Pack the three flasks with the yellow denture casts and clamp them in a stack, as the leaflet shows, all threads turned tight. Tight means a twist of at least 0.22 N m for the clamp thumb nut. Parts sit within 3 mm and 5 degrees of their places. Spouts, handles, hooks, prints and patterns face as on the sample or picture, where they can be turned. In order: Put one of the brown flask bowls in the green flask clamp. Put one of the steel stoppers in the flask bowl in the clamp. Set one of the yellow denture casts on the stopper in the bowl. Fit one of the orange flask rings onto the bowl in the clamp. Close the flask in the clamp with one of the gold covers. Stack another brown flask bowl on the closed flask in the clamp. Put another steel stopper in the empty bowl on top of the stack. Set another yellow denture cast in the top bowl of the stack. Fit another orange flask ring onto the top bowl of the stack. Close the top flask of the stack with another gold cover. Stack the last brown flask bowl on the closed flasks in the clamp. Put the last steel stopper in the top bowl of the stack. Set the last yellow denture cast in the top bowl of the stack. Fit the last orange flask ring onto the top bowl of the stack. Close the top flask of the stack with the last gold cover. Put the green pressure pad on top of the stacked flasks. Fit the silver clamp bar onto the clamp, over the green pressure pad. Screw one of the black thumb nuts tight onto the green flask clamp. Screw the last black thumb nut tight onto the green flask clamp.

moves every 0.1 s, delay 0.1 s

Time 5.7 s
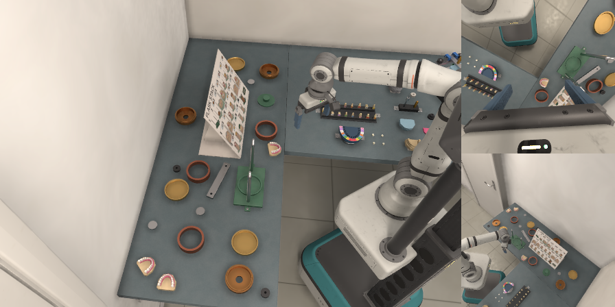C554 R570747465500600500412500452110e653672425

hold
R500498500
R500493500e500493500
R500486500e500486500
R500480500e500480500
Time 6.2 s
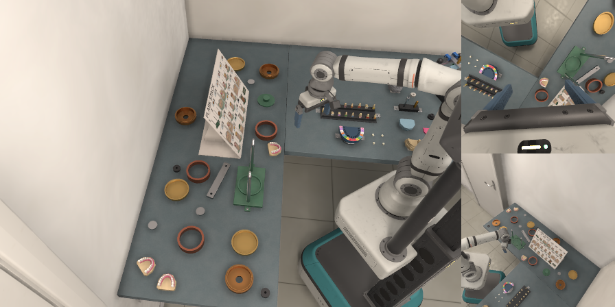C554 R570745465500600500412500452110e653672425

R500476500e500479500
R500473500e501478500
R500475500e500478500
R500478500e500478500
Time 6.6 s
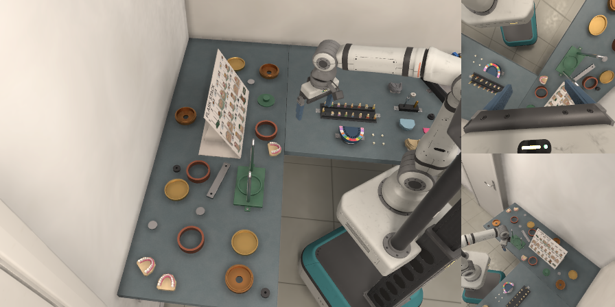C554 R570734465500600500412500452110e653663425

R500480500e500479500
R500480500e500479500
R501479500e500479500
R500479500e500479500
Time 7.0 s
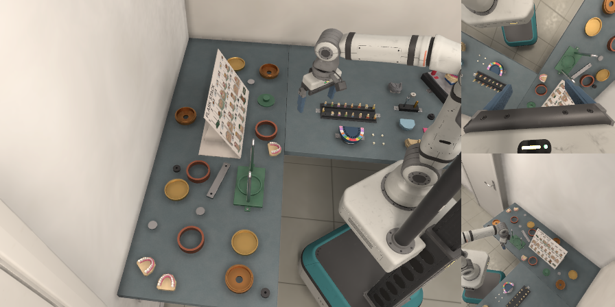C554 R570725465500600500412500452110e653654425

R500479500e500479500
R500479500e500479500
R500479500e500479500
R500480500e500479500
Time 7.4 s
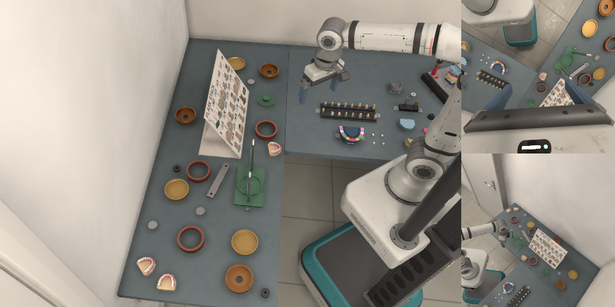C554 R570716465500600500412500452110e653645425

R500480500e500479500
R500483500e500479500
R500488500e499482500
hold
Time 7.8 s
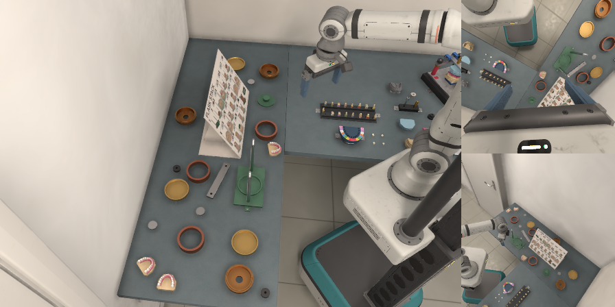C554 R570709465500600500412500452110e653636425

R500499500
hold
hold
hold
B500500501
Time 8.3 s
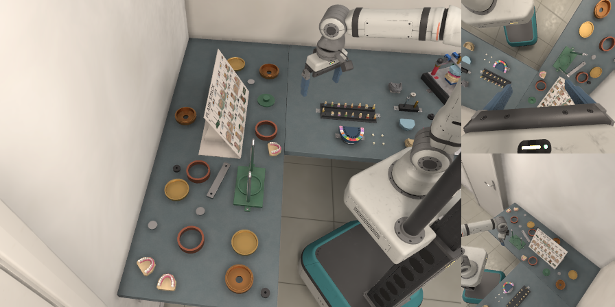C554 R570708465500600500412500452110e653634425

B500500511
B500500529
R500499499 B500500550
B500500565
R499500499 B501501572
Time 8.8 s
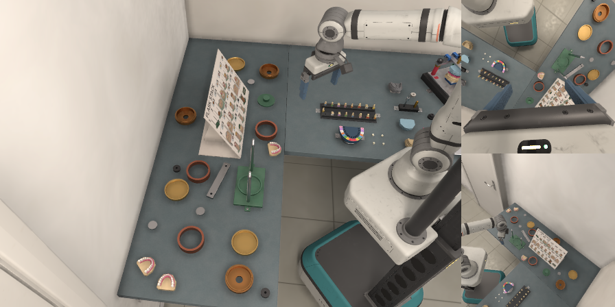C554 R568708461500600500415500448110e652634424

B501501569
B502501555
hold
B506501521
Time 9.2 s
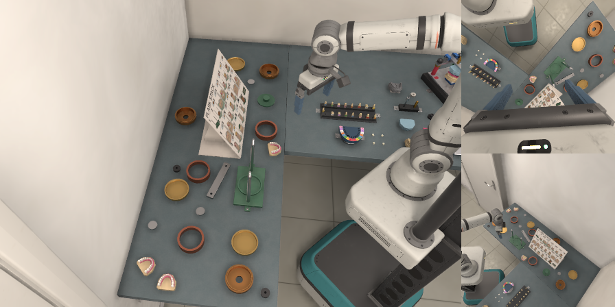C554 R562708448500600500422500437110e650634423

R501500501 B514501516
B522501514
B529500514
B535500514
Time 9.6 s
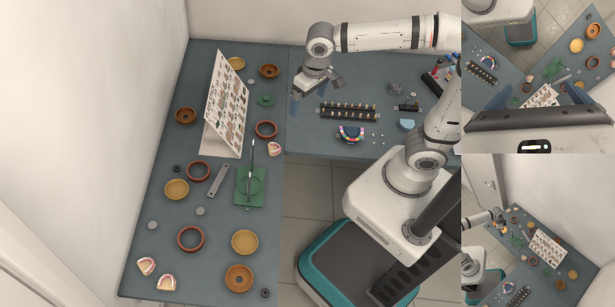C554 R557708448500600500425500434110e646634427

B541500516
R499500501 B546500519
B550501521
B552501523
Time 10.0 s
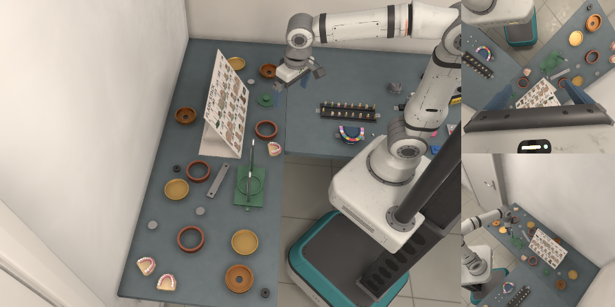C554 R545708458500600500426500432110e634634439

B553501523
B552501523
B550502522
R500500499 B546502521
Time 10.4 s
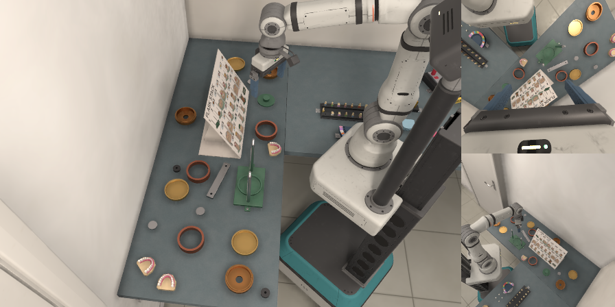C554 R528708469500600500430500429110e619634454

B541502518
B535503515
B528503511
B520503505
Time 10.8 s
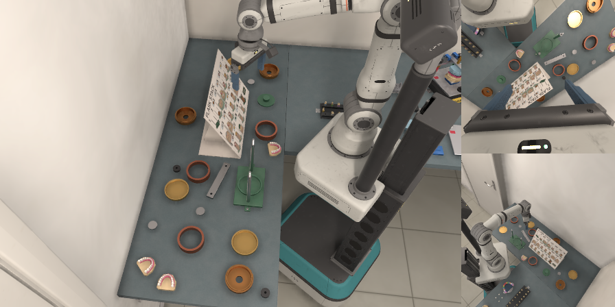C554 R514708476500600500433500425110e606634466

B512504500
hold
hold
R501499500
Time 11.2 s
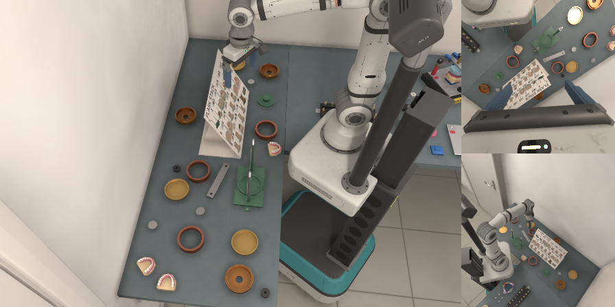C554 R510708479500600500435500424110e601634470

hold
hold
hold
hold
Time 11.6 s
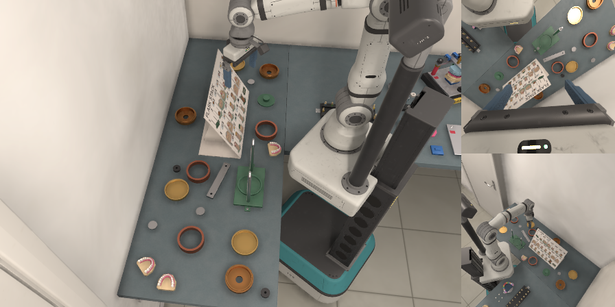C554 R510708479500600500435500424110e601634470

R500499500 B500500500
R498497502
R493495508
R487494514500501500500
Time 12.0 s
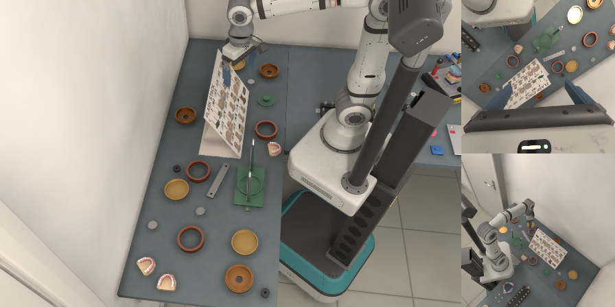C554 R509707480500600500435500424110e601634470

R478501523500502500500
R469513531500503500500
R465528535500503500500
R466539535500503500500
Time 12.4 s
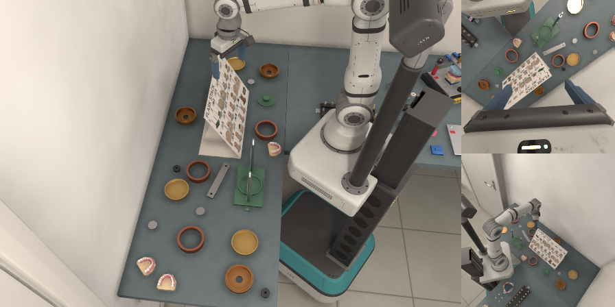C554 R499710490500600500432500427110e591634472

R468546533500503500500
R469549533501503500500
R469550533501503501500
R469549533501504501500
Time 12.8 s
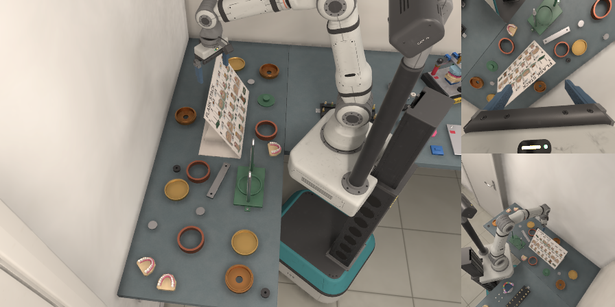C554 R485729505501600500429500430110e572639479

R468549532500504501500
R468549532500503500500
R468549532501503500500
R468549532501503501500
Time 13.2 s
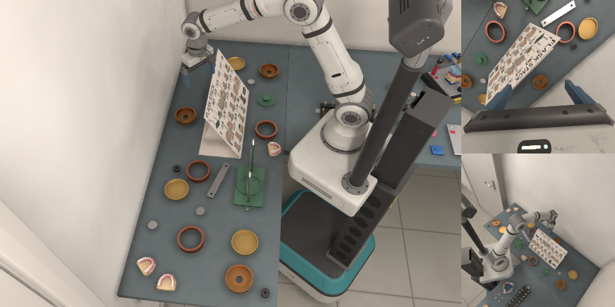C554 R472750518501600499425500433110e553650488

R469549532500503501500
R469550532500503501500
R472552529501503501500
R477554523501503501500
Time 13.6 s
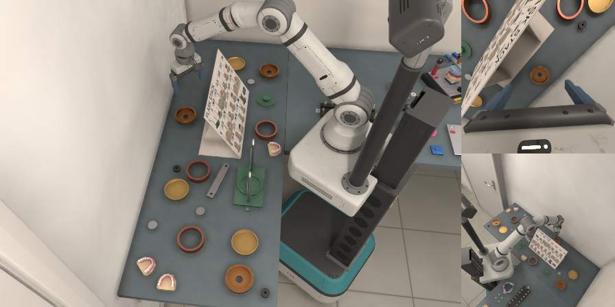C554 R459771532500600499422500437110e536666499

R485558514
R492562508
R496563503
R499561500
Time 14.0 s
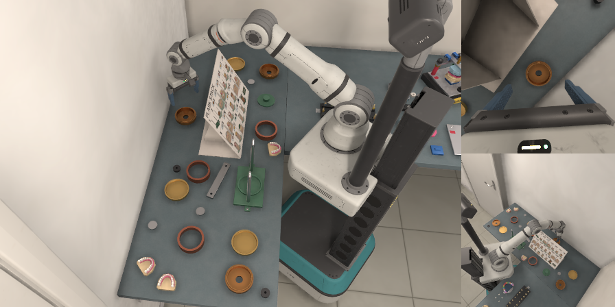C554 R453796538500600500421500438110e525684506

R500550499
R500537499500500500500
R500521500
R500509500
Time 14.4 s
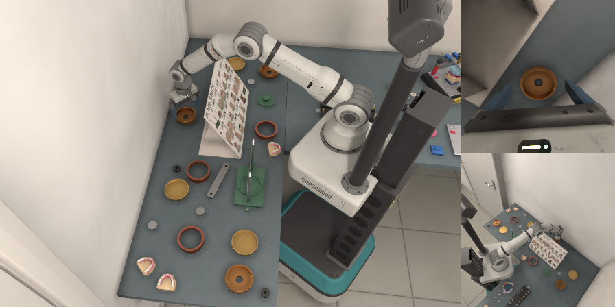C554 R453815537500600500421500438110e519697508

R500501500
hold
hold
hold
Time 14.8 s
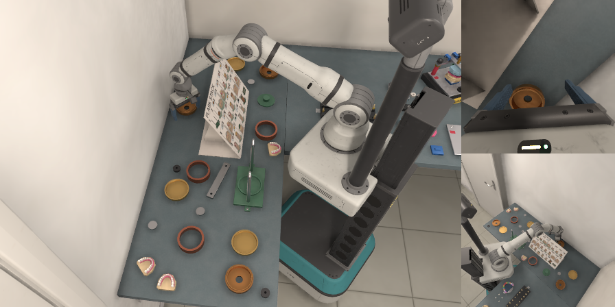C554 R453817538500600500421500438110e519699508

hold
R500500501
R500500505
R498499516
R497499527
R496501532
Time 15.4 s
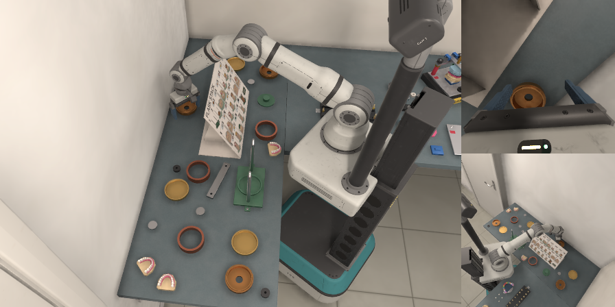C554 R452816540500600500421500438110e519700510

R496502531
R497501520
R499501509
hold
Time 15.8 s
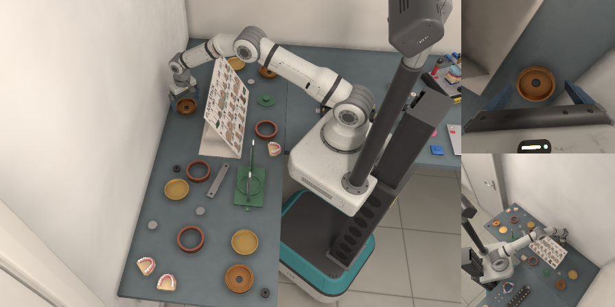C554 R451817552500600500421500438110e519707516

hold
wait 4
R500500500
R500501502
R500503503
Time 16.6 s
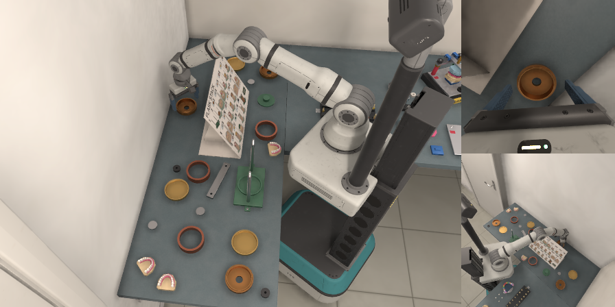C554 R451817553500600500421500438110e519707516

R500505503500501500500
R500505503
R499504503
R499504503
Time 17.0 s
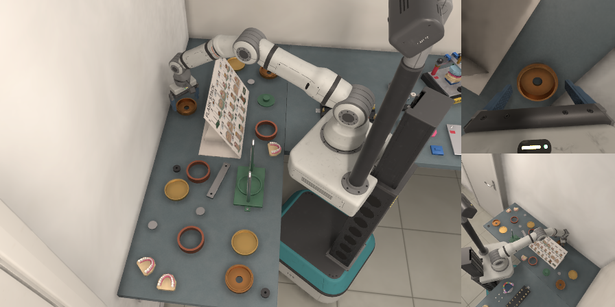C554 R451819554500600500421500439110e519709517

R500506502
R501506500
R500506500
R500505500
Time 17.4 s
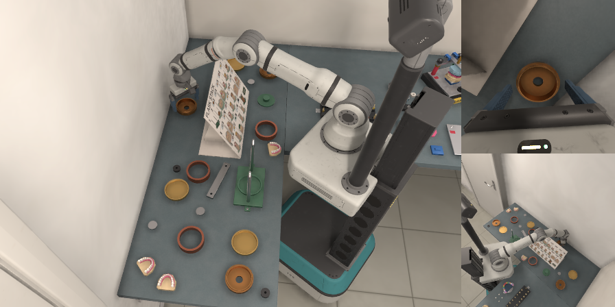C554 R451821555500600500421500439110e519712517

R500506500
R500505500
R500506500
R500506500
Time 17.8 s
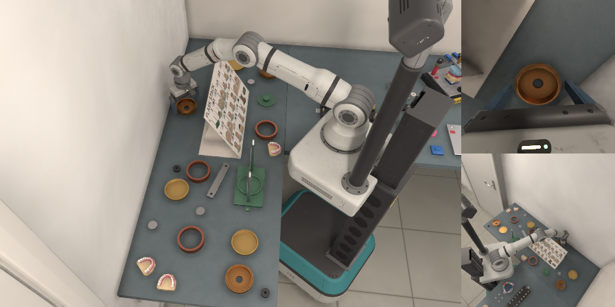C554 R450824555500600500421500439110e518713518

hold
hold
R501500500500500500474
hold
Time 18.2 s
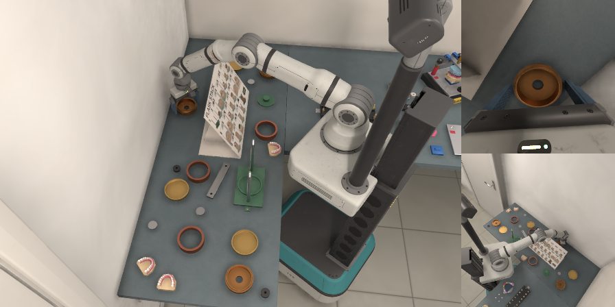C554 R450825555500600500421500439110e518715518

R500500500
hold
hold
hold
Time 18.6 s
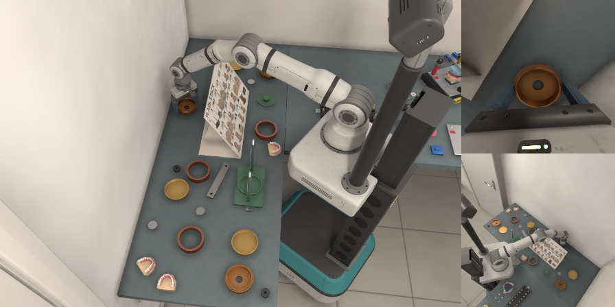C554 R450826555500600500421500439096e518715518

hold
hold
R500499499
R500498499
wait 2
R501497500
R501493499
R502483495
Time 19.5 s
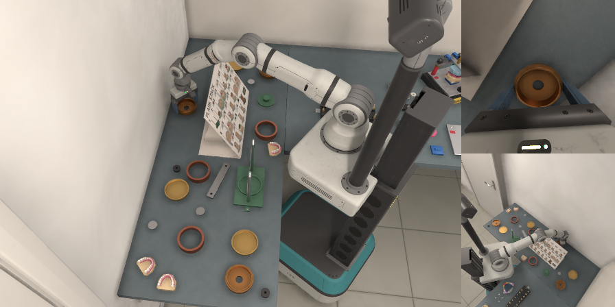C554 R450826555500600500421500439096e518715518

R503470489
R506455479
R508445470
R510441464
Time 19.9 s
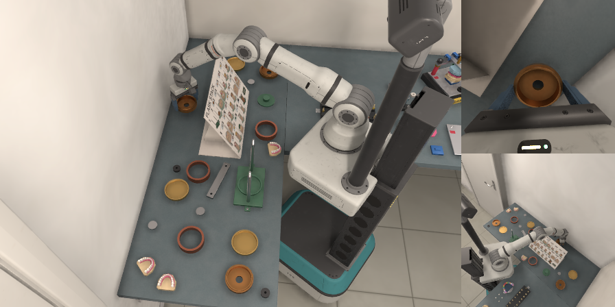C554 R452815550500600500421500439096e520703515

R511441461
R511441461500500500500
R511441460
R511441460
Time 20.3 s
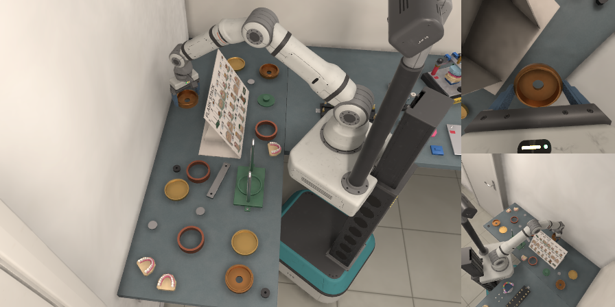C554 R456791534500600500421500439096e527680504

R511441460
R511441460
R512442460
R514446458
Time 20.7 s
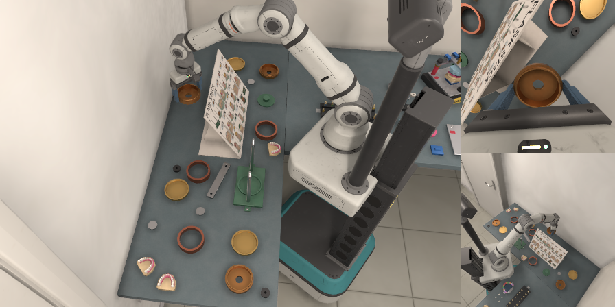C554 R461767518500600500421500439096e538662492

R516452456
R523466452
R531480449
R540490448
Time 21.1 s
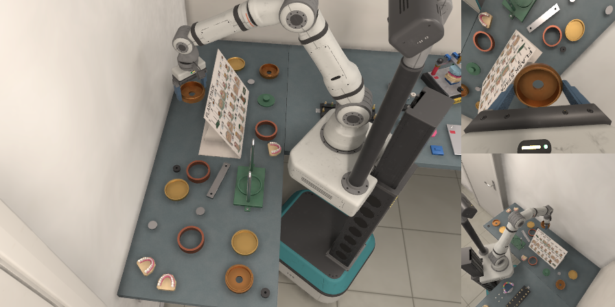C554 R468748499499600500421500439096e551650481

R546495449500499500500
R549498449
R550499450
R550503453
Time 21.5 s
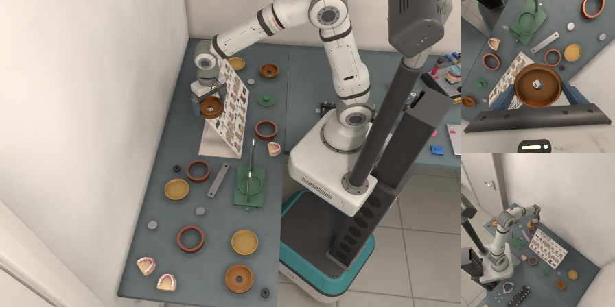C554 R486746478499600501421500438096e567641472

R551508455
R550517459
R547526464
R538538472
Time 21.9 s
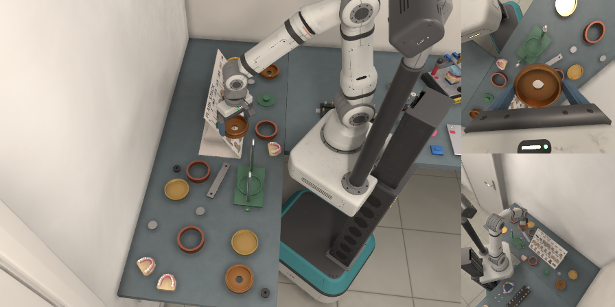C554 R507750459499600501421500438096e582636467

R529548480
R517558489
R507564495
R502567499
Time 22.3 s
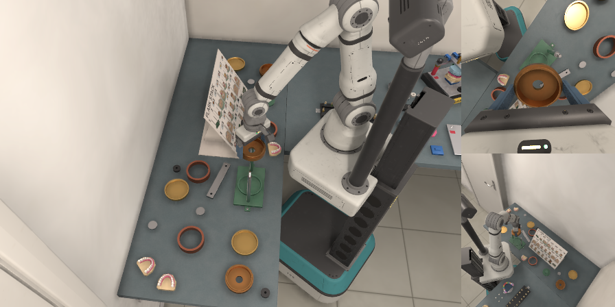C554 R520770450499600500421500438096e576638463

R501568500
R500567500
R500563500
R500552501
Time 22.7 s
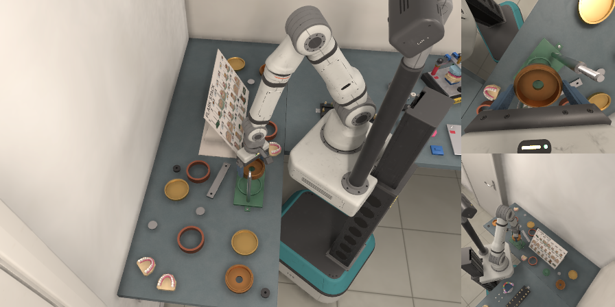C554 R520799449500600500421500438096e548652456

R500538501
R501521500
R501508500
R500501500
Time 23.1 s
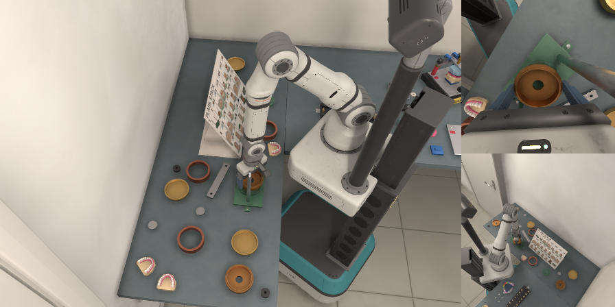C554 R520817449500600500421500438096e533666452

hold
hold
hold
hold
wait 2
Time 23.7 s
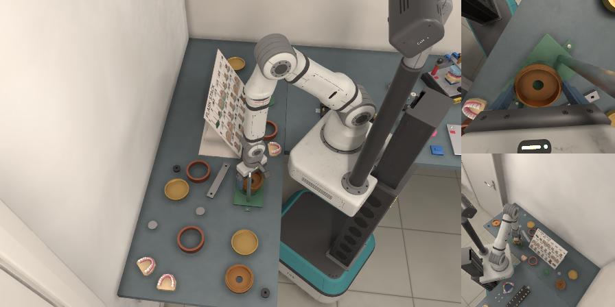C554 R520817449500600500421500438096e532666452

hold
R501499501
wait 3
R500499499
R499502499
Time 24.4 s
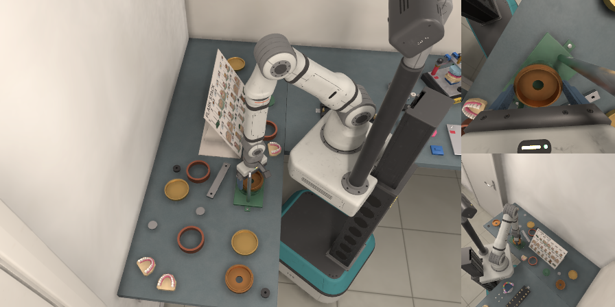C554 R520818450500600500421500438096e532667453

R499504499
R499504499
R499503499
R500504499
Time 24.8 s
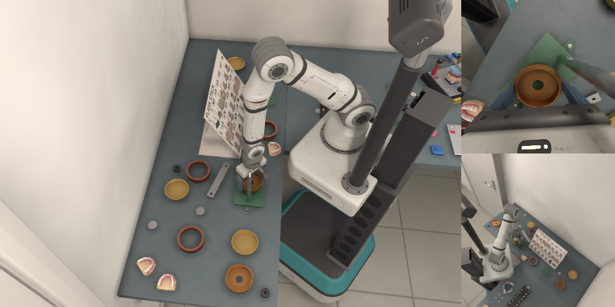C554 R520820449500600500421500438096e530668452

R500504500500500500500
R500504501
R501504501
R501505500
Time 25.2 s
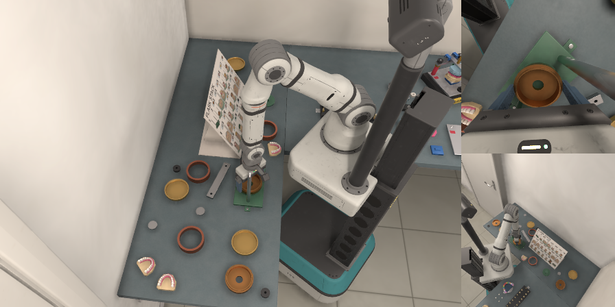C554 R520822449500600500421500438096e529670452

R501504500
R500498500
hold
hold
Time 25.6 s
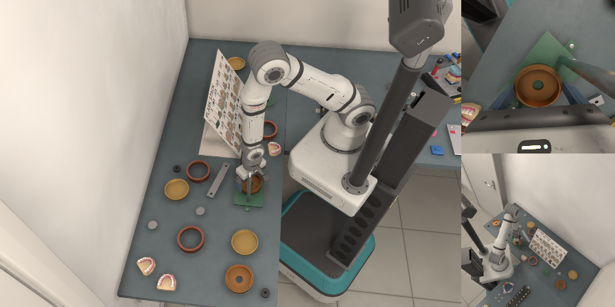C554 R520822449500600500421500438096e528671452

hold
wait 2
R501500500500500500512
hold
hold
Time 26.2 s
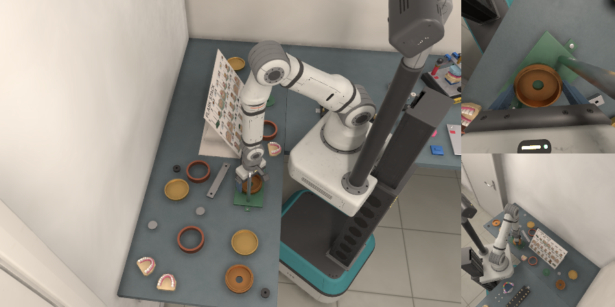C554 R520823449500600500421500438096e528671452

hold
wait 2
R500499500
R500495500
R500483500
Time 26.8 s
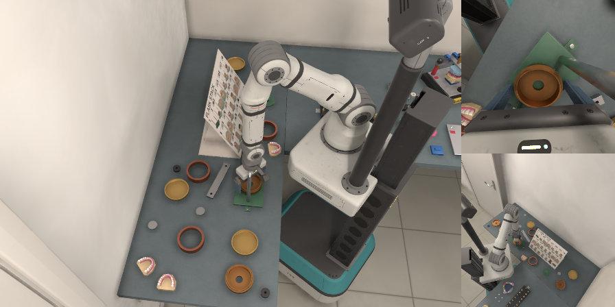C554 R520823449500600500421500438108e528671451

R500470500500500500460
R500453500500500500460
R500441501500500499460
R501434502500500499460
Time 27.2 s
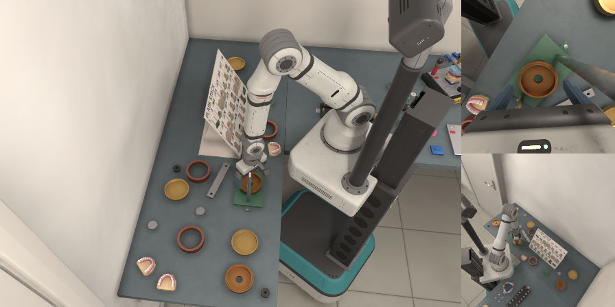C554 R520810449500600500421500438098e538660454

R502434505500500500460
R505440514500500500467
R510447525
R516457539
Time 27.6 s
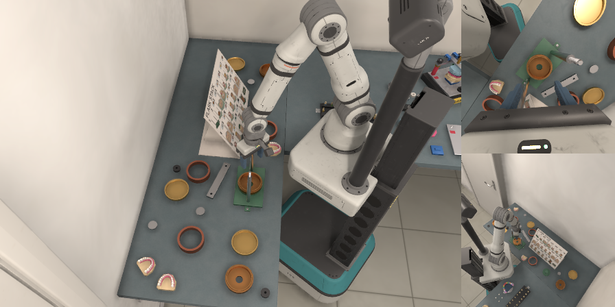C554 R521783452500600500421500438062e563643461

R520466550
R521477558
R520485562
R520493565
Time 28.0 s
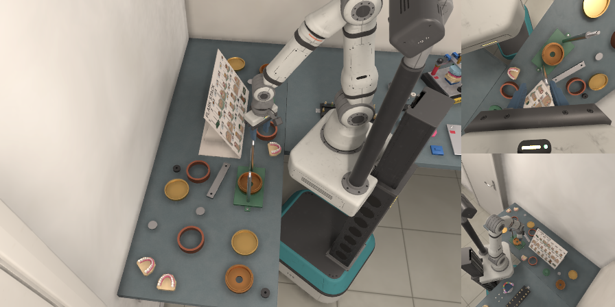C554 R528768471500600499421499438047e584636470

R520498567
R518504567
R515510566
R511518565
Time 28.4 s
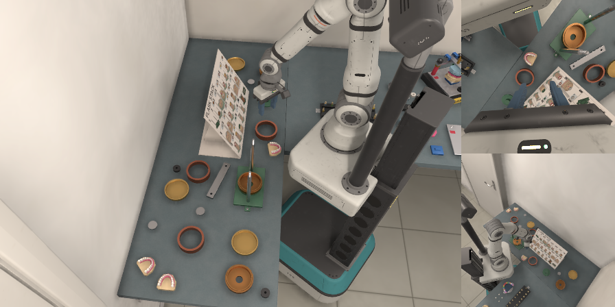C554 R536767498500600499421499438047e589635476

R506524565
R500529564
R495532563
R491533562
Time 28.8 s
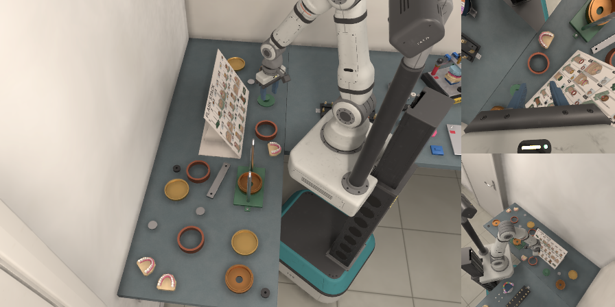C554 R539776525500600499421499439047e578640492

R489534562
R488534562
R488533562
R488533562
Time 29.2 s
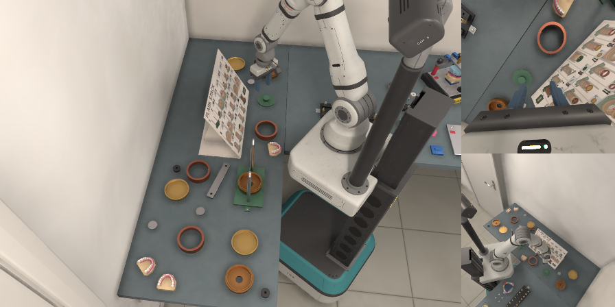C554 R535789551500600499421500438047e567652513

R489534562
R489534562
R489535560
R490538552
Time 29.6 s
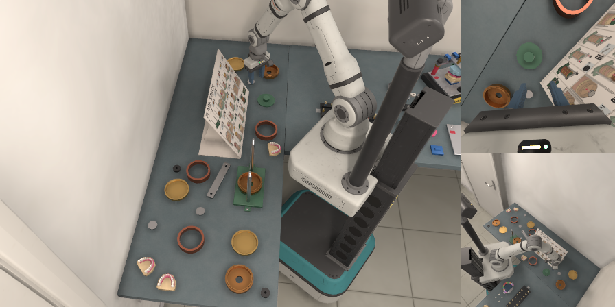C554 R530803576501600499421500438047e561668532

R492541542
R495539527
R498534514
R499522505
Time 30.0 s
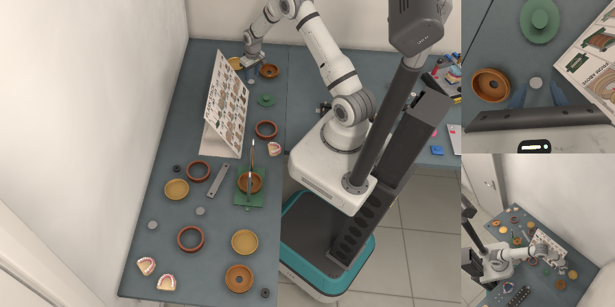C554 R526818594501600499421500438047e557687545

R500510502
R500503500
hold
hold
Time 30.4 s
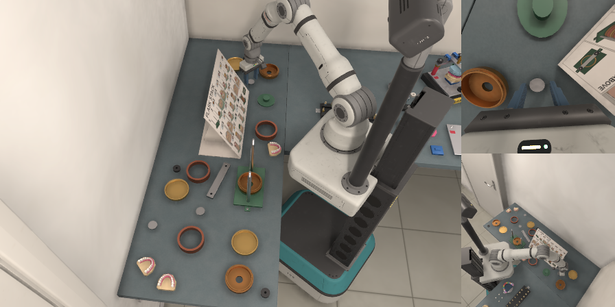C554 R526824595500600500421500438047e556692547

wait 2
R500501501
R501503502
R501505502499500501500
R501505501
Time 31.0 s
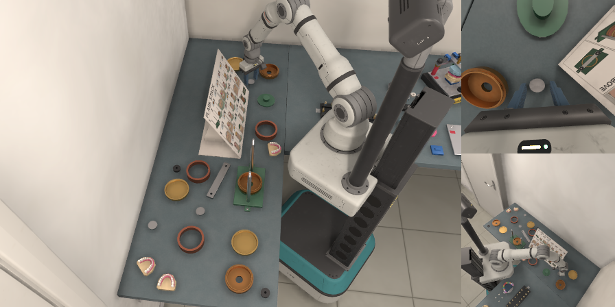C554 R526825596500600500421500438047e556692547

R501505500
R500504500
hold
hold
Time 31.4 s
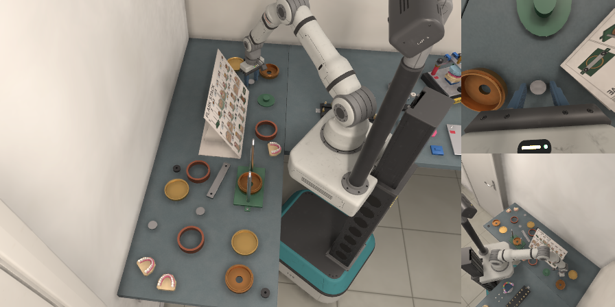C554 R526827596500600499421499438047e556694548

R500500500500500500478
hold
hold
hold
hold
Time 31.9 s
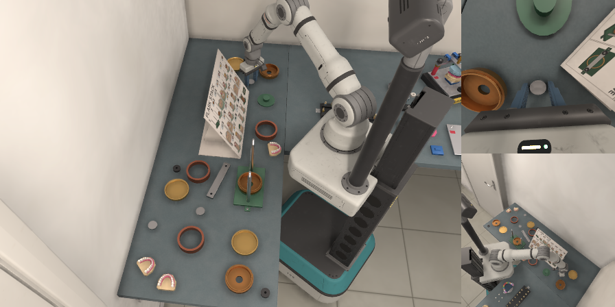C554 R526827596500600499421499438035e556694548

hold
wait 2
R500498500
R500494500
R500483500
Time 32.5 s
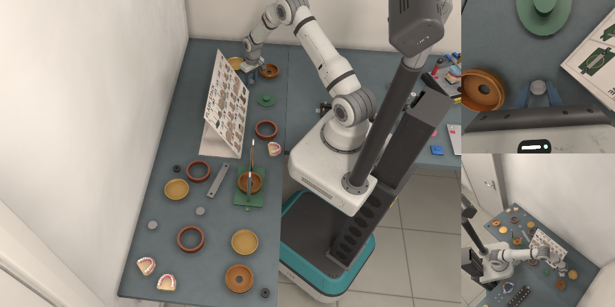C554 R526827596500600499421499438033e556694548

R500471498
R500458492
R500451484
R499452469
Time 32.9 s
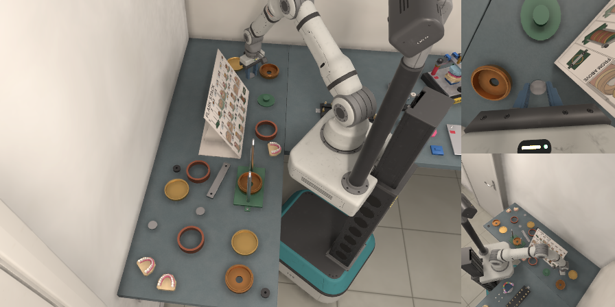C554 R526813594499600500421499438033e558685544

R498459455
R497465445500500499500
R497468440
R497470438
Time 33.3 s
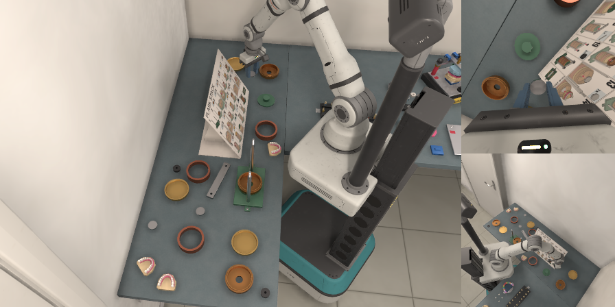C554 R525796575500600500421500438033e560667530

R497470438
R497470438
R497469438
R497469438
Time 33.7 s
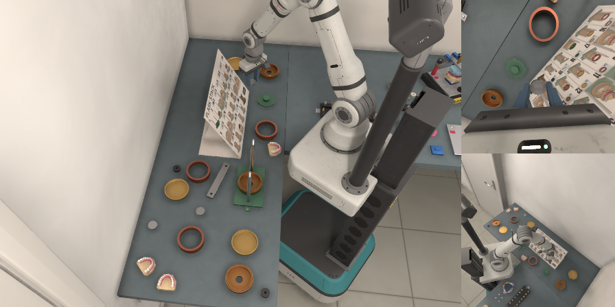C554 R524783549500600500421500438033e564652511

R497469438
R497470438500500500500
R497470439
R497470439
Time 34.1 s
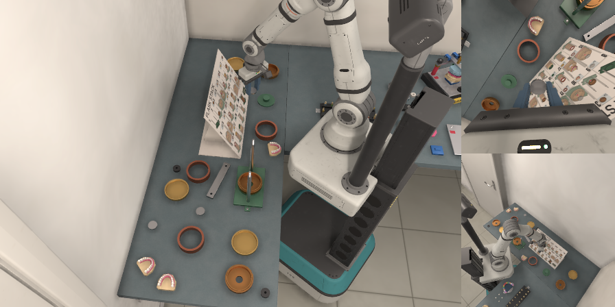C554 R523771523500600501421501438033e572642492

R496471438
R496476437
R496483437
R496496436
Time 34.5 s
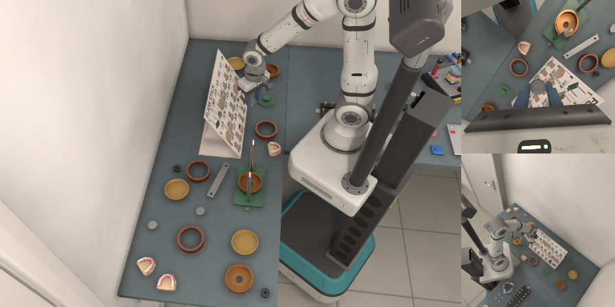C554 R522760496500600501421501438033e584636477

R496507435
R496515434
R496518434
R497523439
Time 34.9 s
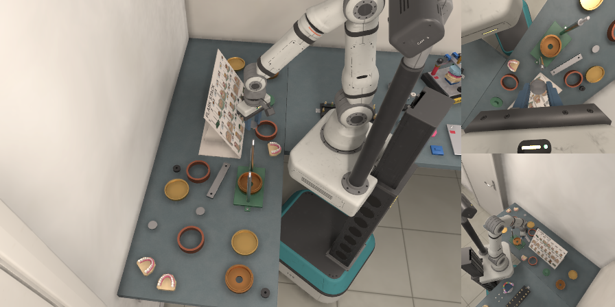C554 R521763469500600501421501438033e585635470

R497530447
R497543463
R498554479
R499563491
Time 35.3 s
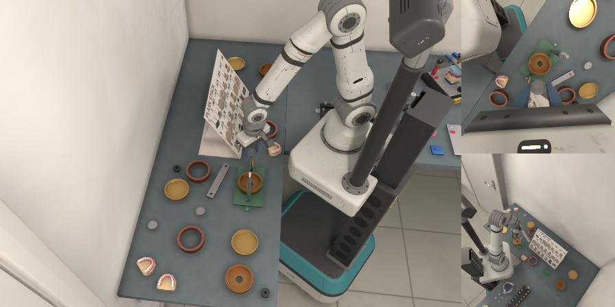C554 R520778450500600501421501438033e571639462

R499567497
R499567499
R499563500
R500552500
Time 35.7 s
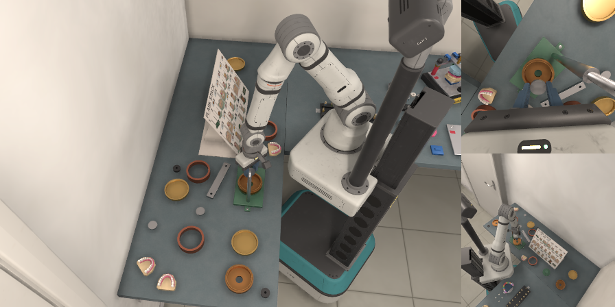C554 R520805449501600500421501438033e545654455

R501538500
R501521500
R500509500
R500502500
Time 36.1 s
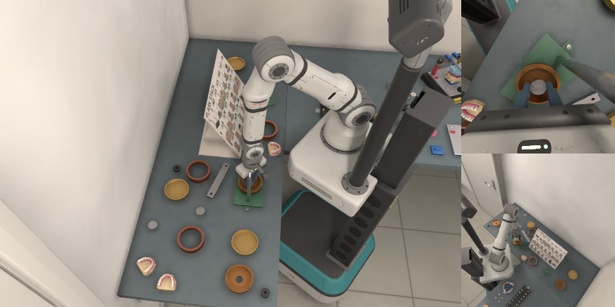C554 R520819449500600500421500438033e531668452

hold
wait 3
R500501500
R501503500
R501505500
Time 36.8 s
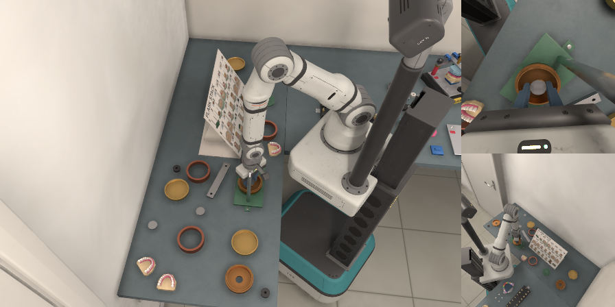C554 R520820449500600500421500438033e530669452

R501506500
R500506500
R500505500
R500505500
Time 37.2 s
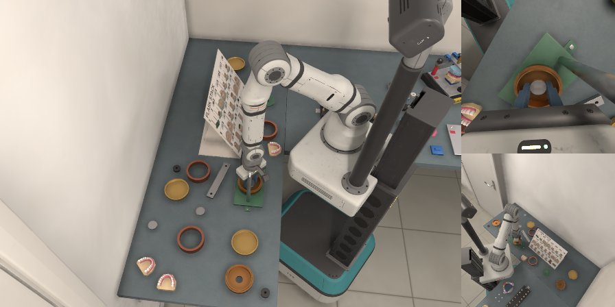C554 R520823449500600500421500439033e528671451

R500505501
R500500500
hold
hold
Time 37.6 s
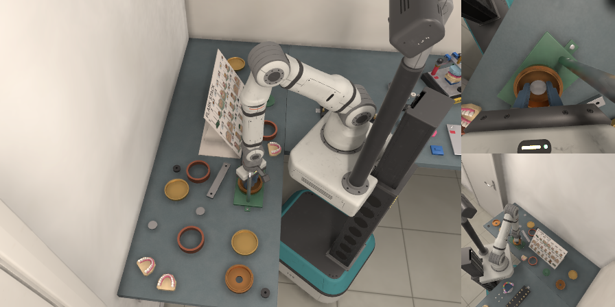C554 R520823449500600500421500438033e528672451

hold
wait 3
R500499500
R500499500500500500513
hold
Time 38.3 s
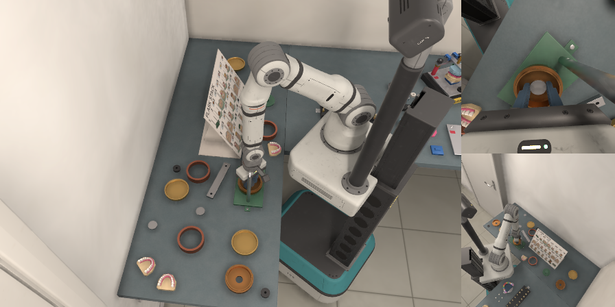C554 R520823449500600500421500438033e528672451

hold
hold
hold
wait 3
R500498500
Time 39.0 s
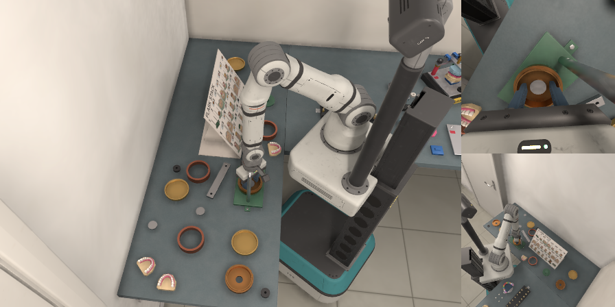C554 R520823449500600500421500438046e528672451

R500494500500500500523
R500482500
R500467500
R500448500
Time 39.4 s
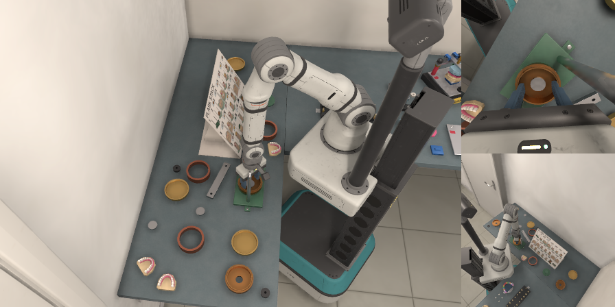C554 R520818449500600500421500438060e530668452

R500434500
R501426500
R500424501
R500425501
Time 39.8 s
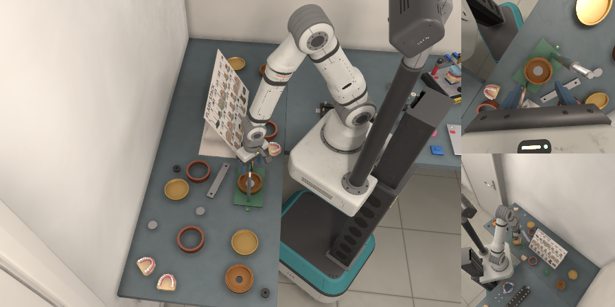C554 R520790449500600500421500438069e553649457

R500429500
R500441500
R499456500
R498475500
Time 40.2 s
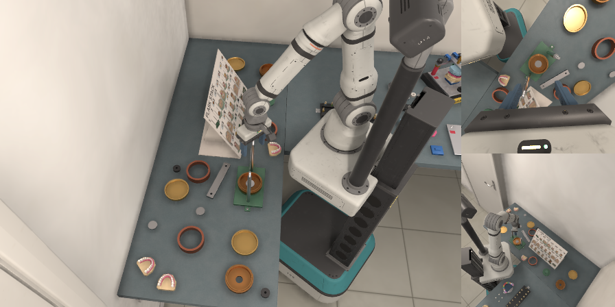C554 R520762449500600500421500438069e580637464

R499489500
hold
hold
hold
B500500498
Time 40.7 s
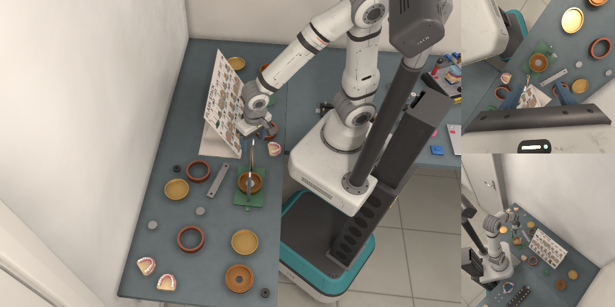C554 R520758449500600500421500438069e586635465

B500500492
B500500481
B500500467
R500500501 B500500454
R500500501 B500500442
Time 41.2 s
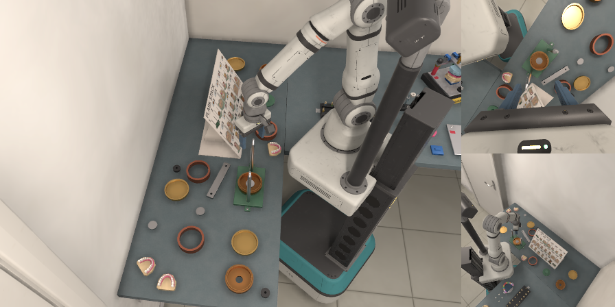C554 R519758453500600500419500441069e586635466

B499500431
R500500501 B499500420
B499500409
R500500501 B499500401
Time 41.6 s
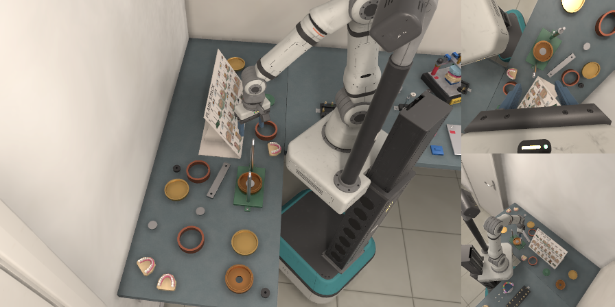C554 R520758467500600500411500453069e587635470

B499501395
B499501391
R500500500 B500499387
B499501384
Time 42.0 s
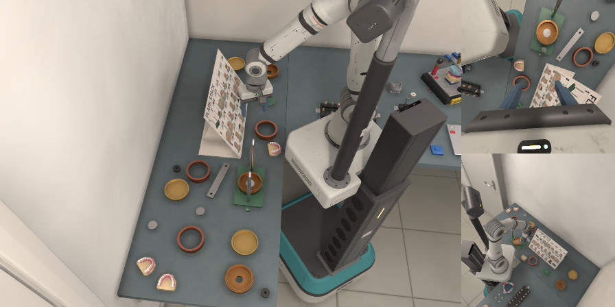C554 R523758488500600500403500474069e590635476

B498502383
B501499389
B502497391
B499502397
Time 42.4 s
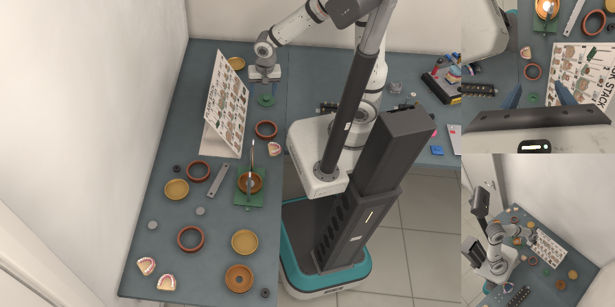C554 R534758510500600500400500499069e595635482

R496500495 B498501403
B501495419
B501496422
B499498428
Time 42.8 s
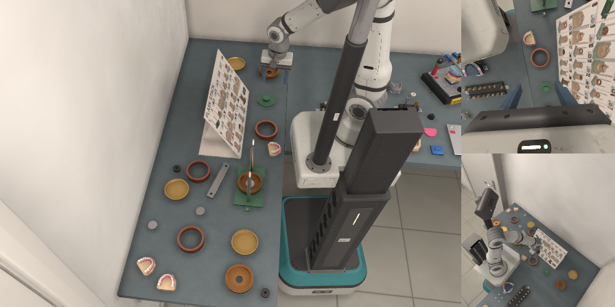C554 R546758527500600500402500520069e599635486

B501496439
R501500500 B501494449
B500496460
B500496470
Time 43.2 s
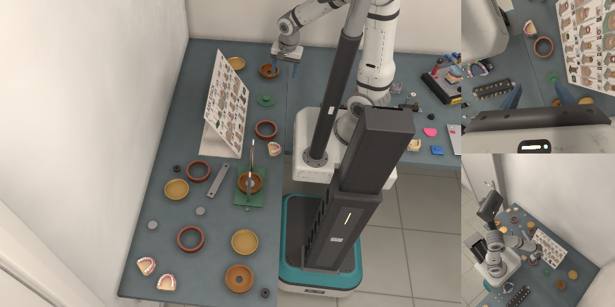C554 R554758535500600500405500532069e603635488

B500495483
B496495489
R499500499 B490495492
B485495493
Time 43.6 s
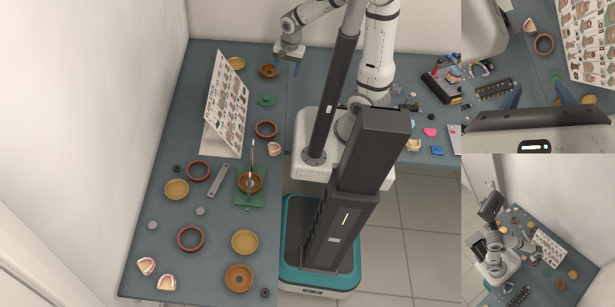C554 R555758535500600500406500535069e603635488

B480495493
B475495493
B470496491
B465497489
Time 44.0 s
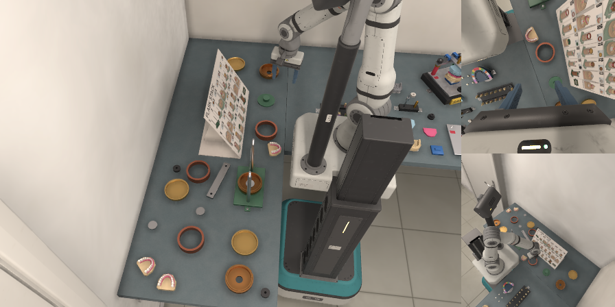C554 R553758525500600500406500534069e602635479

B461497489
B457498489
B453498489
B449498489
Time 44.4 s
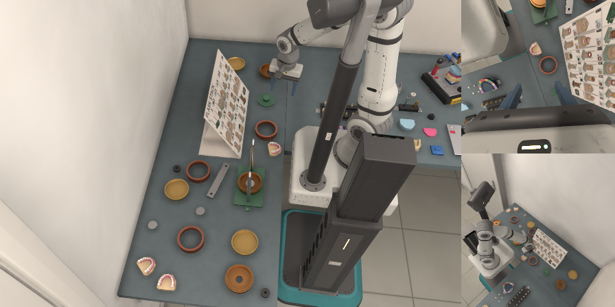C554 R550758508500600500406500534069e599635463

B447499489
B445499489
B443500490
B442500490
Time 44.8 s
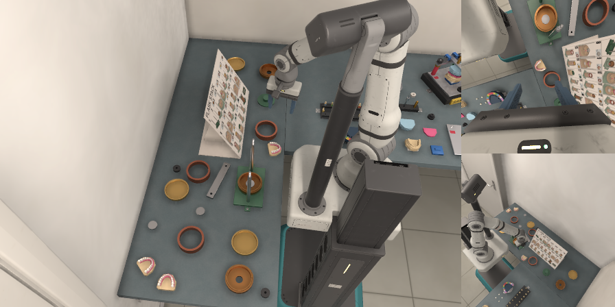C554 R547758486500600500406500534069e596635441

B441501490
B441501490
B442501490
B444502491
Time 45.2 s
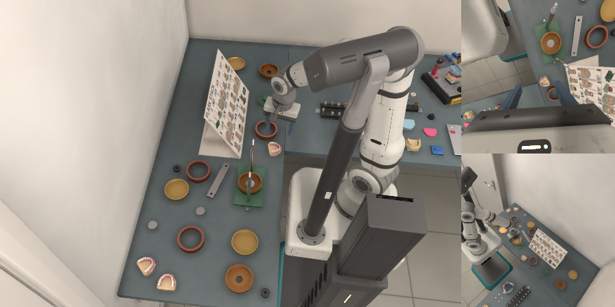C554 R543758461500600500406500534069e592635417

B445502491
B447502491
B450503492
B453503492
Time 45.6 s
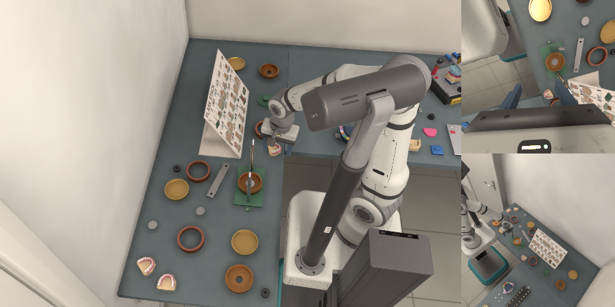C554 R539758438500600500406500535069e588635394

B457503495
B461503498
B465504500
B470504501
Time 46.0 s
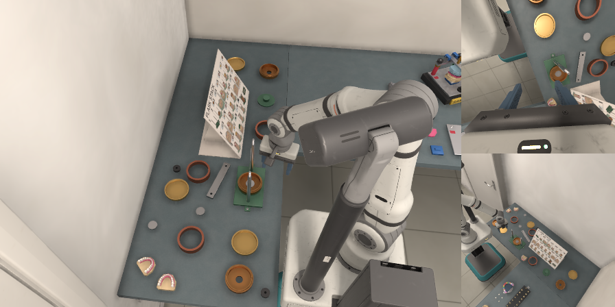C554 R538758422500600500407500536069e585635376

B475504504
B480504507
B486504507
B492504507
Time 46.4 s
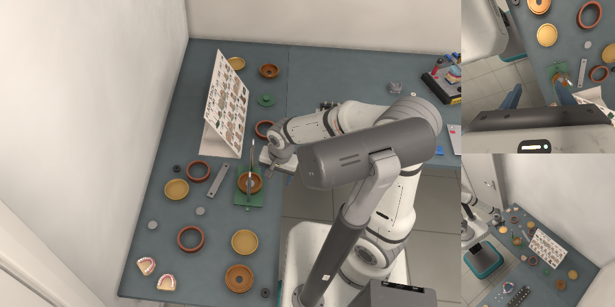C554 R536758413500600500407500537069e584635365

hold
hold
hold
hold
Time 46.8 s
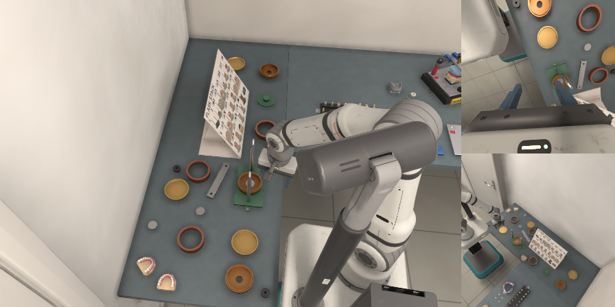C554 R536758411500600500407500536069e583635363

hold
hold
R499500499 B500500500
R496502499
R487506495500499500500
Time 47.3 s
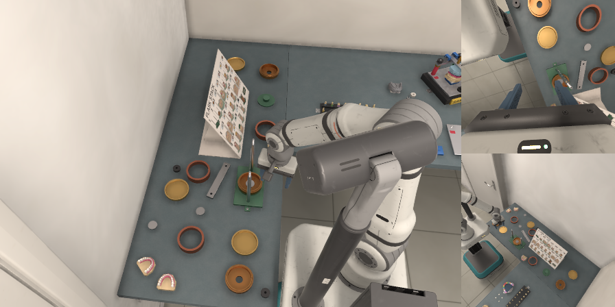C554 R535758411500600500407500536069e583635363

R475512491
R460520485500498500500
R449526481500497500500
R443529478500496500500
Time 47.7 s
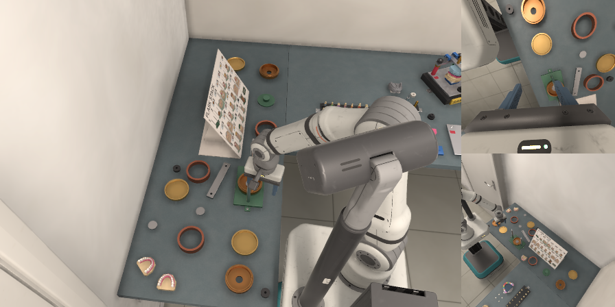C554 R523764406500600500406500534069e576637367

R440530477500496501500
R440531477500496501500
R440532477500497501500
R439531478500497501500
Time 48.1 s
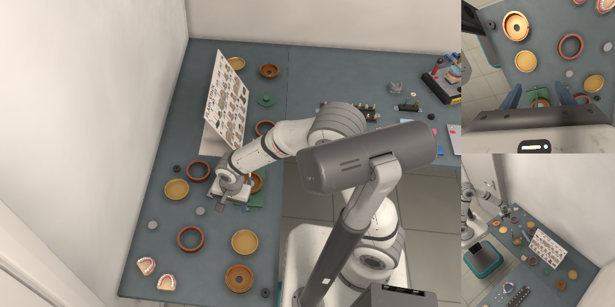C554 R498777397501600500404501529069e554646371

R439531478500496501500
R440531477500496501500
R440531477499497501500
R440531478499497501500
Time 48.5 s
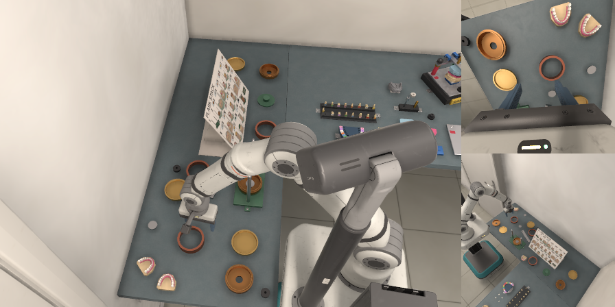C554 R473791387501600500403501524069e533659370

R439532478500496501500
R439532478500496501500
R440531478500497501500
R443532479500497501500
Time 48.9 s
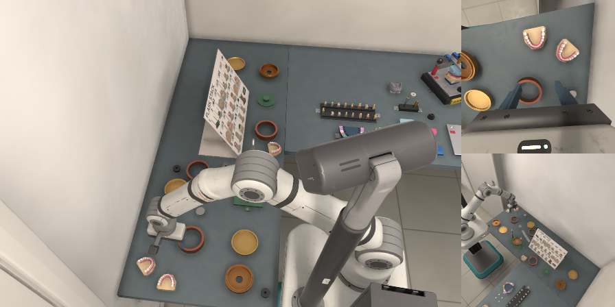C554 R448804377501600500402501519069e515678366

R449532481500497501500
R462529486500498501500
R475524492500498501500
R487515497
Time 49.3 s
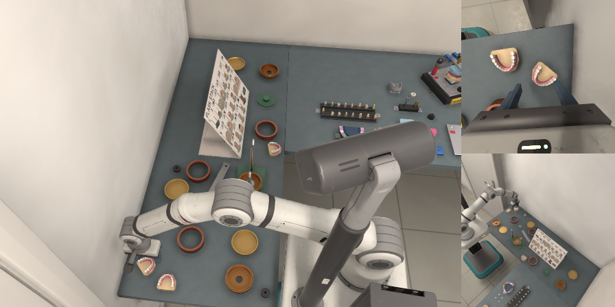C554 R429817370501600500401500516069e503700361

R495507499
hold
hold
hold
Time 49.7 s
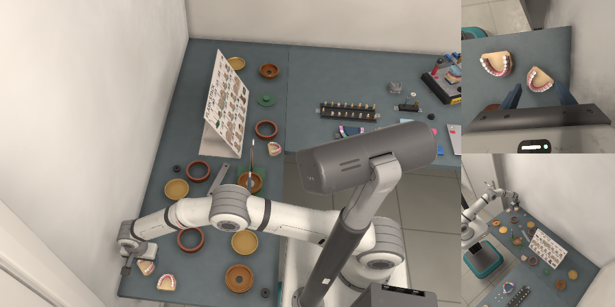C554 R427820369500600500401500515069e501706361

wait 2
R500501500
R498503501
R497504502500501500500
R498505502
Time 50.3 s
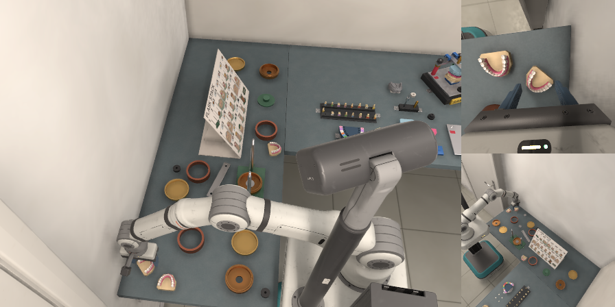C554 R426821370500600500401500515069e501706361

R500506501
R500506500
R500506500
R500505500
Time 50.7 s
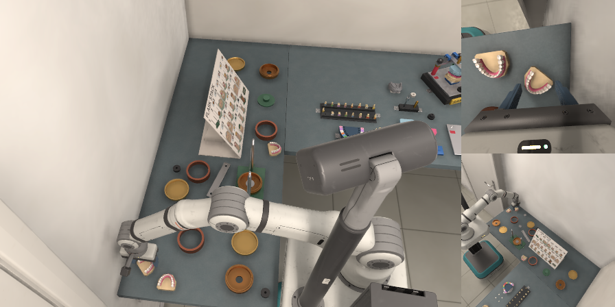C554 R426823370500600500401500516069e500708361

hold
hold
R500500500500500500495
hold
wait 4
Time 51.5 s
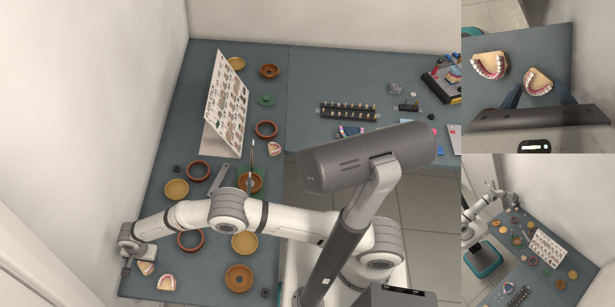C554 R426824370500600500401500516069e500709361

R500499500500500500495
hold
R500500500500500500495
hold
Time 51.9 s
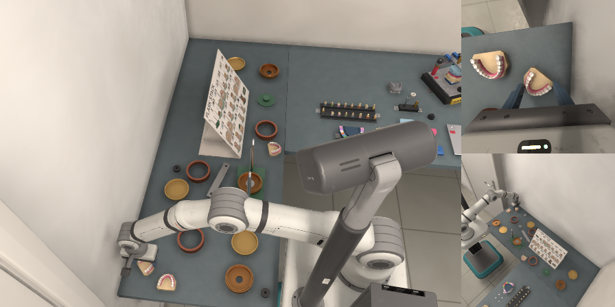C554 R426824370500600500401500516061e500709361

R500500500500500500495
hold
hold
hold
R500499500500500500495
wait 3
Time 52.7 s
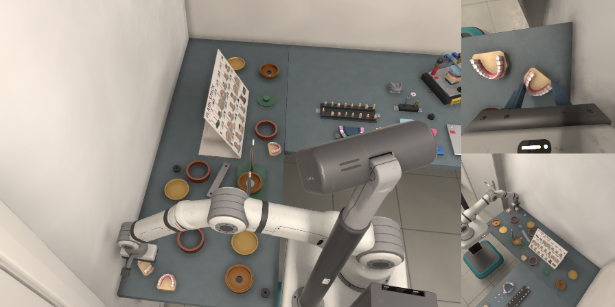C554 R426824370500600500401500516054e500709361

R500499500
R501496501
R505488507500501500500
R510479515500503500500
R519471527499506500500
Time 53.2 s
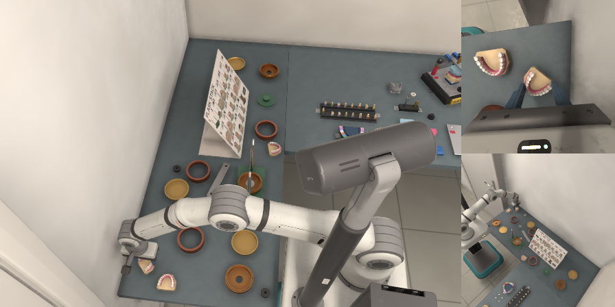C554 R427821372500600500401500517054e501707362

R526467538499508500500
R531466547500509499500
R534466550500510499500
R535467551500510499500
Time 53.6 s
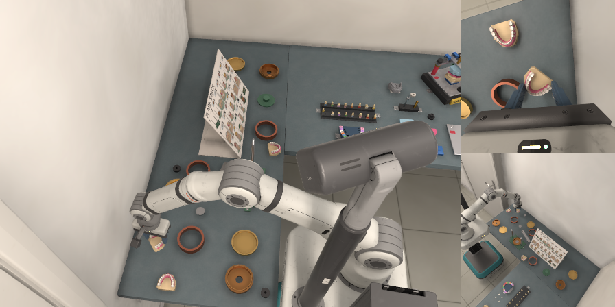C554 R438807389500600500404500528054e508692370

R535467551500510500500
R535467552501511500500
R536467551501511499500
R538467548500510499500
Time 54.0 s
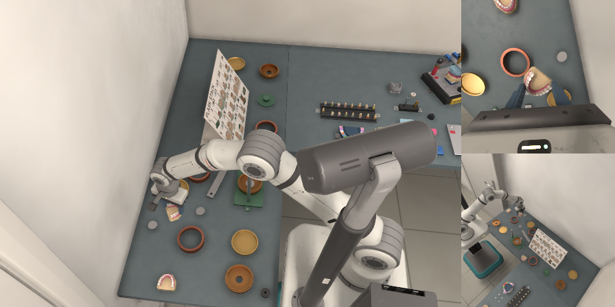C554 R453793410499600500410499543054e519678381

R540467545500510500500
R544467541500511500500
R549468536500511499500
R553472533500510499500
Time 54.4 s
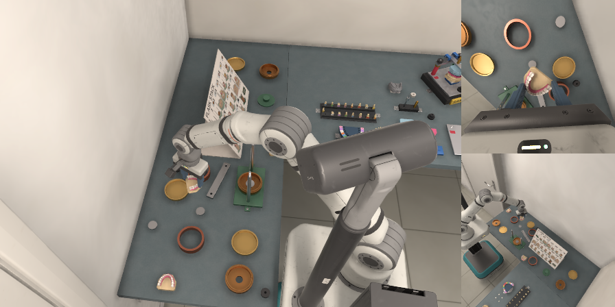C554 R471780429499600499417500556054e533667389

R556479531500510499500
R559490528500510500500
R560502525500510500500
R559516521500510499500
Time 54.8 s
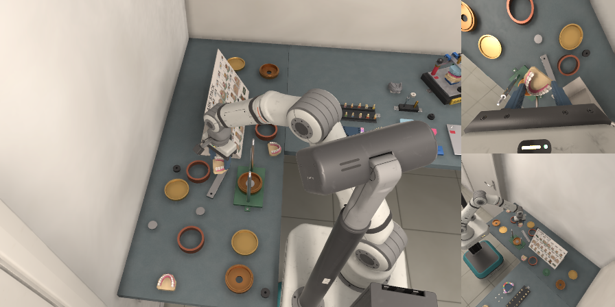C554 R495773442499600499427500568054e548657392

R555527519500510499500
R546540515500509499500
R534549510500506499500
R520556505501503500500
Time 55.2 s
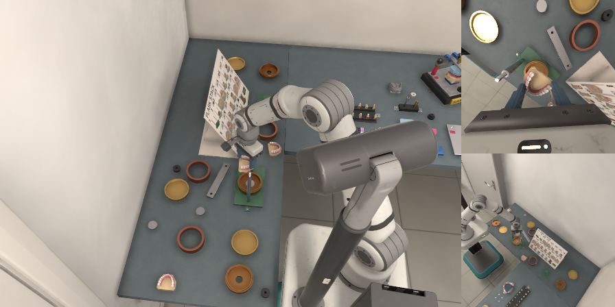C554 R516786449500600499437501577054e556657400

R509559502501502500500
R502551501
R500539500
R500521499
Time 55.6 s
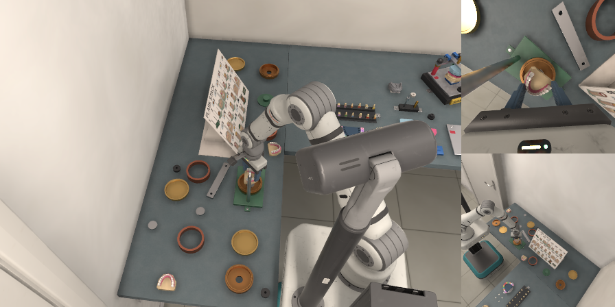C554 R520809450500600499439500579054e550669411

R500509499
hold
hold
hold
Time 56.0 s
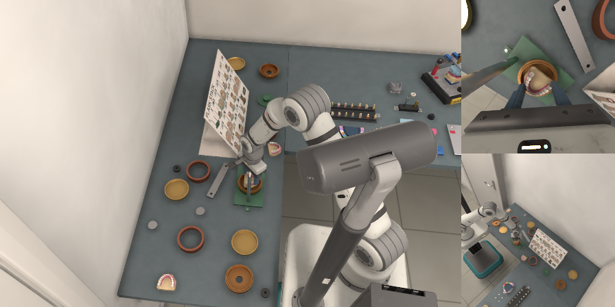C554 R520813450500600500439500579054e548674413

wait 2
R500501500
R500503501
R499505501
R499505501
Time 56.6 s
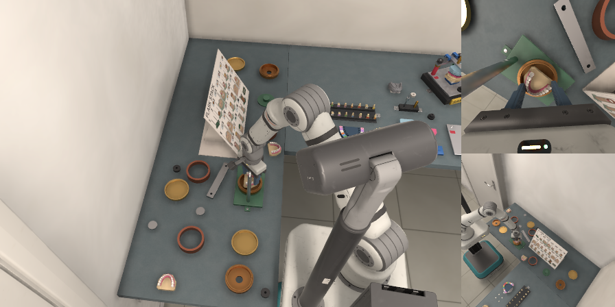C554 R520814450500600500439500579054e548674414

R500505500
R500505500
R500506500
R500506500
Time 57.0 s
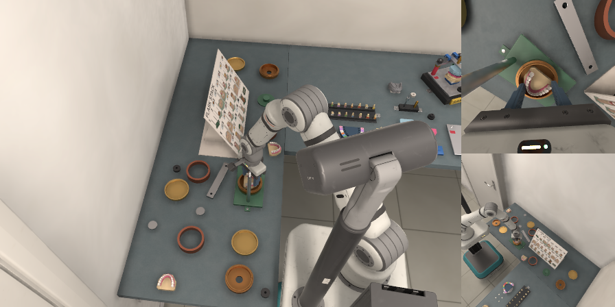C554 R520816450500600500439500579054e547676415

R500505500
R500504500
R500500500
hold
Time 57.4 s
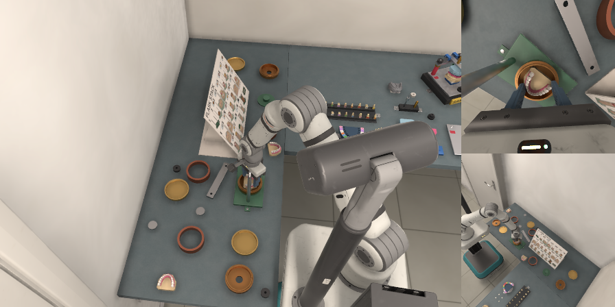C554 R520817450500600500439500579054e547677415

hold
hold
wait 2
R500500500500500500513
hold
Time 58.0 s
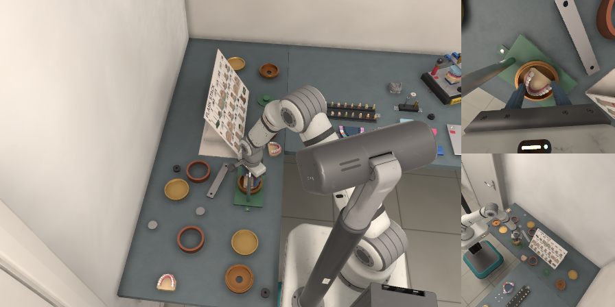C554 R520817450500600500439500579054e547677415

hold
hold
hold
hold
R500498500
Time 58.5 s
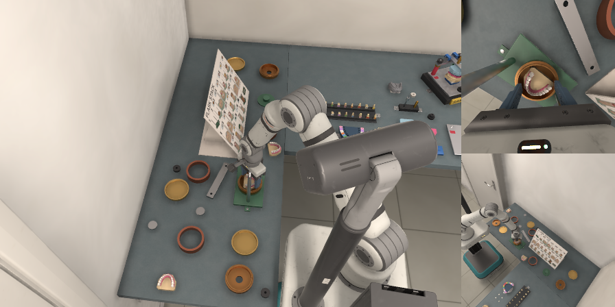C554 R520817450500600500439500579067e547677415

R500494500
R500483500
R500470500500500500540
R500454500500500500540
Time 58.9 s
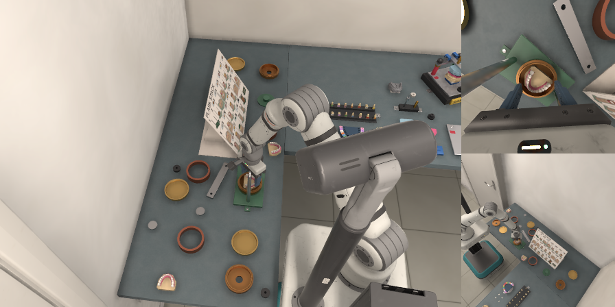C554 R520813451500600500439500579067e548675414

R499445500500500500540
R493448502500500500536
R484461504
R470486509
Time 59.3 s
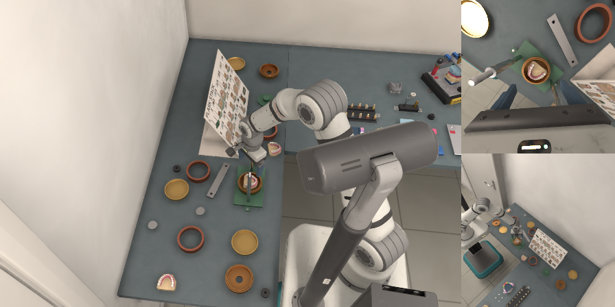C554 R518792451499600500439500579095e554662405

R457509513
R448525516
R444532517
R444534517
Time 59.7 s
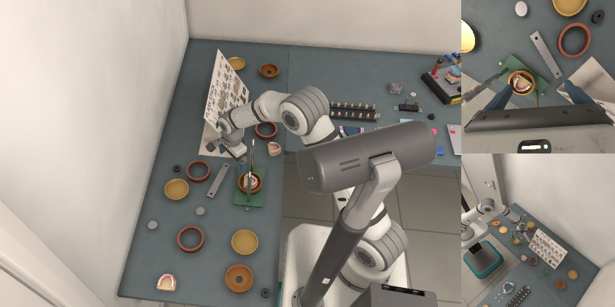C554 R499796457500600499439501579109e546669407

R444535517
R446536516
R451536514
R464532511
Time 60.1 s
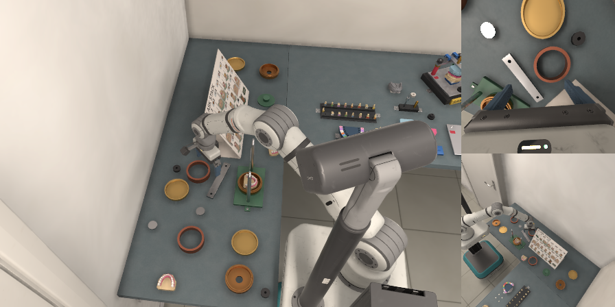C554 R476810463500600499438501579109e531692413

R477526507
R489515504
R496507501
hold
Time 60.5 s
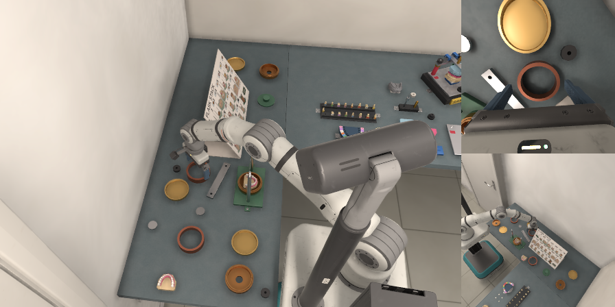C554 R468820466500600499438500579109e525708415

hold
hold
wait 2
R500501500
R500504501
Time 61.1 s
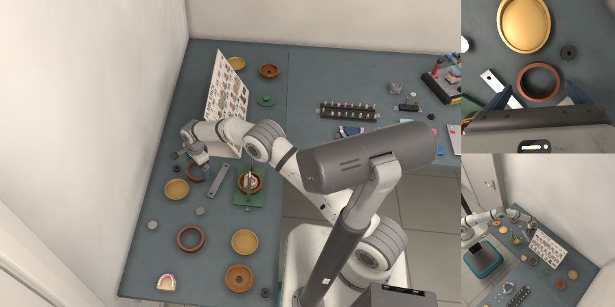C554 R468820466500600500438500579109e525708415

R500506501
R500506500
R500505500
R500506500
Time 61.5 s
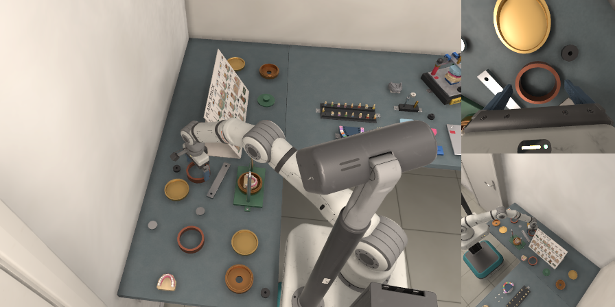C554 R468822466500600500438500579109e525710415

R501506500
R501506500
R500505500
R500505500
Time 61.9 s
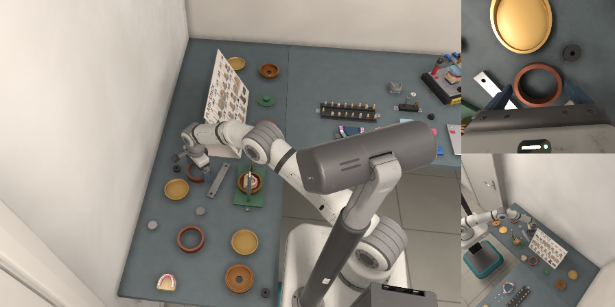C554 R468825466500600500438500579109e524712415

R500504500
hold
hold
R500499500501500500476
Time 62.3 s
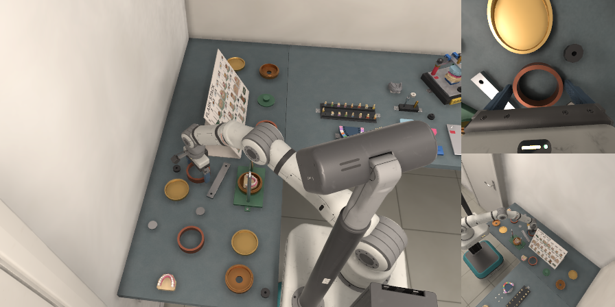C554 R468826466500600500438500579109e524713416

hold
hold
hold
hold
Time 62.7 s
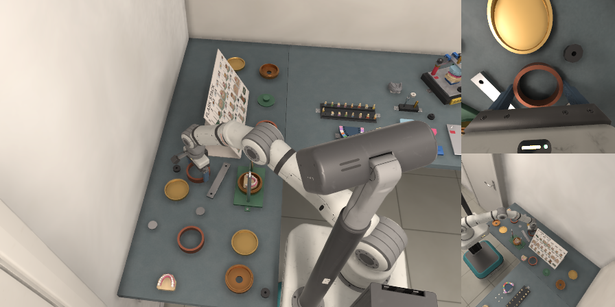C554 R468826466500600501438499579095e524713415

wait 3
R500498500
R500495500
R500483500
R501469499
R505454498
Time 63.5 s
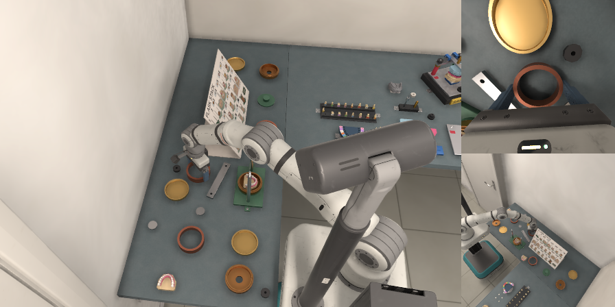C554 R468824466500600500438500579095e524711415

R512445496
R525443493499500500500
R537448488
R545453485
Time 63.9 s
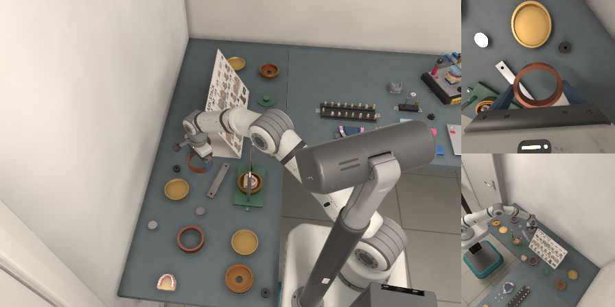C554 R473803465500600500439499579095e530692412

R548455484
R550455483
R551455483
R551456484
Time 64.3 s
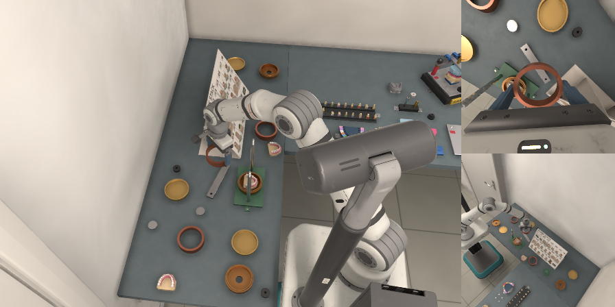C554 R493784458499600500439500579095e544669405

R549459484
R543471486
R536487488
R524514492
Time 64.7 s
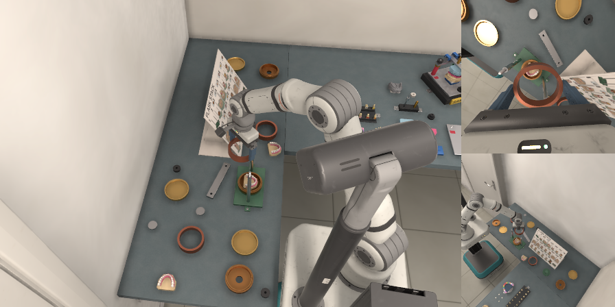C554 R513769452499600500438499579095e560653395

R513539496
R505556499
R501563500
R500564499500499500500
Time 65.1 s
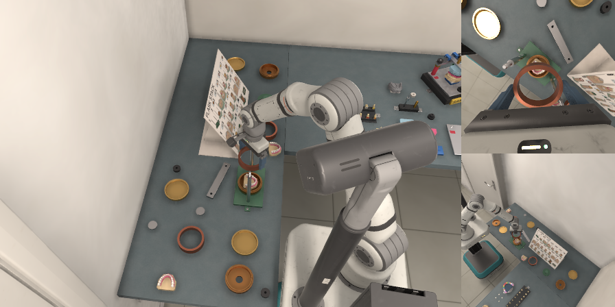C554 R520782450500600500438500579095e559656399

R500561499
R500550499
R500536500
R500519500
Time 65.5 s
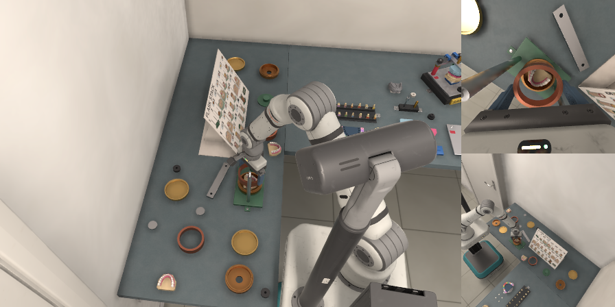C554 R520808449500600499438501578095e550670411

R500507500
hold
R500499499
hold
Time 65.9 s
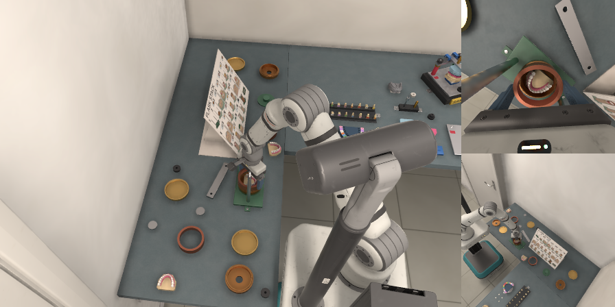C554 R519814449500600500438500578095e548674414

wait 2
R501500500
R501502500
R501504500
R500504500
R500504500
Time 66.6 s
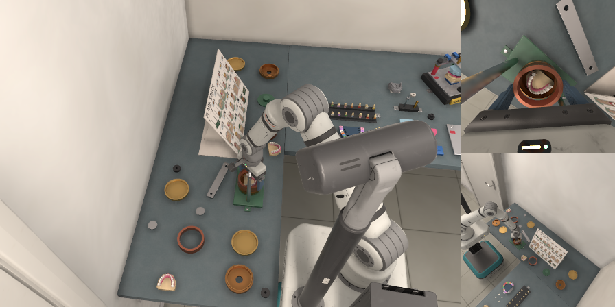C554 R520815449500600500438500578095e547675414

R500504500
R501504499
R501504500
R500498500
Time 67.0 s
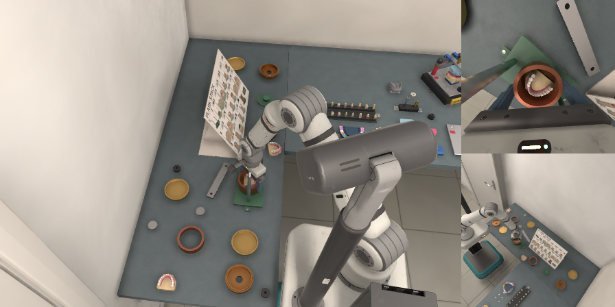C554 R520817450499600500438500578095e547676415

R500498500
hold
hold
hold
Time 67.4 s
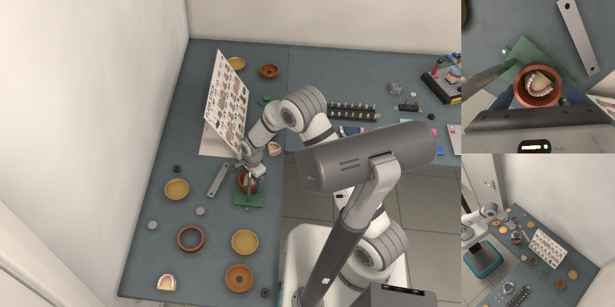C554 R520817450500600500438500578095e547676415

hold
R501500500500500500513
hold
hold
hold
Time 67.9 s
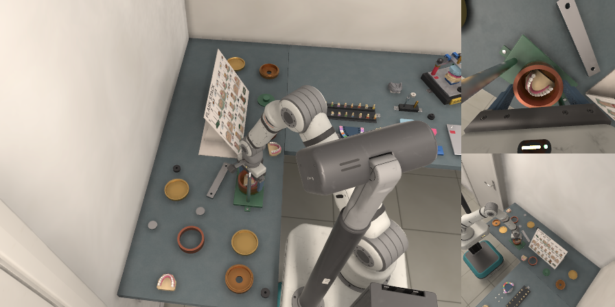C554 R520817450500600500438500578101e547676415

hold
hold
R500498499
R500495499
R500484500
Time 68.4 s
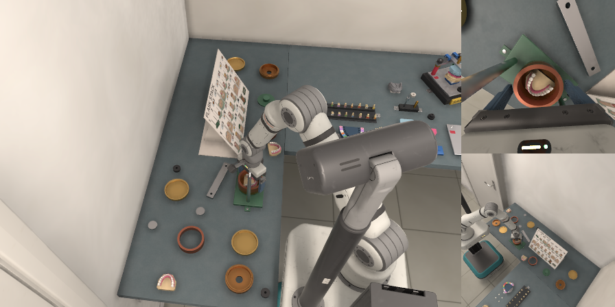C554 R520817450500600500438500578108e547676415

R500470500
R500453500
R500443498
R499444491
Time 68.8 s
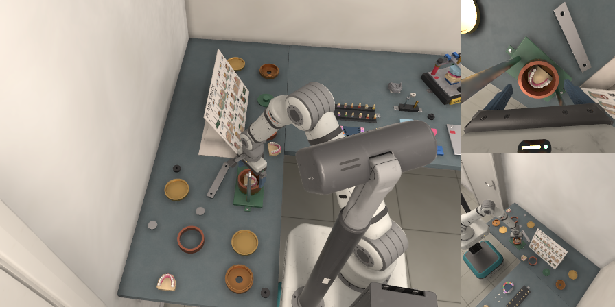C554 R520805449500600500438500578108e551668410

R498452482
R495468466
R494485451
R493502442
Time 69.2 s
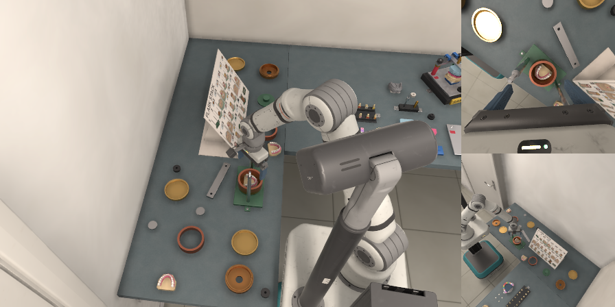C554 R519785442500600500438500578108e557655397

R493514440
R493526442
R493534445500501500500
R493539446
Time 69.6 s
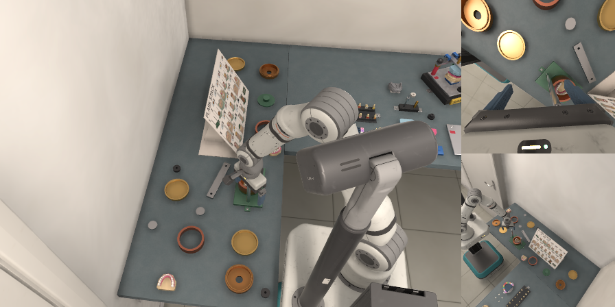C554 R516790417500600500438500578108e553652386

R494541448
R495543455
R496544464
R497540478
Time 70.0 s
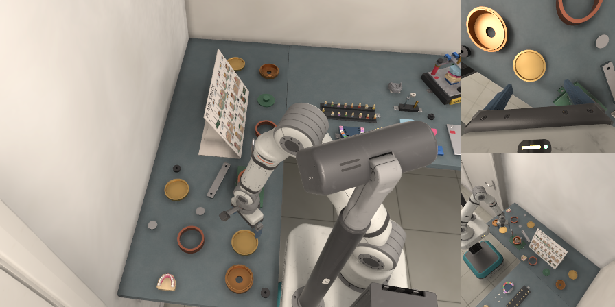C554 R513807396500600500438500579108e537660382

R499532489
R500519496
R500509499
hold
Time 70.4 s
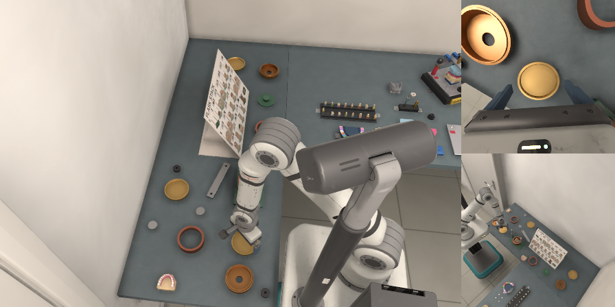C554 R513821389500600500438500579108e526671383

hold
hold
hold
hold
R500501500
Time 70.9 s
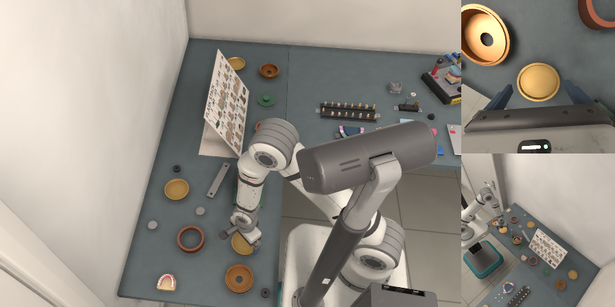C554 R513822389500600500438500579108e526671383

R500504500
R500506500
R500506501
R500505501
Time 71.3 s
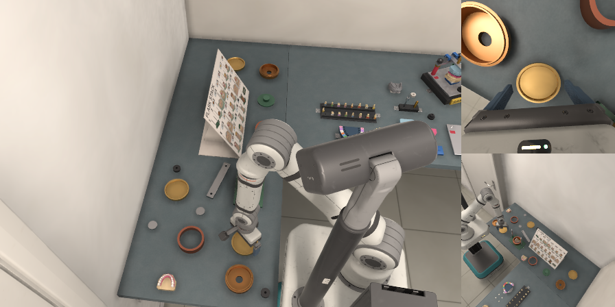C554 R513824389500600500438500579108e525672384

R500505500
R500506500
R500505500
hold
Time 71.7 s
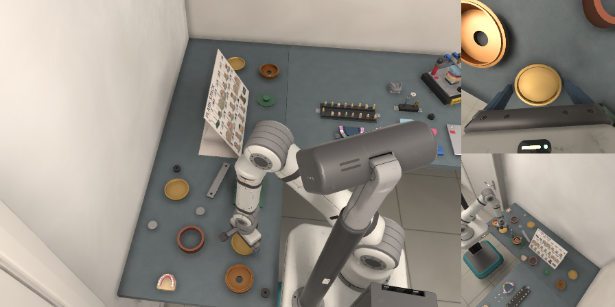C554 R513826389500600500438500579108e524675384

hold
R500500500500500500477
hold
hold
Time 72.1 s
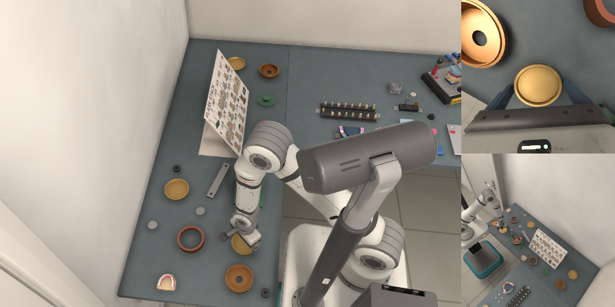C554 R513826389500600500438500579100e523675385

hold
hold
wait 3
R500498500
R500495500
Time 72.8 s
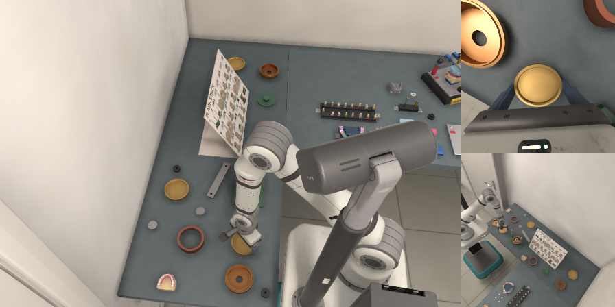C554 R513826389500600500438500579096e523675385

R500484500
R500470500
R500453500
R501441500
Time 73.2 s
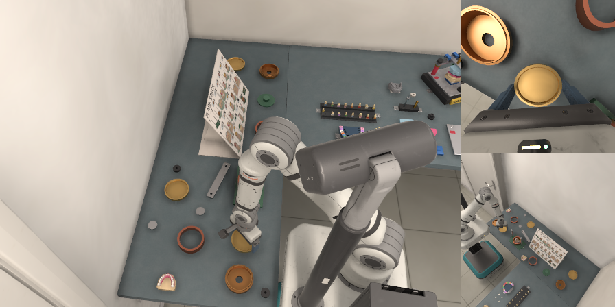C554 R513818389500600500438500579096e527670383

R501436503
R501438507
R502443518
R503447530
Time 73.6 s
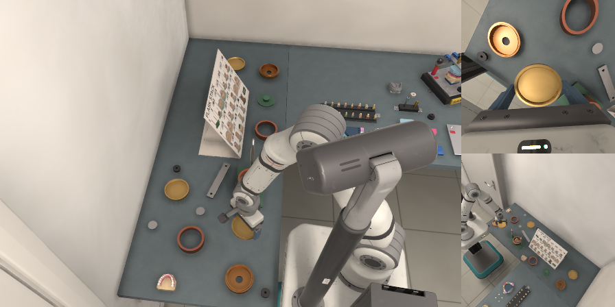C554 R513792391500600500438500579096e546651375

R505452541
R505455547
R505457550
R505458551
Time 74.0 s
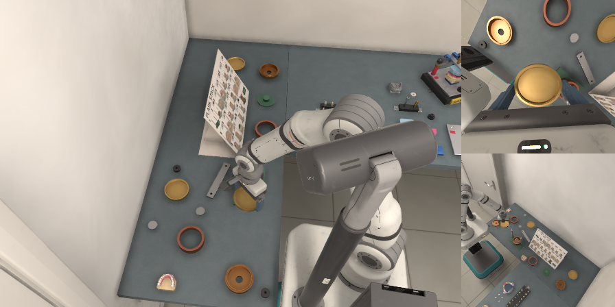C554 R515772409500600499438500579096e562643373

R506460552
R506464554
R506474556
R506488555
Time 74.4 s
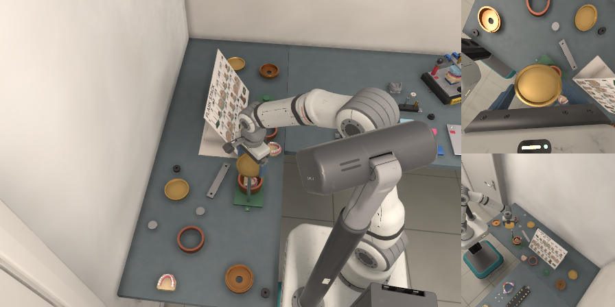C554 R518756431500600500438500579096e569641377

R505508547
R504527535
R502545520
R500557508
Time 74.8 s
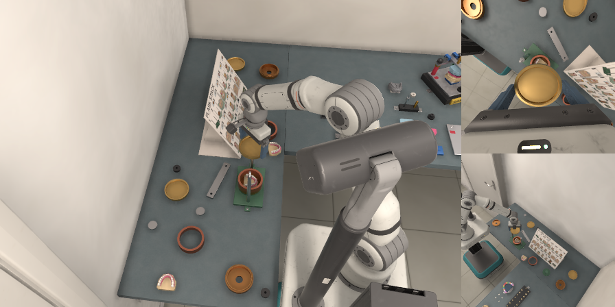C554 R520762448500600500438500579096e566646388

R500564502
R500565499
R500564499
R499561498
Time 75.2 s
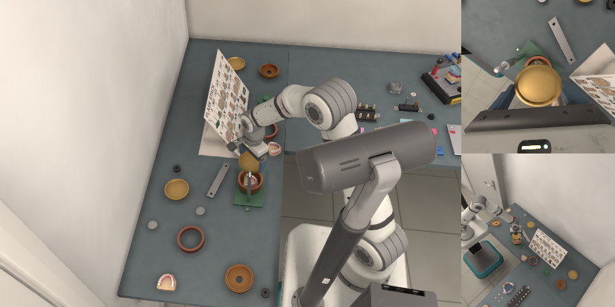C554 R520789450500600500438500579096e558657401

R500550498
R500536499
R500520499
R500508499
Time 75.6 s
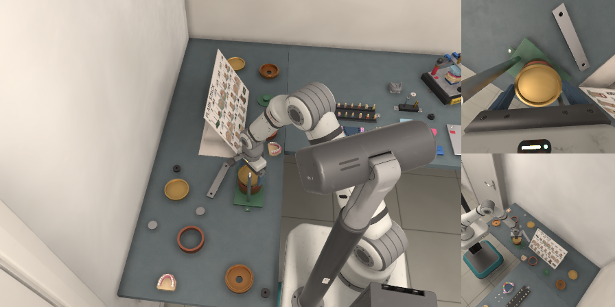C554 R520808449500600500438500579096e550669410

hold
hold
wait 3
R500500500
R500502500
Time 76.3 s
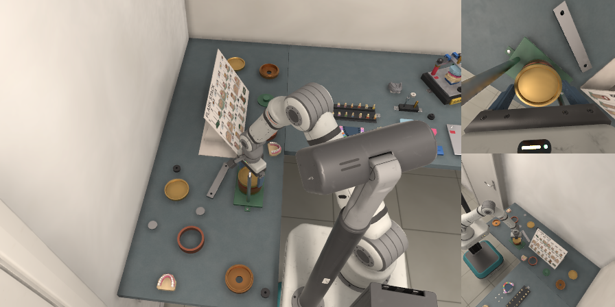C554 R520809449500600500438500579096e549671411

R500504500
R500505499
R500505499
R500504500
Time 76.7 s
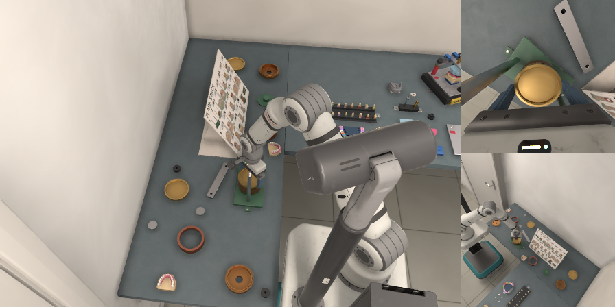C554 R520812449500600500438500579096e548672412

R500504500
hold
R500499500
hold
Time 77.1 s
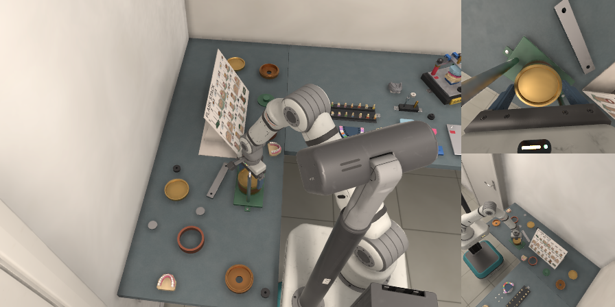C554 R519813449500600500438500579096e548673413

hold
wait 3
R500500500500500500512
hold
hold
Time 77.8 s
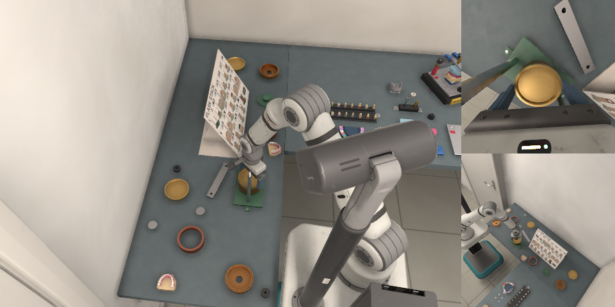C554 R519813449500600500438500579098e548673413

hold
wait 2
R501498499
R501495499
R500484500
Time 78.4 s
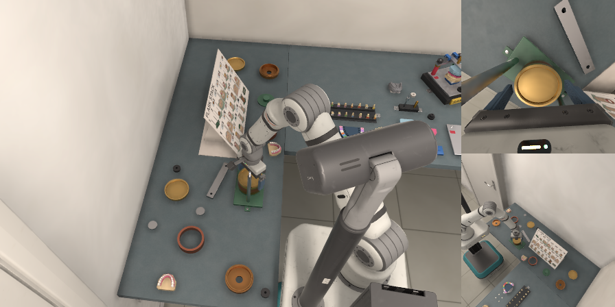C554 R520812449500600500438500579108e548673413

R500471500
R500455500
R500445499
R499446493
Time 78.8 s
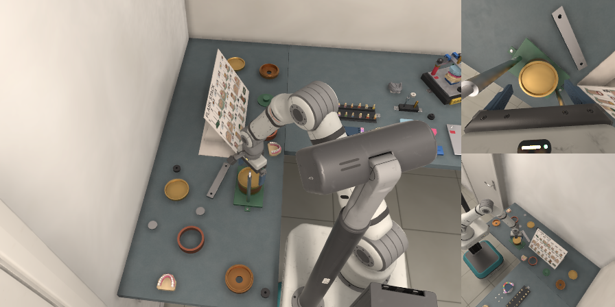C554 R520801449500600500438500579108e552666408

R498457485
R496478471
R494497457
R493512446
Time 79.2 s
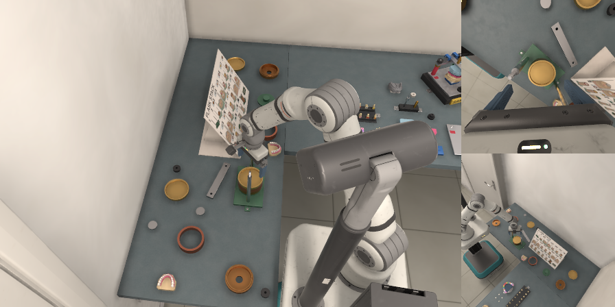C554 R519783443500600500438500579108e558654396

R492519441
R492523439
R492523439499499501500
R492523439
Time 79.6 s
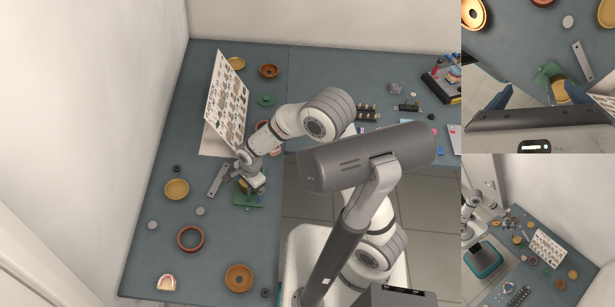C554 R516790419500600500438500579108e552652387

R492522439
R491523439
R491523439
R492523439
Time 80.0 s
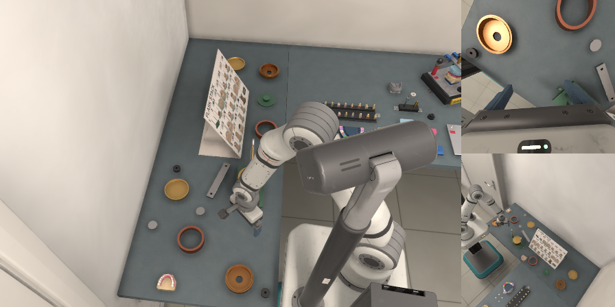C554 R512800393499600500438500578108e542655378

R492523440
R492524443
R493525449
R495524462
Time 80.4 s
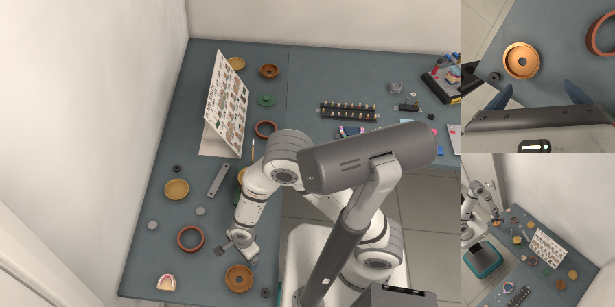C554 R509810368499600500438500578108e530661364

R496520476
R497513489500500500500
R498506497
R498501500
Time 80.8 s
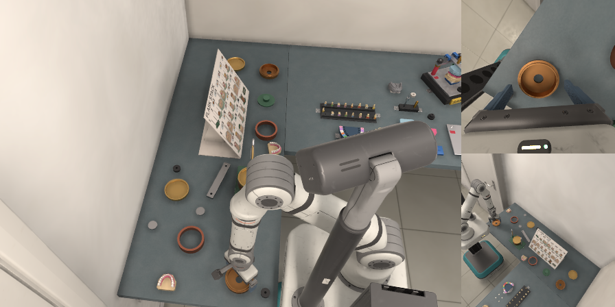C554 R508819356500600500438500578108e521668356

hold
hold
hold
hold
R500501500
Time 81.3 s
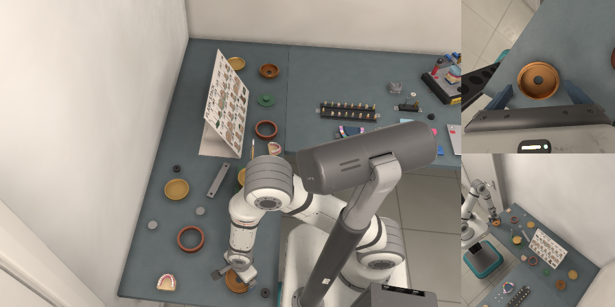C554 R507819356499600500438500578108e521668355

R500503500
R500505500
R499506500
R499506500
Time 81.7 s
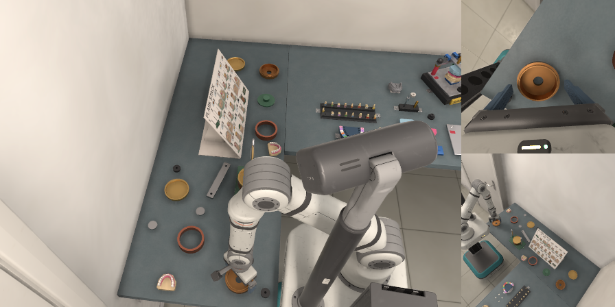C554 R507821356499600500438500578108e520669356

R500506500500501500500
R500506500
R500506500
R500505500
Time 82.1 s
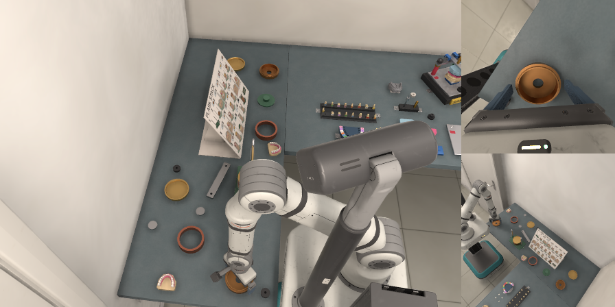C554 R507823356500600500438500579108e518672356

R500505500
R500505500
R500504500
hold
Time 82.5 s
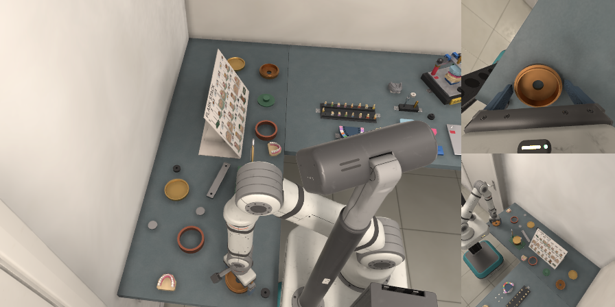C554 R507825356500600500439500579108e516674356

hold
R500499500500500500477
hold
hold
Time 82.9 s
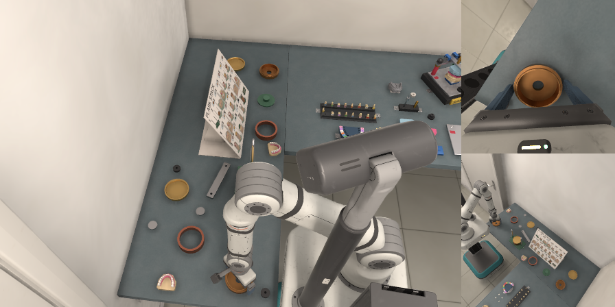C554 R507826356500600500438500579100e516674356

hold
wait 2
R500499501
R500495502
R501485507
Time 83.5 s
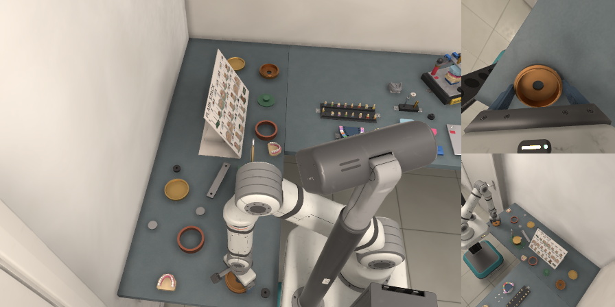C554 R507825356500600500438500579096e516674356

R502473513
R504459525500500500500
R506452537
R506448545
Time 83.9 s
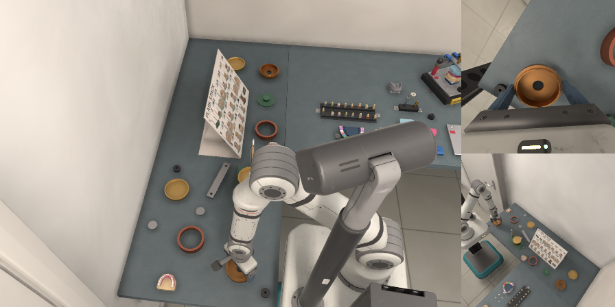C554 R508813364500600500438500579096e524665360

R507448548
R507448549
R507448549
R506448550
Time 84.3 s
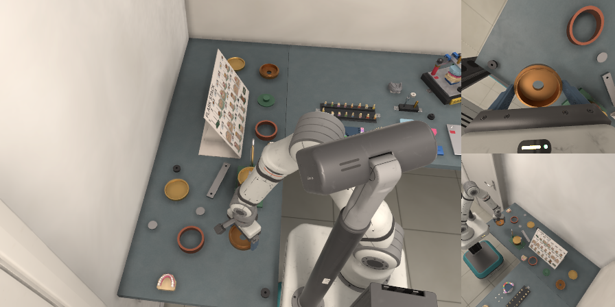C554 R511792384500600500438500579096e545650369

R506448550
R506448550
R506448550
R506451551
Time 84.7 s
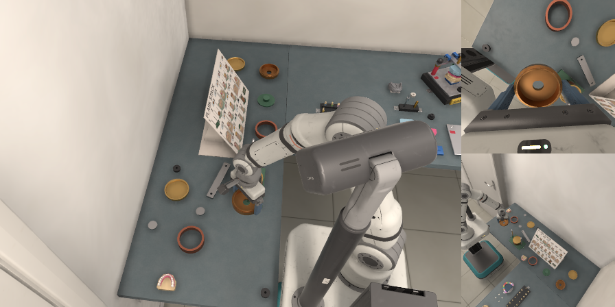C554 R514770405500600500438500579096e563642371

R506456554
R507467558
R508480562
R507497561
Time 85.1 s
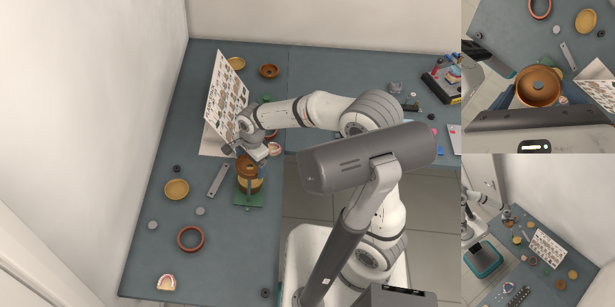C554 R517754428500600500438500579096e570640374

R506511556
R504530540
R503547524
R501560510
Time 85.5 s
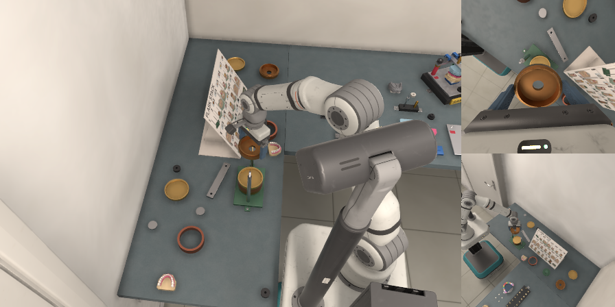C554 R519762448500600500438500579096e566646388

R499567503
R499569499
R499565499
R500553499
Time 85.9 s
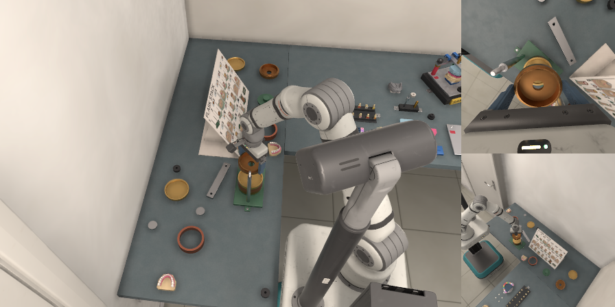C554 R519790450500600500438500579096e557658401

R500539499
R500522499
R500509499
hold
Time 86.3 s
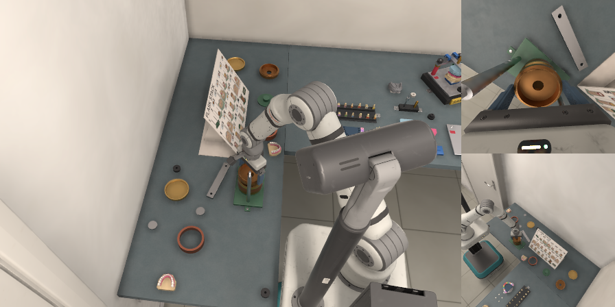C554 R519805450500600500438500579096e551668410

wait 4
R500499499
R500502499
R500504499
R499504499
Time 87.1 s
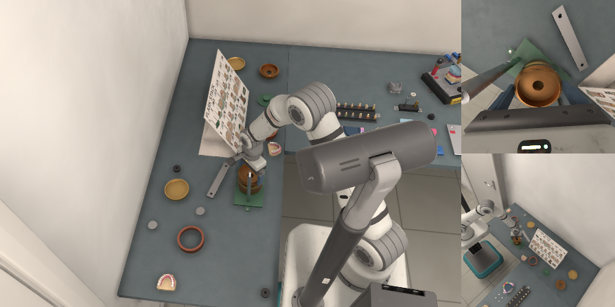C554 R519806449500600500438500579096e550669410

R499503499
R500503499
R500504500
R500504500
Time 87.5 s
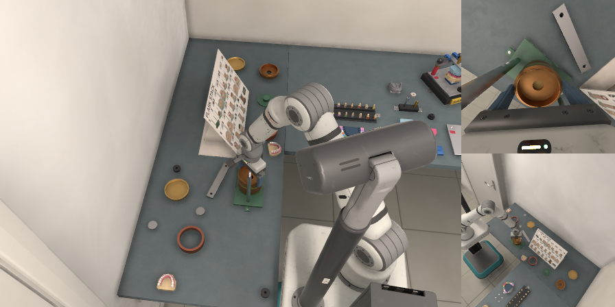C554 R519809449500600500438500579096e549670411

R500503499
R500498500
hold
hold
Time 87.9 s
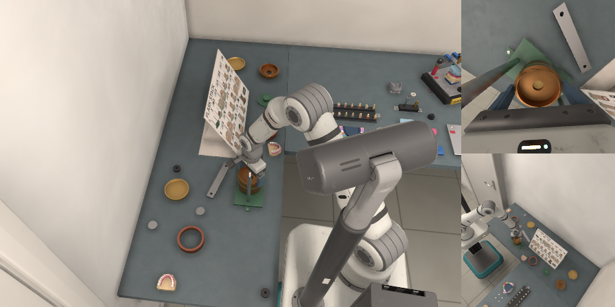C554 R519809449500600500438500579096e549671411

hold
hold
hold
R500500499500500500512
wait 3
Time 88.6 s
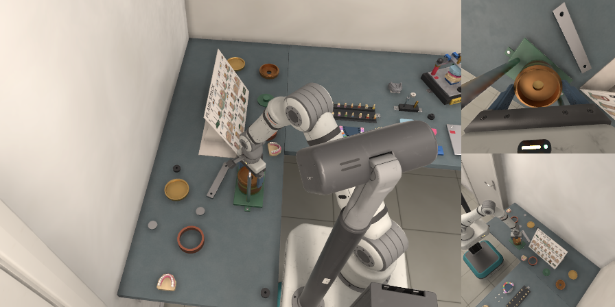C554 R519809449500600500438500579100e549671411

hold
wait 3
R501498500
R500494500
R500483500
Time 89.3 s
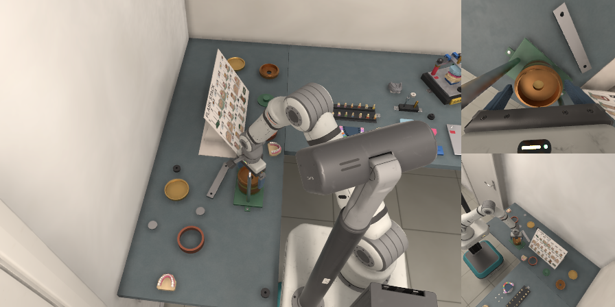C554 R519809449500600500438500579108e549671411

R500469500500500500460
R500451500500500500460
R500438500500499500460
R499433499500499500460
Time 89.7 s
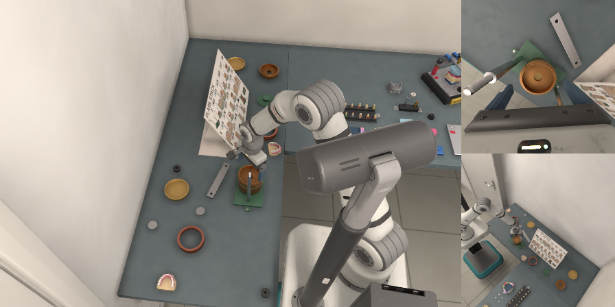C554 R519793449500600500438500579100e553663406

R495435498499498500460
R484447493499493499461
R472464488500487499500
R458488481500480500500
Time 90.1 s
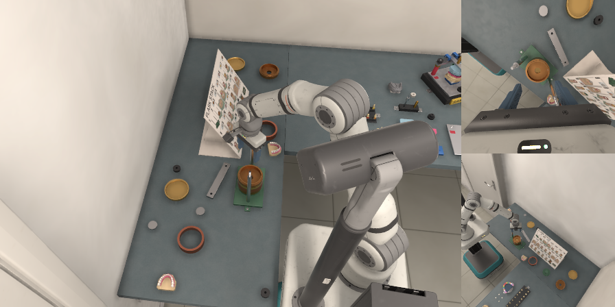C554 R515769447500600500433500574064e561651393

R448508477500475500500
R444524475500472500500
R443533474500471500500
R444537474499470500500
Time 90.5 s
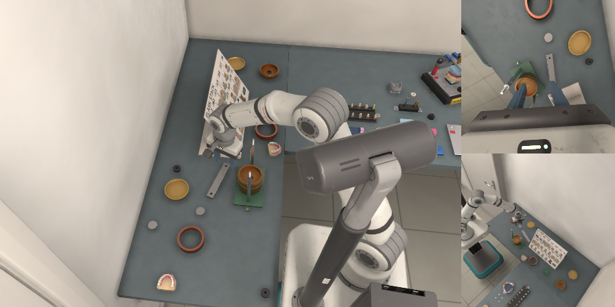C554 R493773437501600500411500545048e551655390

R445538475499470501500
R445539476500471501500
R445539475500471501500
R445538475500471501500
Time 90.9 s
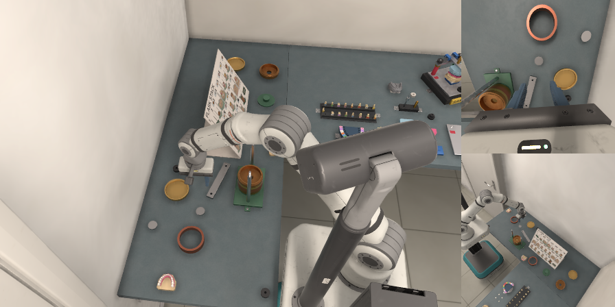C554 R470789427501600500400501503048e533668390

R445538475500471501500
R445539475500471501500
R445539476500471501500
R448539477500472501500
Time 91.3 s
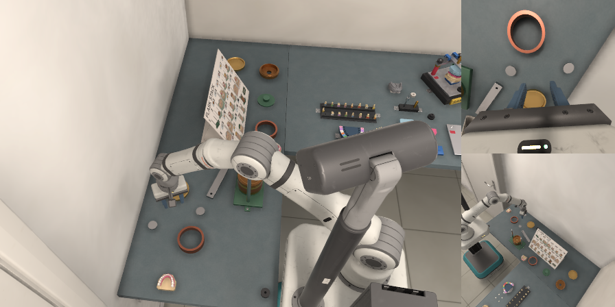C554 R447805416501600500408501461048e516687387

R453538479500475501500
R465534485500481501500
R478528491500488501500
R490517497500494501500
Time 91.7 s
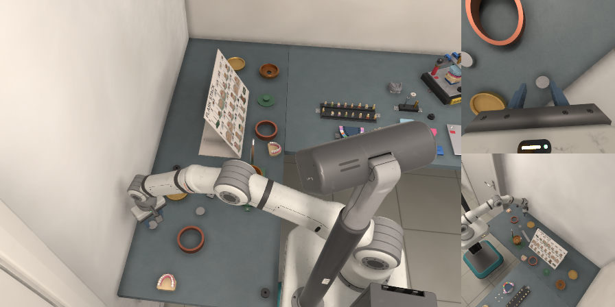C554 R429820408501600500425501434048e505710382

R496508499
hold
hold
hold
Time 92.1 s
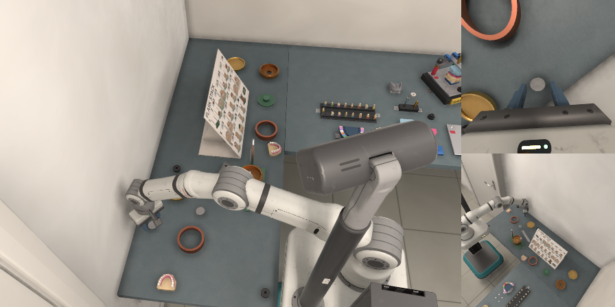C554 R428823407500600500427500431048e503716382

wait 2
R500501501
R500503501
R500505501
R500506501
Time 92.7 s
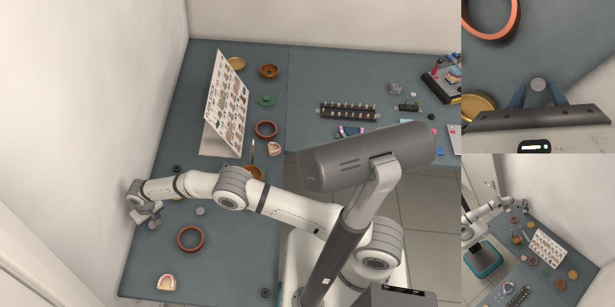C554 R428824407500600500427500431048e503717382

R500506501500501500500
R500505500
R500504500
hold
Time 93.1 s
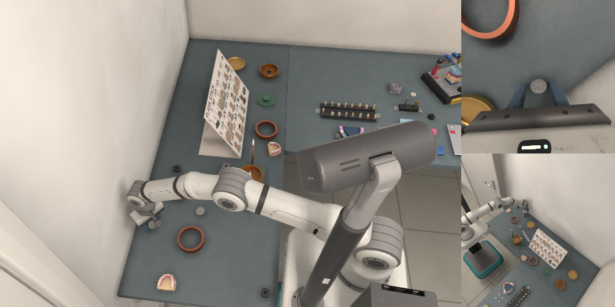C554 R428827407500600500427500432048e503719382

R500501500
R500500500500500500478
hold
hold
hold
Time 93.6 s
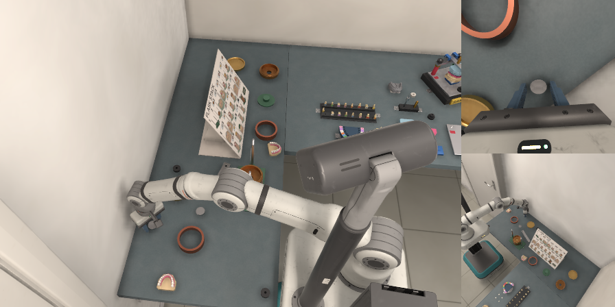C554 R428827408500600500427500432044e503720382

hold
hold
hold
R500500500500500500492
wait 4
R501499500
R502496500
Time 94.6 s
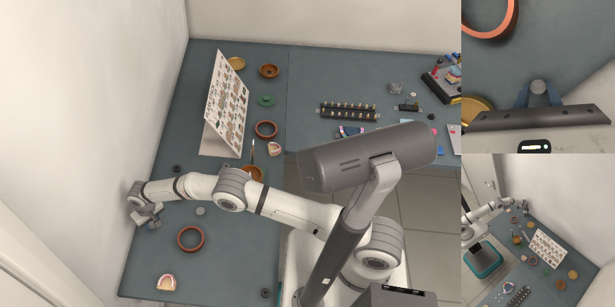C554 R428827408500600500427500432033e503720382

R507489503
R515481507
R529475513499501500500
R541472519
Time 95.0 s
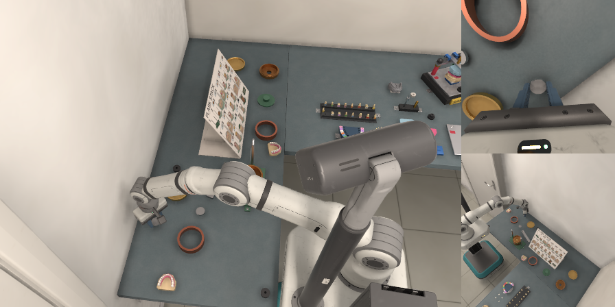C554 R432822409500600500427500432033e504713383

R550472523500501500500
R554473525500501499500
R556474525500501499500
R556475525500502499500
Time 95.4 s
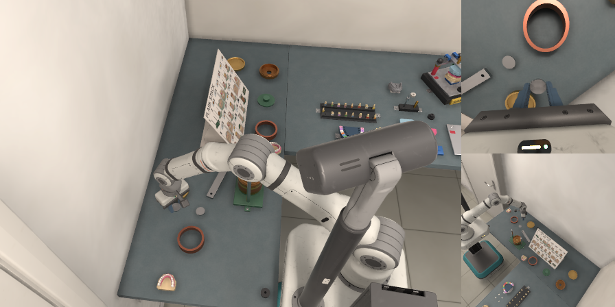C554 R453810419500600500425499433033e514692389

R556475525
R556475526500501500500
R556475526500501500500
R556474526500502499500
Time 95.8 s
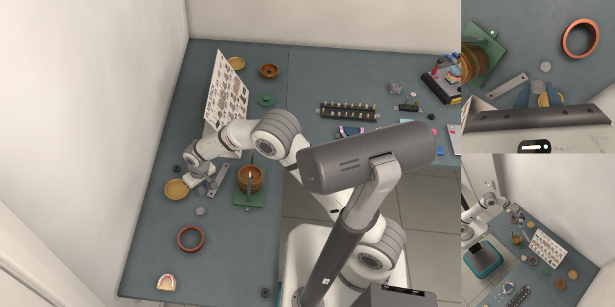C554 R477800430499600500424499435033e528675394

R556474525
R555475525500501499500
R555476525500502499500
R553480525
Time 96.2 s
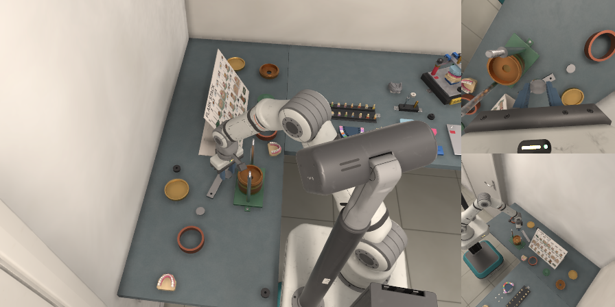C554 R500789441499600500423499436033e544663398

R545492521500501500500
R535509516
R521530510
R509545505
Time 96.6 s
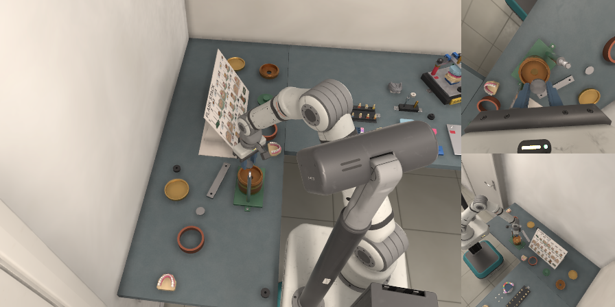C554 R518789449499600499422499438033e555658401

R502545501
R500536500
R500520500
R500508500
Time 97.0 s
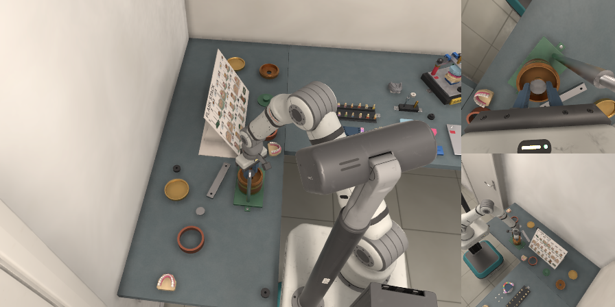C554 R519806449500600499422499438033e551668410

R500502500
hold
hold
hold
hold
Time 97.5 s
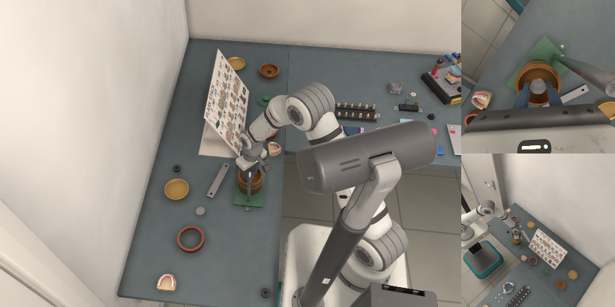C554 R519807450500600500422499438033e550670411

R500500500
R500503500
R500505499
R500506499
R500505500
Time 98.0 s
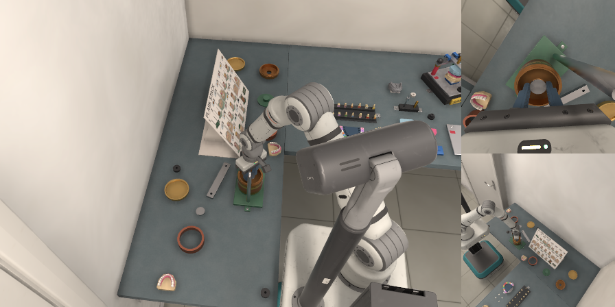C554 R519809449500600500422499438033e549671411

R500505500
R500505500
hold
R500499500
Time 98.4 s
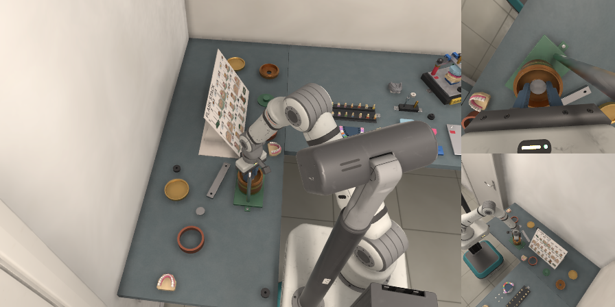C554 R519810450500600500422500438033e549672412

hold
hold
hold
hold
hold
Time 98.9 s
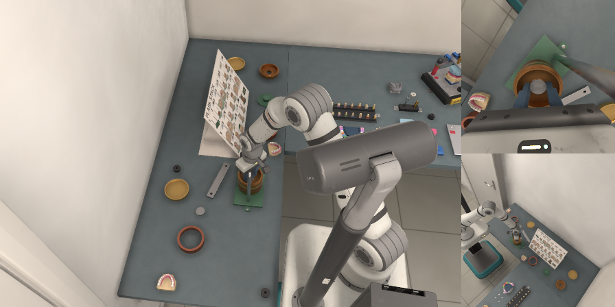C554 R519810450500600500422499438033e549672412

hold
R500499499500500500513
hold
hold
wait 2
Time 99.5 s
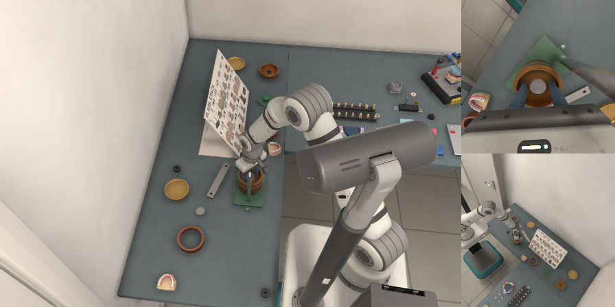C554 R519810449500600500422499438046e549672412

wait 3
R500499500
R501495500
R501483500
R500470500500500500523
R497456499
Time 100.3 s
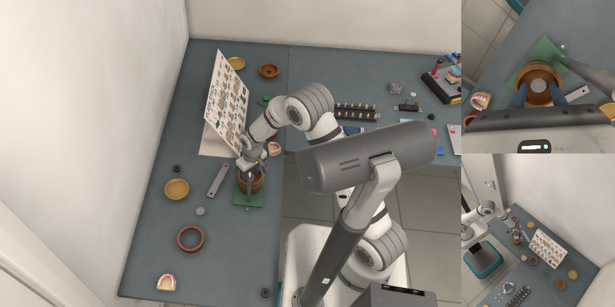C554 R519807449500600499422499438046e550670411

R493451495
R483461487500501499500
R471478479
R458496471500501500500
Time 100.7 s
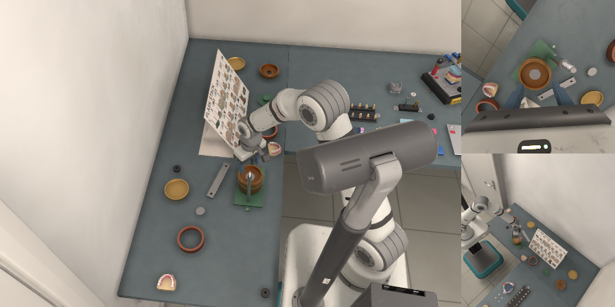C554 R516789447500600500421500438063e554659401

R450508465
R447515461500501500500
R446517461
R446517461
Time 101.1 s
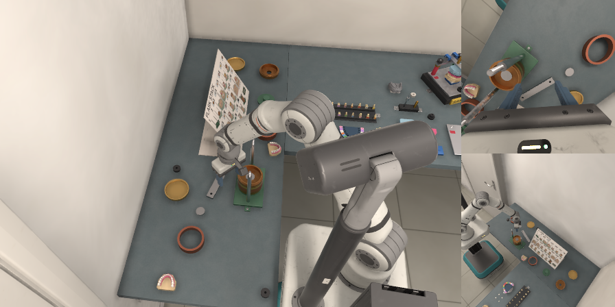C554 R496791433500600500421500439069e543662394

R447517460500501501500
R450517457
R455517454499501500500
R462516448499501500500
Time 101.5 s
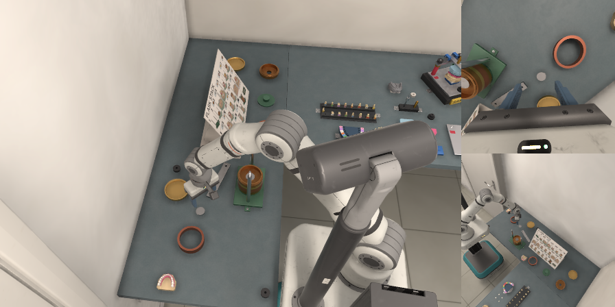C554 R474798416500600500420501440069e529670386

R468516443500501501500
R473516440500501501500
R475516439
R475516438500501500500
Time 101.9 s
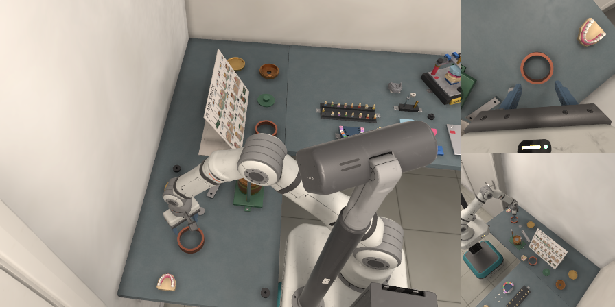C554 R460805392500600500419500441069e518676374

R475516439
R477518442500501501500
R479520448499501501500
R485520461
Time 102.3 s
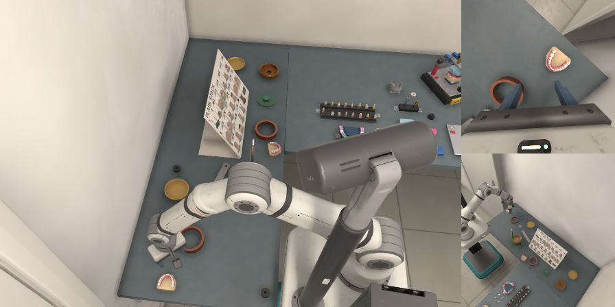C554 R450812366500600501418501442069e510683359

R490518476
R495512489
R499506497
hold
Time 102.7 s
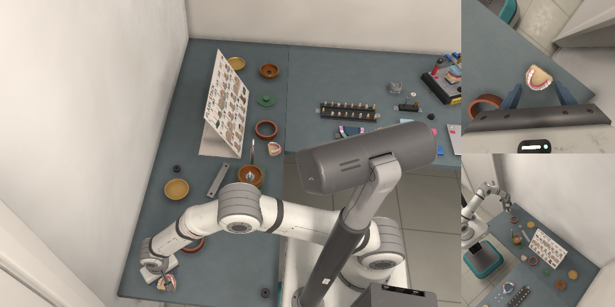C554 R445819354500600500418500443069e506691353

hold
hold
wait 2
R500501500500499500500
R500503499500497500500
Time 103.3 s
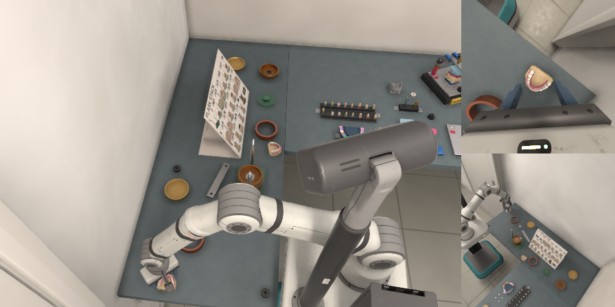C554 R445820354500600500418500443069e506691353

R499505499501496500500
R499506499501496500500
R500506500500497500500
R501506500500498500500
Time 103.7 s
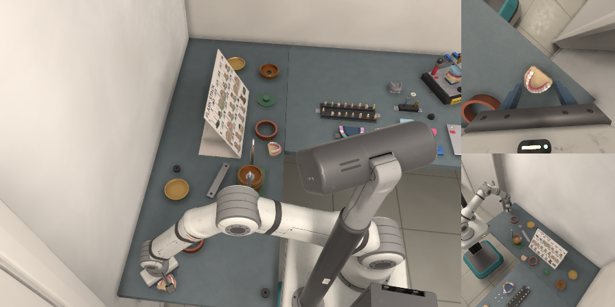C554 R445822354500600500421500439069e505692352

R500506500
hold
R500501500
R501500500500500500495
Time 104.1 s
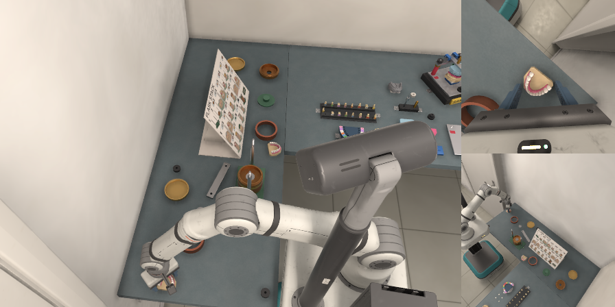C554 R444824354500600500422500438069e504694352

hold
R500500500
R500499500500500500495
hold
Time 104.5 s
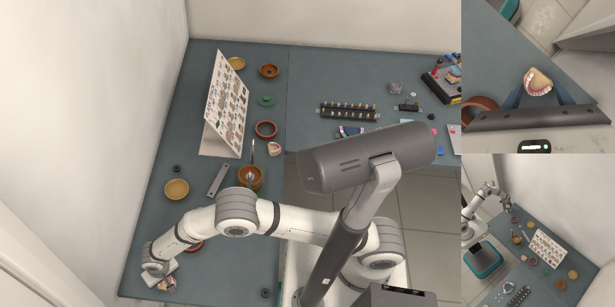C554 R445824354500600501422500438060e505694352

R500500500500500500495
R500500500
R500500500500500500495
hold
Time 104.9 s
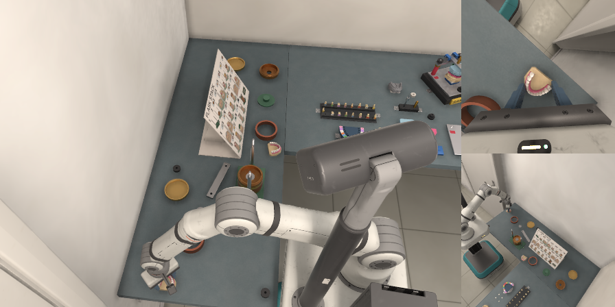C554 R445824354500600501422500438054e505694352

R500500500500500500495
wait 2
R500499501
R500496502
R501489508500502500500
R502482517500506500500
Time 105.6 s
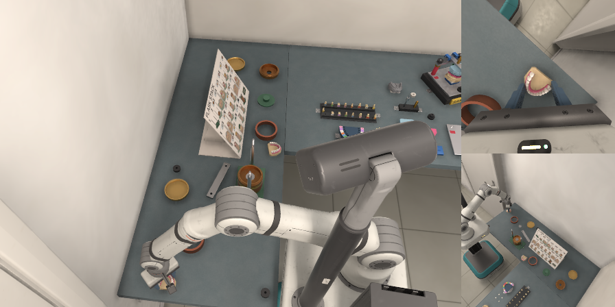C554 R445823355500600501422501438053e505694353

R504478533499511500500
R505476547499515500500
R507477557500518500500
R507478561501519500500
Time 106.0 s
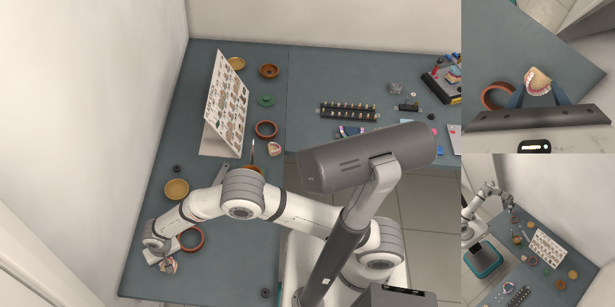C554 R446814370500600499412500452053e508687360

R508479563501520500500
R507478564500520500500
R508478563500520500500
R507478563500520500500
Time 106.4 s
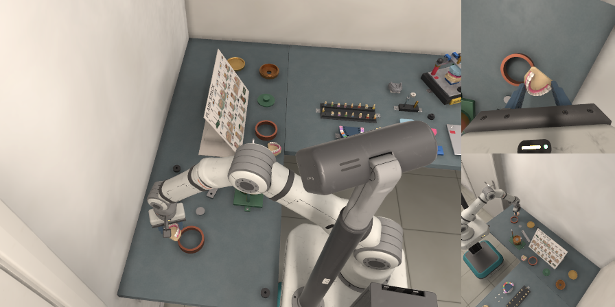C554 R449805397500600500402500480053e514683374

R510479561501520500500
R514479559501520500500
R523478553500520500500
R533477547500520500500
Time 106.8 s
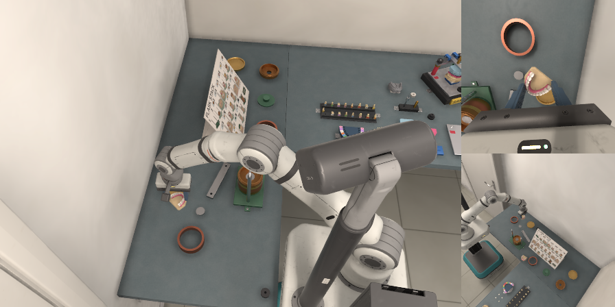C554 R454796422500600500400500509053e520681387

R543478540500520500500
R551480533500520500500
R557486527500520499500
R561491522500520499500
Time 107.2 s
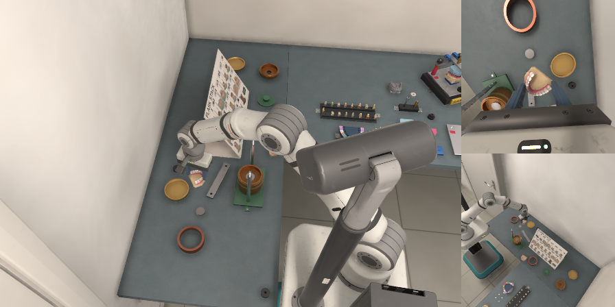C554 R473787439499600500408499538053e532673395

R563496517501520499500
R564498515500520500500
R563501513500520500500
R560505513500519499500
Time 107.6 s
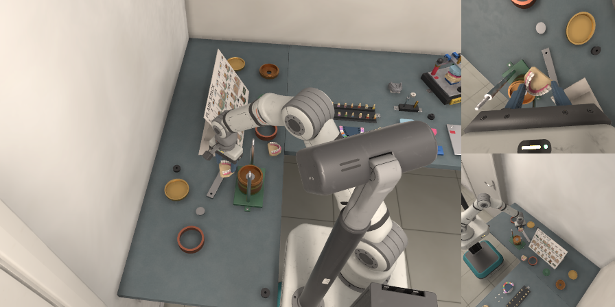C554 R500786446499600500423499564053e546663399

R549516510500515499500
R535526507500510499500
R519531504500506499500
R508529501
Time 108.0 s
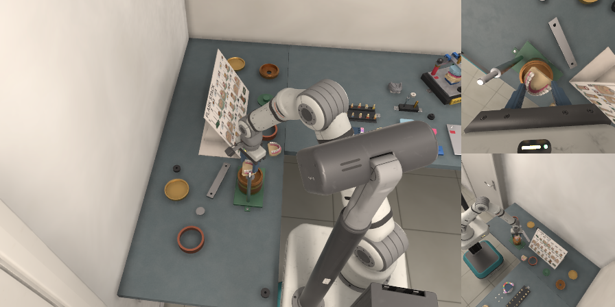C554 R519794450500600500437500578053e554661404

R502519500
R500509500
hold
hold
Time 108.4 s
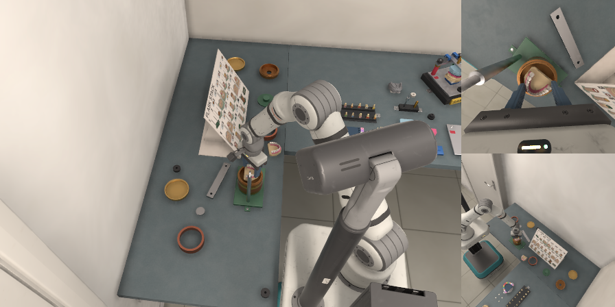C554 R520801450500600500438500578053e552666408

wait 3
R500501500
R500503499
R500505499500501500500
R500506499
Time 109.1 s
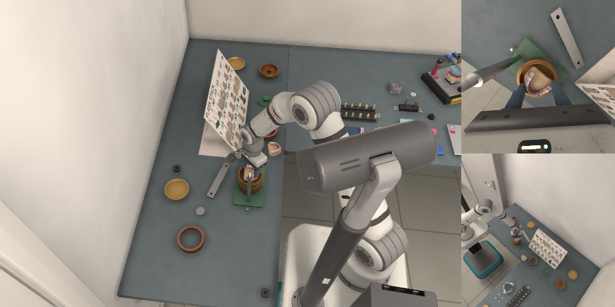C554 R520802450500600500438500578053e552666408

R500506500
R500505500
R500505500
R500505500
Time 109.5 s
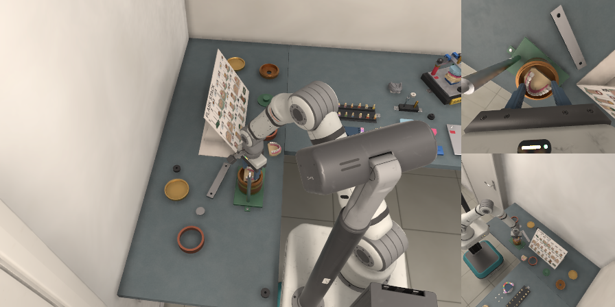C554 R520804450500600500438500579053e551668409

R500500500
hold
hold
hold
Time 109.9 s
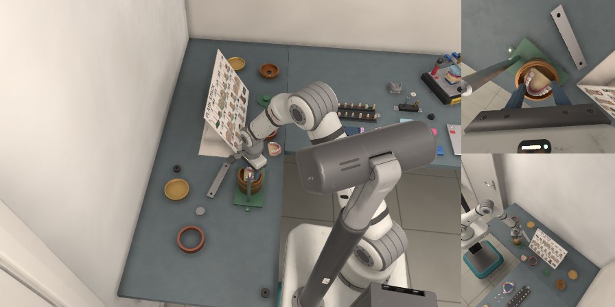C554 R520804450500600500438500579053e551668410

hold
hold
R500500500500500500514
hold
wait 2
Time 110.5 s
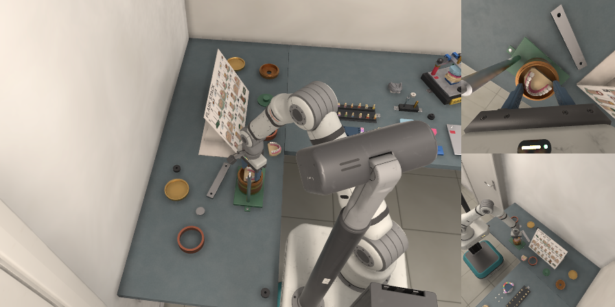C554 R520804450500600500438500579066e551668410

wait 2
R500498500
R500495500
R500484499
R499472498500500501540
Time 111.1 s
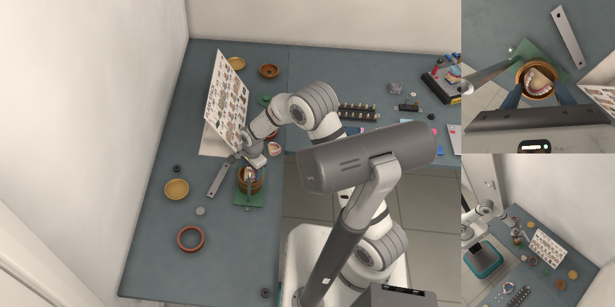C554 R520804450500600500438500579067e551667409

R499458492500500500540
R497451485500500500540
R494455472500500500540
R490465461
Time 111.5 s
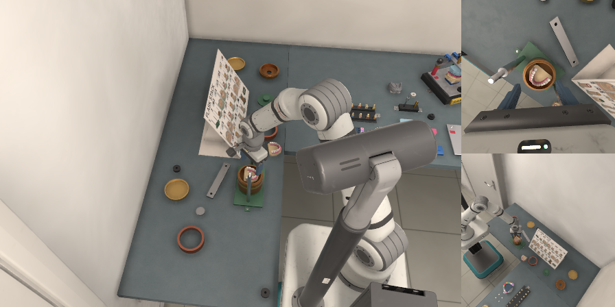C554 R519788447500600500439500579077e556657400

R486485454
R481503451
R477519450
R474528450
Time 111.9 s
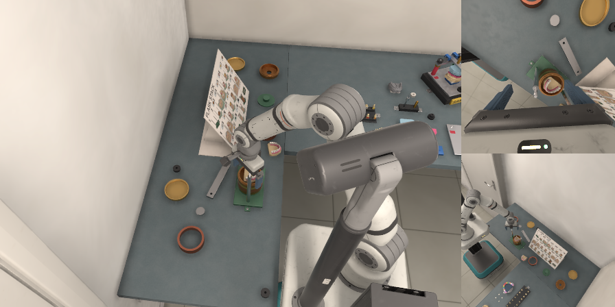C554 R513780429500600501438499579108e557650387

R470532454
R464531460
R457531468
R451531474
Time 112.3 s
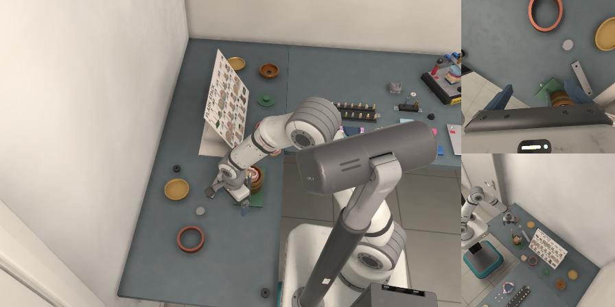C554 R501792409500600500439500579108e544656383

R447532477
R446532479
R449532480
R455532482
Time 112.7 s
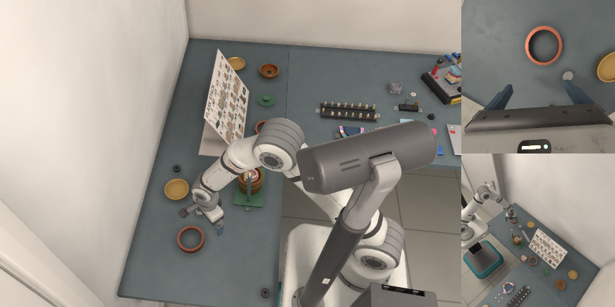C554 R479806399500600500439500579108e526669379

R466529487
R479524493
R490514498
R496506500
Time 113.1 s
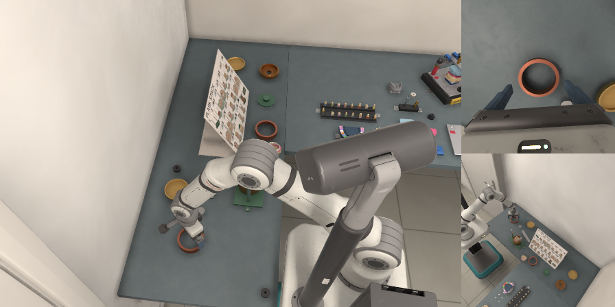C554 R465818393500600500438500579108e515683377

R499502500
hold
hold
hold
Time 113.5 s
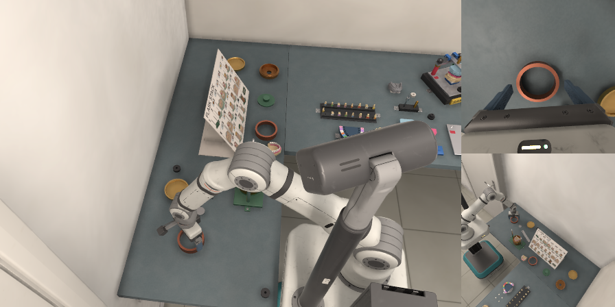C554 R464820393500600500438500579108e514684377

hold
R500501500
R500503500500499500500
R501505500
R501506500
R501506500
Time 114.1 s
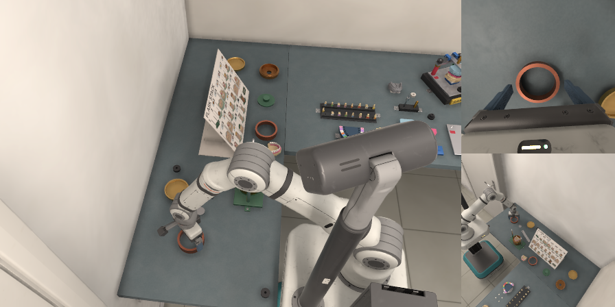C554 R464821392500600500438500578108e513685377

R500505500
R500505500
R500506500
R500506500
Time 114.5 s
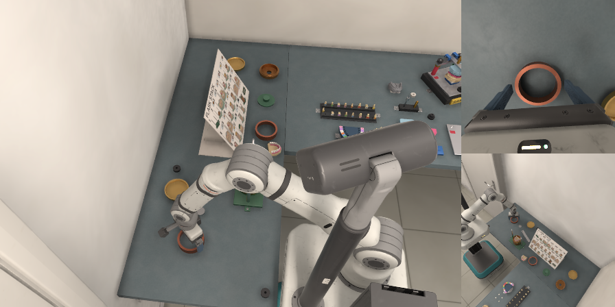C554 R464823392500600500438500578108e513687377

R500506500
R500504500
hold
hold
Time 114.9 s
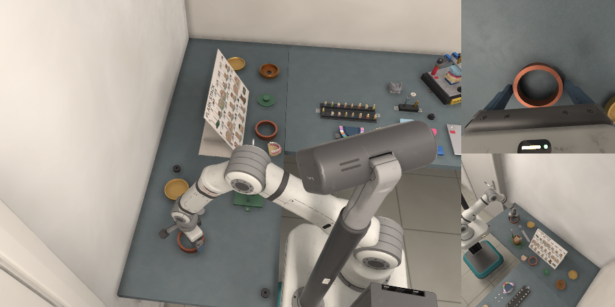C554 R464826393500600500438500578108e512689377

R501500500500500500477
hold
R500500500
hold
hold
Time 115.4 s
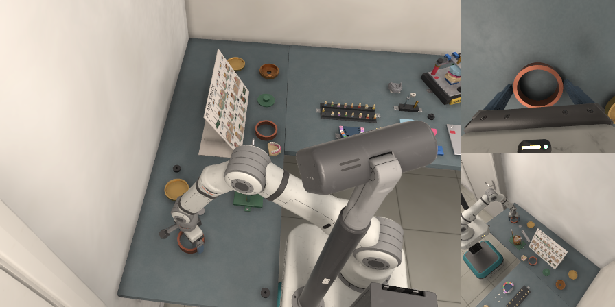C554 R464826393500600500438500578108e512689377

hold
hold
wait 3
R500498500
R501495501
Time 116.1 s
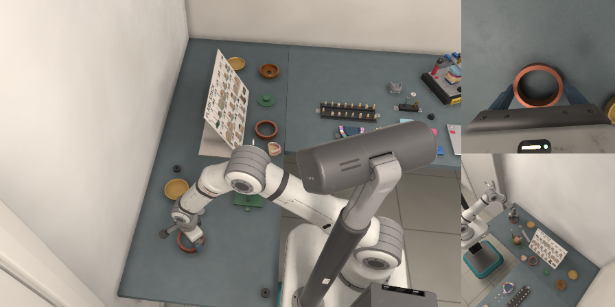C554 R464826393500600500438500578096e512689377

R504485504
R509473509
R516459517
R523451524
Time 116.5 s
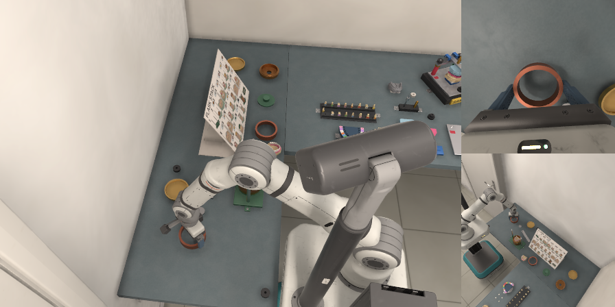C554 R467819395500600500438500578096e514684378

R528447528
R531447530
R532446532
R532446532
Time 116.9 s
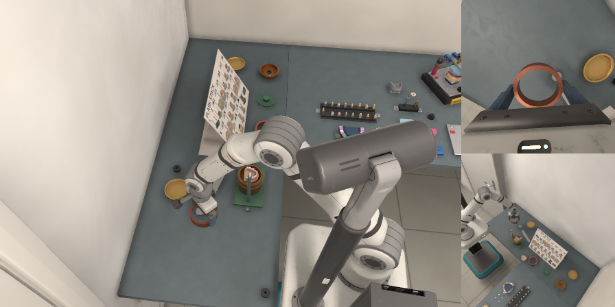C554 R478797407499600500438500578096e529667382

R532447532
R531447532
R532447532
R532449533
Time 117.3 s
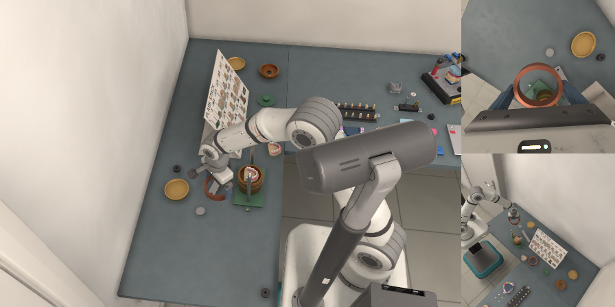C554 R492775421499600500438500578096e546654383

R534455535
R536463538
R539478540500501499500
R540494541
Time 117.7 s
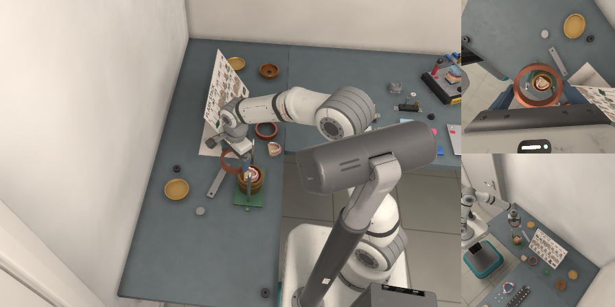C554 R506758436499600500438500578096e561646383

R533514535
R524531526
R513549514
R505560506
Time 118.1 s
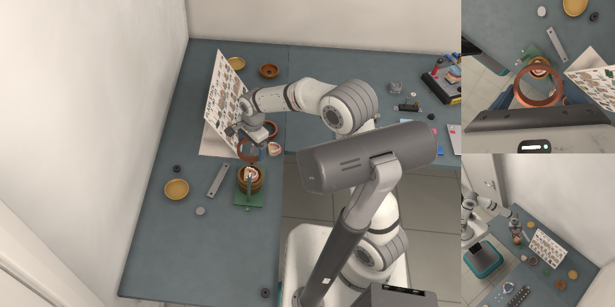C554 R519766449500600500439500579096e564648390

R501565500
R500562499
R500551499
R500538499
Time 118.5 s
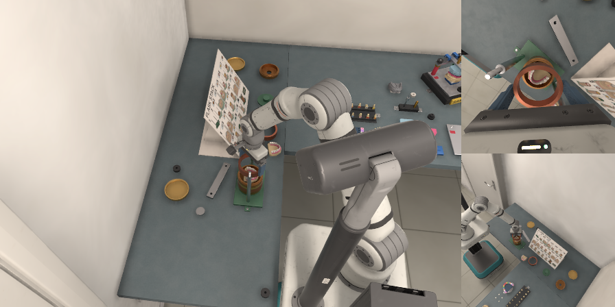C554 R520793450500600500438500579096e556659403

R500521499
R500508499
hold
hold
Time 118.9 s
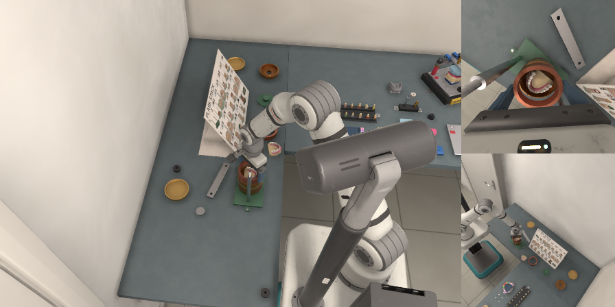C554 R520801449500600500438500579096e552666408

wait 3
R500500500
R500502500
R500504500
R500504500
R500504500
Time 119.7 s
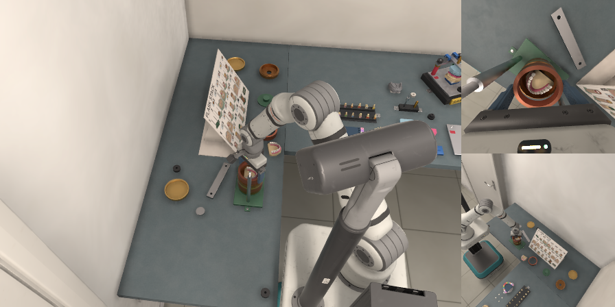C554 R520803449500600500438500579096e551667408

R500504500
R500505500
R500504500
R500498500
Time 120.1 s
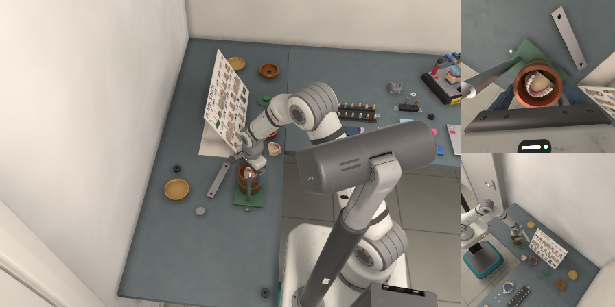C554 R519804449500600500438500579096e551668409

hold
hold
hold
hold
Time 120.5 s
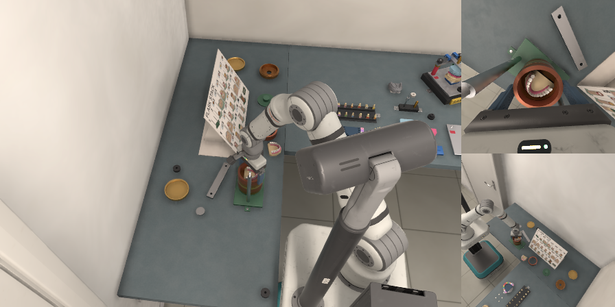C554 R519804449500600500438500579096e551668409

hold
R501500499500500500512
hold
hold
hold
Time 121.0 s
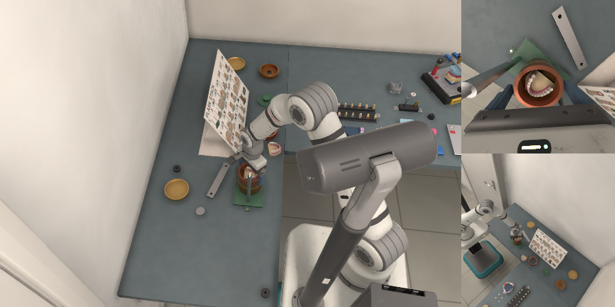C554 R520804449500600500438500579108e551668409

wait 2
R500498500
R500494500
R500483500
R499471500
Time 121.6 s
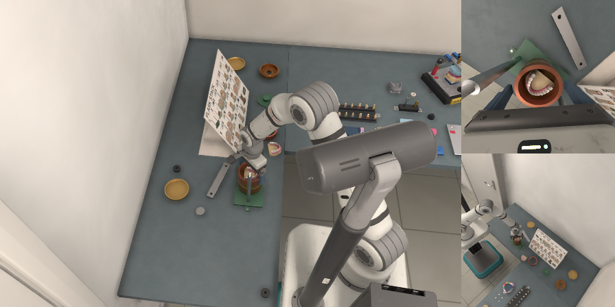C554 R520803449500600500438500579108e551667409

R495459503
R489455507
R475467514
R462485520
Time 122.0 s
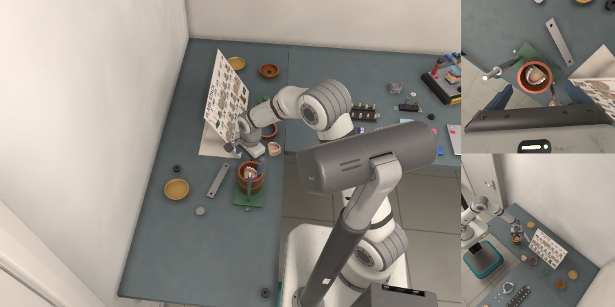C554 R516786451500600500439500579108e555659403

R450506523500500500500
R444520523
R442528517
R442531510
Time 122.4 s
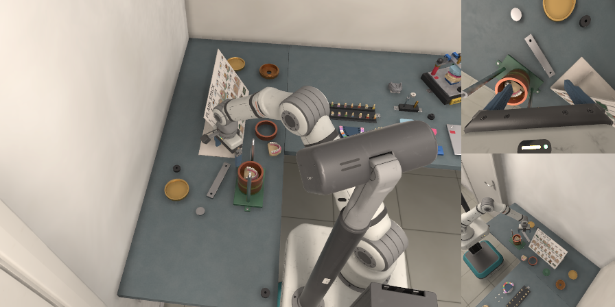C554 R495789461500600500439500579108e546669407

R443533498
R444533487
R445532478
R445532473
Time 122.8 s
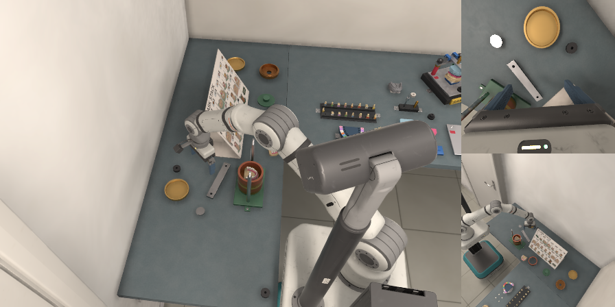C554 R471802458501600500439501579108e530688409

R448533472
R454533474
R466530481
R479525488
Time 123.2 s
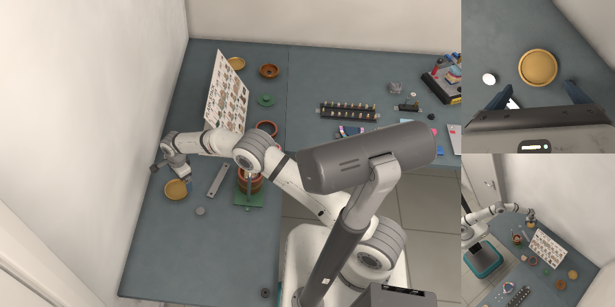C554 R451816447501600500439500579108e517706404

R490515494500499501500
R497507498
R500502500
hold
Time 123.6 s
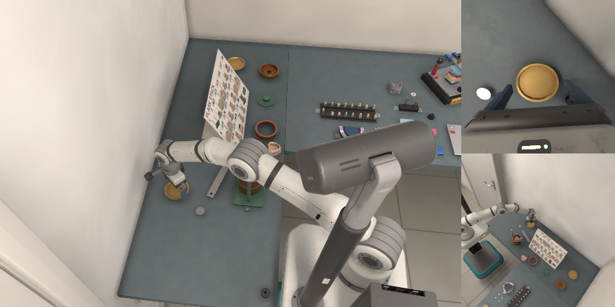C554 R447822445500600500438500578108e514714403

hold
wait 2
R500501500
R501503500
R502505499500501500500
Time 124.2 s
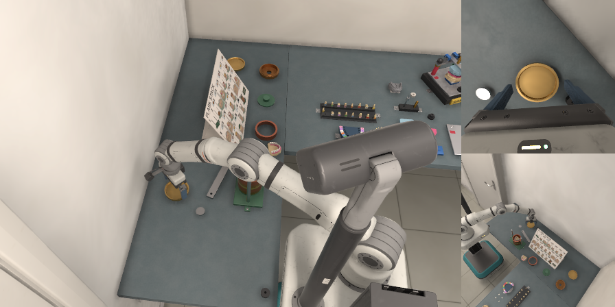C554 R447822445500600500438500578108e514714403

R502505500
R501506500
R500506500
R500506500
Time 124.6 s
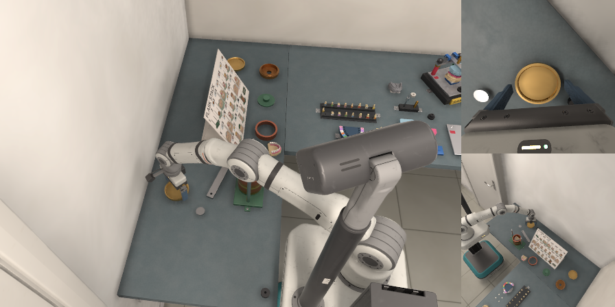C554 R447825445500600500439500579108e514716403

R500505500
R500503500
hold
R500499500500500500477
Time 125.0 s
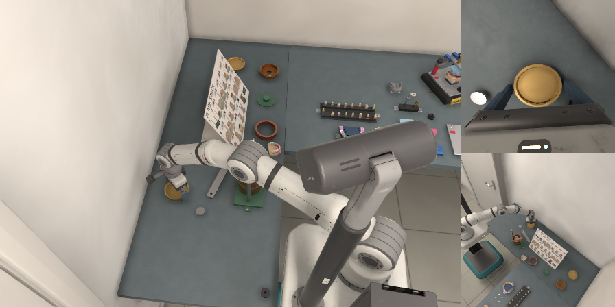C554 R447826445500600500439500579108e514717403

hold
R500500500
hold
hold
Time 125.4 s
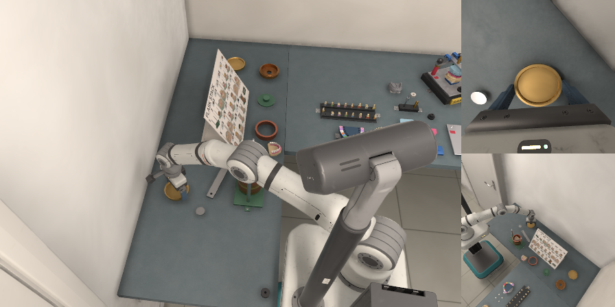C554 R447826445500600500439500579096e514717403

hold
R500499500
R501496500
R505486500
R511474501
R522461501
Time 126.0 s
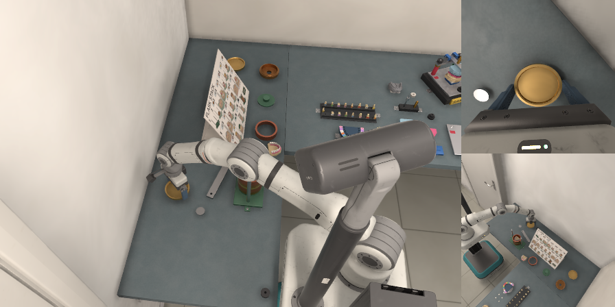C554 R449823445500600500438500579096e514715403

R532452501
R538448502
R542448502
R543449502
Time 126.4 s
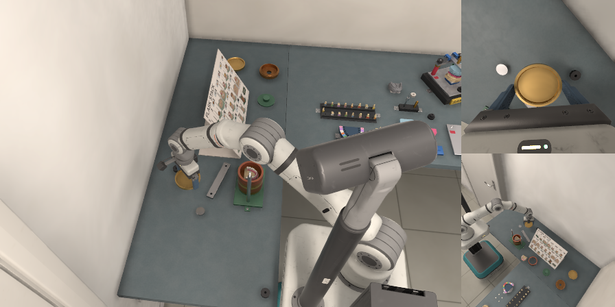C554 R462804446499600500439500579096e522693403

R543449502
R543449502
R544449502
R544450502
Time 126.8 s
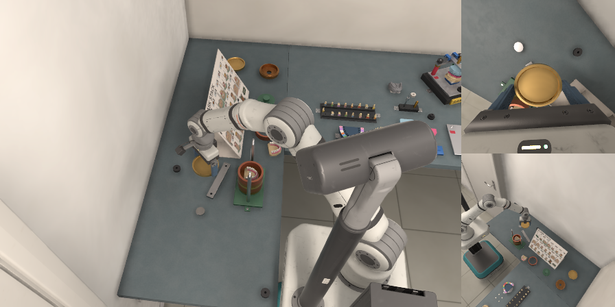C554 R480783447499600500439500579096e536672400

R545452502
R548461503
R552472503
R553489503500499500500
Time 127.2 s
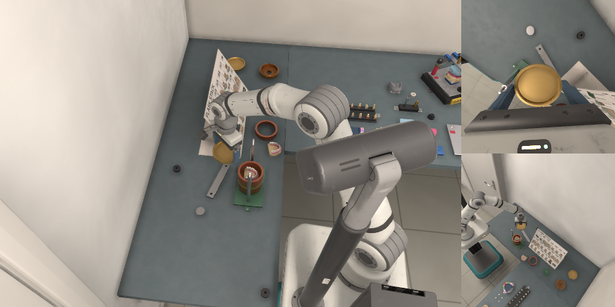C554 R500766448499600500439500579096e552656394

R550504503
R537524502
R522540501
R509553500
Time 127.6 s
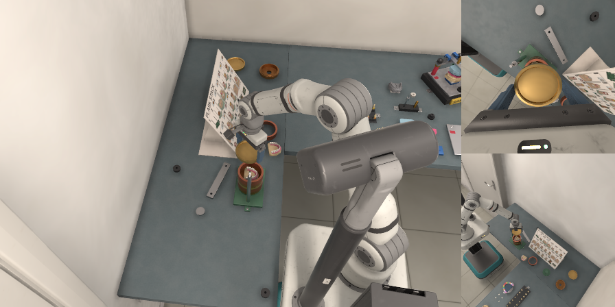C554 R518771449499600500438499578096e562650393

R503556500
R501548500
R500535500
R500519500
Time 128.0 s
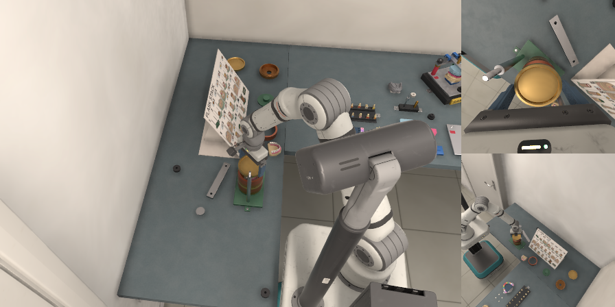C554 R520793450500600500438500578096e556660403

R500507499
hold
hold
hold
hold
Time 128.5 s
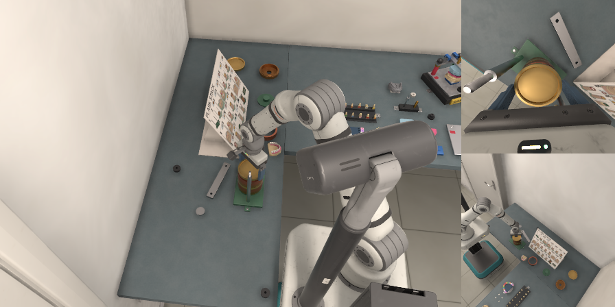C554 R519797449499600500438500578096e554663406

hold
R500500500
R500502500
R500504500
R500505500
R500505500
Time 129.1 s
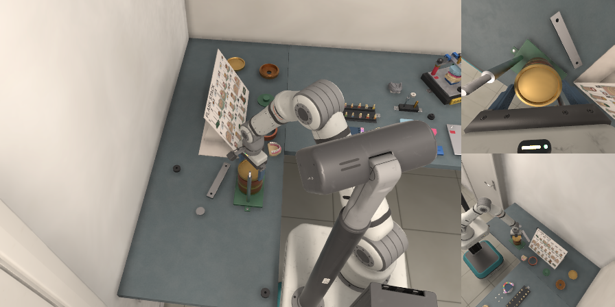C554 R519798449500600500438500578096e553664406

R500505500
R501503500
R500498500
hold
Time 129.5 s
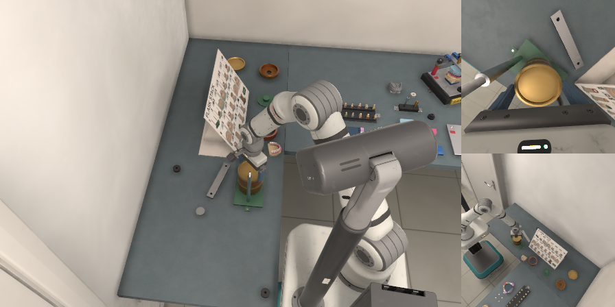C554 R519800449500600500438500578096e552665407

hold
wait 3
R501500500500500500512
hold
hold
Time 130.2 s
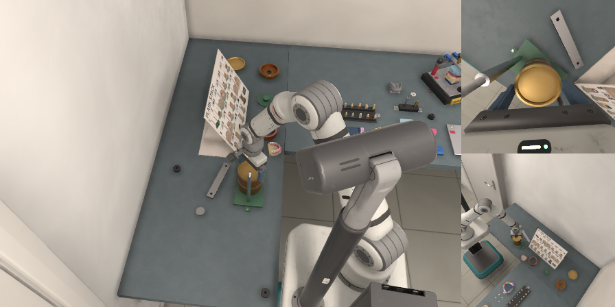C554 R519800450499600500438500578096e552665407

hold
hold
hold
R500498500
R500495500
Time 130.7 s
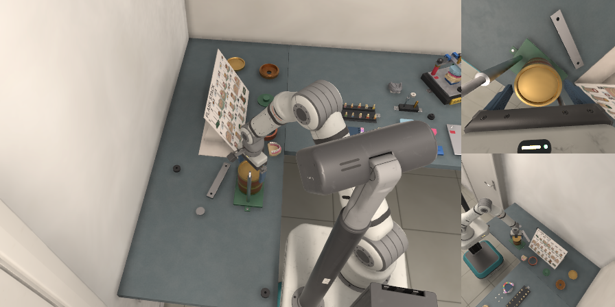C554 R520800450499600500438500578108e553665407

R500484499
R500471499
R500455500
R500444500
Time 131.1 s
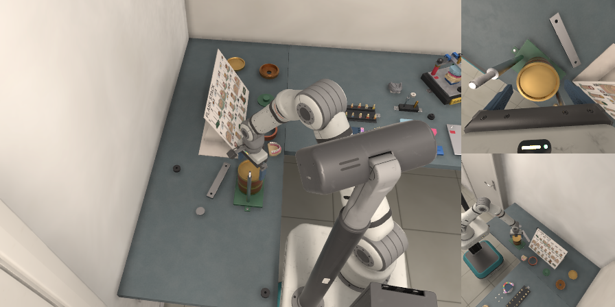C554 R520793449499600500438500578108e555661404

R500438500
R500439500
R500449500
R500463500
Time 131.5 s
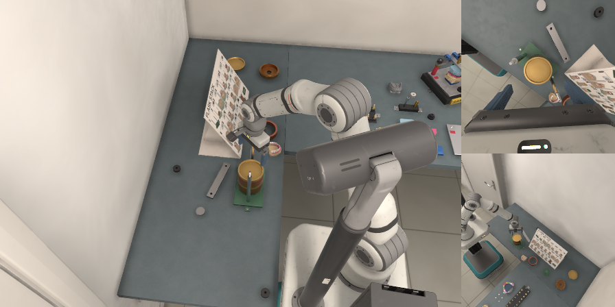C554 R520769449499600500438499578108e563650393

R500479500
R500491500
R500498500
hold
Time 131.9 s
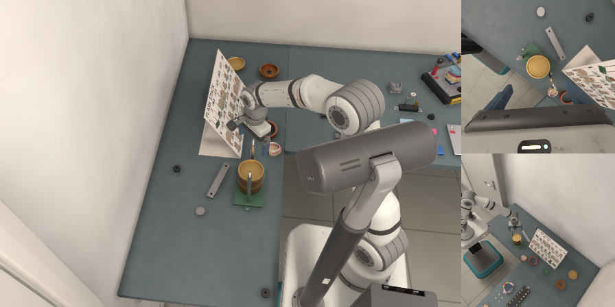C554 R520758449499600500438500578108e567646388

hold
hold
B501500499
B505500497
B511500493
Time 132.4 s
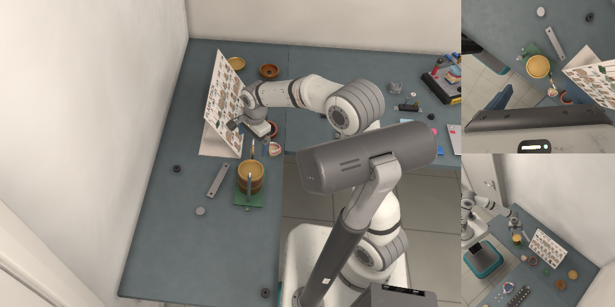C554 R520758450499600500438500578108e567646389

B517500488
B522500482
B527499478
B532499473
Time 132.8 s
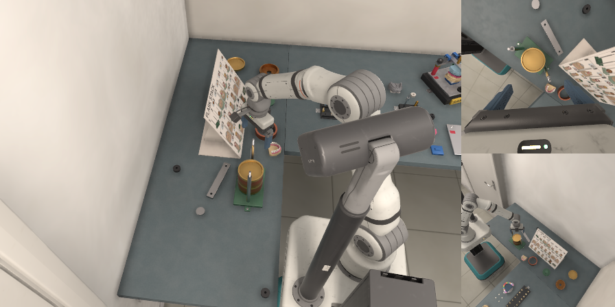C554 R523758459499600500439500579108e569646396

R501500501 B536499470
B541498467
B545498463
R501501501 B548497461
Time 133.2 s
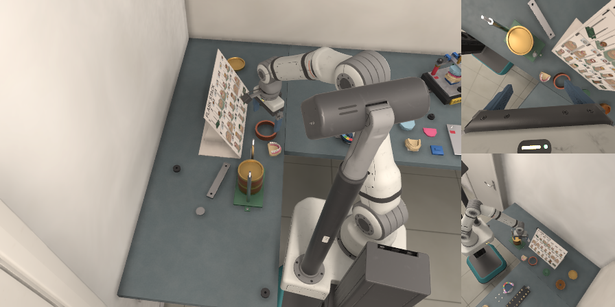C554 R535758479500600500444500583108e575646412

B550497460
R500500500 B552496458
B553495458
B553495459
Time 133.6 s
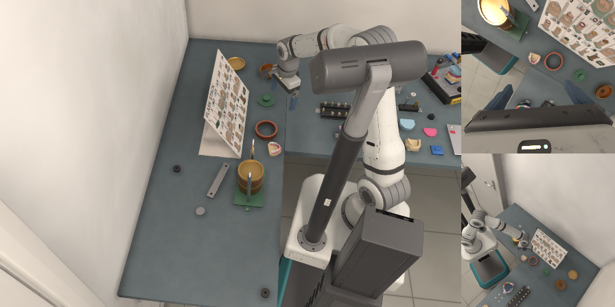C554 R552758505500600500452500588108e587646434

B554495462
B553494466
B551494469
B548494474
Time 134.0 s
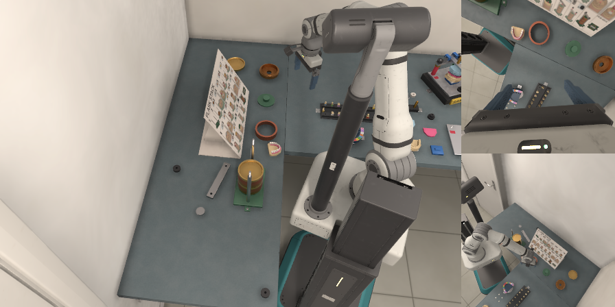C554 R576758532499600500463500593108e602646457

B546493480
R499500499 B544493484
R499500499 B541493487
B537493489
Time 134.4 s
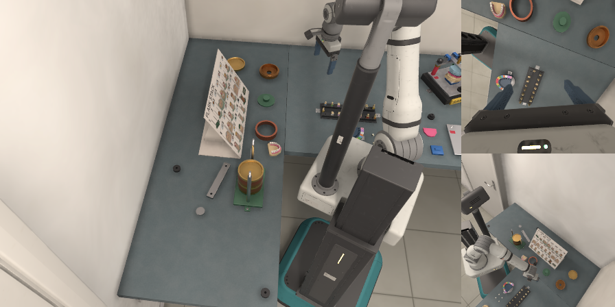C554 R596758551499600500471500596108e616646475

B533492491
B528492495
B523492499
B517491503
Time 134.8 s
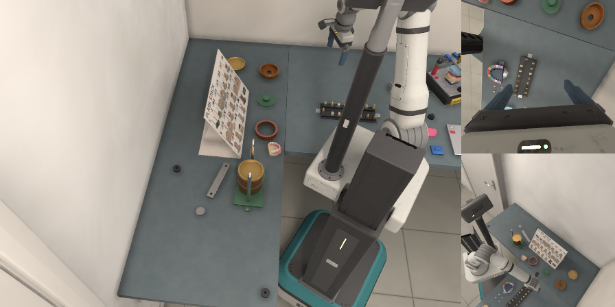C554 R610758563499600500476500597108e626646487

R499499499 B512491504
B507491506
B505491510
B506491516
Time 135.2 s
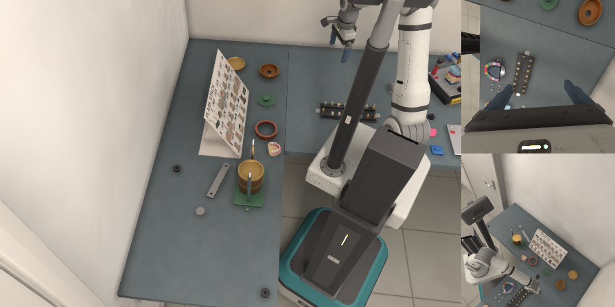C554 R611758566499600500476500597108e629646491

B507491526
R499500500 B508492538
B511492550
R499500500 B513492560
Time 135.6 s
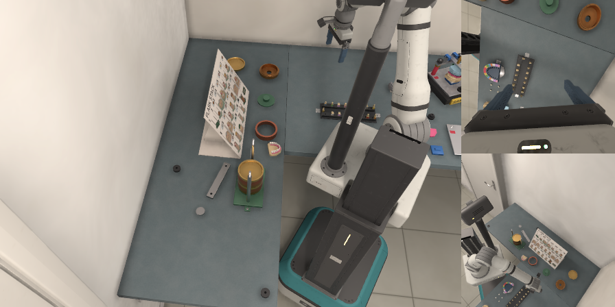C554 R607758566500600500473500596108e628647492

B515493574
R499500499 B516493587
R498500499 B517494596
B519496607
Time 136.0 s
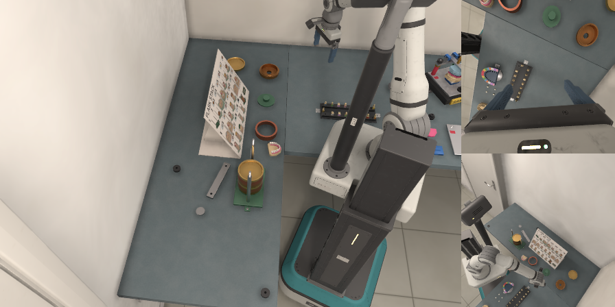C554 R594758565499600500462500592108e624646494

B520497616
B520497624
R500499498 B522500629
R499500500 B523503631
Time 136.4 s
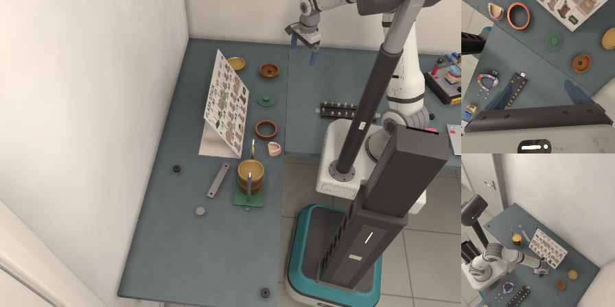C554 R572757560499600500444499583108e616647496

B522502633
B520502634
B522508627
B523510617
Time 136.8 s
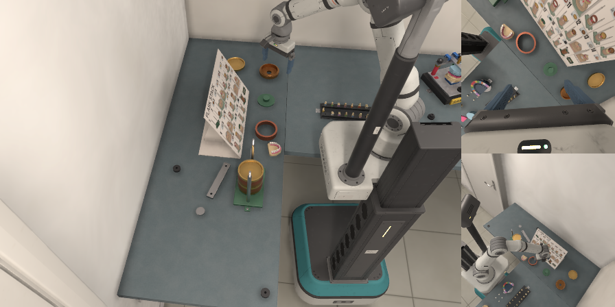C554 R543756543499600501422499563108e604647495

B517503604
B516505606
B519512593
R490507505 B517510579
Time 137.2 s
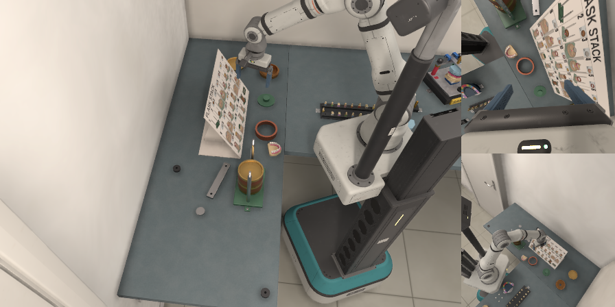C554 R519756519498600500407498538108e591646492

B513504569
B514508571
B514512560
B511508552
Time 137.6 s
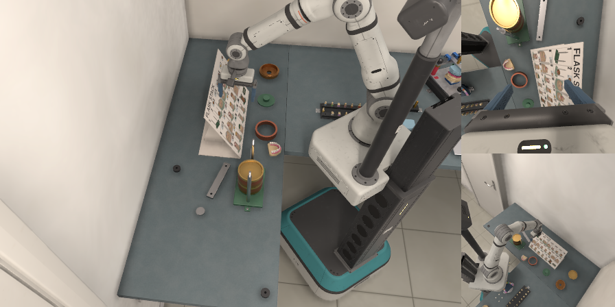C554 R504757500499600500402499518108e581646486

R505497501 B510508552
B512511543
B510512535
R497503501 B508510526
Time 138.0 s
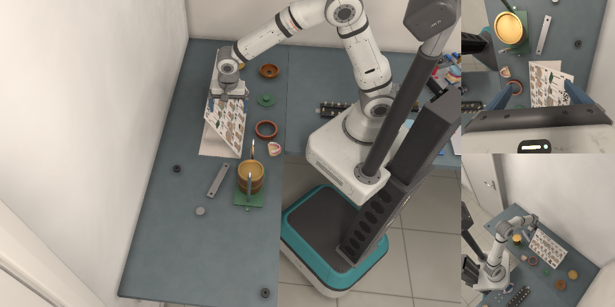C554 R498758485500600500400500504108e576646482

B506510521
B504512513
R497503501
hold
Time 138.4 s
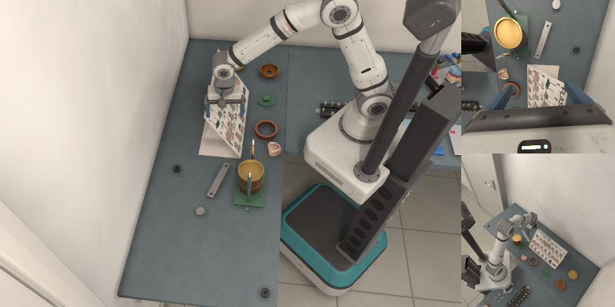C554 R496758481500600500400500499108e574647481

hold
hold
hold
hold
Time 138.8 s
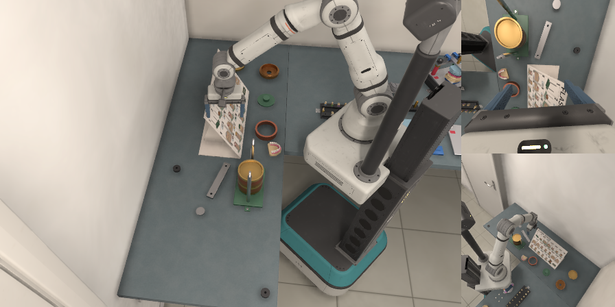C554 R496758481500600500400500499108e574647481

hold
hold
hold
hold
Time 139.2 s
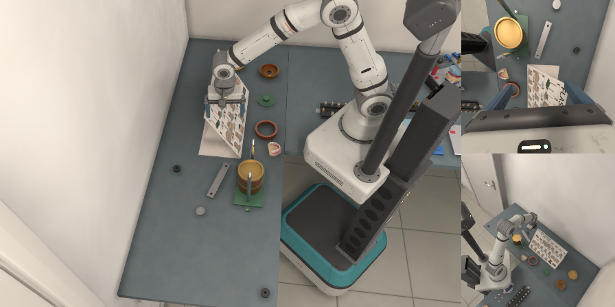C554 R497758481500600500400500499108e574647481

B500500500
R500500501
R501501504
R506505513
R511509524
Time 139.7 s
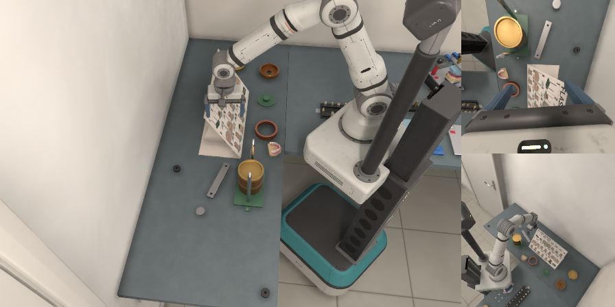C554 R497758482500600500400500499108e573647482

R516515538
R520521549500499500500
R523524555
R524525557
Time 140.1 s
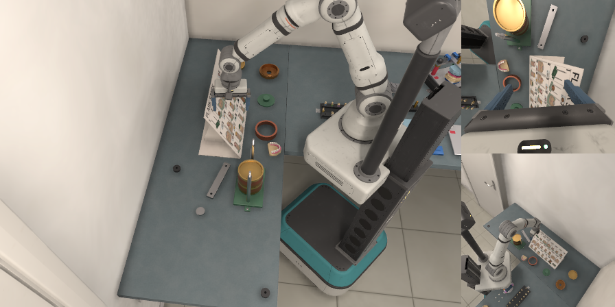C554 R503764497500600499400499499108e574646488

R524525558
R524525558
R524525558501499500500
R524525558
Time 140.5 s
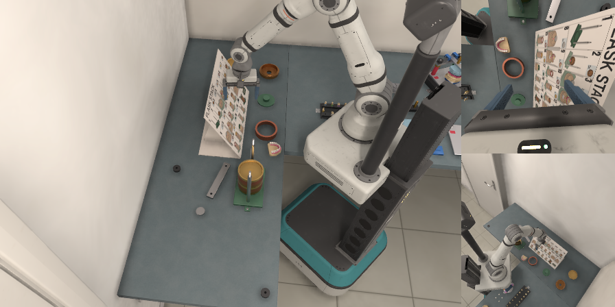C554 R513775521499600499400499498108e573649499

R523525558
R523525558501499500500
R523525558
R524525558
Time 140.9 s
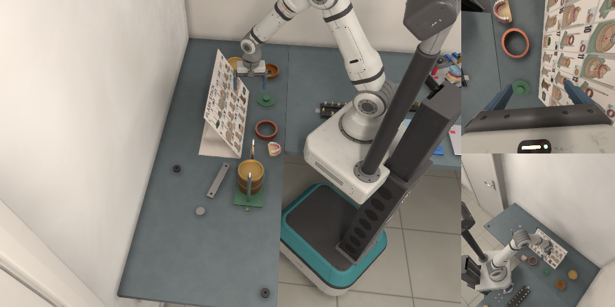C554 R523786546499600499400499497108e572654514

R524525558500499499500
R523526558
R523526558
R523525558
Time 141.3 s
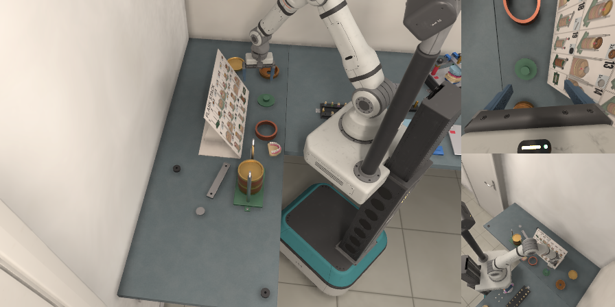C554 R533797570500600499400500496108e573663531

R523524558501499500500
R523525557
R522527554
R520527549
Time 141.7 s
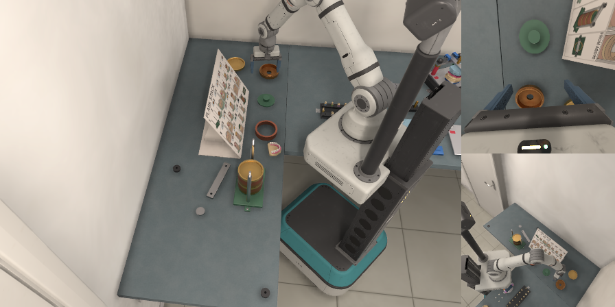C554 R543807594500600499400500495108e576676548

R515525536
R509521523
R503513511
R501506504
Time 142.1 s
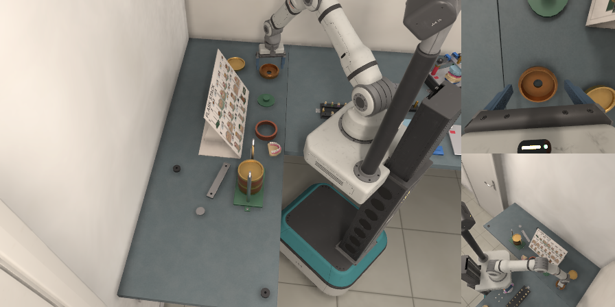C554 R549818610500600499400500495108e579688559

R500502500
hold
hold
hold
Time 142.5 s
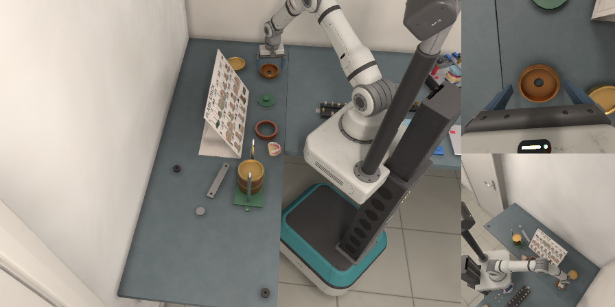C554 R550820611500600500400500495108e579690560

hold
R499500501
R499503502500499500500
R499505502
R500506501
R500505501501500501500
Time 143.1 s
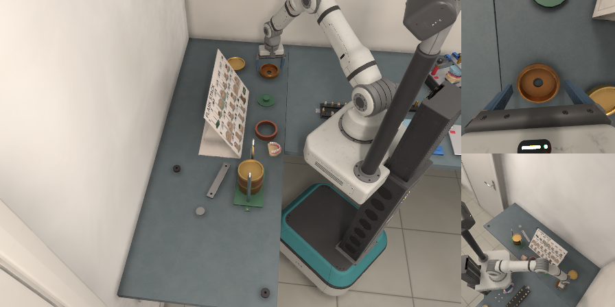C554 R549821612500600500400500494108e579691560

R500505501
R500505500
R500506500
R500506500
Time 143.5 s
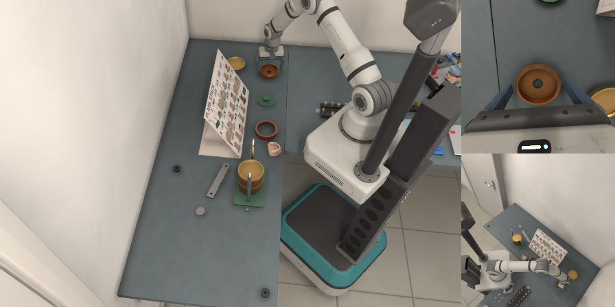C554 R549823612499600500400499494108e579693561

R500505500
R500503500
hold
hold
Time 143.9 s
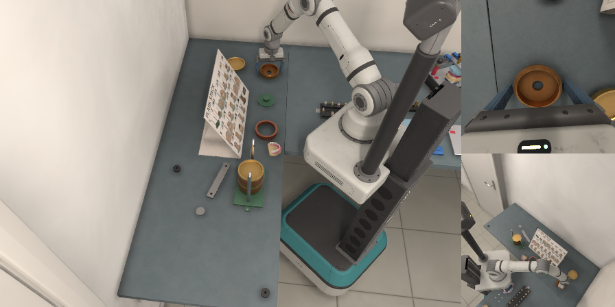C554 R549826612499600500400499494108e578694561

R500500500500500500477
hold
hold
R500499500
hold
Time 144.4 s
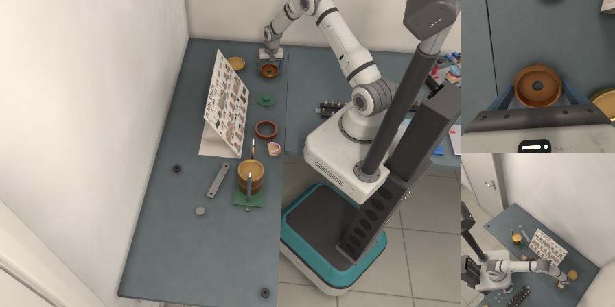C554 R549826612499600500400499494095e578694561

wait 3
R500498500
R500495500
R500484497
R499473493500499500500
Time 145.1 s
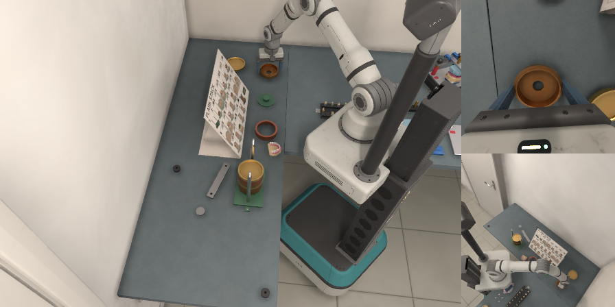C554 R549825612499600500400500494095e578694561

R496466480500498500500
R494463467500496500500
R492466453500495500500
R490471444500494500500
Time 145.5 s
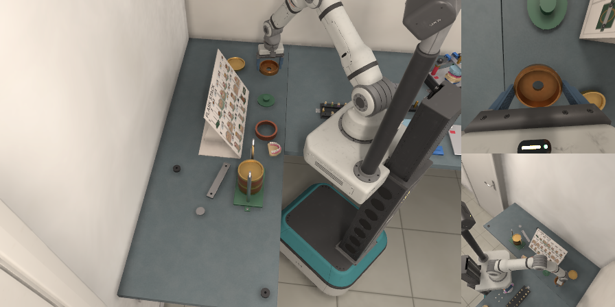C554 R547811602499600501401499490095e579682554

R489475439499494499500
R489476438499494499500
R489476438500493500500
R489476438500493500500
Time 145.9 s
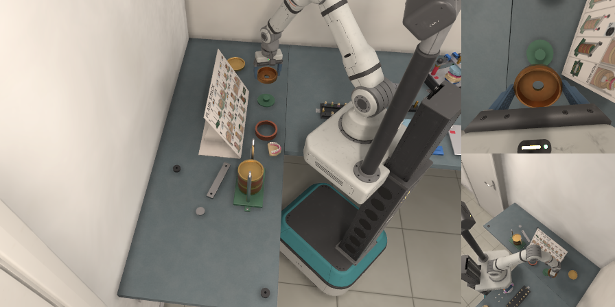C554 R543801577500600500402500481095e576667539

R489475438499493500500
R489476438499494500500
R489476438499494500500
R489476438500493500500
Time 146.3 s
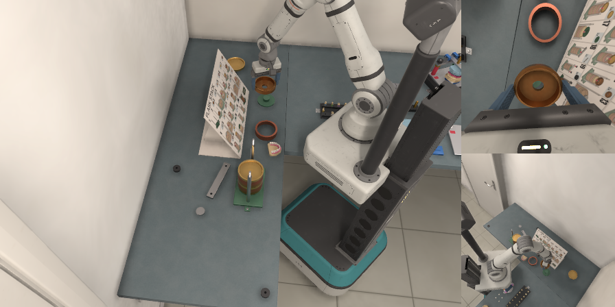C554 R538792551500600500404500472095e576655522

R489476438500493500500
R489476438499493500500
R489476438499494500500
R489476438500494500500
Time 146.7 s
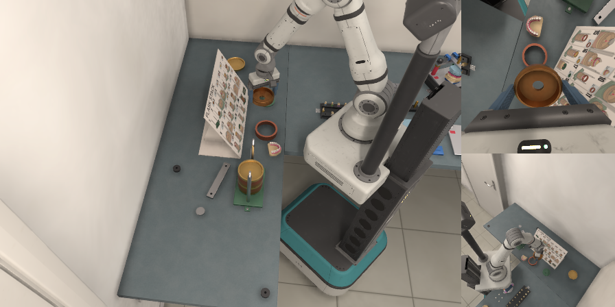C554 R533782525500600500407500462095e579647504

R488476438500493500500
R488476438499493500500
R488476439499493500500
R488475439499493500500
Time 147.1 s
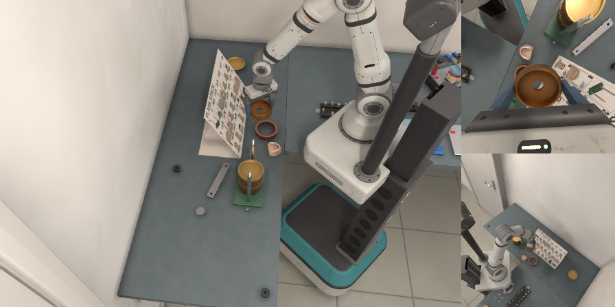C554 R529772499500600500411500454095e585641489

R487475438499494500500
R487476438500494500500
R487477438500493500500
R488478440499493500500
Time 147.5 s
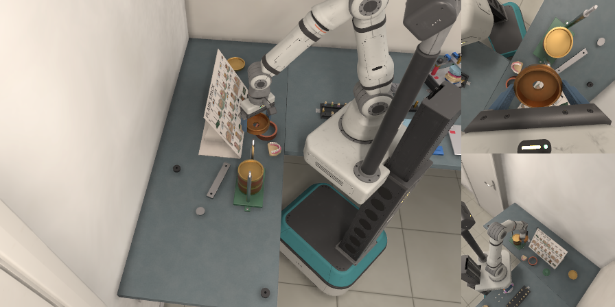C554 R524763473500600501416501445095e590639479

R490487446499494500500
R491501455499496500500
R493523470500497500500
R495542483
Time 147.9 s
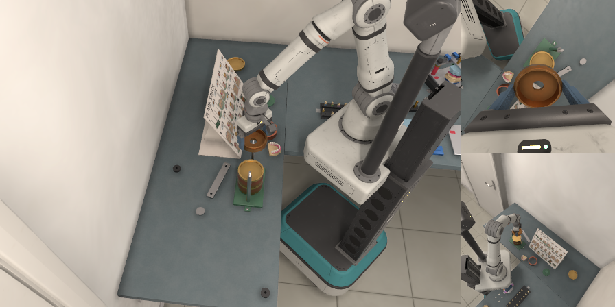C554 R520761452500600500421500439095e589640472

R498555494
R499558498
R500550500
R500537500
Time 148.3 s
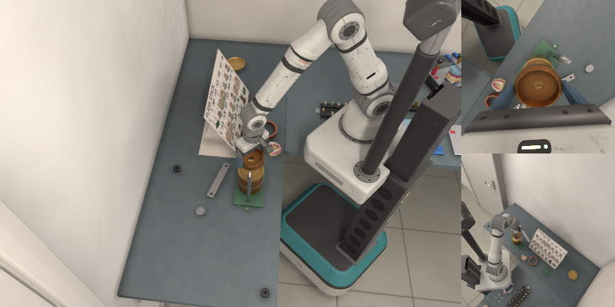C554 R520783449500600500421501438095e573648466

R500520500
R500508501
hold
hold
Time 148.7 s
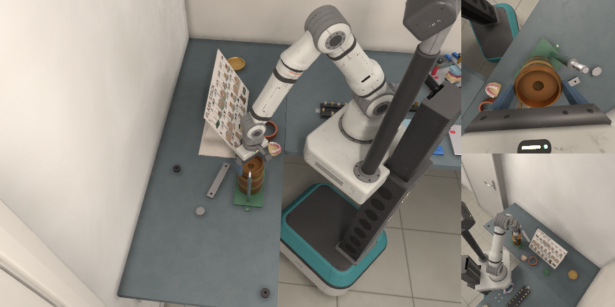C554 R520792449500600500421500438095e566653463

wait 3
R500500499
R501502498
R501503498
R501504499
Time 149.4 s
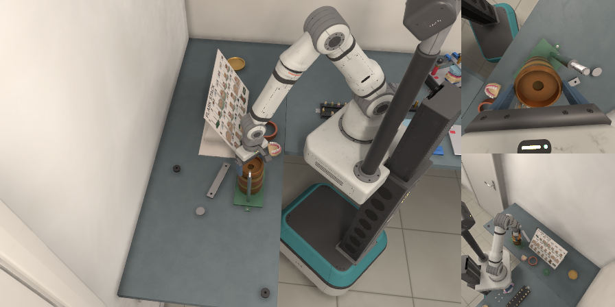C554 R520793449500600500421500438095e565654463

R501504499
R501504499
R500504500
R500504500
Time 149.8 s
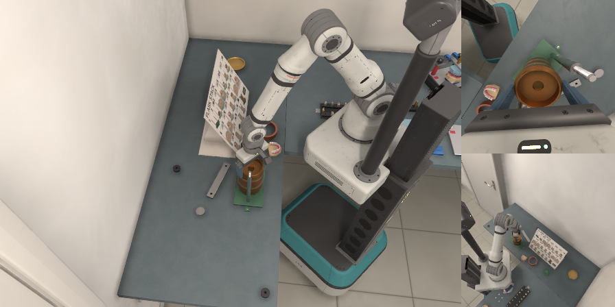C554 R520795448500600500421500438095e564655462

R500504500
R501504500
hold
R500498500
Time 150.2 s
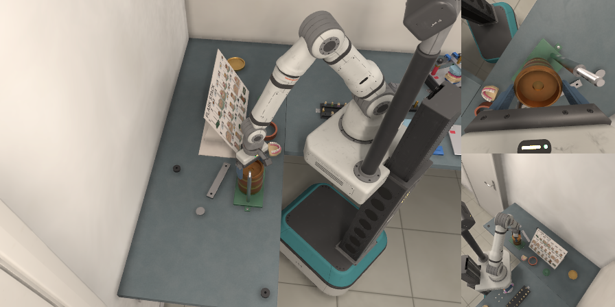C554 R520797448500600500421500438095e562656462

hold
R500498500
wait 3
R500500500500500500513
hold
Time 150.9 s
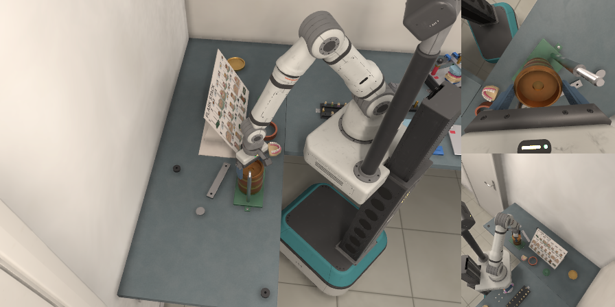C554 R520797448500600500421500438095e562656462

hold
R500500500500500500500
hold
hold
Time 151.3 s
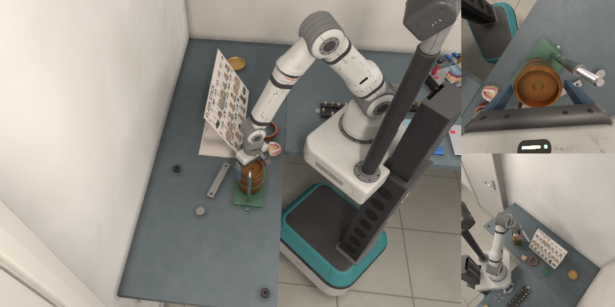C554 R520797448500600500421500438108e562656462

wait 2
R500498500
R500495500
R500485500
R498476499500500500460
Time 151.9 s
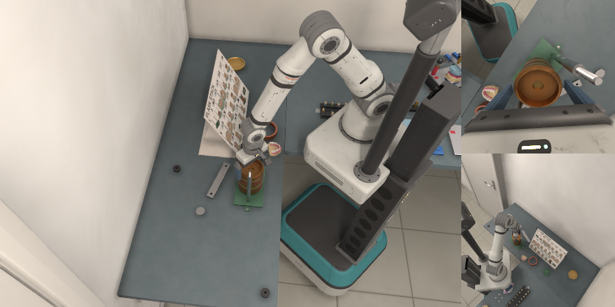C554 R520796448500600500421500438108e563656462

R489471494500500500460
R479473488500500500460
R466488481500500500460
R457505476500500500460
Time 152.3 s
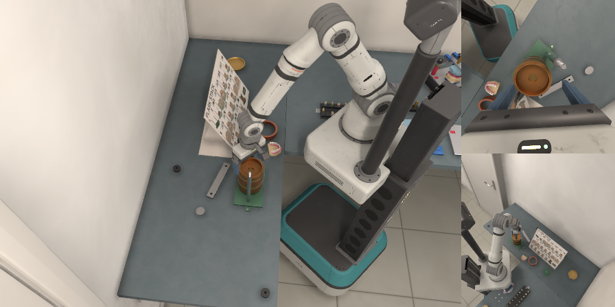C554 R515785446500600500421500438094e568652463

R451518473500500500462
R449524471
R449526471
R449527472
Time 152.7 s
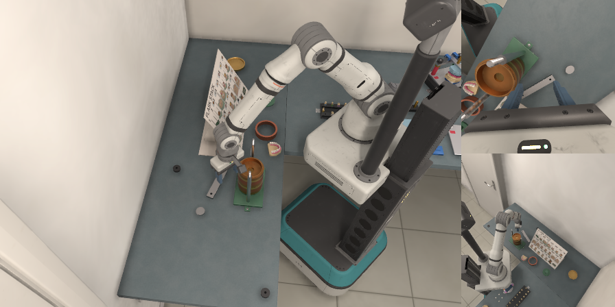C554 R496791435500600500421500438058e555664457

R453530474
R459534477
R471541483
R482547490
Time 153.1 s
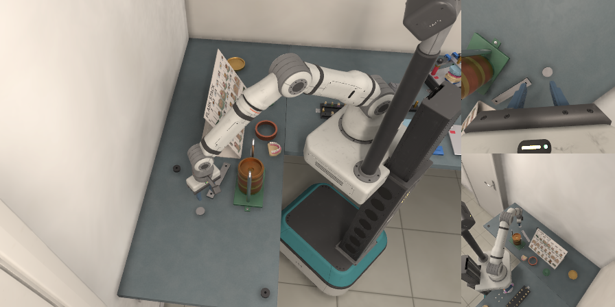C554 R476803424500600500421501438047e542684450

R492544496
R498535499
R500520500
R500509500
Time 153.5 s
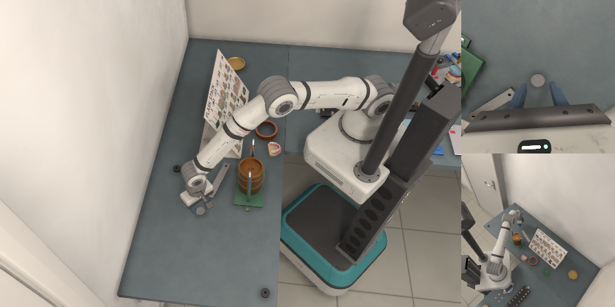C554 R471821421500600500421500438047e535699447

R500502500
hold
hold
hold
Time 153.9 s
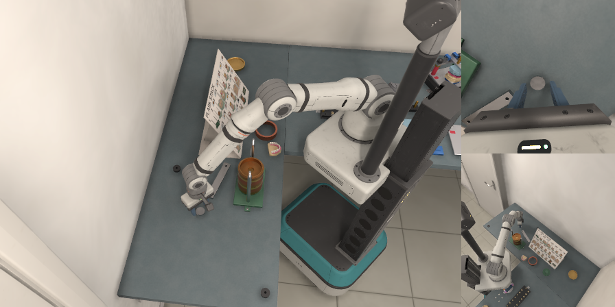C554 R472823421500600500421500438047e535701446

hold
R501501500
R501503500
R501505500
R501506500
R501506500
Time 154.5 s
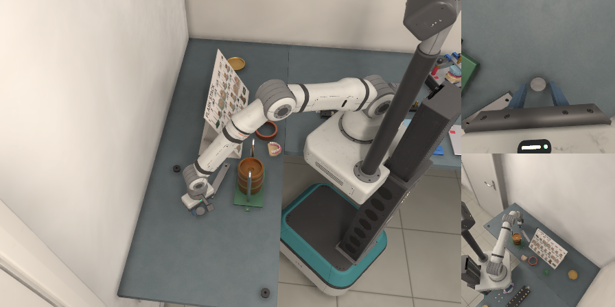C554 R472825421500600500421500438047e534701446

R501506500
R500505500499501500500
hold
R500500500500500500500
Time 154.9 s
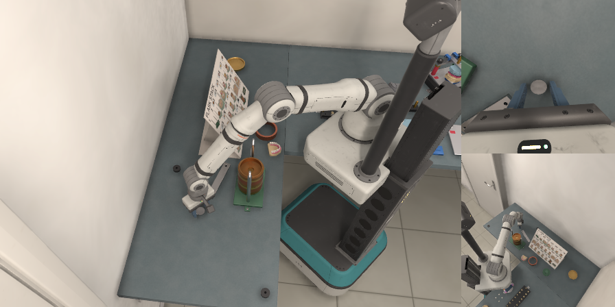C554 R472827421500600499421499439047e534703446

R500499500500500500479
R500500500500500500500
R500500500
hold
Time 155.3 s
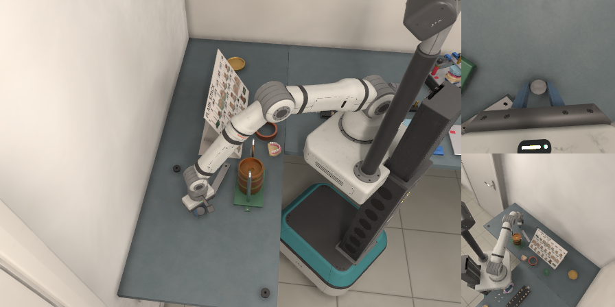C554 R472827421500600499421499439033e534703446

hold
hold
R500498500500500500493
R501495501500500500504
R506486503
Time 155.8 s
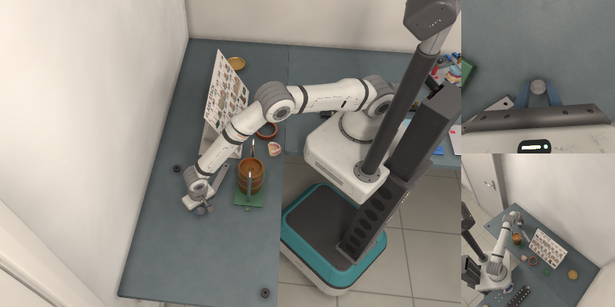C554 R472827421500600499421500439032e534703446

R512475507
R522462513
R531455519
R538451522
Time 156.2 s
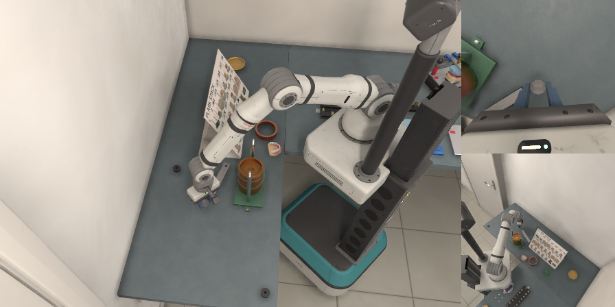C554 R479815425499600499421499439032e538692448

R542451524
R544451525
R544453525501499499500
R546461526
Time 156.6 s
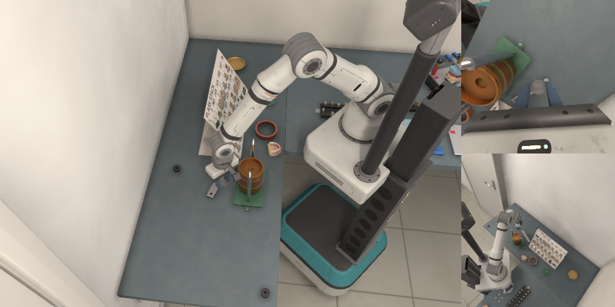C554 R496794435499600499421499439032e552668455

R547472527
R545491526
R538509522
R525521514
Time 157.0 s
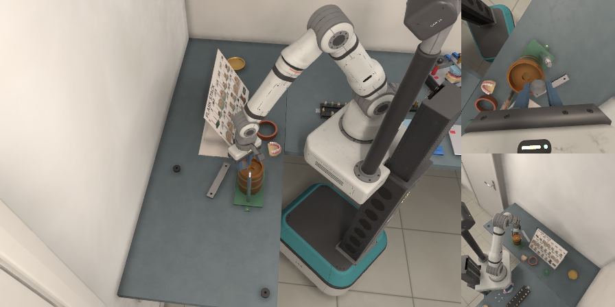C554 R515786446499600500421499438032e567653463

R512524507
R505517503
R501508501
hold
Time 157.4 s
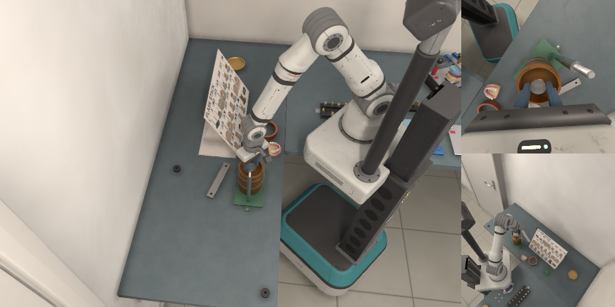C554 R520794449500600500421500438032e564654463

hold
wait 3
R500501500
R499503499
R499505499
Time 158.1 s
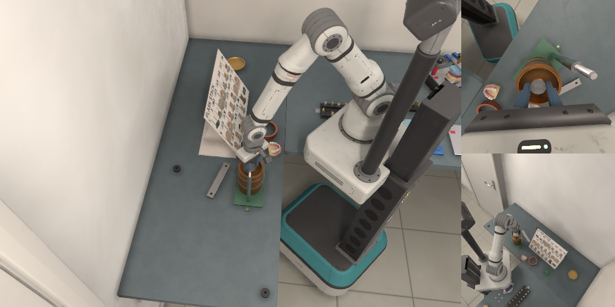C554 R520795449500600500421500438032e564655463

R499506499
R500506500
R500505500
R500505500
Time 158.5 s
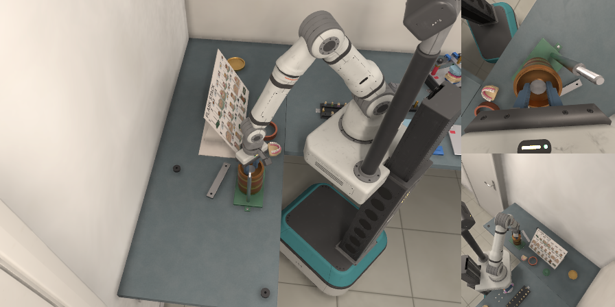C554 R520797449500600500421500438032e562656462

R500504500
R500500500
hold
hold
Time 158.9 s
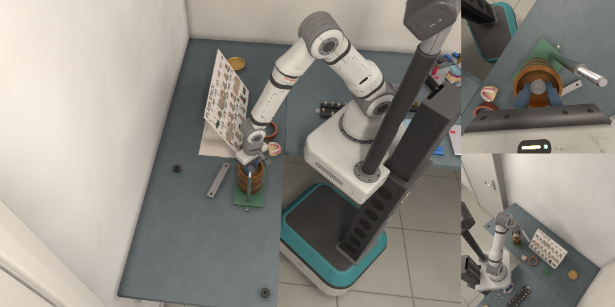C554 R520798449500600500421500438032e562657462

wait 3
R500499500
R500499500500500500513
hold
hold
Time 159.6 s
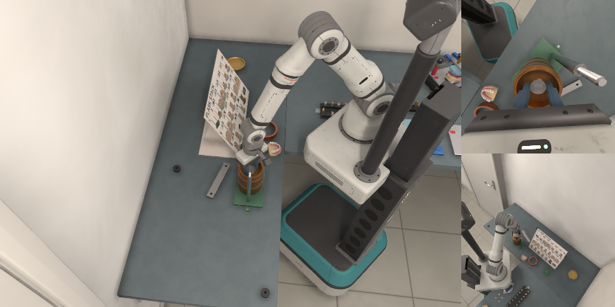C554 R520797449500600500421500438038e562657462

hold
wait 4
R500498500
R500495500
R501485501
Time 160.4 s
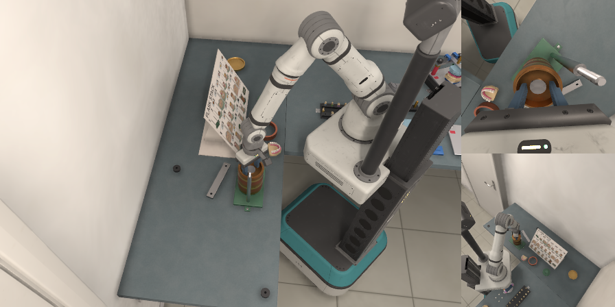C554 R520797449500600500421500438045e562656462

R504476502500500500524
R514473506500499500500
R525478511500498500500
R539491517500496500500
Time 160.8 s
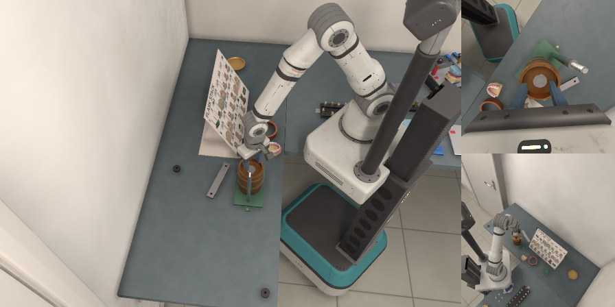C554 R522789450500600500422500438048e569651464

R549505523500495499500
R549514530500495499500
R541517537500495500500
R525518546500494500500
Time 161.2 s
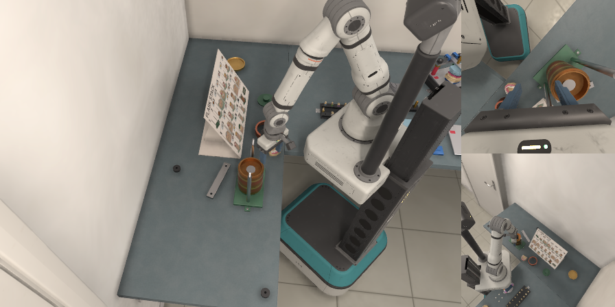C554 R540789459500600500426500433069e577645469

R510519554501494500500
R503522557501495499500
R502527553500496499500
R501536539500497500500
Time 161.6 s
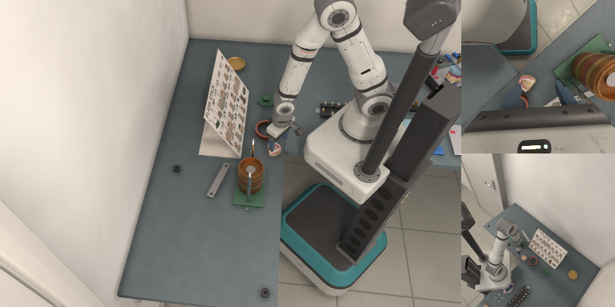C554 R547797481500600500431500427069e570648481

R500544524501498500500
R499544511
R500536504
R500521501
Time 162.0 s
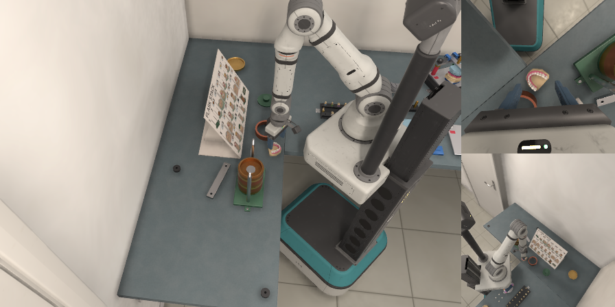C554 R547814492501600500434500425069e553662492

R500509500
hold
hold
hold
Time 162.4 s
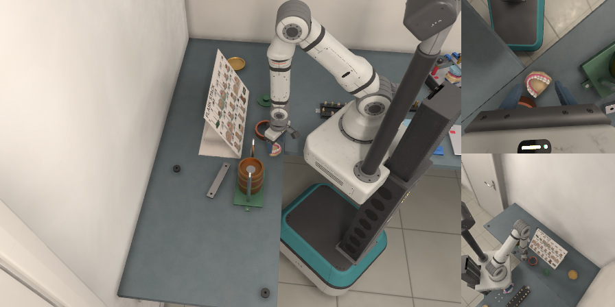C554 R547820493500600500434500425069e548668493

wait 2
R500501500500499500500
R500503501499498501500
R500505502499497501500
R500506502
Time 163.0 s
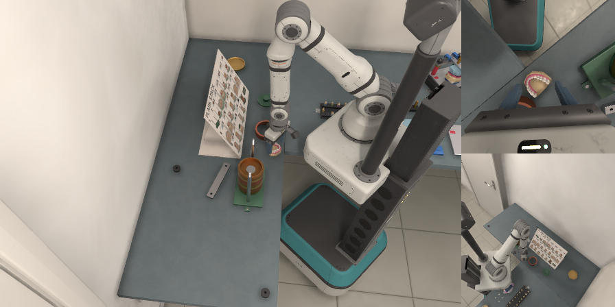C554 R547820493500600500435500424069e548669493

R500506501
R500505501
R500505501
R500506500
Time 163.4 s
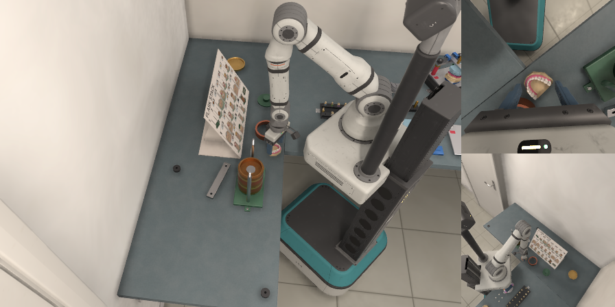C554 R547823493499600499436499423069e546671494

R500505499
hold
hold
R500499500500500500495
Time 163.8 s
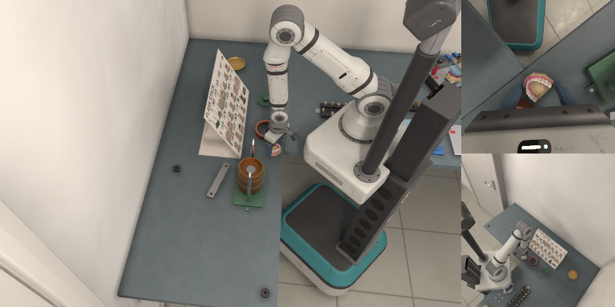C554 R547825493499600499436499423069e544673494

hold
hold
R501500500500500500495
hold
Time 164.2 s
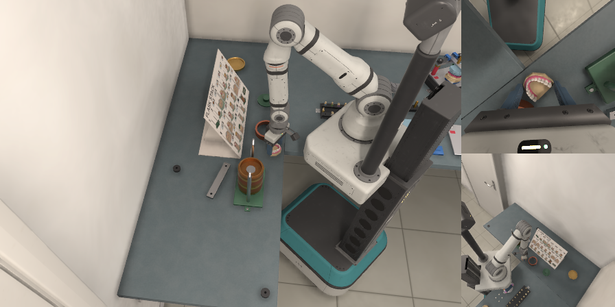C554 R547825493500600499436499423060e544673494

R500500500500500500495
hold
R500500500500500500495
hold
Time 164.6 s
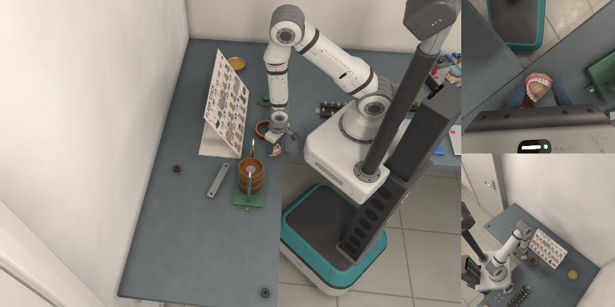C554 R547825493500600499436499423055e544673494

R500500500500500500495
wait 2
R500498500
R500495500
R501485500
R501472499
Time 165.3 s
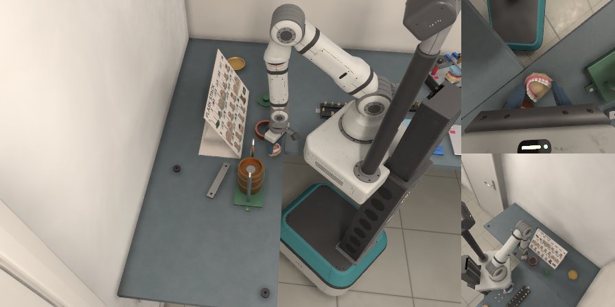C554 R547824493500600499436499423054e545672494

R501458495
R501450489501501500500
R499450477500503500500
R497454465500504499500
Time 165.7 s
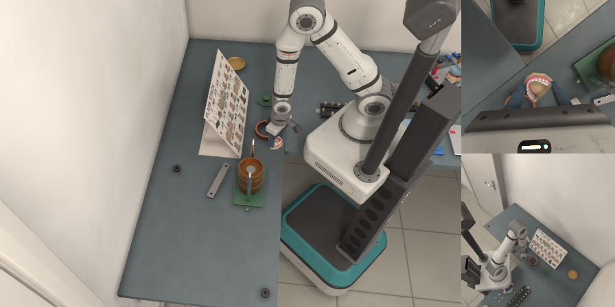C554 R547808491499600500436500423054e559657490

R498459455500504499500
R500463451500505500500
R498471451499505500500
R491479454499505500500
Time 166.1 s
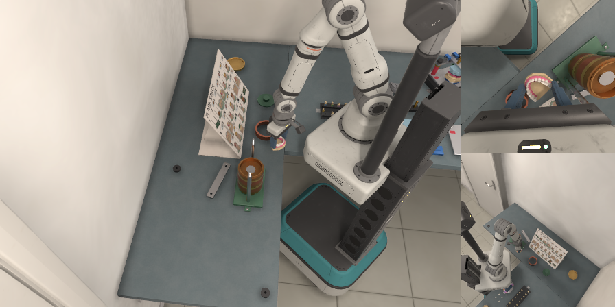C554 R547790474500600501431500428054e579644477

R473488459499506499500
R457495465500506500500
R449502471500505500500
R450505475499504500500
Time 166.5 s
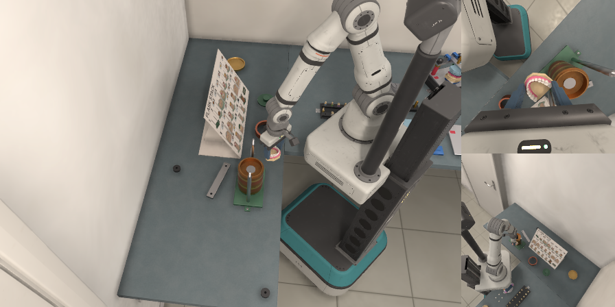C554 R537784457500600501425500434054e581644469

R461507482499503500500
R475509488500502501500
R488507494
R496504498
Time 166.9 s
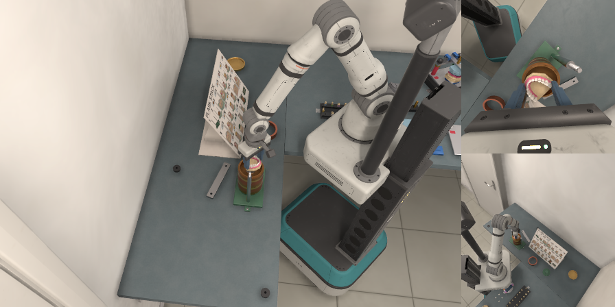C554 R521787448500600500422500437054e570650464

hold
hold
R500499500500501500500
hold
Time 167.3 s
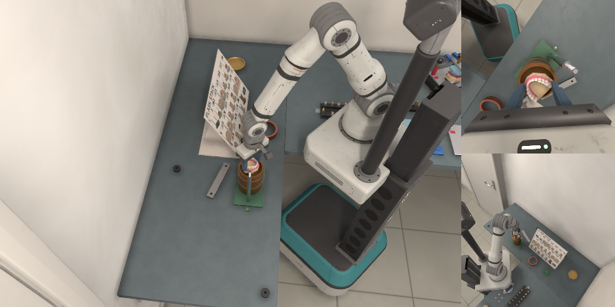C554 R520788448500600500422500437054e569651463

hold
R500500500
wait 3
R500502500
R500505500
R500506500
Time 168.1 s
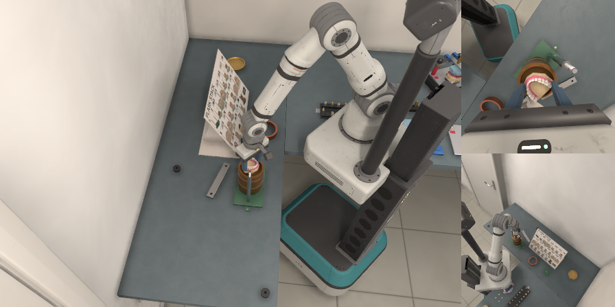C554 R520788448500600500422500438054e568651463

R500505500
R501505500
R500506500
R500506500
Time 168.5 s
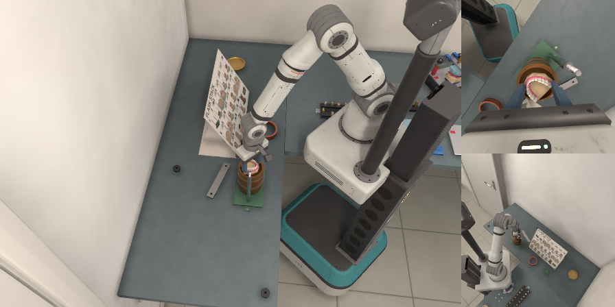C554 R520790448500600500422500438054e567653463

R500505500
R500505500
R500500500
hold
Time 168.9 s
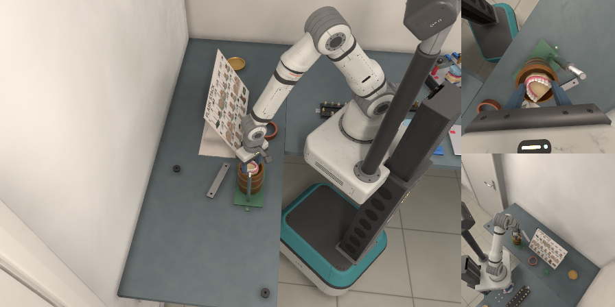C554 R520792448499600500422500438054e565654462

hold
hold
hold
hold
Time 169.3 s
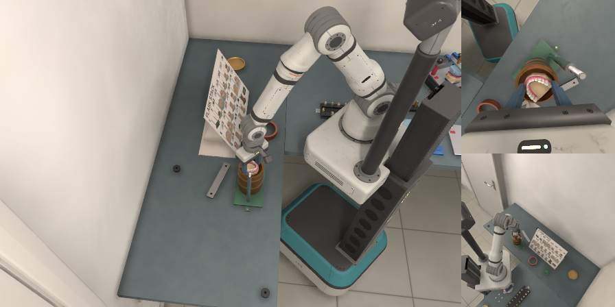C554 R520792448500600500422500438054e565654462

R500500500500500500513
hold
hold
hold
hold
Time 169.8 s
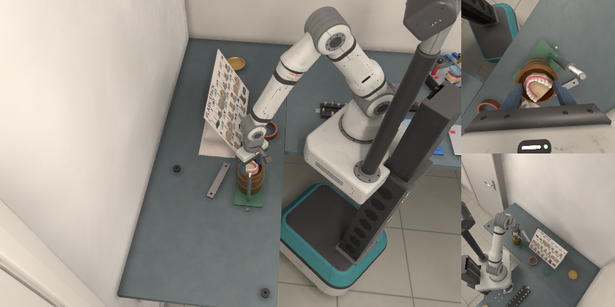C554 R520792448500600500422500438067e565654462

hold
R501498500
R501495500
R500484501
R500472502500500500540
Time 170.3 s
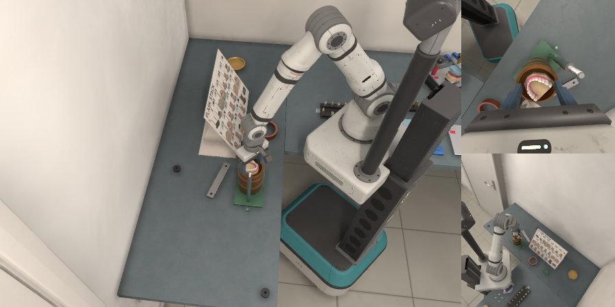C554 R520791448500600500422500438067e566653463

R502461509500500500540
R506456519500500500540
R510460534500500500532
R513468546
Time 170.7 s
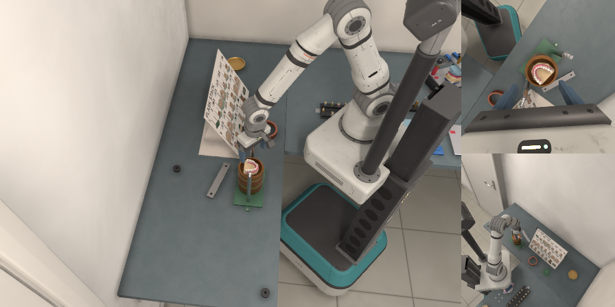C554 R521774453499600500422500438089e577645468

R515478553
R516487554
R515505552
R513522549
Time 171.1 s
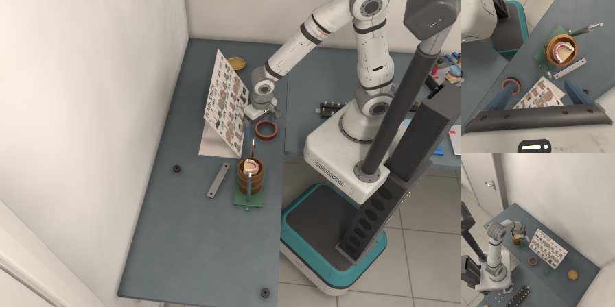C554 R527766475499600500422499438108e590639478

R513537547
R513545546
R513548545
R512549544500501500500
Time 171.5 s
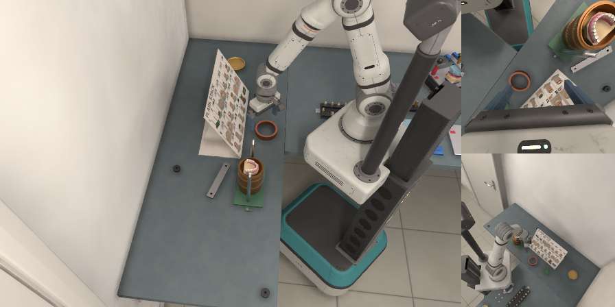C554 R533782495500600500422500438108e582642486

R512549544
R513549543
R511550537
R509551529
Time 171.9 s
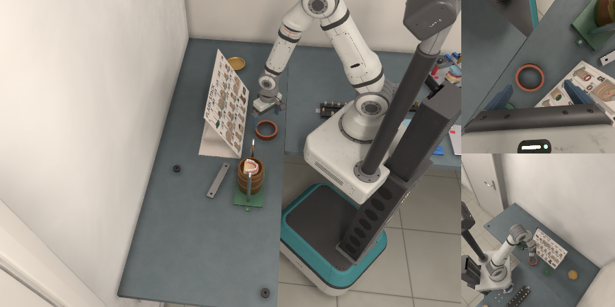C554 R538802513500600499421499439108e567653501

R505545518
R503535509
R501520503
R500509501
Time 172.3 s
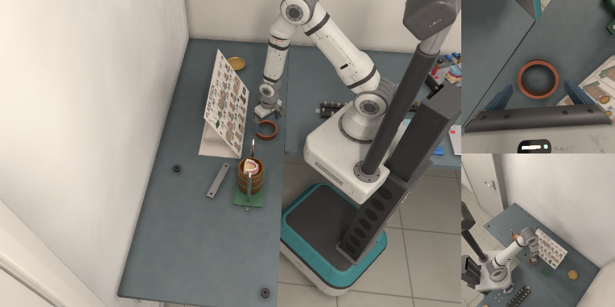C554 R540819520500600500421500439108e555667513

hold
hold
hold
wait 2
R501501499
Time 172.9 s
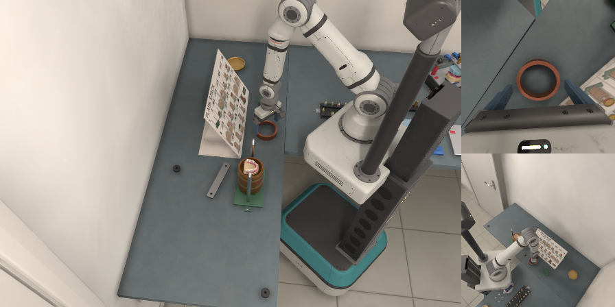C554 R540820520500600500421500438108e553669514

R501503498
R501505498
R501505498
R501505498
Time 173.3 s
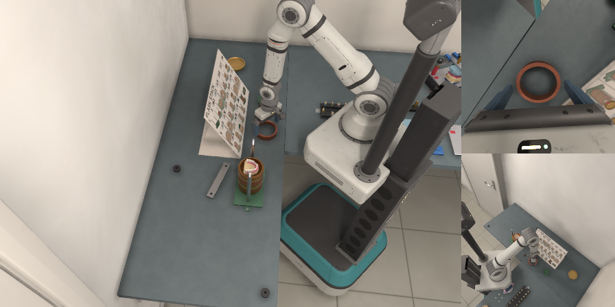C554 R540822519500600500421500439108e553670514

R501506499
R500506500
R500506500
R500505500
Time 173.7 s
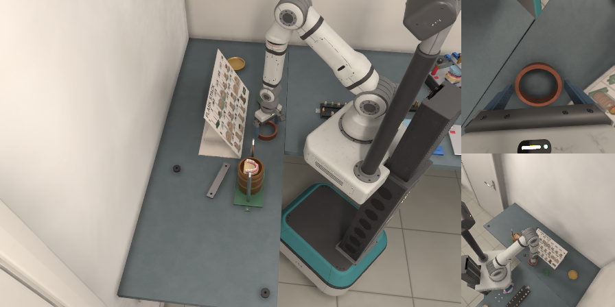C554 R540824519500600500421500439108e551673514

R500506500
R500504500
hold
hold
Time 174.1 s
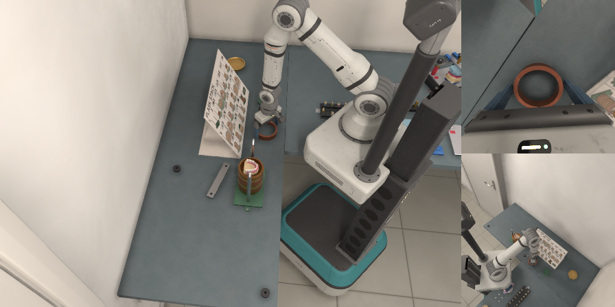C554 R540826519500600500421500438108e549675515

R500500500500500500477
R500500500
hold
hold
hold
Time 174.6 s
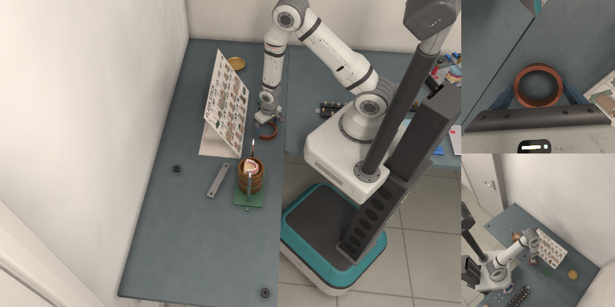C554 R540826519500600500421500438096e549675515

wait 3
R500498500
R500495500
R500483499
R500469498
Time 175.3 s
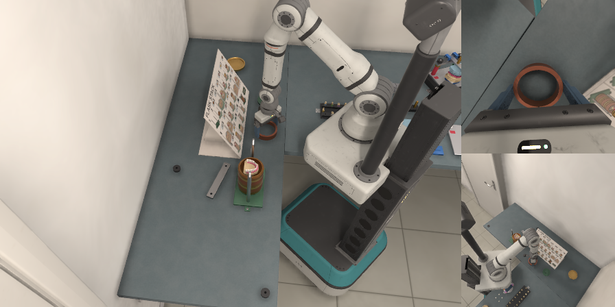C554 R540825519500600500421500439096e550674515

R499452494
R497443488
R493442476
R490445465
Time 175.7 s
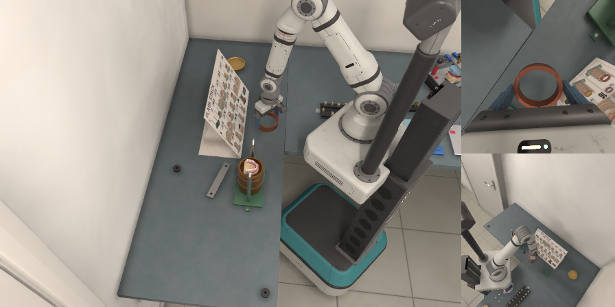C554 R539805515500600500421500439096e562659507

R487447457
R486449453
R486450452
R485450452
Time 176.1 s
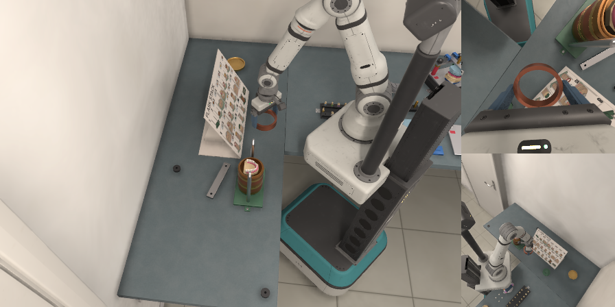C554 R534783497500600500421500439096e578645490

R485450452
R485451452
R484457449
R483466446
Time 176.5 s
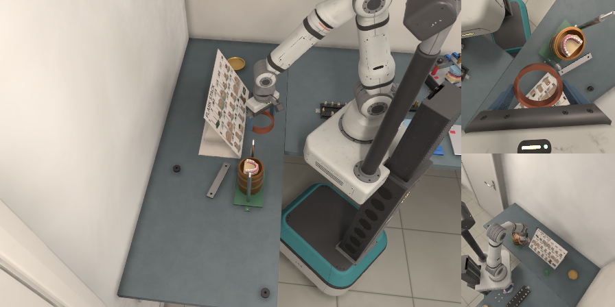C554 R528762477500600500421500439096e593638480

R482482444
R483498445
R486520456
R491538470
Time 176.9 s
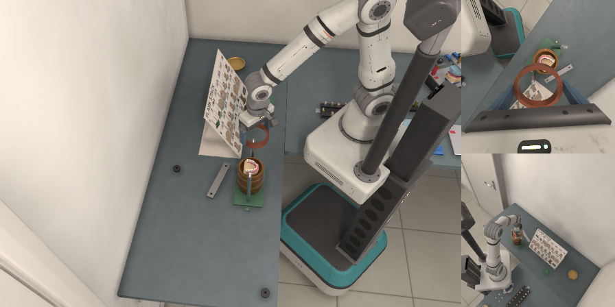C554 R522757454500600500421500438096e592639473

R495553485
R498560494
R499553499
R500540500
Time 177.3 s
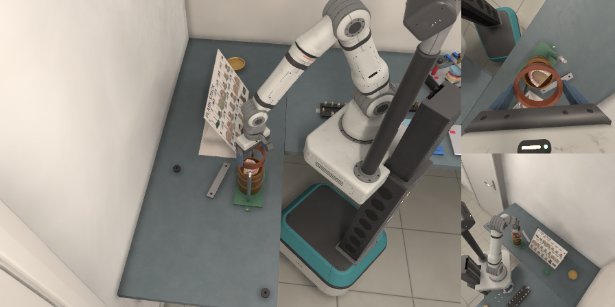C554 R520780449500600500421500438096e577646466

R500522500
R500510500
R500502500500500500500
hold
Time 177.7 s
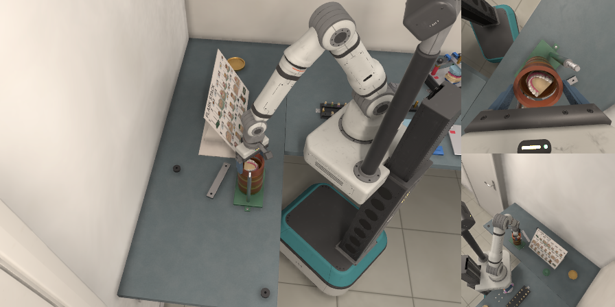C554 R520788449500600500421500438096e568651464

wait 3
R500500500
R500502500
R500504501
R500505501
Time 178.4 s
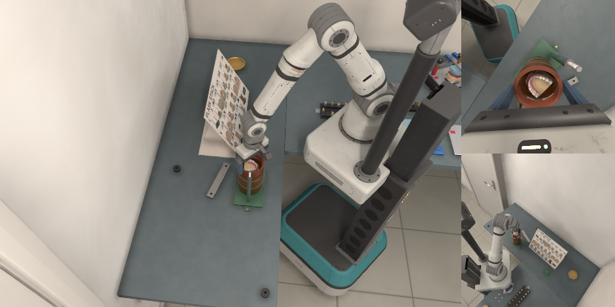C554 R520789449500600500421500438096e568652464

R500505500
R500504500
R500504500
R500499500500500500500
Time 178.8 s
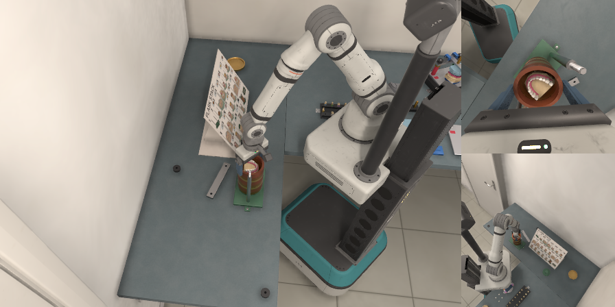C554 R520791449500600500421500439096e566653463

hold
hold
hold
hold
hold
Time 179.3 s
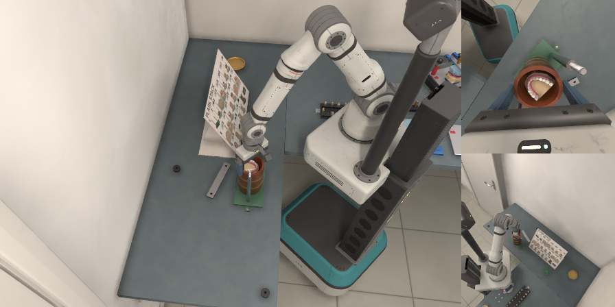C554 R520791449500600500421500439096e566653463

R500499501500500500512
hold
hold
hold
hold
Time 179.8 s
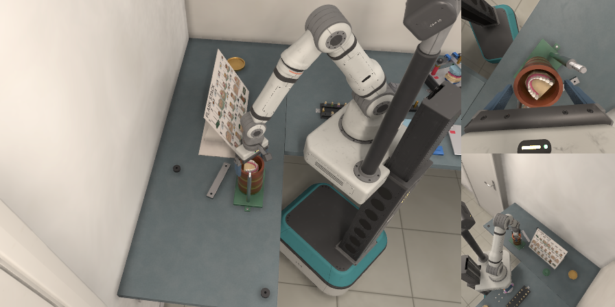C554 R520791449500600500421500439108e566653464

hold
R501498500
R501495500
R500485502
R500475506
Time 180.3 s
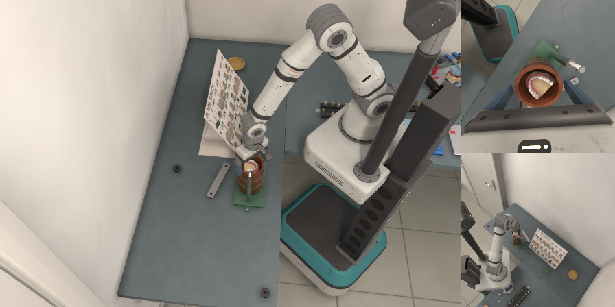C554 R520790449500600500421500439108e567653464

R503469518
R505470533
R507477549
R508486561
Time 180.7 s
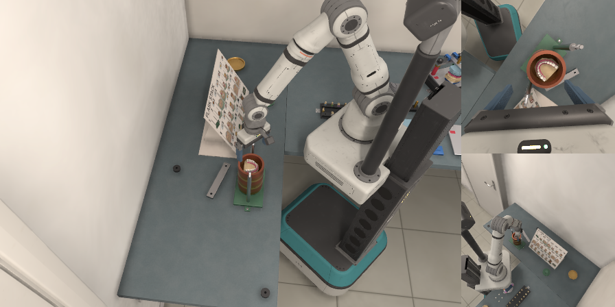C554 R521778459500600499421500439108e576646470

R509492567
R509493569501500500500
R510493570
R509493570
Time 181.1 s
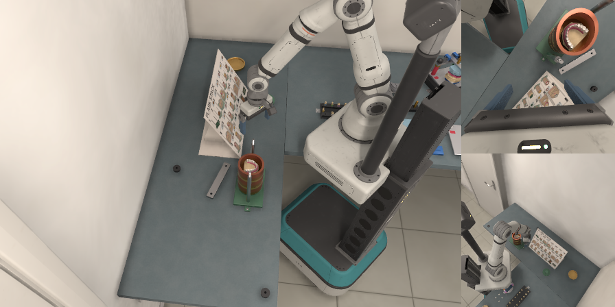C554 R525774487500600499421499439108e582642482

R509494570
R508494570
R509493570
R508493570
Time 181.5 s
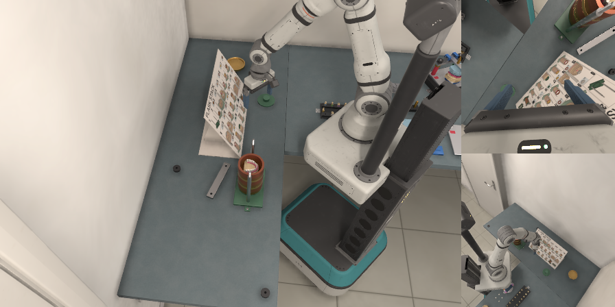C554 R529771516500600499421499439108e585642494

R505494570
R501494570
R496494570
R492494570
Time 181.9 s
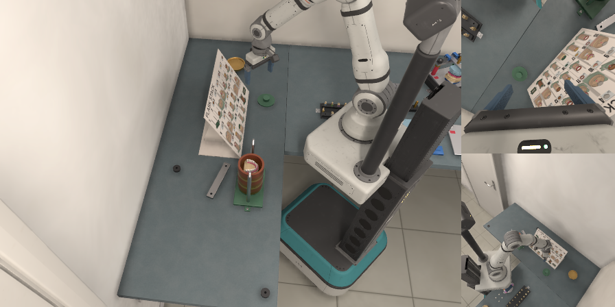C554 R530768545500600499421500439108e586644506

R489498568
R487505566
R486518561
R485530557
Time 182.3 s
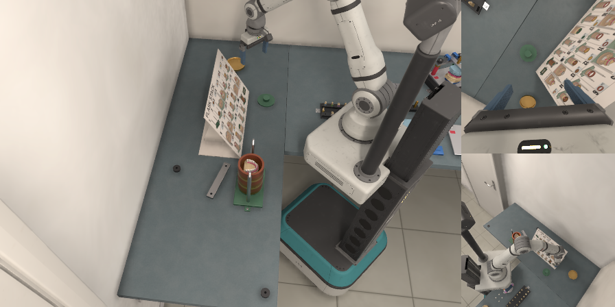C554 R526768574500600499421500438108e581652520

R484541553
R483547550
R482549549
R482549549
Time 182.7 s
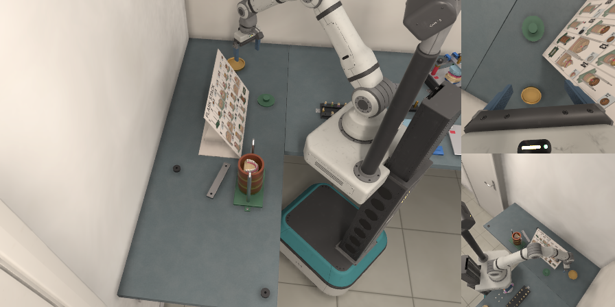C554 R519785596501600499421500438108e571669538

R482550548
R483550548
R484550546
R485549541501500501500
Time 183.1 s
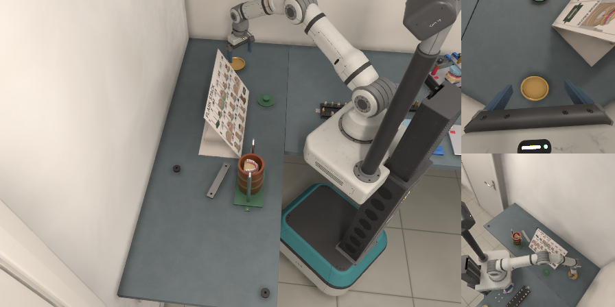C554 R512805616501600499421500438108e564696553

R489542530
R492533519
R495520509
R498510502
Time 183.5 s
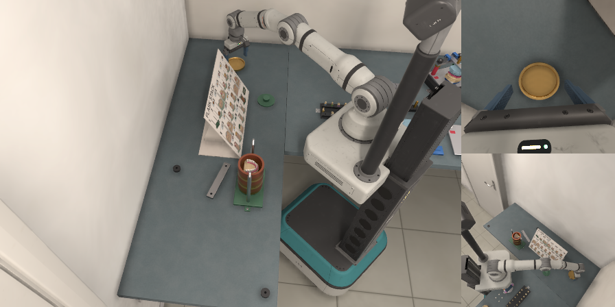C554 R509821627500600500421500439108e562724560

R499502500
hold
hold
hold
hold
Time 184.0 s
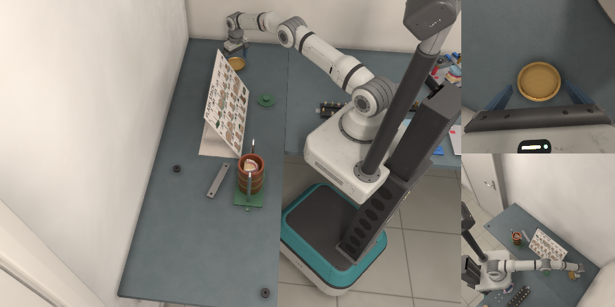C554 R508822628500600500421500439108e562728560

R500501499
R499503499
R499505498
R499506498
R500506499
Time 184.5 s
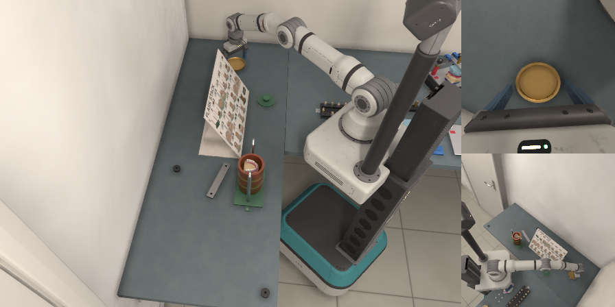C554 R508823627500600500421500439108e561729560

R500505500
R500506500
R500505500
hold
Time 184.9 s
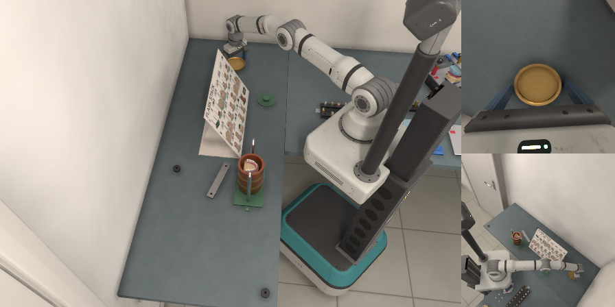C554 R508826627500600500421500439108e561731560

hold
R501499500500500500477
hold
hold
hold
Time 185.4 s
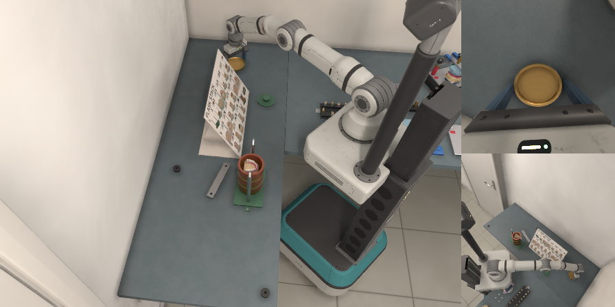C554 R508826627500600500421500439099e561732560

hold
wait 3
R500498499
R500495499
R500483500
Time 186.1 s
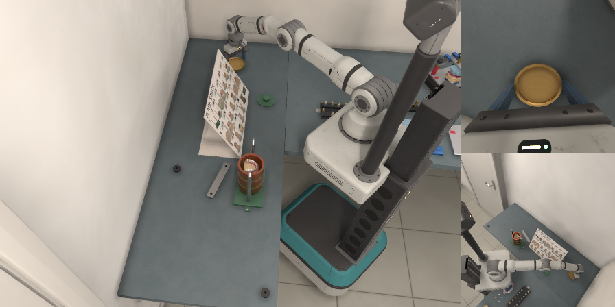C554 R508826627500600500421500439096e561731560

R500469499
R502454494
R504446486
R508446473
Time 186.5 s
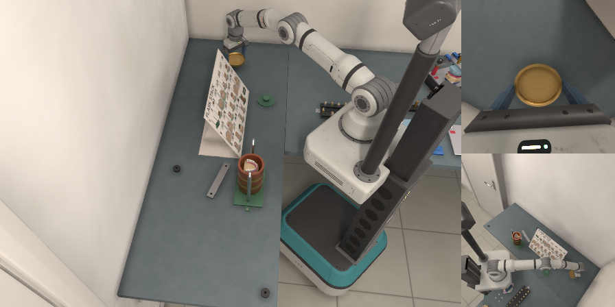C554 R508816626500600500421500439096e562720559

R512452460
R515457451
R517459447
R517461445
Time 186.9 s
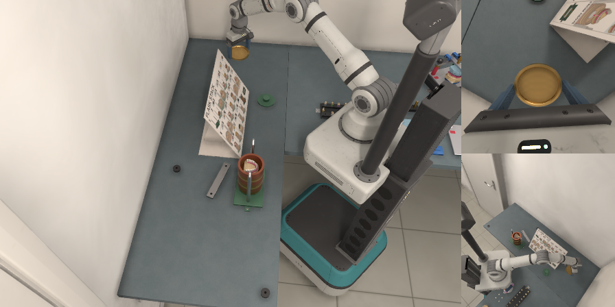C554 R512795612499600501421500439096e565690550

R517461445
R516461445
R517461446
R517461446
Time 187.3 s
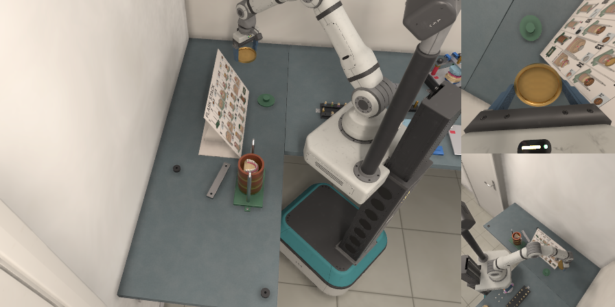C554 R519780589500600501421500439096e572666534

R516461446
R515464444
R514468443
R512477440
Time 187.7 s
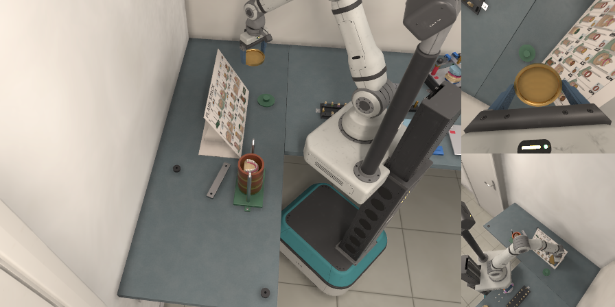C554 R526764566499600501421500439096e583649516

R509486437
R504493435
R498497434
R494499433
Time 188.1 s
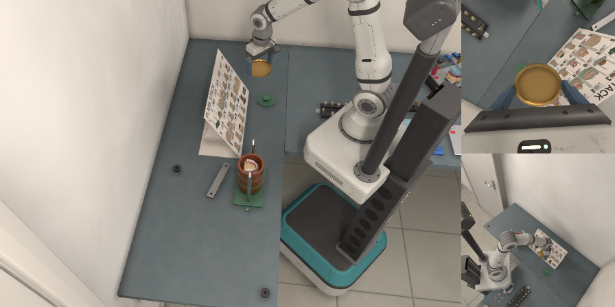C554 R530758539500600501421500439096e592641500

R492499432
R491499432
R490498433
R490499433
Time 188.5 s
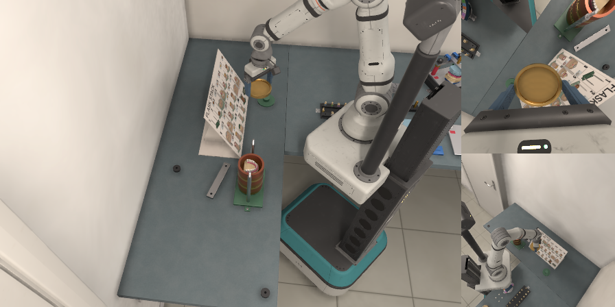C554 R528758511500600501421500439096e595638490

R490499432
R490499432
R490499432
R490500433
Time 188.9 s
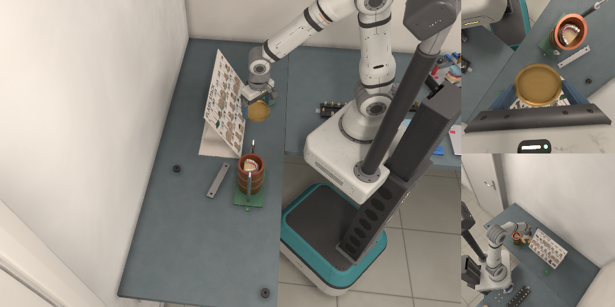C554 R524758483500600501421500439096e594638481

R490502435
R491511444
R492523455
R495539472
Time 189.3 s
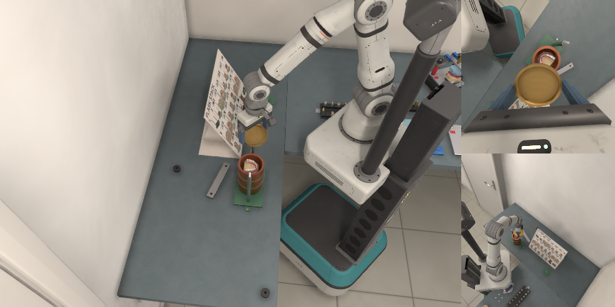C554 R521760457500600501421500439096e589640473

R497549486
R498546495
R499536498
R500521500
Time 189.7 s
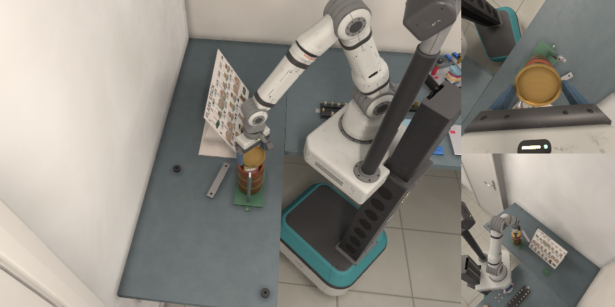C554 R520778449500600500421500438096e576647466

R500509500
hold
hold
hold
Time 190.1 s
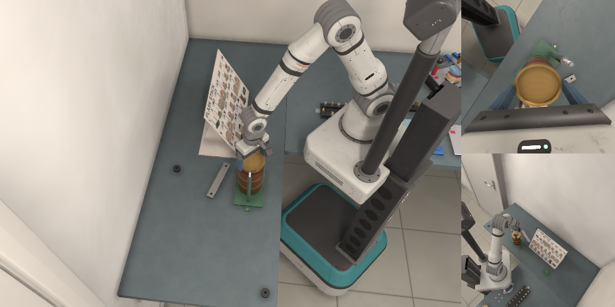C554 R520784449500600500421500439096e571649465

R500499500
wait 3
R500500500
R500502501
R501504501
R501505501
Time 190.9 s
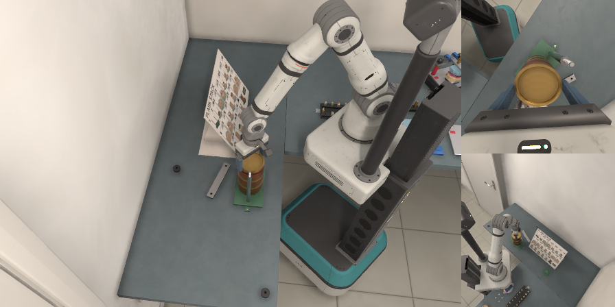C554 R519785449500600500421500439096e571650465

R501505500
R500504500
R500504500
R500503500
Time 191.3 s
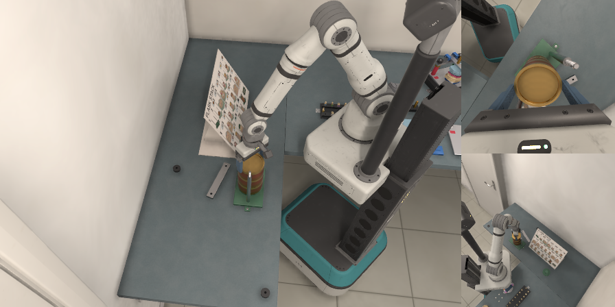C554 R520787449500600500421500439096e569651464

R500499500
hold
hold
hold
hold
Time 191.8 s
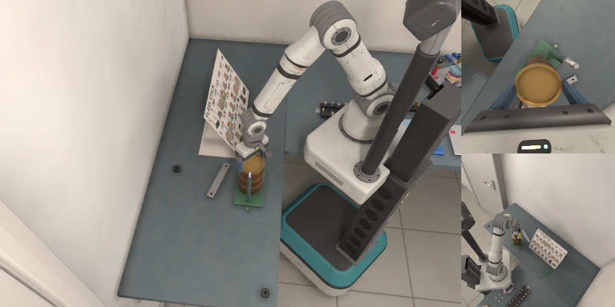C554 R520787449500600500421500439095e569651464

hold
R500499500500500500513
R500500500
hold
hold
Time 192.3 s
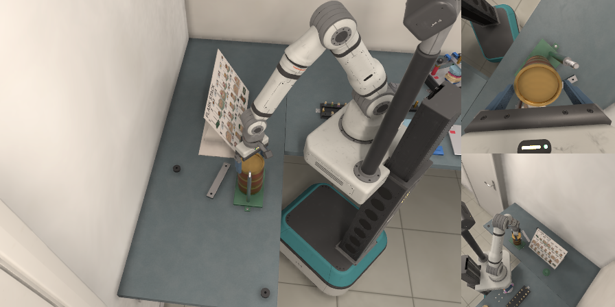C554 R520787449500600500421500439108e569651464

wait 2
R500498500
R501495501
R501486504
R503477511500500500460
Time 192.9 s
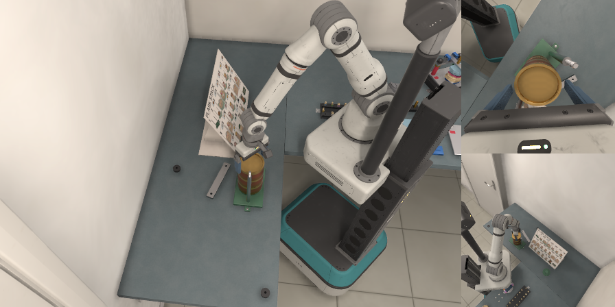C554 R520786449500600500421500439108e570650465

R506471526500500500460
R509471541500499500460
R511475555
R513479563500499499460
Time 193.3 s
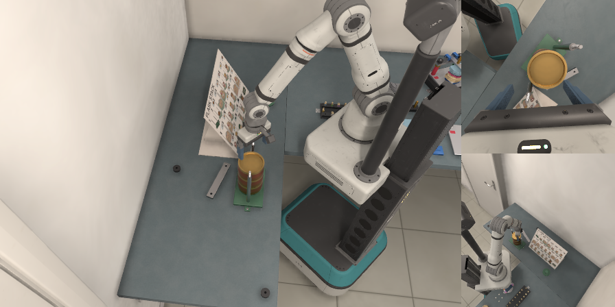C554 R522775459499600500421499438099e579644472

R514483567500499499460
R514488568501498500500
R513499566
R513511563501499500500
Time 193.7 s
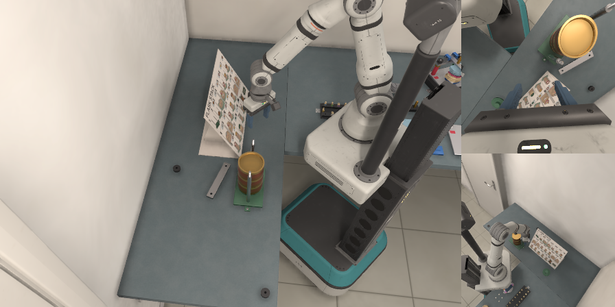C554 R527768487500600499423499437063e589640483

R512525561501499499500
R512535559501498499500
R512541558
R512542558501499500500
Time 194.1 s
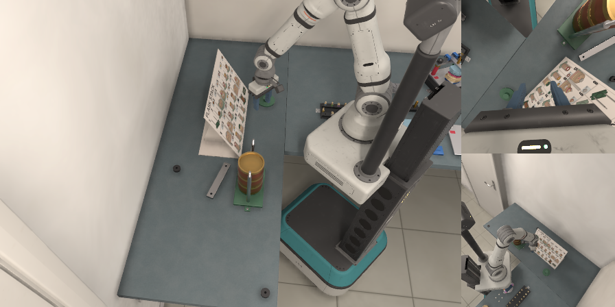C554 R532777512500600499424499435050e584643495

R512543558501499500500
R511543558501498500500
R511543558
R512543558501498500500
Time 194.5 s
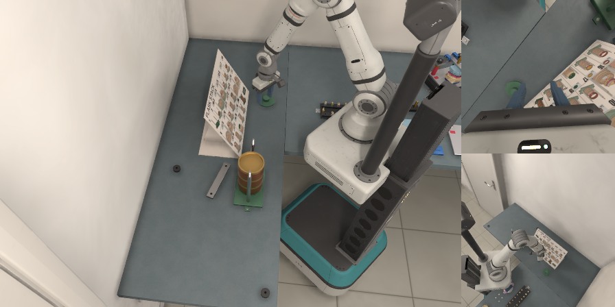C554 R537794537500600499425500434050e573653514

R511544555
R510543549
R507537536500499500500
R505529523
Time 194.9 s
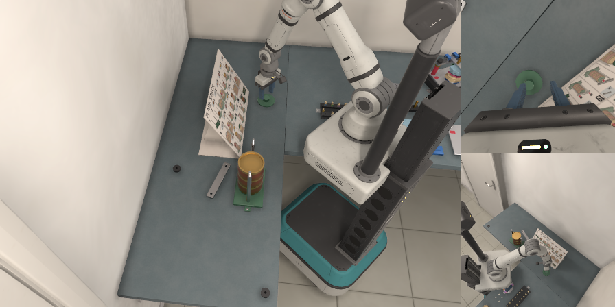C554 R542812559500600499426500433050e569668534

R502519512
R501509504501500500500
hold
hold
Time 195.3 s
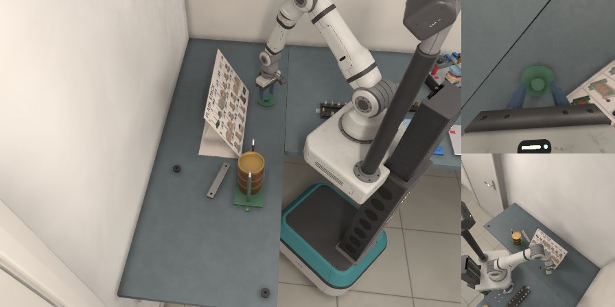C554 R543821566500600499427500432050e567676541

hold
hold
hold
R500502500
R499504500
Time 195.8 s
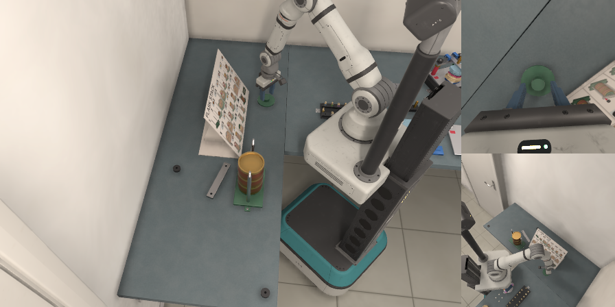C554 R543821566500600500427500432050e567676541

R499506500
R500506500
R500505500
R500505500
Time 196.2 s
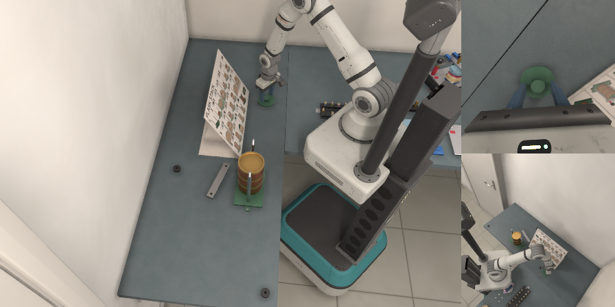C554 R543823566500600500427500432050e566678541

R500506500
R500505500
R500503500
hold
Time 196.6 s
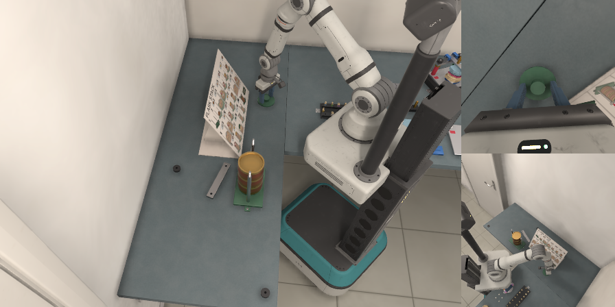C554 R543825566500600499427500432050e566679542

hold
R501499500501500500468
hold
hold
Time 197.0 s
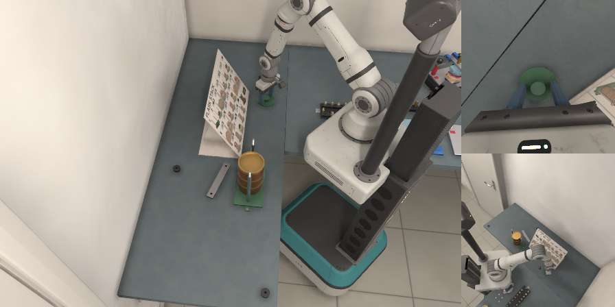C554 R543825566500600500427500432047e565679542

R500500500
hold
hold
hold
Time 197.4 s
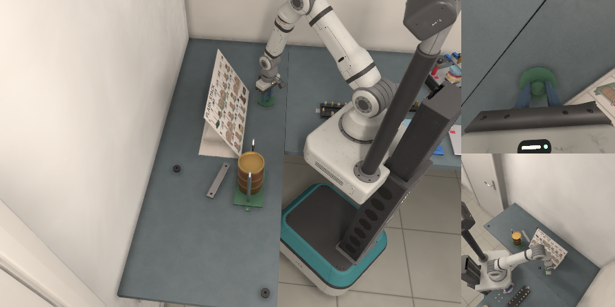C554 R543825566500600500427500432029e565679542

hold
R500499500
R499496498
R498487493500499501500
R497477486500497501500
R495466474500495500500
R493461462500493500500
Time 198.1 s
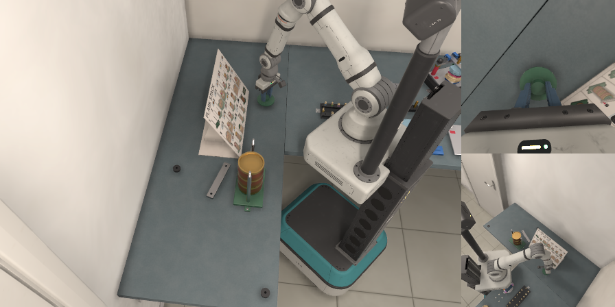C554 R542821563499600500428500431029e566675539

R491459453500491500500
R490459449499491500500
R490459449499491500500
R490460448499491500500
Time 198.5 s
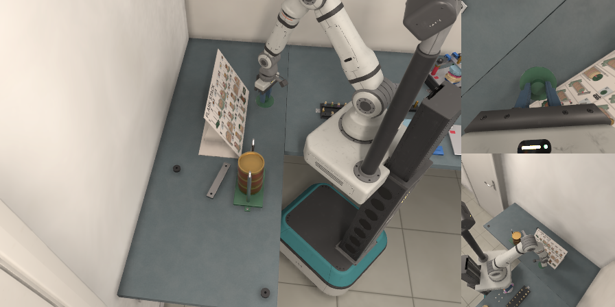C554 R539804545499600500437500423029e569660522

R490460448500490500500
R490460448500490500500
R489460448499491500500
R489460448499491500500
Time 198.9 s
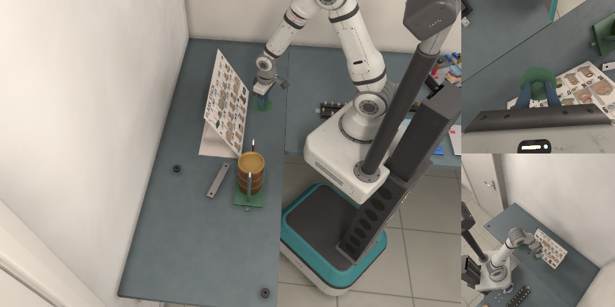C554 R535787523499600501448500415029e576648503

R489459448499490500500
R489460448500490500500
R489461448500491500500
R489464447499491500500
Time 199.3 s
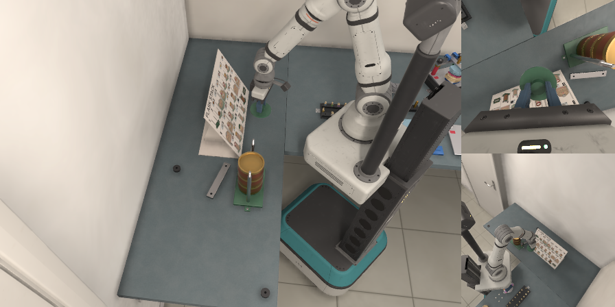C554 R530771501499600500460500408029e588640488

R488471444499490500500
R487480441499490500500
R486489438499491500500
R486497438499491500500
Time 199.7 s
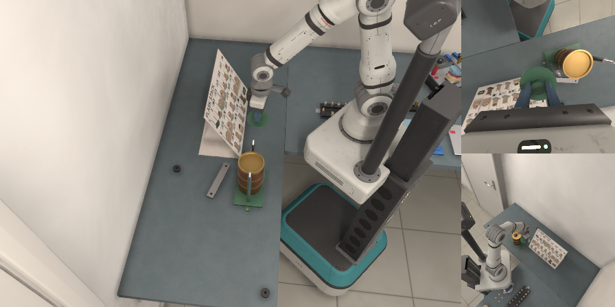C554 R526759478500600500474500404029e595638480

R487506443499491500500
R489516451499493500500
R492531466500495500500
R495543481
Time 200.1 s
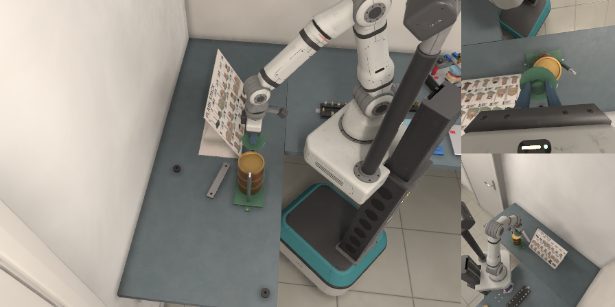C554 R521761454500600500486500401029e588640472

R498543493
R499534498499500500500
R500520500
R500509500
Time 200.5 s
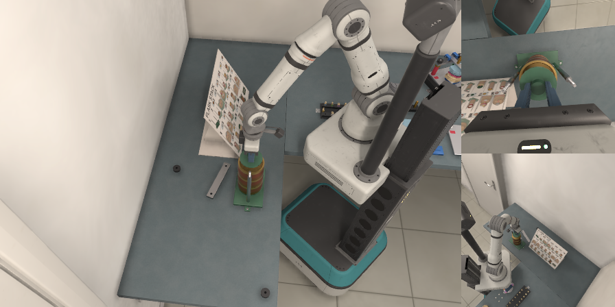C554 R520778449500600500488500401029e576647466

hold
hold
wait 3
R500500500
R500502500
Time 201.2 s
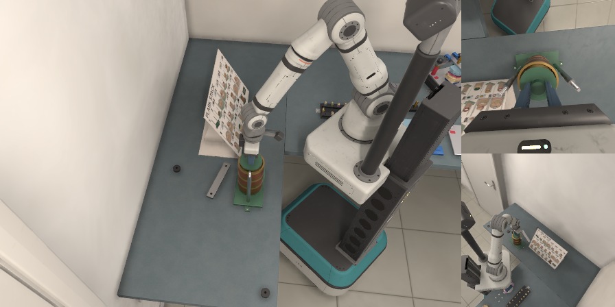C554 R520780449500600499488499401029e574648466

R501504500
R501505500
R501505500
R500505500
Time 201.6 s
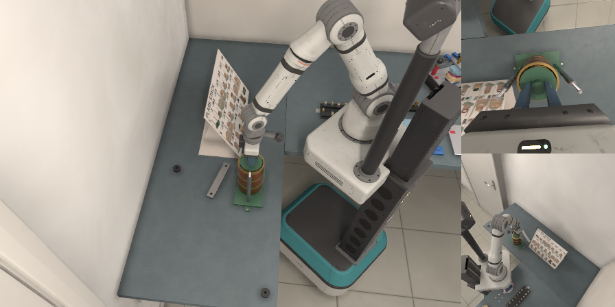C554 R520782449500600499488499401029e572648465

R500505500
R500499500
hold
hold
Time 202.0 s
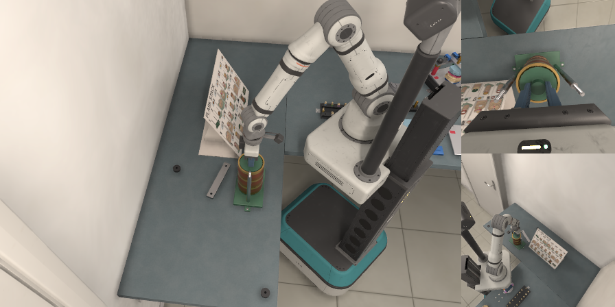C554 R520784449500600500488500401029e571649465

hold
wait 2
R500499500500500500517
hold
R500500500
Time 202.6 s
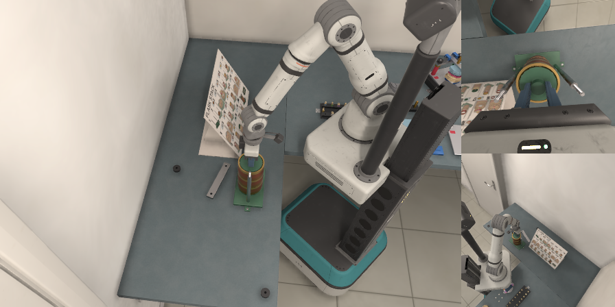C554 R520784449500600499488499401031e572649465

hold
hold
hold
R500498500
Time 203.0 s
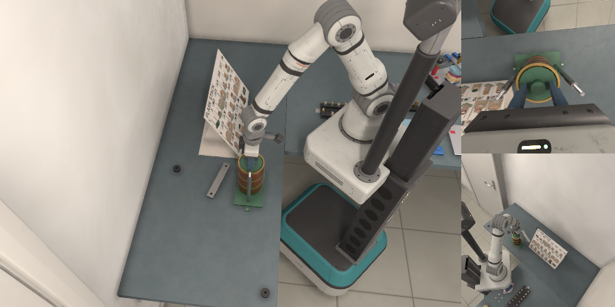C554 R520784449500600499488499401046e571649465

R500495501
R497486501500498500500
R493479502500494500497
R480476505500485500500
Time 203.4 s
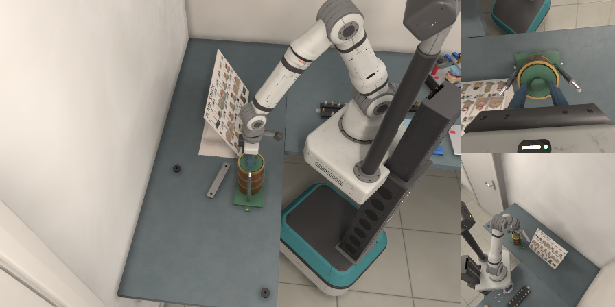C554 R519780449500600499490499401046e573648466

R466481509500476500500
R455495512500466500500
R453513513501459500500
R460533511501456500500
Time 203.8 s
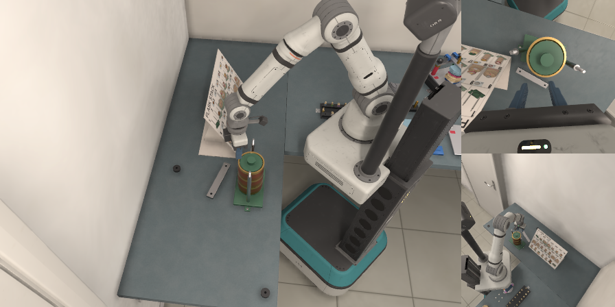C554 R504775453500600499529499404043e570649468

R469548508500455501500
R478558506500457501500
R483563504500462501500
R489565502500472501500
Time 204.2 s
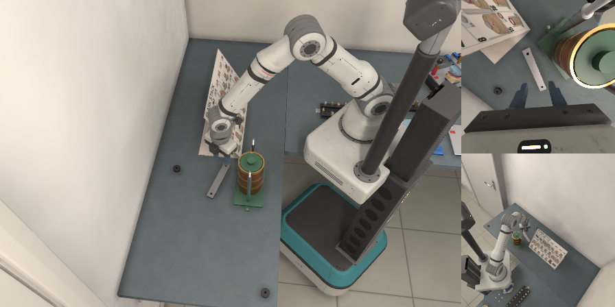C554 R492795456500600500580500440043e553663468

R493563502500483501500
R498552501500492500500
R500538500
R500521500500500501500
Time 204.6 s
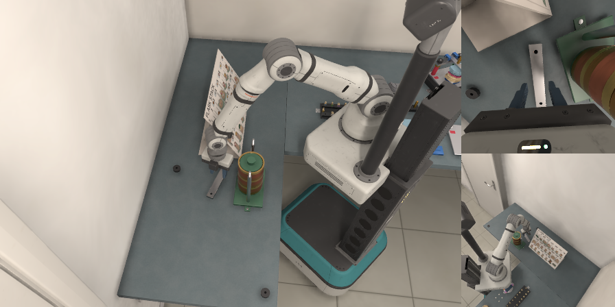C554 R489819457501600500591499460043e539681466

R500509500
hold
hold
R501500500
hold
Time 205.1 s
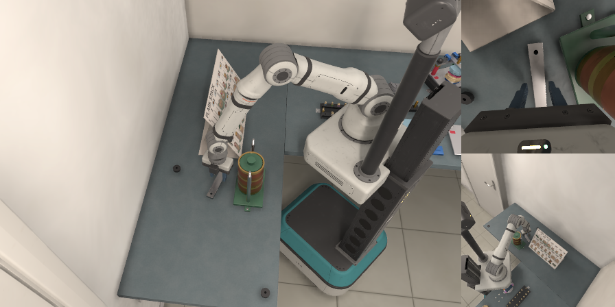C554 R489823457500600500591500459043e537685466

hold
hold
R500501499
R500503498
R500504497
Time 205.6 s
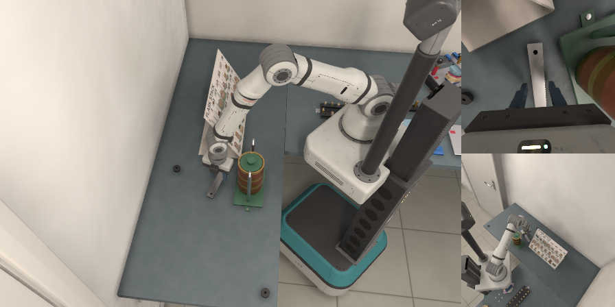C554 R489824457500600500591500459043e537685466

R500505498
R500505499
R500506499
R500506499
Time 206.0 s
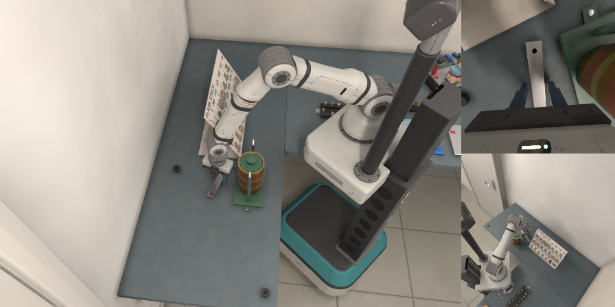C554 R489826456500600500591500459043e536687465

R500506500
R500504500
R500502500
hold
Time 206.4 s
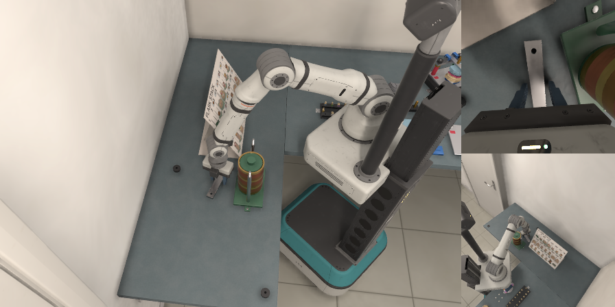C554 R489828456500600500591500459043e535689465

R500500500500500500474
hold
hold
hold
hold
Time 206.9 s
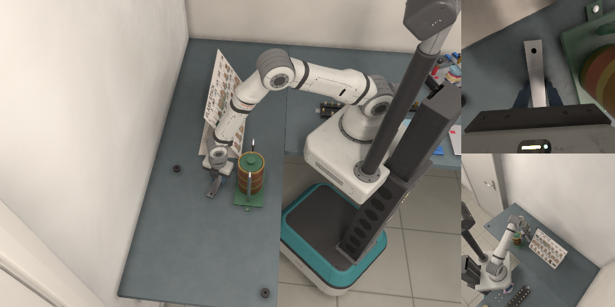C554 R489828456500600500591500459029e535689465

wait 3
R500498500
R500495500
R500483500
R500468500
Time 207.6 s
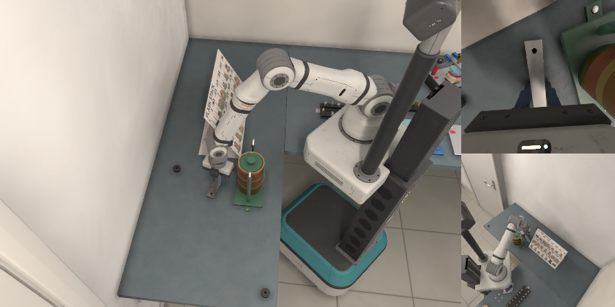C554 R489828456500600500591500459028e535688465

R500450500
R501438500
R503433499500499499500
R508434498500497499500
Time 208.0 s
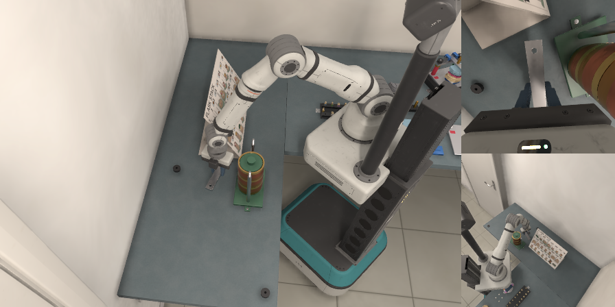C554 R489809456499600500591500459028e543675466

R517437496500494500500
R528440494500492500500
R537444491500489500500
R542450490500488500500
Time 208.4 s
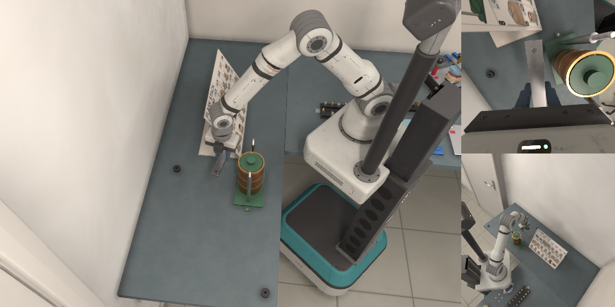C554 R496783455500600500594500466028e559657468

R544465490500488499500
R543480490500489499500
R533498492500491499500
R522509494500494500500
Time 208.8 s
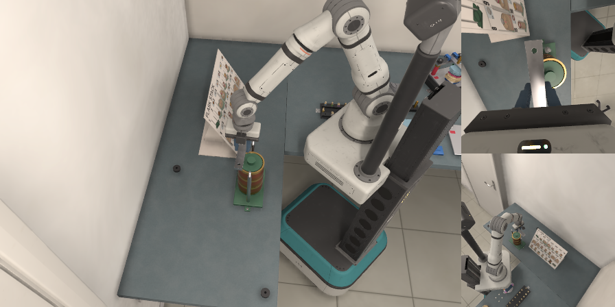C554 R514768450500600500598500483028e578645469

R511510497
R504505499
R501501500
hold
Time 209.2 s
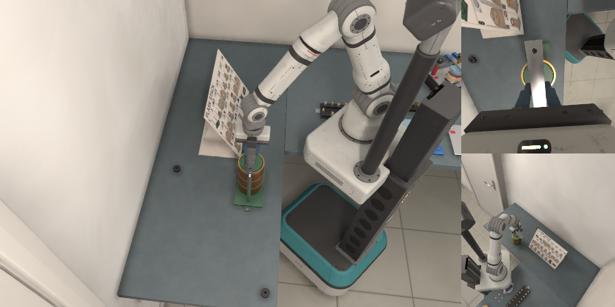C554 R520771449500600500599500488028e580644468

hold
hold
hold
R500500500
R500502499
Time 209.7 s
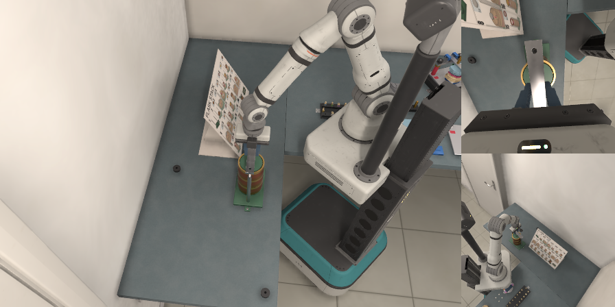C554 R520772449500600500599500488028e580644468

R500503499
R500504500
R501504500
R500505500
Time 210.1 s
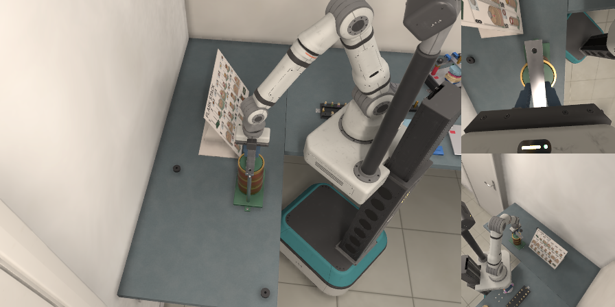C554 R520774449500600500599500488028e578645467

R500505500
R500504500
R500504500
R500504500
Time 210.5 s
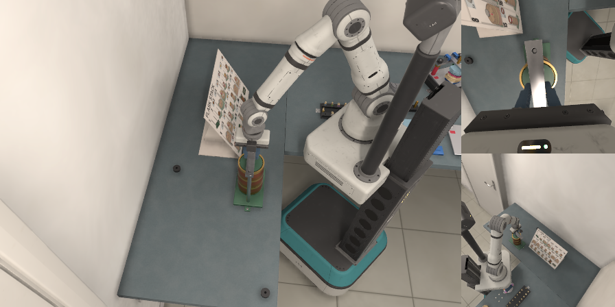C554 R520776449500600500599500488028e577646466

R500504500
R500504500
R500505500
R500505500
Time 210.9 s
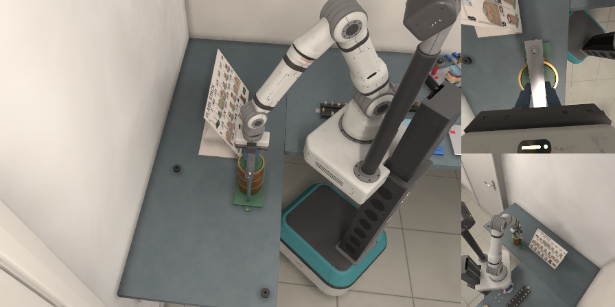C554 R520779448500600500599500488028e575647466

R500504500
R500504501
R500504501
R500504500
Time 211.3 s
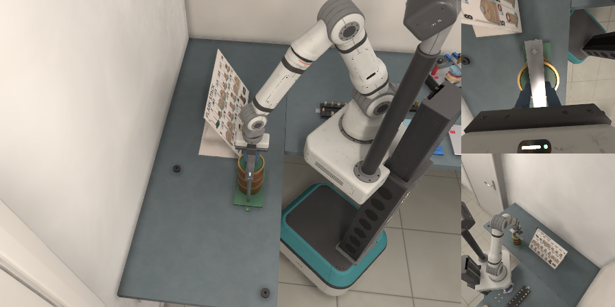C554 R520781449500600500599500488028e573648465

R499499500
R500499500
hold
hold
hold
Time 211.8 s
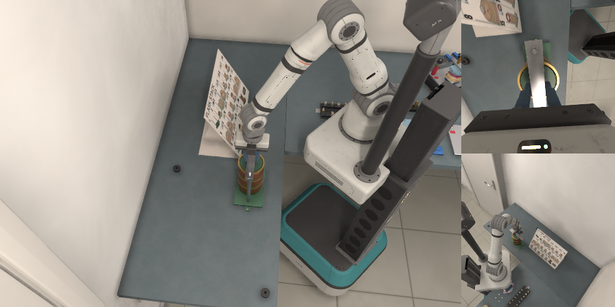C554 R520781449500600500599500488028e573648466

hold
R500499500500500500513
R500500500
hold
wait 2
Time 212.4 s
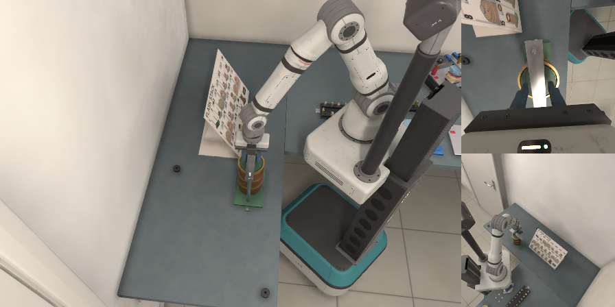C554 R519781449500600500599500488041e573648465

hold
R501499500
R501495499
R501486494
R501476486500500500504
R502469473500499500500
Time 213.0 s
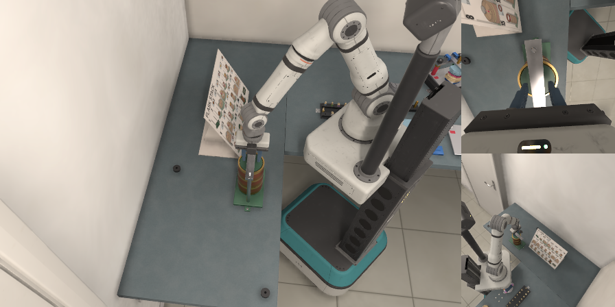C554 R520778448500600500599500488041e575647466

R503469460
R504483449500499500500
R505501443500499500500
R505520441500498500500
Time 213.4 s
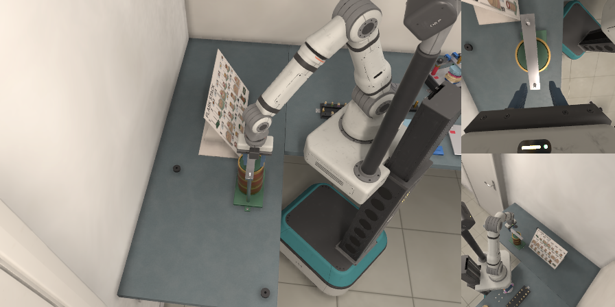C554 R521767432500600500599500489045e582644461

R505532440
R505537440
R505538440500499500500
R505539440499498500500
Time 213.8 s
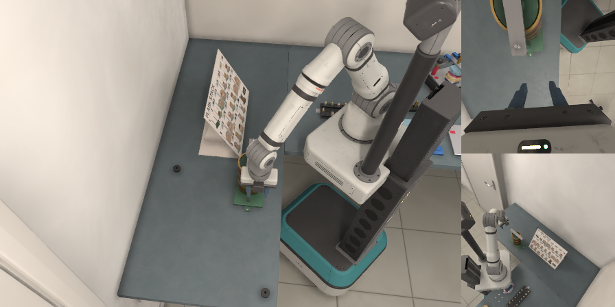C554 R523778407500600501600500491045e575653446

R505540439499498500500
R504539439
R504539440499499500500
R505539440499499500500
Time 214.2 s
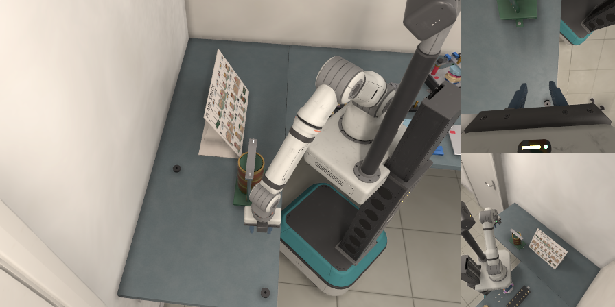C554 R526794381500600501600500493045e570668427

R505539440499498500500
R504540443
R503539449
R503535462
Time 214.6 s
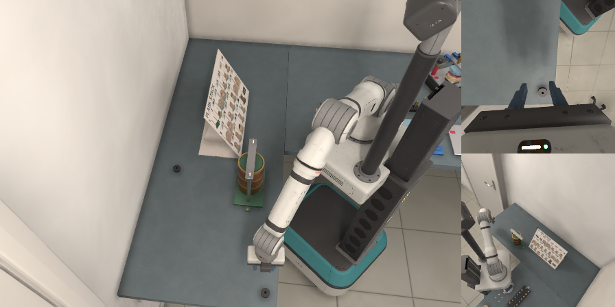C554 R528810356500600501600500495045e568688410

R502528476499499500500
R500518489
R499508497
R499503500
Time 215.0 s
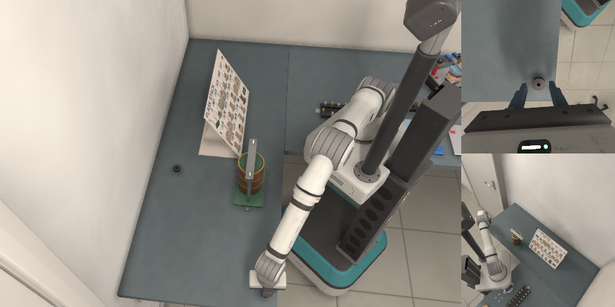C554 R529822345501600501600499496045e568702403

hold
hold
hold
R500499500
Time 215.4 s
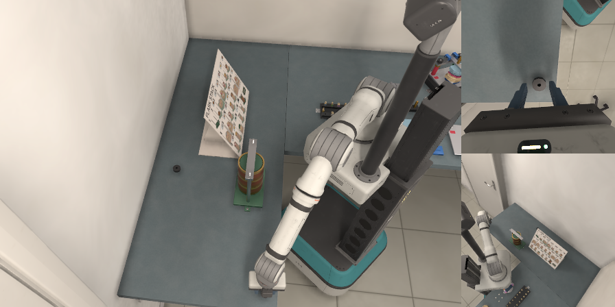C554 R529823345500600500600500496045e568703402

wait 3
R500501500
R501503499
R502505499500500501500
R502505499
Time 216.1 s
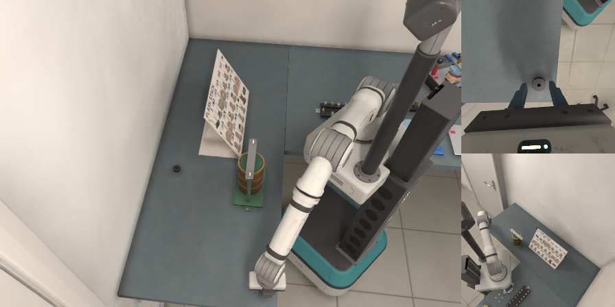C554 R529823344500600500600500496045e568703402

R501506500
R500506500
R500506500
R500505500
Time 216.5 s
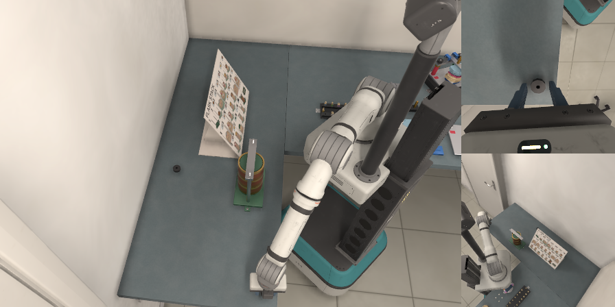C554 R529826344500600500600500496045e568705402

hold
hold
R500499500500500500474
hold
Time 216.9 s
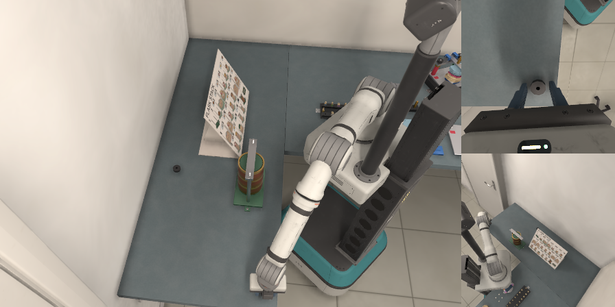C554 R529827344500600500600500496045e568706401

hold
hold
hold
hold
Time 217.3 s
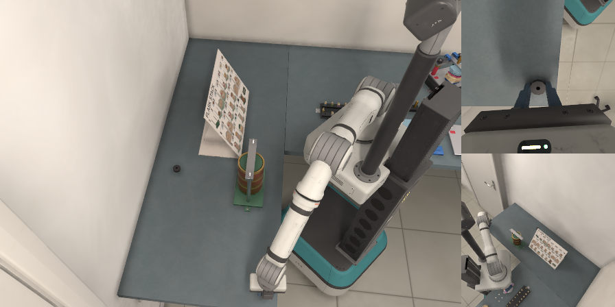C554 R529827344500600500600500496029e568706401

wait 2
R500498501
R499495502
R499486507500496500500
R498475514500490500500
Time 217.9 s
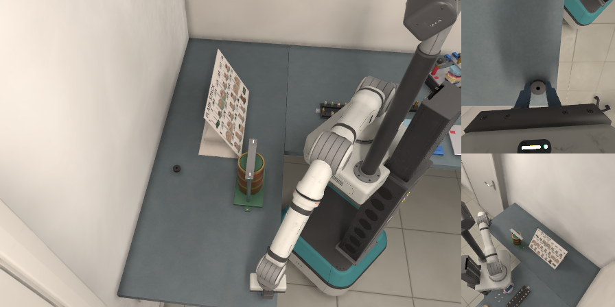C554 R529826344499600500600501496029e568705402

R497462527500482500500
R495454539501475500500
R494451547501470499500
R493450550501467499500
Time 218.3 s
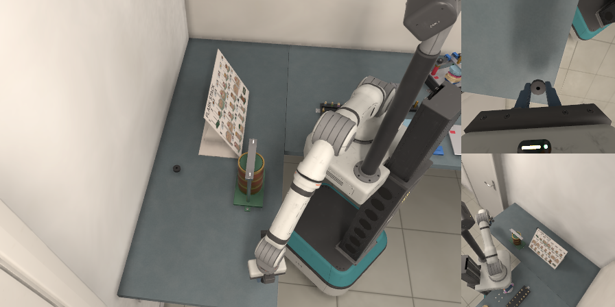C554 R528812355499600500598501520029e569689409

R493450551501466500500
R494449552501466500500
R494449552501466499500
R493450552501466499500
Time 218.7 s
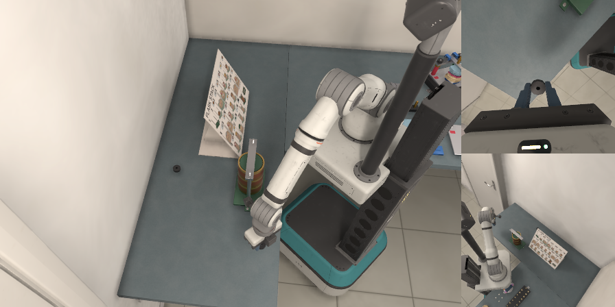C554 R525791376499600500577501563029e571668425

R493452552500466500500
R493454553500465500500
R493464557501465499500
R492477560501466499500
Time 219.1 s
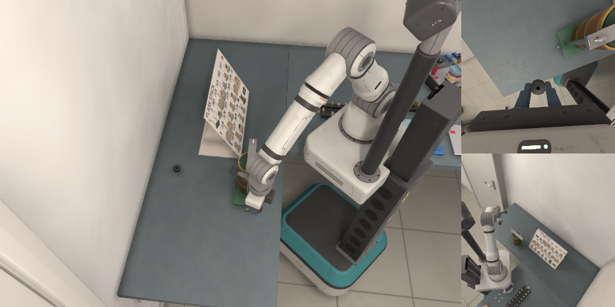C554 R522771398499600499537501593029e578652444

R492493561501468500500
R493504558501471500500
R494511545501479500500
R495514529500486500500
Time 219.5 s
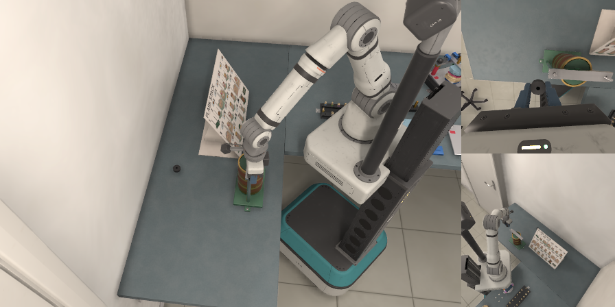C554 R519766423500600500492500600029e580646457

R498511514500493500500
R500506505
hold
hold
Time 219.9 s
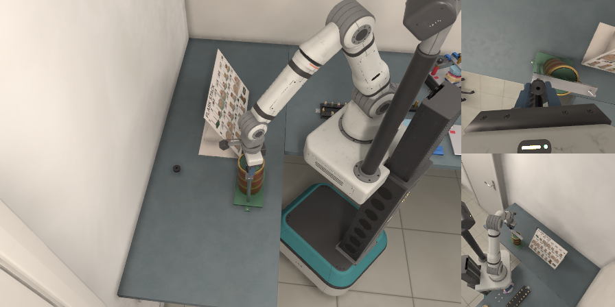C554 R518770431500600500479500598029e578647460

hold
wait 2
R500501500
R500504500
R500505500
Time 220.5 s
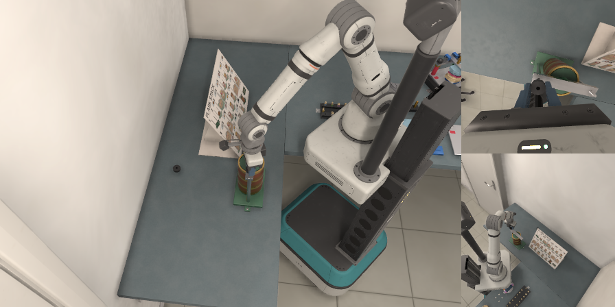C554 R518771431500600500479500598029e578647459

R500506500
R500506500
R500507500
R500509500
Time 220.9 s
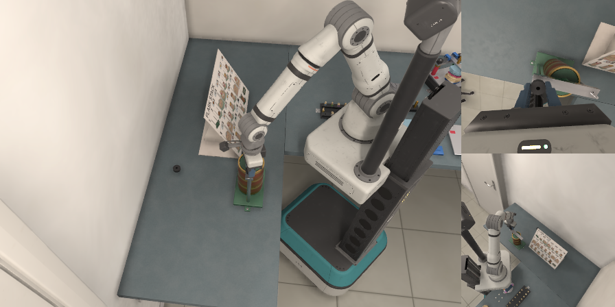C554 R518772431500600500479500598029e577647459

R500500500
hold
hold
hold
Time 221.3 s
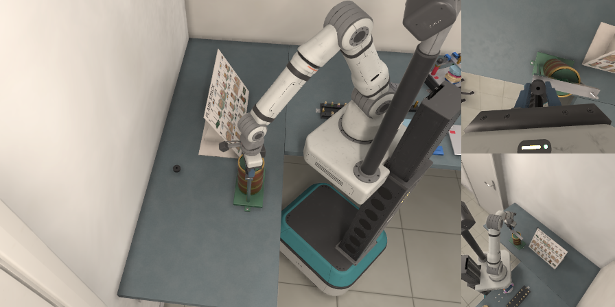C554 R517772431500600500479500598029e577647459

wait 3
R499501500
R498501500
R499501499
R500501498
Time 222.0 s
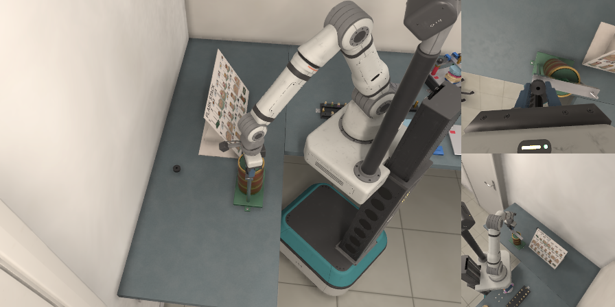C554 R517772431500600500479500598029e577648459

R502501498
hold
R503501500
R502501502
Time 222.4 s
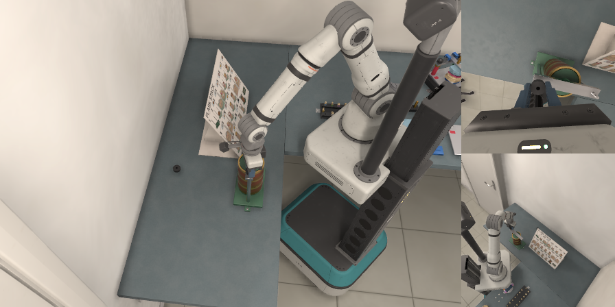C554 R518772430500600500479500598029e577647459

hold
R500501503
R499501503
R498501502
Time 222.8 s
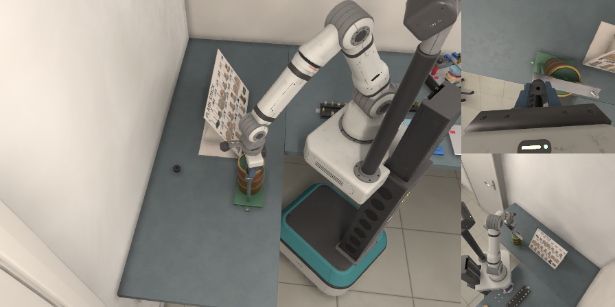C554 R518772431500600500479500598029e577647459

R497501500
R498501499
R500500499
R501500498
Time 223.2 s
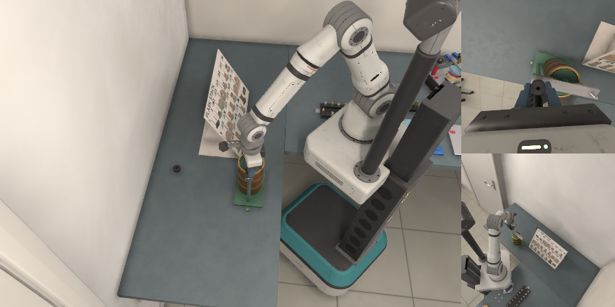C554 R517772431500600500479500598029e576648459

hold
hold
R500500499
R500502499
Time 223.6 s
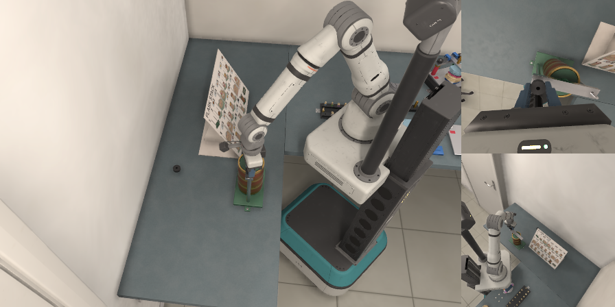C554 R518772431500600500479500598029e577648459

R500505499
R500506499
R500506499
R500506499
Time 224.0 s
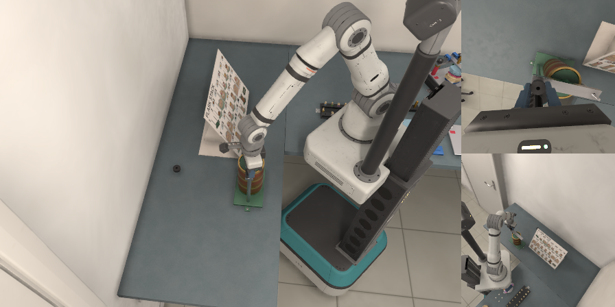C554 R518774431500600500479500598029e576648458

R500506499
R500506499
R500506498
R500508498
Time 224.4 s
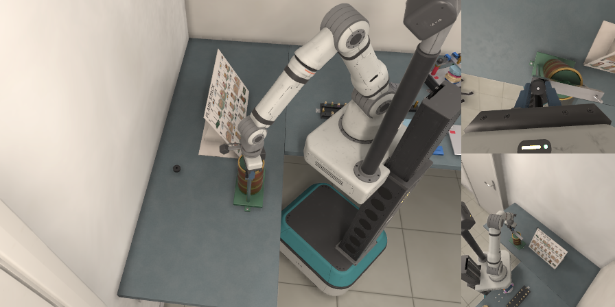C554 R518776431500600500479500598029e575649458

R500500499
hold
hold
hold
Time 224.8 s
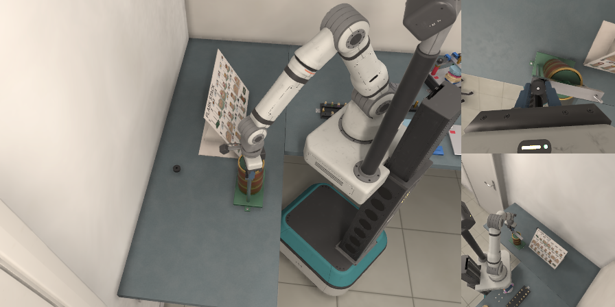C554 R518776431500600500479500598029e575649458

hold
hold
R500500499500523500500
R500500500500546500500
R500500500500556500500
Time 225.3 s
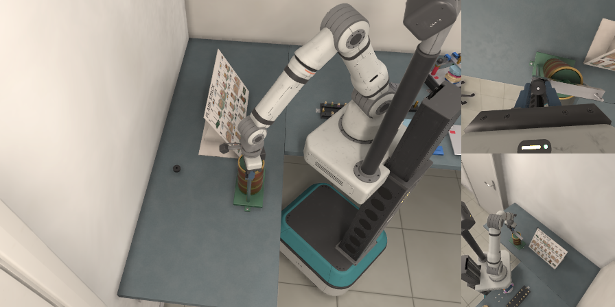C554 R518776431500600500491500600029e575649458

R500500500500557500500
R500500500500558500500
R500500500500558500500
R500500500500557500500
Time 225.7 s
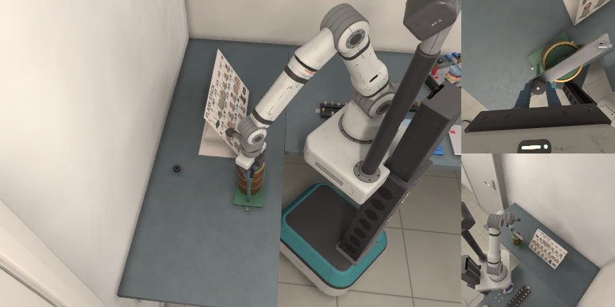C554 R518776431500600500567500574029e575649458

R500500499500557500500
R500500499500558500500
R500500499500558500500
R500500499500557500500
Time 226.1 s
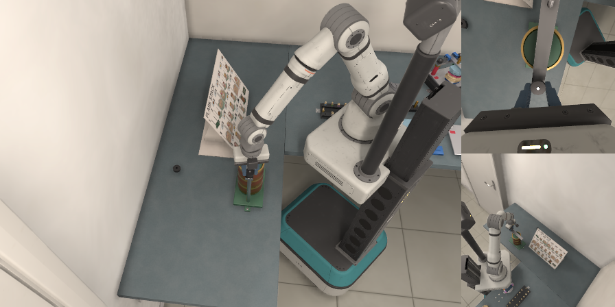C554 R518776431500600500600500500029e575649458

R500500499500557500500
R500500499500557500500
R500500499500557500500
R500500500500558500500
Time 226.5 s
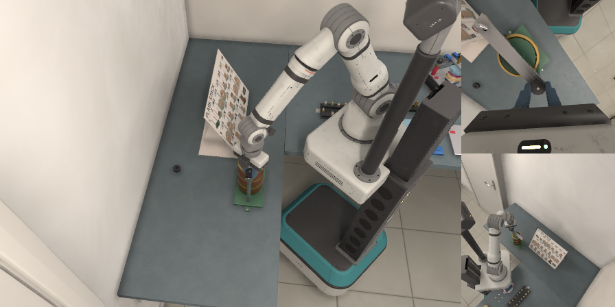C554 R518776431500600500567500426029e575649458

R500500500500558500500
R500500500500557500500
R500500500500557500500
R500500500500558500500
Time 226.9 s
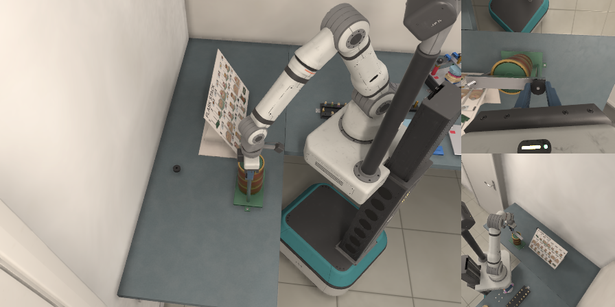C554 R518776431500600500490500400029e575649458

R500500500500558500500
R500500500500557500500
R500500500500557500500
R500500500500557500500
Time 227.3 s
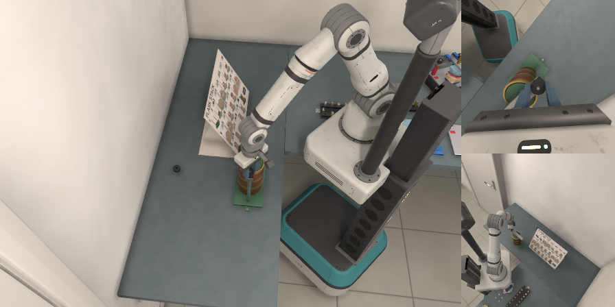C554 R518776431500600500419500441029e575649458

R500500500500557500500
R500500500500558500500
R500500500500558500500
R500500500500557500500
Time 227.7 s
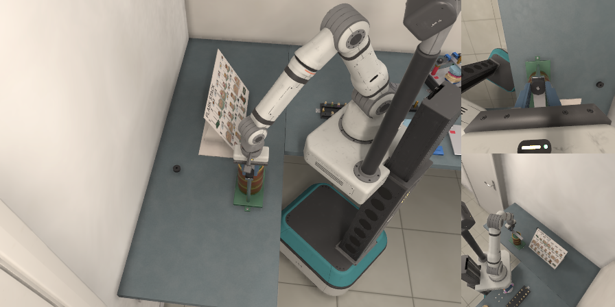C554 R518776431500600500402500520029e575649458

R500500500500554500510
R500500500500535500500
hold
R500500500500502500500
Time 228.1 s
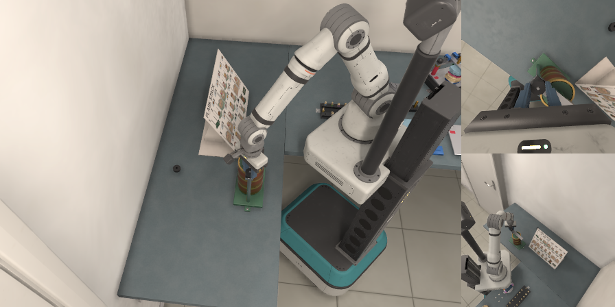C554 R518776431500600500439500579029e575649458

hold
hold
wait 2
R500500500500477500500
R500500500500453500500
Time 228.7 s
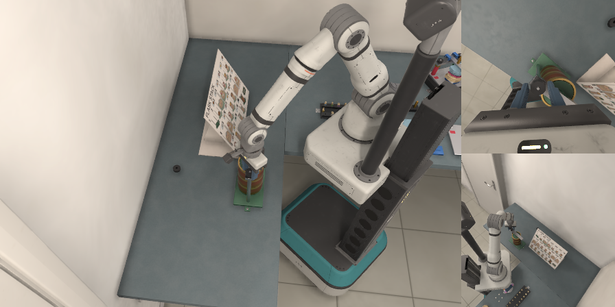C554 R518776431500600500440500580039e575649458

R500500500500443500500
R500500500500442500500
R500500500500442500500
R500500500500442500500
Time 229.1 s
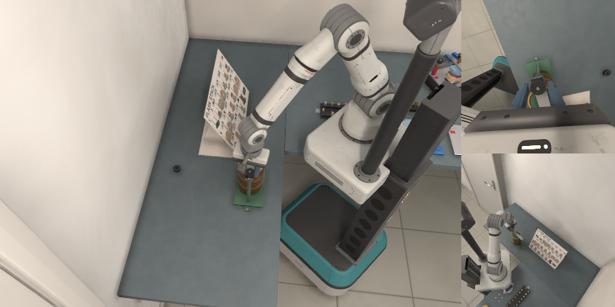C554 R518776431500600500402500518039e575649458

R500500500500442500500
R500500500500442500500
R500499500500443500500
R500499500500443500500
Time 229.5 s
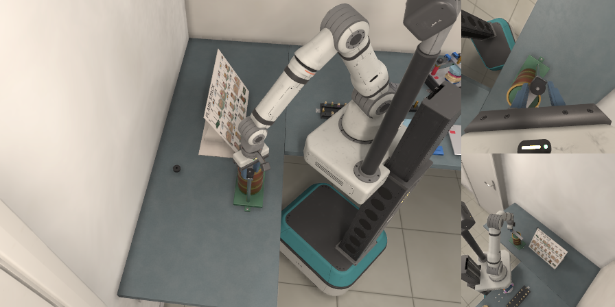C554 R518776431499600500421499439039e575649458

R500500500500442500500
R500500500500442500500
R500500500501442500500
R501500500501442500500
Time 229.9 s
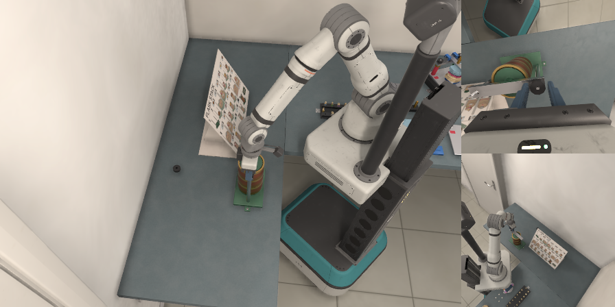C554 R517776431499600499493499400039e575649458

R501500500500442499500
R500500500500442499500
R499500500500443500500
R500500500500443500500
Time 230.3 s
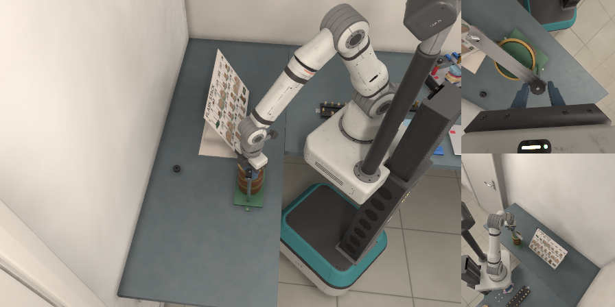C554 R518776431500600500570500429039e574649458

R500500500500442500500
R500500500500442500500
R500499500500442500500
R500499500500442500500
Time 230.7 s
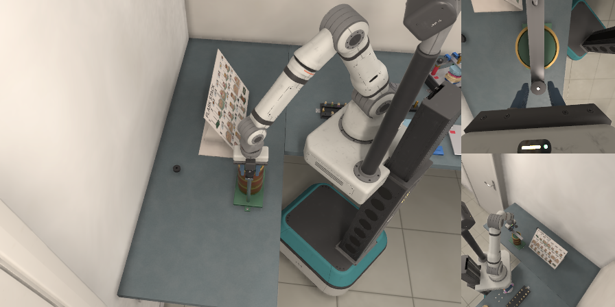C554 R518776431500600500600500504039e574649458

R500500500500442500500
R500500500500442500500
R500500500500442500500
R500500500500443500500
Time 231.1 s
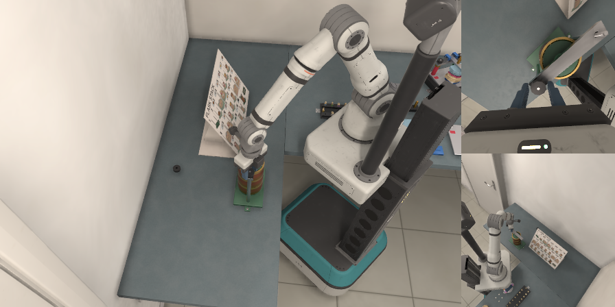C554 R518776431500600500563500578039e574649458

R500500500500443500500
R500500500500446500500
R500499500500465500500
hold
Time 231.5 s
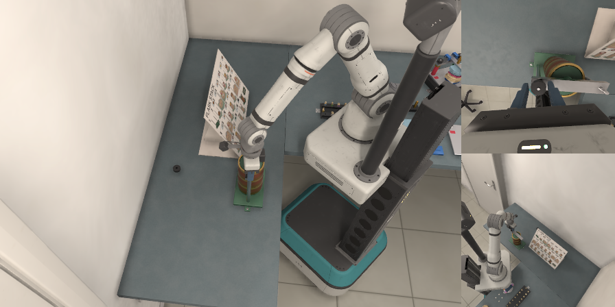C554 R518776431500600501486499599039e574649458

hold
hold
R500500501500500500480
hold
hold
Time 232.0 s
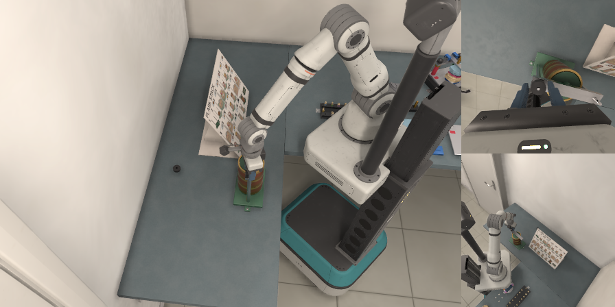C554 R518776431500600501475499597039e575649458

hold
hold
hold
R501500500500512500500
R501500500500533500500
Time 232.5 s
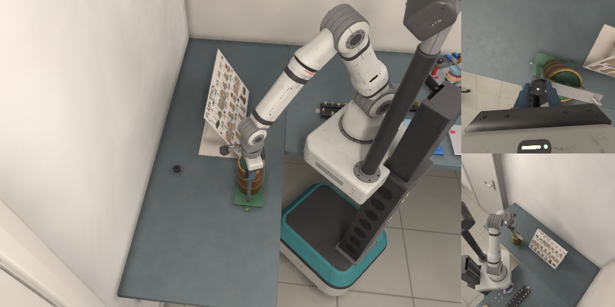C554 R518776431500600501475499597031e575649458

R501500500500548500500
R501500500499553500500
R501500500499554500500
R501500500500554500500
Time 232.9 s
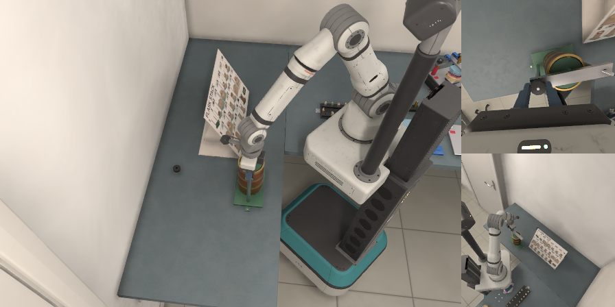C554 R518776431500600500534500594031e575649458

R500500500500554500500
R500500500500554500500
R500500500500554500500
R500500500500554500500
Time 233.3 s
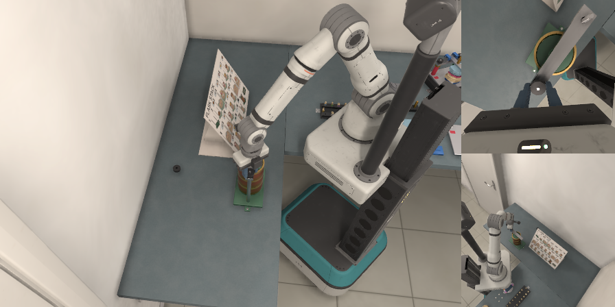C554 R518776431500600500591500543031e574649458

R500500500500554500500
R500500500500554500500
R500500500500553500500
R500500500500553500500
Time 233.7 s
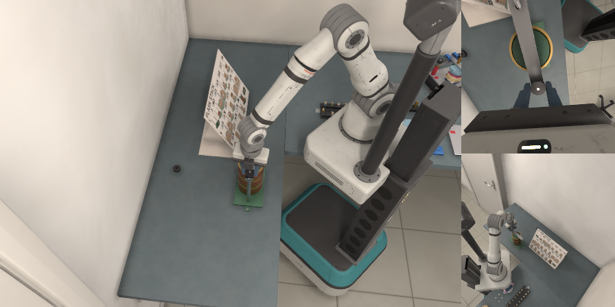C554 R518776431500600500594500466031e574649458

R500500500500554500500
R500500500500554500500
R500500500500554500500
R500500500500554500500
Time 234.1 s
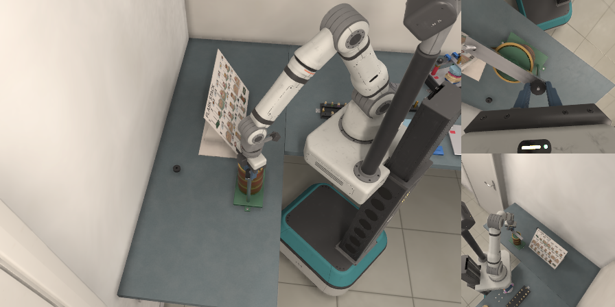C554 R518776431500600499543499410031e575649458

R499500500500554500500
R499500500500554500500
R499500500500554500500
R499500500500554500500
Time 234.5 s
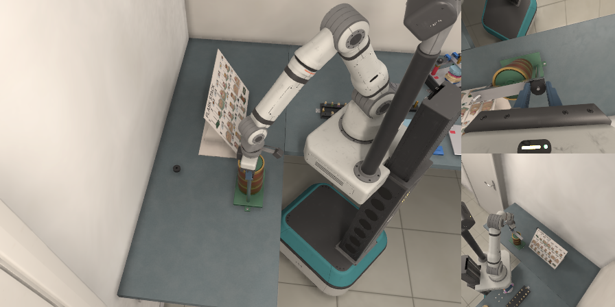C554 R518776431500600499466499406031e575649458

R500500501500554500500
R500500501500554500500
R500500501500554500500
R500500501500554500500
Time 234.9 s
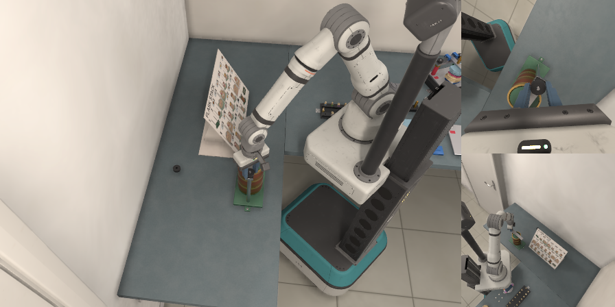C554 R518776431499600500409499457031e575649458

R500500501500554500500
R500500501500554500500
R500500501500554500500
R500500501500554500500
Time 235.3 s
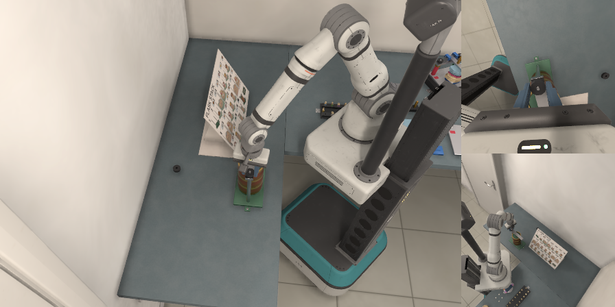C554 R518776431499600500406499534031e575649458

R500500501500542500510
R500500501500521500507
hold
hold
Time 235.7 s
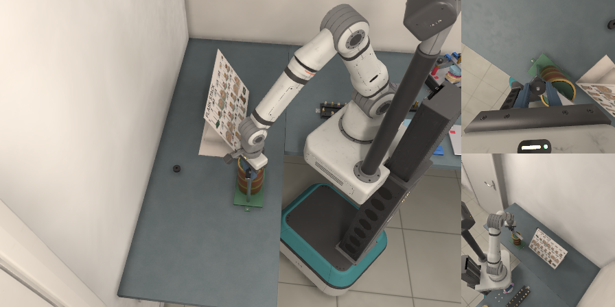C554 R518776431499600500440499580031e575649458

hold
hold
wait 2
R500500500500477500500
R500500500500453500500
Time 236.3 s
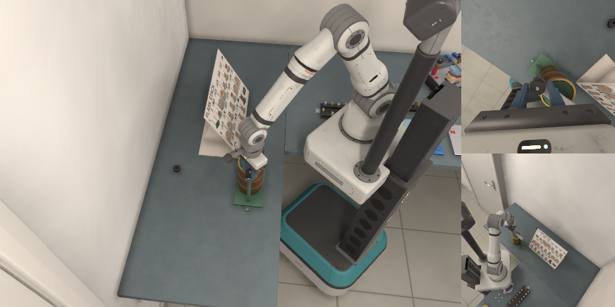C554 R518776431499600500440499580038e575649458

R500500500500443500500
R500500500500443500500
R501500500500442499500
R501499500500442499500
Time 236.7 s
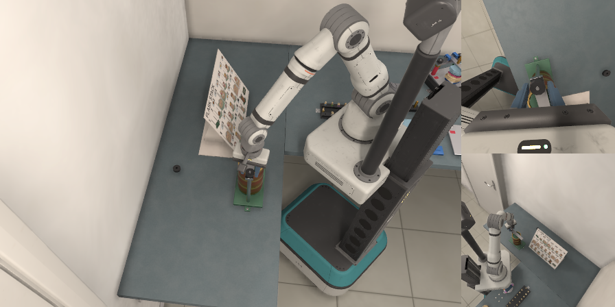C554 R517777431499600500402499518038e575649458

R500499500500442500500
R500500500500442500500
R500500500500442500500
R500500499500443500500
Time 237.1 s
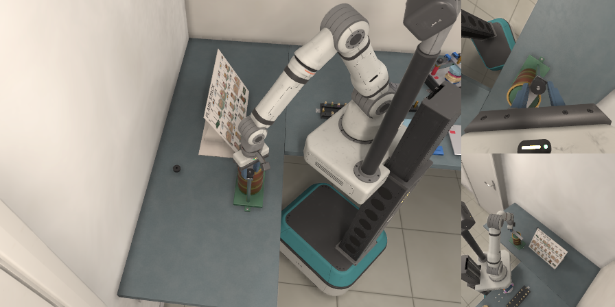C554 R518776431500600500421500438038e575649458

R500500500500443500500
R500500500500442500500
R500500500500442500500
R500500500500442500500
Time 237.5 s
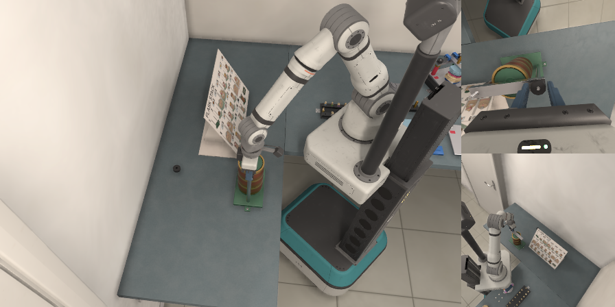C554 R518776431500600500493500400038e574649458

R500500500500442500500
R500500500500442500500
R500499500500442500500
R500499500500442500500
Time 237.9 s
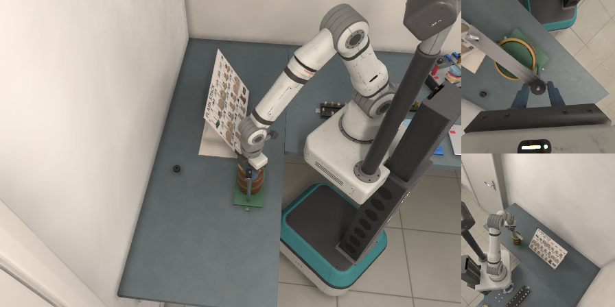C554 R518777431500600499570500429038e574649458

R500500500500443500500
R500500500500443500500
R500500500500442500500
R500500500500442500500
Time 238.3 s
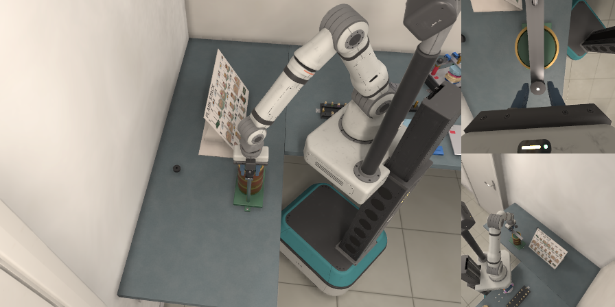C554 R518776431500600500600500504038e574649458

R500500500500442500500
R500500500500442500500
R500499500500442500500
R500499500500442500500
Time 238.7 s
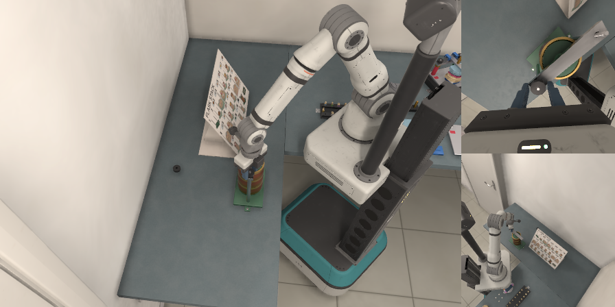C554 R518777431501600500563500578038e574649458

R500500500500443500500
R500500500500447500500
R500500501500466500500
R500500501499486500500
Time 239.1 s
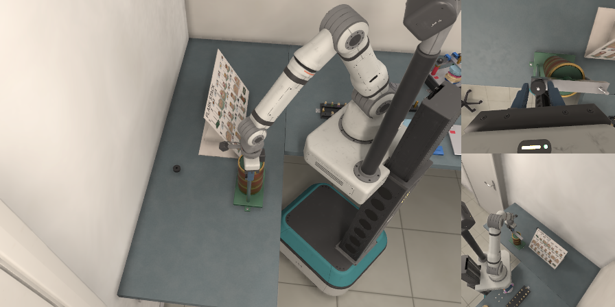C554 R518776431500600501486499599038e574649458

R500500500
hold
R500500500500501500481
hold
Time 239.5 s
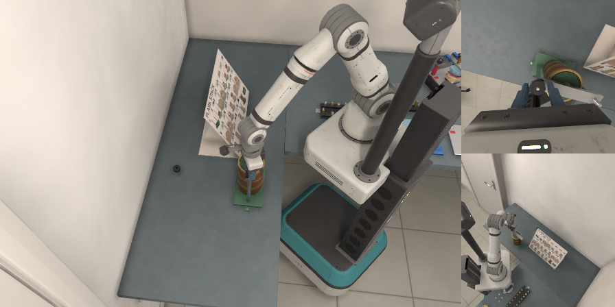C554 R518776431500600500474500597038e574649458

hold
hold
hold
hold
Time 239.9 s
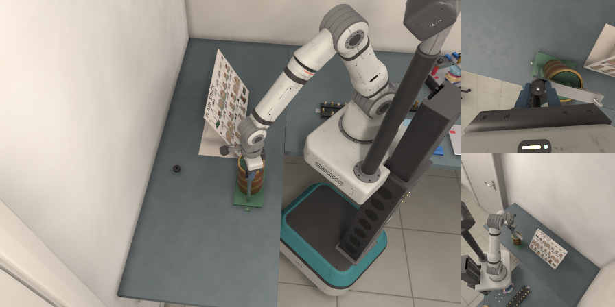C554 R518777431500600500475500597029e574649458

R500499500500503500500
R500499500500522500500
R500499500501542500500
R500499500501552500500
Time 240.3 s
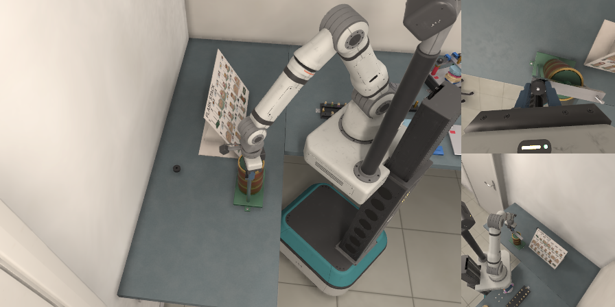C554 R518777431500600500487500599029e574649458

R500499500500554500500
R500499500501554500500
R500499500501554500500
R500499500500554500500
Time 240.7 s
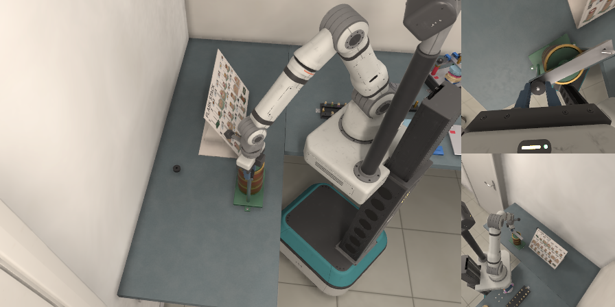C554 R518777431500600500560500580029e574649458

R500499500500554500500
R500499500500554500500
R500499500500554500500
R500499500500554500500
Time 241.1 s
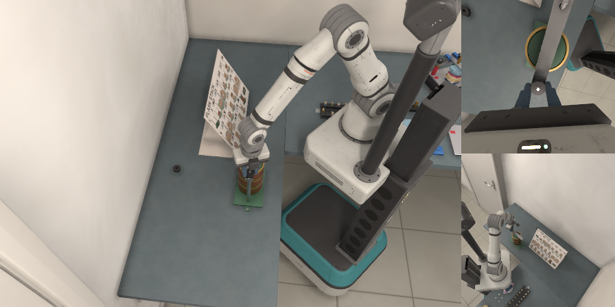C554 R518777431500600500599500514029e574649458

R500499500500554500500
R500499500500554500500
R500499500500554500500
R500499500500554500500
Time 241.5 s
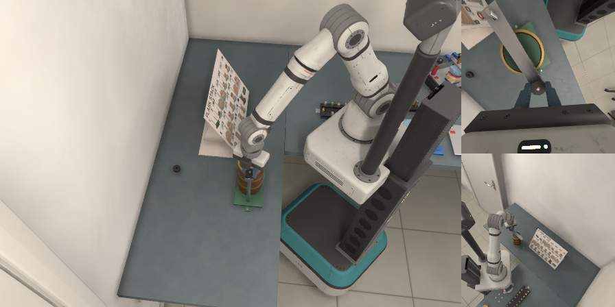C554 R518777431500600500580500440029e574649458

R500499500500555500500
R500499500500555500500
R500499500500554500500
R500499500500554500500
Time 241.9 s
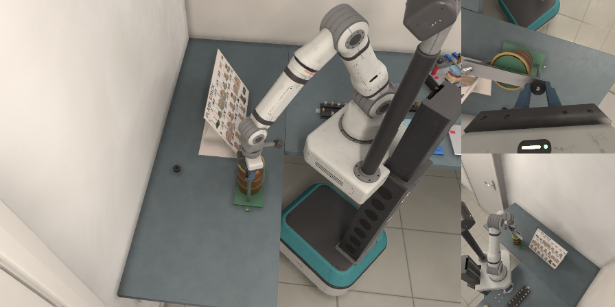C554 R518777431500600500513500401029e574649458

R500499500500554500500
R500499500500554500500
R500499500500554500500
R500499500500554500500
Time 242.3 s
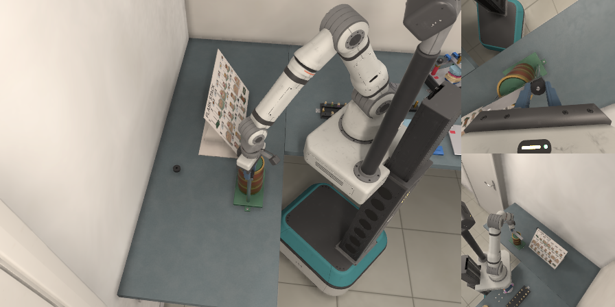C554 R518777431500600500439500421029e574649458

R500499500500554500500
R500499500500554500500
R500499500500554500500
R500499500500554500500
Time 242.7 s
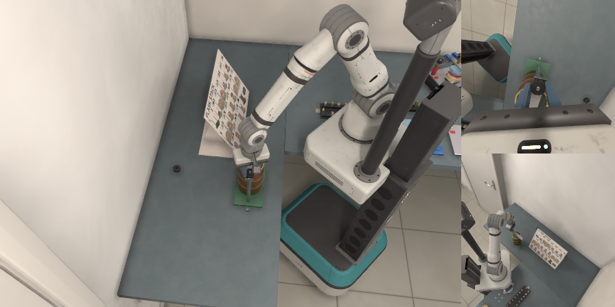C554 R518777431500600500401500487029e574649458

R500499500500554500500
R500499500500555500500
R500499500500551500510
R500499500500532500500
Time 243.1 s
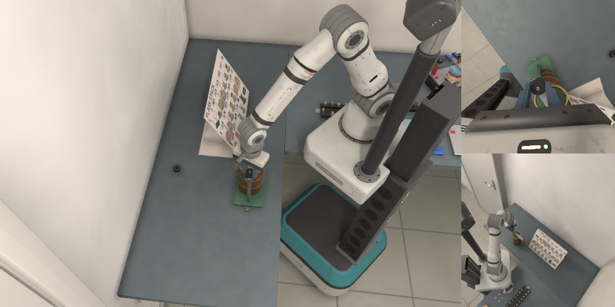C554 R518777431500600500421500561029e574649458

R500499500500512500500
hold
hold
hold
R500500501500477500500
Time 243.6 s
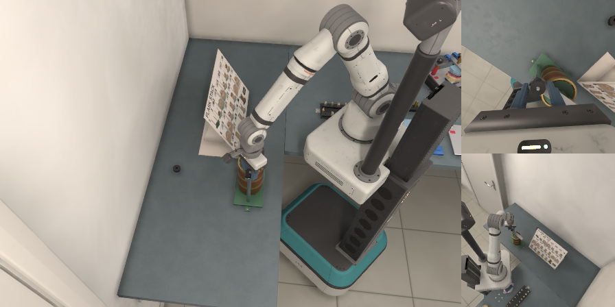C554 R518777431500600500442500581039e574649458

R500500501500453500500
R500500500500443500500
R500500500500442500500
R500500500500442500500
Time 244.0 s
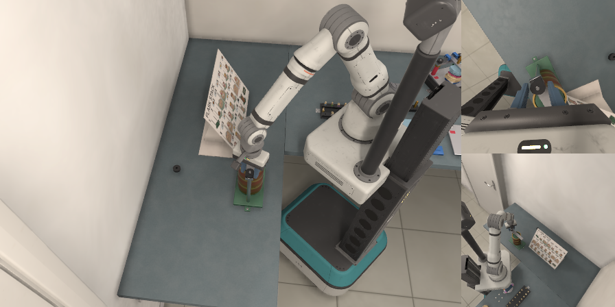C554 R518777431500600500408500540039e574649458

R500500500500442500500
R500500500500442500500
R501500500500442500500
R501500500500442500500
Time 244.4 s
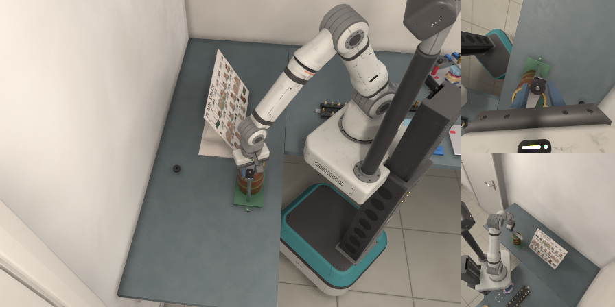C554 R517777431500600500409500458039e574649458

R500499500500442500500
R500499500500442500500
R500500500500442500500
R500500500500442500500
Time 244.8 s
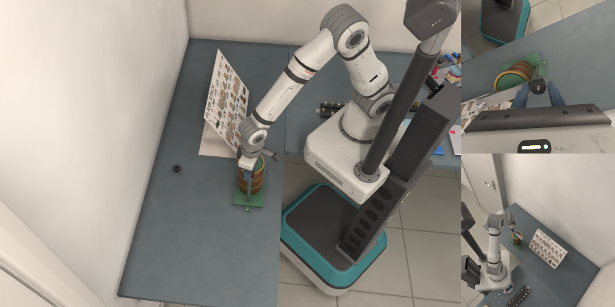C554 R518777431499600500471499404039e575649458

R500500500500442500500
R500500500501442500500
R500500500501443500500
R500500500500443500500
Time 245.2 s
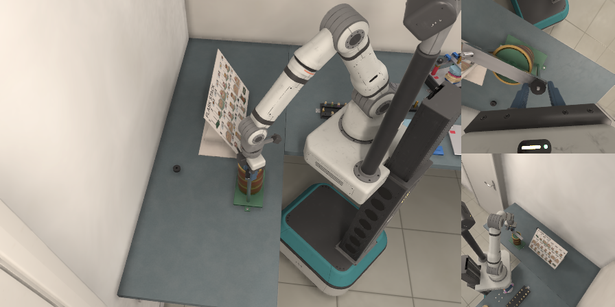C554 R518777431499600500552500415039e574649458

R500500500500442500500
R500500500500442500500
R500500500500442500500
R500500500500442500500
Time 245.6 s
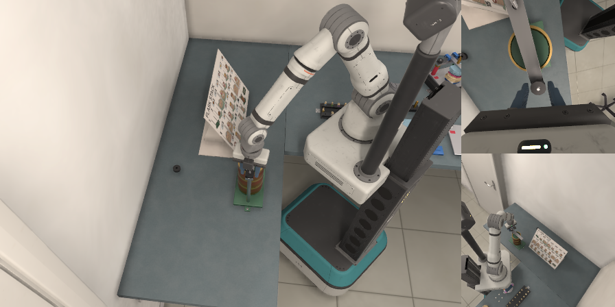C554 R518777431500600500598500482039e574649458

R500499501500442500500
R500499500500442500500
R500500500500442500500
R500500500500442500500
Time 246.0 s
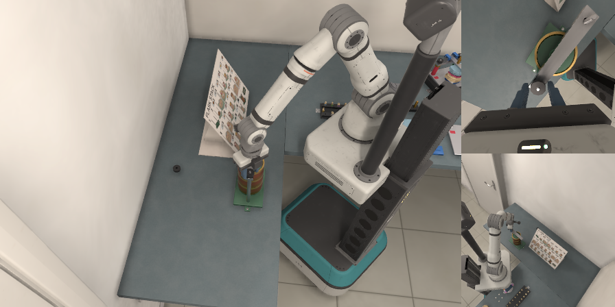C554 R518777431500600500579500562039e574649458

R500500500500442500500
R500500500500442500500
R500500500500446500500
R500499500500466500500
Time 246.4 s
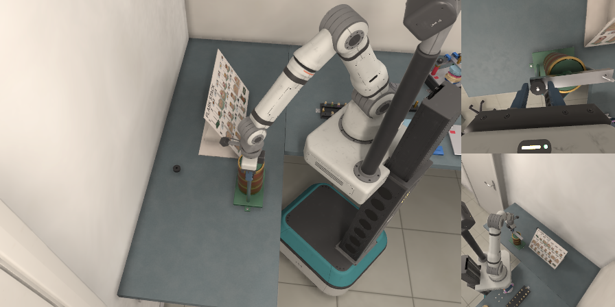C554 R518777431500600500506500600039e574649458

R500499500500487501500
hold
R500500500500500500500
hold
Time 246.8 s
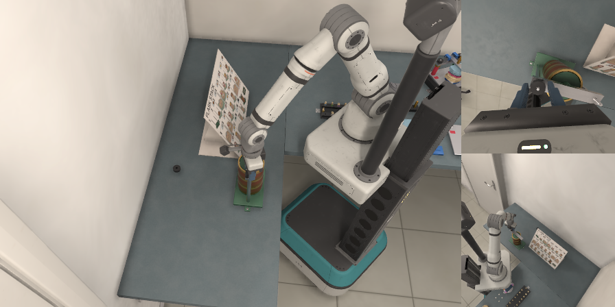C554 R518777431499600500475500597039e574649458

R500500500500500500480
hold
hold
hold
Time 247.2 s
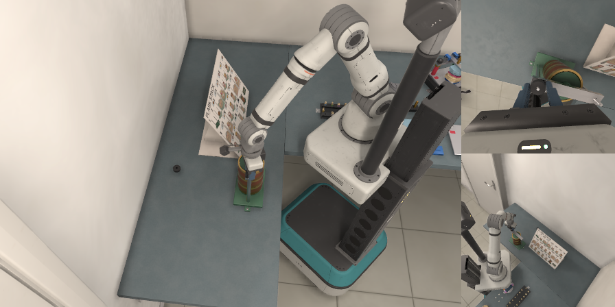C554 R518777431500600500475500597032e574649458

R500500500500504500500
R500500500500522500500
R500500500500542500500
R500500500500552500500
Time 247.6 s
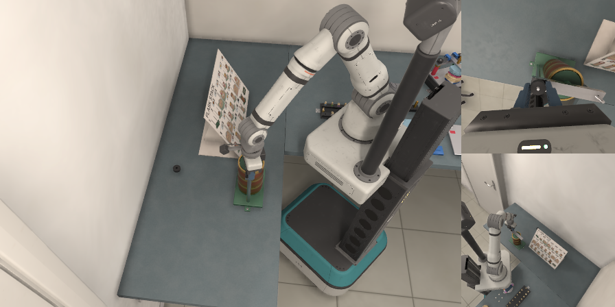C554 R518777431500600500488500599031e574649458

R500500500500553500500
R500500500500554500500
R500500500500554500500
R500500500500554500500
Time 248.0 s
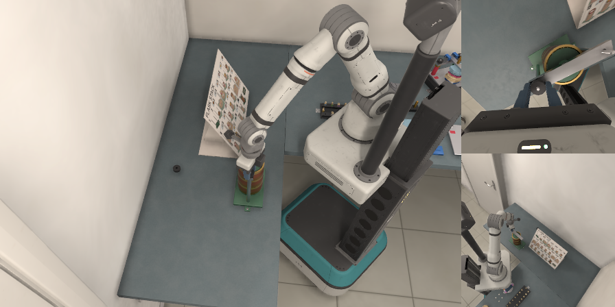C554 R518777431500600500560500580031e574649458

R500500500500554500500
R500500500500554500500
R500500500500554500500
R500500500500554500500
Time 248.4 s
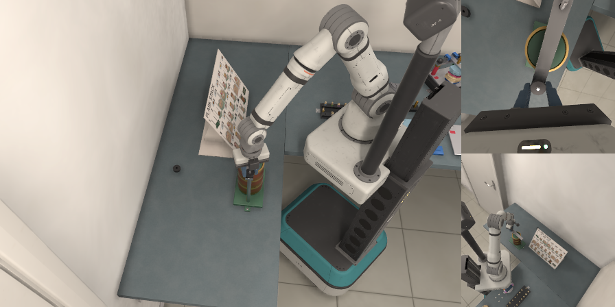C554 R518777431500600500599500514031e574649458

R500500500500554500500
R500500500500554500500
R500500500500554500500
R500500500500554500500
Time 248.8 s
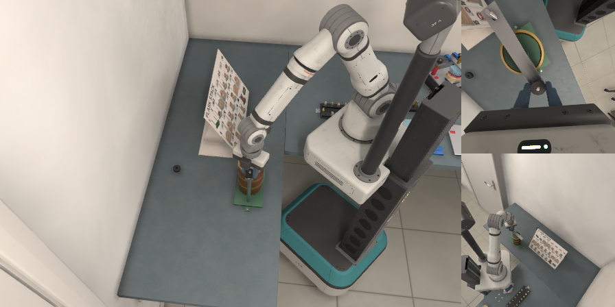C554 R518777431500600500580500440031e574649458

R500500500500553500500
R500500500500553500500
R500500500500554500500
R500500500500554500500
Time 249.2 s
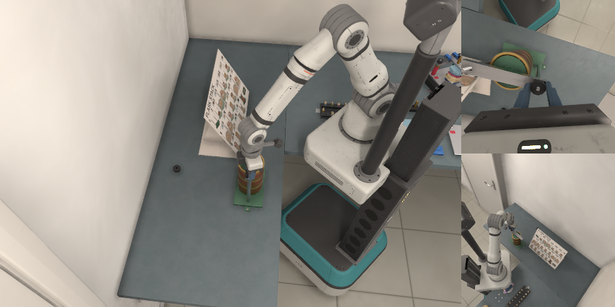C554 R518777431500600499514499401031e574649458

R500500500500554500500
R500500500500554500500
R500500500500554500500
R500500501500554500500
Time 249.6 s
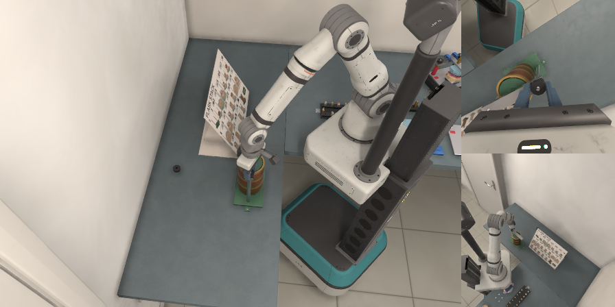C554 R518777431500600499440499420031e574649458

R500500501500554500500
R500500501500554500500
R500500500500554500500
R500500500500554500500
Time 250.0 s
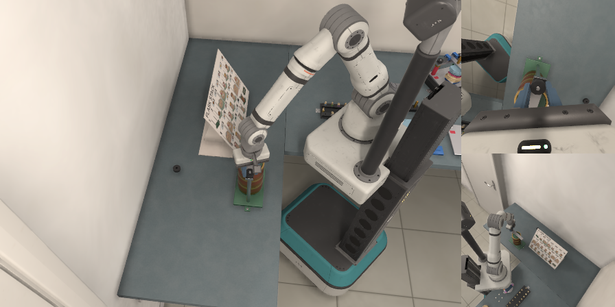C554 R518777431499600500401499486030e574649458

R500500500500555500500
R500500500500555500500
R500500500500552500508
R500500500500534500500
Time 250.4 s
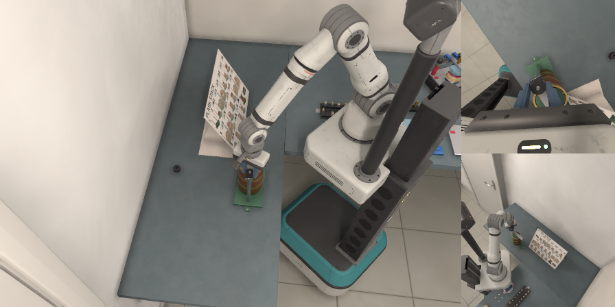C554 R518777431500600500419500559032e574649458

hold
hold
hold
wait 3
R500500500500477500500
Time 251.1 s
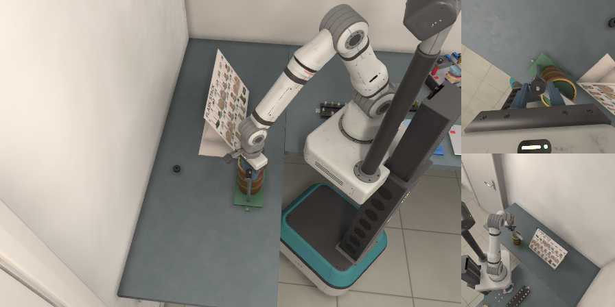C554 R518777431500600500440500580039e574649458

R500500500500454500500
R500500500500443500500
R500500500500442500500
R500500500500442500500
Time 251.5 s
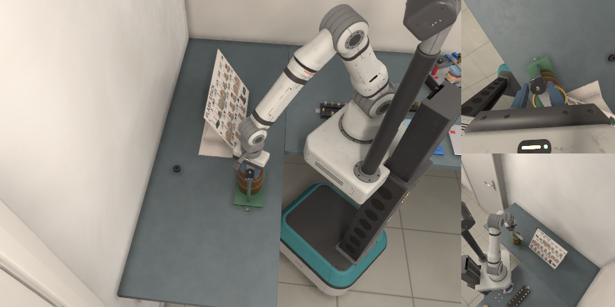C554 R518777431500600500408500539039e574649458

R500500500500443500500
R500499500500443500500
R500499500500442500500
R500500500500442500500
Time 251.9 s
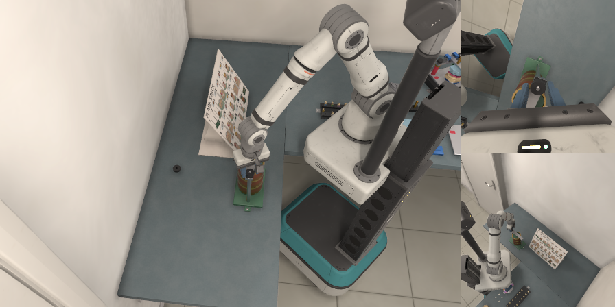C554 R518777431499600500410499457039e574649458

R500500500500442500500
R500500500500442500500
R500500500500442500500
R500500500501443500500
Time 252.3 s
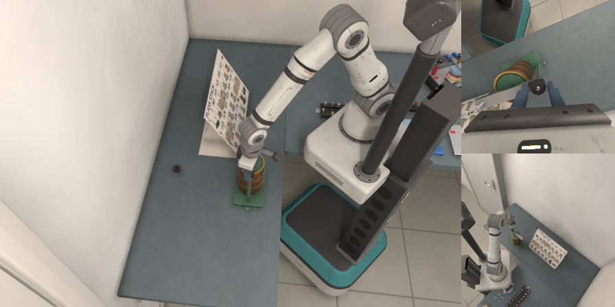C554 R518777431499600499472499404039e574649458

R500500500501443500500
R500500500500442499500
R500500500500442499500
R500500500500442500500
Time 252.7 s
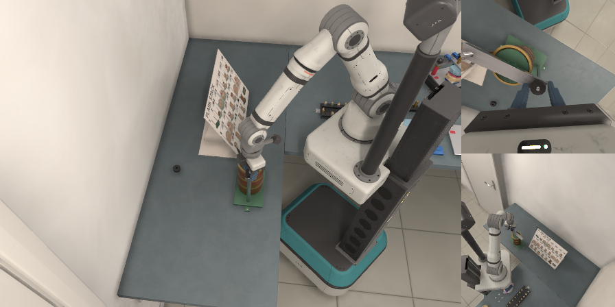C554 R518777431500600500553500415039e574649458

R500499500500442500500
R500499500500442500500
R500500500500443500500
R500500500500443500500
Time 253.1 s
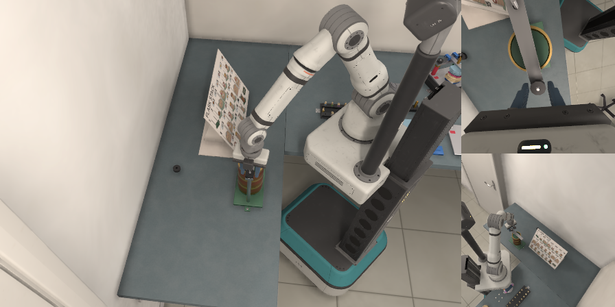C554 R518777431500600500599500483039e574649458

R500500500500442500500
R500500500500442500500
R500500500500442500500
R500500500500442500500
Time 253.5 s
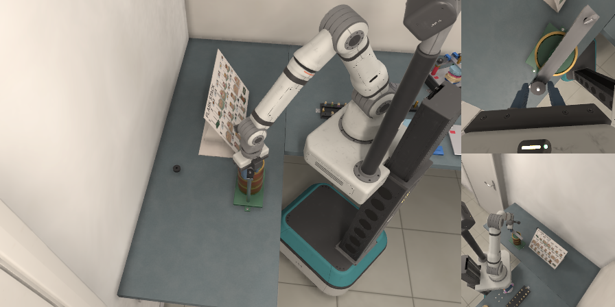C554 R518777431500600500578500562039e574649458

R500499500500442500500
R500499500500443500500
R500500500500447500500
R500500500500466500500
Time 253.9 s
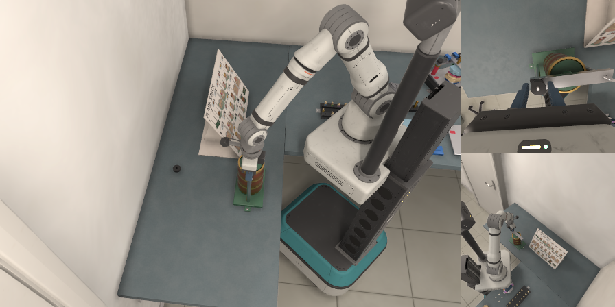C554 R518777431500600501506499600039e574649458

R500500500500486499500
hold
hold
R500500500500501500480
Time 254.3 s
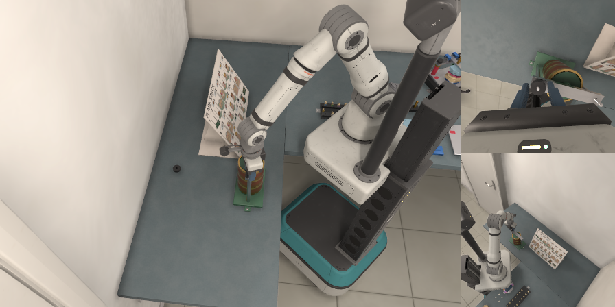C554 R518777431500600501475500597039e574649458

hold
hold
hold
hold
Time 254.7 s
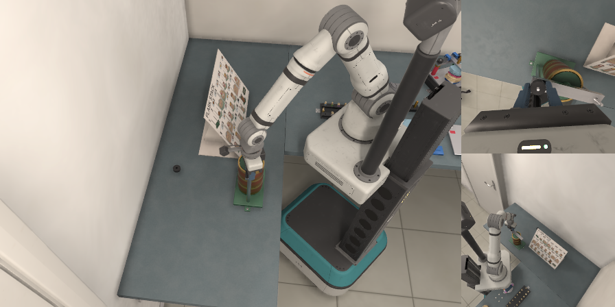C554 R518777431500600501476500597031e574649458

hold
R500500500500504501500
R500500500500522501500
R500500500500542500500
R500500500500553500500
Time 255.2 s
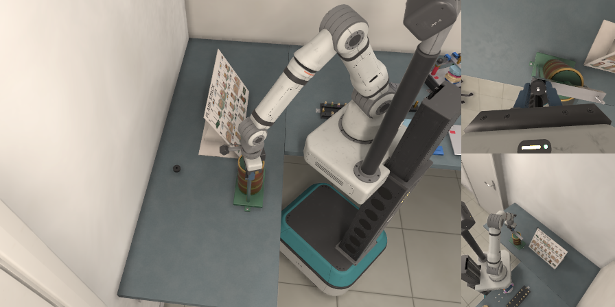C554 R518777431499600500487500599031e574649458

R500500500500552500500
R501500500500540500500
R500500500500527500500
R500500500500521500500
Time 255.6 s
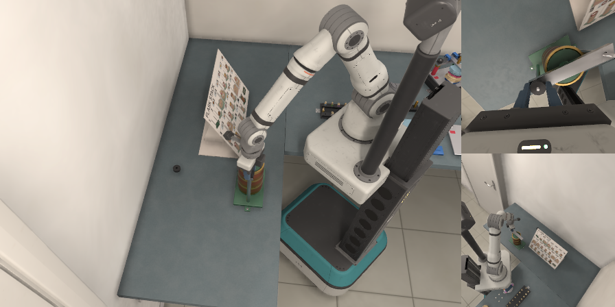C554 R518777431500600500553500585031e574649458

R500500500500519500500
R500500500500519500500
R500500500500521500500
R500500500500533500500
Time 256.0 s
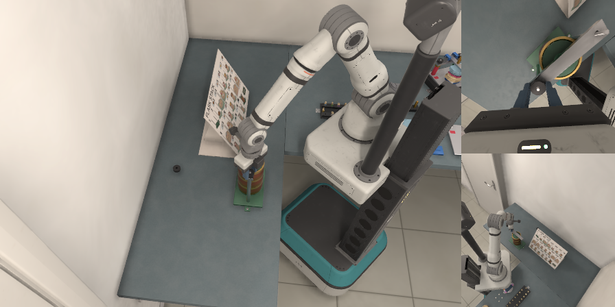C554 R518777431500600500574500567031e574649458

R500500500500546500500
R500500500500552500500
R500500500500552500500
R500500500500541500500
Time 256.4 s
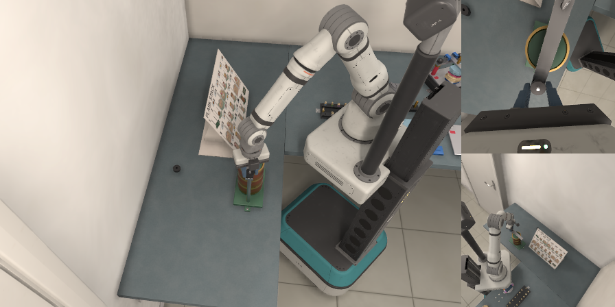C554 R518777431500600500599500515032e574649458

R500500500500528500500
R500500500500521500500
R500500500500518500500
R500500500500518500500
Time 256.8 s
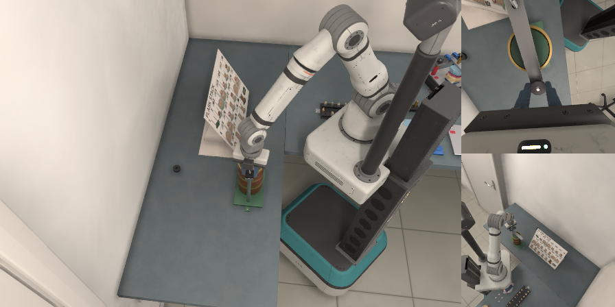C554 R518777431500600500595500469029e574649458

R500500500500519500500
R500500500500519500500
R500500500500520500500
R500500500500520500500
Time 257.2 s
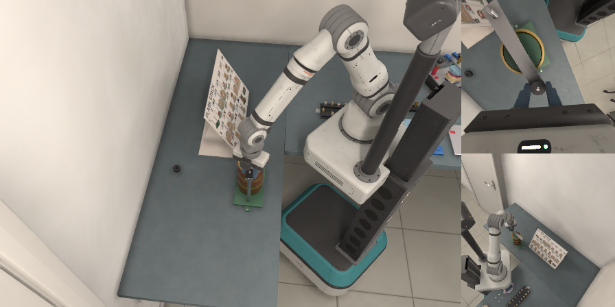C554 R518777431500600500585500447031e574649458

R500500500500519500500
R500500500500519500500
R500500500500521500500
R500500500500533500500
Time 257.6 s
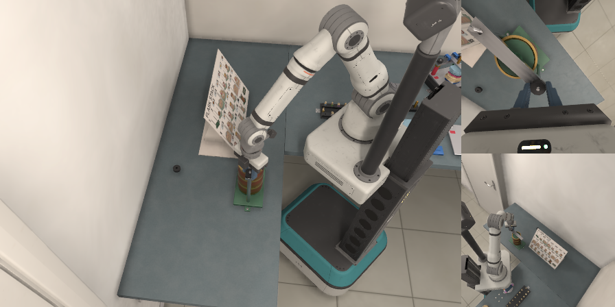C554 R518777431500600500567500426031e574649458

R500500500500546500500
R500500500500552500500
R500500500500552500500
R500500500500541500500
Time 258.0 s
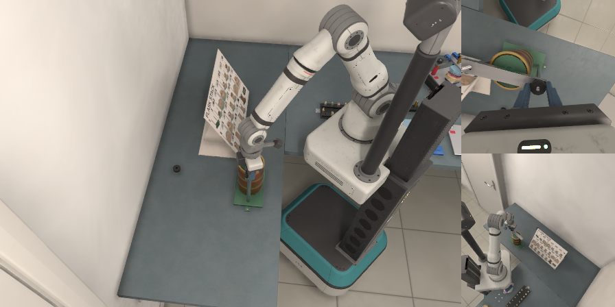C554 R518777431500600500515500401032e574649458

R501500500500528500500
R500500500500521500500
R500499500500519500500
R500499500500518500500
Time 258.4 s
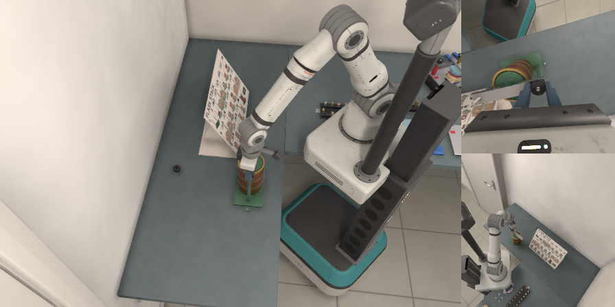C554 R518777431500600500469500405029e574649458

R500499500499518500500
R500500500500519500500
R500500500500520500500
R500500500500520500500
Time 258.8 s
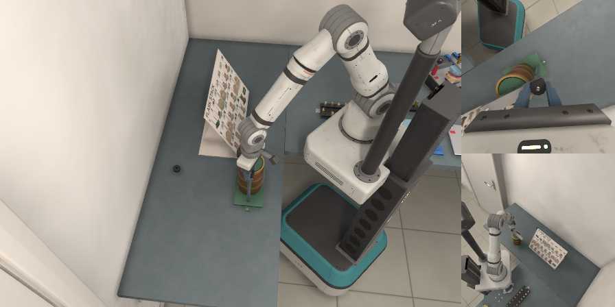C554 R518777431500600500447500415031e574649458

R500500500500519501500
R500500500500519500500
R500500500500521500500
R500500500500533500500
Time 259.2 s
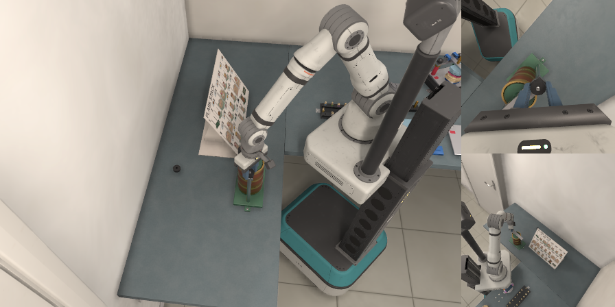C554 R518777431500600500426500433031e574649458

R500500500500546500500
R500500500500552500500
R500500500500555500500
R500500500500556501500
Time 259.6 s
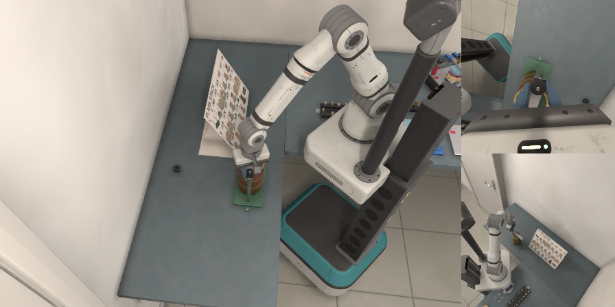C554 R518777431500600500401500485032e574649458

R500500500500553501500
R500500500500540500500
R500500500500527500500
R500500500500521500500
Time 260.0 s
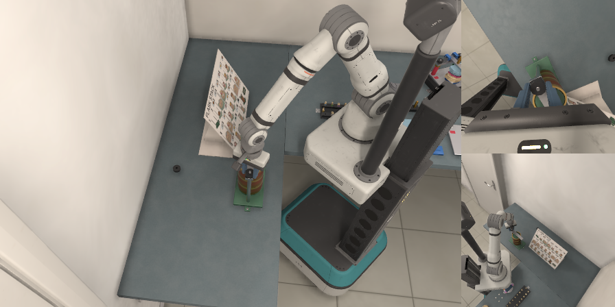C554 R518777431500600500415500553031e574649458

R500500500500519500500
R500500500500519500500
R500500500500518500510
R500500500500511500507
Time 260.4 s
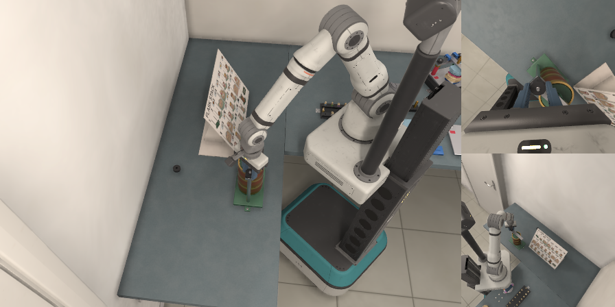C554 R518777431500600500433500574031e574649458

R500500500500504500500
hold
hold
hold
R500499500500476500500
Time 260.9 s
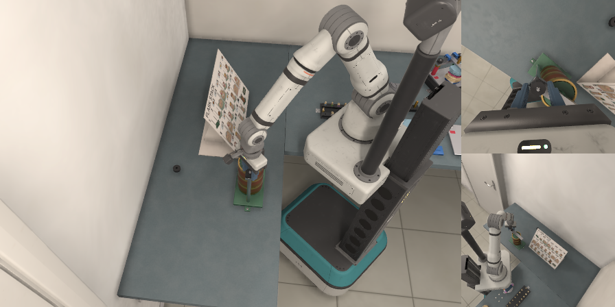C554 R518777431500600500441500581038e574649458

R500499500500451500500
R500500500500440500500
R500500500500439500500
R500500500500439500500
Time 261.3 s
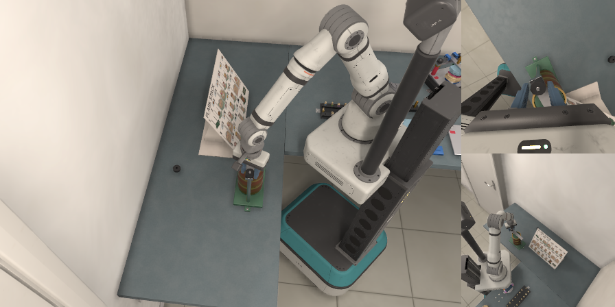C554 R518777431500600500407500537038e574649458

R500500500500439500500
R500500501500439500500
R500500501500439500500
R500499500500439500500
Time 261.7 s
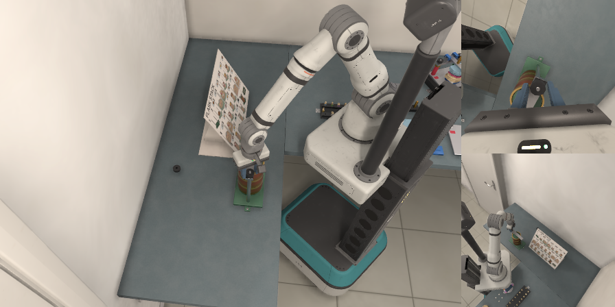C554 R518777431499600500413499451038e574649458

R500499500500439500500
R500500500500439500500
R500500500500439500500
R501500500500439500500
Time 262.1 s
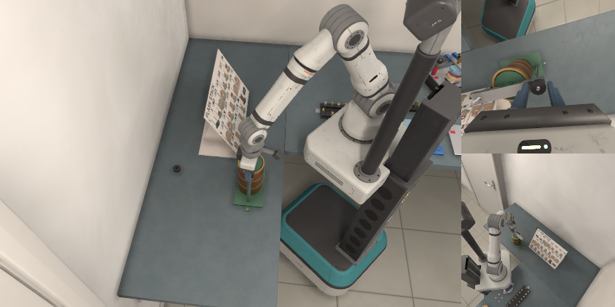C554 R517777431499600499483499401038e574649458

R501500500501439500500
R500500500501439500500
R500500500500439500500
R500500500500439500500
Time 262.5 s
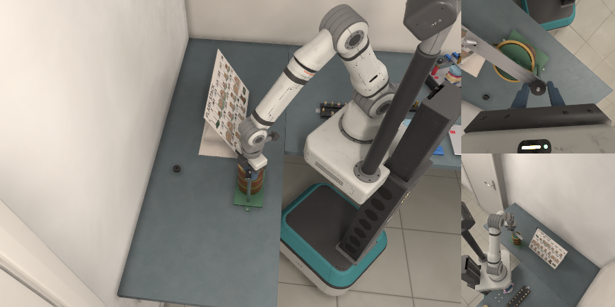C554 R518777431500600500566500425038e574649458

R500500500500439500500
R500500500500439500500
R500500500500439500500
R500499500500439500500
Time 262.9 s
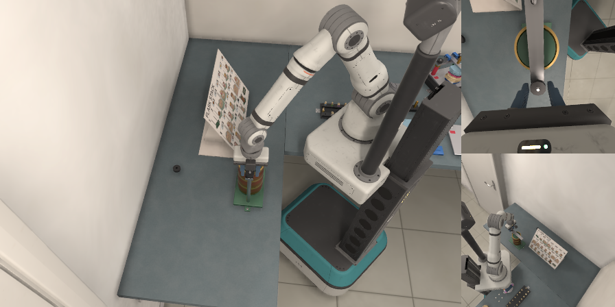C554 R518777431500600500600500504038e574649458

R500499500500439500500
R500500500500440500500
R500500500500440500500
R500500500500439500500
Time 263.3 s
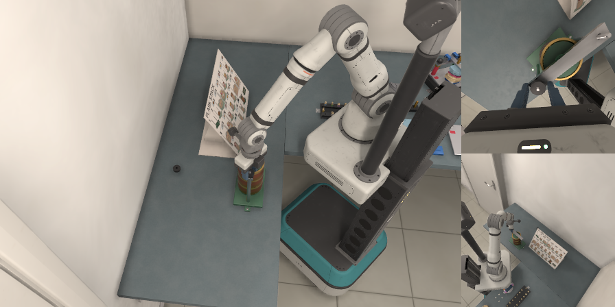C554 R518777431500600500560500580038e574649458

R500500500500443500500
R500500500500463500500
hold
hold
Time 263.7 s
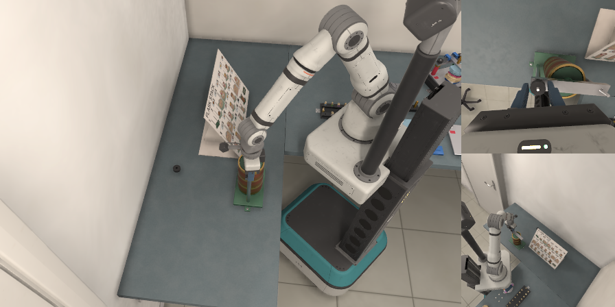C554 R518777431500600500490500599038e574649458

hold
R500500500500500500481
hold
hold
hold
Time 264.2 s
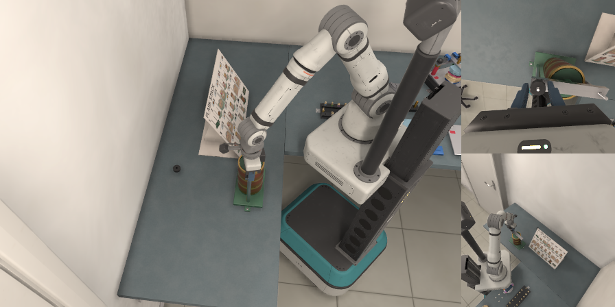C554 R518777431500600500488500599035e574649458

hold
hold
R500499500500512500500
R500499500500532500500
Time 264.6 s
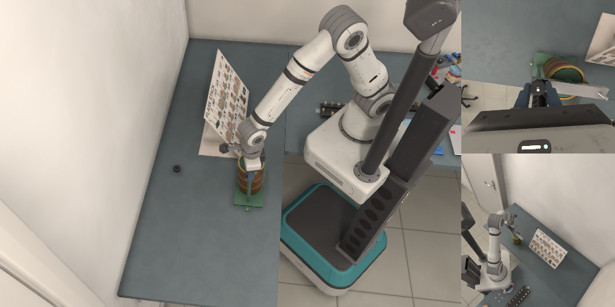C554 R518777431500600500489500599031e574649458

R500500500500548501500
R500500500500553501500
R500500500500550500500
R500500500500545499500
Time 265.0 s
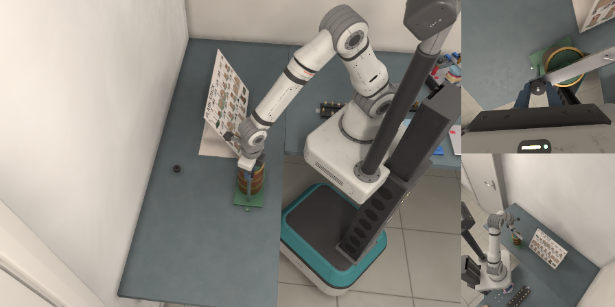C554 R518777431500600500552500585031e574649458

R500500500500535500500
R500500500500524500500
R500500500500516500500
R500500500500514500500
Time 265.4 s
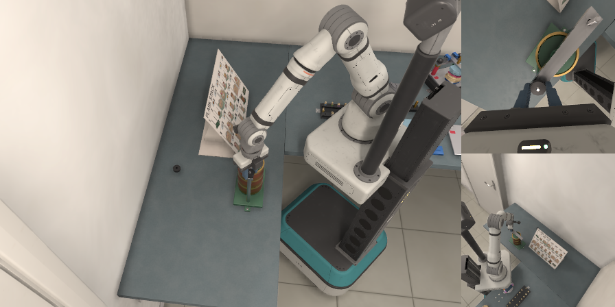C554 R518777431500600500584500554030e574649458

R500500500500513500500
R500500500500512500500
R500500500500518500500
R500500500500530500500
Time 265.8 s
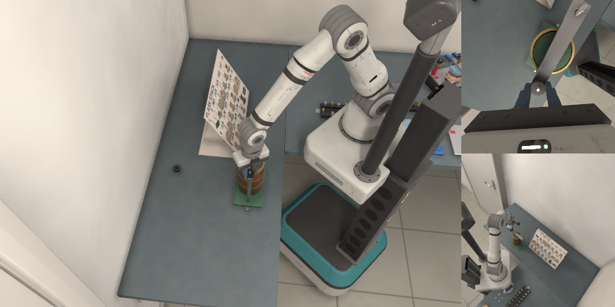C554 R518777431500600500592500539029e574649458

R500500500500532500500
R500500500500524500500
R500500500500517500500
R500500500500514500500
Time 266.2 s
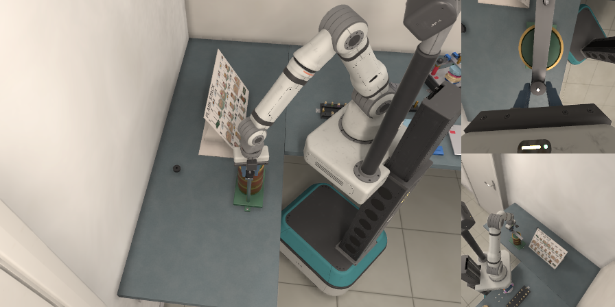C554 R518777431500600500600500503031e574649458

R500500500500514500500
R500500500500513500500
R500500500500519500500
R500500500500528500500
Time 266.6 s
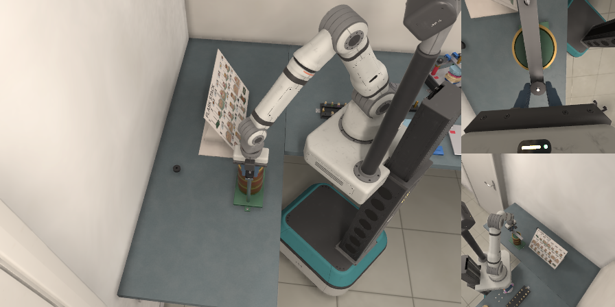C554 R518777431500600500599500483030e574649458

R500500500500535500500
R500500500500537500500
R500500500500540500500
R500500500500540500500
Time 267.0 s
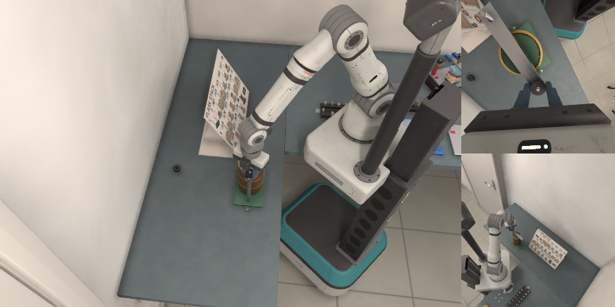C554 R518777431500600500579500438032e574649458

R500500500500534500500
R500500500500524500500
R500500500500516500500
R500500500500513500500
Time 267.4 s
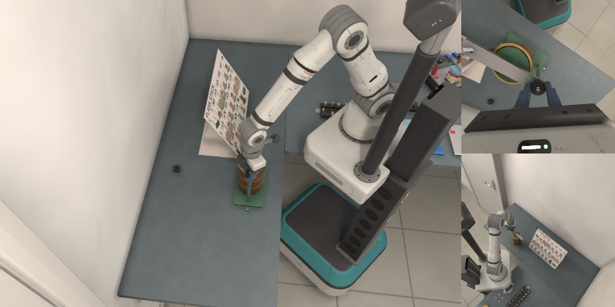C554 R518777431500600500546500411029e574649458

R500500500500513500500
R500500500500514500500
R501500500500515500500
R501500500500515500500
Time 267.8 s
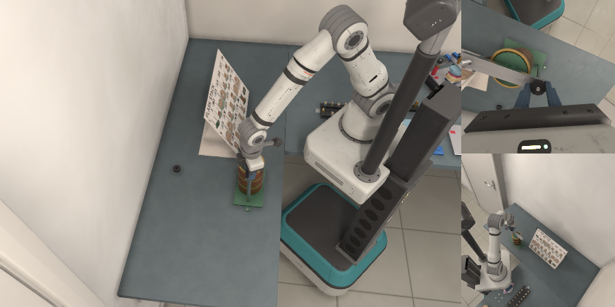C554 R518777431500600500531500405030e574649458

R500500500500515500500
R500500500499514500500
R500500500499514500500
R500500500500514500500
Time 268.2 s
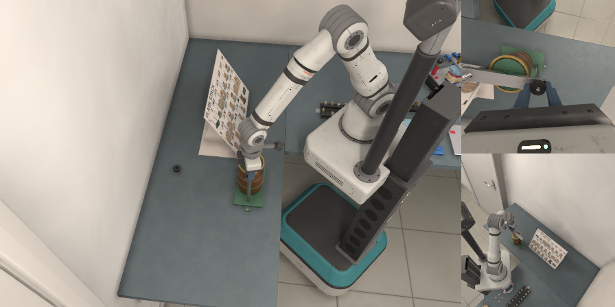C554 R518777431500600499512499401031e574649458

R500500500500519500500
R500500500500529500500
R500500500500536500500
R500500500500538500500
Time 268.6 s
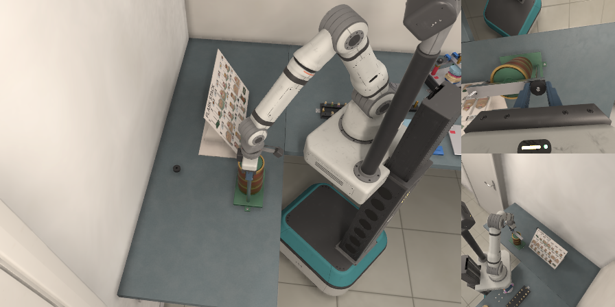C554 R518777431499600500478500402031e574649458

R500500500500538500500
R500500500500539500500
R500500500500534500500
R500500500500524500500
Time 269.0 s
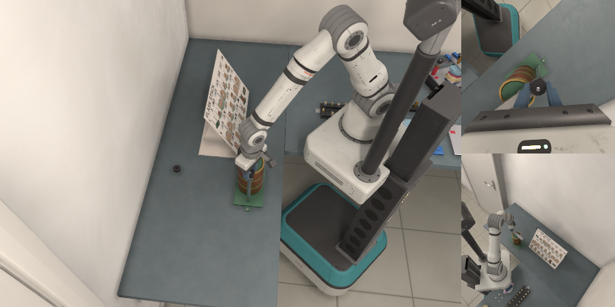C554 R518778431500600500431500428032e574649458

R500499500500516500500
R500499500500513500500
R500499500500513500500
R500500500500513500500
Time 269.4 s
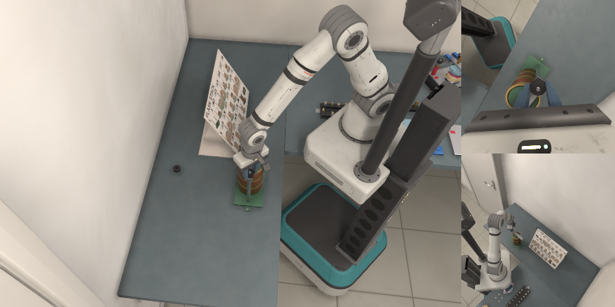C554 R518777431500600500416500446030e574649458

R500500500500518500500
R500500500500527500500
R500500500500536500500
R500500500500540501500
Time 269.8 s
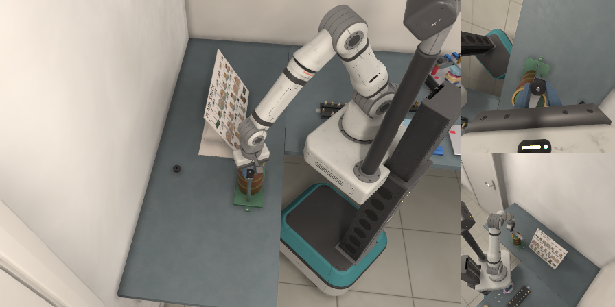C554 R518777431500600500403500475031e574649458

R500500500500534501500
R500500500500524500500
R500500500500517500500
R500500500500514500500
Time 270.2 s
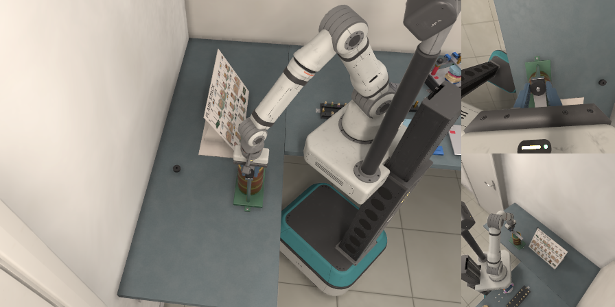C554 R518778431500600500401500517031e574649458

R500500500500513500500
R500500500500512500500
R500500500500517500500
R500500500500528500500
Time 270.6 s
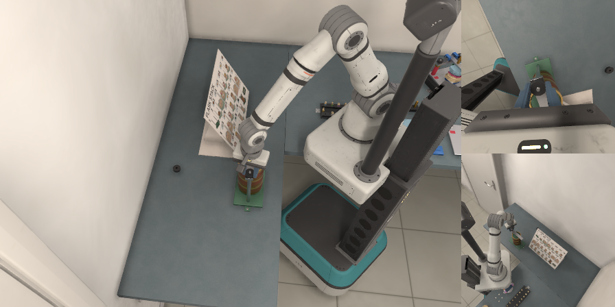C554 R518778431500600500406500535029e574649458

R500500500500537500500
R500500501500540500500
R500500501500532500500
R500500500500517500500
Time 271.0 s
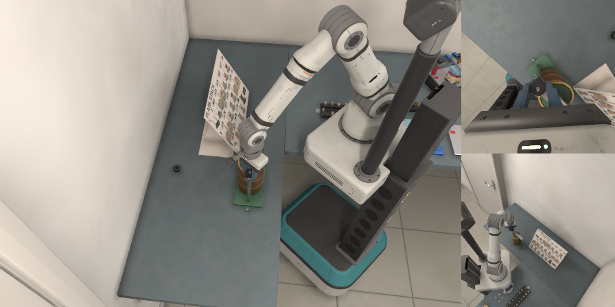C554 R518778431500600500434500575032e574650458

hold
hold
R500500500500500501510
R500500500500500501508
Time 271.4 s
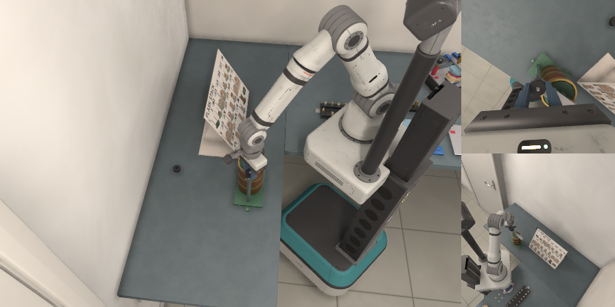C554 R518778431500600500441500581030e574650458

hold
hold
hold
hold
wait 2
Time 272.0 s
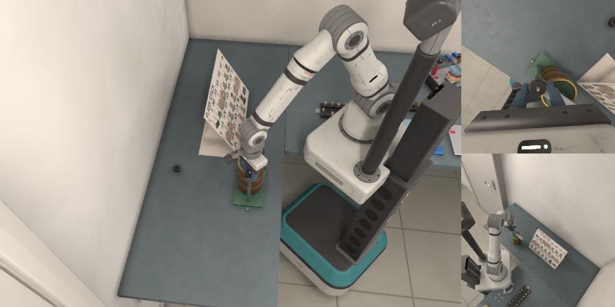C554 R518778431499600500441499581038e574649458

R500499500500476500500
R500499500500452500500
R500500500500442500500
R500500500500442500500
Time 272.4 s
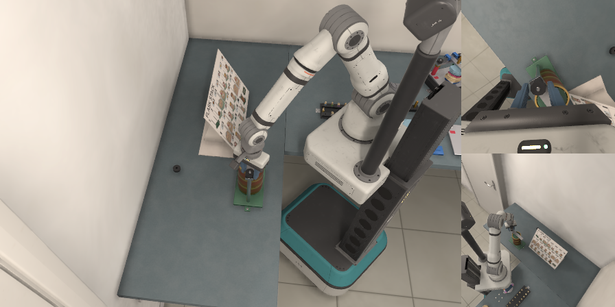C554 R518777431499600500412499548038e574649458

R500500500500441500500
R500500500500441500500
R500500500500441500500
R500500500500441500500
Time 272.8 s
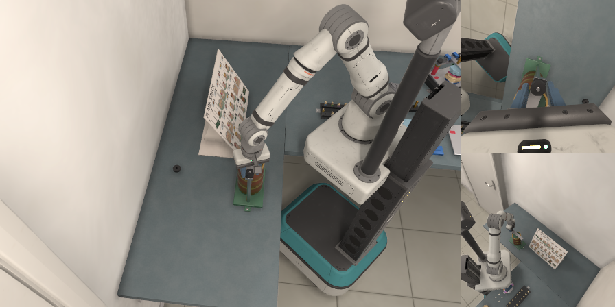C554 R518778431499600500406499465038e574649458

R500500500500441500500
R500500500501442500500
R500500500501442500500
R500500500500441500500
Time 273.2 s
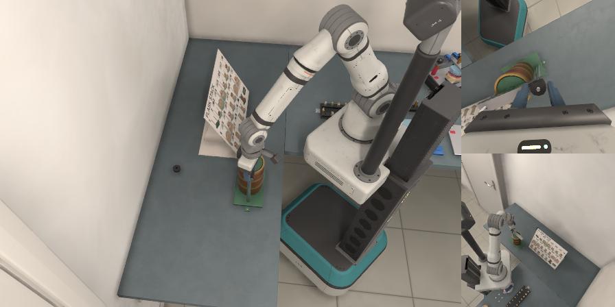C554 R518778431499600500465500406038e574649458

R500499500500441500500
R500499500500445500500
R500500500500465500500
R500500500500487500500
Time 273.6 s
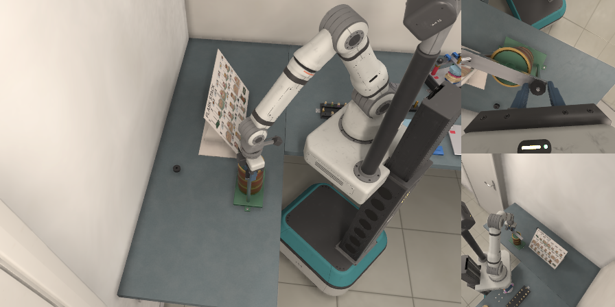C554 R518777431499600499543500410038e574649458

hold
hold
R500500500500500500480
hold
hold
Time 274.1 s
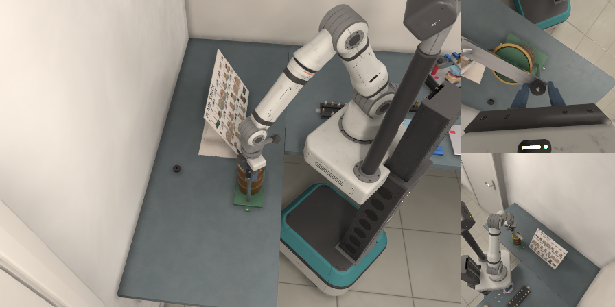C554 R518777431499600499547500412038e574649458

hold
hold
hold
R500500500500508500500
R500500500500522500500
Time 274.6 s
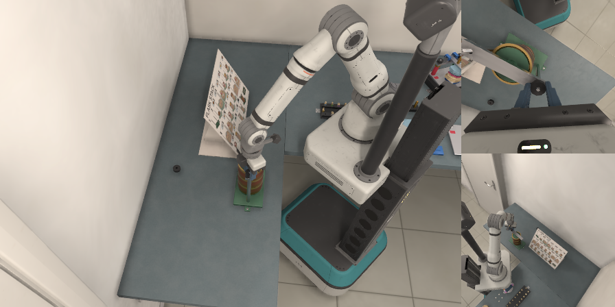C554 R518778431499600499547500412029e574649458

R500500500500533500500
R500500500500539500500
R500500500500535500500
R500500500500525500500
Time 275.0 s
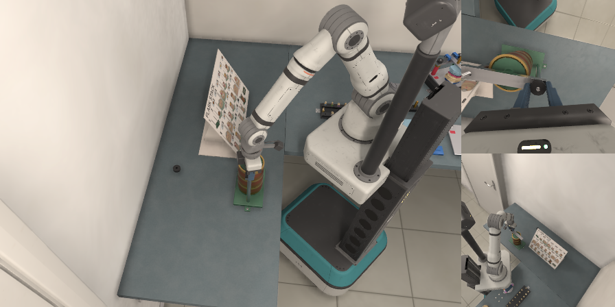C554 R518778431499600500510500400032e574649458

R500500500500517500500
R501500500500513500500
R501500500500512500500
R500500500500512500500
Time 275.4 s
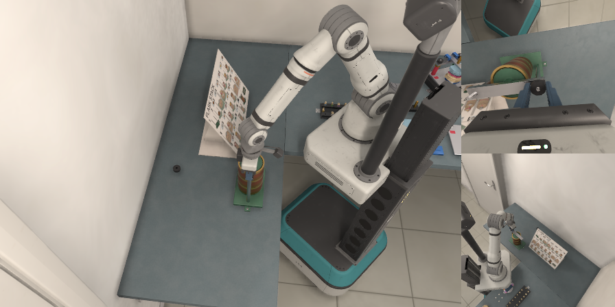C554 R518778431499600500481500402030e574649458

R500500500500518500500
R500500500500528500500
R500500500500535500500
R500500500500539500500
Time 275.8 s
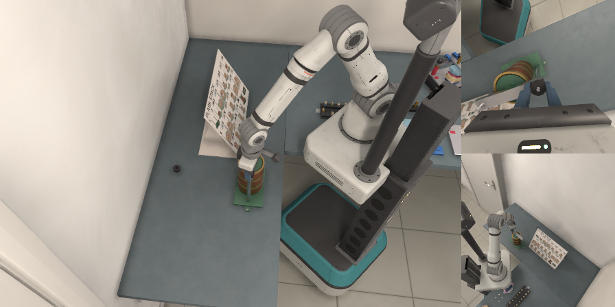C554 R518778431499600500456500410030e574649458

R500500500499534500500
R500500500499524500500
R500500500500517500500
R500500500500514500500
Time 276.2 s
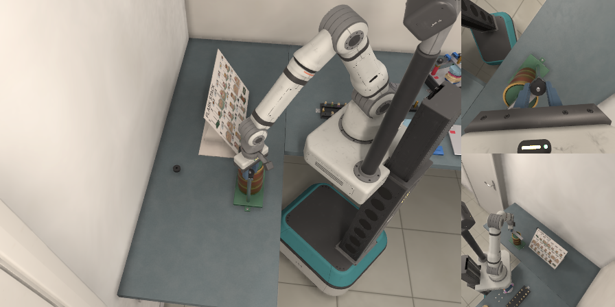C554 R518778431499600500421499439031e574649458

R500500500500512500500
R500500500500512500500
R500500500500518500500
R500500500500527500500
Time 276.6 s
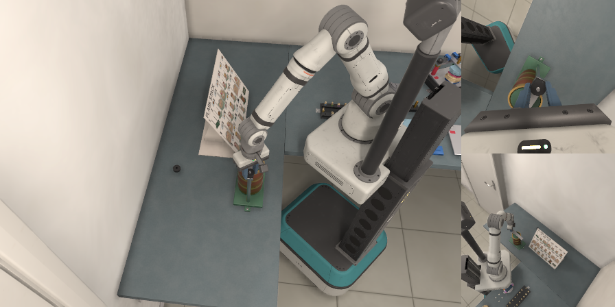C554 R518778431500600500410500456029e574649458

R500500500500536500500
R500500501500539500500
R500500500500534500500
R500500500500524500500
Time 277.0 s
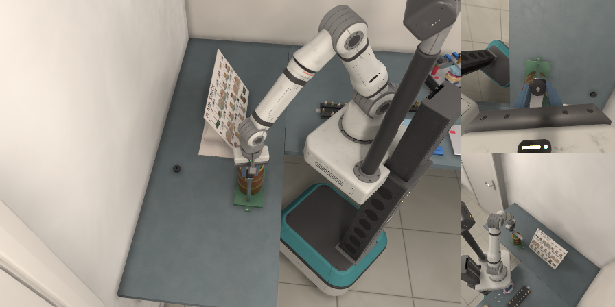C554 R518778431500600500400500498032e574649458

R500500500500516500500
R500500500500513500500
R500500500500513500500
R500500500500512500500
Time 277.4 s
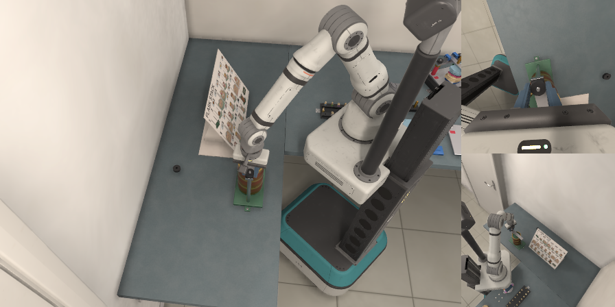C554 R518778431500600500404500526030e574650458

R500500500500517500500
R500500500500528500500
R500500500500532500500
R500500500500524500500
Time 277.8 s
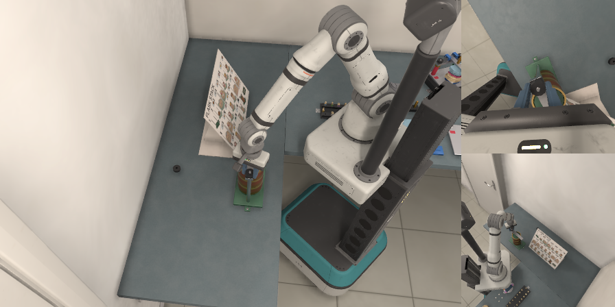C554 R518778431500600500414500550031e574650458

R500500500500517500500
R500500500500514500500
R500500500500514500500
R500500500500513500500
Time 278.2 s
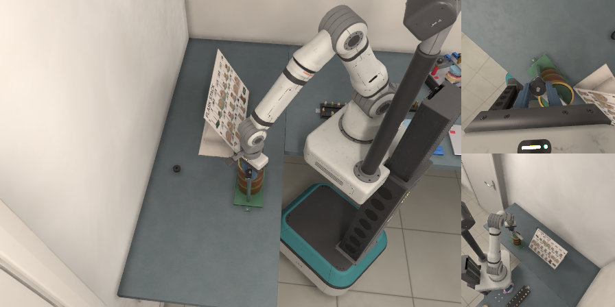C554 R518778431500600500431500572031e574650458

R500500500500510500500
hold
R500500500500502500500
hold
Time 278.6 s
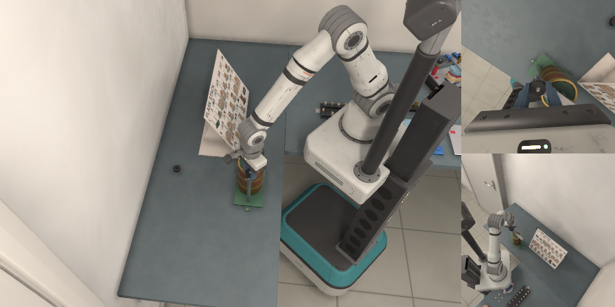C554 R518778431500600500441500581030e574650458

hold
R500500501500500500510
R500500501500500500508
hold
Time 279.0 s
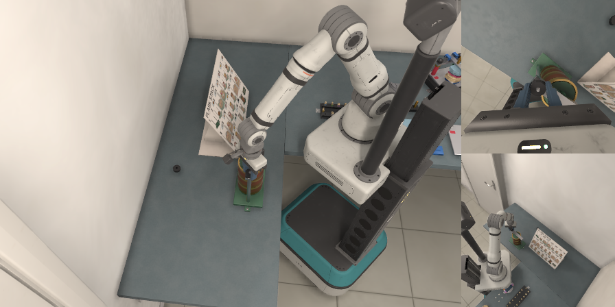C554 R518778431500600500442500581033e574650458

hold
hold
hold
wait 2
R500499499500476500500
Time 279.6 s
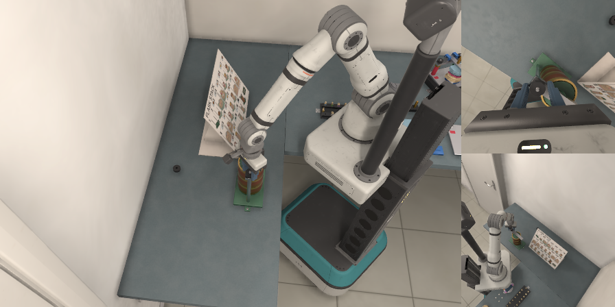C554 R518778431500600500442500581038e574650458

R500499500500452500500
R500500500500442500500
R500500500500442500500
R500500500500441500500
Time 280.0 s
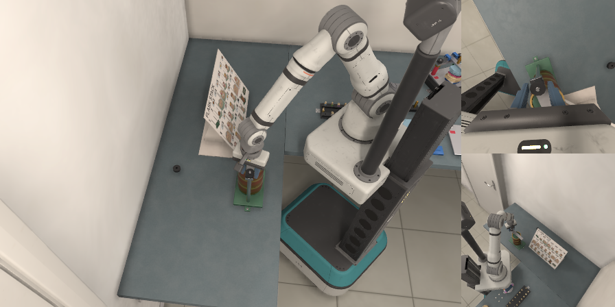C554 R518778431500600500404500529038e574650458

R500500500500441500500
R500500500500441500500
R500500500500441500500
R500500500500441500500
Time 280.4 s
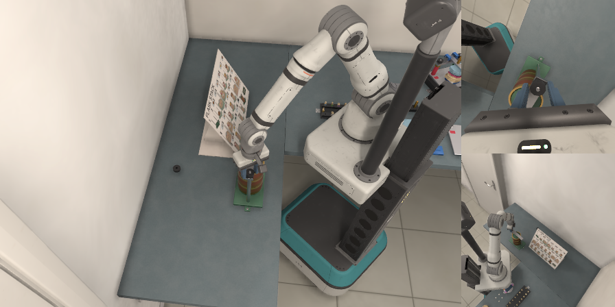C554 R517778431499600500415500447038e574650458

R500500500500442500500
R500499500500442500500
R500499500500441500500
R501500500500441500500
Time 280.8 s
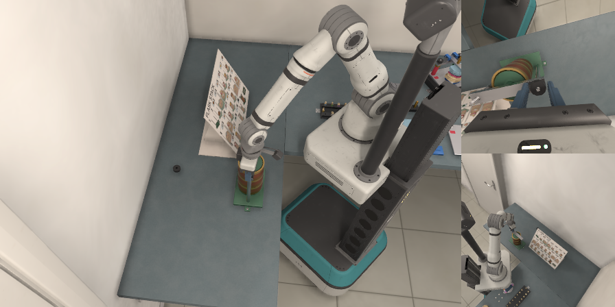C554 R517778431499600500484500401038e574649458

R501500500500445500500
R500500500501465500500
R500500500501486500500
R500500500
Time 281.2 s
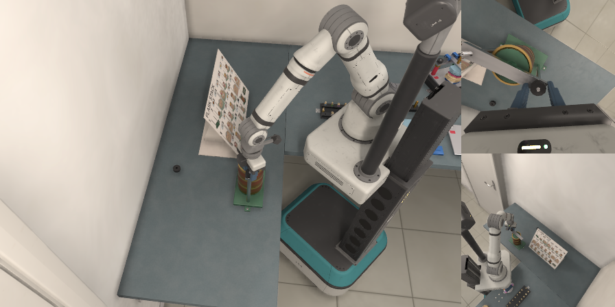C554 R518778431499600500546500411038e574649458

hold
R500500500500501500480
R500500500
hold
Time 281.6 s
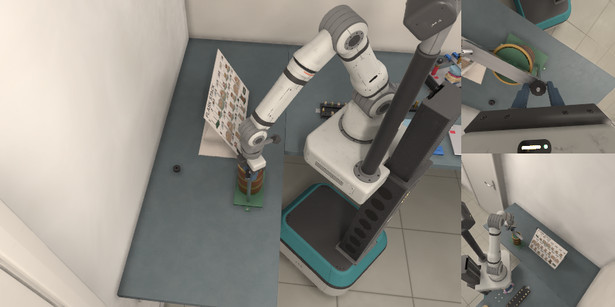C554 R518778431499600500546500411032e574649458

hold
R499500500500502500500
R499500500500515500500
R499500500500529500500
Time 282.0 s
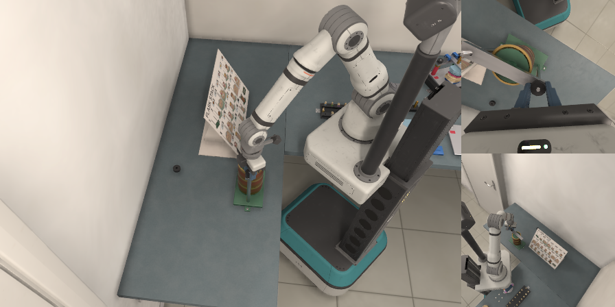C554 R518778431499600500543500410029e574650458

R500500500500537500500
R501500501500538500500
R500500500500529500500
R500500500500519500500
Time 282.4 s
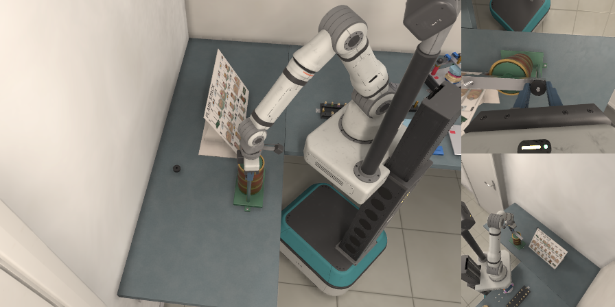C554 R518778431500600500497500400032e574650458

R500500500500514500500
R500500500500513500500
R500500500500513500500
R500500500500514500500
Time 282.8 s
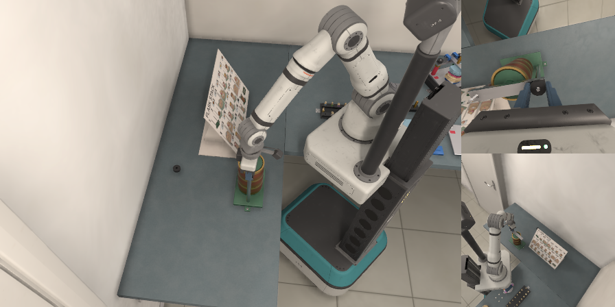C554 R517778431500600500476500403030e573650458

R500500500500522501500
R500500500500531501500
R500500500500538500500
R500500500500538500500
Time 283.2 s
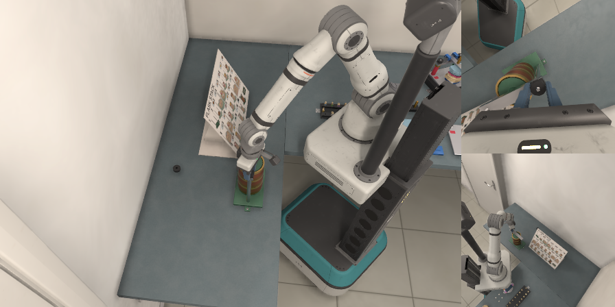C554 R517778431499600500444500417031e574650458

R500500500500529500500
R500500499500519500500
R500500499500514500500
R500499500500513500500
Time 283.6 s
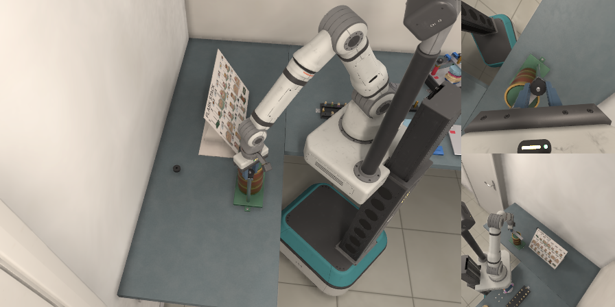C554 R518778431500600501418500443031e573650457

R500499500500513500500
R500500500500514500500
R500500500500522500500
R500500500500531500500
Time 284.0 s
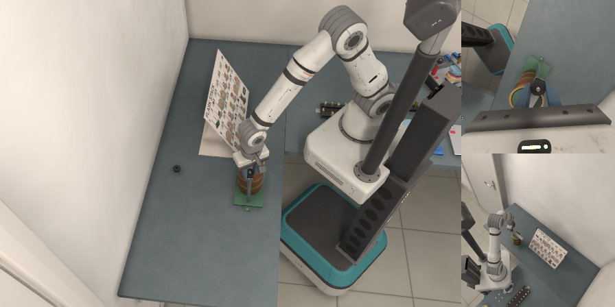C554 R518778431500600501408500461029e574650458

R499500500500538501500
R499500500500538501500
R500500500500529500500
R499500500500519500500
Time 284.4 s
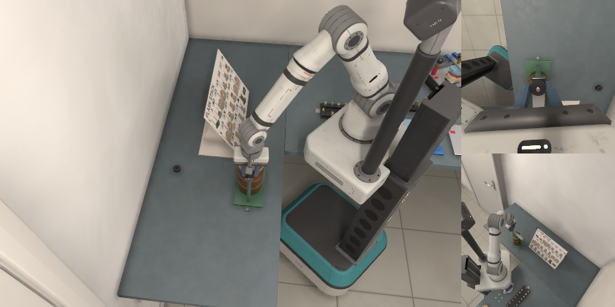C554 R518778431500600501400500509031e574650457

R499500500500514500500
R499500500500513500500
R499500500500513500500
R499500500500514501500
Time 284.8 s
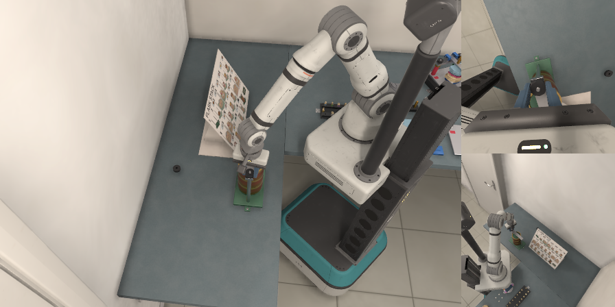C554 R518778431501600501405500531029e573650457

R499500500500522501500
R499500500500532500500
R499500500500538500500
R499500500500537501500
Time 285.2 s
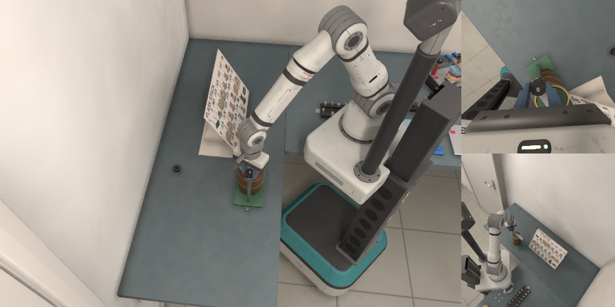C554 R518778431501600501421500561031e573650457

R499500500500524501500
hold
R500500501500502500500
hold
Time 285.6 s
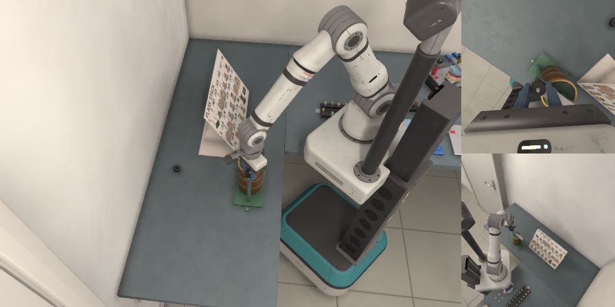C554 R518778431500600500440500580031e573650458

R500500501500501500510
R500500501500500500508
hold
hold
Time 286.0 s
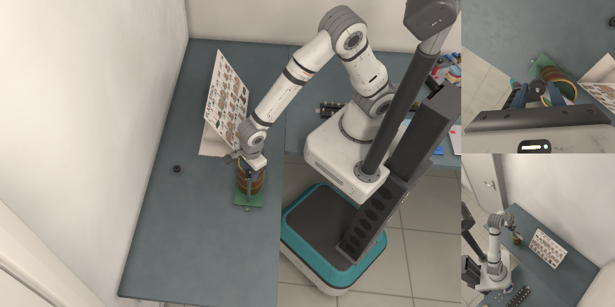C554 R517778431500600500441500581041e573650458

R500499499500497500500
R500500500500478500500
R500500500500458500500
R501500500500447500500
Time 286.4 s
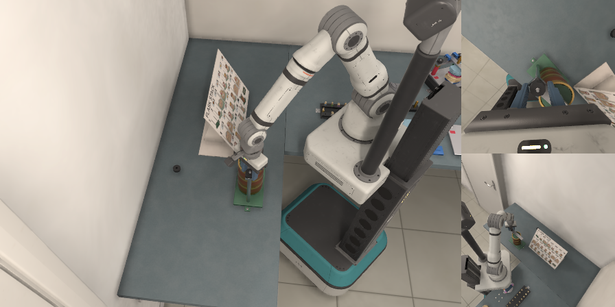C554 R517778431500600500425500566039e573650458

R500499500500449500500
R500500500500467500500
R500500500
hold
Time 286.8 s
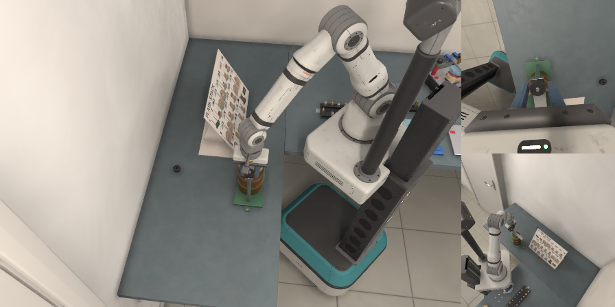C554 R517778431500600500401500514039e574650458

R500500500500500500480
hold
hold
hold
hold
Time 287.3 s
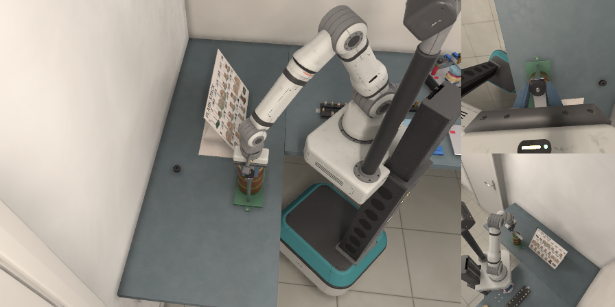C554 R518778431500600500401500514031e574650458

hold
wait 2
R499499500500503500500
R499499500500506500500
R499499500500508500500
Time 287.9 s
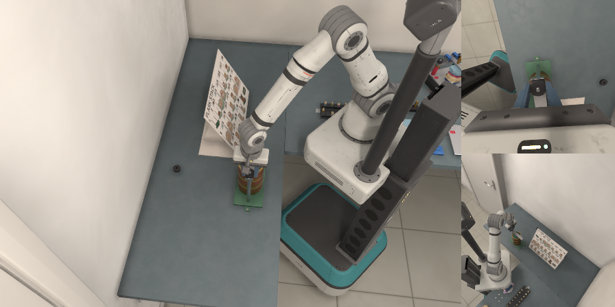C554 R518778431500600500401500516031e573650458

R499499500500509500500
R499499500500508500500
R499500500500508500500
R499500500500508501500
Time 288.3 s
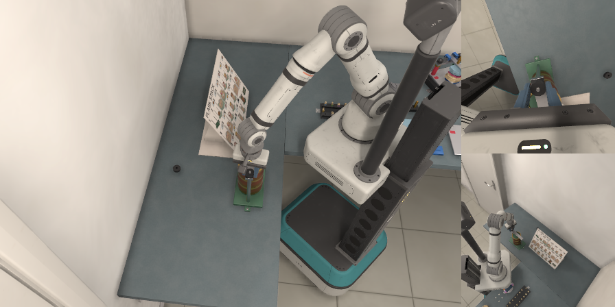C554 R518778431500600500404500527030e573650458

R499500500500508501500
R499500500500507500500
R499500500500508500500
R499500500500509500500
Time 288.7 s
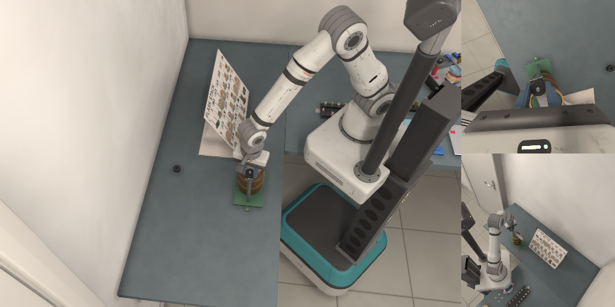C554 R518778431500600500407500537029e573650458

R500500500500498500500
R500500500500496500500
hold
hold
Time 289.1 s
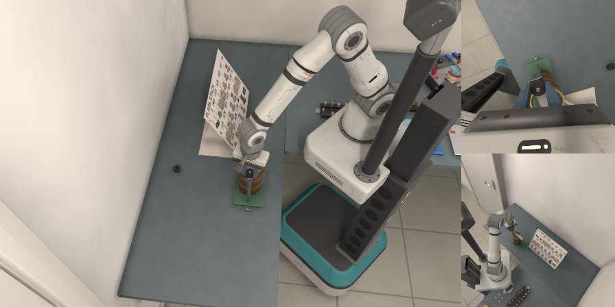C554 R518778431500600500407500537029e573650458

hold
R500500500500506500500
R500500500500512500500
R500500500500517500500
R500500500500518500500
R500500500500515500500
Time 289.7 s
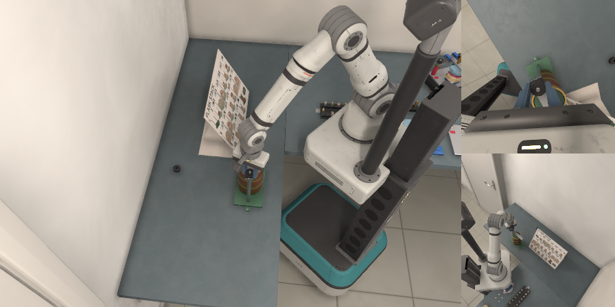C554 R518778431500600500412500548030e573650458

R500500500500510500500
R500500500500508500500
R500500500500507500500
R500500500500507500500
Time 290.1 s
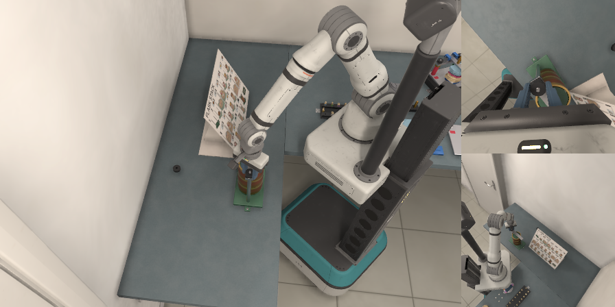C554 R518778431500600500421500561031e573650457

R500500500500506500510
R500500500500504500500
hold
hold
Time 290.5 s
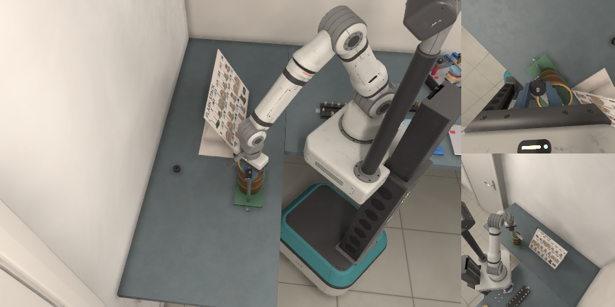C554 R518778431500600500425500566034e573650457

R500500501500501500500
hold
hold
hold
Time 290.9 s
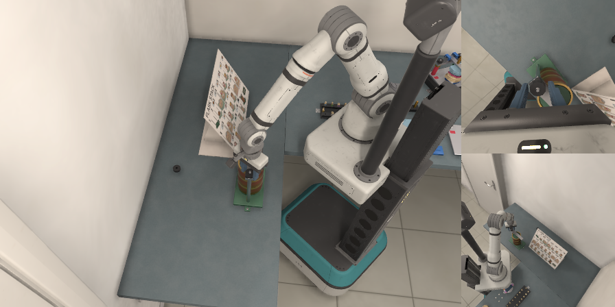C554 R518778431500600500426500567041e573650458

R500498500
R500495500
R500484500
R499474500500499500505
R494468503500494500500
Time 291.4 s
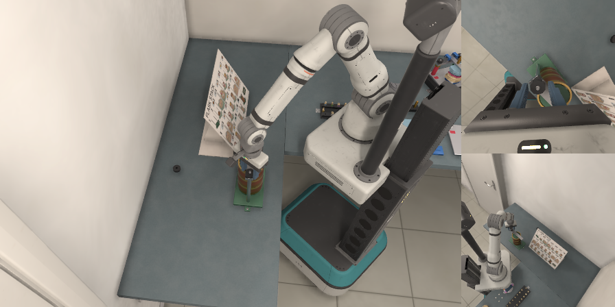C554 R518775431500600500426500567041e575649458

R488472507500488500500
R476491513500477500500
R465511518500467500500
R457528522500460500500
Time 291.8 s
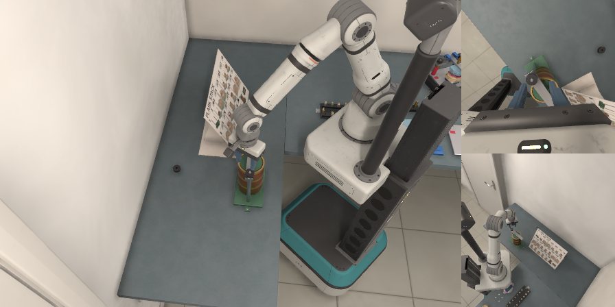C554 R512765434500600500415500552046e577646462

R454535524500457500500
R453537525500455500500
R453538525500455500500
R453538525500455501500
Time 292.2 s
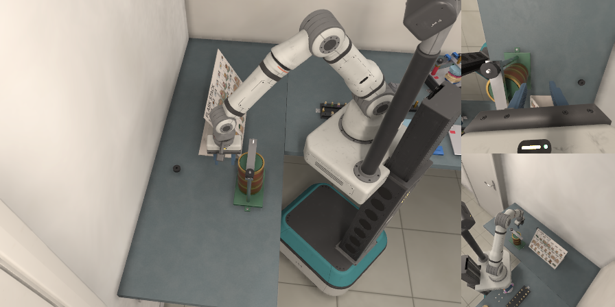C554 R493778444500600500400500494046e560658463

R453538525500455501500
R453538525500454501500
R453538525500454500500
R453538525500455500500
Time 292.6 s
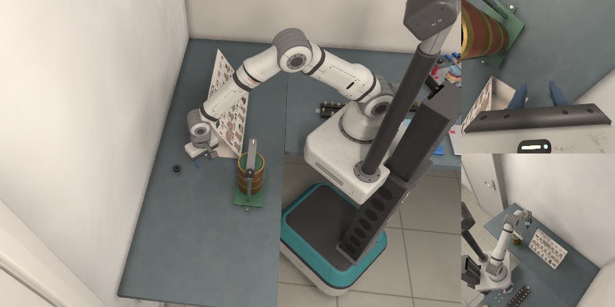C554 R474794454500600500425500434046e543675467

R454538524500456501500
R456538523500458501500
R460538520500462501500
R471533515500471500500
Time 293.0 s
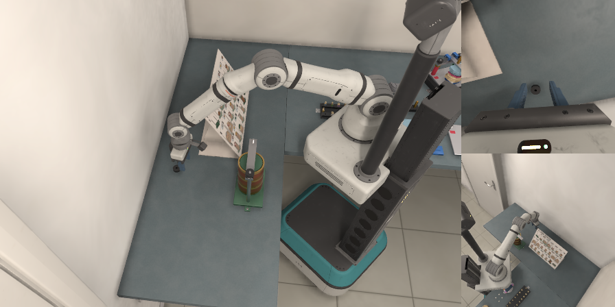C554 R454810465500600500479500402046e530698472

R482526509500482500500
R491515504500491501500
R497507501
R499502500
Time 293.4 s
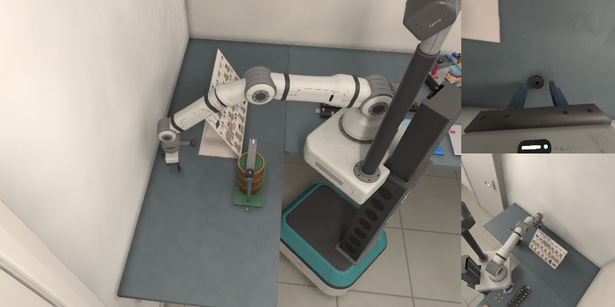C554 R445822469501600500509500400046e525715475

hold
hold
hold
hold
R501501500
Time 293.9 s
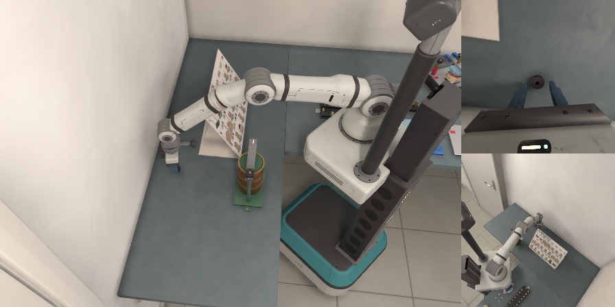C554 R445822469500600500510500400046e524715475

R502503500
R502504501
R502505501
R501506500
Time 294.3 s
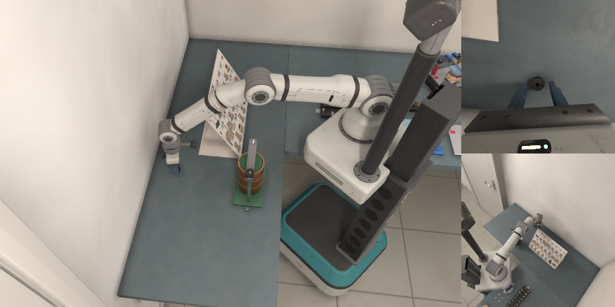C554 R446824470500600500510500400046e524715475

R500506500
R500506500
R500506500
R500504500
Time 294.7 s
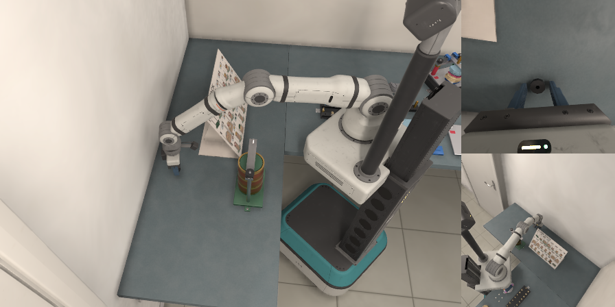C554 R446826470500600500510500400046e524717475

hold
R500499500500500500473
hold
hold
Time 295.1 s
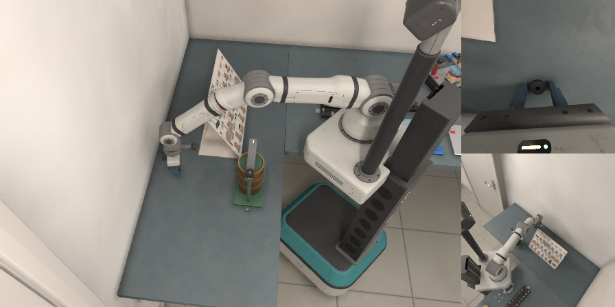C554 R446827470500600500510500400040e524718475

hold
hold
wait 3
R501499500
R501496499500498500500
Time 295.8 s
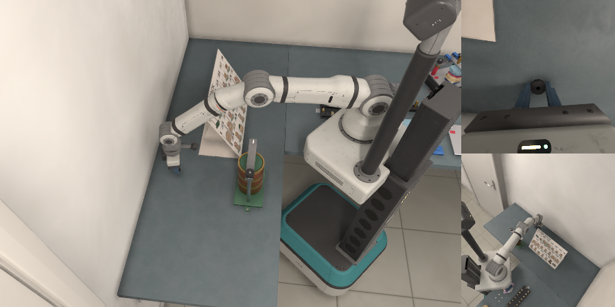C554 R446827470500600500510500400029e524718475

R505487497500494500500
R511477494500487500500
R521467490500475500500
R529461485500465500500
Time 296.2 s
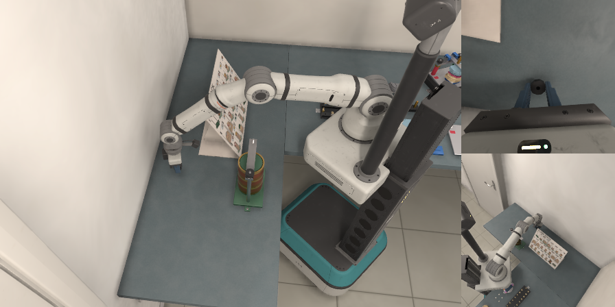C554 R448822468500600500519500402029e525711474

R535458482500458500500
R538458481500454499500
R540458480500452499500
R540458480500451499500
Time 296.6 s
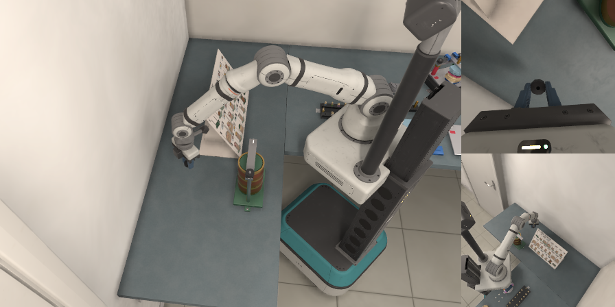C554 R462805461499600500570500429029e534688470

R540458480500451499500
R539458482500452499500
R540458487500452500500
R541458494500452500500
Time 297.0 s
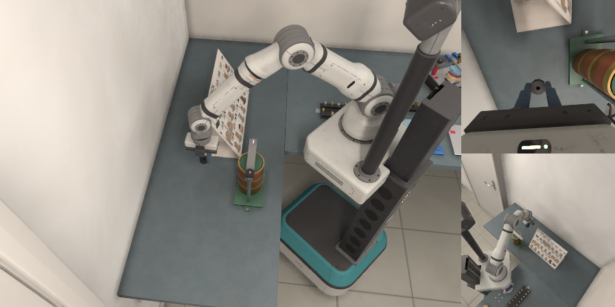C554 R478788453500600500600500491029e548668467

R542460502500451499500
R543464508500451499500
R545474515500452499500
R548484521500453499500
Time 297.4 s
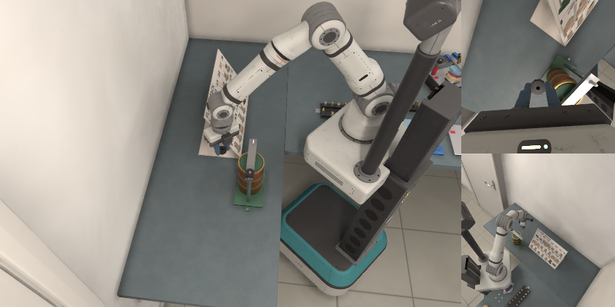C554 R496771453499600500581501559029e566652469

R548494524500454499500
R545501524500457500500
R535507519501468500500
R523509513501479500500
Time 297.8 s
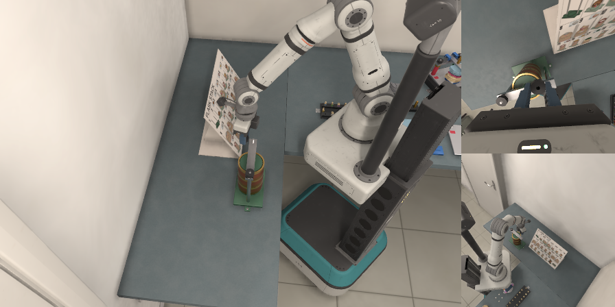C554 R516767463500600499528501596029e581643474

R511507506500489499500
R503504502
R501502501500499500500
hold
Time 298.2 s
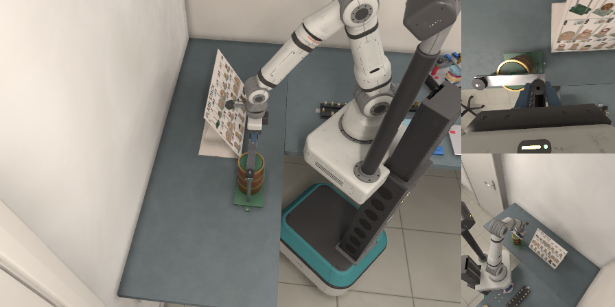C554 R522770466500600500508500600029e583642475

hold
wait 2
R500501499
R500503499
R499505499
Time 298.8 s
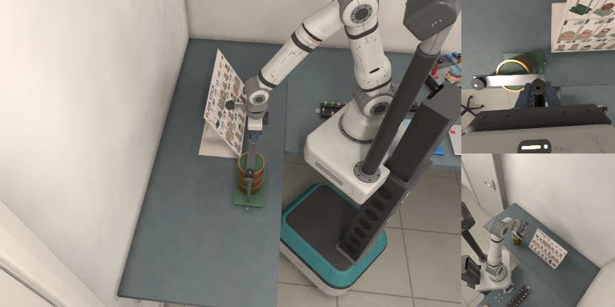C554 R522771466500600500508500600029e583642475

R499506500
R500506500
R500507500
R500510500
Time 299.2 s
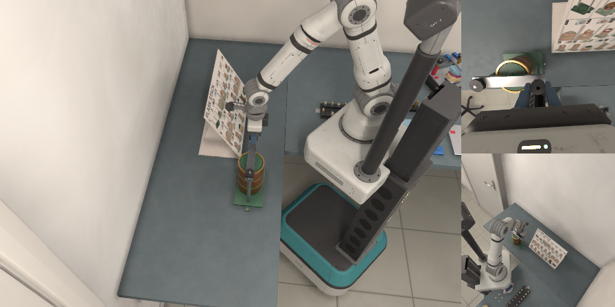C554 R522772466499600500508500600029e582643475

R499500500
R500500500
hold
hold
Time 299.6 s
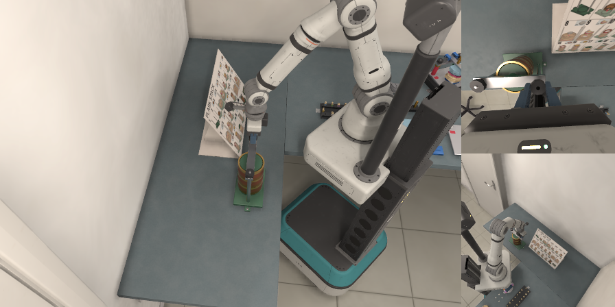C554 R522772466500600500508500600029e582643475

R500500500
hold
hold
R499500500
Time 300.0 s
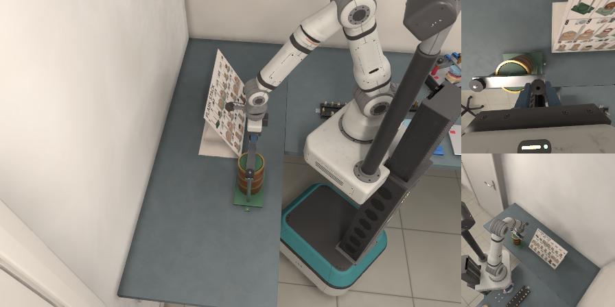C554 R522772466500600500508500600029e582643475

R498501500
R499501499
R500501498
R501501498
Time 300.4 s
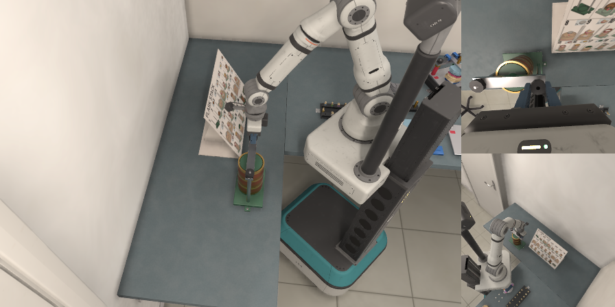C554 R522772466500600500508500600029e581643475

R502501499
R503501500
R503501501
R502501502
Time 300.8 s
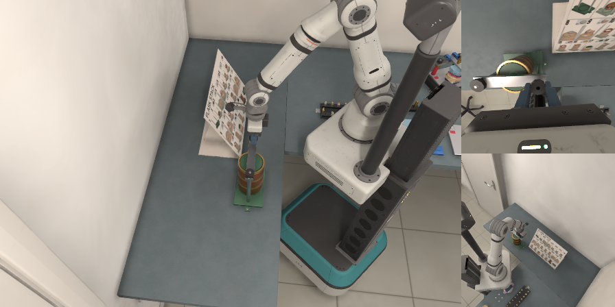C554 R522772466499600500508500600029e582642475

R501501503
R500502503
R499501502
R498501501
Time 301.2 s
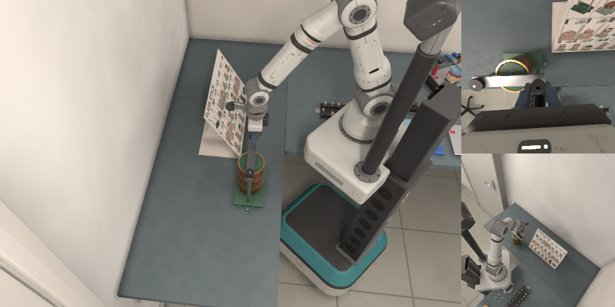C554 R522772466500600500508501600029e582642475

R498501500
R500500498
R501500498
hold
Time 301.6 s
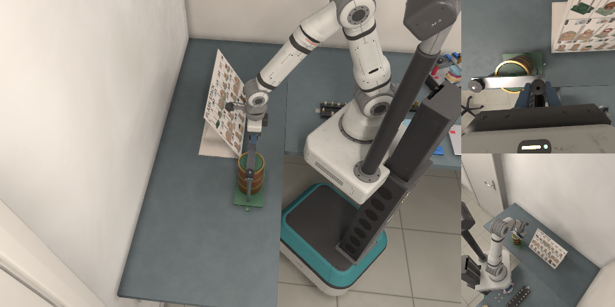C554 R522772466500600500508500600029e581643475

hold
R500501499
R500503499
R500505499
R501506499
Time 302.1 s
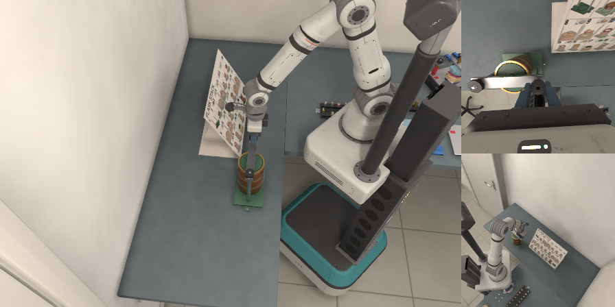C554 R522773466500600500508500600029e581643475

R501507499
R500506499
R500506499
R501506498
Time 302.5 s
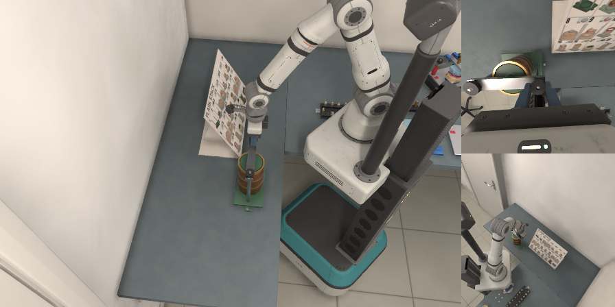C554 R522775466499600500508500600029e579644474

R500507498
R500500499500500500500
hold
hold
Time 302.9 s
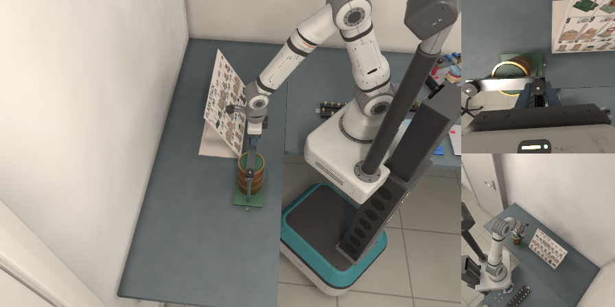C554 R522776466500600500508500600029e579644474

hold
hold
hold
R500500499500503500500
R500500499500522500500
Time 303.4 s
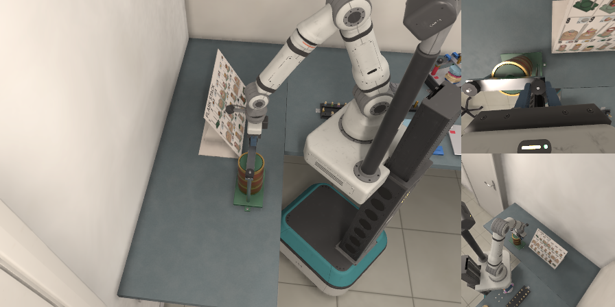C554 R522776466500600500508500600029e579644474

R500500499500542500500
R500500500500552500500
R500500500500554500500
R500500500500554500500
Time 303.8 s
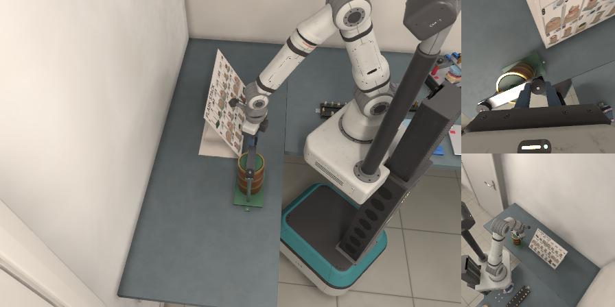C554 R522776466500600500554500584029e579644474

R500500500500553500500
R500500500500553500500
R500500500500553500500
R500500500500554500500
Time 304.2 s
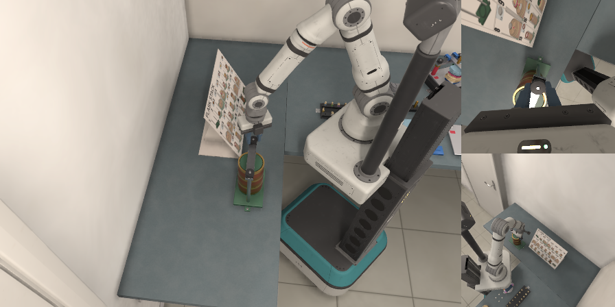C554 R522776466500600500598500522029e579644474

R500500500500554500500
R500500500500554500500
R500500500500554500500
R500500500500553500500
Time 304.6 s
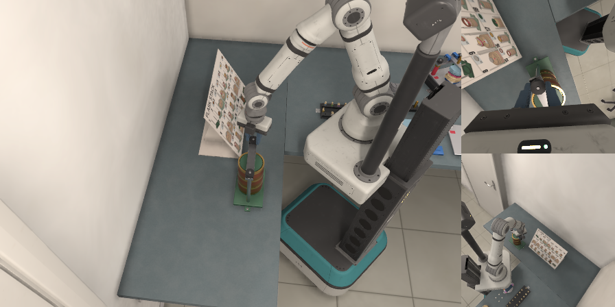C554 R522776466500600500584500446029e579644475

R501500500500553500500
R501500500500554500500
R501500500500554500500
R501500500500554500500
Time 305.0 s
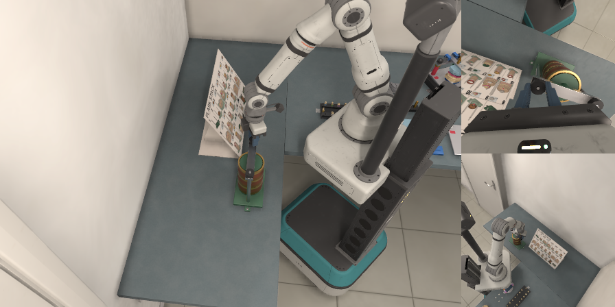C554 R522776466500600500522500402029e579644475

R501500499500554500500
R501500499500553500500
R501500499500553500500
R501500499500554499500
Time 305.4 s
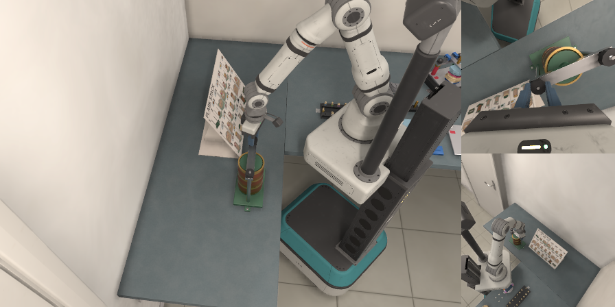C554 R522776466500600500447500415029e579644475

R501500499500554499500
R500500499500553500500
R500500499500553500500
R500500499500554499500
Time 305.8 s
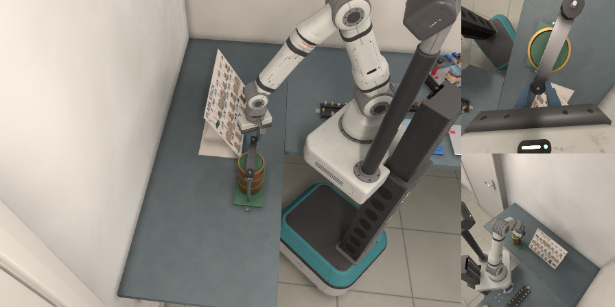C554 R522776467500600500403500477029e579644475

R500500499500554499500
R500500499500554500500
R500500499500553500500
R500500499500553499500
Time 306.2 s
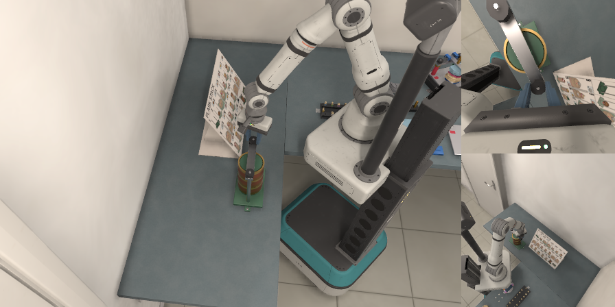C554 R522776467499600500415500553029e579644475

R500500499500550500510
R500500499500533500500
hold
hold
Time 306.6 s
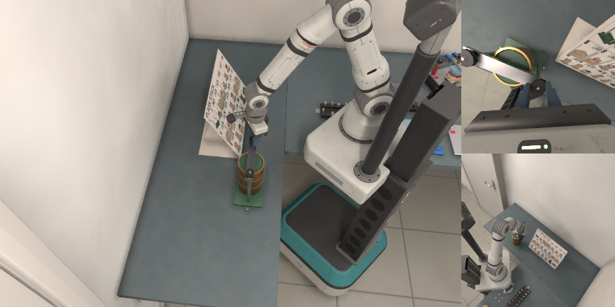C554 R522776466500600500465500594034e579644474

hold
hold
R500500500500477500500
R500500500500453500500
R500500500500443500500
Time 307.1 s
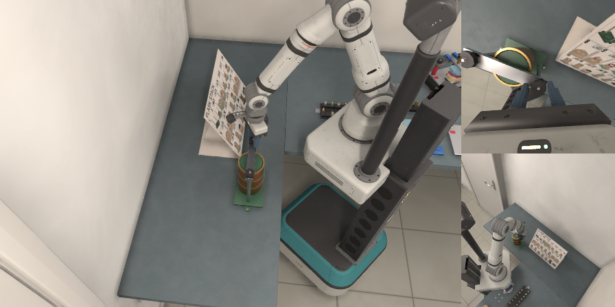C554 R522776466500600500456500590039e579644474

R500500500500442500500
R500500500500442500500
R500500500500442500500
R500500500500443500500
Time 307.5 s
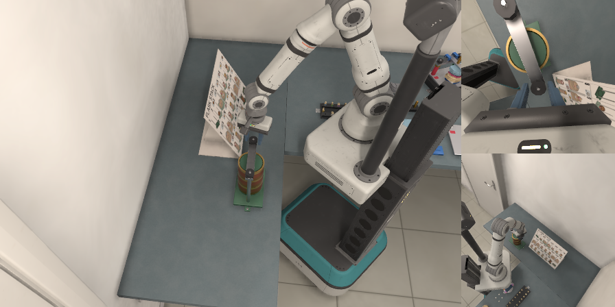C554 R522776466500600500404500527039e579644474

R500500500500443499500
R500499500500442499500
R500499500499442500500
R500500500499442500500
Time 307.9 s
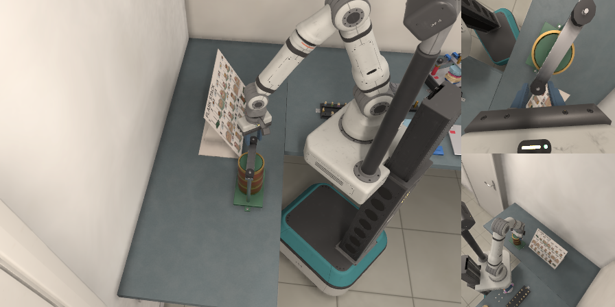C554 R522776466500600500416500446039e578644474

R500500500500442500500
R500500500500442500500
R500500500500442500500
R501500501500442500500
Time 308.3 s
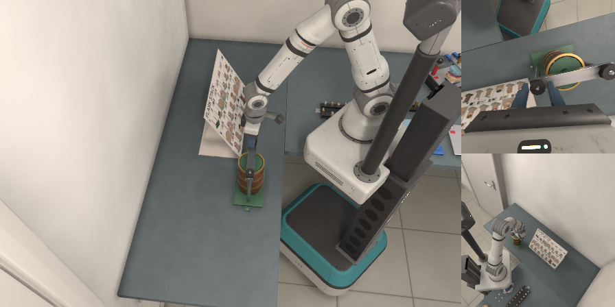C554 R522776466500600500484500401039e578644475

R500500500500442500500
R500500500500443500500
R500499500500443500500
R500499500500442500500
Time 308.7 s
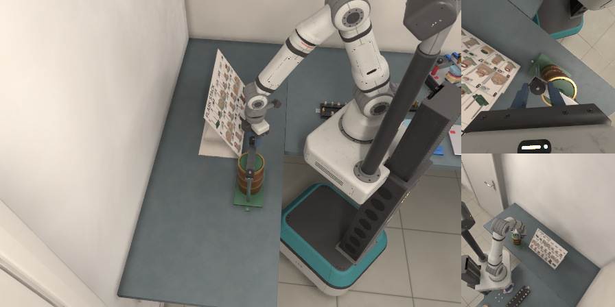C554 R522776466500600500563500422039e578644474

R500500500500442500500
R500500500499442500500
R500500500499442500500
R500500500500442500500
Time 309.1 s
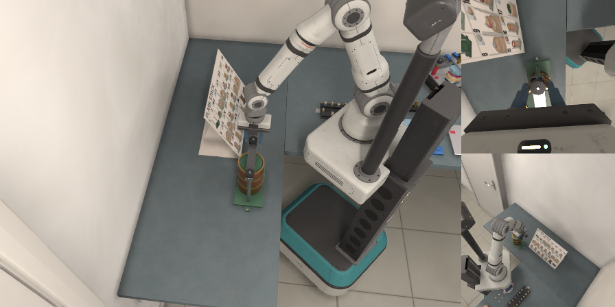C554 R522776466501600500600499496039e578644475

R500500500500442501500
R500500500500442500500
R500500500500443500500
R500500500500443500500
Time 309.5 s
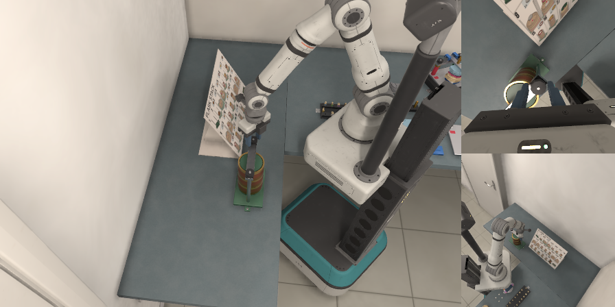C554 R522776466500600500570500572039e578644474

R500500500500446500500
R500499500500465500500
hold
R500500500499498500500
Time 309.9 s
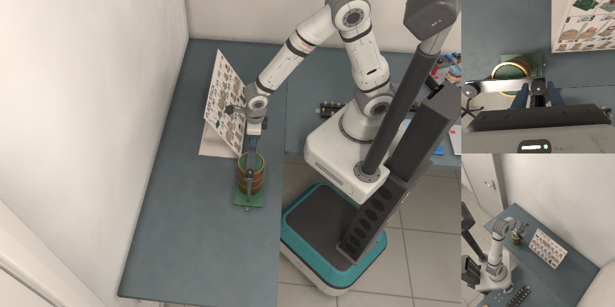C554 R522776466500600500506500600039e578644474

hold
hold
R500500500500500500480
hold
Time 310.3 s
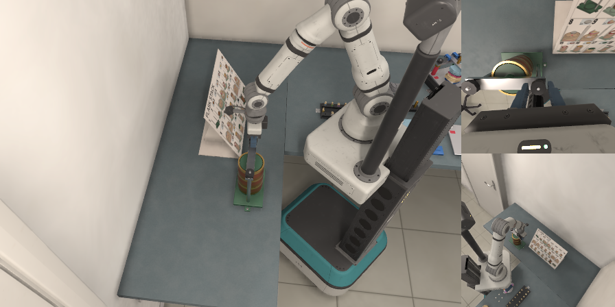C554 R522776466500600500504500600039e578644475

hold
hold
R500499499500504500500
R500499499500522500500
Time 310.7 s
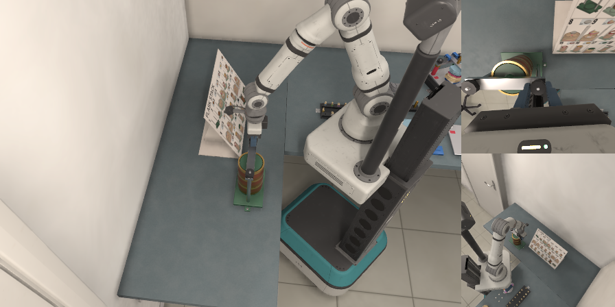C554 R522776466500600500504500600031e578644475

R500499499500542500500
R500499499500552500500
R500499499500555500500
R500499499501555500500
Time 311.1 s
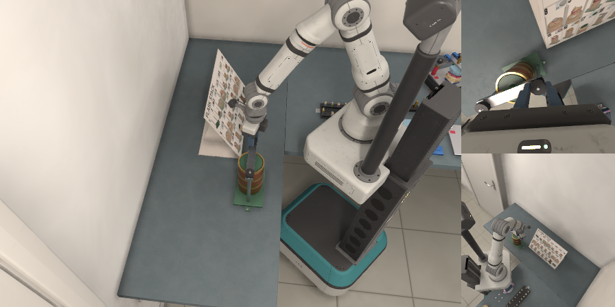C554 R522776466500600500551500586031e578644475

R500499499501555500500
R500499499500555500500
R500499499500554500500
R500499499500554500500
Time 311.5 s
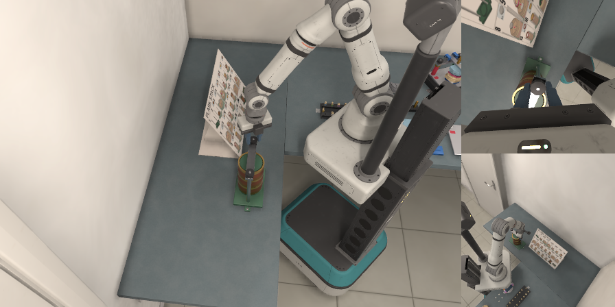C554 R522776466500600500597500524031e579644474

R500499499500555500500
R500499499500555500500
R500499499500555500500
R500499499500555500500
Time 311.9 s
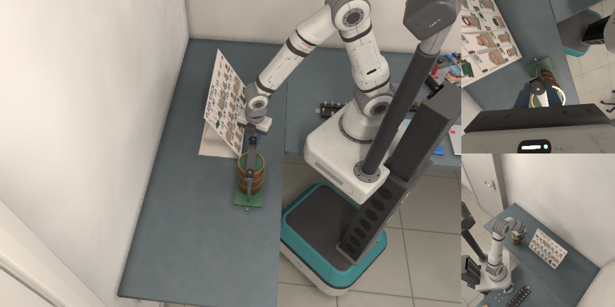C554 R522776466500600500585500448031e578644474

R500499499500554500500
R500499499500554500500
R500499499500555500500
R500499499500555500500
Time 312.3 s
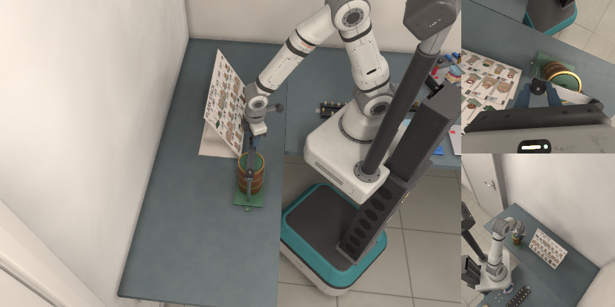C554 R522776466500600500523500403031e578644474

R500499499500555500500
R500499499500554500500
R500499500500554500500
R500499500500555500500
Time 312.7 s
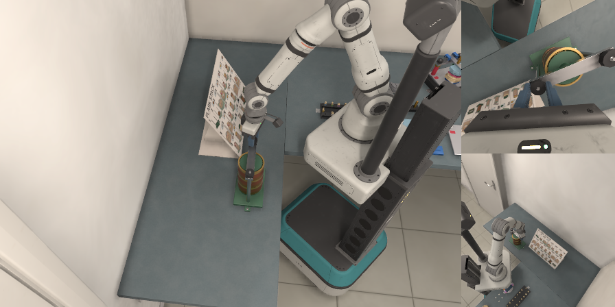C554 R522777466500600500447500415031e578644475

R500499500500555500500
R500499500500554500500
R500499500500554500500
R500499500500554500500
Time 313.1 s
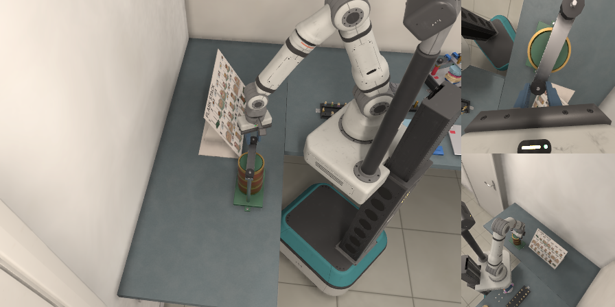C554 R522777466500600500402500478031e578644475

R500499500501554500500
R500499500501554500500
R500499500500554500500
R500499500500554500500
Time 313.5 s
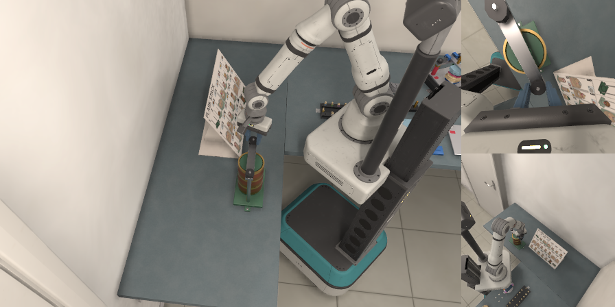C554 R522777466500600500416500554031e578644474

R500499500500551500510
R500499500500533500507
hold
hold
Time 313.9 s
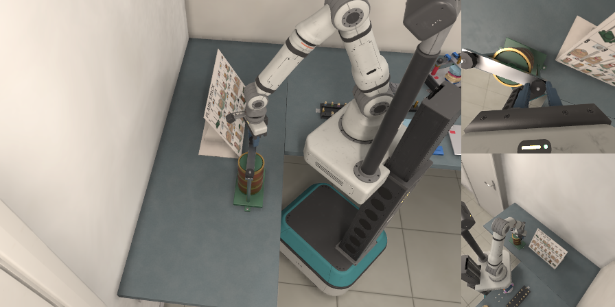C554 R522777466500600500467500594035e578644475

hold
R500500500500500500500
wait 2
R501500500500476500500
R501500500500453500500
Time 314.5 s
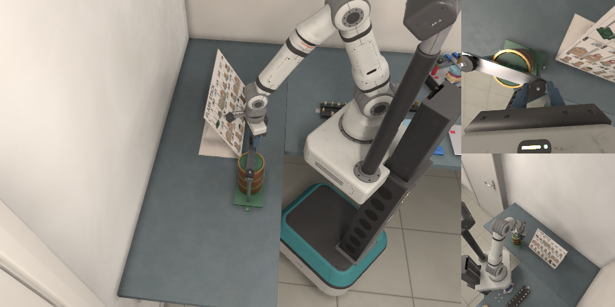C554 R522776466500600500466500594038e578644475

R500500500500443500500
R500500500500442500500
R500500500500442500500
R500500500500442500500
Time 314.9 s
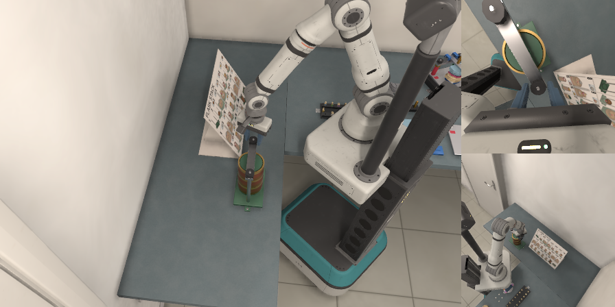C554 R522777466500600500408500538038e578644474

R500500500500442500500
R500500500500442500500
R500500500500442500500
R500499500500443500500
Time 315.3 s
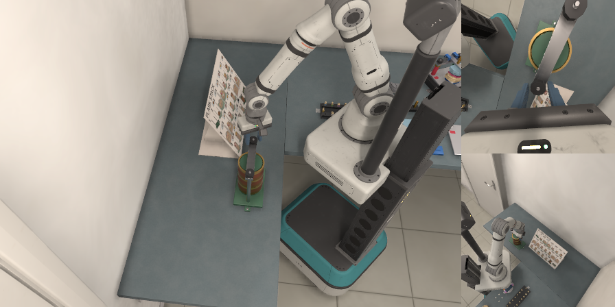C554 R522777466500600500410500456038e578644474

R500499500500443499500
R500500500500442499500
R500500500500442500500
R500500500500442500500
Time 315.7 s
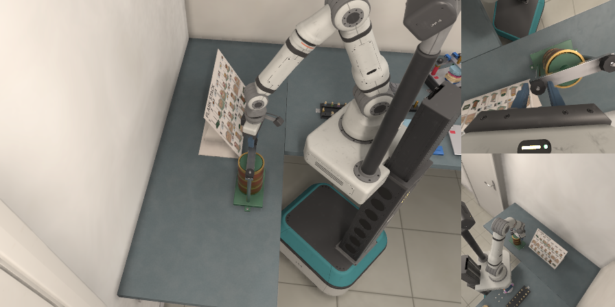C554 R522777466500600500472500404038e578644474

R500500500500442500500
R500500500500442500500
R500500500500442500500
R500499500500442500500
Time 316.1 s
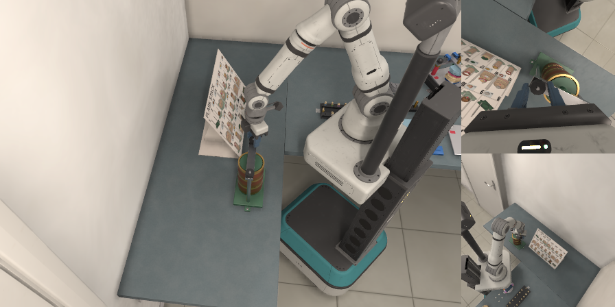C554 R522777466500600500554500416038e578644474

R500500500500442500500
R500500500500442500500
R500500500500442500500
R500500500500442500500
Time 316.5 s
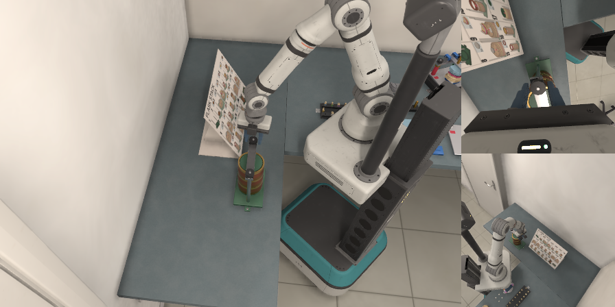C554 R522777466500600500599500484038e578644474

R500500500500442500500
R500500500500442500500
R500499500500443500500
R500499500500443500500
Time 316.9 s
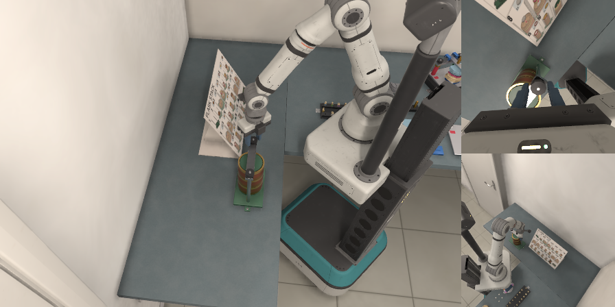C554 R522777466500600500577500563038e578644474

R500500500500442500500
R500500500500446500500
R501500500500465500500
hold
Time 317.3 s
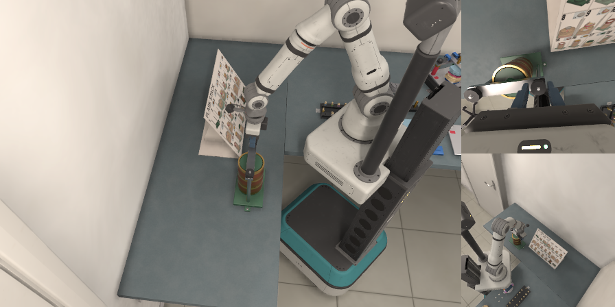C554 R522777466500600500510500599038e578644474

hold
hold
R499500500500500500481
hold
R500500500
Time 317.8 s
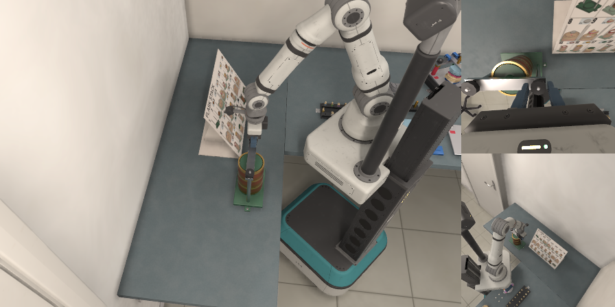C554 R522777466500600500505500600034e578644474

hold
hold
hold
R500500499500512500500
R500500499500533500500
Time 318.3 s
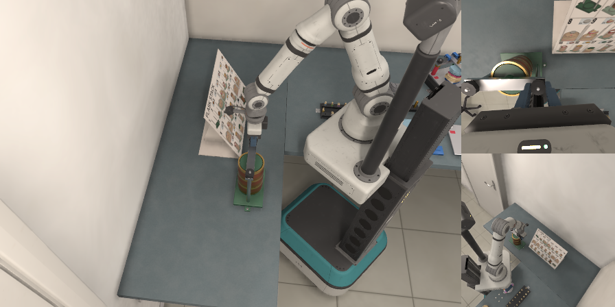C554 R522777466500600500505500600029e578644474

R500500499500548500500
R500500499500553500500
R500500499500554500500
R500500499500555500500
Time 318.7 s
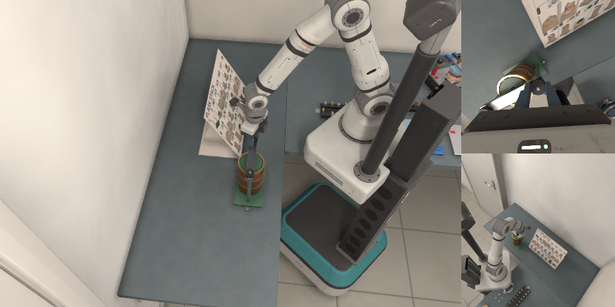C554 R522777466500600500560500580029e578644474

R500500499500555500500
R500500499500555500500
R500500499500555500500
R500500499500554500500
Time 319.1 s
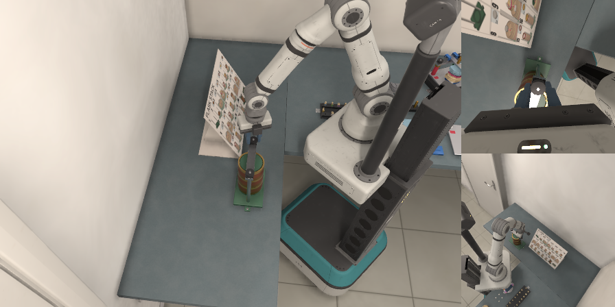C554 R522777466500600500599500514029e578644475

R500500499500554500500
R500500499500555500500
R500500499500555500500
R500500499500554500500
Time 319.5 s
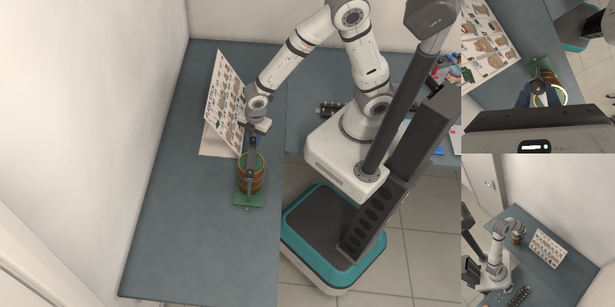C554 R522777466500600500580500440029e578644475

R500500499500554500500
R500500499500555500500
R500500499500555500500
R500500499500555500500
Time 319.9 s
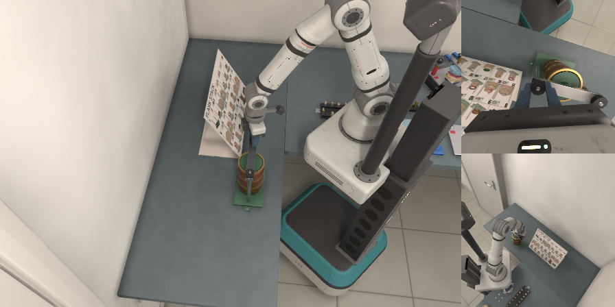C554 R522777466500600500514500401029e578644475

R500500499500554500500
R500500500500554500500
R500500500500555500500
R500500500500555500500
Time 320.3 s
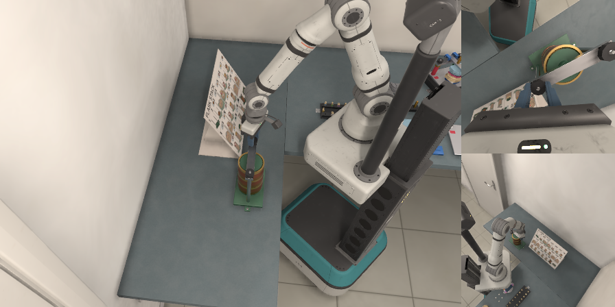C554 R522777466500600500440499420029e578644475

R500500500500554499500
R500500500500554499500
R500500500500554500500
R500500500500554500500
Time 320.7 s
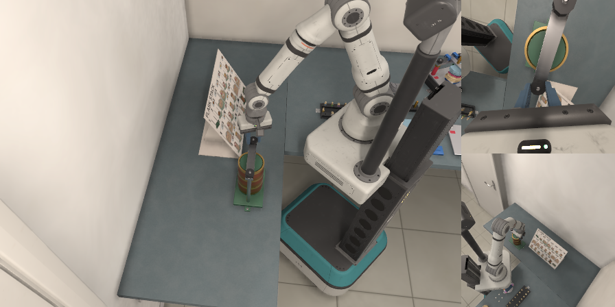C554 R522777466500600500401500487029e578644475

R500500500500554499500
R500500500500554500500
R500500500500554500500
R500500500500554500500
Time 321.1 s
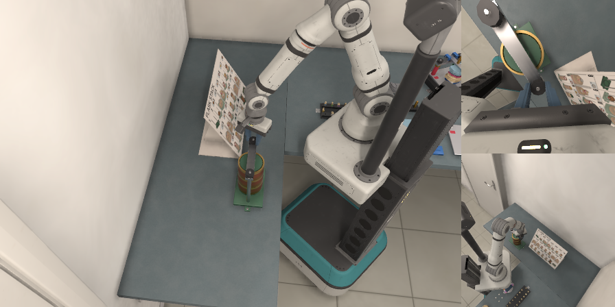C554 R522777466500600500421500561029e578644474

R500500500500542500510
R500500500500521500500
hold
hold
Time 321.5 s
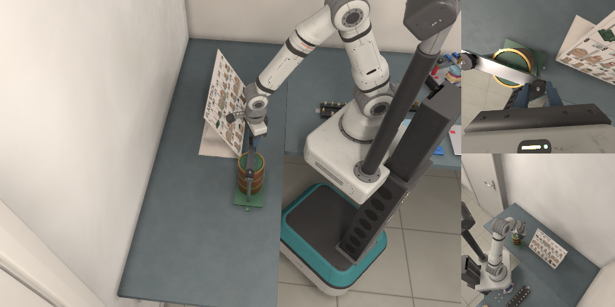C554 R522777466500600500467500594037e578644474

hold
hold
R500499500500477500500
R500499500500453500500
R500500500500443500500
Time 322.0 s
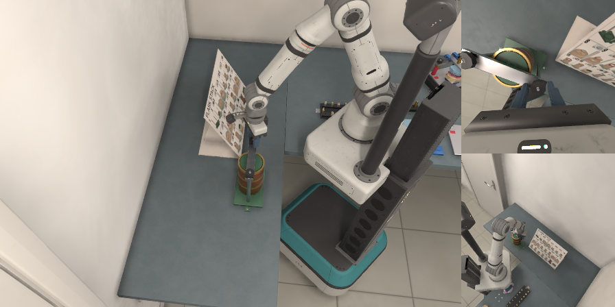C554 R522777466500600500456500590039e578644474

R500500500500442500500
R500500500500442500500
R500500500500442500500
R501500500500442500500
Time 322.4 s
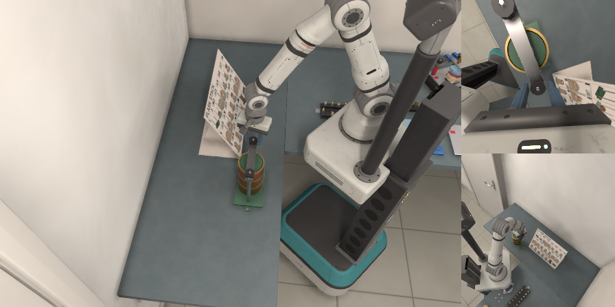C554 R522777466500600500404499527039e578644474

R500500500500442499500
R500500500500443499500
R500500500500443500500
R501500500499442500500
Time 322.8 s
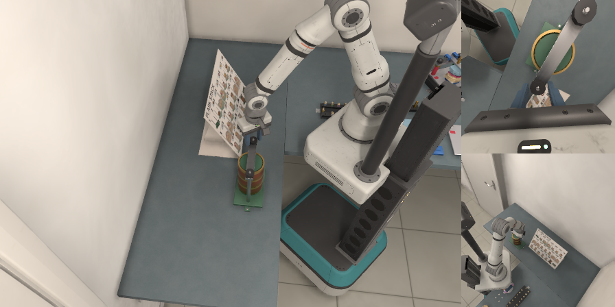C554 R522777466500600500415500447039e578644474

R500499500500442500500
R500499500500442500500
R500500499500442500500
R500500500500442500500
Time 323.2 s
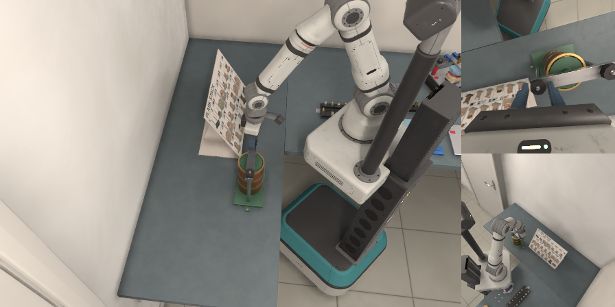C554 R522777466500600500484500401039e578644474

R500500500500442500500
R500500500500442500500
R500500500500442500500
R500500500500442500500
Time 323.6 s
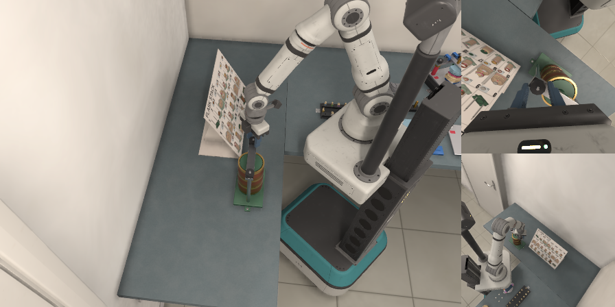C554 R522777466500600500563500422039e578644474

R500500500500443500500
R500500500500443500500
R500499500500442500500
R500499500500442500500
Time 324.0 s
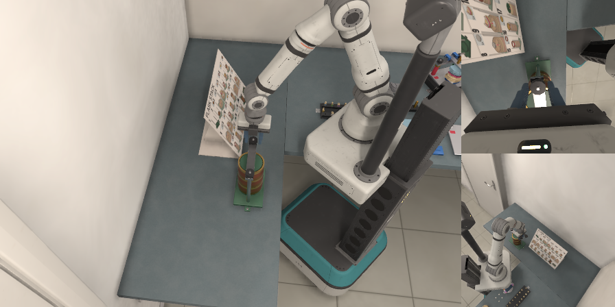C554 R522777466500600500600500495039e578644474

R500500500500442500500
R500500500500442500500
R500500500500442500500
R500500500500442500500
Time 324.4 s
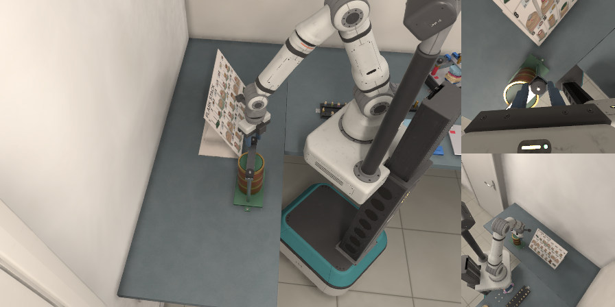C554 R522777466500600500570500571039e578644474

R501500500499446500500
R500500500499466500500
R500499501500487500500
hold
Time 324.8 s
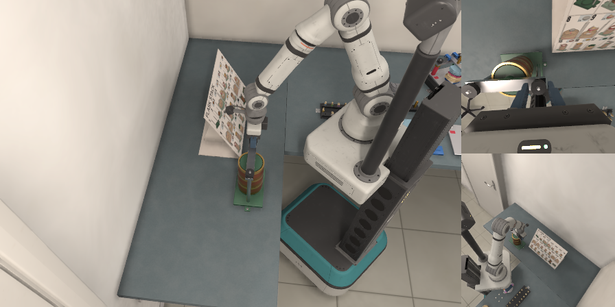C554 R522777466500600500507500600039e578644474

hold
R500500500500501500480
hold
R500500500500500500500
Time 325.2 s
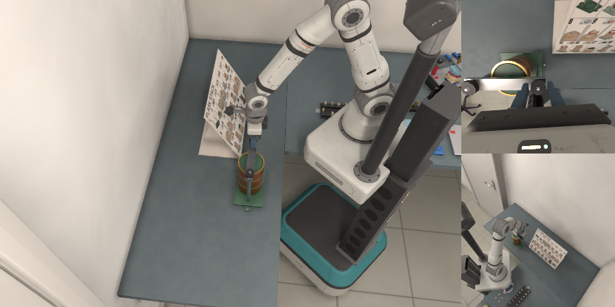C554 R522777466500600500505500600039e578644474

hold
hold
hold
R500500500500504500500
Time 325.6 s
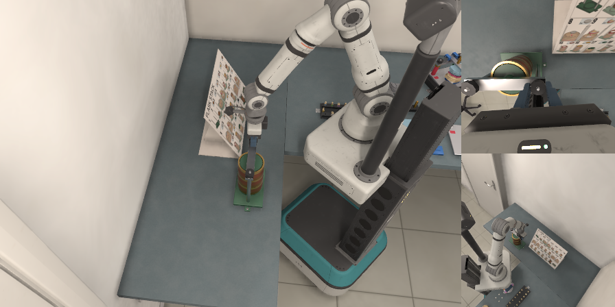C554 R522777466500600500505500600031e578644474

R500500500500522500500
R500500500500541500500
R500500500500551500500
R500500500500554500500
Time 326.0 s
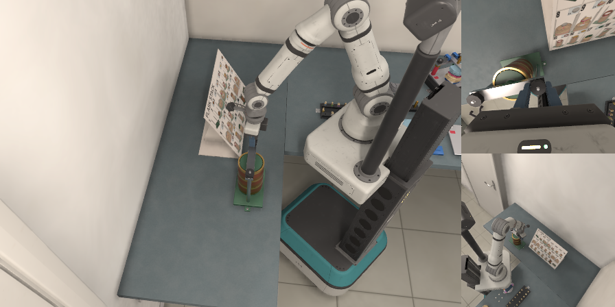C554 R522777466500600500534500594031e578644475

R500500500500554500500
R500500500500554500500
R500500500500554500500
R500500500500554500500
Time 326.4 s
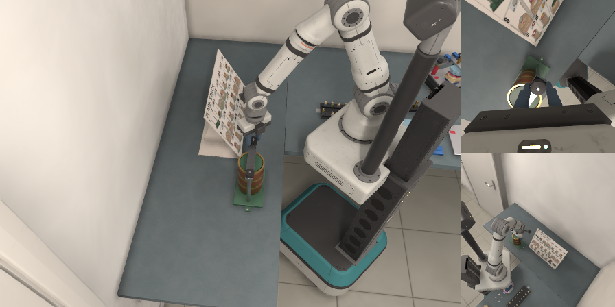C554 R522777466500600500591500542031e578644475

R500500500500554500500
R500500500500554500500
R500500500500554500500
R500500500500554500500
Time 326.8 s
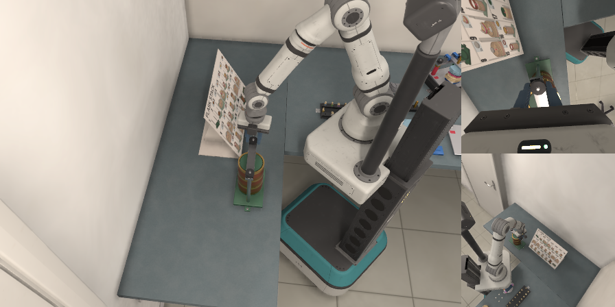C554 R522777466500600500594500465031e578644475

R500500500500554500500
R500500500500554500500
R500500500500554500500
R500500500500554500500
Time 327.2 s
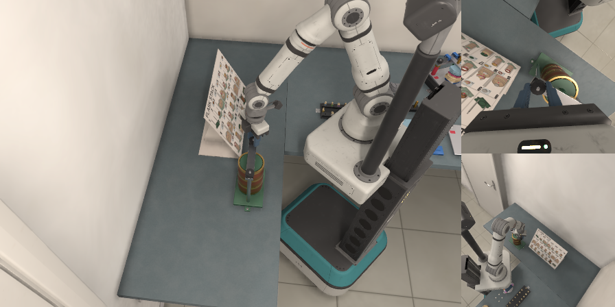C554 R522777466500600500542500409031e578644475

R500500500500554500500
R500500500500554500500
R500500500500554500500
R500500500500554500500
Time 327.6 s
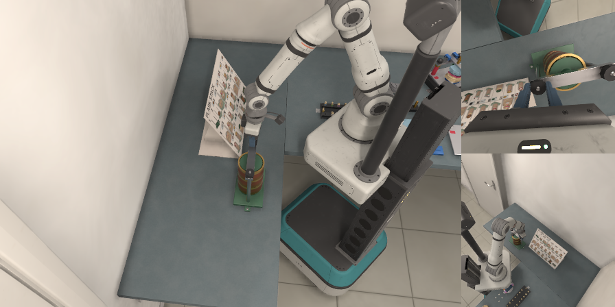C554 R522777466499600500465500406031e578644475

R500500500500554500500
R500500500500554500500
R500500500500555500500
R500500500500555500500
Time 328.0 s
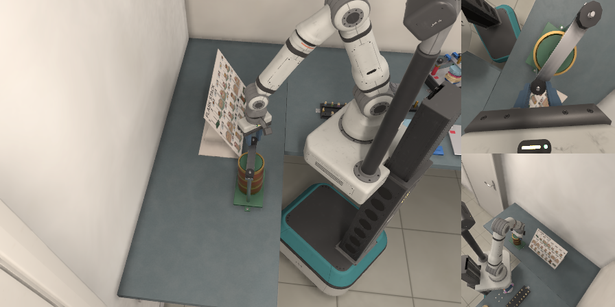C554 R522777466500600500409500459031e578644474

R500500500500554500500
R500500500500554500500
R500500500500554500500
R500500501500554500500
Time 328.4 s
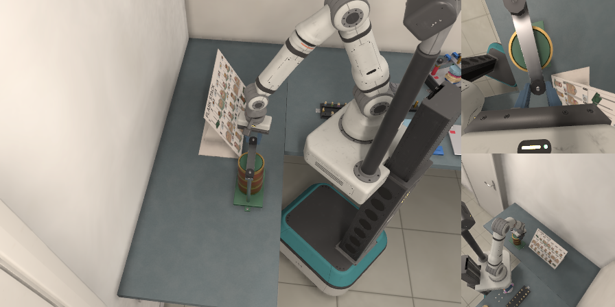C554 R522777466500600500407500536029e578644474

R500500500500555500500
R500500500500552500509
R500500500500534500500
R500500500500514500500
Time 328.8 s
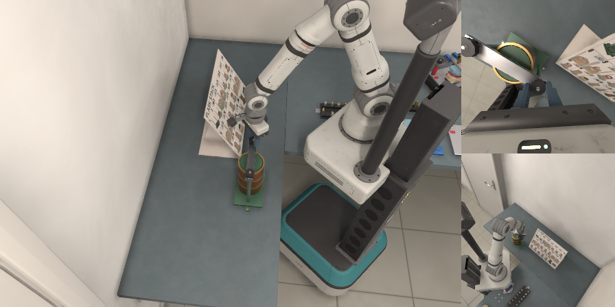C554 R522777466500600500456500590032e578644474

hold
R500500500
hold
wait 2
R500500500500478500500
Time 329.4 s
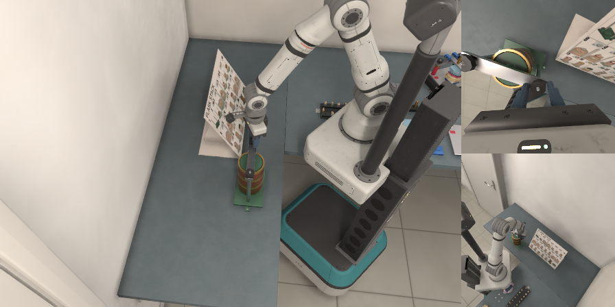C554 R522777466500600500468500595038e578645474

R500500500500455500500
R500500500500444500500
R500500500500444500500
R500500500500444500500
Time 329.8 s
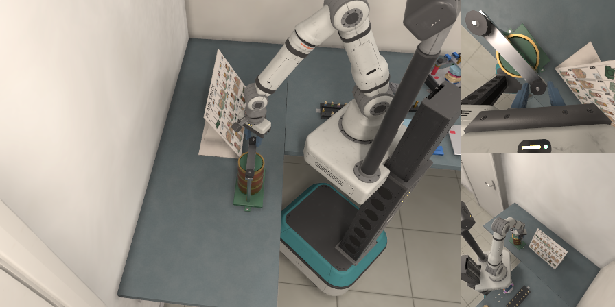C554 R522777466500600500419500558038e578645474

R500499500500444500500
R500499500500443500500
R500500500500443500500
R500500500500444500500
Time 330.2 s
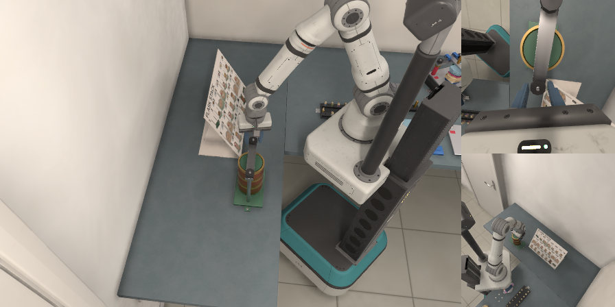C554 R522777466500600500402500480038e578644474

R500500500500444500500
R500500500500444500500
R500500500500444500500
R500500500500444499500
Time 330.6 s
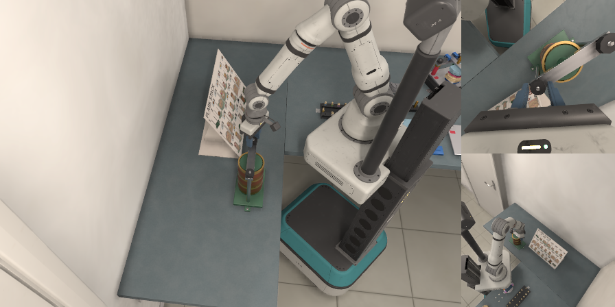C554 R522777466499600500448500415038e578644474

R500500500500443499500
R500500500500443500500
R500499500500444500500
R501499500500444500500
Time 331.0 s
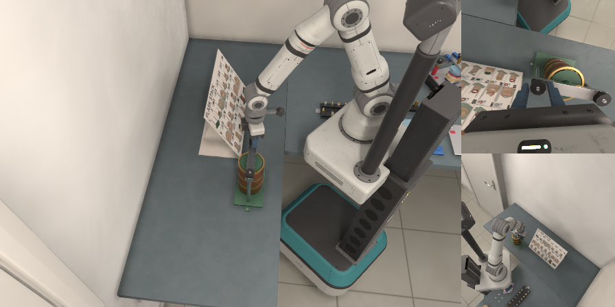C554 R522777466500600500527500404038e578645474

R500500500500444500500
R500500500500444500500
R500500500500447500500
R500500500500466500500
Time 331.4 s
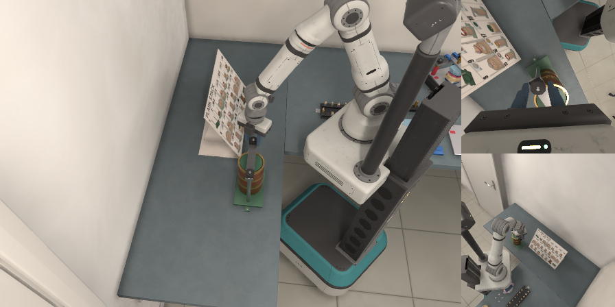C554 R522777466500600500589500454038e578644474

R500500500500487500500
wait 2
R500500500500501500481
hold
R500500500500500500500
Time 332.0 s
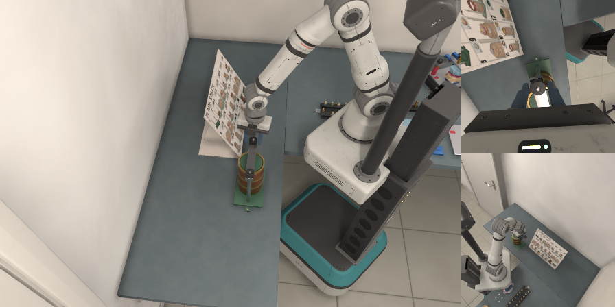C554 R522777466500600500596500472038e578644474

hold
hold
hold
R500499500500503500500
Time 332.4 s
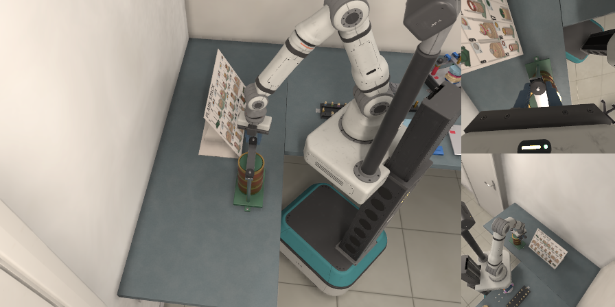C554 R522777466500600500596500472031e578645474

R500499500500517500500
R500499500500533500500
R500499500500541500500
R500500501500540500500
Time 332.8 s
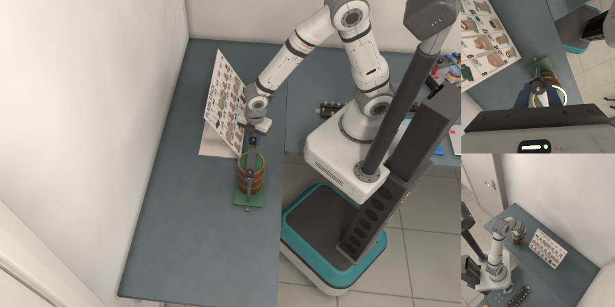C554 R522777466500600500583500445031e578644474

R500500501500530500500
R500500500500520500500
R500500500500497500500
hold
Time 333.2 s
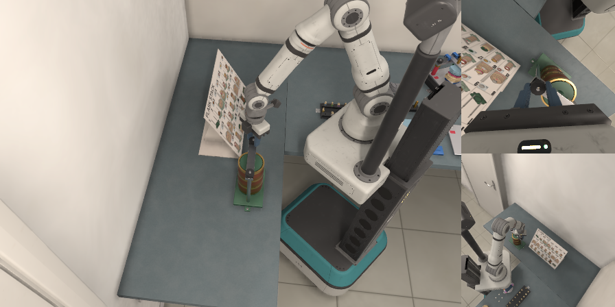C554 R522777466500600500559500419030e578644475

hold
hold
hold
R500500500500511500500
R500500500500523500500
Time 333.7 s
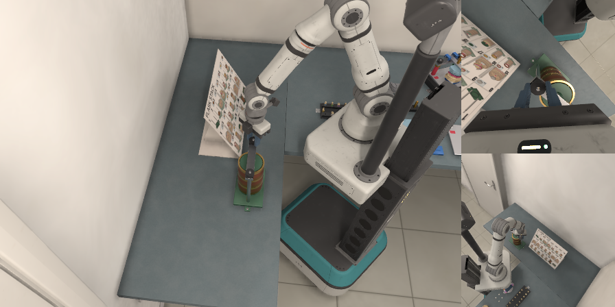C554 R522777466500600500566500425029e578644475

R500500500500529500500
R500500500500528500500
R500500500500521500500
R500500500500514500500
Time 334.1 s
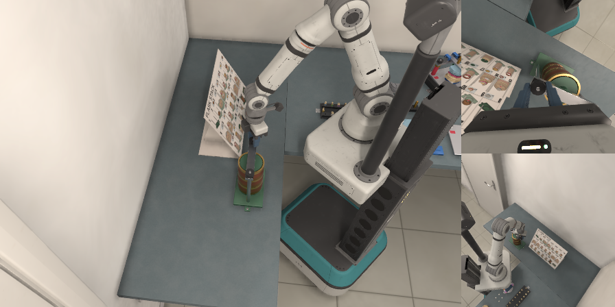C554 R522777466500600500536500407031e578644475

R500500500500511500500
R500500500500510500500
R500500500500509500500
R500500501500510500500
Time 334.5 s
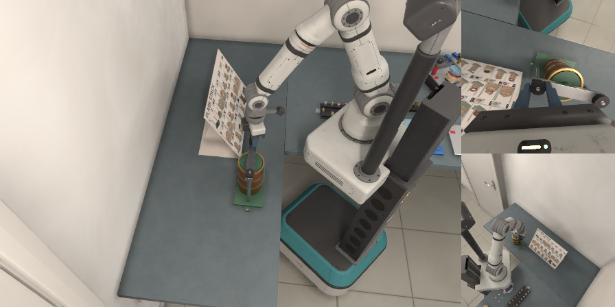C554 R522777466500600500519500402030e578644475

R500500501500517500500
R500500500500521500500
R499500500500515500500
hold
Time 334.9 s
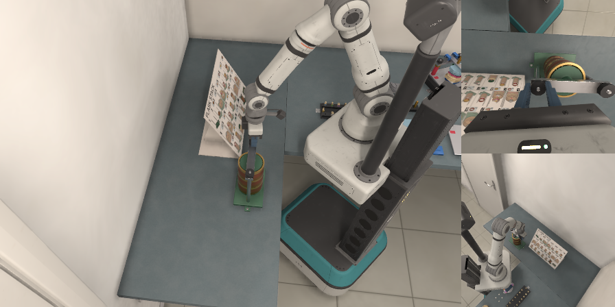C554 R522777466500600500498500400029e578644475

hold
R500500501500510500500
R500500501500518500500
R500500501500521500500
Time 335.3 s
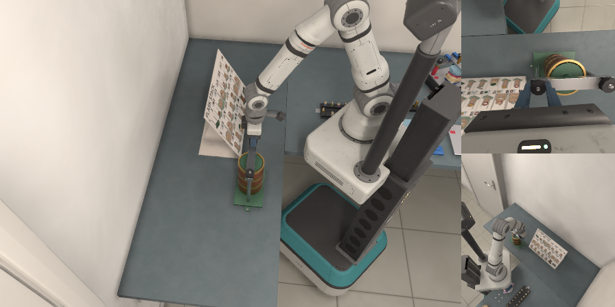C554 R522777466500600500489500401030e578644475

R500500501500520500500
R500500501500513500500
hold
hold
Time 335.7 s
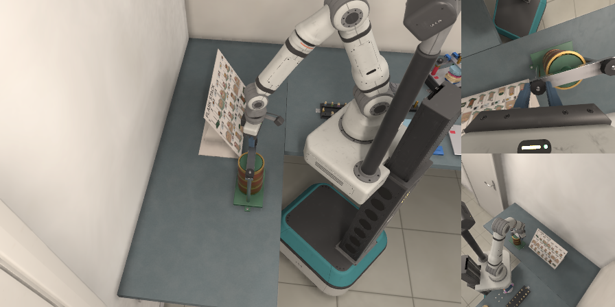C554 R522777466500600499466499406031e578644475

R500500500500501500510
R500500500500501500509
hold
hold
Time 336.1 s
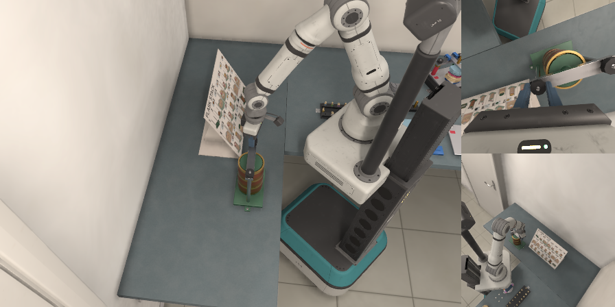C554 R522777466500600499465499406036e578644475

hold
hold
R500498500
R500495500
R500486500
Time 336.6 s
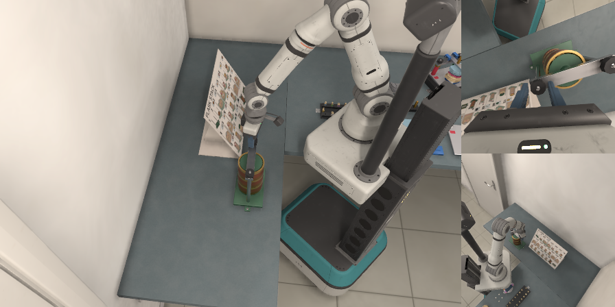C554 R522777466500600499464499407040e578644475

R501475500500500500520
R501461500
R501453500
R500457500
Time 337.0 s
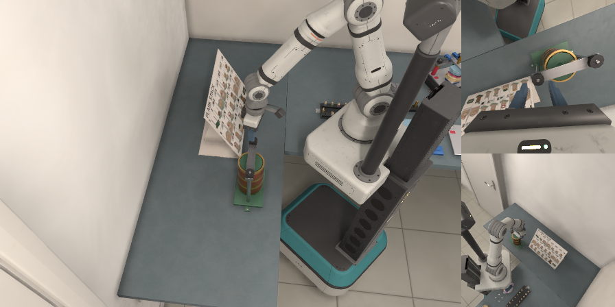C554 R522764466500600499464499407048e586641476

R500468500
R500482500
R500492500
hold
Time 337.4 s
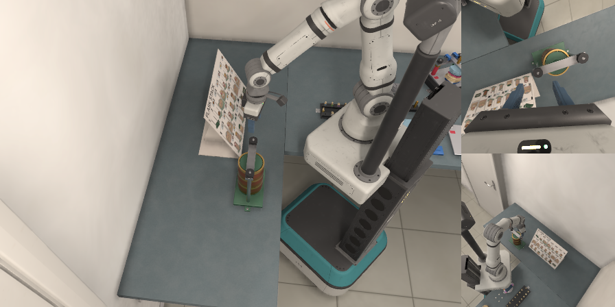C554 R522752466500600499464499407060e595637477

hold
hold
hold
hold
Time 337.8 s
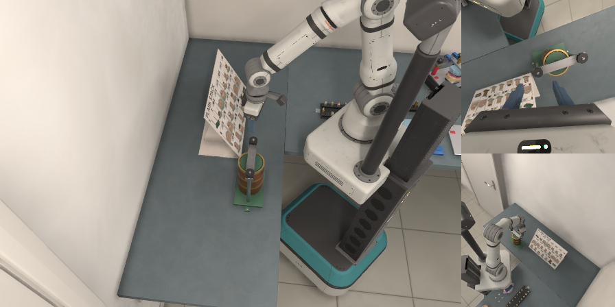C554 R522752466500600499464499407060e596637477

hold
hold
hold
hold
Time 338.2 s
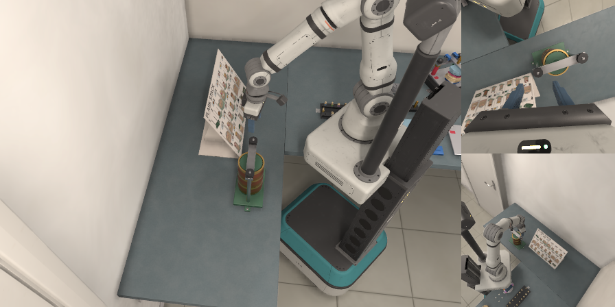C554 R522752466500600499464499407060e596637477

done
